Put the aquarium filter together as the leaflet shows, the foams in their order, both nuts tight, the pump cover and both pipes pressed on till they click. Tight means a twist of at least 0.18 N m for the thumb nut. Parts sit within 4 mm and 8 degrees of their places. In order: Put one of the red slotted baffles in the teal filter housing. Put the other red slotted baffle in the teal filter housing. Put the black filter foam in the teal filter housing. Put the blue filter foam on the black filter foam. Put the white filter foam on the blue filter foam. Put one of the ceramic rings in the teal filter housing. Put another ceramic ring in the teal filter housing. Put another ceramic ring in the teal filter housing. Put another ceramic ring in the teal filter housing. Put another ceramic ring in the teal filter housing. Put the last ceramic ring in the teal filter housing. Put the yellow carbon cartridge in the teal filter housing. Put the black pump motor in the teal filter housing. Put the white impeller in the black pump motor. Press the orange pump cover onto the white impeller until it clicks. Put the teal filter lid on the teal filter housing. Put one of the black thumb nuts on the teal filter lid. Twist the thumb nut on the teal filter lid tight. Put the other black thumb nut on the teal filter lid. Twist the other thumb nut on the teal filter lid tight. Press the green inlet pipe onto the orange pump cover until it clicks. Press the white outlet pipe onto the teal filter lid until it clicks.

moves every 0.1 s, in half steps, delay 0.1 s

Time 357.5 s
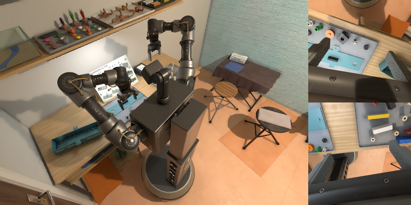C549 R488682529500600500565500576110e544609501 L442698414500600500435500424110e393615377

hold
R500494500 L500496500
R500482500e500482500 L500482500e500482500
R500466500e500466500 L500466500e500466500
R499450499e499454499 L500452500e500454497
R500446497e498452496 L500446497e501452496
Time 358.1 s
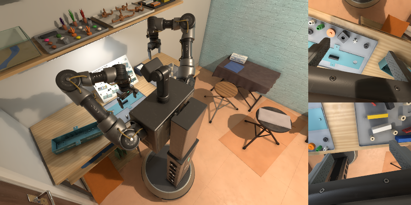C549 R488675529500600500565500576110e544603500 L442691414500600500435500424110e393610376

R501448499e498452496 L500448497e501452496
R500458500e500456500 L500456500e500456500
R500458500e499458501 L500458500e500458503
R500458500e500456500 L500458500e500456500
R500460500e501458501 L500460500e499458501
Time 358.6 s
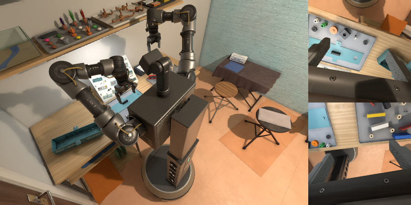C549 R488663529500600500565500576110e544591500 L442679414500600500435500424110e393598376

R501472499e502466507 L500472500e499466507
R500486500 L500486500e497482506
L500498500
hold
hold
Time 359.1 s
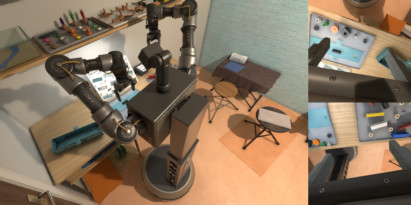C549 R488660529500600500565500576110e544587501 L442676414500600500435500424110e393594377

hold
hold
R501498499
R504498501
R509496502501502501500
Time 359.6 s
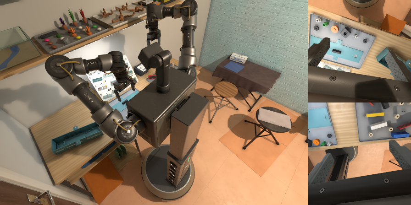C549 R488660529500600500565500576110e544587501 L442676414500600500435500424110e393593377

R514492505500504503500
R521490506502504504500
R527490509500506506500e534498493
R533488511502508507500e539498490
R539488511502508507500e545500490
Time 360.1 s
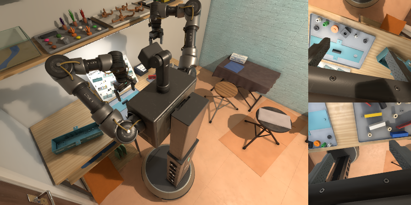C549 R494657531496600501568502573110e552587500 L442676414500600500435500424110e393593377

R543488510502508507500e552504491
R546488509502508510500e556508489
R550490511500510511500e563512487
R554494509499510513500e566518487
R554496506499510513500e569522487
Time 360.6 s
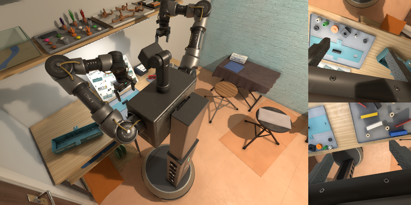C549 R506655534487599502573509567110e567589497 L442676414500600500435500424110e393593377

R553502505498510514500e573528488
R550506502496510516500e573534488
R547512499497508519500e573542488
R544516497497506519500e573550488
R537522493495504520500e569558493
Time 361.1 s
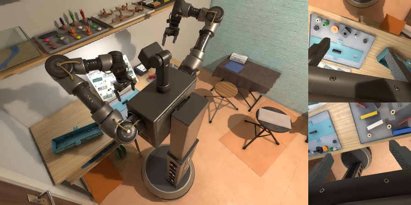C549 R518657534472596501576522561110e586599494 L442676414500600500435500424110e393593377

R528528490492502520500e562564497
R518532487491500522500e557570500
R505534486491498522500e548574504
R494536483492496523500e541582508
R482538478491492522500
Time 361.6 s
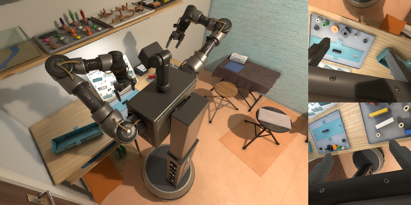C549 R522665531453588494569541559110e600618495 L442676414500600500435500424110e393593377

R469538474491490522500
R458540472490488520500
R445538468488486519500e494584533
R435536462487482518500e482582540
R426534456485480516500e466576545
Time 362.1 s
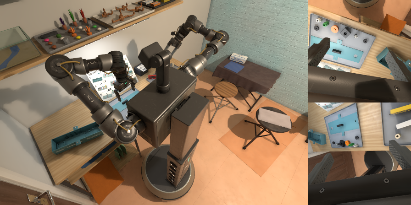C549 R511675523440577479554558561110e601640502 L442676414500600500435500424110e393593377

R420530451485478513500e458562546
R416524444488478510500e447556546
R415516438489476506500e437546548
R415508436490472505500e428528548
R419502434496472502500e424510547
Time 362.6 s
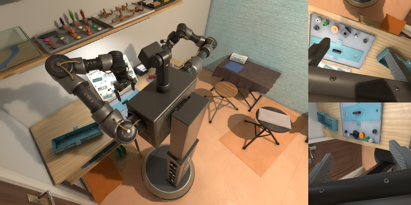C549 R488681507442569456533569564110e586652514 L442676414500600500435500424110e393593377

R425498431500472500500e421500541
R433496431503472497500e419486537
R441492432505472494500e418472536
R451492436508472491500e416456526
R459492441512474490500e422446520
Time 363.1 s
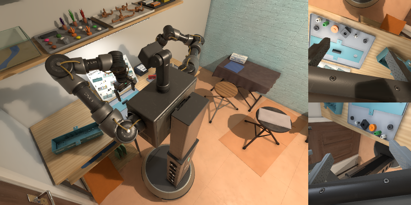C549 R473680491456573447521565573110e564648524 L442676414500600500435500424110e393593377

R468492446515478489500e427438512
R475494453518480487500e432434508
R486494460519482485500e436424498
R493496469521484484500e444424492
R496494478522488485500e450422486
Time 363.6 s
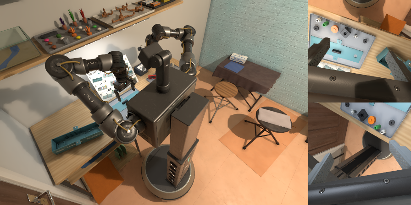C549 R468678480474585454514550585110e547630524 L442676414500600500435500424110e393593377

R501496484523490486500e457420479
R505496491525492485500e464418475
R510494498523496486500e470424470
R511492502523498486500e476426467
R514492508522500488500e480430465
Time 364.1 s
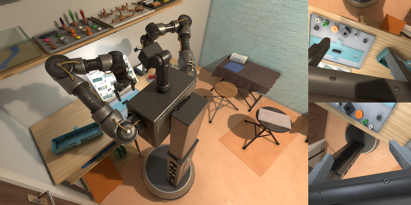C549 R470677478489596474514527595110e539610518 L442676414500600500435500424110e393593377

R515492511522500488500e483436465
R516490512521502489500e487440464
R515490514519504491500e491446465
R516488515517504491500e496452466
R515490514515504492500e496460469
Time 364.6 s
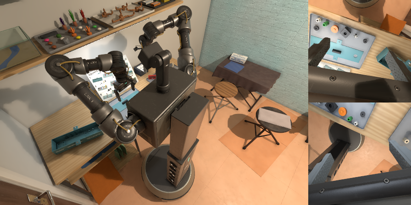C549 R473675482496599489518511598110e536595509 L442676414500600500435500424110e393593377

R513490512514504494500e497464470
R512492511513504495500e499470475
R510492509510502495500e499476480
R507494507506502497500e499484486
R506496505504502498500e501488490
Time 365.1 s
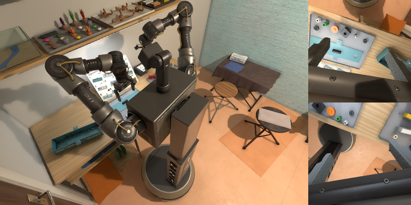C549 R476673484500600499521501598110e536589503 L442676414500600500435500424110e393593377

hold
hold
hold
B497500500
B485500500
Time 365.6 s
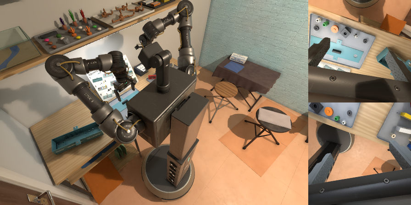C549 R477673485500600500521500598110e536588502 L442676414500600500435500424110e393593376

B469500500
B455500500
R514492488 B449500500
B448500500
B455500501
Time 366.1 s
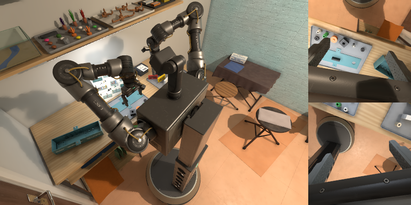C549 R494672470499600500521500598110e553588488 L460675399500600500435500424110e410593362

B469500501
B486500500
B497500496
B501500490
B501500481
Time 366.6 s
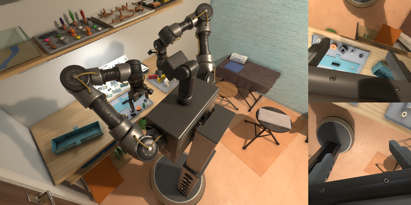C549 R500673466500600500522500597110e560588483 L465676396500600500435500424110e416593358

B500500473
B500500466
B500500460
B500500452
R500502503 B500500445
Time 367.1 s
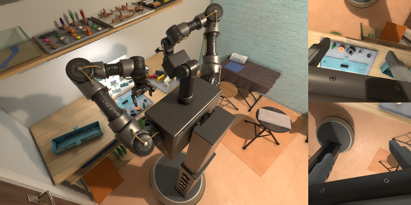C549 R515672469500600500535500594110e577588478 L471676403500600500426500433110e418593373

L501500501 B500500440
B500500435
B500500429
B500500425
B500500421
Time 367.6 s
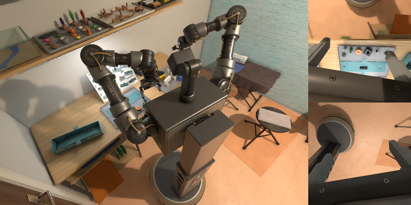C549 R548673469500600500559500581110e606588463 L487676418500600500410500456110e426593400

B500500419
B500500415
B500500413
B500500412
B500500412
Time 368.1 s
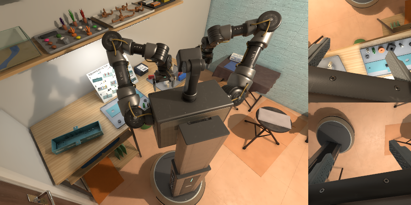C549 R579673460500600500578500562110e636588436 L507676428500600500402500482110e445593430

B500500411
B500500414
B500500416
B500500417
B500500420
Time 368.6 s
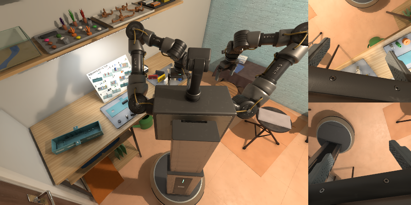C549 R610673440500600500594500535110e657588400 L532676432500600500401500513110e473593453

B500500424
B500500429
B500500434
B500500439
B500500446
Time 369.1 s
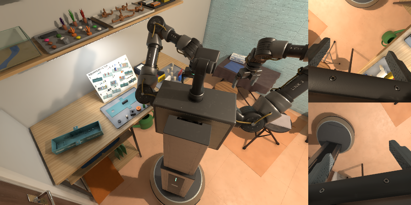C549 R629673418500600500599500510110e665588367 L551676429500600500407500537110e500593464

B500500451
B500500459
B500500466
R497498503 B500500473
B500500481
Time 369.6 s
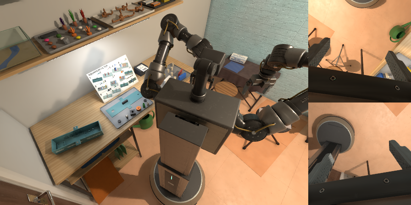C549 R638672403500600500600500495110e665588347 L563676425500600500414500551110e517593467

B500500489
R499500501 L497500503
hold
hold
hold
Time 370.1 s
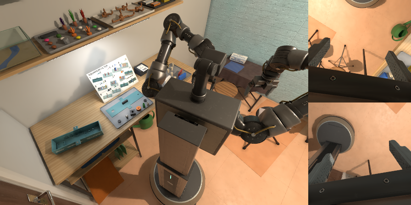C549 R639672401500600500600500494110e665588345 L563676425500600500415500552110e519593468

hold
L492506512500494500460e485494502
L481514529500486500460e468492508
L464526554500474500460e449506529
L448536577500464500460e434526548
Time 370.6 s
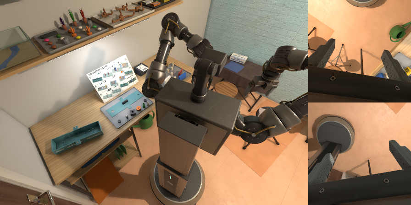C549 R639672401500600500600500494110e665588345 L560678431500600500410500544077e513593470

L436546593500456500460e418542560
L431550602500452500462e407546556
L432550603500450500500e403534541
L433550602500450500500e402534535
L432550600501450499500e403536528
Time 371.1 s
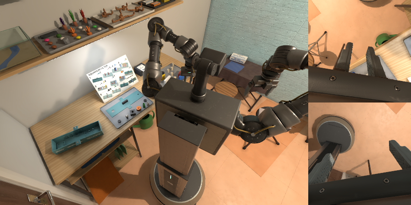C549 R638672402500600500600500494110e665588345 L543691456500600499400500503028e490603482

L429552603501450501500e407536521
L431550605501450501500e413540515
L432550606503450500500e417548513
L432550606503450500500e420554513
L431550605501450501500e427554509
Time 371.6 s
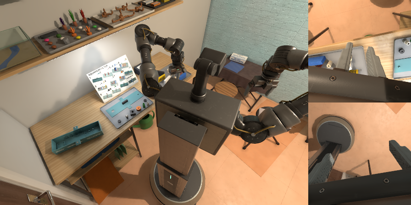C549 R638672402500600500600500494110e665588345 L524704482500600499408500460028e467615487

L431550605500450500500e436552504
L434552605503450500500e446550502
L432550606503450500500e456544500
L432550606503450500500
L435548606503450500500
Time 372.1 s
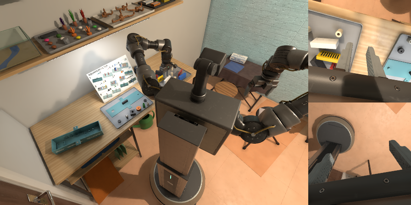C549 R638672402500600500600500494110e665588345 L506718508500600499435499424028e453628487

L435550606501450501500
L434550607501450501500
L431552608503450500500
L432550606503450500500
L435550606503450500500
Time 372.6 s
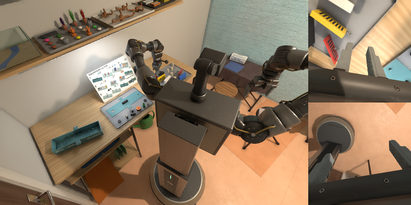C549 R638672402500600500600500494110e665588345 L488731534500600499474499404028e453638490

L441546603503454500500
L447544593503458500500e563564523
L462534568503470500500
L478526542503480500500
L494510521
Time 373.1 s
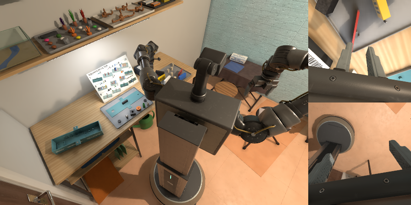C549 R638672402500600500600500494110e665588345 L475742553500600499506499400028e467651494

hold
hold
L501500501
hold
hold
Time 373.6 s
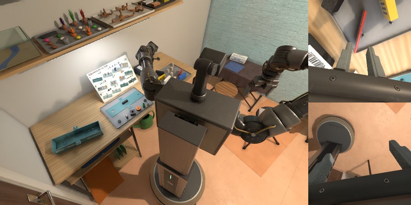C549 R638672402500600500600500494110e665588345 L475742554500600500506500400028e468652495

L507508501
L516522504
L520542505500502500500
L519556506
L510558504
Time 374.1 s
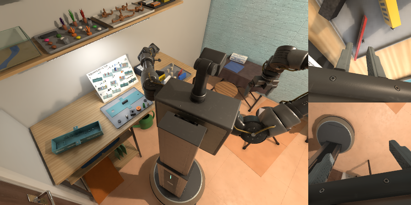C549 R639672401500600500600500494110e665588345 L478749555500600500505500400028e474658495

L504546501
L500528500
L499514499
hold
hold
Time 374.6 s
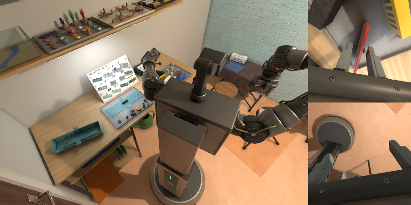C549 R638672401500600500600500494110e665588345 L479756555500600500505500400028e477664495

hold
L500500500500500500472
hold
hold
hold
hold
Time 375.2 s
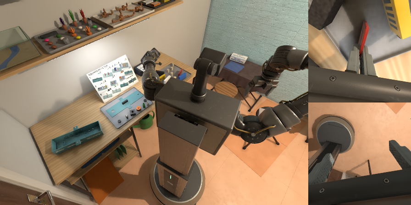C549 R638672402500600500600500494110e665588345 L479756555500600500505500400004e477664495

hold
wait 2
L500482500
L500462500
L500430500
L496410496500498500500
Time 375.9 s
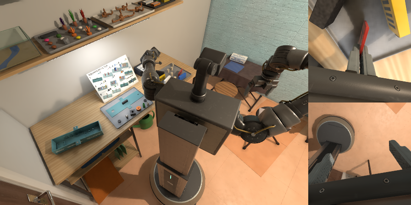C549 R638672402500600500600500494110e665588345 L479752555500600500505500400004e474658495

L478414483499478499500
L456438465497458500500
L439462454497440500500
L433476449500434500500
L431486448500434500500
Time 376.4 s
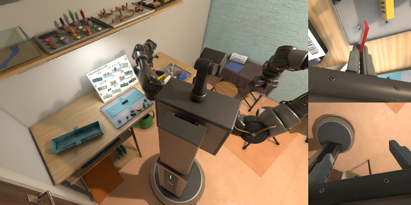C549 R639672402500600500600500494110e665588345 L470735548500600500537500407004e453647490

L440490453500440500500
L456494465499454499500
L472496477499470499500
L487498491499486501500
hold
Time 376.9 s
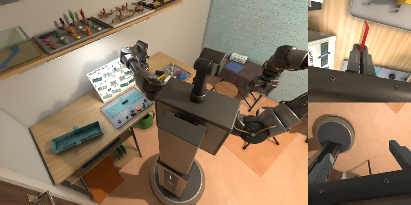C549 R638672401500600500600500494110e665588345 L458733539500600500571500430004e439647484

L500500500500500500500
hold
hold
B500500502
B500500508
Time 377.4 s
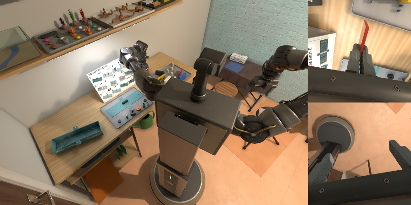C549 R638672401500600500600500494110e665588345 L457733539500600500571500430004e438647484

B500500519
B500500530
L496500499 B500500540
R496498502 B500500549
L496500499 B500500557
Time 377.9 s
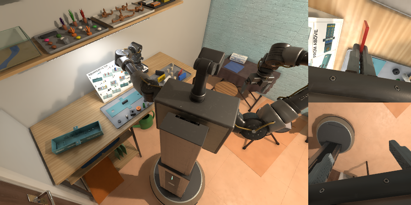C549 R633672411500600500600500503110e665588361 L440733530500600500577500437004e424647472

R499500501 L499500499500498500500 B500500564
L499500499 B500500570
B500500575
B500500580
L499500499 B500500583
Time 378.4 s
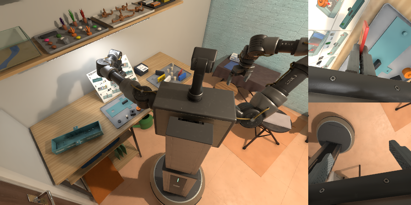C549 R616672435500600500596500528110e658588395 L399733502500600500591500458004e397647440

B500500585
L499498499 B500500584
R500500500 B500500582
B500500581
B500500577
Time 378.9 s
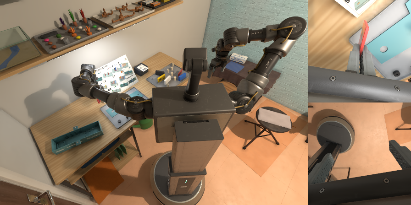C549 R587672456500600500583500555110e639588431 L360733455500600500599500488004e377647396

B500500573
B500500566
B500500559
B500500552
R504500498 L503498503 B500500543
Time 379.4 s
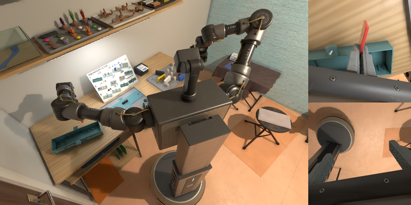C549 R560672467500600500567500574110e618588454 L340733410500600500599500512004e371647358

B500500533
L503500503 B500500524
B500500514
R504500501 L502498504500502500500
L502498504
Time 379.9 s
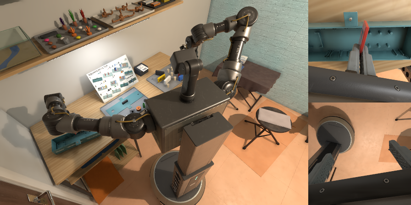C549 R549672468500600500560500580110e611588460 L335733392500600500598500521004e371647347

hold
R500500500
hold
hold
hold
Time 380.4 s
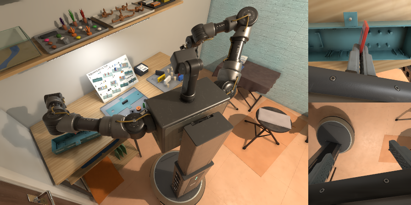C549 R549672469500600500560500580110e611588460 L335733393500600500598500521004e371647347

hold
L490500491500496500500
L472500477500490500500e500492497
L446502456500482500500
L425504439500476500500
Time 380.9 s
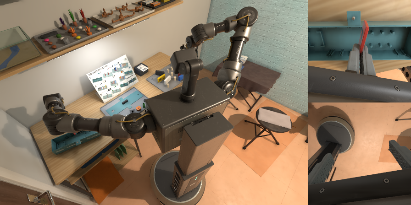C549 R550672469500600500560500580110e611588459 L332733390500600500597500525004e371647347

L416516431500472500500
L418526435499474501500
L441530454499482501500
L469528477500490503500
L488518492
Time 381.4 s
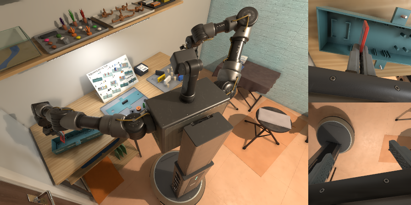C549 R549672469500600500560500580110e611588459 L314738376501600500590499544004e372655357

hold
L501500499
hold
hold
L500506500
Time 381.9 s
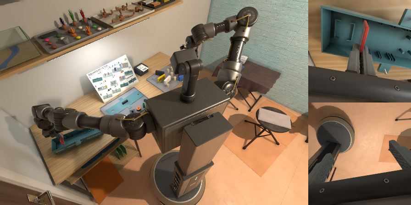C549 R549672468500600500560500580110e611588460 L314740375500600500590500545004e372655357

L500512500
L500516500
L500516500
hold
L500504500
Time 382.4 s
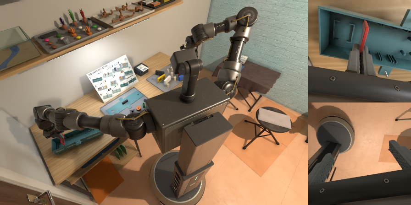C549 R549672469500600500560500580110e611588459 L314743375500600500590500544004e372658358

hold
hold
hold
L500506500
L500514500
L500518500
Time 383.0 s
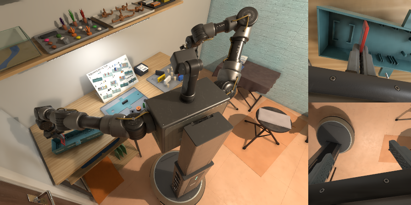C549 R549672469500600500560500580110e611588459 L314745375500600500590500544004e372659358

L500516500
L500510500
L500508500
hold
L500502500
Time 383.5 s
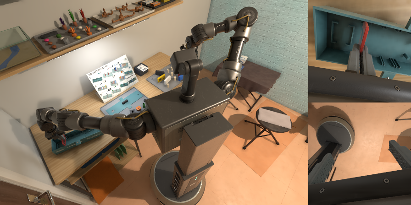C549 R549672469500600500560500580110e611588459 L313748375500600500590500544004e373661359

hold
hold
L500514500
L500528500
L500538500
L500540500
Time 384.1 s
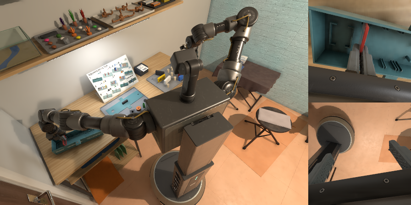C549 R550672469500600500560500580110e611588459 L313753375500600500590500545004e373665361

L500528500
L501514499500498500510
L501502499500498500509
hold
hold
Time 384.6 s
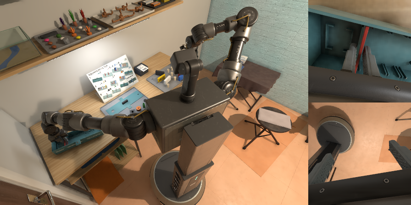C549 R550672469500600500560500580110e611588460 L314756375500600500589500545013e374668362

hold
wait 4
L500492500
L500480500
L500462500
L503446500500496500515
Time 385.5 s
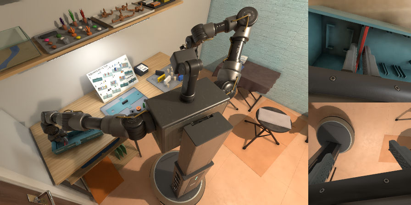C549 R549672469500600500560500580110e611588459 L313753375500600500589500545013e373665361

L525440499499480499500
L550444499499460499500
L564456499500444500500
L566472499501440501500
L555488499500450500500
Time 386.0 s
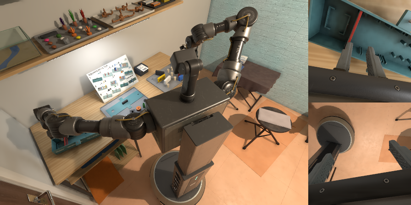C549 R549672468500600500560500580110e611588460 L323741375500600500572501569028e371654339

L537496501501468499500
L517500502500484497500
L506502500
hold
hold
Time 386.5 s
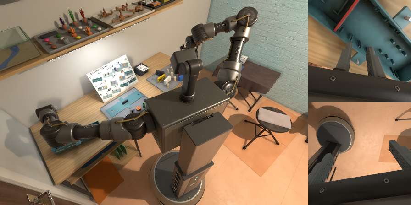C549 R549672469500600500560500580110e611588459 L330740375500600500557500583028e371654335

hold
B500500499
B500500494
B500500486
B500500478
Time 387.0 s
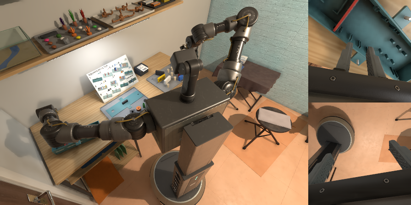C549 R550672468500600500561500579110e613588458 L330741377500600500557500582028e370654337

L503498503 B500500472
B500500465
R503500500 B500500458
L500498503 B500500451
B500500446
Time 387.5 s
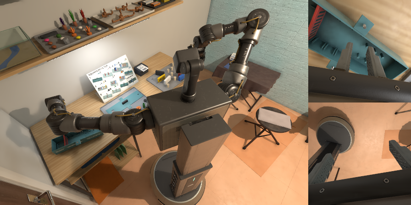C549 R565672465500600500570500571110e626588446 L334741402500600500567500574028e370654359

R503500500 B500500440
L501500501 B500500435
B500500430
B500500426
R501500499 B500500422
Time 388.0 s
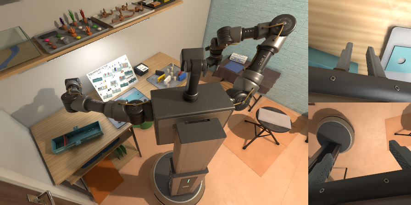C549 R590672454500600500585500553110e646588421 L351741446500600500582500557028e376654398

B500500419
B500500416
B500500415
L501498501 B500500412
B500500412
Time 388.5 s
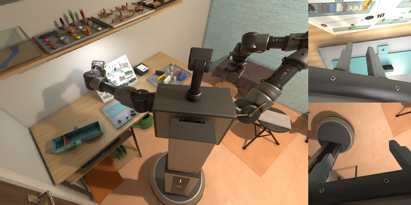C549 R618672432500600500597500526110e662588383 L387741496500600500595500530028e397654443

B500500411
B500500413
B500500413
B500500415
B500500417
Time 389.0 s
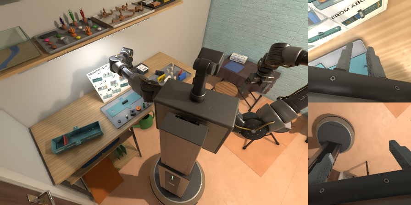C549 R638672402500600500600500494110e665588341 L439740534500600500600500499028e432654480

B500500420
L499500499 B500500424
B500500429
B500500433
B500500438
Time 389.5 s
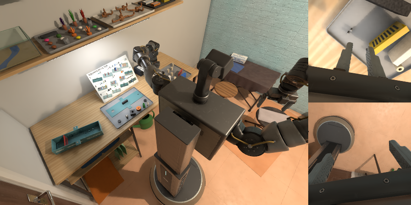C549 R648672370500600500594500467110e657588306 L493740552500600500596500471028e470654502

L499500499 B500500443
B500500450
L497500500 B500500456
R499500501 B500500462
L497500500 B500500469
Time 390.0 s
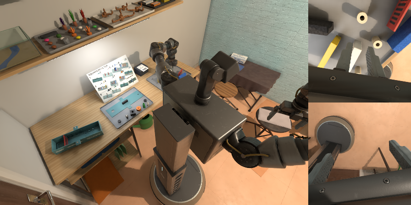C549 R649672347500600500586500449110e647588284 L533740556500600500588500452028e497654511

B500500475
B500500483
R500498503 L497500500 B500500491
hold
hold
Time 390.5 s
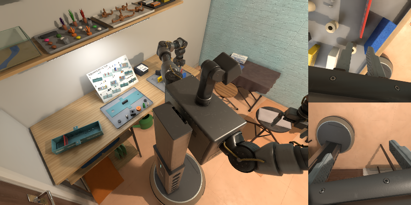C549 R649672341500600500583500444110e643588279 L544740555500600500585500448028e506654512

hold
hold
hold
L507500510
L517502523e540496504
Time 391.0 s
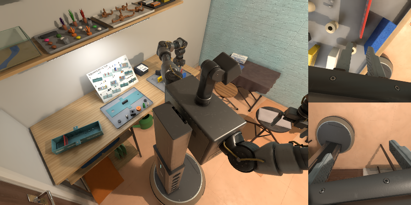C549 R649672341500600500583500444110e643588279 L544740555500600500585500448028e507654512

L531504543e578498504
L542504555
L540504548
L528502534
L512500516
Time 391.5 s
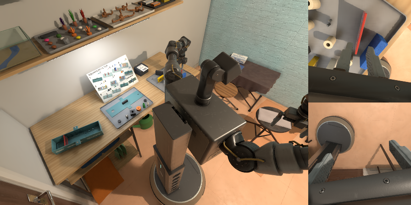C549 R649672341500600500583500444110e643588279 L552741566500600499585500448028e530656512

L502500507
hold
hold
hold
L503500500
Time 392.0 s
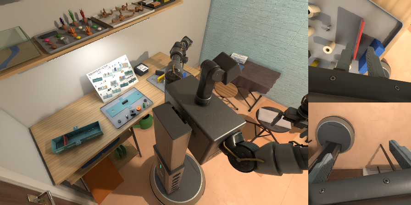C549 R649672341500600500583500444110e643588279 L552742568500600500585500448028e533657511

L501500499
L497510497
L494522497
L494542497
L497558497
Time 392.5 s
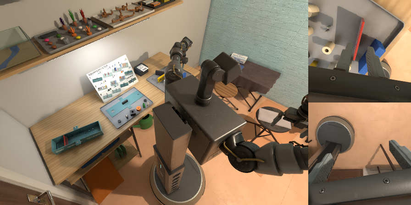C549 R649672341500600500583500444110e643588279 L552745567500600500585500448028e533660511

L497556497
L499544499
L500526500
L499512501
L500502500
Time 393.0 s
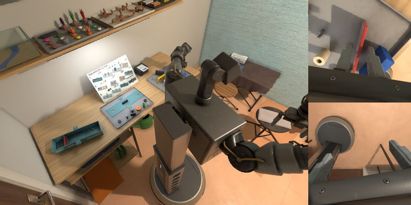C549 R649672341500600500583500444110e643588279 L551756567500600500585500448028e535667510

hold
hold
L500500500500500500472
hold
hold
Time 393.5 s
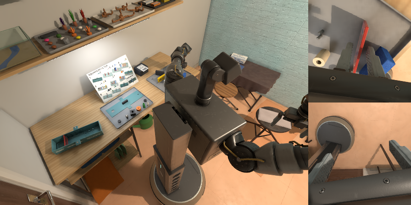C549 R649672341500600500583500444110e643588279 L551756567500600500585500448018e535667510

hold
hold
hold
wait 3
L500482500
L500462500
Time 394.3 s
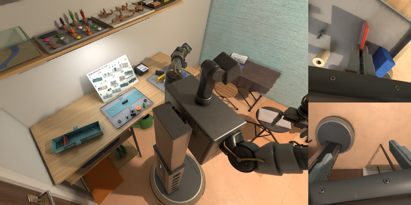C549 R649672341500600500583500444110e643588279 L551755567500600500585500448004e535666510

L500430500
L497410494500504500500
L490416469500518500500
L484434444500534500500
Re499500499 L476454426500546500500e378458502
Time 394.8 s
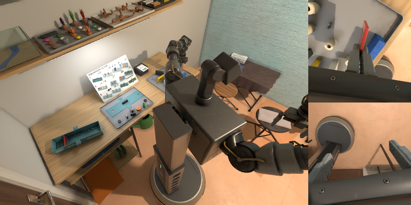C549 R649672341500600500583500444110e643588279 L550737562500600501578501438004e517652513

L474472419499552499500e394472494
L477488427497546500500
L487494450497532500500
L495498473499516501500
hold
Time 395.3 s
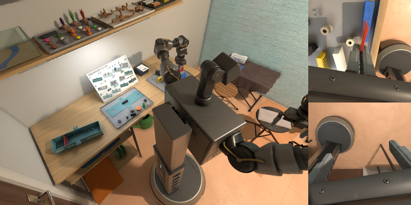C549 R649672341500600500583500444110e643588279 L546732547500600501555501416004e500649511

hold
hold
L499500499
hold
B500500505
B500500512
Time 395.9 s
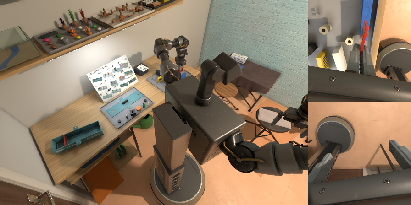C549 R649672341500600500583500444110e643588279 L546733547500600501554501416004e499649511

B500500520
L497500500499500499500 B500500527
B500500535
R499500501 L497500500 B500500542
B500500549
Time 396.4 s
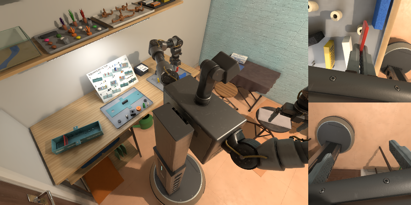C549 R649672352500600500588500452110e650588291 L528732547500600500562500421004e482649507

R500500503 L497500500 B500500554
B500500560
B500500565
B500500570
L497500500 B500500575
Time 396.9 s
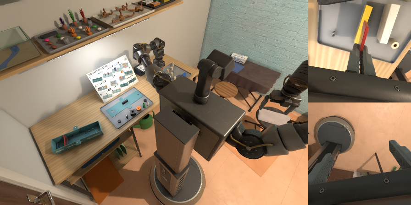C549 R647672377500600500596500472110e661588320 L486733542500600500577500436004e449649492

B500500578
B500500581
B500500584
B500500587
B500500588
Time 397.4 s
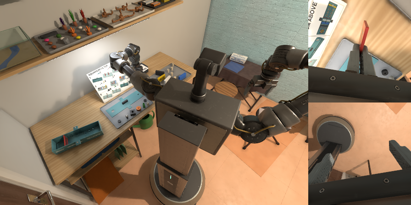C549 R635672409500600500600500500110e665588359 L433733521500600500592500461004e412649462

B500500588
B500500588
B500500587
B500500586
B500500584
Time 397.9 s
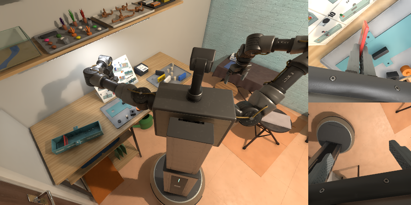C549 R612672439500600500595500532110e656588400 L385733482500600500600500492004e384649419

B500500581
B500500578
B500500575
B500500570
B500500565
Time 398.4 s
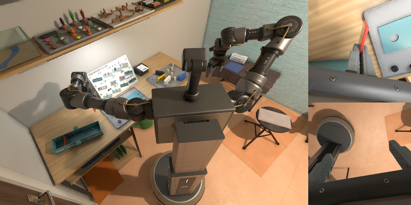C549 R584672458500600500582500557110e638588433 L355733435500600500598500521004e371649375

L501498501 B500500560
B500500555
B500500549
B500500541
L501498501 B500500534
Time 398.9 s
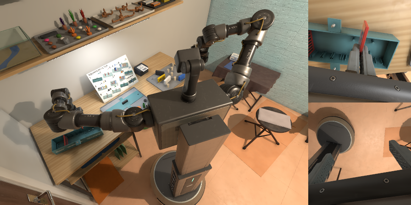C549 R562672466500600500569500573110e621588451 L342733398500600500592500540004e370649344

R503500500 B500500527
L503500503 B500500520
R503500500 B500500513
R503500500 L502500504
L500498503
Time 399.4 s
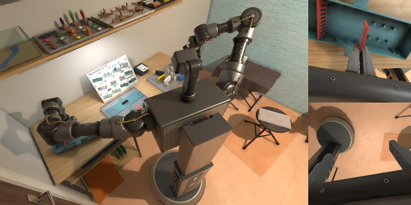C549 R553672468500600500563500578110e614588457 L339733383500600500588500547004e371649334

hold
hold
hold
hold
L502502507
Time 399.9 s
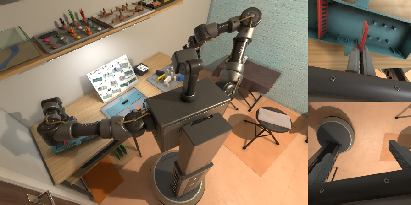C549 R553672468500600500563500578110e615588457 L339733384500600500588500547004e371649335

L505508515500502500500
L505520521500504500500
L504532522500504500500
L502532515
L502524507
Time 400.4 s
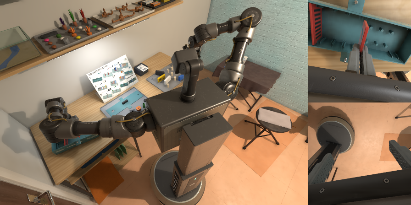C549 R553672468500600500563500578110e615588457 L340739388500600500589500545004e370650340

L501512501
hold
hold
hold
hold
L500504500
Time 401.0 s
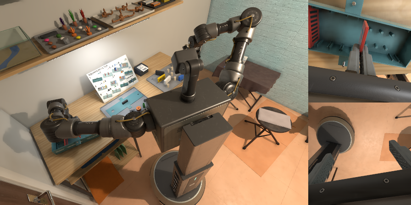C549 R553672468500600500563500578110e615588457 L340740388500600500589500545004e370651340

L499510499500502500500
L499516499
L500516500
L501510499
hold
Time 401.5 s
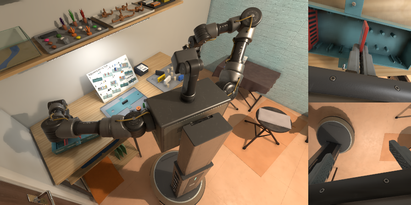C549 R553672468500600500563500578110e615588457 L340743388500600500590500544004e370652340

L500500500
hold
hold
L500506500
L500514500
L501516499
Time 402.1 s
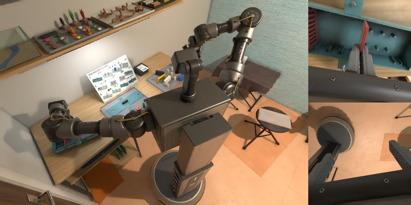C549 R553672468500600500563500578110e615588457 L340744388500600500590500544004e370652341

L501514499
L500512500
L501510501
hold
hold
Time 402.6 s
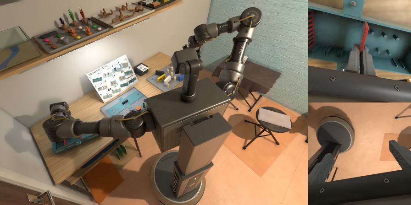C549 R553672468500600500563500578110e615588457 L340747388500600500590500544004e370653341

L500500500
hold
hold
L500514500
L501528499
L501538499
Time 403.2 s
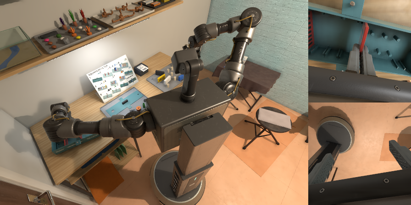C549 R553672468500600500563500578110e615588457 L340750388500600500590500544004e370655342

L500538500
L499528501
L500514500500500500510
L500502500500500500509
hold
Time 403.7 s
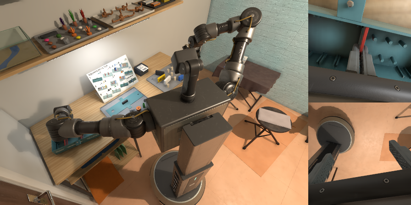C549 R553672468500600500563500578110e615588457 L340756388500600500590500544008e370657344

L500500500
hold
hold
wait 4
L500486500
L500468500
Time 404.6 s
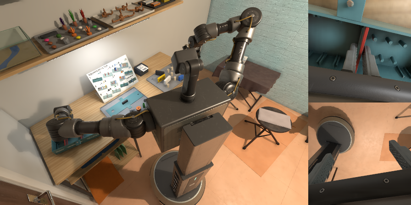C549 R553672468500600500563500578110e615588457 L340754388500600500590500544013e370657344

L500440500
L500422500500504500529
L492424500500526500500
L482442499500550500500
L474470498499568501500e502478513
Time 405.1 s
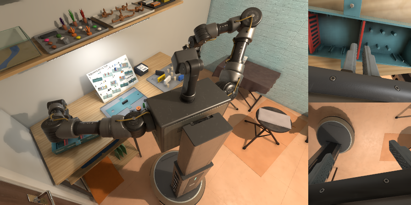C549 R554672468500600500563500578110e615588457 L338739388500600501596500528013e370651340

L473496500499570501500
L480512501500554500500
L489518500499534499500
L496514499500516500500
hold
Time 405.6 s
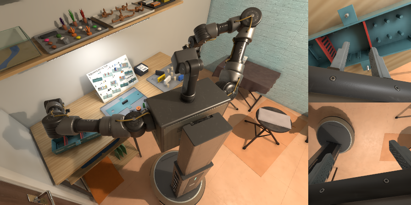C549 R553672468500600500563500578110e615588457 L334740388500600500599500488042e370650344

hold
L500498500
hold
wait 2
L500500500 B500500499
B500500493
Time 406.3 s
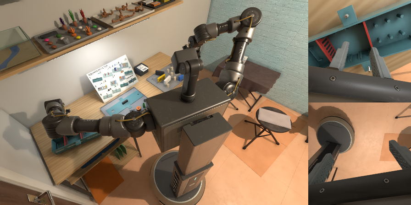C549 R553672468500600500563500578110e615588457 L334741388500600500599500488042e370650344

B500500484
B500500475
R504500501 L503498503 B500500467
B500500459
B500500451
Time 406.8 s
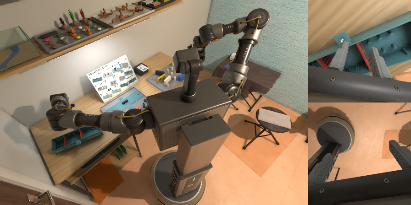C549 R567672465500600500571500570110e624588448 L339741410500600501597500477042e370650360

L501500501 B500500445
L500500503 B500500439
R501500499 B500500433
L501498501 B500500428
L503498500 B500500424
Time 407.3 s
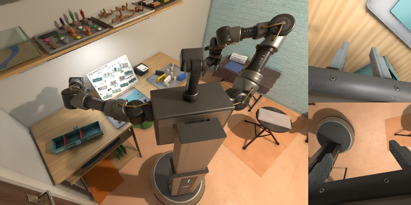C549 R589672455500600500584500554110e644588425 L355741450500600500590500457042e376650396

B500500419
R501500499 B500500416
B500500414
B500500414
R501500499 B500500413
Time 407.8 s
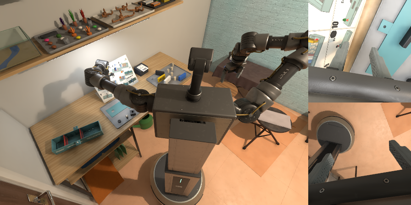C549 R617672433500600500597500526110e660588388 L393741498500600500573500432042e396650441

B500500414
B500500415
B500500417
B500500420
B500500425
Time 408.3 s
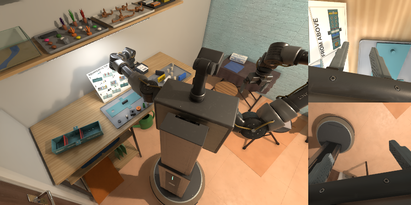C549 R638672404500600500600500496110e665588348 L443741533500600500549500413042e429650477

B500500430
B500500435
B500500441
R499500501 B500500447
B500500455
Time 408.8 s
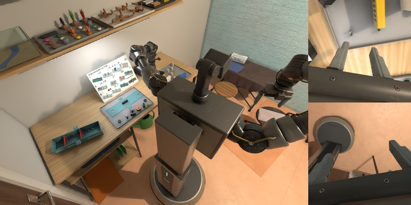C549 R647672378500600500596500473110e661588317 L486740548500600500528500404042e460650497

L497500500 B500500463
R499498501 B500500470
L497500500 B500500479
L497500500 B500500487
R499500501 L496500499
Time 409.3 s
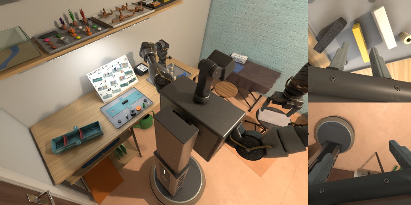C549 R649672367500600500593500464110e656588305 L505740552500600500519500402042e475650504

hold
hold
hold
hold
L499500501500486500500
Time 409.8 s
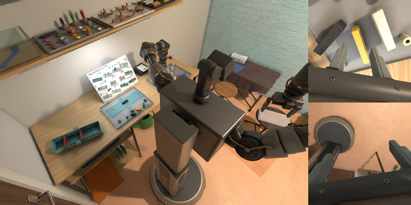C549 R648672367500600500593500464110e656588305 L505741552500600500519500402042e474650504

L496500507500470500500
L493500513500444500500
L494500519500424500500
L491502522500410500500
L490502523500408500500
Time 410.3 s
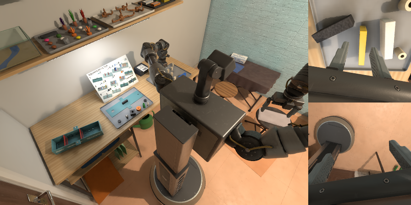C549 R648672367500600500593500464110e656588305 L503741556500600500565500424042e477652504

L490500523500406500500
L490500523500404500500
L490502523500404500500
L490502523499406501500
L491500522499406501500
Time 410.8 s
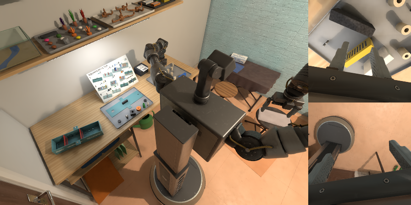C549 R648672367500600500593500464110e656588305 L500741561500600500600500498042e483655506

L491500522500406500500e533504506
L491502522501406501500e536502506
L490500523500406500500e547506505
L491500522500408500500e555514505
L491500522500412500500e558520502
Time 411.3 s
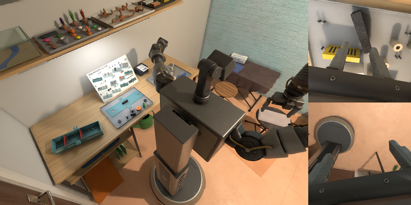C549 R648672367500600500593500464110e656588305 L498741567500600500568500573042e494657507

L494502516500432500500e551522501
L495500512501454501500e538520500
L497498506501478501500e520510499
hold
hold
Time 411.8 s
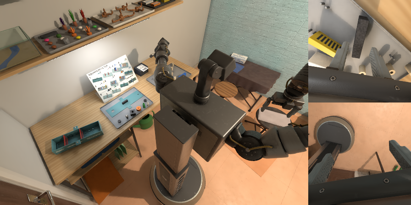C549 R648672367500600500593500464110e656588305 L497741570500600500538500593042e502661508

hold
hold
L500512500500498500500
L499524499499496499500
L499546499499496499500
L500560500500496500500
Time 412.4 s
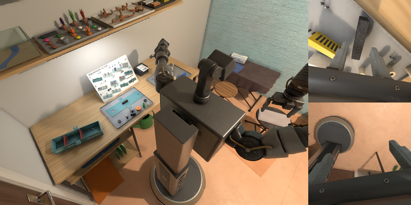C549 R648672367500600500593500464110e657588305 L497745569500600500536500593042e503664507

L501558499
L500542500
L500526500
L500512500
hold
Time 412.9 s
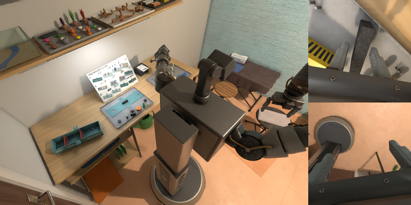C549 R648672367500600500593500464110e656588305 L497756569500600500535500594042e504671506

hold
hold
L500500500500500500460
L500500500500500500460
L500500500500500500460
L500500500500500500462
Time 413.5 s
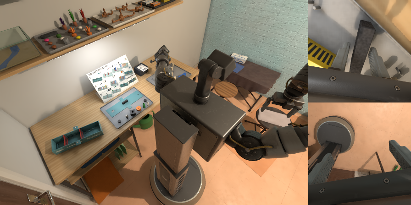C549 R648672367500600500593500464110e656588305 L497756569500600500535500594024e504671506

hold
hold
hold
hold
L500482500
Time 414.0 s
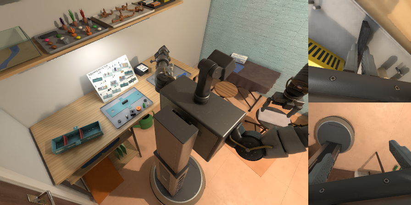C549 R648672367500600500593500464110e656588305 L497756569500600500535500594009e504671506

L500462500
L500430500
L498412496500496500500
L501426484499482501500e461438507
L500452473497468500500e425448499
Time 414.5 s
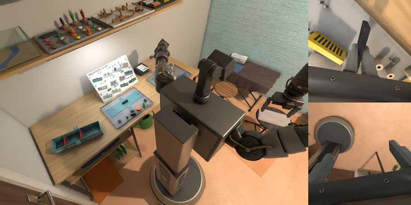C549 R649672367500600500593500464110e656588305 L497741569500600500530500595009e500659508

L502464469497460500500e409460495
Re500500500 L500470465500448500500e402466488
L504476455500436500500e406470484
Re503494503 L504482449501430499500e417474481
L504490449499434499500e437482483
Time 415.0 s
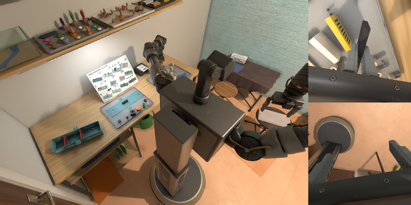C549 R648672367500600500593500464110e656589305 L497734559499600501483499598009e476651504

L504492463499446499500e463482487
L502500474499464499500
L501498487499482499500
hold
hold
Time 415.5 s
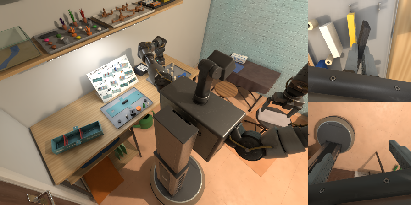C549 R648672367500600500593500464110e656588305 L498733553500600500455500590009e469649502

hold
hold
hold
L503500500
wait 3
B500500501
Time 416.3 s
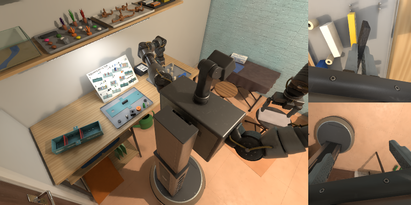C549 R648672367500600500593500464110e656588305 L498733553500600500456500590009e470649502

B500500506
B500500514
B500500523
L497502500 B500500531
R497500503 B500500539
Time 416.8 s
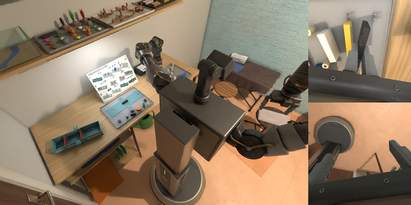C549 R647672374500600500595500469110e659588313 L487733551500600500450500587009e461649498

L496500499 B500500547
B500500554
R500498500 B500500560
L497500500 B500500565
B500500571
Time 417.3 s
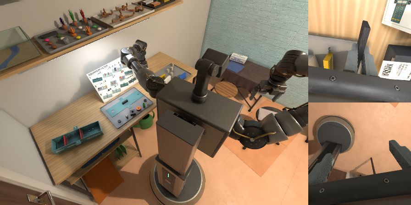C549 R641672397500600500599500489110e664588339 L448733538500600500434500575009e433649481

B500500575
B500500579
B500500582
R500500500 B500500585
B500500586
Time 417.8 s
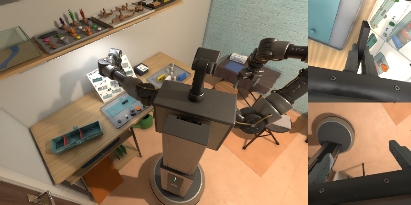C549 R621672429500600500598500521110e662588377 L393733502500600500414500551009e401649448

B500500588
R499500499 B500500587
B500500585
B500500585
B500500581
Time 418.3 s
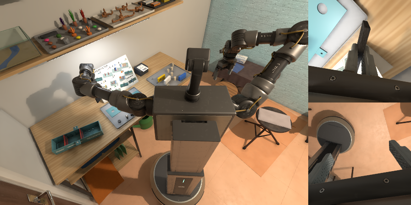C549 R596672451500600500588500547110e648588417 L357733457500600500403500525009e378649402

B500500579
B500500574
B500500570
B500500564
B500500558
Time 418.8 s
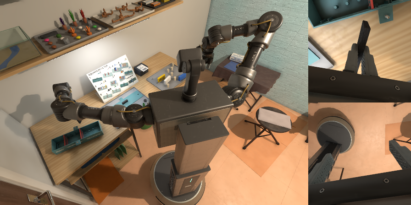C549 R568672464500600500573500569110e627588445 L336733408500600500400500498009e370649360

R503500500 B500500552
L501498501 B500500545
R503500500 B500500538
B500500530
R503500500 L503500503 B500500521
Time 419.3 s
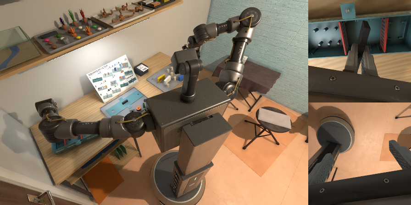C549 R550672468500600500561500579110e612588459 L330733377500600500401500483009e371649335

B500500512
R504500501 L502498504
hold
hold
hold
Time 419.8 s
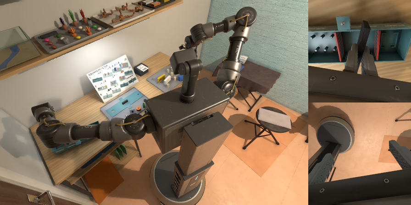C549 R548672469500600500559500580110e610588460 L329733373500600500402500481009e371649332

hold
L487502505500492500500
L476506511500480500500
L460516520500468500500
L450528525499462501500
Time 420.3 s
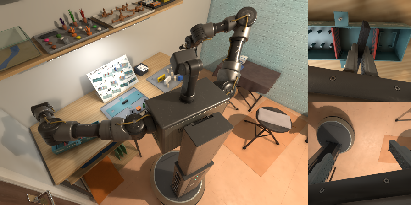C549 R548672469500600500559500580110e610588460 L325734375501600501405501469009e371650339

L461532519499470501500
L478530509499484501500
L493518502
L500506497
L501500499
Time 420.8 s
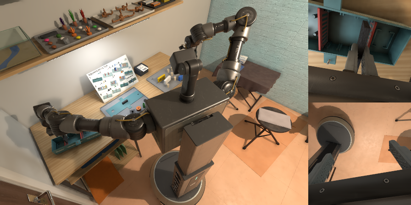C549 R548672469500600500559500580110e610588460 L319740377500600500410500456009e371654350

hold
hold
L500504503500498500500
L501508501
L501514501
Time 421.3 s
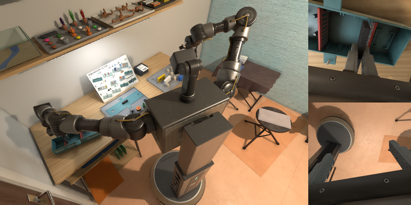C549 R548672469500600500559500580110e610588460 L319741378500600500411500455009e371654350

L500516500
hold
L500504500
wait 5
L500500497
hold
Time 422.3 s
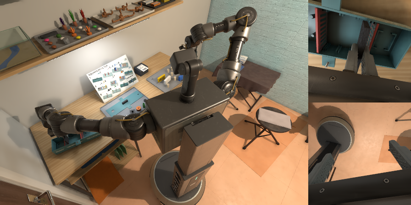C549 R548672469500600500559500580110e610588460 L319743378500600500411500455009e371656350

L500500497
hold
hold
L500512500
L500524500
L500538500
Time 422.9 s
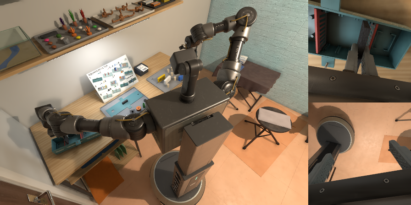C549 R548672469500600500559500580110e610588460 L319745377500600500411500455009e371657351

L500546500
L500546500
L500538500
L500524500
L500512500500500500516
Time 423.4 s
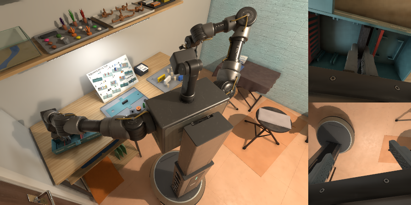C549 R548672469500600500559500580110e610588460 L319755377500600500411500455009e372664354

hold
hold
hold
hold
hold
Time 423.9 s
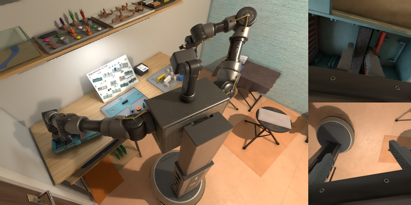C549 R548672469500600500559500580110e610588460 L319756377500600500411500455025e372664354

L500492500
L500480500
L501462499
L506448503500498500517
L523442513500492500500
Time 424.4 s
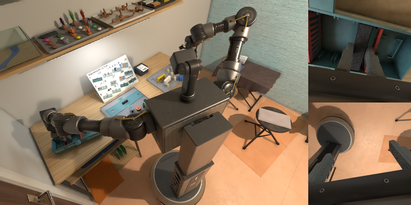C549 R548672469500600500559500580110e610588460 L319750377500600500411500454025e371660351

L544444527500486500500
L558458534500480500500e497470456
L562476536500478500500e499478469
L554490530501480499500e499484480
L533496520501488499500e500488492
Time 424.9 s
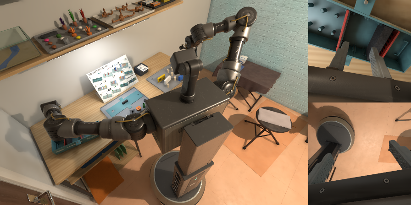C549 R548672469500600500559500580110e610588460 L332740385499600500419499441042e371653342

L516500509
L504500501499498499500
hold
L500500500
L501500501
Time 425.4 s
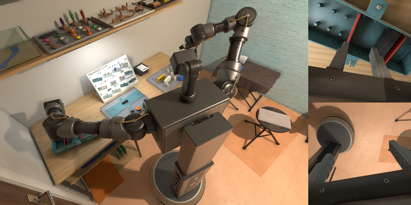C549 R548672469500600500559500580110e610588460 L334740386500600500421500439042e371652342

B500500499
B500500494
B500500487
B500500478
B500500471
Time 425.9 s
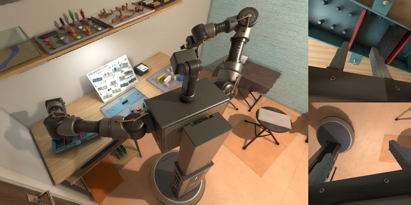C549 R552672468500600500562500578110e613588457 L335741393500600500419500442042e370652348

R504500501 L503498503 B500500464
B500500458
B500500451
R501500499 L500500503 B500500445
B500500440
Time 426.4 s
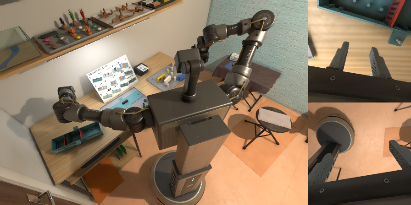C549 R570672463500600500574500568110e629588443 L344741424500600500411500455042e372652374

B500500434
B500500429
R503500500 L503498500 B500500426
B500500421
R501500499 B500500418
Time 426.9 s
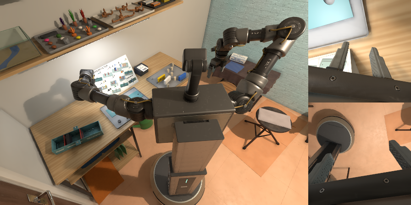C549 R598672450500600500589500546110e650588415 L369741470500600500402500480042e383652414

B500500416
B500500414
L501498501 B500500412
B500500412
B500500412
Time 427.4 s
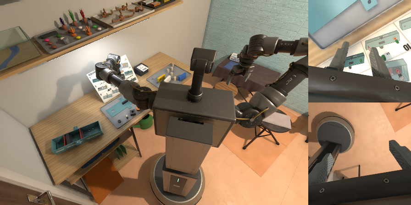C549 R625672425500600500599500517110e663588375 L414740515500600500401500511042e409652457

B500500413
B500500414
L499500499 B500500415
B500500417
B500500421
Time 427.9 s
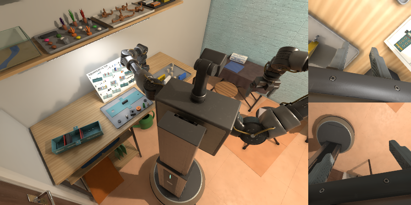C549 R642672393500600500599500486110e664588334 L469741543500600500409500541042e447652490

B500500424
L499500499 B500500429
B500500433
B500500440
L497500500 B500500445
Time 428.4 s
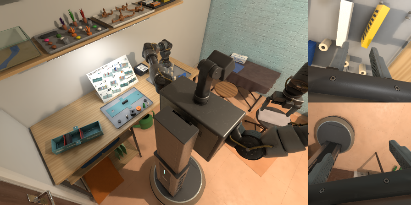C549 R649672364500600500592500462110e655588302 L518740552499600500422500562042e484652507

B500500449
B500500456
B500500463
R499500501 L497500500 B500500471
B500500477
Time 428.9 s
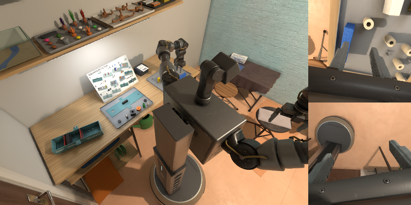C549 R649672346500600500585500448110e646588283 L549741552499600500432500573042e508652512

B500500485
R500498503 L497500500 B500500492
hold
hold
L500502500
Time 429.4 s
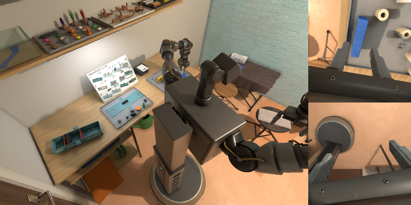C549 R649672343500600500584500445110e644588281 L554741552500600500434500575042e512652513

L501510499
L503524497500498500500
L503546497
L501564499
L501562499
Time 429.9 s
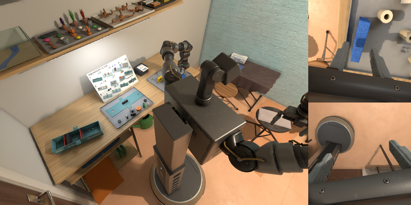C549 R649672343500600500584500446110e644588281 L554751551499600500434500575042e514656513

L500546500
L500526500
L500512500
hold
L500500500
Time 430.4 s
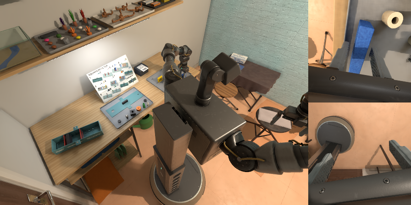C549 R649672343500600500584500446110e644588281 L554756551500600500434500575042e516660512

L499500499500500500460
L499500499500500500460
L500500500500500500460
L500498500500500500467
hold
hold
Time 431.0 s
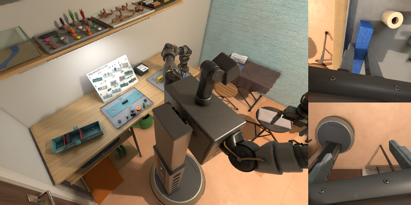C549 R649672343500600500584500446110e644588281 L554756551500600500434500575013e515660512

hold
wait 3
L503500500
hold
L501500499
hold
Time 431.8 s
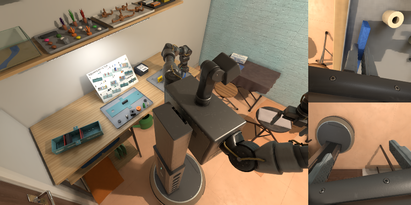C549 R649672343500600500584500446110e644588281 L555756551500600500434500575009e516660512

hold
hold
L500488500
L500474500
L500452500
L499434499500502500500
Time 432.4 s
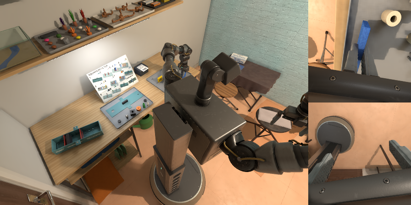C549 R649672343500600500584500446110e644588281 L555749551500600500434500575009e514657513

L500418500500512500500
L501416499500524500500e487452499
L501434499500528500500e493454499
L500456500500526500500
L500478500499516501500
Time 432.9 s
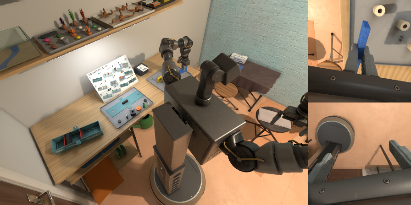C549 R649672343500600500584500446110e644588281 L555733551501600500448500585009e511648512

hold
hold
hold
hold
B500500501
L500500500 B500500506
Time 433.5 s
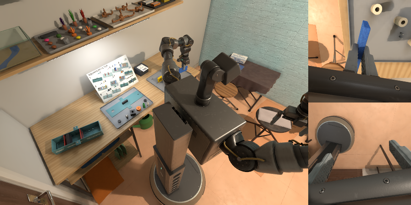C549 R649672343500600500584500446110e644588281 L555733551500600500450500587009e511647512

B500500513
B500500521
B500500529
L496500502 B500500536
R499500501 B500500542
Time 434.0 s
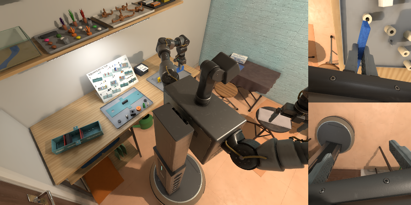C549 R650672351500600500587500451110e649588290 L541733552500600500444500583009e498647510

L497500500 B500500548
B500500555
R499498501 B500500560
R499498501 L497500500 B500500565
B500500570
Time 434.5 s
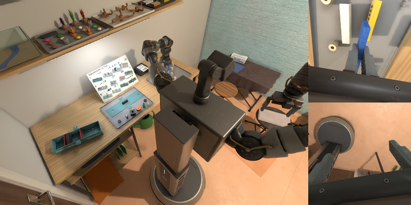C549 R648672374500600500595500469110e659588315 L503733550500600500430500571009e467647500

R500500500 B500500576
B500500579
L499500499 B500500580
B500500584
B500500586
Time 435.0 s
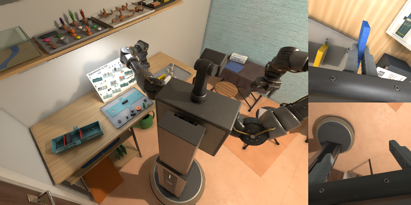C549 R637672405500600500600500496110e665588353 L449733534500600500413500549009e428647476

B500500588
B500500588
B500500588
R500500500 B500500588
B500500587
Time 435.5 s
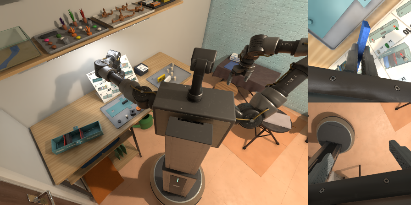C549 R615672435500600500596500528110e658588395 L396733499500600500402500519009e394647437

B500500585
B500500584
B500500579
B500500575
B500500572
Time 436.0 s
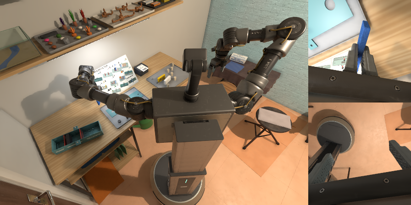C549 R587672456500600500583500555110e640588430 L358733452500600500401500489009e376647393

B500500568
R501500499 B500500561
L501498501 B500500556
B500500551
R503500500 B500500544
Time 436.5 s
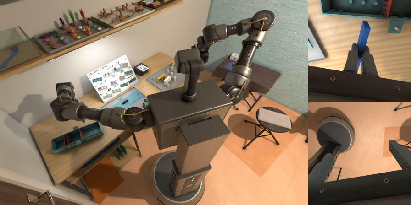C549 R562672466500600500569500573110e620588452 L340733410500600500406500467009e370647358

L501500501 B500500537
R503500500 B500500530
B500500524
R503500500 L501498501 B500500516
R503500500 L502498504 B500500508
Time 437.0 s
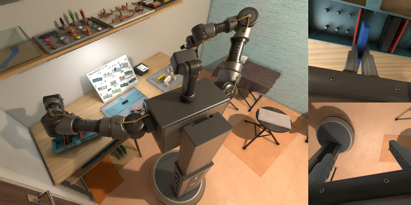C549 R548672469500600500559500580110e610588460 L335733387500600500410500455009e371647341

hold
hold
hold
hold
hold
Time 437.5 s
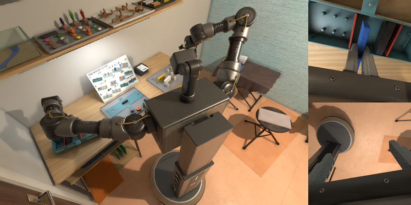C549 R548672469500600500559500581110e610588460 L335733387500600500411500455009e371647341

L490502493
L480504487
L468516476
L461528472
L469532477
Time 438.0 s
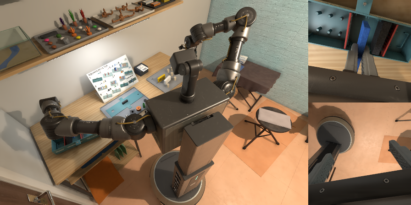C549 R548672469500600500559500581110e610588460 L330735383500600500411500455009e371649342

L483528489
L496516496
L500506500
hold
hold
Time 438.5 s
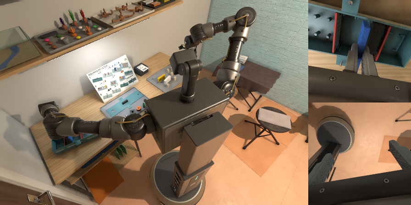C549 R548672469500600500559500581110e610588460 L327740381500600500411500455009e371651344

hold
hold
hold
L501498499
hold
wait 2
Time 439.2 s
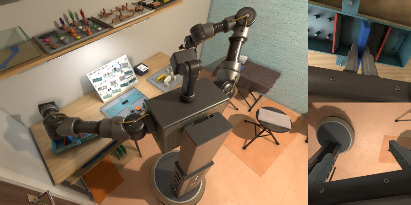C549 R548672469500600500559500581110e610588460 L327740381500600500411500455009e371651343

L500506500
L500510500
L500516500
L499516501
hold
L500508500
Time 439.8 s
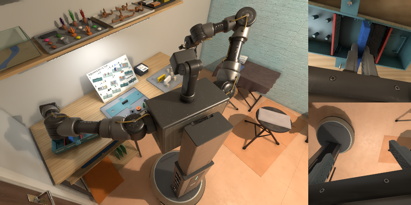C549 R548672469500600500559500581110e610588460 L327742381500600499411500455009e371652345

hold
hold
L500502500503500500500
L500498500
L499498501
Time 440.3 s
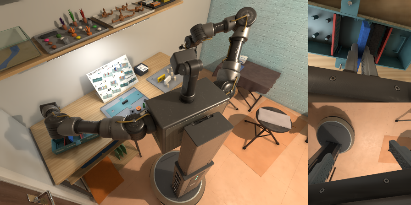C549 R548672469500600500559500581110e610588460 L327742381500600500411500455009e371652344

hold
L500502500
L500506500
L500506500
L500504500
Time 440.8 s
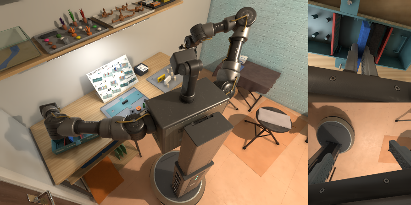C549 R548672469500600500559500581110e610588460 L327743381500600500411500455009e371653344

hold
hold
hold
L500512500
L500526500
L500540500
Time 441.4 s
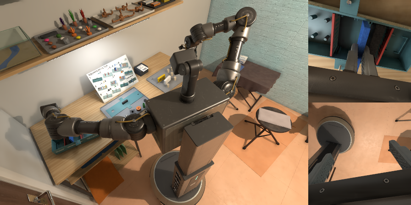C549 R548672469500600500559500581110e610588460 L327746381500600500411500455009e371654345

L501546501
L501544501
L500538500
L500526500
L500512500500500500516
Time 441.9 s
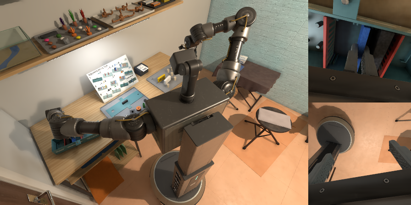C549 R548672469500600500559500581110e610588460 L327756381500600500411500455009e371660347

hold
hold
hold
hold
hold
L500486500
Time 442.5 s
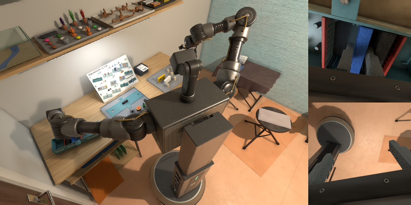C549 R548672469500600500559500581110e610588460 L327756381500600500411500455025e371660348

L500468500
L500440500
L506420503500500500517e496452480
L532422521500494500500
L564440543500488500500
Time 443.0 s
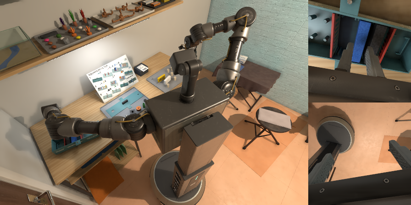C549 R548672469500600500559500581110e610588460 L329742383500600500411500454032e371651343

L587470559500484500500
L592494563500482500500
L571514547499486499500
L544520529
L519516512501498499500
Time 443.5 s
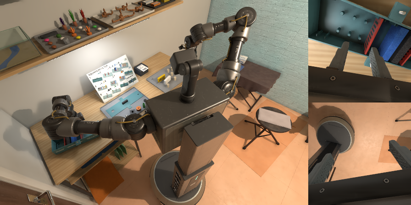C549 R548672469500600500559500581110e610588460 L347740396500600500417499444042e371651344

L506506503501498499500
hold
hold
hold
B500500499
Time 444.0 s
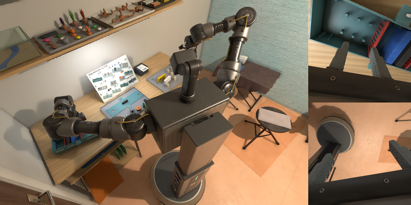C549 R548672469500600500559500581110e610588460 L348740396500600500418500443042e371651343

B500500493
L500500500 B500500484
B500500475
R504500501 L503498503 B500500467
L503498503 B500500459
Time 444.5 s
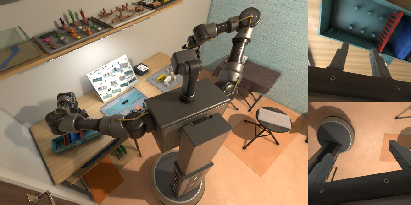C549 R555672468500600500564500577110e616588455 L351741407500600500414500449042e370651354

R503500500 L503500503 B500500451
L501500501 B500500445
B500500439
L501498501 B500500432
R503500500 B500500427
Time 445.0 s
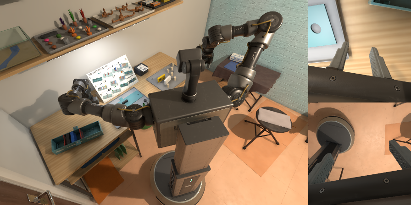C549 R578672460500600500579500562110e636588435 L366741444500600500406500467042e374651387

B500500423
L500500500500502500500 B500500419
R501500499 L500500500 B500500416
B500500414
B500500413
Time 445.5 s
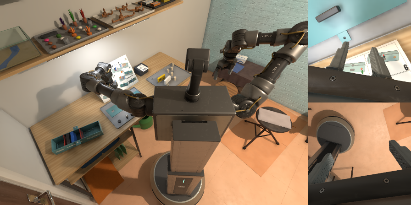C549 R611672440500600500594500533110e656588401 L404741492500600500400500500042e392651432

B500500413
B500500414
B500500416
B500500418
B500500421
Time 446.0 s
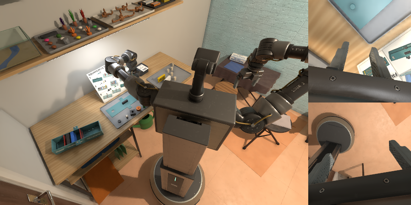C549 R632672414500600500600500506110e665589361 L448741522500600500404500528042e422651471

B500500426
B500500431
B500500436
B500500443
B500500450
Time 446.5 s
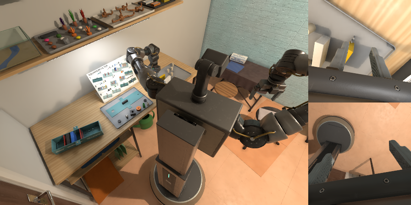C549 R644672388500600500598500482110e663589329 L492741537500600500414500550042e455651494

L497500500 B500500457
R499500501 B500500464
B500500473
L497500500500498500500 B500500481
R499498501 B500500490
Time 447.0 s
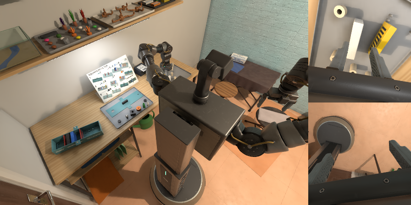C549 R648672375500600500595500470110e659589313 L514741541500600500420500560042e472651502

R497498503 L496500499
hold
hold
hold
hold
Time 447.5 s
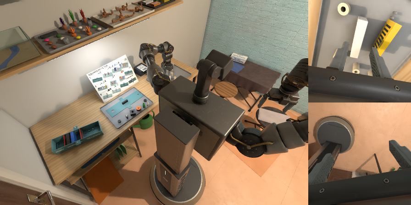C549 R647672374500600500595500470110e659588313 L514741541500600500420500560042e472651502

L503510500
L504526498
L504548498
L504560498
L503558500
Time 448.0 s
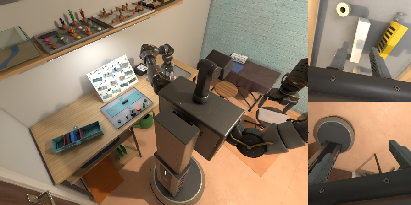C549 R647672374500600500595500470110e659588313 L515749540500600500420500560042e474655503

L503546500
L500526500
L499512499
L500504500
hold
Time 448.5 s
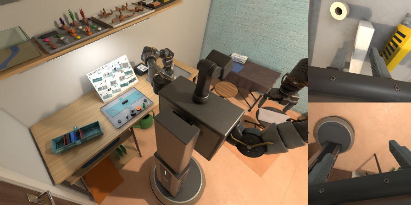C549 R647672374500600500595500470110e659588313 L515756540500600500420500560042e476659503

hold
L500498500500502500460
L500498500500502500460
L500500500500500500461
hold
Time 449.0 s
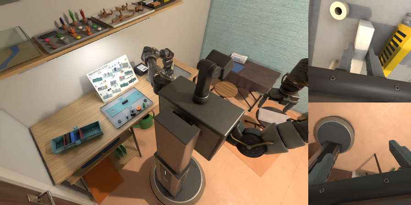C549 R647672374500600500595500470110e659588313 L515756540500600500420500561020e476659503

hold
hold
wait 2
L500484500
L500464500
L500430500
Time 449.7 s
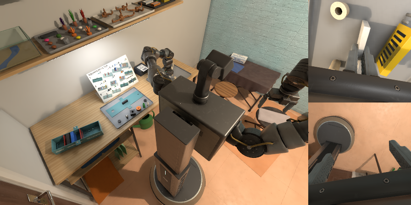C549 R647672374500600500595500470110e659588313 L515754541500600500420500560009e475657503

L496408502500502500500e481454497
L477412514500506500500e481448494
L454434526500512500500e480456492
L441458538499514501500e481476494
L438474541500516503500
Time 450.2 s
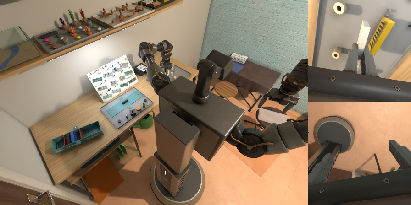C549 R648672374500600500595500470110e659588313 L509735544501600500424501565009e470647501

L450488533501512501500
L467494521501508501500
L486496509500504500500
hold
L500500500
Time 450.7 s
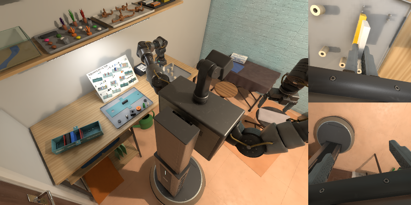C549 R647672374500600500595500470110e659588313 L500732550500600500429500571009e469647501

hold
hold
hold
L501498499
L504498498
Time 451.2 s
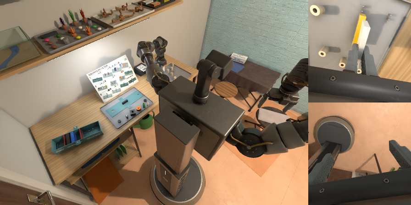C549 R647672374500600500595500470110e659588313 L500732550500600500429500571009e469647501

hold
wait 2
L500500500
B500500504
B500500511
B500500520
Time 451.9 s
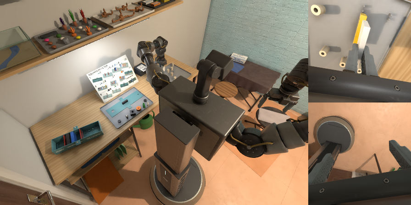C549 R647672375500600500595500470110e659588314 L499732550500600500429500570009e467647500

L497500500 B500500529
R497498503 L496502502 B500500537
B500500545
R499500501 L497500500 B500500552
B500500559
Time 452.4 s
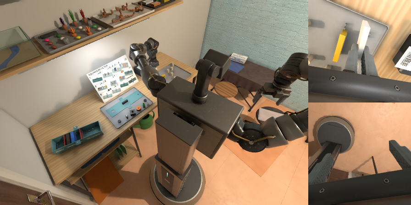C549 R643672390500600500598500483110e663588333 L474733544500600500420500561009e447647490

B500500565
L499500499 B500500571
B500500575
L497500497 B500500580
R499500501 B500500583
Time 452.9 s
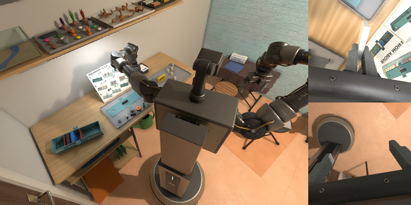C549 R631672416500600500600500507110e664588367 L428732524500600500408500539009e414647463

B500500585
B500500586
B500500587
B500500586
B500500585
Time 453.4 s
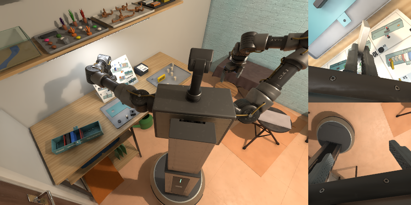C549 R606672444500600500593500537110e653588408 L381733484500600500400500509009e386647421

B500500583
B500500579
B500500576
B500500572
B500500567
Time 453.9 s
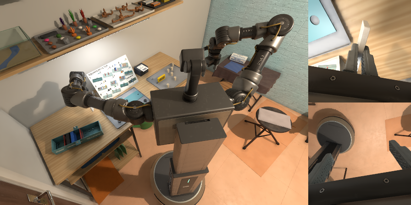C549 R577672461500600500578500563110e632588439 L349733435500600500402500480009e372647378

L501498501 B500500561
R501500499 B500500554
R504500498 B500500547
L501498501 B500500540
B500500531
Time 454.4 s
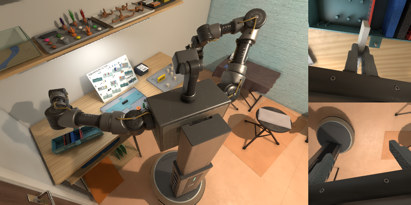C549 R554672468500600500564500577110e614588457 L337732397500600500408500461009e370647347

L503500503 B500500523
L502500504 B500500515
R503500500 L502500504
hold
hold
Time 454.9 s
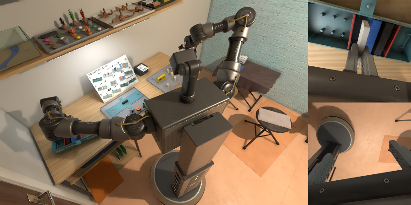C549 R548672469500600500559500581110e610588460 L334733385500600500411500455009e371647340

hold
hold
hold
L498514496
L498526493
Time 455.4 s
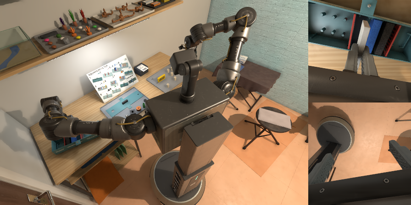C549 R548672469500600500559500581110e610588460 L334733386500600500410500455009e371647340

L498534493
L497532497
L500520500
L500508500
hold
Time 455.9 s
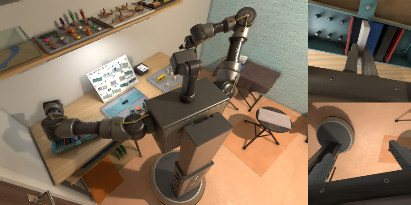C549 R548672469500600500559500581110e610588460 L334740385500600500410500455009e371650341

hold
hold
hold
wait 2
L500498497
hold
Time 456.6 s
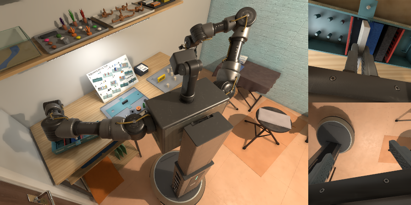C549 R548672469500600500559500581110e610588460 L334740385500600500410500455009e371650340

hold
hold
L500506503
L502512504
L501516501
L500516500
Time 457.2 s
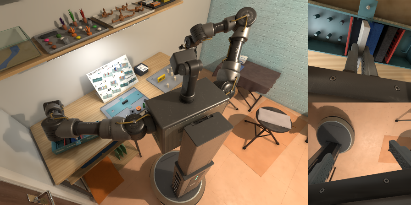C549 R548672469500600500559500581110e610588460 L334741385500600500410500455009e371651341

L500510500
hold
hold
hold
L500512500
L500526500
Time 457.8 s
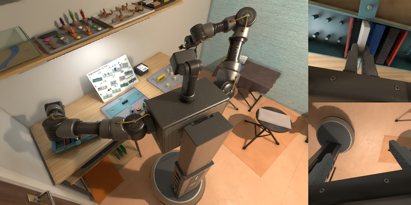C549 R548672469500600500559500581110e610588460 L334743385500600500410500455009e371652341

L500540500
L500546500
L500546500
L500540500
L500524500
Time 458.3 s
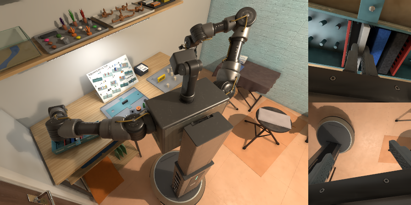C549 R548672469500600500559500581110e610588460 L334754385500600500410500455009e371657344

L500510500500500500516
hold
hold
hold
hold
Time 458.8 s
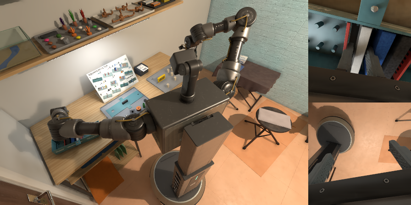C549 R548672469500600500559500581110e610588460 L334756385500600500410500455025e371658345

L500500500
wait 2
L500486500
L500470500
L500442500
L504422501501502501515e499458477
Re500500500 L529424516500518500500
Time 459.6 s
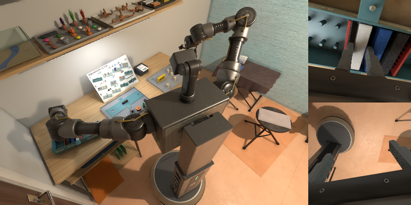C549 R548672469500600500559500581110e610588461 L334746385500600500410500456025e371653341

L554444533500538500500e501470490
L578470548497558500500e500478503
L593482558500568500500e502478518
L600496562499572499500
L600502560499572499500
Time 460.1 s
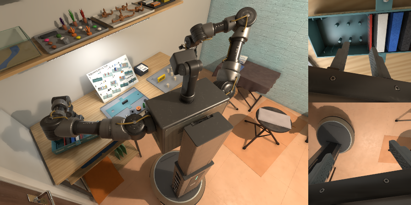C549 R548672469500600500559500581110e610588460 L351737395500600500400500496040e371647343

L591506554500566500500
L577512546501556499500
L552514532501538499500
L532516519500522497500
hold
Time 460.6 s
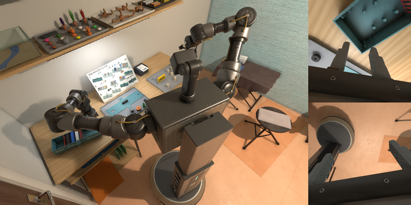C549 R548672469500600500559500581110e610588460 L369740407500600500410500543040e371647352

L503504503500504500500
L500500500
hold
hold
B500500498
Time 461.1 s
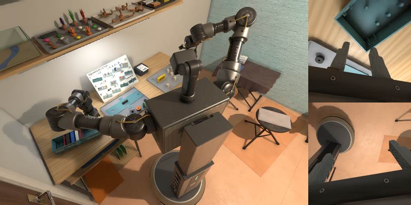C549 R548672469500600500559500581110e610588460 L370741408500600500411500545040e372648352

B500500493
B500500483
B500500473
R504500501 L503498503 B500500464
B500500457
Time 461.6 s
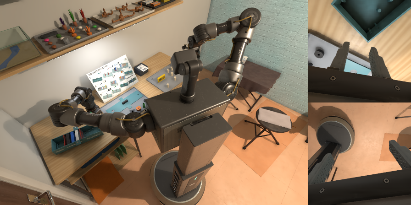C549 R556672467500600500565500576110e617588455 L374741419500600500414500551040e372648363

B500500448
R501500499 L501500501 B500500441
B500500435
B500500429
B500500423
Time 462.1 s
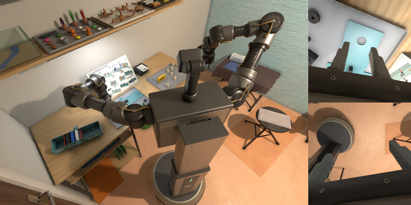C549 R580672459500600500580500560110e637589434 L393741452500600500427500569040e378648398

B500500421
B500500418
R501500499 L500500500 B500500415
B500500415
B500500414
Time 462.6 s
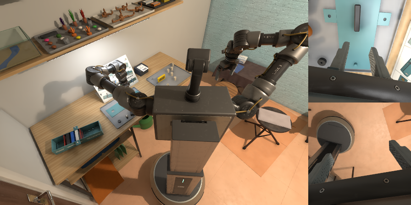C549 R610672440500600500594500534110e657589399 L429741489500600500451500587040e399648441

L501498499 B500500415
B500500418
B500500420
B500500425
B500500429
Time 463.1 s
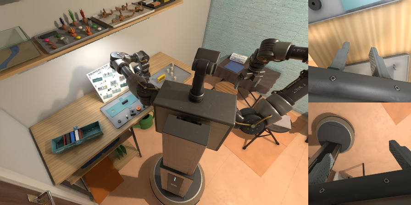C549 R632672414500600500600500506110e665589360 L473741512500600500478500598040e430648476

B500500435
B500500441
L497500500 B500500450
R497498500 B500500457
B500500466
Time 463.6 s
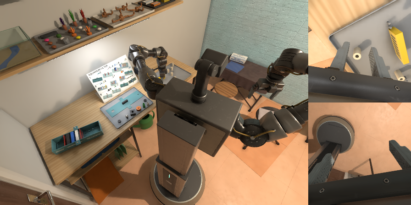C549 R643672392500600500599500485110e664589333 L506741521500600500498500600040e457648494

R497500503 L497500500 B500500475
B500500484
L496500499
R499498501
hold
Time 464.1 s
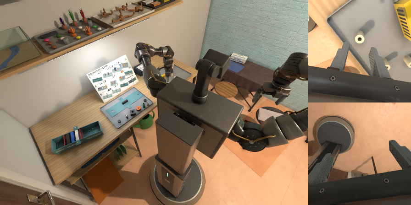C549 R644672386500600500598500480110e662589327 L514741522500600500504500600040e464648498

hold
hold
hold
L503512500
L506526500
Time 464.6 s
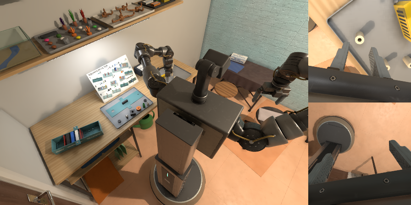C549 R644672387500600500598500480110e662588327 L515741522500600500504500600040e464648498

L506550500
L506564503500502500500
L501562501
L503548500
L500528497
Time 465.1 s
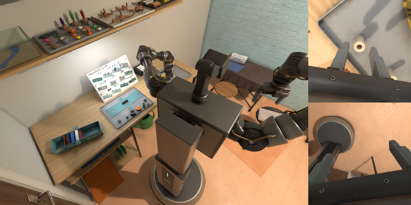C549 R644672387500600500598500480110e662589327 L515755522500600500505500600040e468655499

L500512500
L500502500
hold
hold
L500500500500500500460
hold
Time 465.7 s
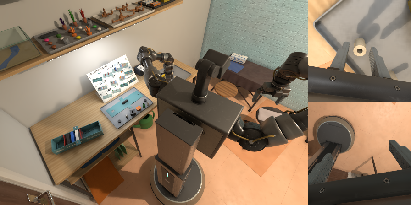C549 R644672387500600500598500480110e662589327 L516757522500600500505500600040e469656499

hold
hold
hold
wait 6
L501500501
hold
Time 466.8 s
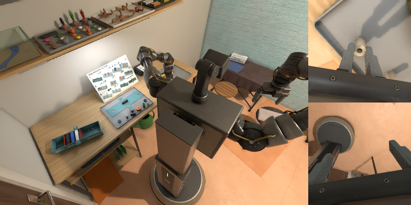C549 R644672387500600500598500480110e662589327 L516757522500600500505500600021e469656499

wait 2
L501496499
L501490499
L500478500
L496464502
L486440512500510500500
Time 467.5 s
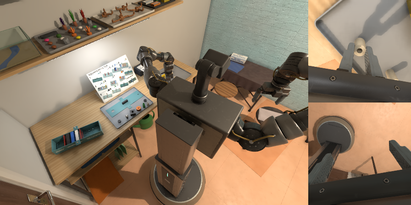C549 R644672387500600500598500480110e662589327 L516754522500600500505500600021e468654499

L471422525500524500500e470454491
L448422547500544500500
L428438564500558500500
L421458571500564500500
L426472568501560501500
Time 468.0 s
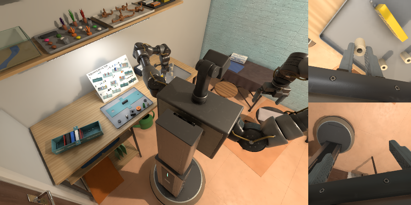C549 R644672386500600500598500480110e662589327 L504737533501600500537500593021e460645496

L446482553501546501500
L465490533501530501500
L484494515501516501500
hold
hold
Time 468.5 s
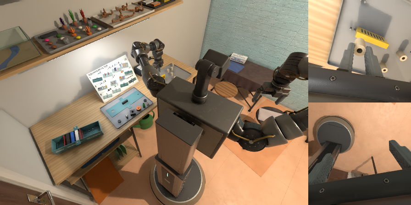C549 R644672387500600500598500480110e662589327 L493733542500600500563500578021e459644496

hold
B500500502
B500500507
B500500516
B500500527
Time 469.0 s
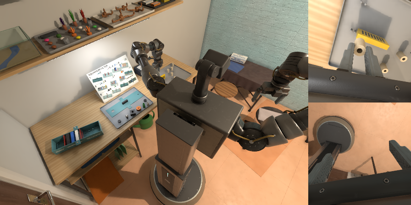C549 R644672389500600500598500482110e663589329 L490733541500600500561500579021e456644494

L497502500 B500500536
R497498503 L494502500 B500500544
B500500551
R499500501 B500500559
L499498499 B500500565
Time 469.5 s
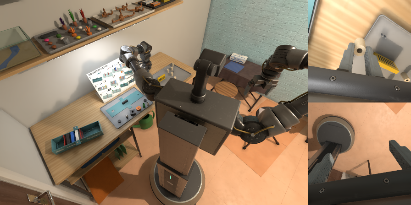C549 R636672407500600500600500499110e665589352 L459733532500600500548500588021e434644480

B500500570
B500500576
L499500499 B500500579
L499500499 B500500583
L499500499 B500500584
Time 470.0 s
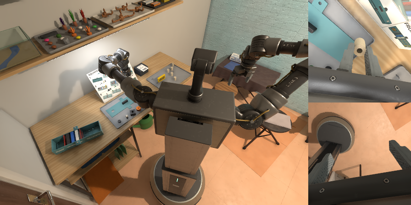C549 R617672434500600500597500526110e660589388 L412733505500600500522500598021e403644448

B500500586
R500500500 B500500586
B500500585
B500500583
B500500581
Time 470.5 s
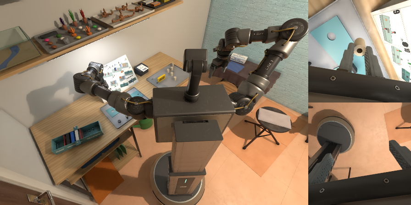C549 R585672458500600500582500557110e643589425 L368733456500600500488500599021e380644404

B500500576
B500500570
B500500566
L501498501 B500500559
R501500499 B500500552
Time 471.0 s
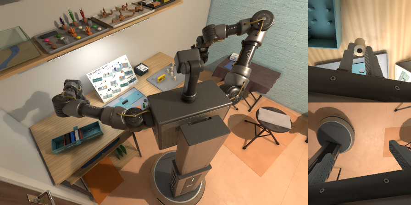C549 R560672467500600500568500573110e621589451 L349733418500600500466500594021e372644364

B500500544
R503500500 L501500501 B500500536
L503500503 B500500527
B500500518
R503500500 L503498503 B500500509
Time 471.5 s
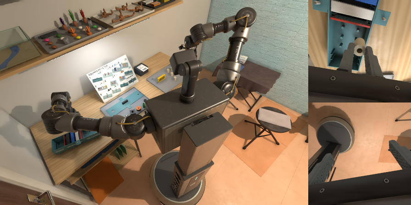C549 R547672469500600500559500581110e609589461 L343734396500600500455500589021e371644345

L503498503
R503500500
R503500500
hold
hold
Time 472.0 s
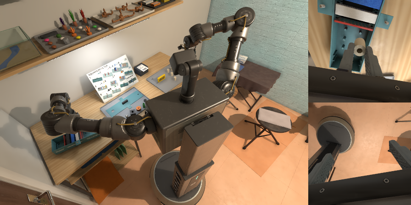C549 R547672469500600500558500581110e608589461 L343733395500600500455500589021e371644345

L500514500
L500530503
L499552504
L499564504
L499566501
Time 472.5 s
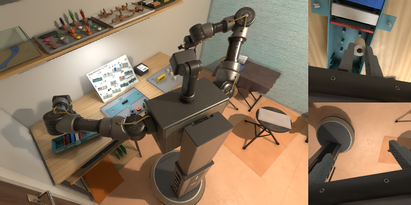C549 R547672469500600500558500581110e609589461 L343743396500600500455500589021e371649347

L500554500
L500538500
L501524499
L501512499
L500504500
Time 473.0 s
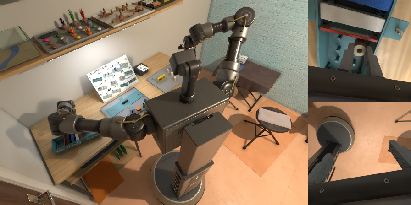C549 R547672469500600500558500581110e609589461 L343752396500600500455500589021e371654349

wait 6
L501498499
hold
hold
L500500500
hold
L500504500
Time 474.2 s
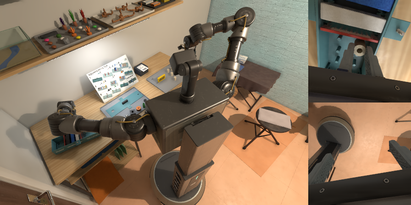C549 R547672469500600500558500581110e609589461 L343752396500600500455500589021e371654349

L500508500
L500514500
L500520500
L500520500
L500512500
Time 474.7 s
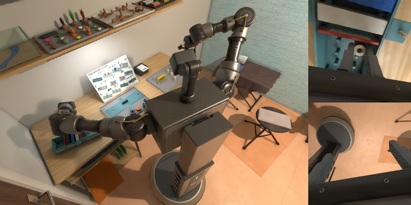C549 R547672469500600500558500581110e609589461 L343756396500600500455500589021e371656350

L500506500500500500510
L500500500500500500506
hold
hold
hold
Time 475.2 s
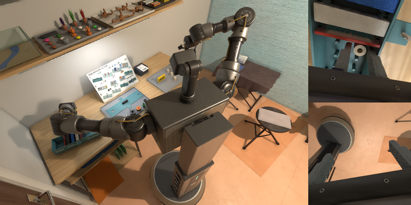C549 R547672469500600500558500581110e609589461 L343757396500600500455500589027e371656351

hold
L501500499
hold
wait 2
L500484500
L500466500
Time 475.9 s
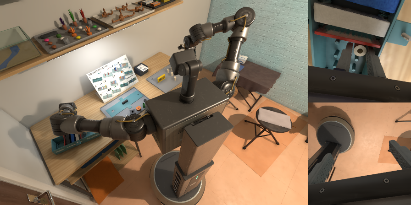C549 R547672469500600500558500581110e609589461 L343757395500600500455500589027e371656350

L500436500
L500418500500500500513e499456483
L495422509500494500500e501458499
L489444515500490500500
L491480513499492499500
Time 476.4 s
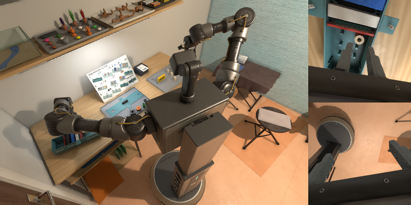C549 R547672469500600500558500581110e608589461 L342740396500600501453499588039e371647348

L493510507499494499500
L497516503
hold
hold
hold
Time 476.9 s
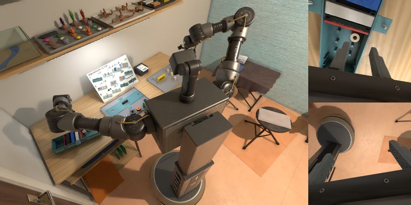C549 R546672469500600500558500581110e609589461 L341741398500600500450500586040e372648350

hold
B500500499
B500500494
B500500485
B500500476
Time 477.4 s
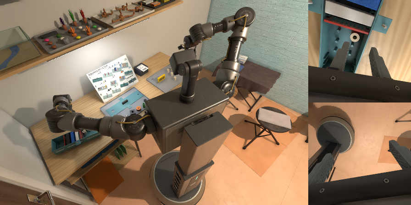C549 R547672469500600500559500581110e610589460 L341741400500600500450500587040e372648353

R504500501 L504498504 B500500469
B500500462
B500500455
R501500499 L500500500 B500500447
B500500442
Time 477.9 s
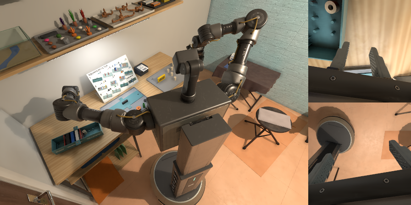C549 R563672466500600500569500572110e625589447 L350741425500600500462500593040e373648376

L501498501 B500500436
B500500431
R503500500 L501498501 B500500425
B500500422
B500500419
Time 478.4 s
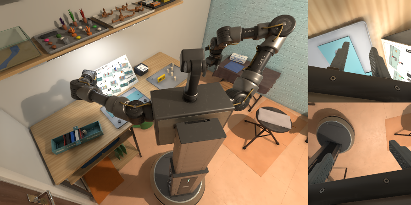C549 R590672455500600500585500553110e647589420 L373741468500600500486500599040e385648416

B500500416
L501500501 B500500414
B500500413
L501500499500502500500 B500500412
B500500413
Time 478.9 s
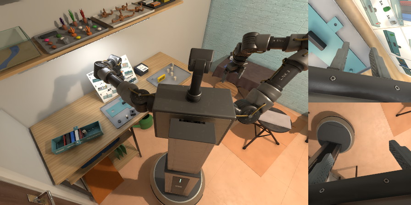C549 R619672432500600500597500525110e662589382 L416741511500600500517500599040e412648458

B500500414
L500498500 B500500416
B500500419
B500500421
B500500426
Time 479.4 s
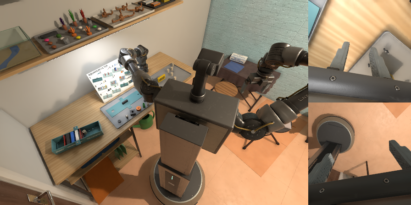C549 R638672402500600500600500494110e665589342 L469740538500600500547500588040e449648489

L499500499 B500500430
B500500435
L497500500 B500500442
L497500500 B500500448
R499500501 L497500500 B500500455
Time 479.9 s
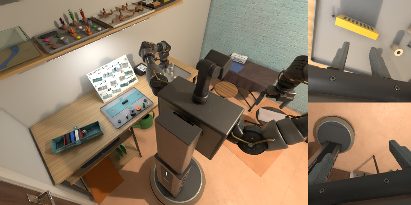C549 R647672375500600500596500471110e659589312 L514740548500600500566500575040e482648504

B500500462
L497500500 B500500470
B500500477
B500500485
R497500503 L497500500500498500500 B500500493
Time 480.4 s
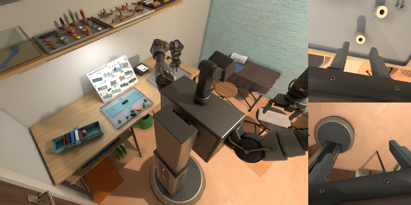C549 R649672362500600500592500460110e654589299 L537740548500600500575500567040e497648509

hold
hold
R500498500
hold
hold
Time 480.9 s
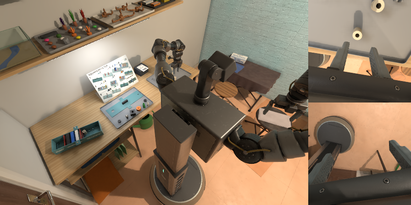C549 R649672362500600500591500459110e654589299 L538741548500600500574500567040e497648509

hold
hold
L494512500
L490526499
L487548499
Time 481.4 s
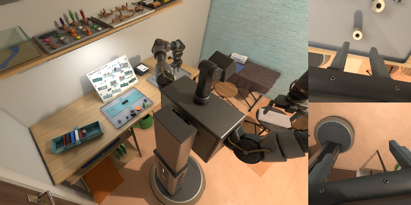C549 R649672361500600500591500459110e654589299 L537743548500600500574500567040e497649509

L490564499
L494564500
L499550501
L500530500
L500514497
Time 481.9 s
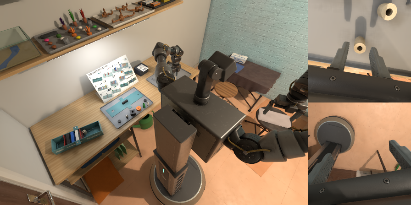C549 R649672362500600500591500459110e654589299 L535756549500600499574501567040e499656509

L501502499
hold
L500500500500500500460
L500500500
hold
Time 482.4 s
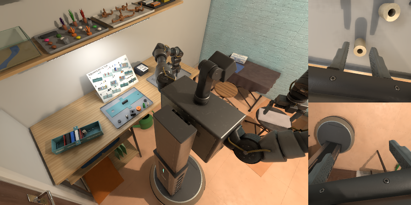C549 R649672361500600500591500459110e654589299 L535757548500600500574500567037e499657509

hold
hold
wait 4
L500488500
L500474500
L500452500
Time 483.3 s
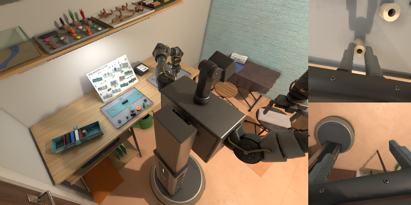C549 R649672362500600500591500459110e654589299 L536754548500600500574500567021e498655509

L497434497
L484426488500502500500
L469430474500504500500
L455442464500506500500e430470487
L453456462500506500500
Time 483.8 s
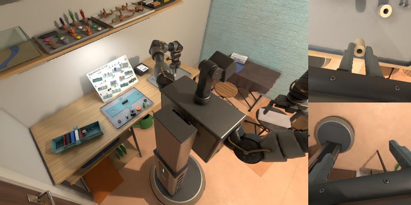C549 R649672361500600500591500459110e654589299 L532739545500600500576499565021e486647507

L462472470
L475484480499504501500
L490492491
hold
L500500500
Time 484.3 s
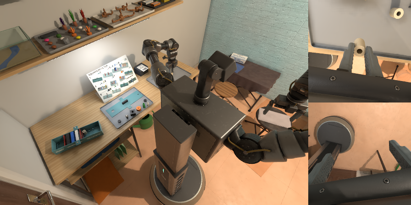C549 R649672361500600500591500459110e654589299 L525734539500600500578500563021e478646505

hold
hold
B500500502
B500500507
B500500515
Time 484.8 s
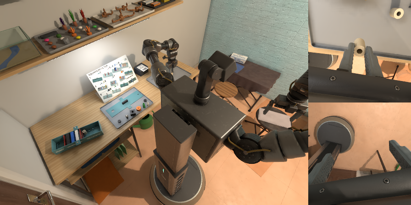C549 R649672362500600500592500460110e654589300 L524734539500600500578500563021e477646505

B500500523
L497500500 B500500531
B500500538
R499500501 L497500500 B500500546
B500500553
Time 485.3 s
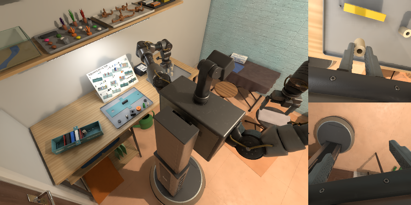C549 R647672374500600500595500469110e660589315 L504734537500600500571500571021e460646497

R499500501 L497500500 B500500560
B500500565
R499498501 B500500569
L499498499 B500500575
B500500579
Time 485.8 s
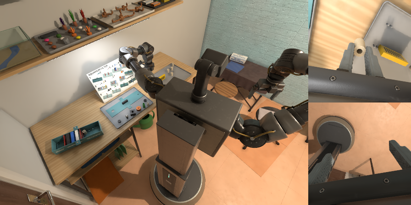C549 R639672400500600500600500492110e665588347 L463734526500600500553500585021e427646476

B500500582
L499500499 B500500584
L499500499500498500500 B500500586
B500500588
R499500499 B500500587
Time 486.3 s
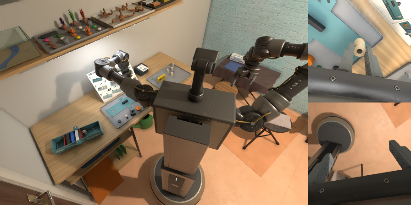C549 R620672430500600500598500522110e660588387 L414734497500600500524500597021e394646438

B500500586
B500500587
B500500584
B500500581
B500500577
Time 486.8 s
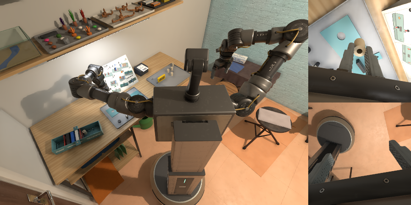C549 R592672453500600500586500551110e643588425 L375734454500600500493500600021e375646392

B500500573
B500500569
B500500564
L501500501 B500500557
B500500550
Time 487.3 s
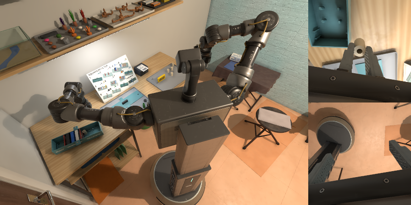C549 R565672465500600500571500571110e623588450 L354734412500600500468500595021e370646353

R503500500 B500500543
L501498501 B500500536
B500500529
R503500500 L501498501 B500500521
L501498501500502500500 B500500513
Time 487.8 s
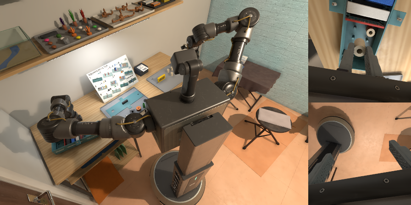C549 R549672469500600500560500580110e610588460 L348734387500600500456500590021e371646334

R503500500 L502498504
hold
hold
hold
R500500500
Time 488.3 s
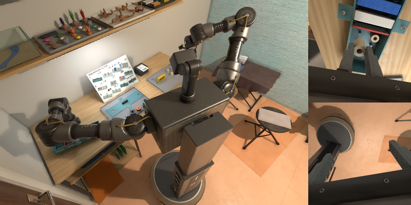C549 R548672469500600500559500581110e609589461 L348733385500600500455500589021e371646332

hold
hold
L500502500
L501514501
L501530501
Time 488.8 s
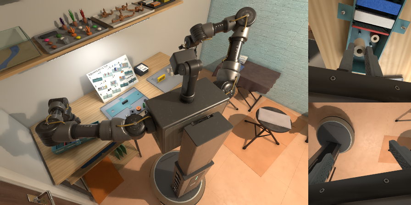C549 R548672469500600500559500581110e610589461 L348735385500600500455500589021e371647333

L500550503
L500564503
L501564501
L503554500
L501538501
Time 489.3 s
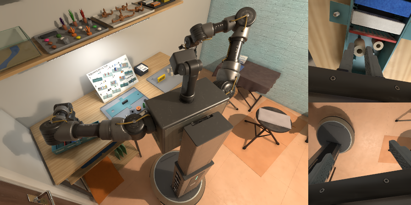C549 R548672469500600500559500581110e610589461 L348750386500600500455500589021e371652336

L501524501
L500512500
hold
hold
hold
L501504499
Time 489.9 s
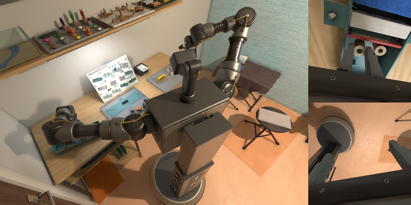C549 R548672469500600500559500581110e610589461 L348752386500600500455500589021e371653337

L501512499
L500518500
L500520500
L500516500
L500508500500500500510
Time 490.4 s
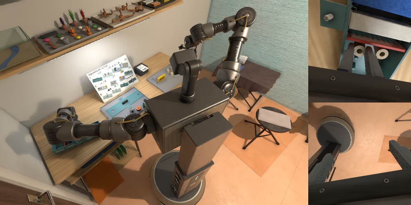C549 R548672469500600500559500581110e610589461 L348757385500600500455500589021e371655338

L500502500500500500506
hold
hold
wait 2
L500484500
L500466500
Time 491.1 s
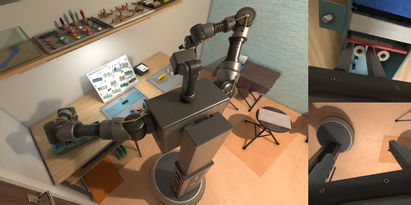C549 R548672469500600500559500581110e610589461 L348757385500600500455500589027e371655338

L500436500
L499418501500500500513e501462482
L492420514500504500500
L484444526500508500500
L484480526500508500500
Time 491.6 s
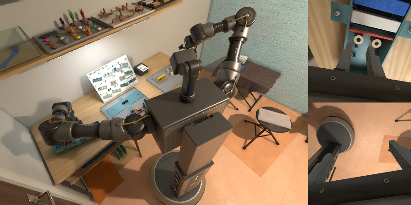C549 R548672469500600500559500581110e610588461 L347740387500600501457499590037e371648337

L489508517
L496516507
hold
L501500499
hold
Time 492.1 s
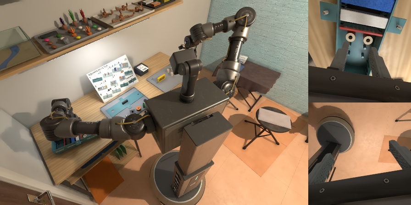C549 R548672469500600500559500581110e610588461 L345741390500600500459500591040e371648340

hold
B500500498
B500500492
B500500483
B500500473
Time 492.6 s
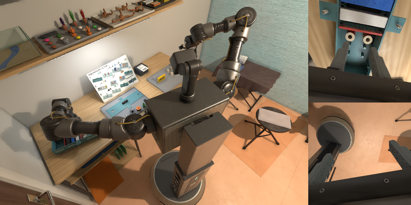C549 R549672469500600500560500580110e612588459 L345741392500600501460500592040e371648343

R504500501 L502498504499502501500 B500500464
B500500455
L503500503 B500500447
R503500500 B500500441
B500500435
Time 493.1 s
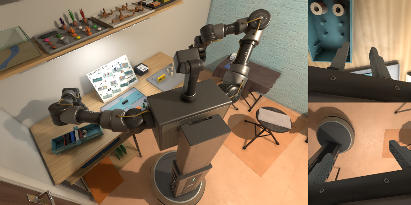C549 R567672465500600500572500570110e629589444 L354741421500600500476500597040e371648371

L501498501 B500500429
R501500499 B500500424
B500500419
B500500417
R501500499 B500500416
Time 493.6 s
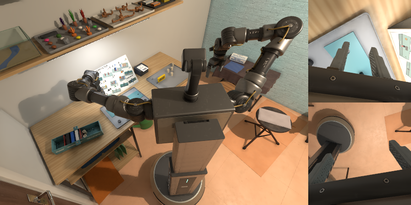C549 R596672451500600500588500548110e650589414 L379741466500600500503500600040e383648414

B500500414
B500500414
B500500416
B500500418
B500500423
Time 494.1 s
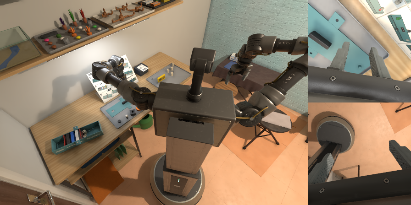C549 R623672427500600500598500519110e663589375 L421741507500600500533500594040e409648457

B500500427
B500500431
B500500438
B500500444
B500500453
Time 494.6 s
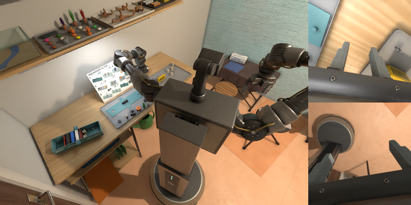C549 R638672402500600500600500494110e665589343 L463741530500600500555500583040e437648483

R499500501 L497500500 B500500461
B500500470
L496500499 B500500479
B500500487
R499498501 L496500499 B503500496
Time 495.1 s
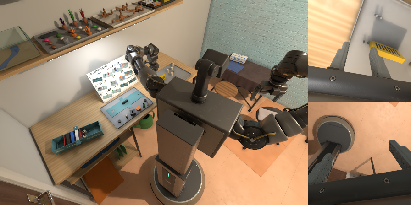C549 R643672389500600500598500483110e663589330 L483740537500600500565500576040e450648492

B511500500
R500500503 B525500501
B539500501
B551500501
B558500501
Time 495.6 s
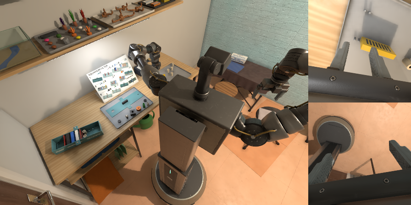C549 R650671398500600501598500482110e672588342 L490740545500600501565499576040e459648503

B563500500
B564500500
B562500500
B557500500
B547500500
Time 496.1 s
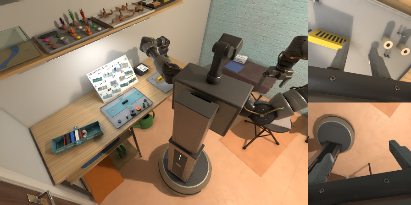C549 R671672424500600500598500482110e692588367 L511741571500600500565500576040e479648528

B535500500
B522500500
hold
hold
hold
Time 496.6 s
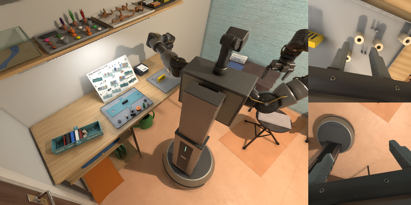C549 R679672435500600500598500482110e698589375 L519741582500600500565500576040e485648536

hold
hold
hold
hold
hold
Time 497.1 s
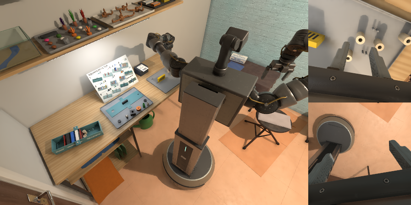C549 R679672434500600500598500482110e698589375 L519741582500600500565500576040e485648536

hold
hold
L504512501
L507528501500498500500
L508550500
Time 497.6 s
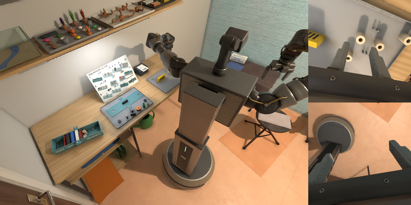C549 R679672434500600500598500482110e698589375 L519743582500600500564500577040e486649537

L507564498
L504564498
L501550501
L500528500
L500512500
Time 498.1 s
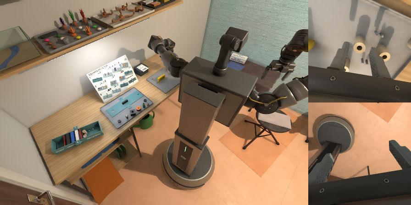C549 R678672434500600500598500482110e698589375 L520756582500600500564500577040e490655539

hold
hold
L500500500500500500460
hold
hold
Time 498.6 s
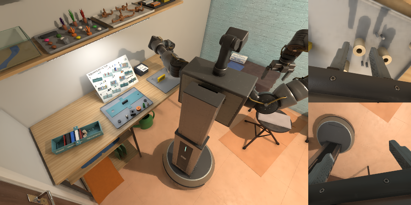C549 R678672434500600500598500482110e698589375 L520757582500600500564500577029e490656539

hold
hold
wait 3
L501488499
L501474499
L500452500
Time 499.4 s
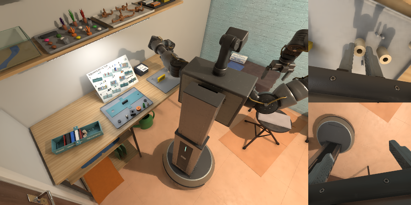C549 R678672434500600500598500482110e698589375 L520755582500600500564500577021e489655538

L497434500
L489420498499502499500
L480416495497504500500e470460486
L477432495499506501500
L480456498
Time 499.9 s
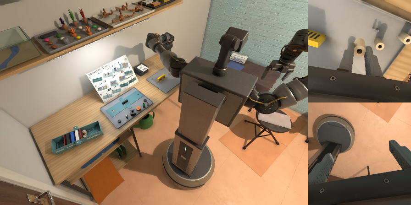C549 R678672434500600500598500482110e698588375 L517736581500600500566500575021e483646535

L487482499
L494494500500502500500
hold
hold
hold
B500500502
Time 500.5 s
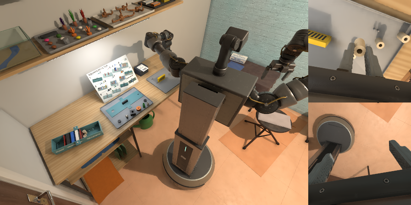C549 R678672434500600500598500482110e698588375 L515734581500600500567500574021e482646534

B500500507
B500500516
L500500500 B500500526
L497500500 B500500535
L496500499 B500500542
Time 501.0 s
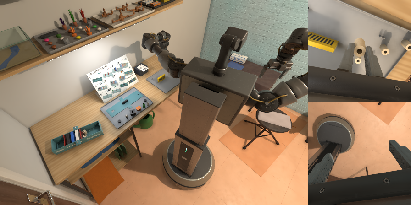C549 R676672441500600500599500489110e700588384 L503734577500600500562500578021e473646528

R499500501 B500500549
R499500501 B500500557
B500500564
L497500500 B500500569
B500500573
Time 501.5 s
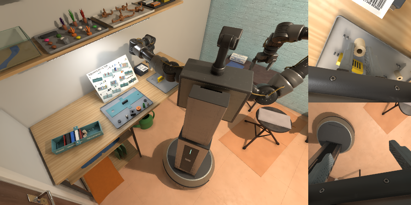C549 R664672464500600500599500510110e699588412 L467734559500600500544500590021e447646505

L499500499500498500500 B500500578
B500500582
R500500500 L500500497 B500500584
B500500586
B500500586
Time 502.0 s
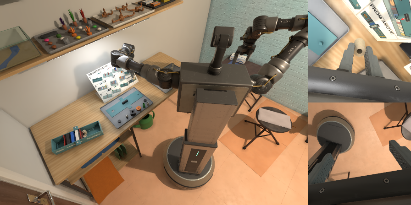C549 R637672491500600500591500542110e689588450 L420734518500600500512500599021e420646465

B500500587
B500500585
B500500583
L500498500 B500500580
B500500577
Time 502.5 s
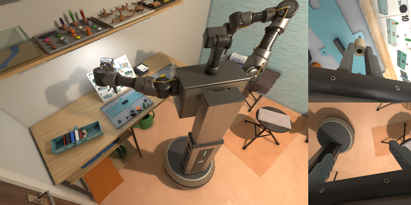C549 R609672507500600500576500565110e667588485 L392734474500600500485500599021e407646418

B500500571
B500500566
B500500560
L501498501 B500500552
B500500544
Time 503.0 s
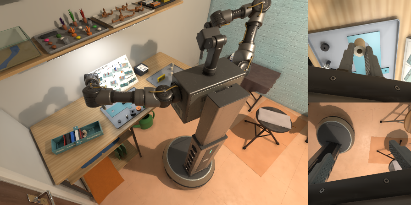C549 R583672514500600500559500580110e645588505 L379734432500600500463500593021e406646381

R503500500 L503498503 B500500537
L503500503 B500500529
B500500520
R503500500 L500500503500502500500 B500500511
L502498504
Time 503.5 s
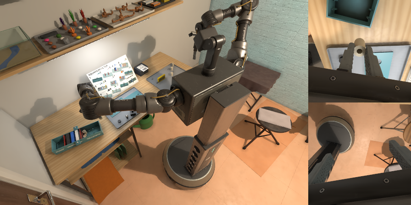C549 R572672514500600500552500586110e634588512 L377734414500600500454500589021e408646366

R504500501
hold
hold
L499500499
hold
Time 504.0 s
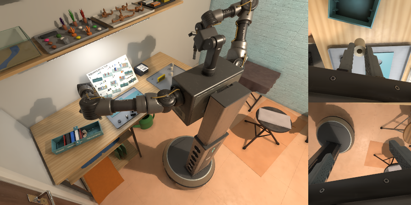C549 R572672515500600500551500586110e635588512 L377734415500600500455500589021e408646366

hold
R500500500
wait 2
L486500492
L465500482
L433500463
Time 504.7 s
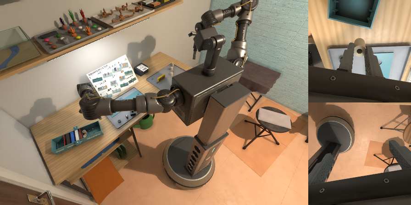C549 R572672515500600500551500586110e635588512 L375734414500600500455500589021e408646367

L409502449
L400514443
L403526446
L429534462
L461534480499502501500
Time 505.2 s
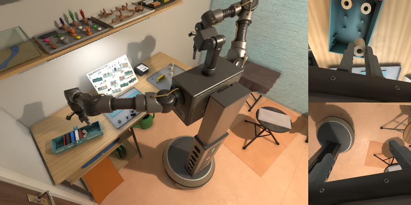C549 R572672514500600500551500586110e635588512 L353737401501600500455500589021e407651379

L486524492
L496510496
hold
hold
hold
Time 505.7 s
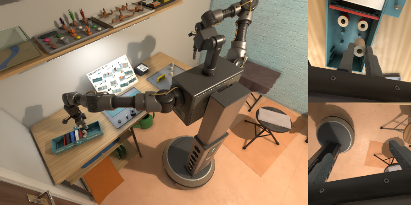C549 R572672514500600500551500586110e634588512 L350741399500600500455500589021e407654382

hold
hold
L501500501
hold
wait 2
L500514500
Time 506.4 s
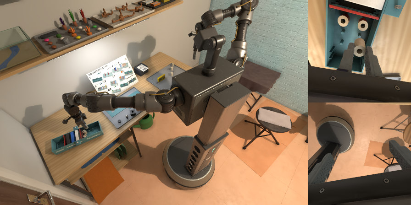C549 R572672515500600500551500586110e634588512 L350741399500600500455500589021e407654382

L500528500
L500542500
L500546500
L499538501
L499524501
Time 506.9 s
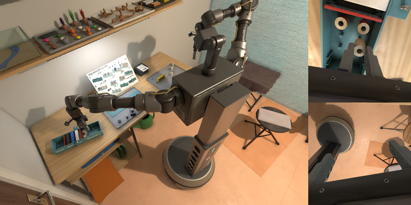C549 R572672515500600500551500586110e635588512 L350750399501600500455500589021e408660385

L499510499
hold
hold
L500506500
L500512500
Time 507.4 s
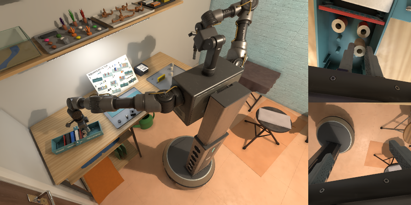C549 R572672515500600500551500586110e634588512 L350752399500600500455500589021e408662386

L500520500
L500520500
L500516500
L500508500500500500510
L500502500500500500506
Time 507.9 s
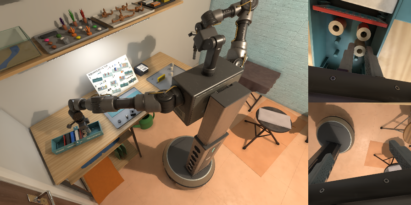C549 R572672515500600500551500586110e634588512 L350757399500600500455500589024e408665388

hold
hold
hold
hold
L501490499
L501480499
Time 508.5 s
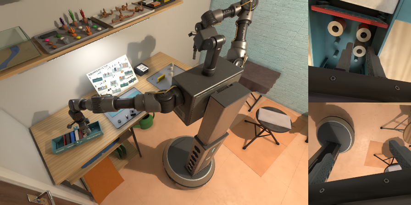C549 R572672515500600500551500586110e634588512 L350756399500600500455500590027e408665387

L500462500
L504446504500500500513
L525436517
L551440533
L576456551
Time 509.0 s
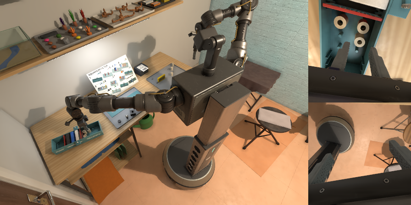C549 R572672515500600500551500586110e634588512 L355744403500600500455500589040e407654378

L590476561
L598492568
L601498571
L602502569
L602502569501502499500e499496516
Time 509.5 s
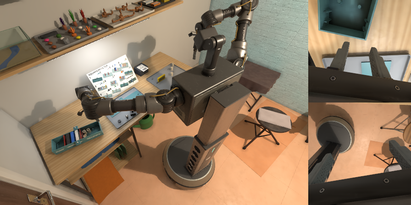C549 R572672515500600500551500586110e634588512 L378740420499600500455500589040e407651371

L596502564e500492527
L584500556e498496528
L560502541
L539502525
L517502511
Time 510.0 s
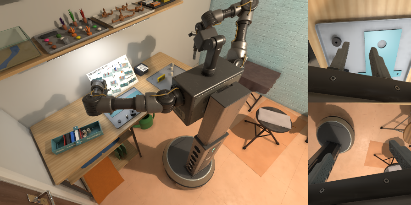C549 R572672515500600500551500586110e635589512 L396740432499600500456500590040e407651377

L506500503
hold
hold
hold
B500500498
B500500492
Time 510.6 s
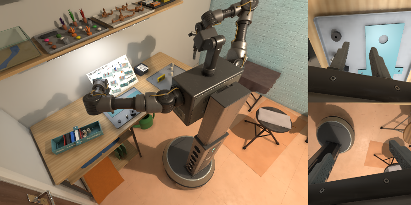C549 R572672515500600500552500586110e635589512 L397740433500600500456500590040e407651377

B500500483
B500500473
R504500501 L503500503 B500500465
B500500457
B500500449
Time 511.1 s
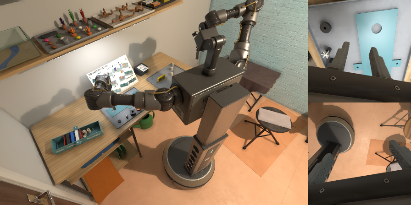C549 R582672514500600500559500581110e646589504 L401741447500600500464500593040e406651394

L501498501 B500500442
R503500500 B500500436
B500500430
L501500501 B500500425
R501500499 L501500501 B500500419
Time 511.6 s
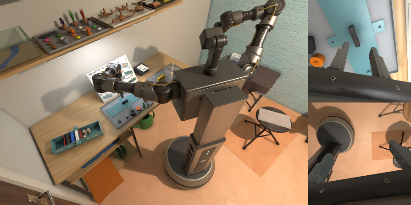C549 R608672507500600500575500566110e670589482 L416741484500600500486500599040e410651432

B500500417
B500500416
B500500414
B500500414
B500500415
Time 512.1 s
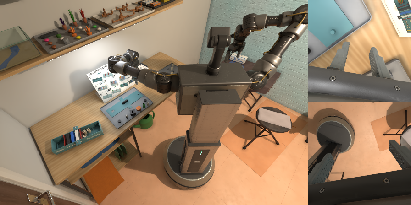C549 R640672490500600500592500540110e691589447 L449741525500600500516500599040e428651478

B500500416
B500500419
B500500423
B500500427
B500500433
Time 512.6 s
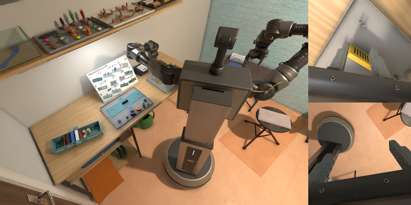C549 R663672464500600500599500512110e700589410 L492741554500600500544500590040e457651514

B500500440
B500500447
B500500455
R499500501 L497500500 B500500462
B500500471
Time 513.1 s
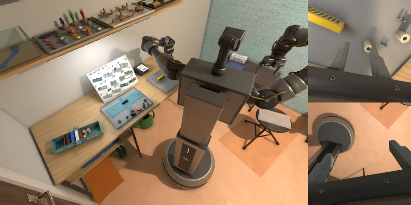C549 R675672443500600500600500491110e700589385 L526741566500600500562500578040e480651533

R499500501 L497500500 B500500480
L497500500 B500500490
R497498503 L496500499
hold
hold
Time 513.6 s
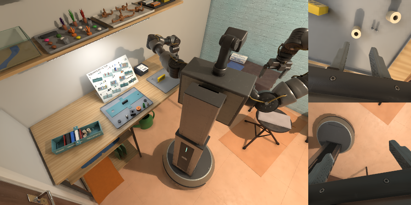C549 R677672439500600500599500487110e699589381 L532741567500600500565500576040e485651536

hold
hold
L494510497
L489526498500498500500
L484548496
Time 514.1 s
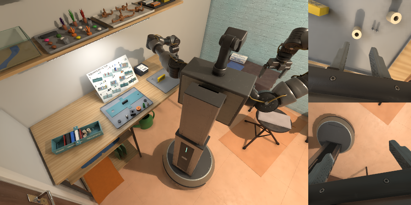C549 R677672439500600500599500487110e699589381 L531742567500600500565500576040e484652535

L487564499
L493562499
L499550499
L500528500
L500512500
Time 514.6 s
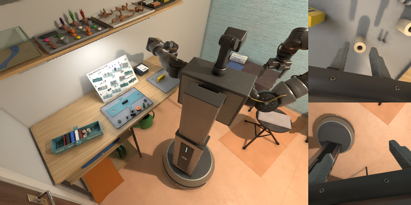C549 R677672439500600500599500487110e699589381 L529756567500600500564500577040e485658536

L500504500
hold
hold
L500498500500500500460
hold
hold
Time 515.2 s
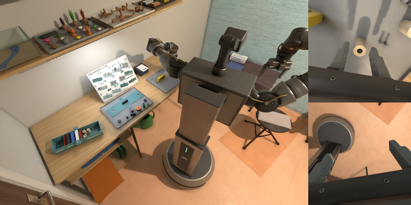C549 R677672439500600500599500487110e699589381 L529757567500600500564500577037e485658536

hold
hold
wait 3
L500496500
L500490500
L500478500
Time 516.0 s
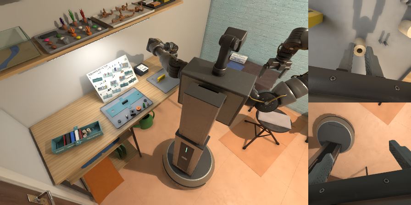C549 R677672439500600500599500487110e699589381 L529756567500600500564500577023e485658536

L497464500
L486442506
L472424515
L446424529e470462483
L424436541e472460483
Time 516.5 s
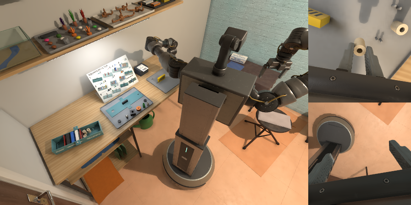C549 R677672439500600500599500487110e699589381 L525743569501600500564499577023e479651533

L415454545e474472484
L423470543e481484488
L443484532e491496495
L464490521e493500496
L485494508e499498499
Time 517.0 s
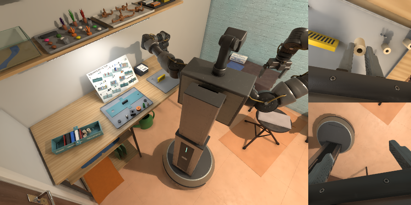C549 R676672439500600500599500487110e699588381 L507733578501600500564500577023e475647530

L496498502
hold
L500500500
hold
B500500501
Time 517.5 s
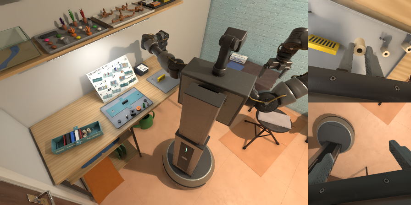C549 R677672439500600500599500487110e699589381 L505733579500600500564500577023e475647530

B500500507
B500500516
B500500526
L496500499 B500500535
R497498503 B500500543
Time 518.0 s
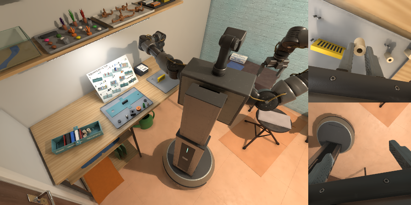C549 R674672446500600500600500494110e700589390 L494733574500600500559500581023e466647523

L496500499 B500500550
R499500501 B500500556
B500500563
B500500569
L499500499 B500500575
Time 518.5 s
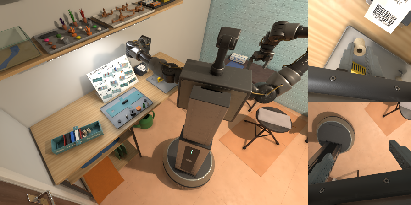C549 R661672468500600500599500515110e698589418 L458733555500600500541500591023e441647499

L499500499500498500500 B500500580
B500500581
L499500499 B500500583
B500500585
R500500500 B500500587
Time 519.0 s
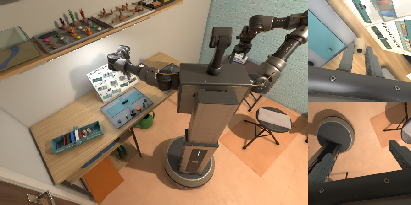C549 R636672493500600500590500543110e686589456 L416733516500600500511500599023e417647458

B500500587
B500500585
B500500583
B500500580
B500500576
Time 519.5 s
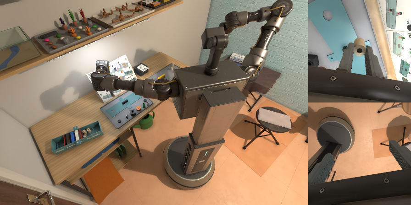C549 R604672509500600500573500568110e663589489 L387733465500600500481500598023e406647410

B500500570
R501500499 B500500565
L501498501 B500500559
R503500500 B500500551
B500500543
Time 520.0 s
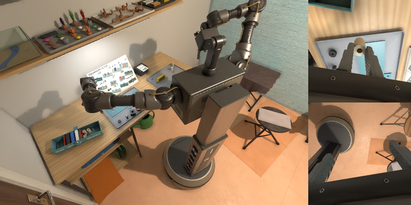C549 R577672514500600500556500583110e640589509 L377733422500600500459500591023e407647373

L501498501 B500500535
R503500500 L502498504499502501500 B500500527
R503500500 B500500519
B500500510
R504500501 L501500501
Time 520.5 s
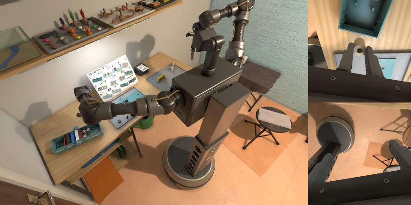C549 R567672515500600500548500588110e630589515 L375733406500600500452500588023e410647359

hold
hold
R500500500
hold
L500500500
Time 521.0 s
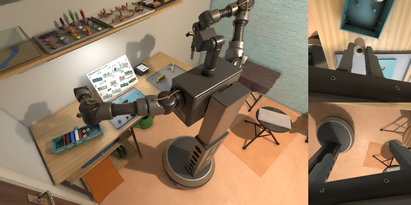C549 R567672515500600500548500588110e630589515 L375733406500600500452500588023e410647359

hold
hold
L491502492
L477506481500502500500
L453514462
L437520447500504500500
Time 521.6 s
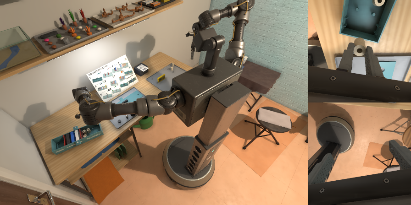C549 R568672515500600500548500588110e630589515 L371734402500600500453500588023e410648360

L427526438500504500500
L428526442
L444522457499502501500
L466516474
L485508489500502503500
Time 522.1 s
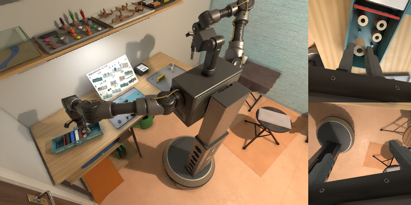C549 R567672515500600500548500588110e630589515 L355741389500600500455500589023e409652366

hold
hold
hold
hold
L500516500
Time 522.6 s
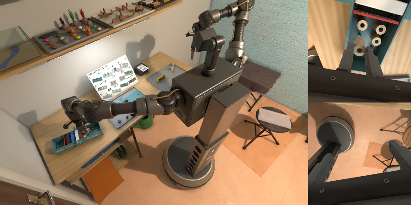C549 R567672515500600500548500588110e630589515 L355741389499600500455500589023e409652365

L500530500
L500544497
L500546500
L500540500
L499526501500500500500
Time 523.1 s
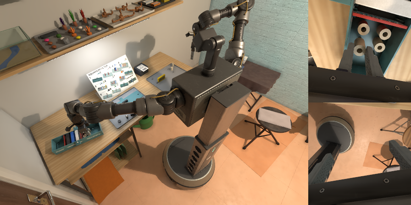C549 R567672515500600500548500588110e630589515 L355751389500600500455500590023e408657367

L500512500
hold
hold
hold
hold
L500504500
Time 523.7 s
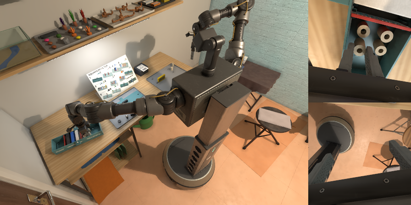C549 R567672515500600500548500588110e630589515 L355752389500600500455500589023e408658368

L500512500
L500518500
L500520500
L500514500
L500510500500500500510
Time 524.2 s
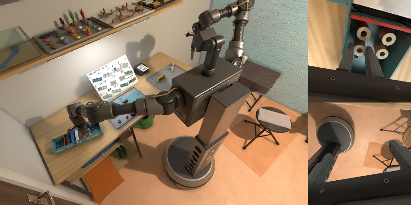C549 R567672515500600500548500588110e630589515 L355756389500600500455500589023e408660370

L500504500500500500505
hold
L500500500
hold
hold
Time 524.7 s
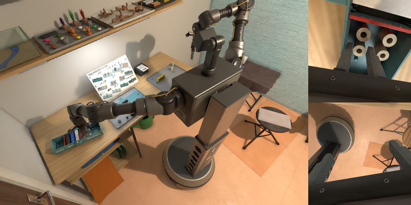C549 R567672515500600500548500588110e630589515 L355757389500600500455500589028e408661370

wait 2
L500490500
L500480500
L501462499
L506446500500500500513
L530440500500498500500e505454450
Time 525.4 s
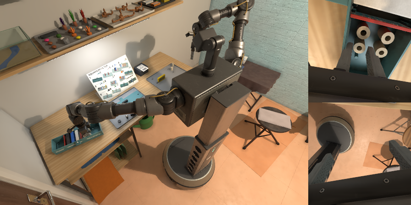C549 R567672515500600500548500588110e630589515 L355751389500600500455500589028e408657367

L555446499500494500500e508460423
L575460498500492500500
L575476498501492499500
L559488500
L538496500499496499500
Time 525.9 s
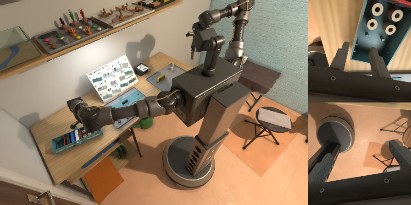C549 R568672515500600500548500588110e630589515 L370741389499600500451499587041e412651349

L518498501
hold
hold
hold
hold
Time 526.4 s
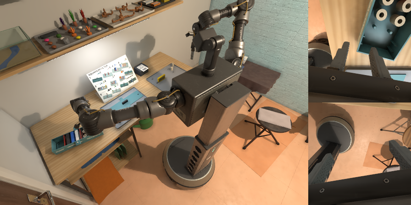C549 R567672515500600500548500588110e630589515 L373740389500600500450500586041e412651348

hold
L500502500
hold
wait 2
B500500498
B500500493
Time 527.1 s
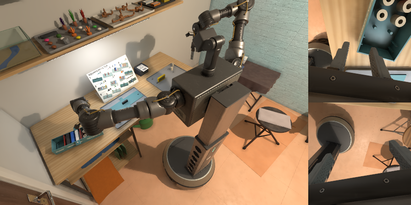C549 R567672515500600500548500588110e630589514 L373741389500600500450500586041e412651348

B500500485
B500500477
B500500469
L502498504 B500500461
R503500500 B500500454
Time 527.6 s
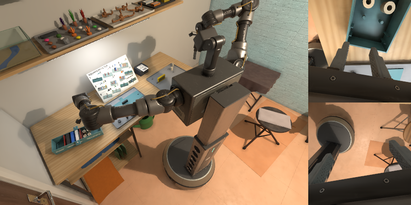C549 R576672514500600500555500584110e640589508 L373741404500600500456500590041e408651362

B500500448
R503500500 B500500441
R503500500 B500500435
L501498501 B500500429
B500500425
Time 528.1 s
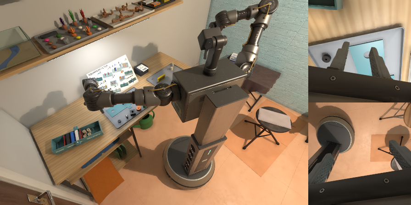C549 R601672510500600500571500571110e663589489 L379741444500600500476500597041e405651398

B500500421
L501500501 B500500419
B500500416
R501500499 B500500415
B500500412
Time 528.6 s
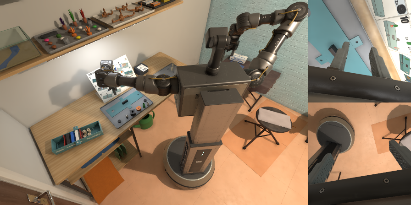C549 R632672495500600500588500547110e686589457 L401741497500600500505500600041e412651445

B500500412
B500500414
B500500415
B500500417
B500500419
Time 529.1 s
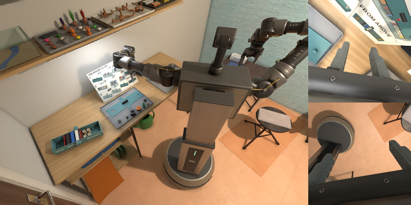C549 R659672470500600500598500518110e699589417 L440741543500600500536500593041e434651491

B500500423
B500500427
B500500432
B500500438
L499500499 B500500444
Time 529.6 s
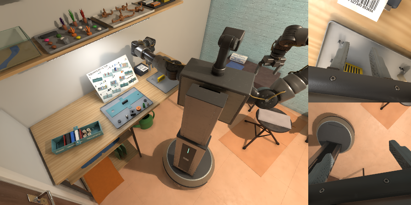C549 R676672441500600500599500489110e700589383 L487740573499600500561500579041e463651522

B500500449
L497500500 B500500457
R499500501 B500500465
L497500500 B500500472
B500500480
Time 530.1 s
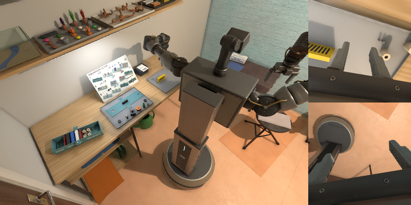C549 R681672425500600500597500475110e696589363 L512740583499600500571500570041e482651536

L496500499 B500500488
R499498501
hold
hold
hold
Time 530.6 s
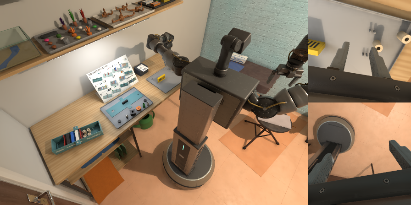C549 R682672422500600500596500472110e695589361 L517741584500600500573500568041e485651537

hold
L512504505
L526510510
L548518522
L561524529
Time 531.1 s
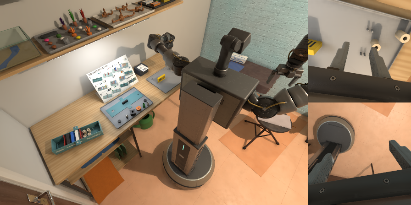C549 R681672422500600500596500472110e695589361 L522743587500600500573500568041e490652540

L555522526
L539516517
L517506508
hold
hold
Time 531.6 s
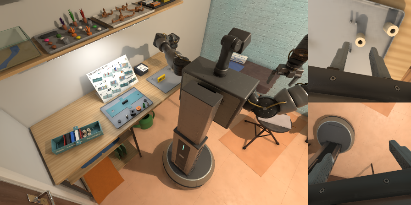C549 R682672422500600500596500472110e695589361 L530746591500600500573500568041e499653544

L500500500
hold
hold
hold
L500498500
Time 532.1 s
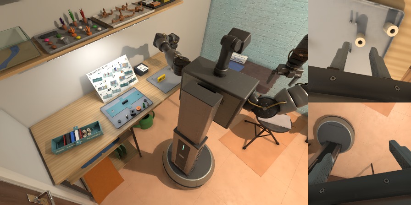C549 R682672422500600500596500472110e695589361 L530746591500600500573500568041e499653544

hold
L503498500
hold
hold
hold
L500518500
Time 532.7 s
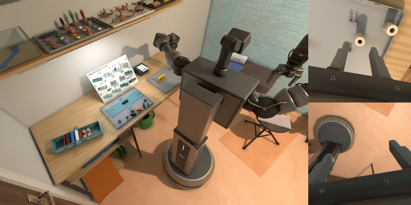C549 R682672422500600500596500472110e695589361 L531746591500600500573500568041e499653544

L501536501
L500550500
L503550500
L500534500
L500516500
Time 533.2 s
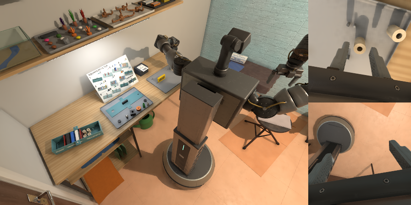C549 R682672422500600500596500472110e695589361 L531756591499600500573500568041e502657545

hold
hold
L500500500500500500460
L500500500
hold
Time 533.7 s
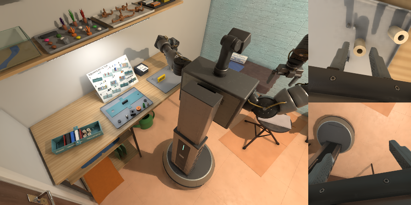C549 R682672422500600500596500472110e695589361 L531757591500600500573500568028e502658545

hold
hold
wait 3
L500488500
L500474500
L500450500
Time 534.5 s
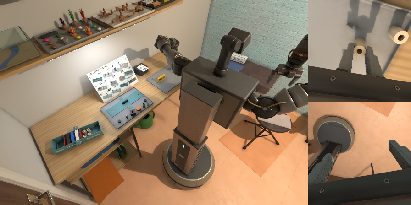C549 R682672422500600500596500472110e695589361 L531755591500600500573500568023e502657545

L497434497
L480424490
L461430480e445468480
L445442474
L441456473
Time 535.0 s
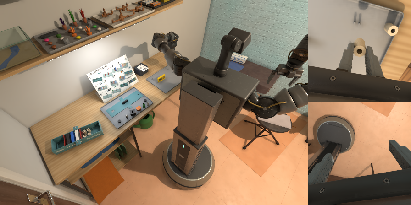C549 R682672422500600500596500472110e695589361 L526739588500600501573500568023e491650540

L452472478
L471484487
L488492495
hold
hold
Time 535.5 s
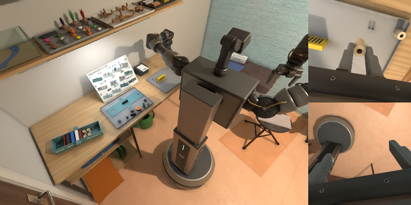C549 R682672422500600500596500472110e695589361 L517733584500600500573500568023e484650537

hold
L499500499
B500500501
B500500507
B500500515
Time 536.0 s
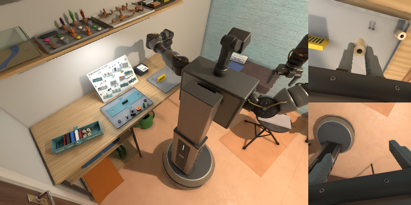C549 R682672423500600500596500473110e695589362 L516733584500600500573500568023e483650536

B500500524
L497502500 B500500532
B500500540
R499500501 L497500500 B500500547
R499500501 L499498499 B500500554
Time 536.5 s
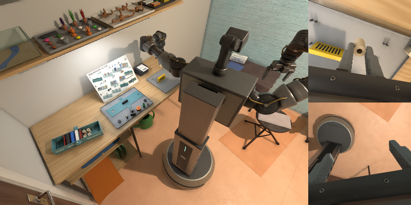C549 R677672437500600500599500485110e699589378 L493733576500600500564500577023e467650525

L499498499 B500500560
L499500499 B500500566
B500500571
L499500499 B500500576
R499500501 B500500580
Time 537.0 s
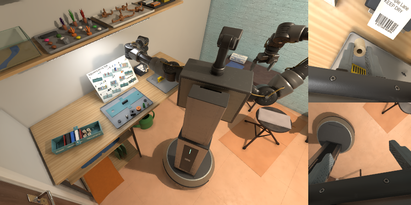C549 R665672462500600500600500509110e699589410 L452733553500600500544500590023e439650497

B500500583
L499500499 B500500584
B500500586
B500500587
B500500587
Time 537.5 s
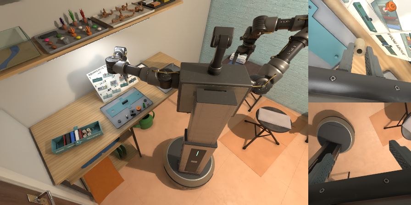C549 R640672489500600500592500539110e689589450 L410733511500600500514500599023e415650453

B500500587
B500500584
B500500581
B500500579
B500500575
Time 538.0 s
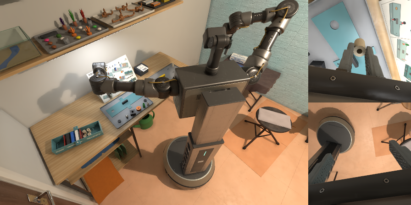C549 R609672507500600500576500564110e668589484 L383733459500600500484500599023e405650405

B500500569
L501498501 B500500563
R503500500 B500500557
B500500551
B500500544
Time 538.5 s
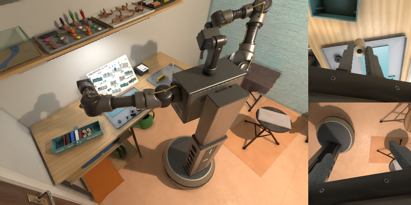C549 R584672513500600500560500580110e646589505 L374733416500600500463500593023e407650369

L501500501 B500500536
R503500500 L500500503 B500500529
B500500521
B500500512
R503500500 L502498504
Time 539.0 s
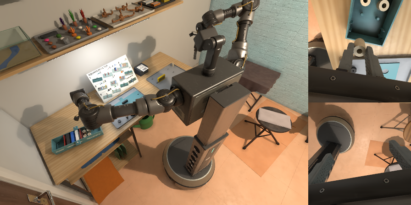C549 R573672514500600500552500585110e635589512 L373733398500600500454500589023e410650354

hold
hold
R501500501 L501500499
hold
hold
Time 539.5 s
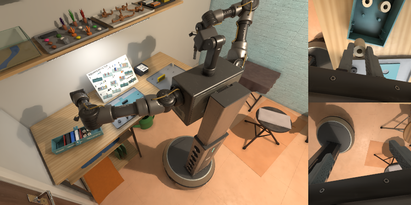C549 R573672514500600500552500585110e636589512 L373733399500600500454500589023e410650354

hold
L486504503
L468512508
L443524518500502500500
L425532523
L436532520
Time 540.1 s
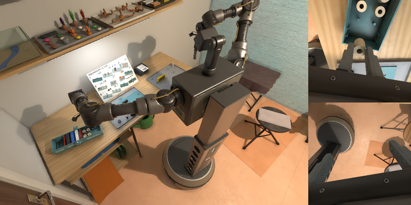C549 R573672514500600500552500585110e636589512 L365737401500600500454500589023e408650366

L457526512501502501500
L479512505
hold
hold
hold
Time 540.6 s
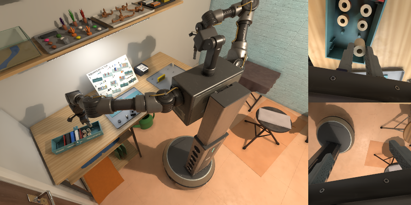C549 R573672514500600500552500585110e636589512 L357741403500600500455500589023e407652373

hold
L500516500
L500530500
L500542500
L500546500
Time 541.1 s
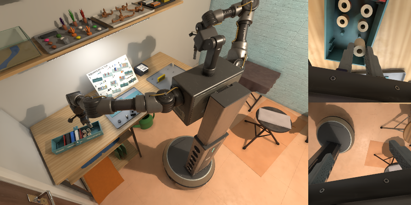C549 R573672514500600500552500585110e636589512 L357745403500600500455500589023e407655375

L500540500
L500526500
hold
hold
hold
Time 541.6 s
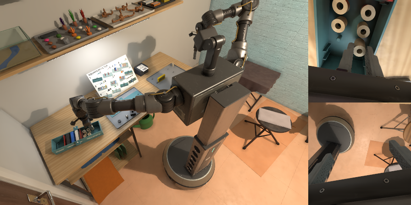C549 R573672514500600500552500585110e636589512 L357752403500600500455500589023e407658376

L500500500
hold
L500504500
L500508500
L501514501
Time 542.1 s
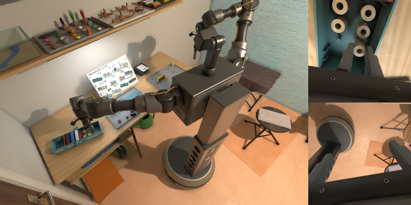C549 R573672514500600500552500585110e636589512 L357753403500600500455500589023e407659376

L501520501
L500520500
L500512500
L500504500500500500510
L500500500500500500505
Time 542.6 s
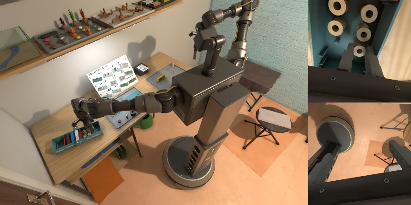C549 R573672514500600500552500585110e636589512 L357757403500600501455500589023e407661378

hold
hold
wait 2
L501500499
hold
L500492500
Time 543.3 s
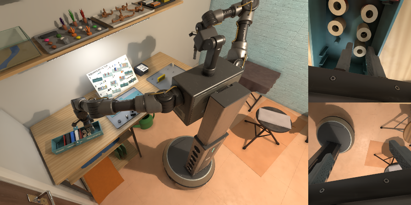C549 R573672514500600500552500585110e636589512 L357757403500600500455500589028e407661377

L500480500
L500460500
L504444498500500500512
L525440493
L549446485
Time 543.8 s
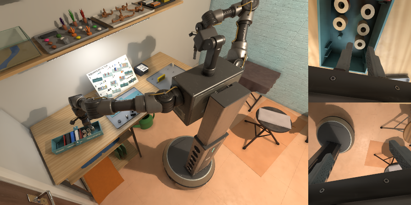C549 R573672515500600500552500585110e636589512 L359747403500600500455500589036e407655372

L566460482
L567474480
L552488485
L535496491
L518500498
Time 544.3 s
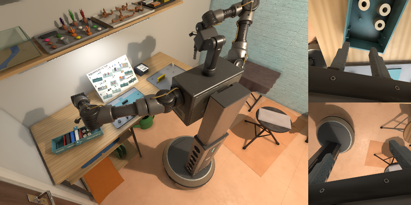C549 R573672514500600500552500585110e636589512 L372740399500600501455499589040e410653355

L507500498
hold
hold
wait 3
L501500499
hold
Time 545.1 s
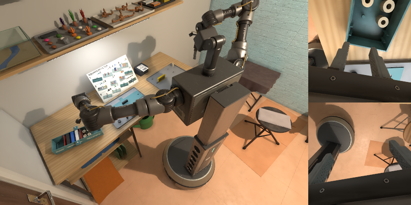C549 R573672515500600500552500585110e636589512 L373740399500600500455500589040e410653355

hold
L500500500
hold
B500500499
B500500493
B500500485
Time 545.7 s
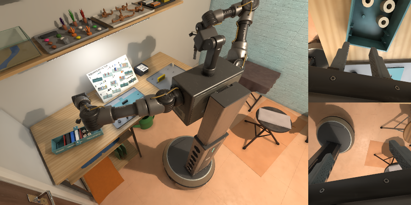C549 R574672514500600500553500585110e636589511 L373741399500600500456500590040e410653355

B500500476
L500498503 B500500469
R504500501 L502498504 B500500461
B500500454
B500500448
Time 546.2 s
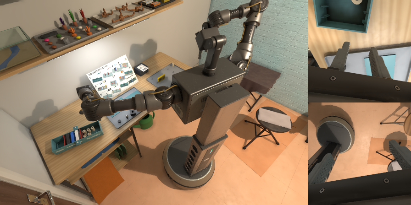C549 R588672513500600500562500578110e650589502 L375741423500600500467500594040e406653375

L500500500 B500500442
B500500436
L501500501 B500500430
R503500500 L501498501 B500500425
L501498501 B500500422
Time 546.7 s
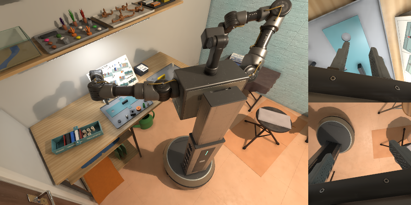C549 R615672505500600500579500561110e672589480 L386741468500600500490500599040e405653413

B500500418
B500500415
B500500413
B500500412
B500500414
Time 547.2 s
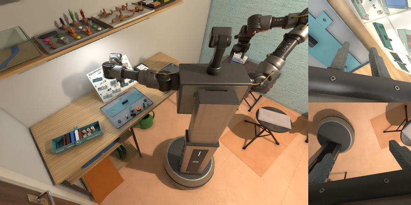C549 R645672485500600500594500534110e692589444 L416741519500600500520500598040e418653462

B500500413
B500500414
B500500416
B500500417
B500500421
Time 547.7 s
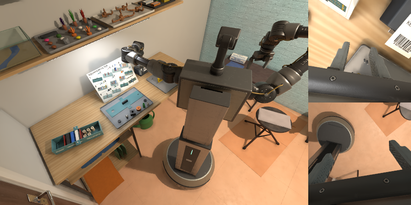C549 R668672457500600500600500504110e700589404 L460741559500600500549500587040e444653504

B500500425
B500500431
B500500436
B500500442
B500500447
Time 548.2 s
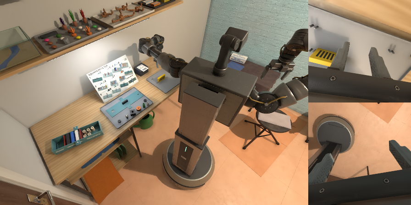C549 R680672430500600500598500480110e698589371 L503741580500600500569500572040e474653530

L499500499 B500500455
R499500501 B500500463
B500500470
L497500500 B500500478
L497500500 B500500486
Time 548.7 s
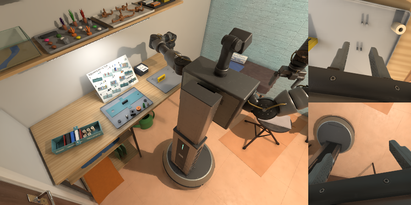C549 R683672416500600500594500467110e693589354 L527741587500600500578500563040e492653541

R499500501 L496500499 B500500494
hold
hold
hold
hold
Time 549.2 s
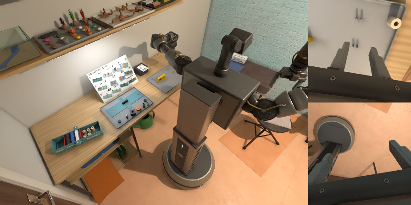C549 R683672415500600500594500466110e693589353 L529741587500600500578500562040e493653542

hold
L505502510
L510506525500502500500
L518512549500504500500
L524516568500506500500
L529520581501506501500
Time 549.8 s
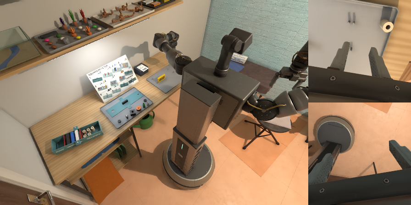C549 R683672415500600500594500466110e693589353 L531743596501600499580500560040e503653546

L529518578501506501500
L521514560
L514508538
L505504518
hold
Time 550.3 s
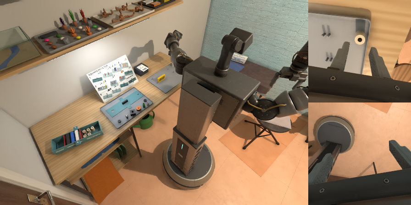C549 R683672415500600500594500466110e693589353 L536746609500600500582500558040e525658551

hold
hold
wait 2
L500498500
L501498501500502500500
hold
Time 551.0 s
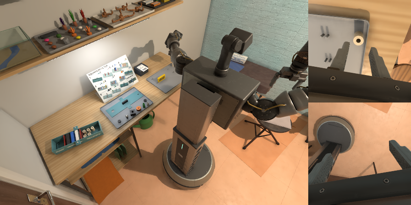C549 R683672415500600500594500466110e693589353 L536746609500600500582500558040e525658551

hold
L501500499
hold
hold
L496516499
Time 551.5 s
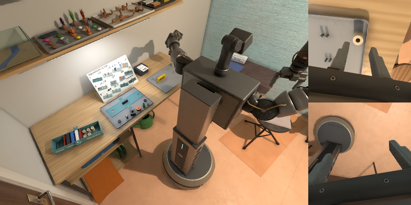C549 R683672415500600500594500466110e693589353 L536746609500600500582500557040e525658551

L494534497
L494548497500502500500
L497550500
L499536501
L500518500
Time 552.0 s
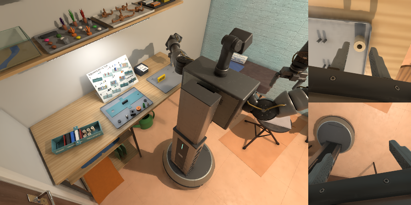C549 R683672415500600500594500466110e693589353 L535756609500600500583500556040e528664551

hold
hold
hold
L500500500500500500460
hold
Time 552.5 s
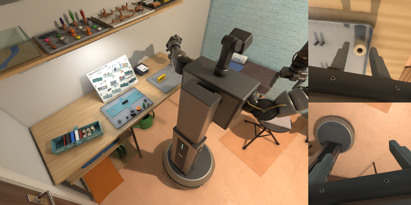C549 R683672415500600500594500466110e693589353 L535757609500600500582500557040e528665551

hold
hold
hold
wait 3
L500494500
L500488500
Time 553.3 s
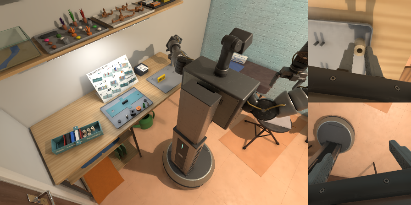C549 R683672415500600500594500466110e693589353 L535757609500600500582500557021e528665551

L500478500
L497466494
L490442469
L482420440
L472416415
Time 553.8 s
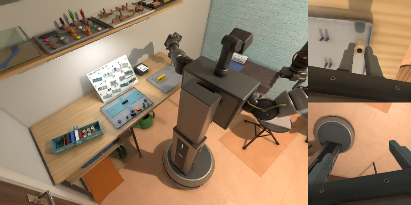C549 R683672415500600500594500466110e693589353 L534747605500600500582500557021e513655549

L469428406
L474450422
L485470448
L495488476
L498496493
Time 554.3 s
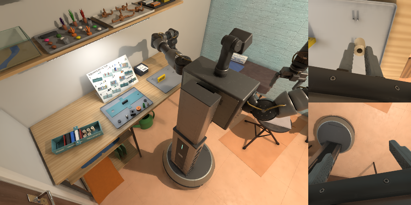C549 R683672415500600500594500466110e693589353 L529733587500600501583499556021e492652541

hold
hold
hold
B500500503
B500500510
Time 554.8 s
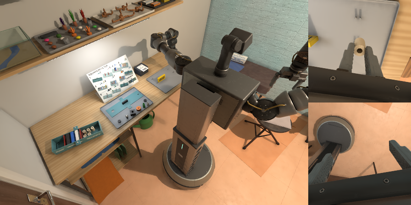C549 R683672415500600500594500466110e693589353 L528733587500600500582500557021e492652541

B500500519
B500500527
L497500500 B500500534
R499500501 B500500541
R499500501 L499500499 B500500548
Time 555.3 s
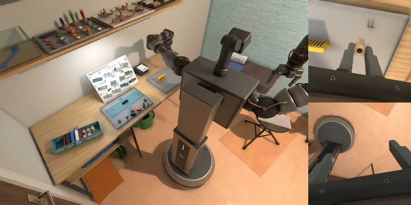C549 R681672425500600500597500475110e697589367 L512733583500600500577500564021e478652533

L499500499 B500500554
B500500560
B500500566
L499500499 B500500572
R499500501 B500500575
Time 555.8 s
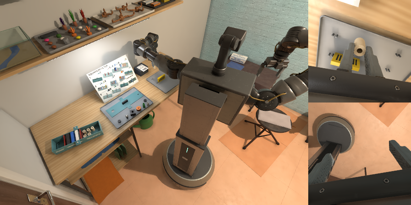C549 R672672449500600500600500496110e700589396 L474733567500600500562500578021e450652510

L499500499 B500500579
B500500582
L499498499 B500500585
B500500587
B500500588
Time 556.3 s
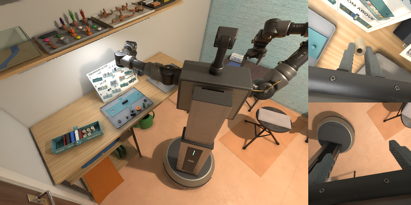C549 R653672477500600500597500525110e694589436 L428733533500600500537500593021e422652470

B500500588
B500500587
B500500586
B500500585
B500500582
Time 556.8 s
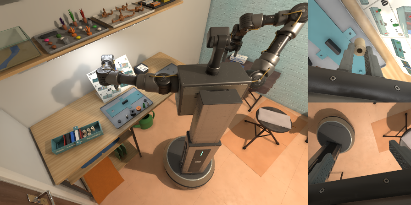C549 R623672500500600500584500554110e676589474 L393733482500600500506500600021e406652421

B500500578
B500500575
B500500570
B500500565
B500500559
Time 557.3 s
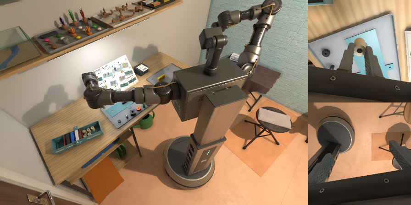C549 R593672511500600500567500575110e652589500 L376733432500600500478500598021e406652378

R503500500 L501500501 B500500554
B500500547
B500500541
L501498501 B500500532
L500498503 B500500525
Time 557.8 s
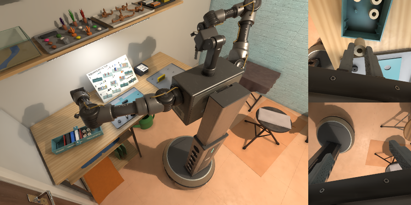C549 R573672514500600500552500585110e634589512 L373733398500600500462500592021e411652352

R503500500 B500500518
R504500501 L502498504 B500500510
hold
hold
hold
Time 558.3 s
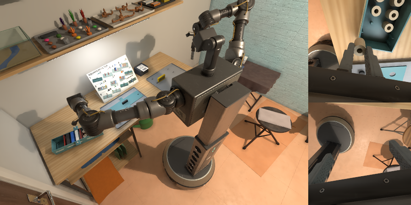C549 R568672515500600500548500587110e631589515 L373733390500600500458500591021e413652347

L500500500
hold
hold
hold
L492506503
L479512505
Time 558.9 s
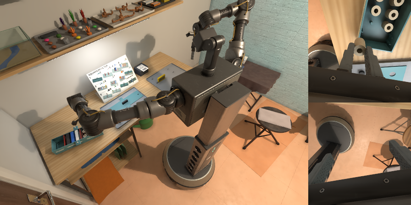C549 R568672515500600500549500587110e631589515 L373733390500600500458500591021e412652348

L459524509500498500500e490494540
L448534512e485500554
L454530512
L472524507499498501500
L487512502
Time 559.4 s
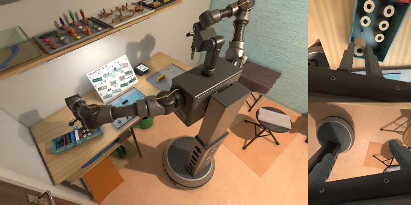C549 R568672515500600500549500587110e631589514 L363740393501600500457500590021e409652359

L497504500
hold
hold
hold
hold
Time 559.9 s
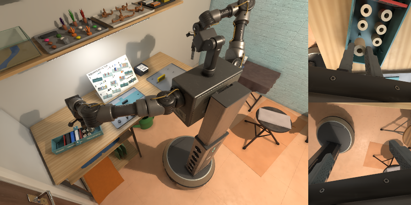C549 R568672515500600500549500587110e631589514 L362741393500600500456500590021e409653360

hold
L501500499
hold
hold
hold
L500512500
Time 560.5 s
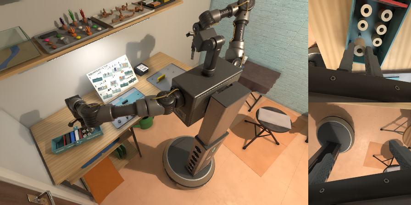C549 R568672515500600500549500587110e631589514 L362741393500600500456500590021e409653359

L500528500
L500542500
L500546500
L500538500
L500524500
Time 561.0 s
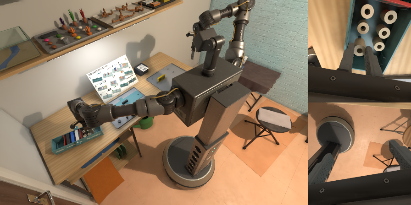C549 R568672515500600500549500587110e631589514 L362750393500600499456500590021e409657362

L500512500
hold
hold
hold
L500504500
L500512500
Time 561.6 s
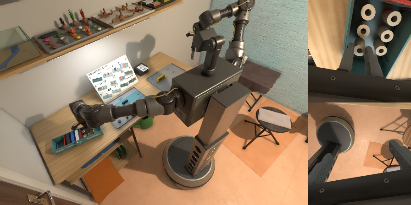C549 R568672515500600500549500587110e631589514 L362752393500600500456500590021e409658362

L500518500
L500520500
L500516500
L501510499500500500510
L501502501500500500506
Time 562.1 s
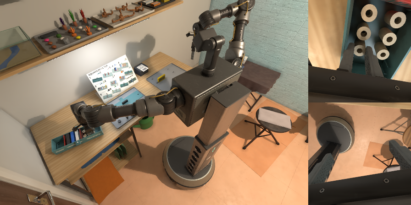C549 R568672515500600500549500587110e631589514 L362757393500600500456500590021e409660363

hold
hold
L500500500
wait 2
L500490500
L500480500
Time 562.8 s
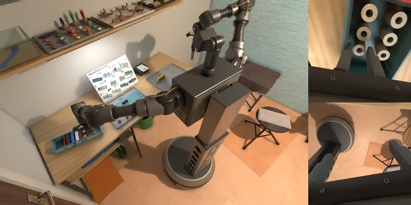C549 R568672515500600500549500587110e631589514 L362756393500600500456500590027e409660363

L500460500
L506448503500506500509
L522440523500532500500
L543446545500564500500
L556460560500584500500
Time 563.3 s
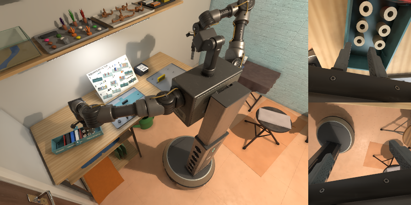C549 R568672514500600500549500587110e631589514 L367744397500600500477500597036e409654360

L559476560500586500500e500478506
L549488550500570500500
L531494531500546500500
L515500514500524497500
L506500505
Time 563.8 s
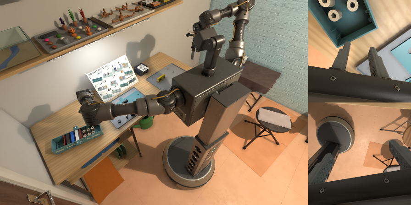C549 R568672515500600500549500587110e631589515 L376740408499600500528500596036e409651361

hold
hold
hold
B500500498
B500500493
B500500486
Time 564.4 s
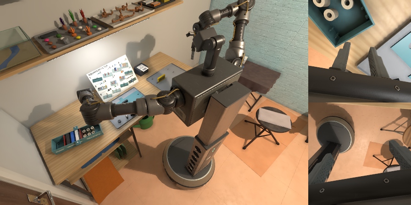C549 R569672515500600500549500587110e631589514 L377741409500600500530500595036e409651362

B500500477
L500498503 B500500469
R504500501 L502498504 B500500462
B500500455
B500500449
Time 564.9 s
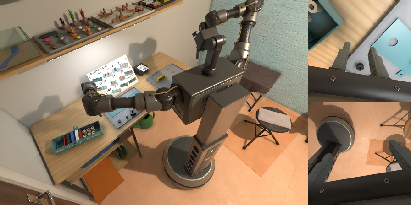C549 R583672514500600500559500581110e645589506 L379741432500600500541500591036e406651381

L501498501 B500500442
B500500436
R503500500 B500500431
L501500501 B500500427
B500500422
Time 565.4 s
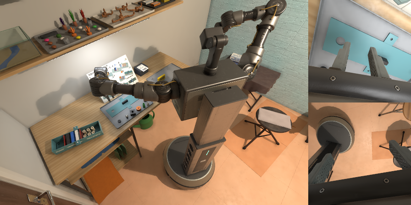C549 R610672507500600500576500565110e668589484 L393741475500600500561500579036e407651420

B500500420
L500498500 B500500416
B500500414
R501500499 B500500413
B500500412
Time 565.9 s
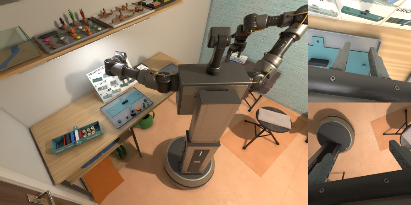C549 R644672486500600500593500536110e690589450 L428740528500600500584500554036e421651467

B500500412
B500500415
L500500500 B500500416
B500500418
B500500420
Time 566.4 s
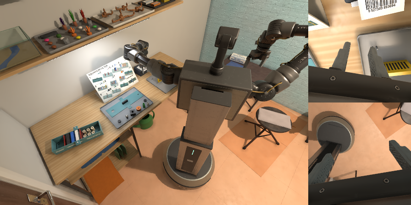C549 R665672462500600500600500509110e700589410 L470741561500600500596500529036e449651508

B500500425
B500500429
L499500499 B500500434
B500500439
R499500501 L499500499 B500500445
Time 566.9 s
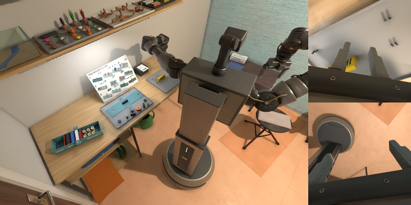C549 R678672435500600500599500484110e699589376 L514740580500600500600500504036e481651534

L499500499 B500500453
L497500500 B500500460
L497500500 B500500467
L497500500 B500500474
B500500481
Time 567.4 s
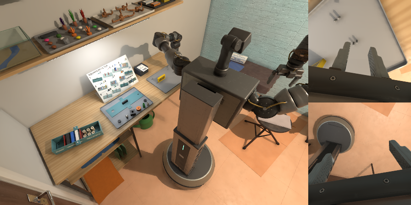C549 R682672419500600500595500470110e695589358 L540741586500600500600500490036e500651545

R499500501 L497500500 B500500490
B498500497
L497500500 B489500500
B476500501
B462500500
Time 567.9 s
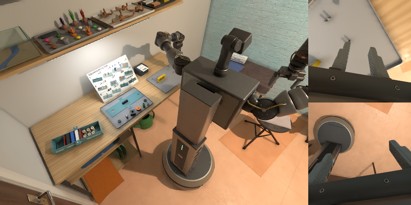C549 R680673415500600500595500468110e691589353 L540741584500600499599500489036e500651543

B451500500
B442500500
B436500500
B434500500
B436500500
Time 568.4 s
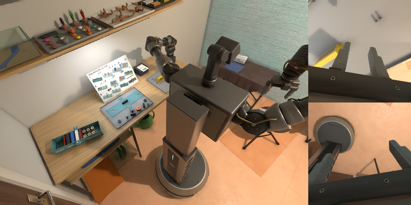C549 R657672394500600500595500468110e669589332 L518740562500600500599500489036e478651522

R501500501 B439500500
B447500500
B456500500
B468500500
B481500500
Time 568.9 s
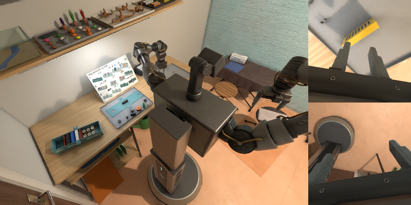C549 R638672375500600501595500468110e650589315 L499740544500600500599500489036e459651504

hold
hold
hold
hold
hold
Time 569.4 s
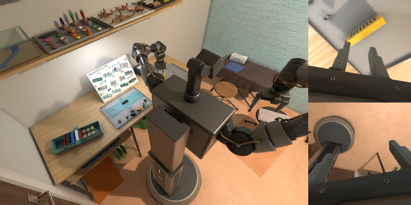C549 R638672375500600500595500468110e649589314 L498741544500600500599500489036e458651503

L500498500500510500500
L503500506500524500500
L507502510500548500500
L509504514500566500500
L509502514501574499500
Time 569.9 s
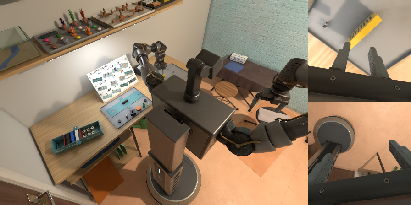C549 R638672375500600500595500468110e649589314 L499741546500600499591500459036e460650504

L508502512501572499500
L506500511501558501500
L506500508501538501500
L503500506500518500500
hold
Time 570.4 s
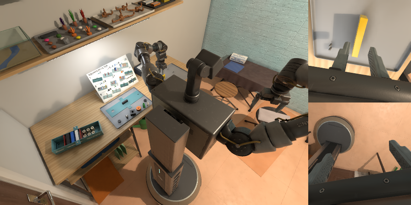C549 R638672375500600500595500468110e649589314 L501741548500600500566500425036e464650505

L499500499
hold
hold
L500510500
L500524503500498500500
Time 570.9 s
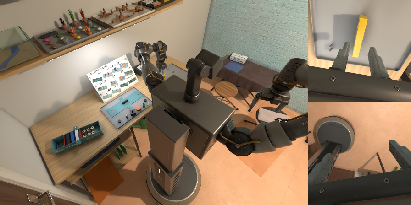C549 R638672375500600500595500468110e649589314 L500742548500600500566500425036e464650505

L500546503500496500500
L500560503
L499558501
L500544500
L500524500
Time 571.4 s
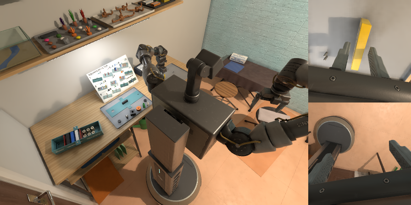C549 R638672375500600500595500468110e649589314 L500755549500600500567500426036e467656506

L500510500
L499502499
hold
L500500500
L501500501500500500464
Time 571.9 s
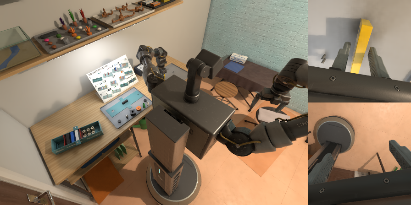C549 R638672375500600500595500468110e649589314 L500756548500600500567500426036e467657506

hold
hold
hold
hold
hold
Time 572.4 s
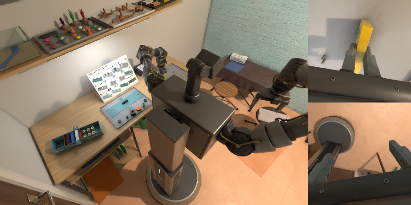C549 R638672375500600500595500468110e649589314 L500756549500600500567500426015e468657506

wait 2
L500494500e500490500
Re500500500 L499488499
L499476499
L501464499
L507440493
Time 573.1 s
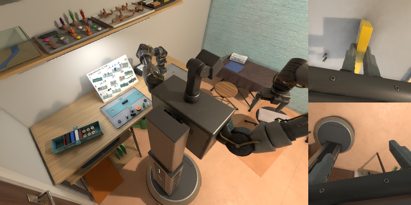C549 R638672375500600500595500468110e649589314 L500753549500600500567500426015e467653506

L516416485
L533412465
L551426444
L571450426
L579474420
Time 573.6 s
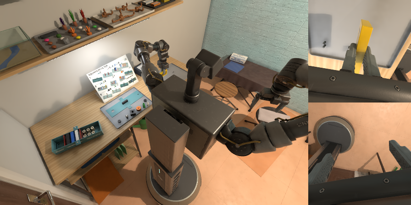C549 R638672375500600500595500468110e649589314 L508734540500600501567500426015e464646505

L576492423e534484507
L566498431e537484507
L547500449e526488505
L530500465
L514500485
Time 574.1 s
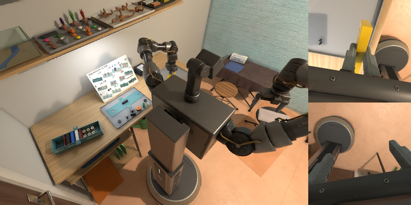C549 R638672375500600500595500468110e649589314 L525733524500600500567500426015e471643506

L505500494
hold
L500500500
hold
B500500502
B500500507
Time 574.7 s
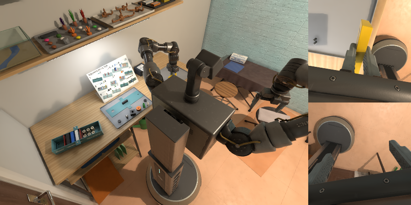C549 R638672375500600500595500468110e649589314 L526733523500600500567500426015e471643506

B500500515
B500500523
L497500500 B500500531
R499500501 B500500538
R499500501 L497498500 B500500546
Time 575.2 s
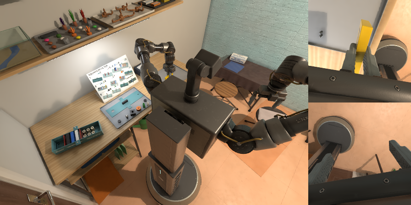C549 R636672384500600500597500476110e652589325 L513733523500600500573500431015e458643501

B500500552
L497500500 B500500558
R499498501 B500500564
B500500571
B500500575
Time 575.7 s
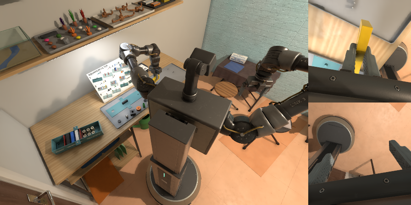C549 R628672407500600500600500496110e655589355 L479732517500600500585500448015e427643484

B500500578
L499498499500498500500 B500500581
B500500584
B500500586
R499500499 L499500499 B500500587
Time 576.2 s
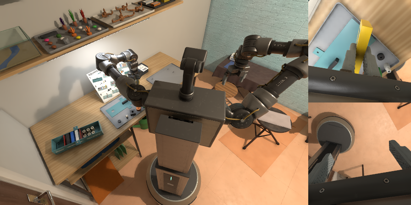C549 R608672435500600500597500525110e650589394 L433732498500600500597500475015e394643450

B500500587
B500500586
B500500585
B500500585
B500500582
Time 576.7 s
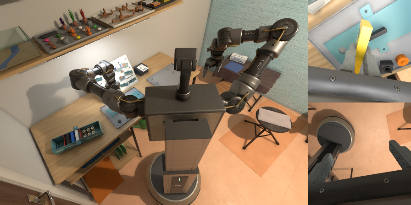C549 R579672458500600500584500554110e631589431 L393733463500600500600500506015e370643406

B500500578
B500500573
B500500568
L501498501 B500500563
R503500500 B500500557
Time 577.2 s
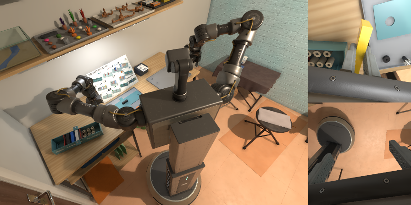C549 R549672469500600500567500574110e608589457 L369733425500600500594500533015e362643365

B500500552
L501500501 B500500545
B500500537
R503500500 B500500529
L503498503 B500500521
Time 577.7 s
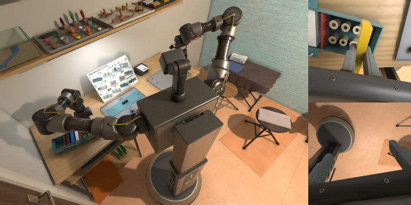C549 R530672472500600500554500584110e591589469 L359733399500600500588500548015e363643341

B500500513
R503500500 L503498503500502500500
hold
hold
hold
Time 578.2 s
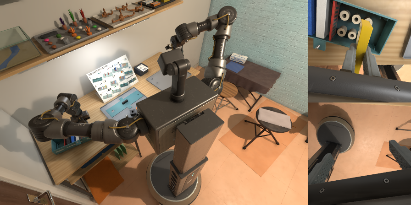C549 R527672472500600500551500586110e589589470 L358733394500600500587500550015e363643337

hold
L507506507500502500500
L520512516500504500500
L537522528500506500500
L545530536500508500500
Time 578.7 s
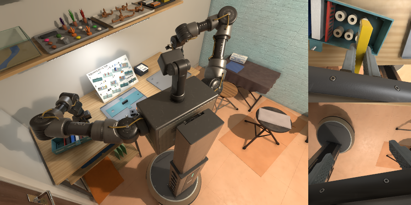C549 R527672472500600500551500586110e589589470 L362735397500600500588500548015e363644341

L538530532
L526522522500504500500
L512510511
hold
L500500497
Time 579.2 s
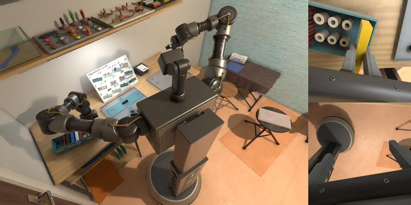C549 R527672472500600500551500586110e589589470 L368740402500600500589500545015e363646347

L501500499
hold
L501502501
L500506500
L500512500
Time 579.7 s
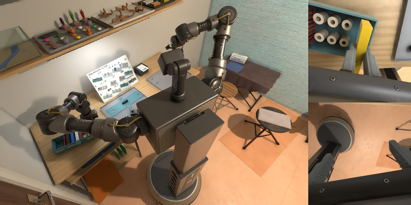C549 R527672472500600500551500586110e589589470 L368740402500600500589500545015e363646347

L500516500
L500514500
hold
hold
hold
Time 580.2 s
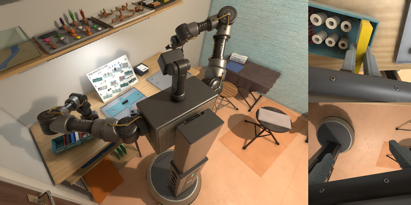C549 R527672472500600500551500586110e589589470 L368743402500600500589500545015e363648348

hold
L501508499
L501514499
L499516499
L499514501
L500512500
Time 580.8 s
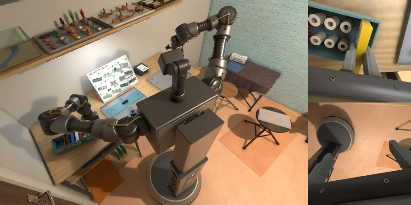C549 R527672472500600500551500586110e589589470 L368746402500600500589500545015e363649348

L501510499
hold
hold
hold
L500514500
L500528500
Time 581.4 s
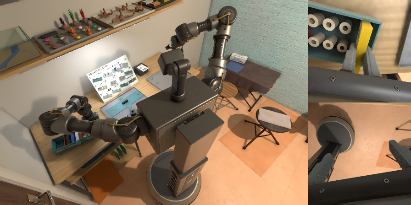C549 R527672472500600500551500586110e589589470 L368748402500600500589500545015e363651348

L500540500
L500538500
L500528500
L501512501501500501510
L501502501501500501506
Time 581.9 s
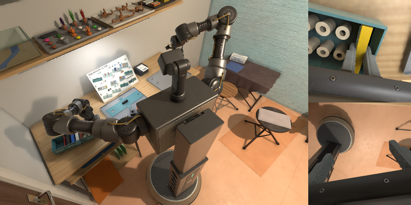C549 R527672472500600500551500586110e589589470 L368756402500600500589500545015e364655350

L500500500
hold
hold
hold
L501492499e499488501
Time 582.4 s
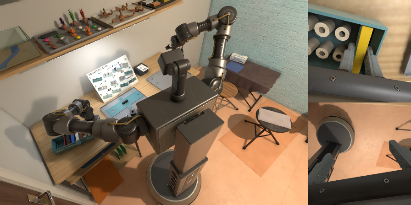C549 R527672472500600500551500586110e589589470 L368756402500600500589500545021e364655350

L501482499
L501464501
L506448503500502500538
L530438517499504499500
L561440534499504499500
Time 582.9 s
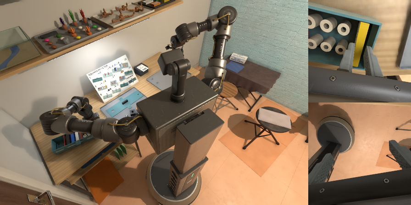C549 R527672472500600500551500586110e589589470 L370746403500600500590500544029e364649349

L593458553500508500500
L612480562500510500500
L619494566499510499500e531492602
L617498567499510499500e541492612
L617500565500510500500
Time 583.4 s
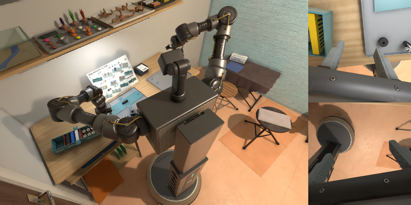C549 R527672472500600500551500586110e589589470 L397741419500600500593500537059e370646371

L619500566500510500500
L620502564500510500500
L617502567501510499500
L612512562501508499500e575510593
L600520554500508500500
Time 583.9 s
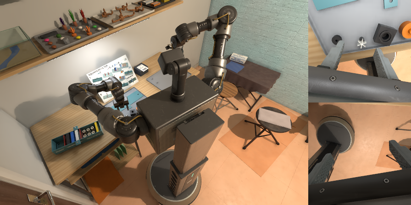C549 R527672472500600500551500586110e589589470 L429742438500600500596500528059e386648398

L568526535500506500500
L536528520
L510520507
hold
hold
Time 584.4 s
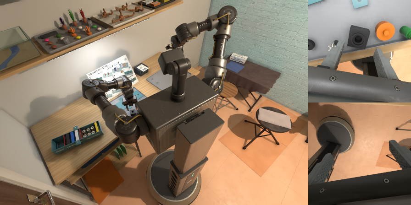C549 R527672472500600500551500586110e589589470 L436747441500600500596500526059e394652406

hold
hold
L499510501
L496524502
L494546500
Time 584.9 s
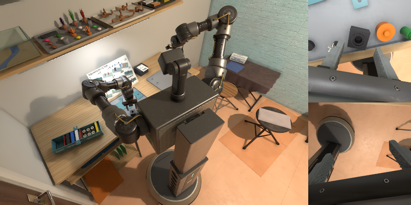C549 R527672472500600500551500586110e589589470 L435749442500600500596500526059e394653406

L496558502
L499556499
L500542500
L500524500
L500512500
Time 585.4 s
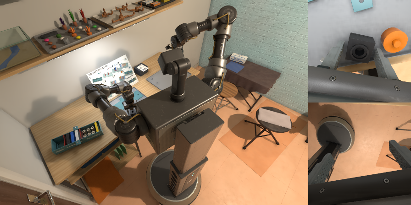C549 R527672472500600500551500586110e589589470 L435761442500600500596500526059e395662407

L500504500
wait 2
L500500500500500500460
L500500500500500500460
L501500499500500500460
L501500499500500500460
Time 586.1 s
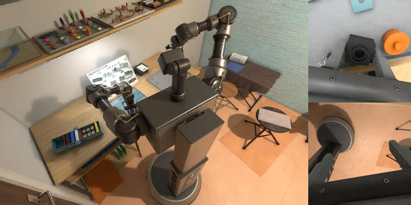C549 R527672472500600500551500586110e589589470 L435761442500600500596500526046e395663407

L500500500500500500490
L500500500500500500490
L500500500500500500490
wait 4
L500488500
L500474500
L500448500
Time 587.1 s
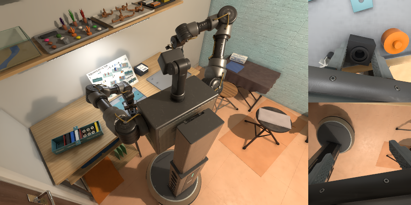C549 R527672472500600500551500586110e589589470 L435759442500600500596500526046e395661407

L497428497500498500500
Re500502500 L477412487500490500500e474432478
L451412474500482500500
L418434457500470500500e438434432
L390462442499458499500e428450412
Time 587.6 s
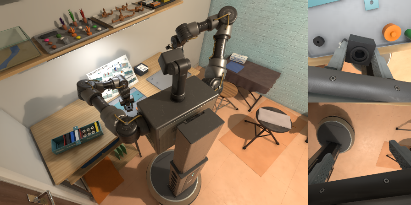C549 R527672472500600500551500586110e589589471 L426740437500600501593500538046e386646398

L377486436499452499500e427476400
L374494433499452499500e430492392
L374500433500454500500e439502389
L377498436499454501500e447500392
L374500433499452501500e457506396
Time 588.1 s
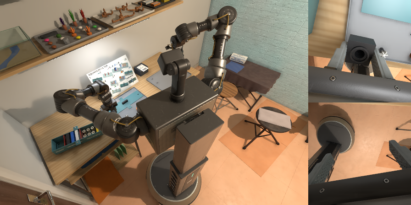C549 R527672472500600500551500586110e589589470 L394738420501600500569500572046e370643370

L377498436500452500500e468502402
L374500433500452500500
L376498434500452503500
L377498433500452503500
L376500434499452501500
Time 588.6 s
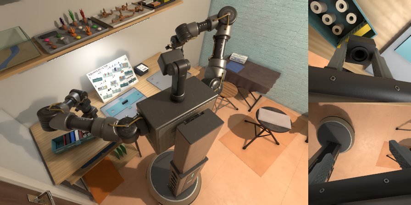C549 R527672472500600500551500586110e589589470 L360738400500600500528500596046e364645347

L376500434500454500500
L377498436499454501500e497504465
L376498434499452501500e499502480
L374498436500452503500e500508494
L376500437500454503500e499518507
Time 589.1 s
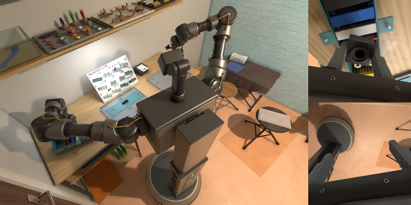C549 R527672472500600500551500586110e589590470 L331738385501600500491500600046e363647338

L377502436499454501500e499522534
L387516442500456500500e506532565
L400528449499460501500e509546590
L429532468497474503500
L461530486499488504500
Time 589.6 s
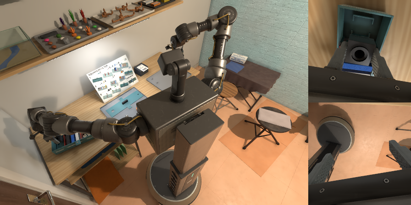C549 R526672472500600500551500586110e589589470 L305743370501600500457500590046e364657354

L486522498500496503500
L496510499
hold
L500500503
hold
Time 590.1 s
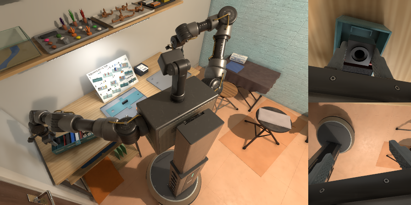C549 R527672472500600500551500586110e589589470 L303746370500600500455500589046e365661357

hold
L501508501
L503520500
L501538501
L499550501
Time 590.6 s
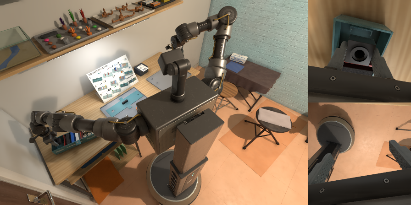C549 R527672472500600500551500586110e589589470 L303750370500600500455500589046e366665358

L500550500
L499540499
L500526500
L500516500
hold
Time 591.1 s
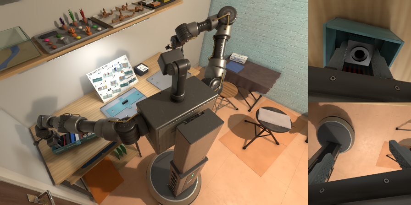C549 R527672472500600500551500586110e589589470 L303759370499600500455499589046e368673360

hold
hold
L500504500499500499500
L501500499
hold
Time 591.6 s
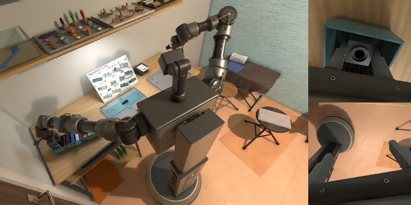C549 R527672472500600500551500586110e589589470 L303759370499600500455500589046e368673360

hold
L501504499
L501508499
hold
R497500500 L501508496
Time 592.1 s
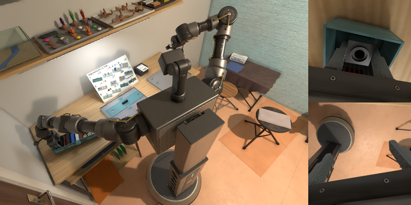C549 R527672472500600500551500586110e589589470 L303759370499600501455499589046e368673360

hold
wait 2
L501504496
L501500496
hold
L501498499
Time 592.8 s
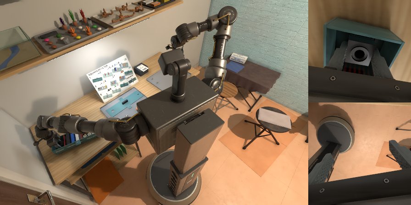C549 R527672472500600500551500586110e589589470 L303759369500600500455500589046e367672359

L501500499
L503504500
hold
hold
hold
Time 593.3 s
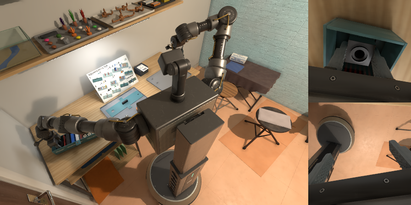C549 R527672472500600500551500586110e589589470 L304760369500600500455500589046e368673359

hold
hold
L500502500
L500506500
L500508500
L500506500500500500510
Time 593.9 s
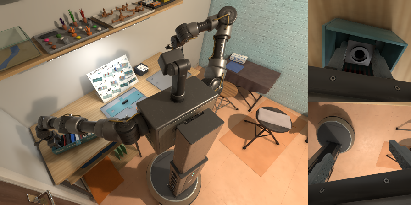C549 R527672472500600500551500586110e589589470 L304761369500600500455500589046e368674360

L500502500500500500506
hold
hold
hold
hold
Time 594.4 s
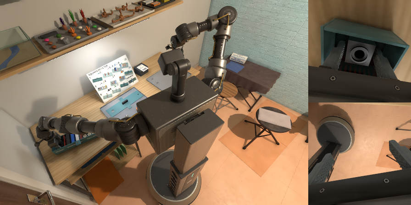C549 R527672472500600500551500586110e589589470 L303761369500600500455500589055e368675360

hold
hold
hold
L500486500
L500468500
L500440500
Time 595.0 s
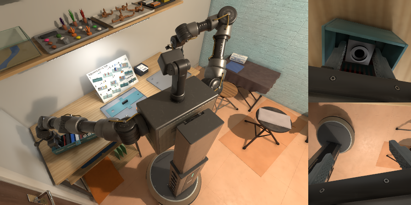C549 R526672472500600500551500586110e589589470 L303759369500600500455500589052e367672359

L504422501500500500488
L527426512500502500500
L550440522499506499500
L572452534499512499500
L595470544500516500500
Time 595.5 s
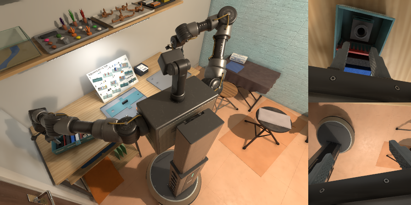C549 R527672472500600500551500586110e589589470 L312742374500600500459500591040e363654345

L615486555500518500500
L624494560501518499500
L626500561500518497500
L626502561500518497500e499494504
L626504559500518497500e501482525
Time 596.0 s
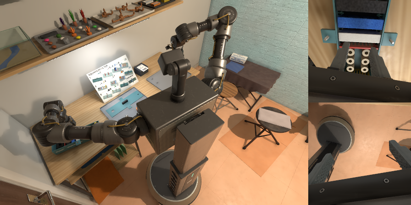C549 R527672472500600500551500586110e589589470 L341740389499600500474500597040e363651336

L626502559500518497500e502482537
L626502559500516497500e502490548
L628504558500516497500e507498563
L628500561500518497500
L626504559499518499500
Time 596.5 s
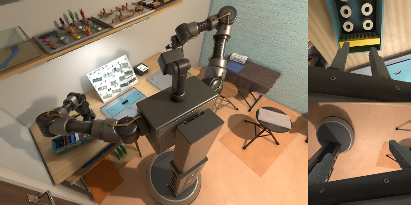C549 R527672472500600500551500586110e589589470 L376740406499600500491500600040e364648349

L624502560499518499500
L624502560500518497500e531484605
L623502559500518497500e538478606
L624500557501518499500e550486611
L621504554500518500500
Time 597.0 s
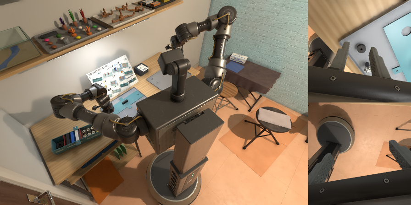C549 R527672472500600500551500586110e589590470 L407741422500600500507500600040e372646376

L614508556500518500500
L592520544499514499500
L559524530501508499500
L527522512501504499500
L509512502
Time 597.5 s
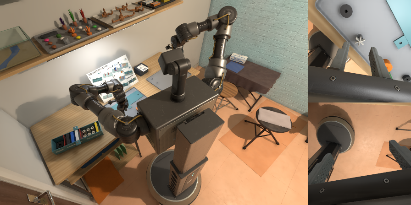C549 R527672472500600500551500586110e589589470 L424745430500600500515500599040e383650394

L501504499
hold
hold
L500508500
L499518499
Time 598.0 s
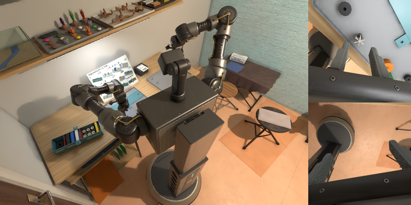C549 R527672472500600500551500586110e589589470 L424746430500600500516500599040e383651394

L499534499500498500500
L497544500
L500544500
L500534500
L500520500
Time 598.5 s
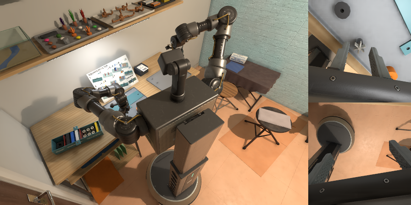C549 R527672472500600500551500586110e589589470 L424756430500600500515500599040e383658395

L500510500
L500504500
hold
hold
L500500500500500500460
hold
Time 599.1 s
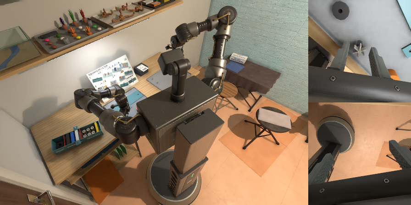C549 R527672472500600500551500586110e589589470 L424757430500600500515500599040e383659395

hold
hold
hold
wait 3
L500494500e502486504
Re501500499 L499486499e500484503
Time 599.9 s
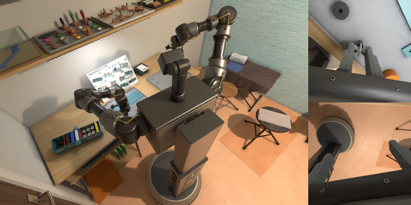C549 R527672472500600500551500586110e589589470 L424757430500600500515500599022e383658395

L501474499
L499458499
L490436493
L474410487
L444412473500498500500
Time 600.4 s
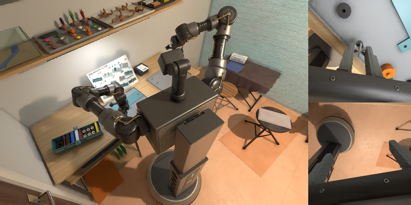C549 R527672472500600500551500586110e589589470 L422746429500600501515499599022e381649392

L412432457500496500500e454432417
L389462447499494499500e452444404
L383484444499494499500e455472401
L380498444e456494397
L383500444499496501500
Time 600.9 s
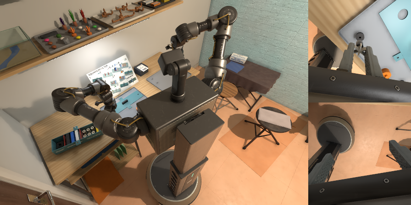C549 R527672472500600500551500586110e589589470 L395734416501600500511500599022e369639367

L382500445500494503500
L383500444500494503500
L382500443500494500500
L379500443500496500500
L379500443500496503500
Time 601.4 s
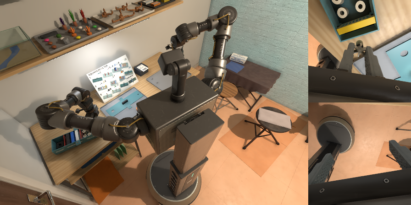C549 R527672472500600500551500586110e589589470 L368734402501600500507500600022e364641345

L382500443500494503500
L382498443499494501500
L383500444499494501500
L380500444e500502492
L382502445500496503500e500500508
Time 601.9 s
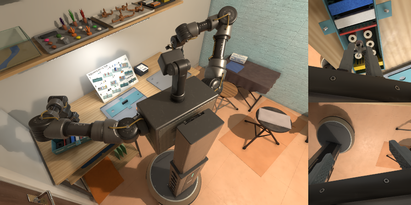C549 R527672472500600500551500586110e589589470 L335734385501600500502500600022e363643336

L379502446500494503500
L380504447
L393520451499496501500
L408536459499496501500
L440540477
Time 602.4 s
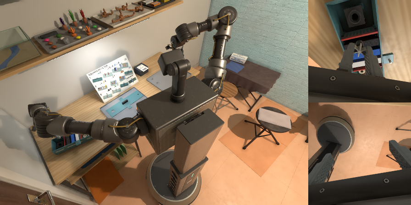C549 R527672472500600500551500586110e589589470 L309737372501600500498500600022e364651350

L470536491
L492522500
hold
hold
hold
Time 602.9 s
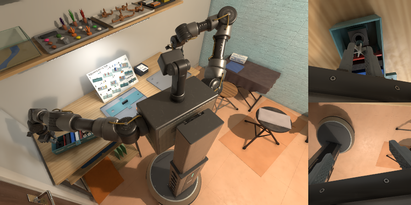C549 R527672472500600500551500586110e589589470 L303743370500600500498500600022e365657356

hold
L501512499
L503522497
L503532497
L501534499
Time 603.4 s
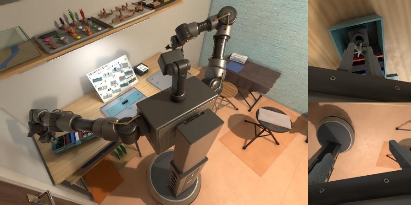C549 R527672472500600500551500586110e589589470 L304745370500600500497500600022e365660355

L500530500
L500520500
L500508500
hold
L500500500
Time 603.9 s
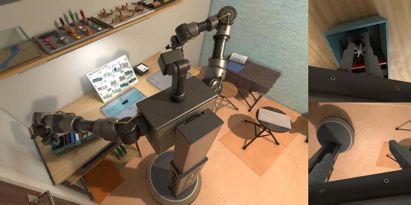C549 R527672472500600500551500586110e589589470 L304751370500600500498500600022e365663356

hold
hold
L500504500
L500510500
L501516501
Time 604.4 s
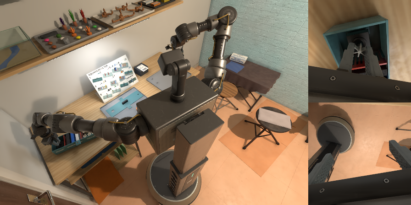C549 R527672472500600500551500586110e589589470 L304752370500600500498500600022e365665357

L501518501
L500514500
L500506500500500500510
L500502500
hold
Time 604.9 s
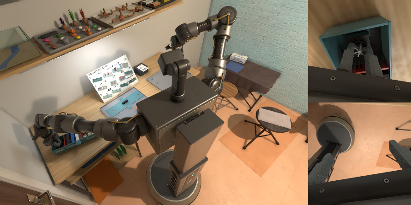C549 R527672472500600500551500586110e589589470 L304755370500600500498500600022e366667358

hold
hold
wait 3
L500498497
hold
hold
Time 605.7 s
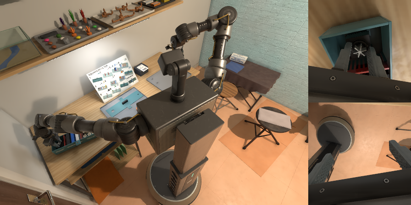C549 R527672472500600500551500586110e589589470 L304755369500600500498500600032e366667357

hold
L500494500
L500484500
L501468499
L506454503500500500529
L533446517
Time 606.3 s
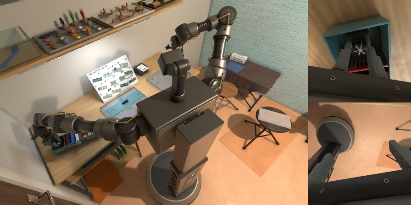C549 R526672472500600500551500586110e589589470 L304751369500600500498500600032e365662355

L565442536501502499500
L594454554501508499500
L612474562500510500500
L620492567500508500500
L623498570500508500500
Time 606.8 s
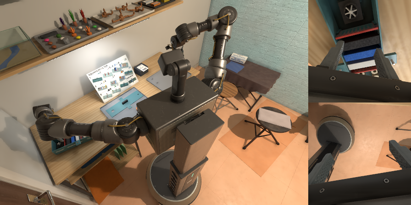C549 R527672472500600500551500586110e589589470 L327740383499600500503500600061e363649338

L623502570500508497500
L623502567500508497500
L626502567500508497500
L624502566500508497500
R500500500 L626502570500508497500e507498563
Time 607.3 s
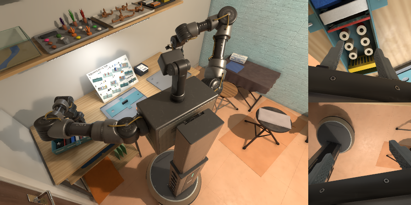C549 R527672472500600500551500586110e589589470 L354740399499600500510500600061e363650345

L623502570501508499500e512492573
L623500570500508500500e518486587
L623500567499508499500e525492597
L623500567500508497500e531500596
L623502567500508497500e540504602
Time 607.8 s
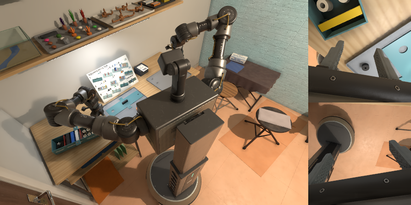C549 R527672472500600500551500586110e589589470 L385740417499600500517500599061e368648367

L622500569500508500500e550488608
L622498569500508500500e563482612
L623500567500508500500e571490609
L623500567500508497500e575500602
L620500567501508499500
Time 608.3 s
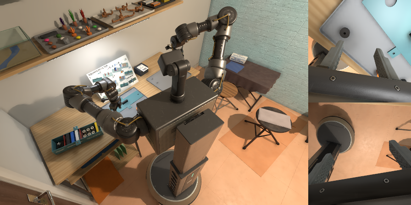C549 R527672472500600500551500586110e589589470 L416741435499600500523500597061e384646395

L619502566501508499500
L613512560500508500500
L601520555500508500500
L568528538
L538530521
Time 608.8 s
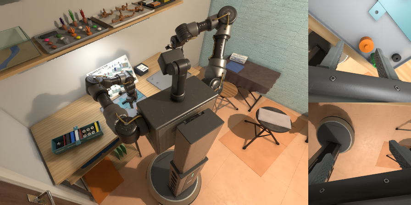C549 R527672472500600500551500586110e589589470 L444743451500600500530500595061e404651415

L510520507
L500508500501502499500
hold
hold
R503500500
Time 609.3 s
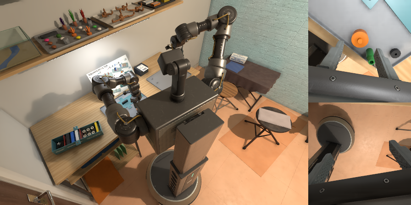C549 R526672472500600500551500586110e589589470 L447747453500600500531500595061e406653416

hold
hold
L499500501
L499500501
hold
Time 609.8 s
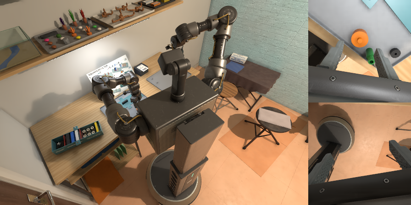C549 R527672472500600500551500586110e589589470 L447747453500600500531500595061e406653416

hold
L500512500
L499526499
L499548499
L500562500e509536502
L500560500
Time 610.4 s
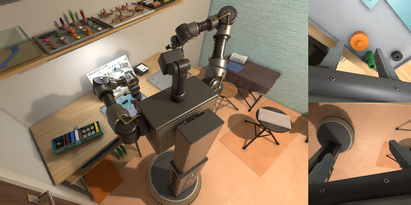C549 R527672472500600500551500586110e589589470 L446754453500600500531500595061e407658416

L500546500
L500526500
L501512499
L500504500
hold
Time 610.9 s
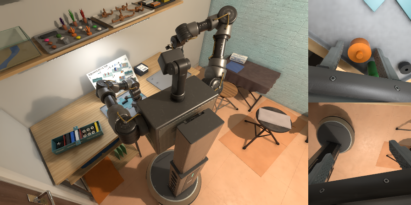C549 R527672472500600500551500586110e589589470 L447762453500600500531500595061e408663416

hold
L500498500500500500460
L500498500500500500460
L500498500500500500460
L500500500500500500460
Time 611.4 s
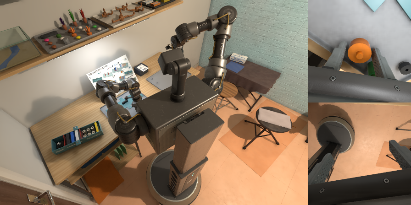C549 R527672472500600500551500586110e589589470 L447762453500600500531500595042e408663416

L500500500500500500490
L500500500500500500490
L500500500500500500490
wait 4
L500484500
L500464500
L499434499
L494414495
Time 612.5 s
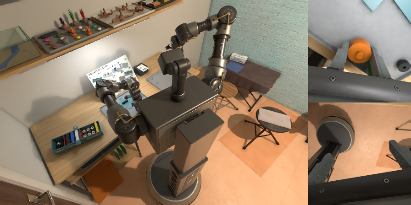C549 R527672472500600500551500586110e589589470 L447758453500600500531500595041e407658416

L470410483500498500500
L441422467500496500500
L409452449499492499500e418456435
L387476437499492499500
L378494431499492501500
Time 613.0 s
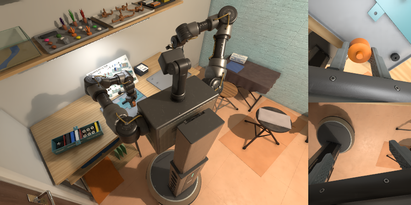C549 R527672472500600500551500586110e589589471 L433740445500600501527499596041e391646403

L378500431499492501500
L381500434500492500500
L378500431500492500500
L378500431500492500500e440492393
L380500433499492501500e452490399
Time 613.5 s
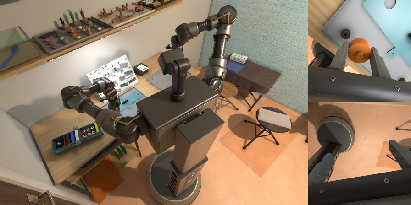C549 R527672472500600500551500586110e589589470 L402739427500600500521500598041e372645377

L380498433499490501500e459494400
L380498433499492501500e466498404
L380500433500492500500e472502406
L380502433500492500500e480504416
L378500431500490500500e486502424
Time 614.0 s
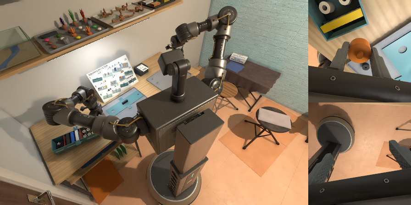C549 R527672472500600500551500586110e589589470 L371739409501600500513500599041e364645352

L377500433499492501500e490502437
L378500431500492503500e493504445
L381498434500492503500e497504462
L380498433499492501500e497504470
L377500433499492501500e498506487
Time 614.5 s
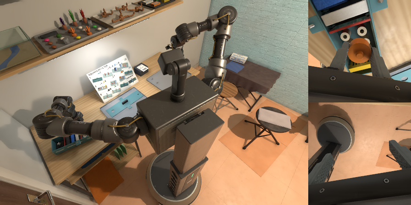C549 R527672472500600500551500586110e589589470 L341739391500600500506500600041e363646339

L377500433500490500500e499508507
L378504434499490501500e500518530
L387510440499492501500e504536555
L400518446499494501500e509554582
L428524463500496503500e513562577
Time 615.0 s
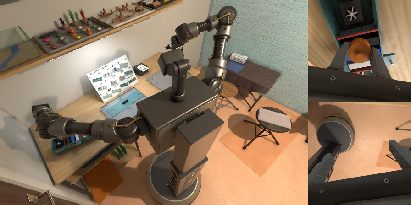C549 R527672472500600500551500586110e589590470 L311741374501600500498500600041e363653349

L457526482e514556559
L483520495
L494508500
hold
hold
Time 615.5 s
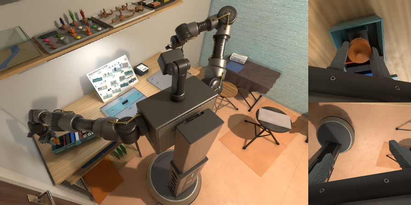C549 R527672472500600500551500586110e589589470 L303745369500600500497500600041e365661357

hold
hold
hold
L503498500
hold
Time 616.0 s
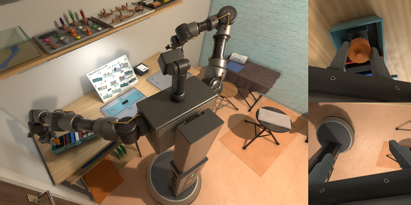C549 R527672472500600500551500586110e589589470 L303745370500600500497500600041e365660357

hold
L500500500
hold
hold
L503514500
L503528500
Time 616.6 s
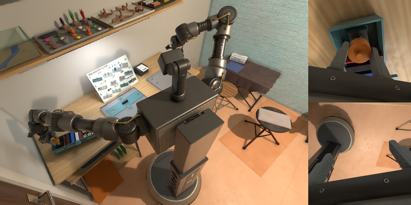C549 R527672472500600500551500586110e589589470 L304746370500600500497500600041e365661357

L501540499
L500544500
L500538500
L500526500
hold
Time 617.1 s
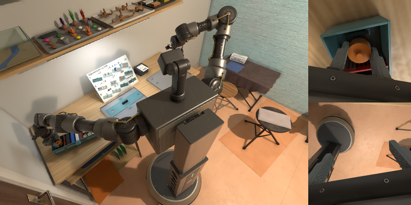C549 R527672472500600500551500586110e589589470 L304755370500600500497500600041e366668358

hold
L500504500
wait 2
L500510500
L500516500
L500522500
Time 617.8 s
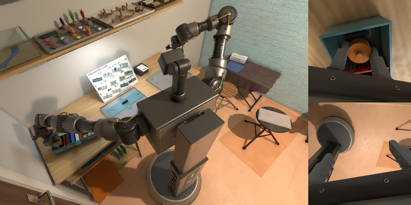C549 R527672472500600500551500586110e589589470 L304755370499600500497500600041e367669359

L500528500
hold
L500526500
hold
hold
L500520500
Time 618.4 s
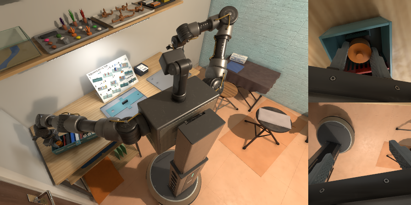C549 R528672472499600500551500586110e589589470 L304755370499600500497500600041e367670359

L500512500
L500506500
L500498500
L500494500
L500492500
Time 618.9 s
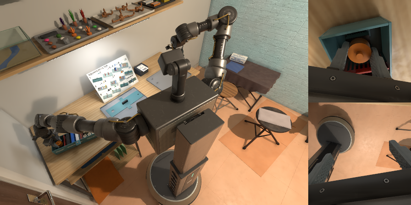C549 R526672472500600500551500586110e589589470 L303755370500600500497500600041e366668358

hold
hold
hold
L500498500
L501498499
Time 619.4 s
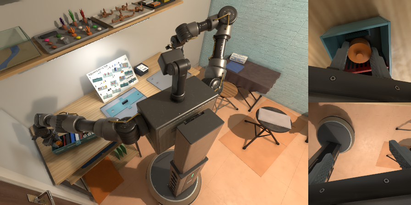C549 R527672472500600500551500586110e589589470 L303754370500600500497500600041e366668358

R500500500
hold
L501498501
L501500501
L500506500
L500508500
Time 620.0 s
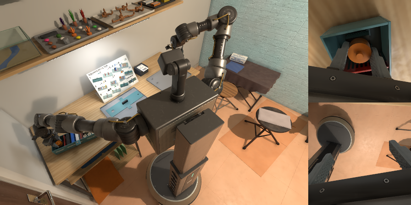C549 R526672472500600500551500586110e589589470 L304754370500600500497500600041e366668358

hold
L501500501500500500510
L500500500500500500509
hold
hold
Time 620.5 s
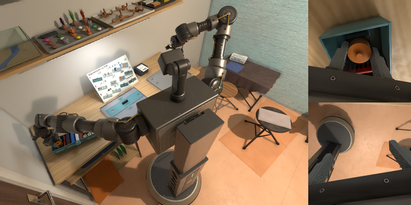C549 R527672472500600500551500586110e589589470 L303755370500600500497500600051e367669359

hold
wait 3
L501492501
L501482501
L501464499
L506450503500498500490
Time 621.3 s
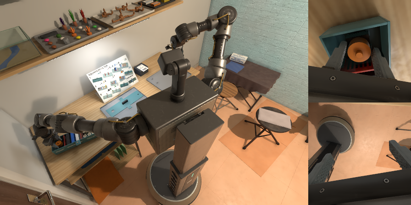C549 R526672472500600500551500586110e589589470 L304753370500600500497500600050e366665358

L528444523499494499500
L557446550500490497500
L581460575500486500500
L593476585500484500500
L600490592500482500500
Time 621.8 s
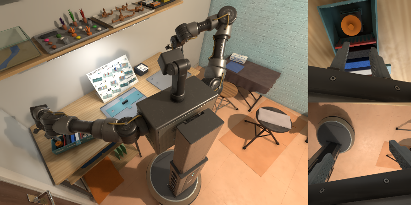C549 R527672472500600500551500586110e589589470 L315741381499600500489500599040e363653347

L604498593501480499500e502486513
Re501502499 L603502592501480499500e504488528
L603502592501480499500e506488541
L606504589499482499500e512492558
L603496592500482497500e514490565
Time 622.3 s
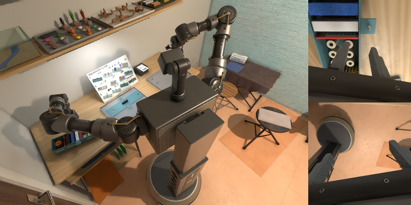C549 R527672472500600500551500586110e589589470 L341741405499600500472500596040e364650354

L603502592500482497500e519500571
L600500592501480499500e524494577
L600500592500482500500e532490586
L603498592500482500500e538498589
R503502500 L603500592500482500500e543504589
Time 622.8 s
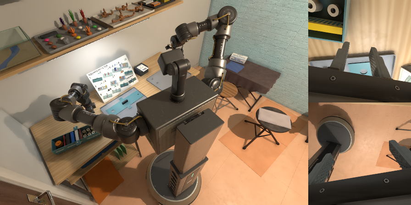C549 R526672472500600500551500586110e589589470 L369741431499600500456500590040e371648375

L603500592501482499500e552498591
L603500592501482499500e560492594
L599498591500480500500e566498594
L601500591500482500500e577506593
L601502591500482500500
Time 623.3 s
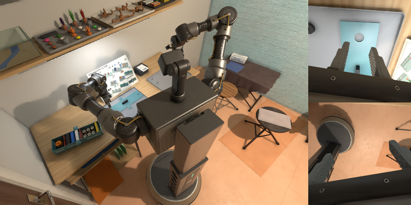C549 R527672472500600500551500586110e589589471 L392740453500600500442500582040e387648399

L594506584500482500500
L587504580501484499500
L563514555501490499500
L537516534500494500500
L515512514
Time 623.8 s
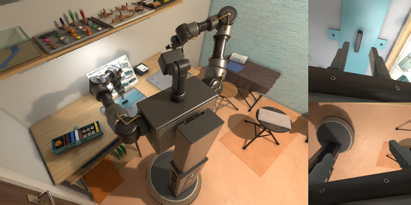C549 R527672472500600500551500586110e589589470 L412743472500600500433500574040e406653415

hold
hold
hold
hold
hold
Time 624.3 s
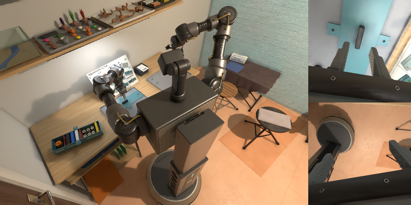C549 R527672472500600500551500586110e589589470 L414744473500600500432500573040e407654416

L500512500
L501530499
L501556499
L501574499
L500572500
L500556500
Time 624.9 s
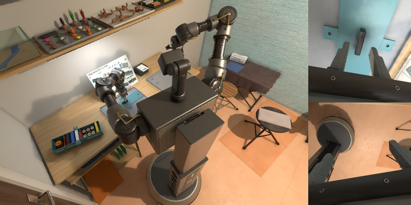C549 R527672472500600500551500586110e589589470 L414756473500600499432501574040e410663417

L500530500
L500514497
hold
hold
hold
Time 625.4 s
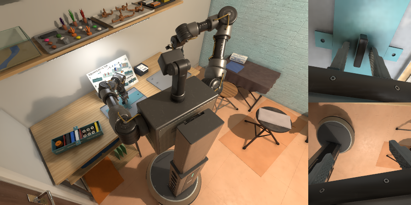C549 R527672472500600500551500586110e589589470 L414762473500600500432500574040e410666417

L500500500500498500460
hold
L500500500
hold
hold
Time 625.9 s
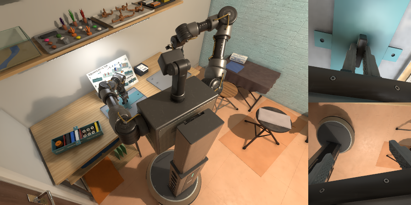C549 R527672472500600500551500586110e589589470 L414762473500600500432500573014e411666417

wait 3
L500484500
L500464500
L500432500
L497410494e475432488
Re501500501 L478404474500504500500e449424472
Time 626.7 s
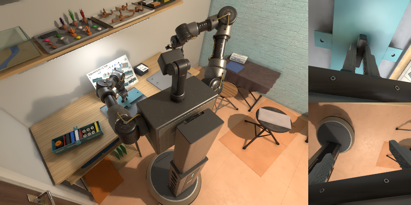C549 R527672472500600500551500586110e589589470 L414750473500600500432500573014e407658416

L453420448500506500500e426424451
L427450419500508500500e411440429
L410474400499508499500
L404494392499510499500
L404496395500510500500
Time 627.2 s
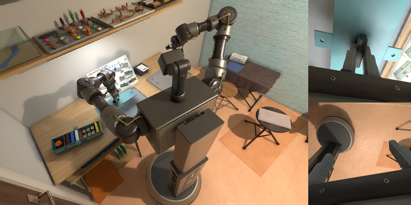C549 R527672472500600500551500586110e589589470 L396738453500600500437500578014e385645397

L405498394500510500500
L406498392500510500500e435490397
L406500395499510499500e445488398
L405498396500510500500e453492397
L405500394500510500500e459502394
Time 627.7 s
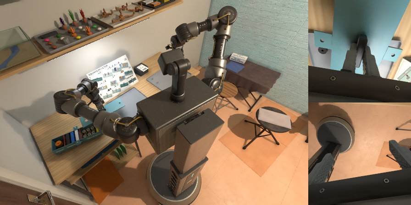C549 R527672472500600500551500586110e589589470 L372739425500600500445500583014e369643370

L405498394499510501500e464506391
L406498395499508501500e473506399
L408498396500508500500e482500410
L412502400500508500500
L418504411500508500500
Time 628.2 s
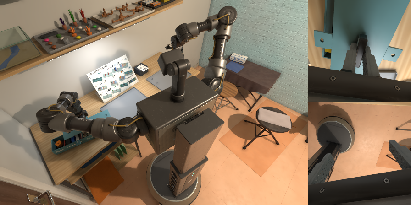C549 R527672472500600500551500586110e589589470 L349739398501600500452500588014e363644344

L439510433499506501500
L463512460499504501500
L485508484
hold
hold
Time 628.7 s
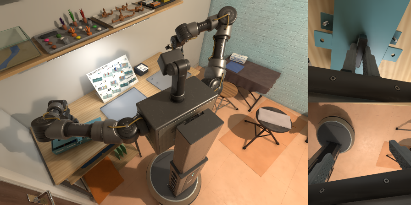C549 R527672472500600500551500586110e589589470 L340741388500600500455500589014e363646338

hold
L501498499
L493500496
L481502491
L474504487
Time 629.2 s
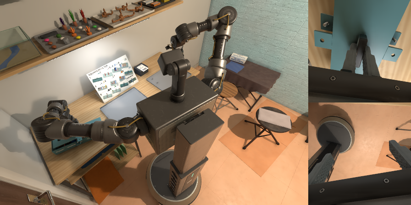C549 R527672472500600500551500586110e589589470 L338742387500600500455500589014e363646338

L471504484
L477502487
L488500492
L499504499
L501508501
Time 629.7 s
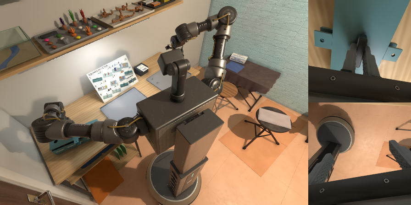C549 R527672472500600500551500586110e589589470 L334743385500600500455500589014e363647338

L501510501
hold
hold
hold
hold
hold
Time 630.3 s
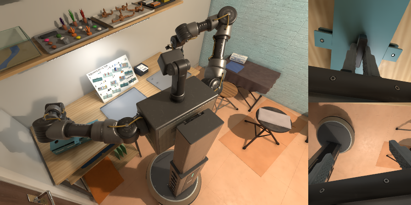C549 R527672472500600500551500586110e589589470 L334744385500600500455500589014e363648338

hold
hold
L501496499
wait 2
L500498500
hold
L500502500
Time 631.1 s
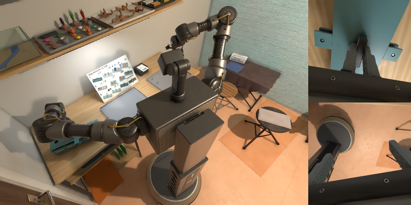C549 R527672472500600500551500586110e589589470 L334744385500600500455500589014e363648338

L500506500
L500510500
L501512499
L501512499
L500508500
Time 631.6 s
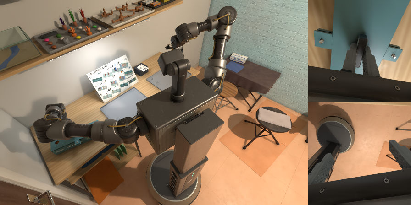C549 R527672472500600500551500586110e589589470 L334747384500600500455500589014e363649338

L501504501500500500513
hold
hold
hold
L499500499
hold
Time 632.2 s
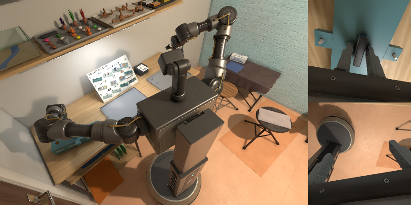C549 R527672472500600500551500586110e589589470 L334748385500600500455500589027e363650339

hold
hold
L500492500
L500484500
L501468501
L507456501500498500518
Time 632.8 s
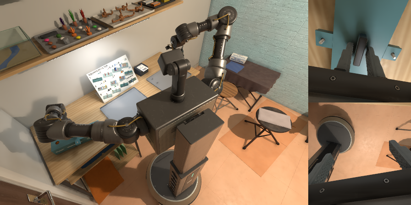C549 R527672472500600500551500586110e589589470 L334746385500600500455500589027e363648338

L533450514500490500500
L565454530500480500500
L592468544500472500500
L608484551500466500500e501492520
L615496552499466499500e501494534
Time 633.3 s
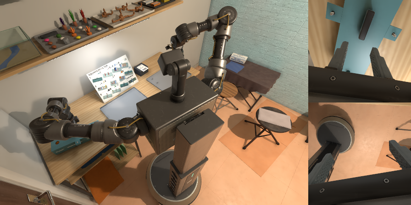C549 R527672472500600500551500586110e589589470 L348735392499600500442500581045e363645337

L618500555500464497500e503494547
L615500555501464499500
L615498555501464499500
L617500553499464499500e513494580
L618502555499466499500e522480594
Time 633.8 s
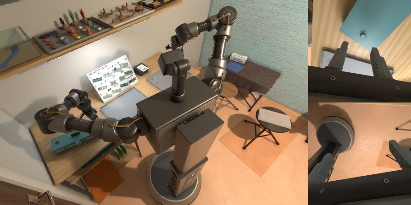C549 R527672472500600500551500586110e589589470 L377735406499600500419499559045e365644353

L617506556500466497500e531486602
L614514553501466499500e534502599
L595534544501470499500e532524586
L575552534500476497500e531536575
L545554519500484497500e522540547
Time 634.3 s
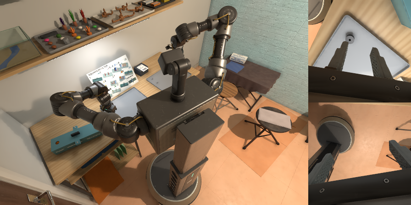C549 R527672472500600500551500586110e589589471 L404740419499600500406499534045e372646377

L517540508
L504522501
hold
hold
hold
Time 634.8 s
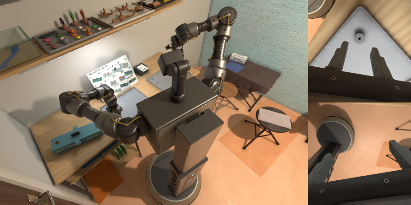C549 R527672472500600500551500586110e589590470 L408747421500600500404500529045e373650380

hold
hold
hold
L499500499
hold
hold
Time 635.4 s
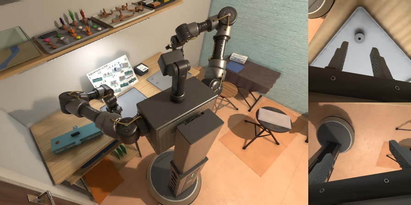C549 R527672472500600500551500586110e589590470 L408747421500600500404500530045e373650380

hold
L500512500
L501526499
L501548499
L500562500
L500562500
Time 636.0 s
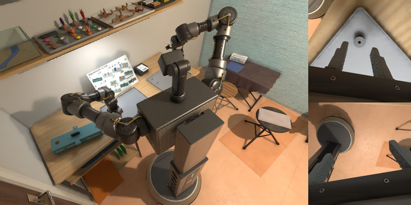C549 R527672472500600500551500586110e589590470 L408755421500600500404500530045e374656381

L500548500
L500526500501498501500
L501512499
hold
hold
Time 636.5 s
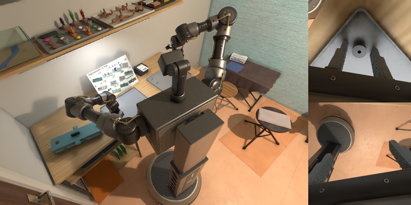C549 R527672472500600500551500586110e589590470 L408762421500600500404500529045e374661381

L500500500500500500460
L500500500500500500460
L500500500500500500460
hold
L500500500500500500471
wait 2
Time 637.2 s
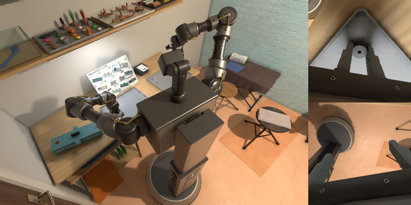C549 R527672472500600500551500586110e589590470 L408763421500600500404500529026e374661381

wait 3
L500494500
L500488500
L500480500
L499466499e497470497
L490434496e491448489
L476406494500498500500e483428471
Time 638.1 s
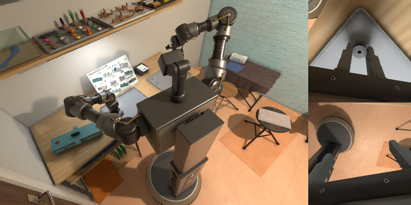C549 R527672472500600500551500586110e589589470 L407754421500600500404500529026e373655380

L447404487499494499500
L414418481499490499500
L386450474500486500500
L373478470500484500500
L367494470499484501500
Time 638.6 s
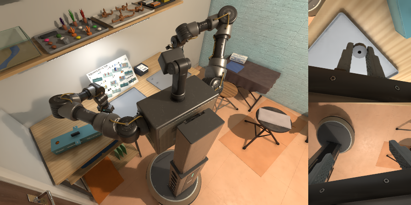C549 R527672472500600500551500586110e589589471 L388738416500600500402500521026e367644362

L369496471499484501500e486496447
L367496470499484501500e491496459
L367496470501482501500e493498463
L369496471500484503500
L369498471500484503500
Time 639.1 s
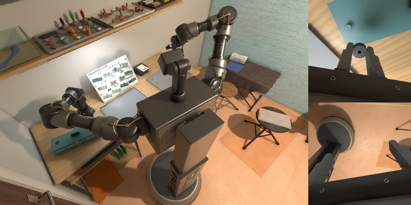C549 R527672472500600500551500586110e589589470 L351737407501600500400501505026e364644352

L376498473499484501500
L386498474499486501500
L417498484500490503500
L447500489500494503500
L476500497
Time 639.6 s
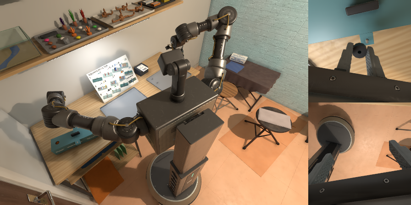C549 R527672472500600500551500586110e589589470 L328736401501600500400501495026e365646357

hold
hold
L501500501
hold
L500506500
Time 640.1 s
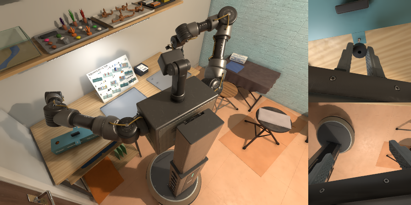C549 R527672472500600500551500586110e589589470 L326736401500600500400500495026e365647358

L501516501
L501528501
L501536501
L500534500
L500526500
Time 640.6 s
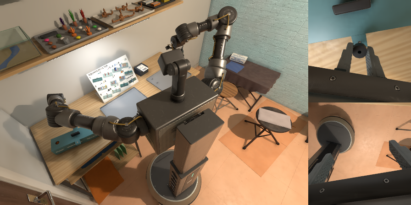C549 R527672472500600500551500586110e589589470 L326743401500600500400500495026e366651359

L501516499
hold
L500502500
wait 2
L500502500
L500506500
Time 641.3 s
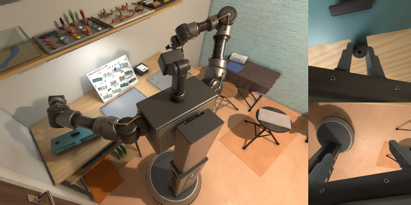C549 R527672472500600500551500586110e589589470 L326745401500600500400500495026e365652359

L500508500
L500508500500506500500
L500504500500544500500
L500502500500588500500e499500501
L500502500500612500500
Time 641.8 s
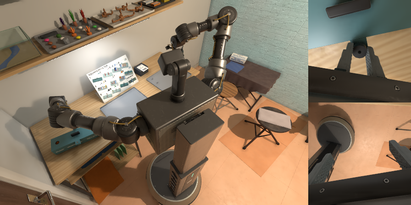C549 R527672472500600500551500586110e589589470 L326747401500600500401500514026e366653360

L500502500500616500500e500502500
L500502500500614500500
L500502500500614500500e500504500
L500502500500616500500
L500502500500616500500e499504499
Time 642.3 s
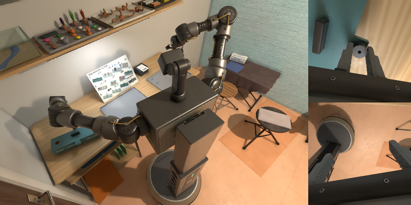C549 R527672472500600500551500586110e589589470 L326747401500600500460500592026e366653361

L500502500500618500500
L500502500500616500500e499506499
L500502500500614500500
L500502500501616499500e499502499
L501502499500616500500e497500497
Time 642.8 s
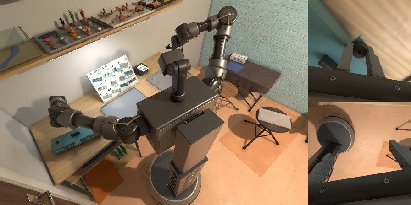C549 R527672472500600500551500586110e589589470 L326747401500600500557500582026e366653361

L501502499500616500500e498504496
L501502499500616500500
L500502497500616500500e500504497
L500502497500616500500
L500502497500614500500e500500497
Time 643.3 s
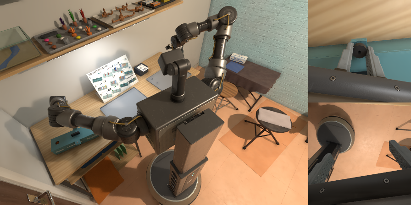C549 R527672472500600500551500586110e589589470 L326747401500600500600500493026e366653360

R499500499 L500502497500616500500
L500500497500608500500
L500500497500570500500
L499500499500528500500
hold
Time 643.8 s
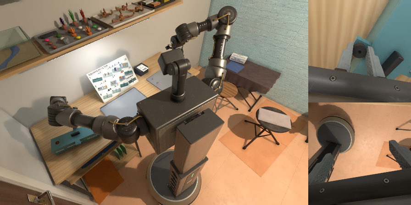C549 R527672472500600500551500586110e589589470 L326747401500600500563500422026e366650360

hold
hold
L499500499500500500511
L500500500
hold
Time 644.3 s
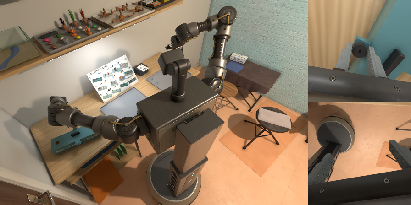C549 R527672472500600500551500586110e589589470 L326747401500600500563500422036e366650360

L501500501
R501500501 L501500501500474500500
L500500500500428500500
L499498499500392500500
L499500499500378500500
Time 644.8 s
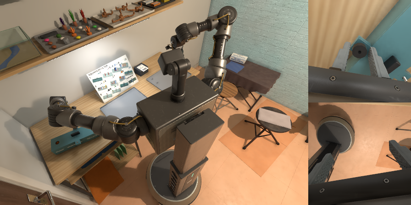C549 R527672472500600500551500586110e589589470 L326747401500600500589500455036e366653360

L500500500500376500500
L500500500500376500500
L500500500500376500500
L500500500500376500500
L501500499499376499500e503512503
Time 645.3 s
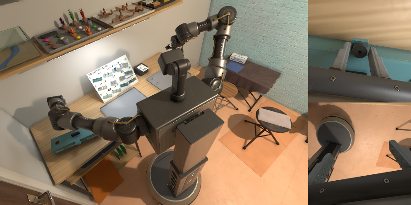C549 R527672472500600500551500586110e589589470 L326747401500600500581500558036e365658359

L500500500500376500500e500502503
L500498500500378500500
L500498500500378500500e499498501
L500500500500378500500e501494501
L501500501500378500500
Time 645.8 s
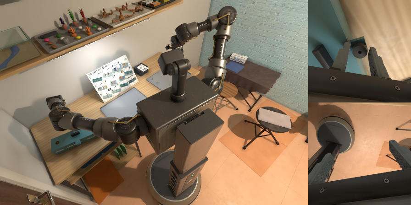C549 R527672472500600500551500586110e589590470 L326747401500600500486500599036e366658359

L501500501500376500500e500502503
L501502499500376500500
L500498500500376500500e501498501
L500498497501376499500e499494499
L500498500501378499500
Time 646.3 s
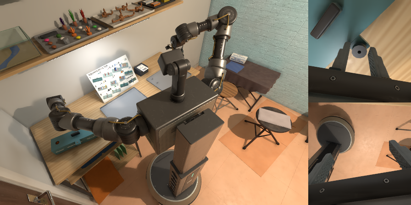C549 R527672472500600500551500586110e589589471 L326747401500600500406500533036e366658359

L500500500500376500500e500502500
L500500500500376500500e499498501
L501500501500378500500e500496500
L500500500500376500500
L500500500500376500500e499500501
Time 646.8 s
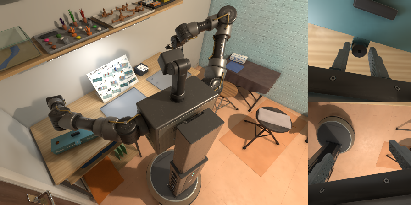C549 R527672472500600500551500586110e589589470 L326747401500600500428500431036e366659359

L501498499500404500500
L503500500500450500500
hold
hold
hold
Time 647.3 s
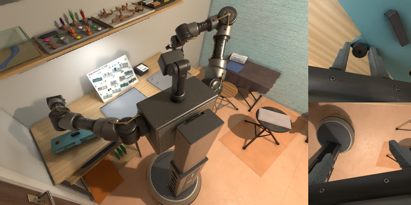C549 R527672472500600500551500586110e589589470 L326747401500600500464500407036e366659359

L500500500501500499464
hold
L500498500500500500500
L500498500
hold
hold
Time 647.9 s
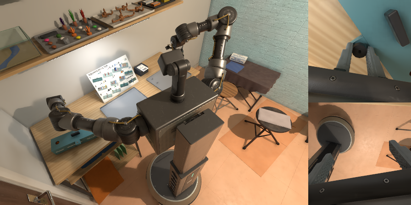C549 R527672472500600500551500586110e589590470 L326747401500600500464500407027e365659359

L500498500500526500500
L500498500500572500500
L500498500499608501500
L500498500499622501500e500476506
L500498500500624500500
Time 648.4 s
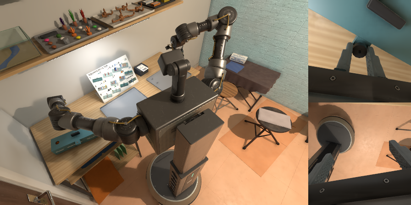C549 R527672472500600500551500586110e589589470 L326747401500600500415500448027e366656360

L500498500500622500500
L500498500500624503500
L500498500501624501500
L500500500500622500500e499498501
Re500498500 L500498500501622501500e500504497
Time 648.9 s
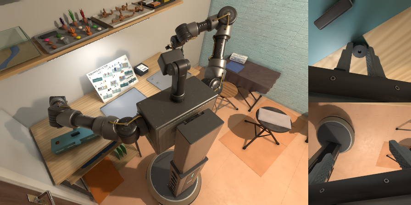C549 R527672472500600500551500586110e589590470 L326747401500600500414500552027e366652360

L500498500501622501500e498504493
L500500500501624501500
L500500500500624500500e503502503
L500498500500624500500
L500498500501622501500e498504493
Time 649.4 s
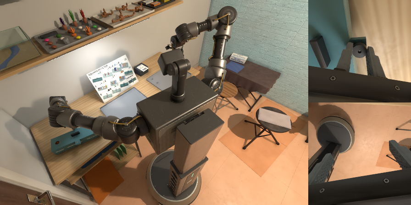C549 R527672472500600500551500586110e589589470 L326747401500600500505500600027e366653360

L500500500501624501500
L500500500500624500500e500502500
Re500498500 L500498500500624500500e499502499
L500498500501622501500
L500500500501622501500e498500496
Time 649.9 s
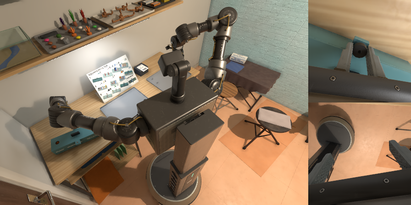C549 R526672472500600500551500586110e589589470 L326747401500600500591500541027e366652360

Re500502503 L500500500500624500500
L501500499500622500500
L500498500500624500500e500492503
L500500500500622500500
L500498500500598500500
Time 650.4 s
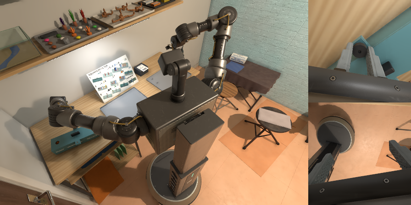C549 R527672472500600500551500586110e589590470 L326747401500600500579500438027e366652361

L500498500500552500500
hold
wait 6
L500498500500500500510
hold
hold
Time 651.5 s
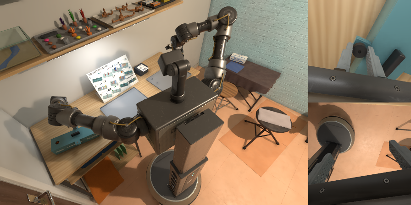C549 R527672472500600500551500586110e589590470 L326747401501600500562500422028e366650361

hold
L501498499
hold
L501500499500474500500
L500500500500428500500
L500500500500392500500
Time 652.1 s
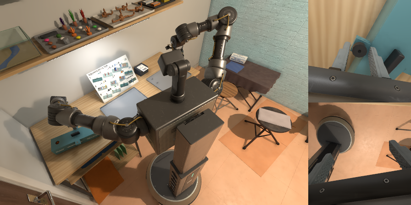C549 R527672472500600500551500586110e589590470 L326747401500600500572500430037e366651360

L500500500500378500500
L500500500500378500500
L500500500500376500500
L500500500500376500500
L501500499500376500500
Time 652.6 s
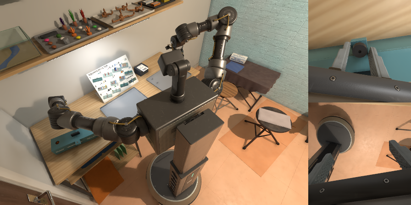C549 R527672472500600500551500586110e589590470 L326747401500600500592500540037e365657359

L500500500500378500500e500508500
L500500500500378500500
L500498500500376500500e500502503
L501500499499376499500e500502506
L500498500500378500500
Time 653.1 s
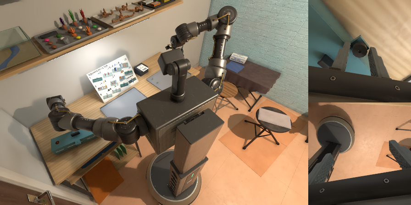C549 R527672472500600500551500586110e589589470 L326747401500600500517500598037e365658359

L500500500500378500500e500500500
L500498500500378500500e501492501
L500500500500376500500
L501500501500376500500e501498501
L500500500500376500500
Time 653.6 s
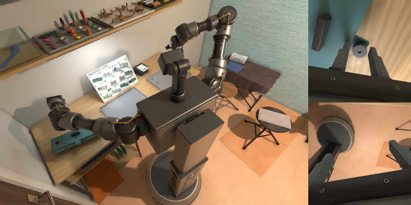C549 R527672472500600500551500586110e589589470 L326747401500600500415500552037e366658359

L500498500501376499500e497498500
L501500499501378499500e499500499
L500500500500376500500e501494501
L500500500500378500500
L500500500500376500500e501500499
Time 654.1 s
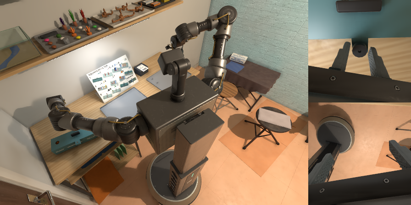C549 R527672472500600500551500586110e589589470 L326747401500600500414500449037e366658359

L501498499500376500500
L500498500500402500500e500496503
L501502499500450500500
L501500501500486500500
L500500500
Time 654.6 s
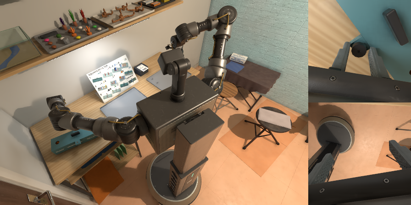C549 R527672472500600500551500586110e589589471 L326747401500600500464500407037e366658359

hold
L500500500500500500463
hold
hold
hold
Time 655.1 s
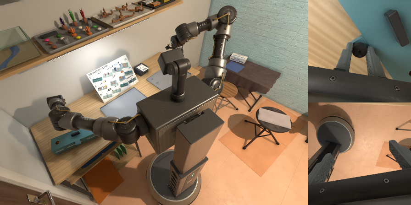C549 R527672472500600500551500586110e589589471 L326747401500600500464500407027e366658359

L500498500500508500500
L500500500500550500500
L500500500500594500500
L500500500500618500500
L500500500500622500500e497476503
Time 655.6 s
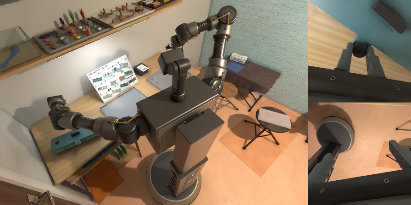C549 R527672472500600500551500586110e589589471 L326747401500600500421500439027e366656360

L500500500500622500500
L500500500500624500500
L500500500500624500500e499492501
L500500500500624500500e500502500
L500500500500622500500
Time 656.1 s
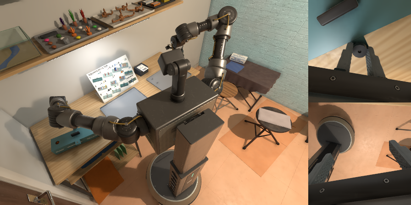C549 R527672472500600500551500586110e589589470 L326747401500600500414500552027e366653360

L500500500500622500500e499502501
L500500500500622500500
L500500500500624500500e500500500
Re501502499 L500500500500624500500e500502497
L500500500500624500500e499506499
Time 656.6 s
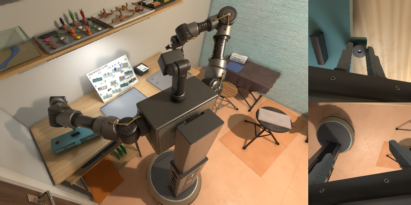C549 R527672472500600500551500586110e589590470 L326747401500600500505500600027e366653360

Re499494504 L500500500500622500500e500500497
L500500500501624501500
L500500500501624501500e498498496
L500500500501624501500e500506494
L500500500500624500500
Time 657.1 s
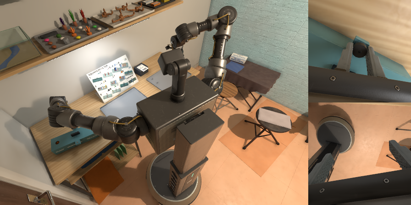C549 R527672472500600500551500586110e589589471 L326747401500600500586500551027e366653360

L500500500500624500500e501500501
L500500500500624500500
L500500500500624500500e500502500
L500500500500622500500
L500500500500616500500
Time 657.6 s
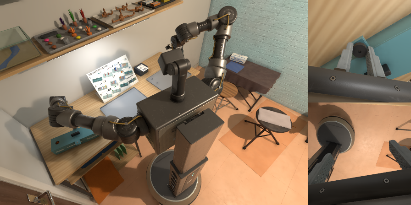C549 R527672472500600500551500586110e589589470 L326747401500600500579500439027e366652360

L500500500500576500500
L500500500500530500500
hold
hold
hold
hold
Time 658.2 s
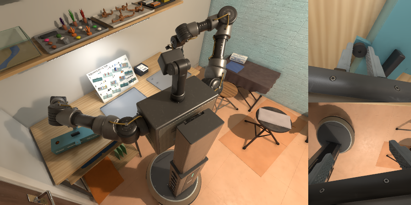C549 R527672472500600500551500586110e589589470 L326747401500600500563500422027e366651361

hold
hold
hold
L500502500500500500510
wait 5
L501498499500474500500
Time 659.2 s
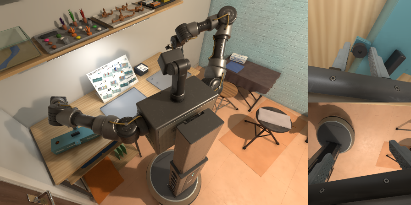C549 R527672472500600500551500586110e589589470 L326747401500600500563500422037e366651361

L500498500500428500500
L500500500500392500500
L499500499500378500500
L499500499500378500500
L500498500500378500500
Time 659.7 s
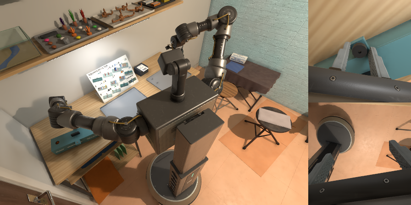C549 R527672472500600500551500586110e589589470 L326747401500600500600500497037e366655360

L503500500500376500500
L500500500500376500500
L500500500500378500500
L500500500500378500500e499502501
L500500500500378500500
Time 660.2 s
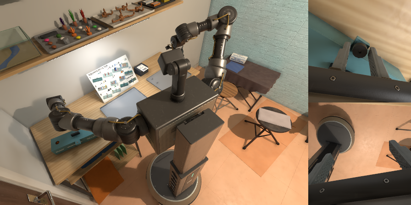C549 R527672472500600500551500586110e589589470 L326747401500600500539500592037e366659359

L501498501500378500500e499496501
L501500499500378500500e497496500
L500500500500376500500
L500498500500376500500e500500503
L500500500501378499500e499496501
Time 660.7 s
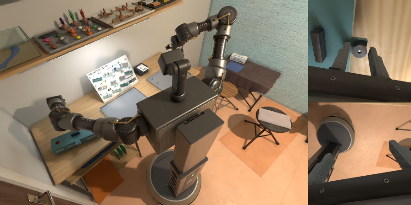C549 R527672472500600500551500586110e589589470 L326747401500600500445500584037e366659359

L500500500501376499500
L500500500500378500500e501502501
L501500499500376500500e497496503
Re501500499 L500500500500376500500
L501500499500376500500e499502499
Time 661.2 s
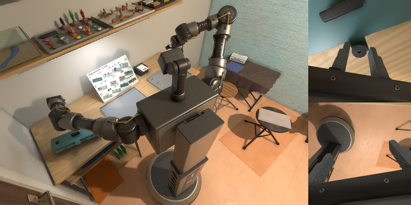C549 R527672472500600500551500586110e589589471 L326747401500600500401500490037e366659359

L501500499499376499500e502498504
L500496500501376499500
L500500500501378499500e500500500
L500500500500402500500
L501500501500448500500
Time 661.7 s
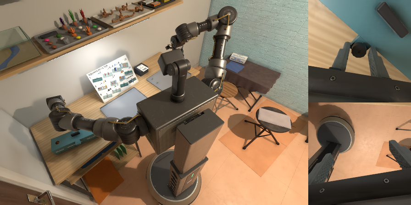C549 R527672472500600500551500586110e589589470 L326747401500600500458500409037e366659359

hold
hold
hold
L500500500500502500464
hold
hold
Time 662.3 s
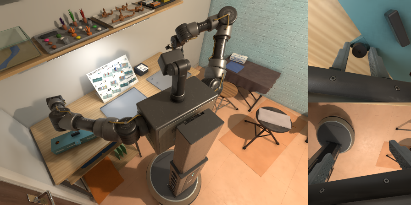C549 R527672472500600500551500586110e589589470 L326747401500600500464500407037e366659359

hold
hold
hold
L500498500500524500500
L500498500500568500500
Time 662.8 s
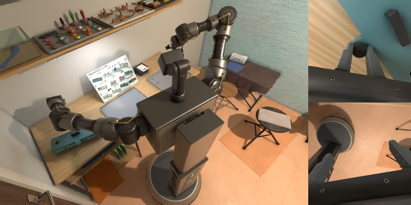C549 R527672472500600500551500586110e589589470 L326747401500600500459500409025e366659359

L500500500500602500500
L500500500500616500500
L501500499500616500500e501478501
L501500499500616500500
L500500500500616500500
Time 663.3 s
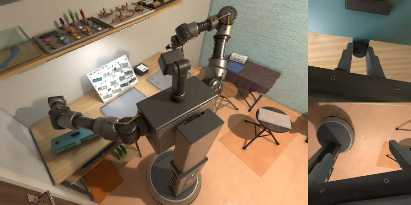C549 R527672472500600500551500586110e589589470 L326747401500600500401500483025e366655360

L500500500499616501500
L499500499499616501500e500492503
L499500499500616500500
L499500499500616500500e499502499
Re500496503 L499500499501616501500e498506496
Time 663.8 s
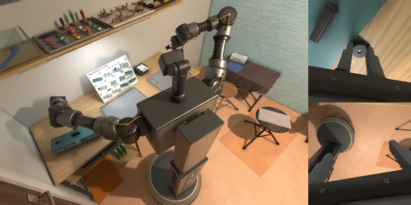C549 R527672472500600500551500586110e589590469 L326747401500600500435500576025e366653360

L499500499501614501500
L499502499501616501500e498500496
L500502500500616500500e499506501
Re501500499 L500502500500618500500
L500504500501618501500e498498496
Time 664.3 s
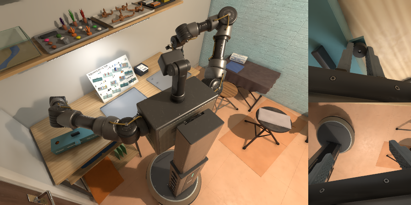C549 R527672472500600500551500586110e589590470 L326747401500600500541500591025e366653361

L500504500501616501500e498506493
L500504500500618500500
L500506500500618500500e500506500
L501506501500606500500
L501506501500582500500e499508499
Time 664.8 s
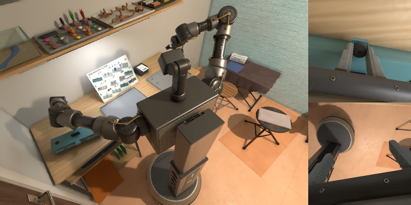C549 R527672472500600500551500586110e589589470 L326747401500600500597500524025e366653360

L501506501500566500500
L501506501500560500500
L501506501500560500500e500504500
L501506501500560500500
L501504501500560500500
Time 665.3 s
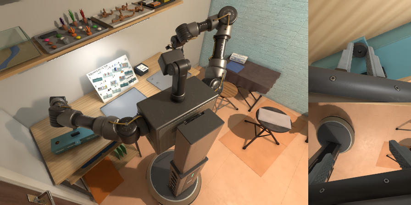C549 R527672472500600500551500586110e589589470 L326747401500600500596500471025e366653361

L501506501500562500500
L501506501500550500500
hold
L501504501500510500500
hold
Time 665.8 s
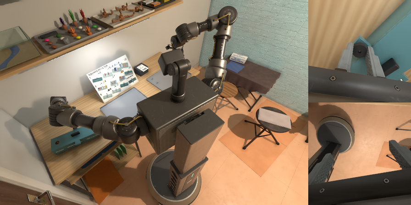C549 R527672472500600500551500586110e589589470 L326747401500600500582500443025e366652361

hold
L501502501
L501500501500504500511
hold
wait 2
L500498497500500500500
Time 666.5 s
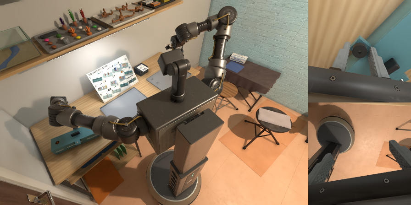C549 R527672472500600500551500586110e589589470 L326747401500600500581500442036e366652361

hold
hold
hold
L500494500
R500500500 L500484500
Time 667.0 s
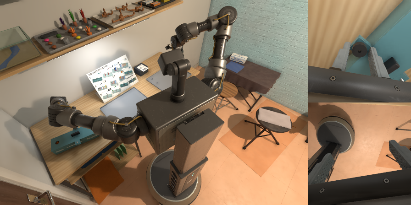C549 R527672472500600500551500586110e589589470 L326747401500600500581500442036e366651361

L501470499
L506458503500496500508
L535450518500474500500
R501500499 L568452538500450500500
L596468553500430500500
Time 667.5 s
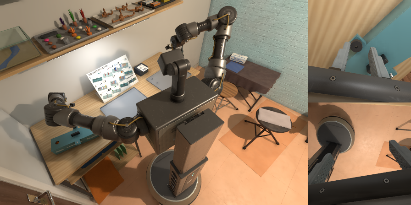C549 R526672472500600500551500586110e589589470 L332737404500600500590500457044e365645357

L610484561501418499500
L616496563501412499500e507502525
L617500565501410499500e513492542
L616500563499412499500e518492554
L617500562499410499500e521494560
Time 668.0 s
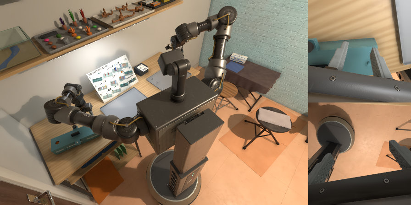C549 R527672472500600500551500586110e589589470 L361735421499600500595501530044e367644364

L617500562501410499500e525494564
L616500563501410499500e531494569
L617500565501410499500e537494575
L617500562499410499500e546498583
L617500562499410499500e553494584
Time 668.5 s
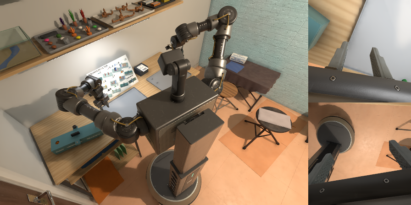C549 R527672472500600500551500586110e589589470 L390735437500600500546500589044e376643383

L617500562500410500500e557500583
L616500563500412500500e566496582
L616500563501412499500e573498581
L614498562501412499500e578496577
L616498563501410499500e585504576
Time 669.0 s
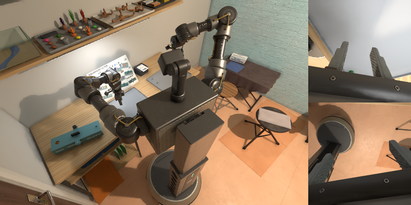C549 R527672472500600500551500586110e589589470 L420735454500600500470500595044e393642405

L616500563500410500500e594498573
L616502560500412500500e600506568
L616502563500412500500e606510562
L613512560501414499500e611518556
L598534553501424499500e602538545
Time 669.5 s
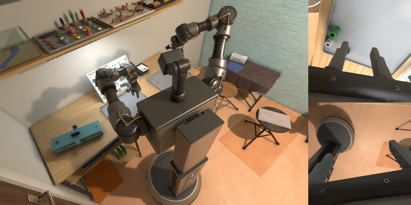C549 R527672472500600500551500586110e589589470 L449736471500600500412500547044e419644422

L581552542500438500500e592554536
L546552526500462500500e559552522
L519540512503484500500e524534509
Re501502501 L500524503503496500500e503516500
hold
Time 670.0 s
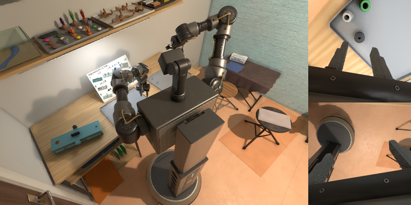C549 R527672472500600500551500586110e589588471 L460747477500600500402500518044e433654428

L499502499500500500500
hold
hold
R500500500 L499512499500494500500
L499524499500486500500
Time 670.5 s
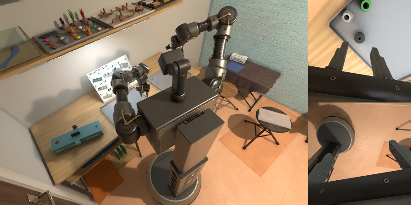C549 R527672472500600500551500586110e589589470 L460748477500600500401500515044e433655428

L500546500500484500500
L503564500500486500500
L503564500
L500548500
L499526499
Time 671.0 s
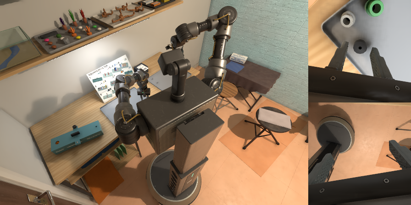C549 R527672472500600500551500586110e589589470 L460761477500600500400500507044e436665428

L500514497
hold
hold
L501500501500500500460
L501500501500498500460
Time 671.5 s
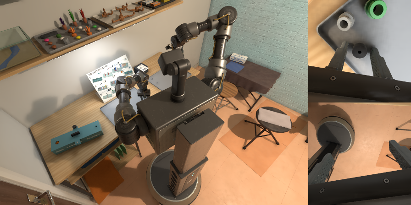C549 R527672472500600500551500586110e589589470 L460763477500600500400500507040e436666428

L500500500500500500460
hold
hold
hold
L500484500
L500464500
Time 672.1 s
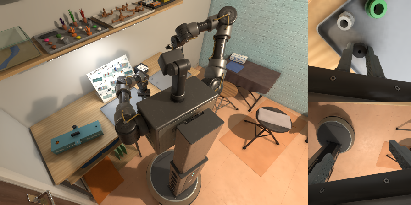C549 R527672472500600500551500586110e589589470 L460762477500600500400500507025e436666428

L500434500
L497414494e476438497
L478406480e451422491
L455414461e425418478
L427442438e399438462
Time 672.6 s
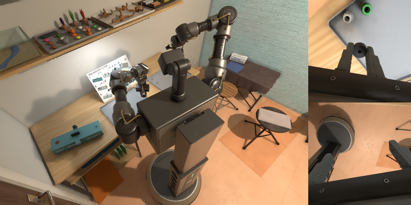C549 R527672472500600500551500586110e589589470 L456742473499600501400499507025e426650425

L410470420e383460447
L399488409e376478434
L397496408e388486430
L396500409e391492421
L399500409e400494416
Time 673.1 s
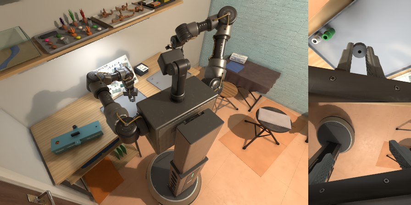C549 R527672472500600500551500586110e589589470 L432738451500600500400500507025e397643408

L399498409e410490412
L399500409
L400498411
L399500409
L399500412e436494389
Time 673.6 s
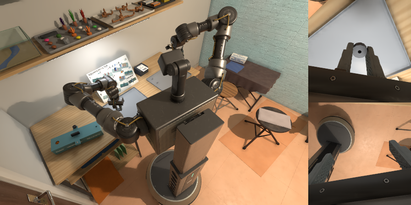C549 R527672472500600500551500586110e589589470 L407737428500600500400500507025e376642383

L397498411e446494388
L400498411e453496383
L400500411e461502383
L399498412e470504382
L399498412e478504388
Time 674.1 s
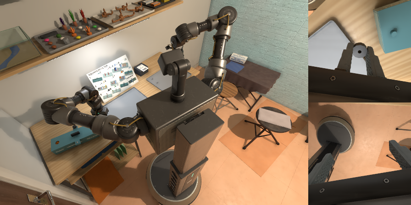C549 R527672472500600500551500586110e589589470 L379737403500600500400500507025e365642352

L400498411
L400498411
L400498411
L402498412
L406498416
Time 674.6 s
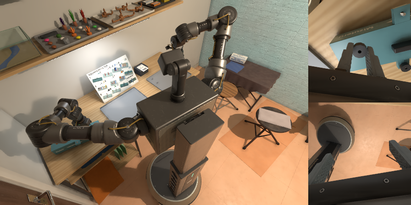C549 R527672472500600500551500586110e589589470 L356736382501600500400501507025e363645326

L413498426
L435500443
L459500465
L480498484
hold
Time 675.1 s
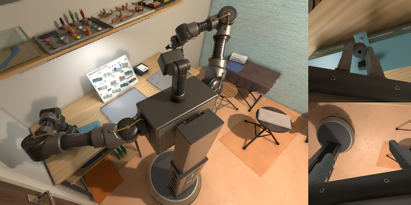C549 R527672472500600500551500586110e589589470 L342736368500600500400500507025e365647316

hold
hold
hold
L500512500
L501524501
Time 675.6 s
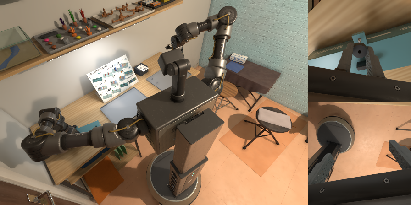C549 R527672472500600500551500586110e589589470 L342737369500600500400500507025e365647317

L501534501
L500536503
L500530500
L500522500
hold
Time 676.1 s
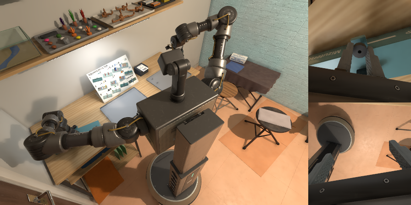C549 R527672472500600500551500586110e589589470 L342745369500600500400500507025e364650319

hold
hold
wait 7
L500504500
L500506500
L500508500
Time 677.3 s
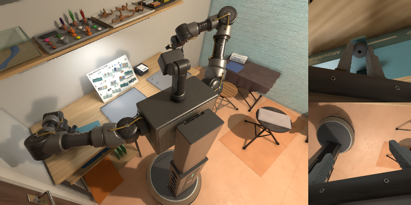C549 R527672472500600500551500586110e589589470 L342746369500600500400500507025e364650319

L500508500501506501500
L500506500500544500500
L500502500500588500500
L500502500500612500500
L500502500500616500500
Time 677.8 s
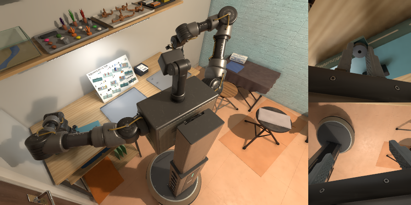C549 R527672472500600500551500586110e589589470 L342747369500600500411500546025e364650319

L500502500501616501500
L500502500501616501500
L500502500500616500500
L500502500500618500500
L500502500501616501500
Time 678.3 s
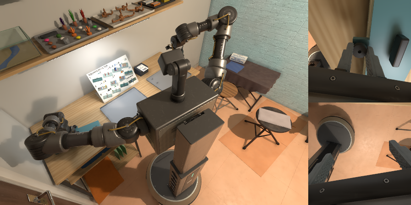C549 R527672472500600500551500586110e589589470 L342747369500600500503500600025e364650319

L500502500501616501500e500508492
L500502500500616500500
L500502500500616500500
L500502500501618501500
L500502500500618500500
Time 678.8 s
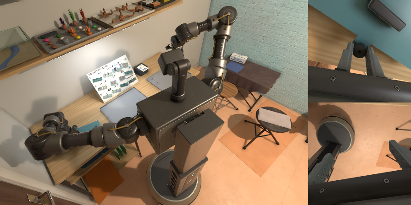C549 R527672472500600500551500586110e589589470 L342747369500600500582500558025e364651319

L500502500500616500500
L500502500500614500500
L500502500500616500500
L500502500500616500500
L500500500500616500500
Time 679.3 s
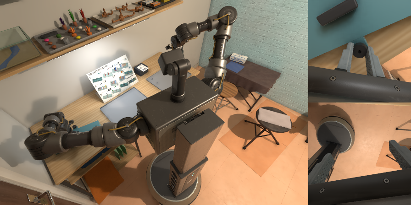C549 R527672472500600500551500586110e589589470 L342747369500600500592500460025e364650319

L500500500500608500500
L500500500500570500500
L500500500500530500500
hold
hold
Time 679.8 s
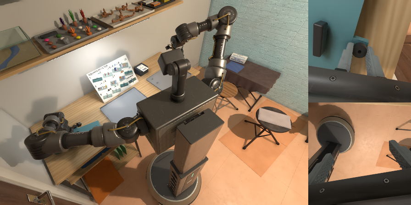C549 R527672472500600500551500586110e589589470 L342747369500600500551500414025e364650320

L500500500500500500511
hold
hold
hold
L500500500500492500500
L500500500500452500500
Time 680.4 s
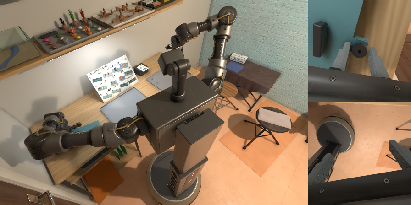C549 R527672472500600500551500586110e589589470 L342747369500600500551500414036e364650320

L500498500500406500500e500500497
L501498499500382500500
L503498500500378500500
L501502499500378500500
L500500500500376500500
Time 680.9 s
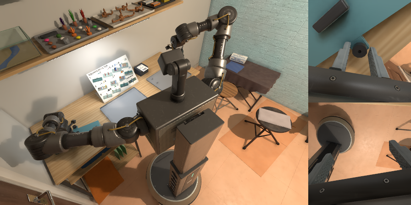C549 R527672472500600500551500586110e589589470 L342747369500600500599500483036e364651319

L499500499500376500500e501502499
L500500500500376500500
L500500500500376500500
L501500499500378500500
L500500500500376500500
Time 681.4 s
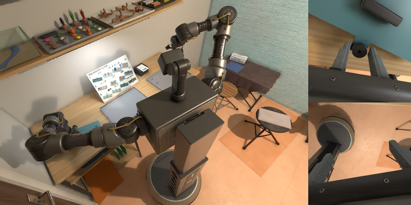C549 R527672472500600500551500586110e589589470 L342747369500600500560500580036e364653318

L500500500500378500500e501502499
L500500500500378500500
L501498501500376500500
L503500500500376500500
L500500500500376500500
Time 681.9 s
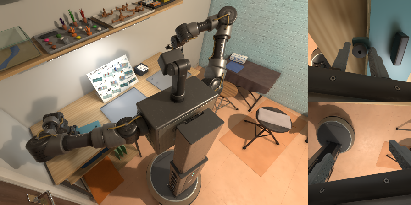C549 R527672472500600500551500586110e589589470 L342747369500600500457500590036e364654318

L500500500500376500500e500500500
L500500500500378500500
L500500500500378500500
L500500500501376499500
L500498500501376499500
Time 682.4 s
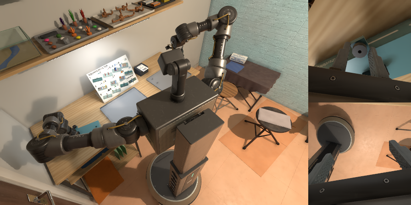C549 R527672472500600500551500586110e589589470 L342747369500600500400500504036e364655317

L500500500500378500500e500500500
L500500500500378500500
L501498501500386500500
L501500499500424500500
L500500500500468500500
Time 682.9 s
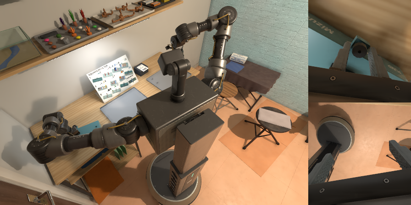C549 R527672472500600500551500586110e589589470 L342747369500600500449500414036e364656317

hold
hold
hold
L500500500500500500464
hold
hold
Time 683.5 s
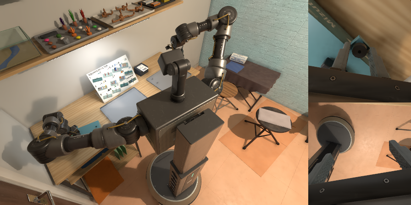C549 R527672472500600500551500586110e589589470 L342747369500600500451500413034e364656317

hold
hold
hold
L500500500500528500500
L500500500500574500500
L500500500500608500500
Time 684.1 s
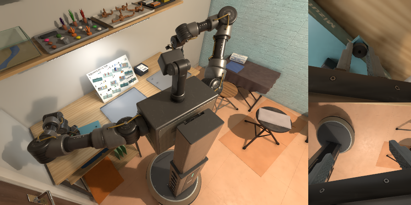C549 R527672472500600500551500586110e589589470 L342747369500600500440500420027e364656317

L500500500500620500500e499490501
L500500500500622500500
L500500500500624500500
L500500500500624500500
L500500500500624500500
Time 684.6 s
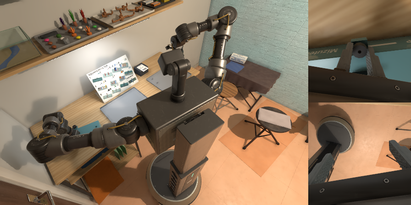C549 R527672472500600500551500586110e589589470 L342747369500600500401500513027e364655317

L500500500500624500500e497492503
L500500500500624500500
L500500500500624500500
L500500500500622500500
L500500500500622500500
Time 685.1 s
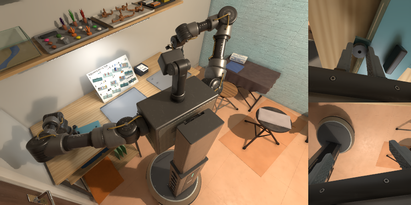C549 R527672472500600500551500586110e589589470 L342747369500600500466500594027e364654318

Re500500500 L500500500501624501500e499490501
L500500500501624501500
L500500500501622501500
L500500500500624500500
L500500500500624500500
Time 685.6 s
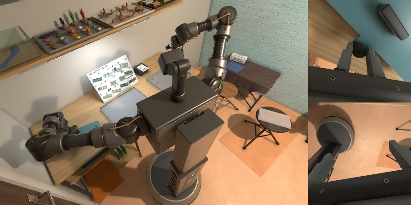C549 R527672472500600500551500586110e589589470 L342747369500600500568500574027e364652319

L500500500501624501500e500490497
L500500500501622501500
L500500500500622500500
L500500500500622500500
L500500500500624500500
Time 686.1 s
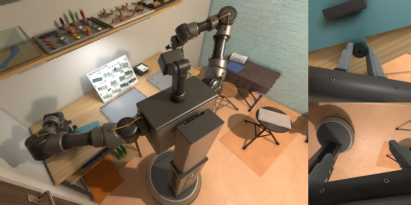C549 R527672472500600500551500586110e589589470 L342747369501600500593499464027e364651319

L500500500501624501500e500488500
L500500500501598501500
L500500500500552500500
hold
hold
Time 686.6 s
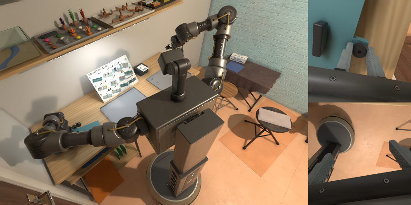C549 R527672472500600500551500586110e589589470 L342747369501600500551500414027e364649320

hold
hold
L500498500501500501510
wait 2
L501500499
hold
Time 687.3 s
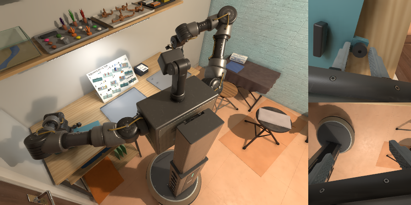C549 R527672472500600500551500586110e589589470 L342747369500600500551500414037e364649319

L500500500499470499500
L500500500499422499500
L500500500500390500500
L500500500500380500500
L500500500500378500500
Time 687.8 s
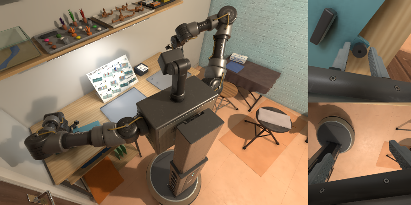C549 R527672472500600500551500586110e589589470 L342747369500600500589500454037e364651319

L500500500500376500500e501502499
L500500500500376500500
L501498501500376500500
L500500500500376500500
L500500500500378500500
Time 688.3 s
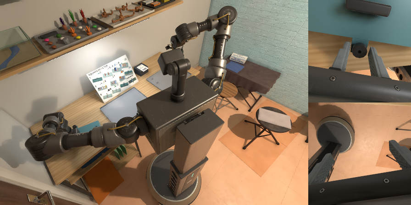C549 R527672472500600500551500586110e589589470 L342747369500600500581500558037e364652318

L500500500500378500500e501502499
L500500500500378500500
L501500501500378500500
L500500500500376500500
L501500499500376500500
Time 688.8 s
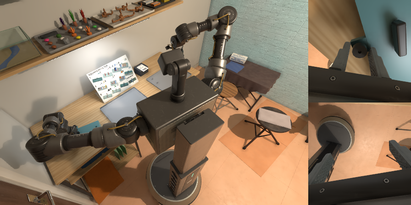C549 R527672472500600500551500586110e589589470 L342747369500600500487500599037e364654318

L501500499500376500500e499502499
L500500500500378500500
L499498501501378499500
L500500500501378499500
L501500499500376500500e497500500
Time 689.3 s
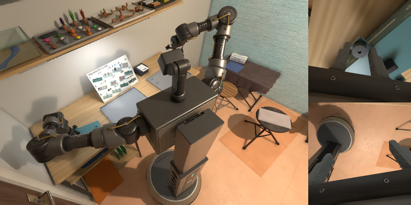C549 R527672472500600500551500586110e589589470 L342747369500600500406500534037e364655317

L501500499500376500500
L500498500500378500500
L501500499500378497500
L500500500501378499500
L500500500500406500500
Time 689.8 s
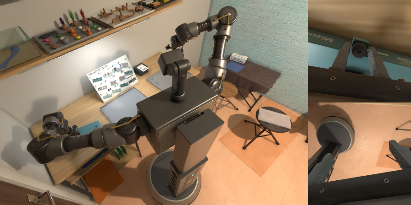C549 R527672472500600500551500586110e589589470 L342747369500600500426500433037e364656317

L500500500500452500500
hold
hold
L500498500500500500464
hold
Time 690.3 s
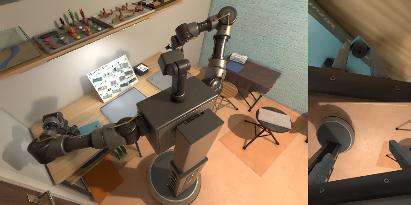C549 R527672472500600500551500586110e589589470 L342747369500600500451500413037e364657317

hold
hold
hold
L500500500500530500500
L500500500500578500500e497492503
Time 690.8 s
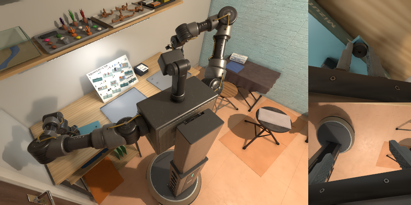C549 R527672472500600500551500586110e589589470 L342747369500600500450500413027e364657317

L500500500500612500500
L500500500500622500500
L500500500500624500500
L500500500500624500500
L500500500500624500500e499488504
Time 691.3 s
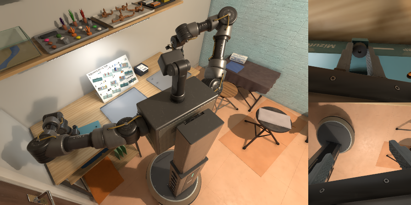C549 R527672472500600500551500586110e589589470 L342747369500600500400500494027e364656317

L500500500501624501500
L500500500501624501500
L500500500500624500500
L500500500501624501500
L500500500501624501500
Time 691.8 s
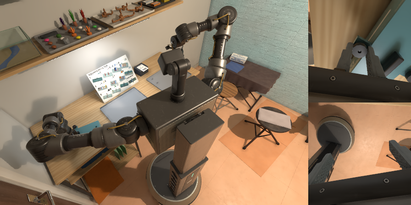C549 R527672472500600500551500586110e589589470 L342747369500600500458500591027e364654318

Re499500499 L500500500501624501500e499490501
L500500500501624501500
L500500500501624501500
L500500500501624501500
L500500500501624501500
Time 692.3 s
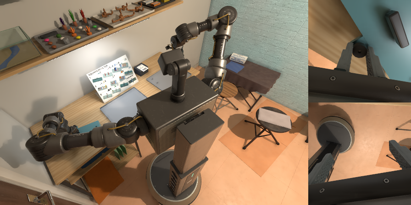C549 R527672472500600500551500586110e589589470 L342747369500600500552500585027e364652319

L500500500501622501500
L500500500500622500500e499488501
L500500500500626500500
L500500500500624500500
L500500500500624500500
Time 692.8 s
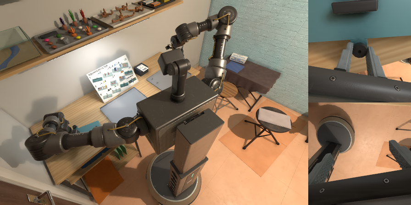C549 R527672472500600500551500586110e589589470 L342747369500600500600500493027e364651319

L500500500500624500500
L500500500500624500500e500490506
L500500500500594500500
L500500500500546500500
hold
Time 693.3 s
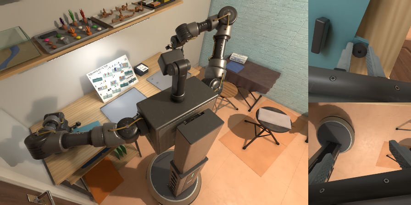C549 R527672472500600500551500586110e589589470 L342747369500600500553500415027e364649320

hold
L500500500500500500510
hold
hold
hold
hold
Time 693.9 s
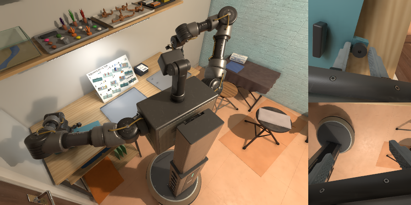C549 R527672472500600500551500586110e589589470 L342747369500600500551500414037e364649320

L500500500500470500500
L500500500500422500500
L501500499500390500500
L500500500500378500500
L501500499500378500500e501502499
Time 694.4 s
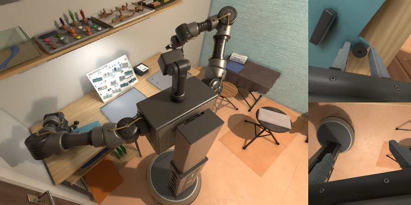C549 R527672472500600500551500586110e589589470 L342747369500600500589500454037e364651319

L500500500500376500500
L500498500500378500500
L500500500500376500500
L500500500500376500500
L501500499500376500500e503504497
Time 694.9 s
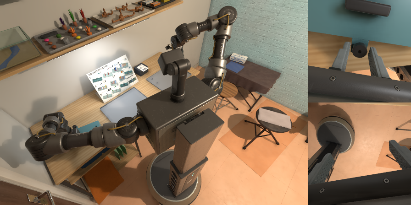C549 R527672472500600500551500586110e589589470 L342747369500600500582500558037e364653318

L500500500500376500500
L501498501500376500500
L501500501500376500500
L500500500500376500500e499502499
L500500500500376500500
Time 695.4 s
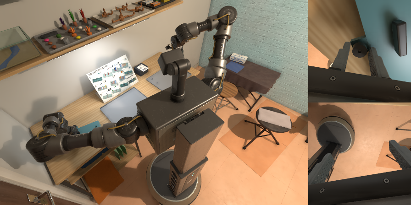C549 R527672472500600500551500586110e589589470 L342747369500600500475500597037e364654318

L500498500500378500500
L501500499500378500500
L500500500500376500500
L500500500501376499500e499500499
L500500500501378499500
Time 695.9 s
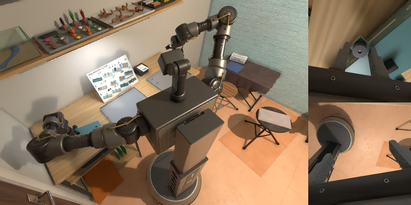C549 R527672472500600500551500586110e589589470 L342747369500600500406500533037e364655317

L500500500500378500500
L500500500500378500500
L500498500500376500500
L501500499501376499500
L500500500501406499500e496498502
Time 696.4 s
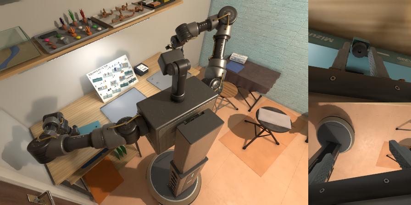C549 R527672472500600500551500586110e589589470 L342747369500600500426500432037e364657317

L500500500500452500500
hold
hold
hold
L500500500500502500463
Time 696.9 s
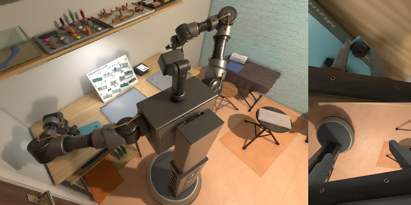C549 R527672472500600500551500586110e589589470 L342747369500600500451500413037e364656317

hold
hold
hold
L500500500500510500500
L500500500500550500500
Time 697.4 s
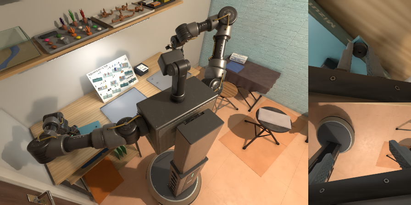C549 R527672472500600500551500586110e589589470 L342747369500600500449500414025e364656317

L500500500500590500500
L500500500500612500500
L500500500500616500500
L500500500500616500500
L500500500499618501500e499490504
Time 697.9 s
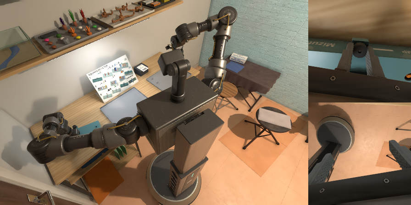C549 R527672472500600500551500586110e589589470 L342747369500600500401500487025e364656317

L500500500499618501500
L500500500499616501500
L500500500499616501500
L500500500500616500500
L500500500500616500500
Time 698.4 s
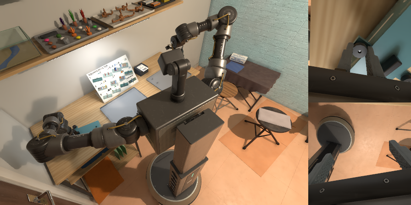C549 R527672472500600500551500586110e589589470 L342747369500600500438500579025e364654318

L500500500500616500500e500490503
L500500500500616500500
L500502500500618500500
L500502500501618501500
L500504500501616501500
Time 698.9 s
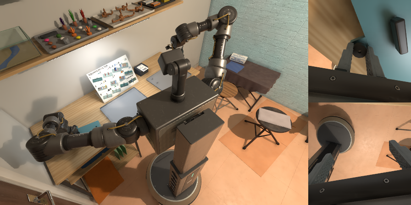C549 R527672472500600500551500586110e589589470 L342747369500600500536500593025e364653318

L500504500500616500500e500492503
L500506500500616500500
L500506500500616500500
L500506500500612500500
L500506500500592500500
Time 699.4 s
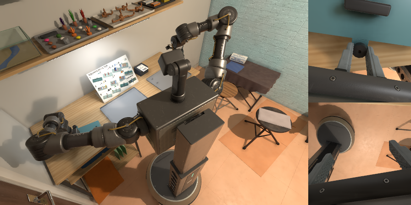C549 R527672472500600500551500586110e589589470 L342747369500600500598500519025e364652319

L500506500500572500500
L500506500500562500500e499490501
L500506500500560500500
L500506500500560500500
L500506500500560500500
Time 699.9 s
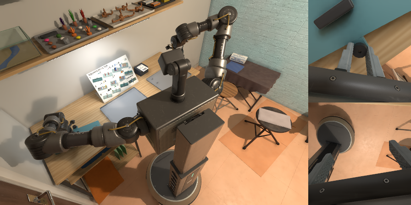C549 R527672472500600500551500586110e589589470 L342747369500600500593500463025e364650320

L500506500500560500500e498508496
L500506500500554500500
L500506500500536500500
hold
hold
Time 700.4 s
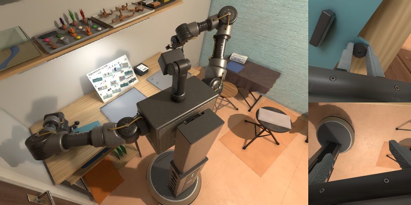C549 R527672472500600500551500586110e589589470 L342747369500600500574500433025e364651319

L500504500
L500502500
L500500500500502500511
hold
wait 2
R500500500 L501498499
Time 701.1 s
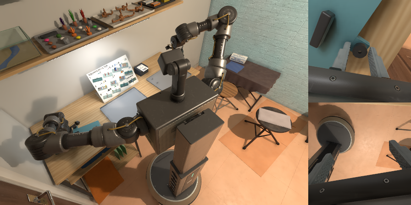C549 R527672472500600500551500586110e589589470 L342747369500600500573500432036e364651319

hold
hold
hold
L500494500
L500486500
L500470500
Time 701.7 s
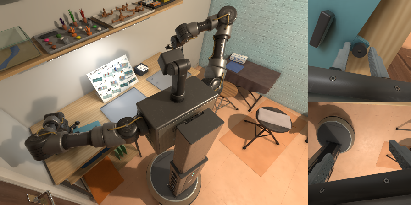C549 R527672472500600500551500586110e589589470 L342746369500600500573500432036e364650319

L506458503500498500503
L532450524
L564454548500496500500
L588468567500494500500
L601486577500492500500
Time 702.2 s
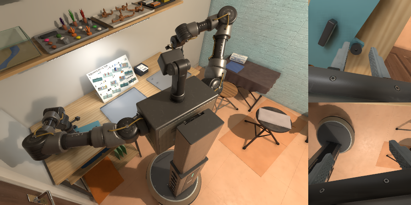C549 R526672472500600500551500586110e589589470 L350736375500600500575500434039e364647321

L610496582499492499500e493482578
L611500580500492497500
L608500580501492499500
L609500579501492499500
L609500579501492499500
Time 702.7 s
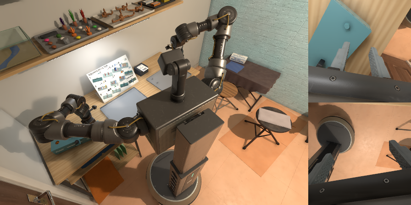C549 R527672472500600500551500586110e589589470 L377735396499600500579501439039e363644344

L610500582499492499500e522490621
L610500585499492499500e534490629
L610500582500492500500e546482630
L609500579501492499500e555478621
L608498580501492499500e564484619
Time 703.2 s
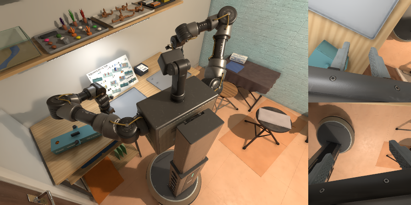C549 R527672472500600500551500586110e589589470 L404735417499600500584500445039e373641377

L607500579500492500500e570496613
L608500580500492500500e575502607
L608500580501492499500e585506600
L608498580501492499500
L609500579500494500500
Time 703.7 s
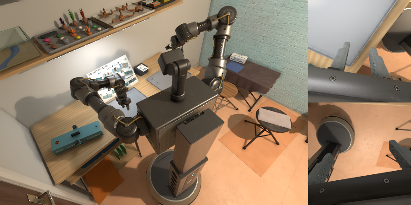C549 R527672472500600500551500586110e589589470 L432735438500600500587500451039e393641404

L608504578500494500500
L599514572501492499500
L586524566503492500500
L560532544
L526532522
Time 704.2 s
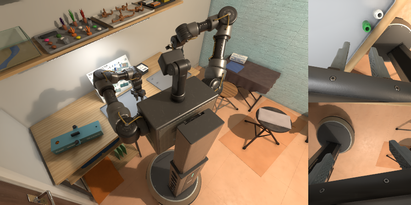C549 R527672472500600500551500586110e589589470 L457739457500600500590500457039e416646421

L506520505
L500508500
hold
L500500500500500500500
hold
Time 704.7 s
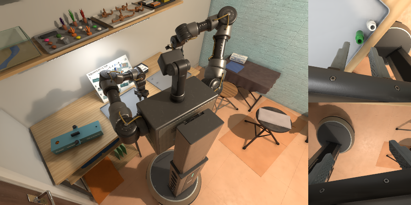C549 R526672472500600500551500586110e589589470 L459742459500600500590500457039e417649422

L499506501
L500520500
L500542500
L500566500
L500572500
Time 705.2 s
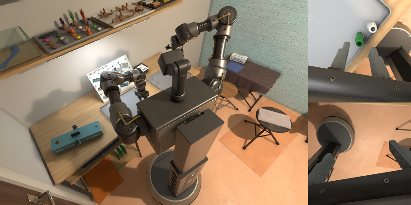C549 R527672472500600500551500586110e589589470 L459748459500600500590500457039e418654422

L500562500
L500540500
L500522500
hold
hold
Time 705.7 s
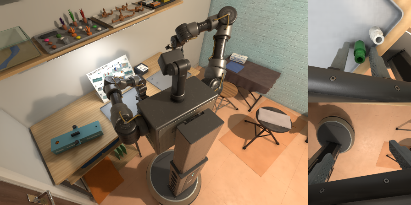C549 R527672472500600500551500586110e589589470 L459760459500600500590500457039e420661423

L501500499500500500461
hold
hold
hold
hold
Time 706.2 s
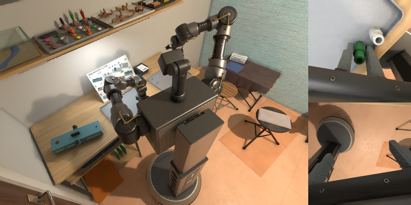C549 R527672472500600500551500586110e589589470 L459760459500600500590500457021e420661423

hold
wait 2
L500488500
L500472500
L500448500e494458500
L496428499e489440498
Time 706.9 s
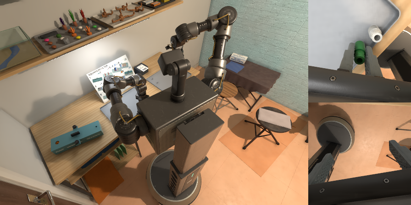C549 R527672472500600500551500586110e589589470 L459754459500600500590500457020e419657423

L478410488
L455408475
L422428458499498499500
L396458442
L378484431499498499500
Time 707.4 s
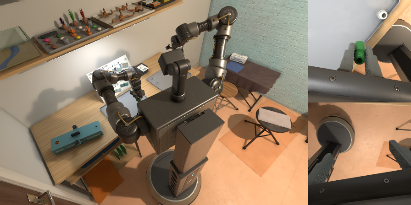C549 R527672472500600500551500586110e589589470 L445736451500600500591500458020e403643413

L375496432
L377500433499498501500
L380500433
L380500433500498500500e422492401
L377500433500498500500
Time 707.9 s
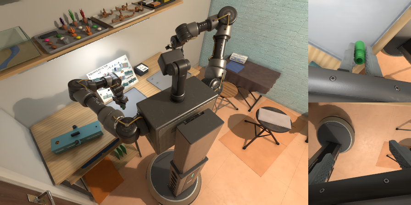C549 R527672472500600500551500586110e589589470 L414735433500600500591500459020e380641389

L377498433500498500500
L378500431
L378500431499498501500
L377500433e465498402
L378498434500498500500e474494408
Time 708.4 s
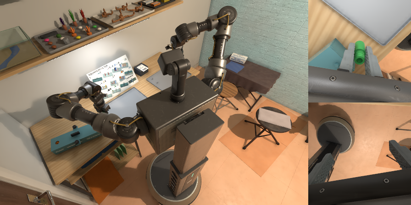C549 R527672472500600500551500586110e589589470 L383735415500600500592500460020e367641362

L380500433500498500500
L380500433
L380500433500498503500
L377500433500496503500
L377500433
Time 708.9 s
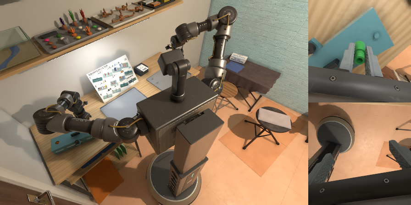C549 R527672472500600500551500586110e589589470 L352735397500600500593500462020e363642342

L378500434
L378500434499498501500e500498489
L378500434e499508504
L377498436499498501500e498522520
L390502439e502526542
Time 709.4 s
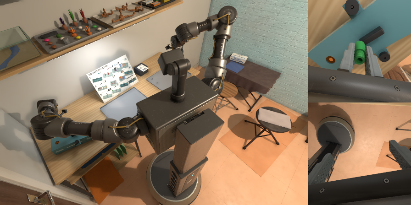C549 R527672472500600500551500586110e589589470 L321735380501600500593499464020e363645340

L399504445500498500500
L420504459
L445504474
L471502490
hold
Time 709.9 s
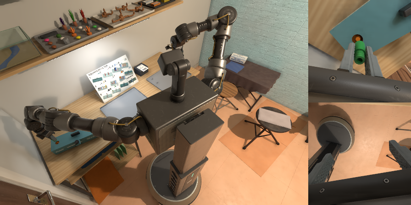C549 R526672472500600500551500586110e589589470 L303736370501600500593499464020e365654356

hold
hold
hold
L501514501
L503526503
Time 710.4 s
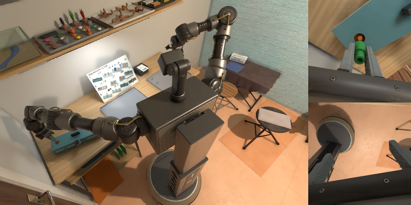C549 R527672472500600500551500586110e589589470 L303737370501600500593499465020e365654356

L501538501
L501542501
L500536500
L499524501
hold
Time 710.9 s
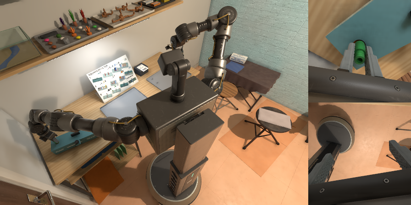C549 R526672472500600500551500586110e589589470 L303746370501600500593499464020e365661357

L501504501500500503500
hold
L500498500500500500500
L500498500
hold
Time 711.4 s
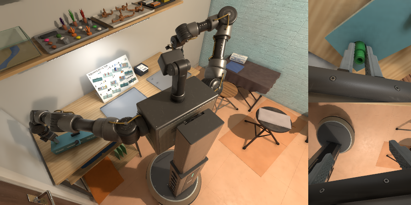C549 R527672472500600500551500586110e589589470 L303746370500600500593500464020e365661357

hold
L500504500
L500510500
L501514499
L501518499
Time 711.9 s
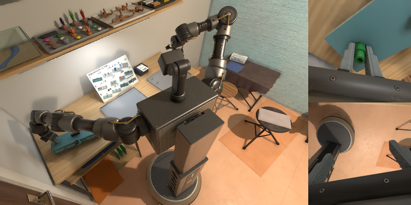C549 R527672472500600500551500586110e589589470 L303747370500600500594500465020e365661357

L501522499
L499526499
L500526500
hold
hold
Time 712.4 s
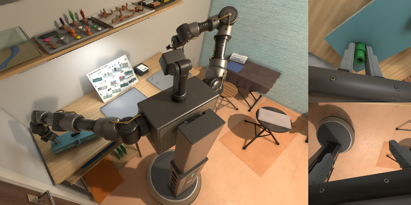C549 R528672472499600500551500586110e589589470 L304747370499600500594501465020e365662357

hold
L500516500
L500506500
L500500500
L500494500
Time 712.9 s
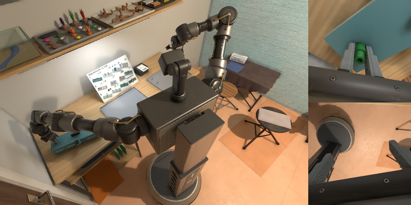C549 R527672472500600500551500586110e589589470 L303747370500600500594500465020e365661357

L501488499
L501486499
hold
L500494500
hold
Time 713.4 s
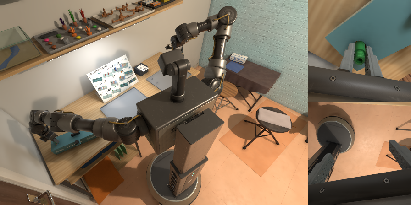C549 R526672472500600500551500586110e589589470 L303746370500600500593500464020e365660356

L501494499
hold
hold
hold
L500498500
L500502500
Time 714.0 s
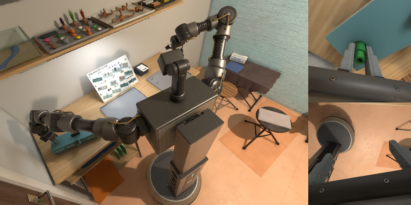C549 R526672472500600500551500586110e589589470 L303746370500600500593500465020e365660356

L503504500
L501506501
hold
L500502500500500500511
hold
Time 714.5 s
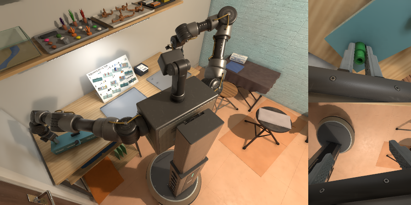C549 R526672472500600500551500586110e589589470 L303747370500600500594500465020e365661357

hold
hold
hold
hold
hold
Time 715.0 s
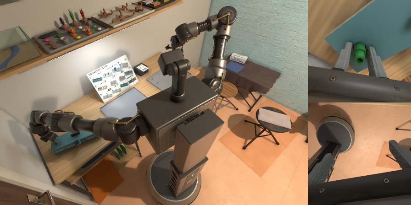C549 R527672472500600500551500586110e589589470 L303747370500600500593500464031e365661357

hold
L500490500
L500476500
L501452499
L509434502500498500503
L538436518500492500500
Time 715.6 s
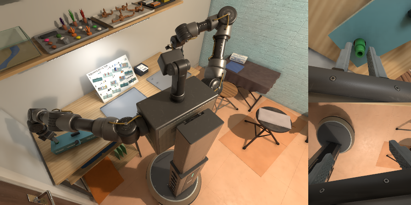C549 R526672472500600500551500586110e589589470 L304738370500600500594500465031e364654354

L572448539499486499500
L600464557500482500500
L614480565500480500500
L620494567500478500500
L623498570500476497500e501486490
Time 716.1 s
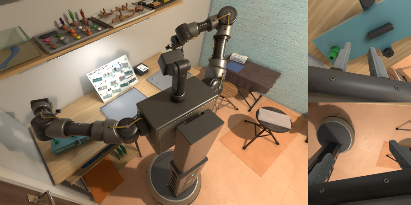C549 R527672472500600500551500586110e589589470 L327730384499600500598501480034e363644338

L623502567500476497500e502486510
L626502567500476497500e502490524
L624502566500476497500e505488542
L624502566500476497500e506484552
L624502566500476497500e510488566
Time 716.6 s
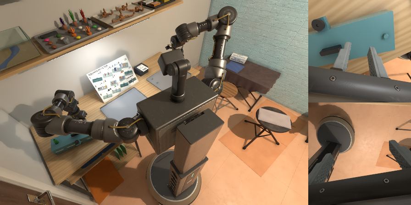C549 R527672472500600500551500586110e589589470 L358730401499600500600501501034e364641345

L626504567500476497500e513496574
L625504568500478497500e518498584
L626502570501478499500e527492595
L625500568501476499500e537480602
L623500567500476497500e545486607
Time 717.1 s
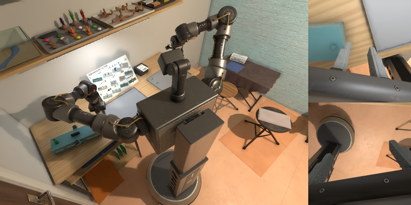C549 R527672472500600500551500586110e589589470 L392731421499600500597501523034e369638367

L622500566499478499500e550494606
L623502567500478500500e557504607
L622500566501476499500e565500601
L620500564501476499500e572502596
L622498566500476500500e580498596
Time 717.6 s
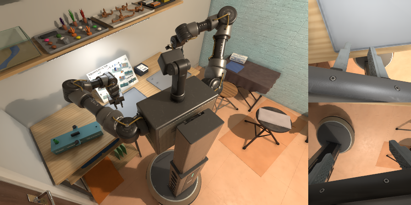C549 R527672472500600500551500586110e589589470 L420731437500600500591500541034e384637394

L623498567500478500500e595490595
L620500567500478500500e600492586
L619502566501478499500e601506577
L619506566501478499500e606514571
L617516565501478499500
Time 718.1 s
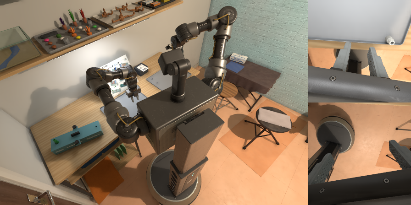C549 R527672472500600500551500586110e589589470 L451731455500600500581500558034e410638417

L600542554500480500500
L578564542500484500500
R500500500 L543566524
L517550511
L500526503
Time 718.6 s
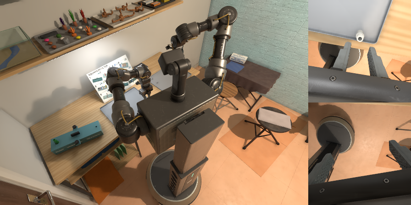C549 R527672472500600500551500586110e589589470 L468744464500600499574501567034e428649426

L497508500
hold
hold
L500500500500498500500
hold
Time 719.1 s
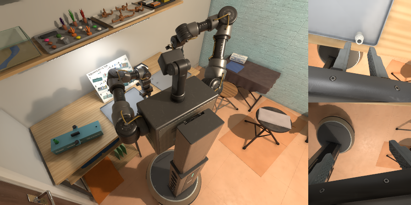C549 R527672472500600500551500586110e589589470 L467745464500600500574500567034e428650426

hold
L499512499
L500528497
L501552499
L499568501
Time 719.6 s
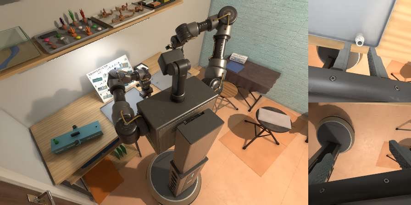C549 R527672472500600500551500586110e589589470 L467750464500600500574500567034e428654426

L499566501
L500550500
L500528500
L501512499
L500504500
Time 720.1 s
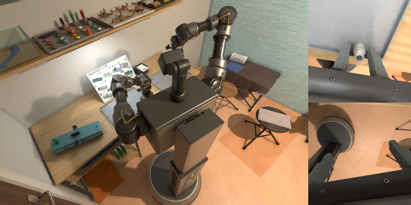C549 R527672472500600500551500586110e589589470 L467761464500600500574500567034e430662426

hold
hold
L499500499500500500466
hold
hold
hold
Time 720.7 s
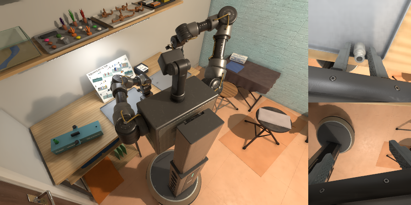C549 R527672472500600500551500586110e589589470 L467762464500600500574500567021e430662426

hold
hold
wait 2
L500482500
L499458499
L491424495500498500500e479440497
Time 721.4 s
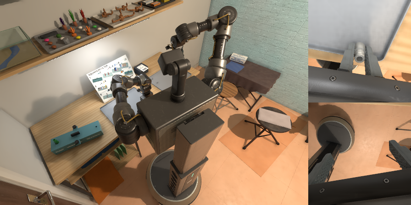C549 R527672472500600500551500586110e589589470 L467758464500600500574500567020e429660426

L478402485500494500500e461424489
L448402468500488500500e430426473
L419420450499480499500e402442456
L393452436499474499500e386462441
L382482430499472499500
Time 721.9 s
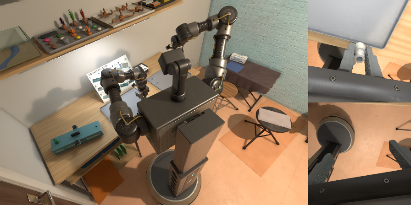C549 R527672472500600500551500586110e589589470 L455738457500600501567499575020e410644418

L378496426497470500500
L381500426499470501500
L381500426499470501500
L381500428500472500500e410496403
L381500428500472500500e418492397
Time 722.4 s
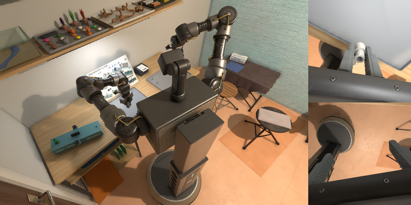C549 R527672472500600500551500586110e589589470 L425737438500600500545500589020e384643395

L380500427500470500500
L381500426500470500500
L382500427499470501500
L380500427499470501500
L382500430500472500500e465496397
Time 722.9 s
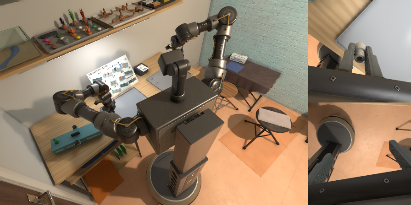C549 R527672472500600500551500586110e589589470 L395737419500600500520500598020e368644366

L387500431500472500500e472498401
L397500438500474500500e479504413
L424504452499482501500e488506440
L449504470499488501500
L477502487
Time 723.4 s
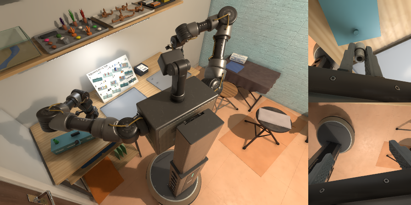C549 R526672472500600500551500586110e589589470 L370738403500600500500500600020e364644347

hold
hold
hold
L500500500
L500506500
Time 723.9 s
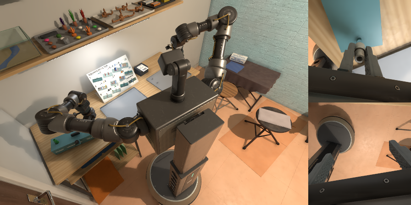C549 R527672472500600500551500586110e589589470 L368738402500600500498500600020e364644347

L500514500
L500524500
L500528500
L500528500
L499522499
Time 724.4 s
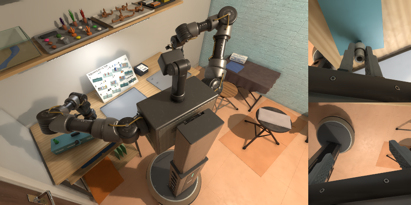C549 R527672472500600500551500586110e589589470 L368743402500600499498501600020e363647348

L500514500
hold
hold
hold
L500504500
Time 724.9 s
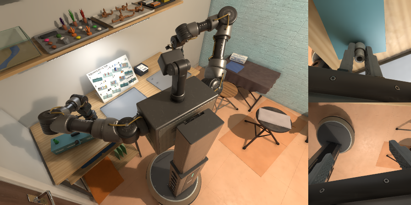C549 R527672472500600500551500586110e589589470 L368745402500600500498500600020e363649348

L500510500
L501514499
L501516499
L501522499
L501526499
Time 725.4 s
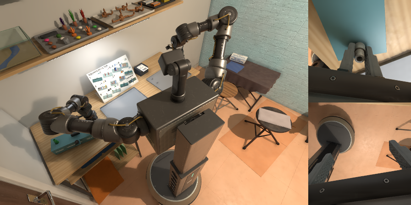C549 R527672472500600500551500586110e589589470 L368747402499600500498500600020e363649349

hold
L500524500
hold
hold
L500514500
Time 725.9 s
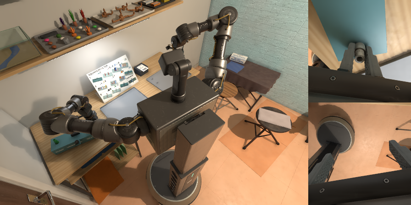C549 R527672472500600500551500586110e589589470 L368747402499600500498500600020e363650349

L499504499
L500498500
L500492500
hold
L500492497
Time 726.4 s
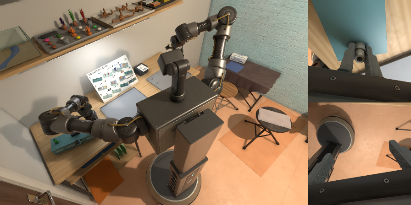C549 R526672472500600500551500586110e589589470 L368747402500600500498500600020e363649348

R501500499
hold
hold
L500498500
L501500499
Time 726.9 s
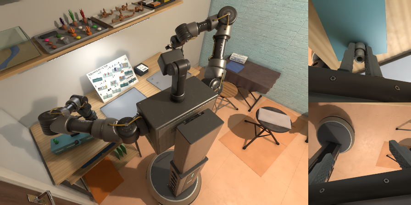C549 R526672472500600500551500586110e589589470 L368746402500600500498500600020e363649348

L501500499
L501500499500500500511
L500498500
hold
L501500501
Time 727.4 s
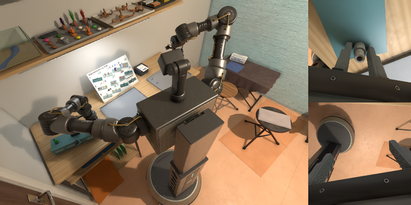C549 R527672472500600500551500586110e589589470 L368746402500600500498500600031e363649348

R501500501
hold
hold
hold
L500490500
L500476500
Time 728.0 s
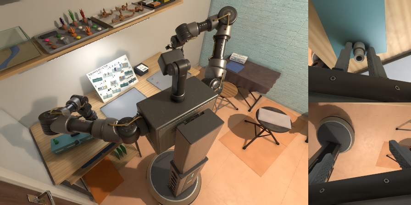C549 R527672472500600500551500586110e589589470 L368747402500600500498500600031e363649348

L500456500
L500436500500500500529e501460487
L500414500
L501400499e505440483
L500398500e509432487
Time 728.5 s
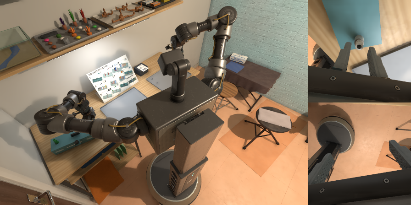C549 R527672472500600500551500586110e589589470 L368731402500600500498500600048e364639345

L500404500e514424491
L501426501e513440495
L501452501e508466497
L500480500e503488497
hold
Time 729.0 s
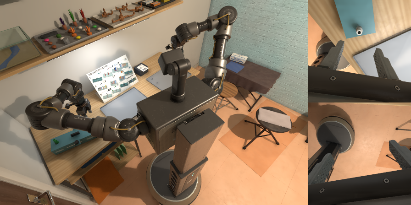C549 R527672472500600500551500586110e589589470 L368712402500600500498500600060e366627343

hold
hold
hold
hold
hold
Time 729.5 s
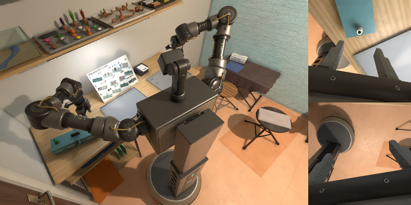C549 R527672472500600500551500586110e589589470 L368712402500600500498500600060e366627343

hold
hold
hold
hold
hold
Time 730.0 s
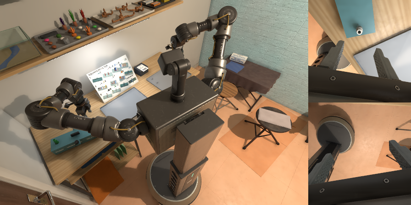C549 R527672472500600500551500586110e589589470 L368712402500600500498500600060e366627343

done
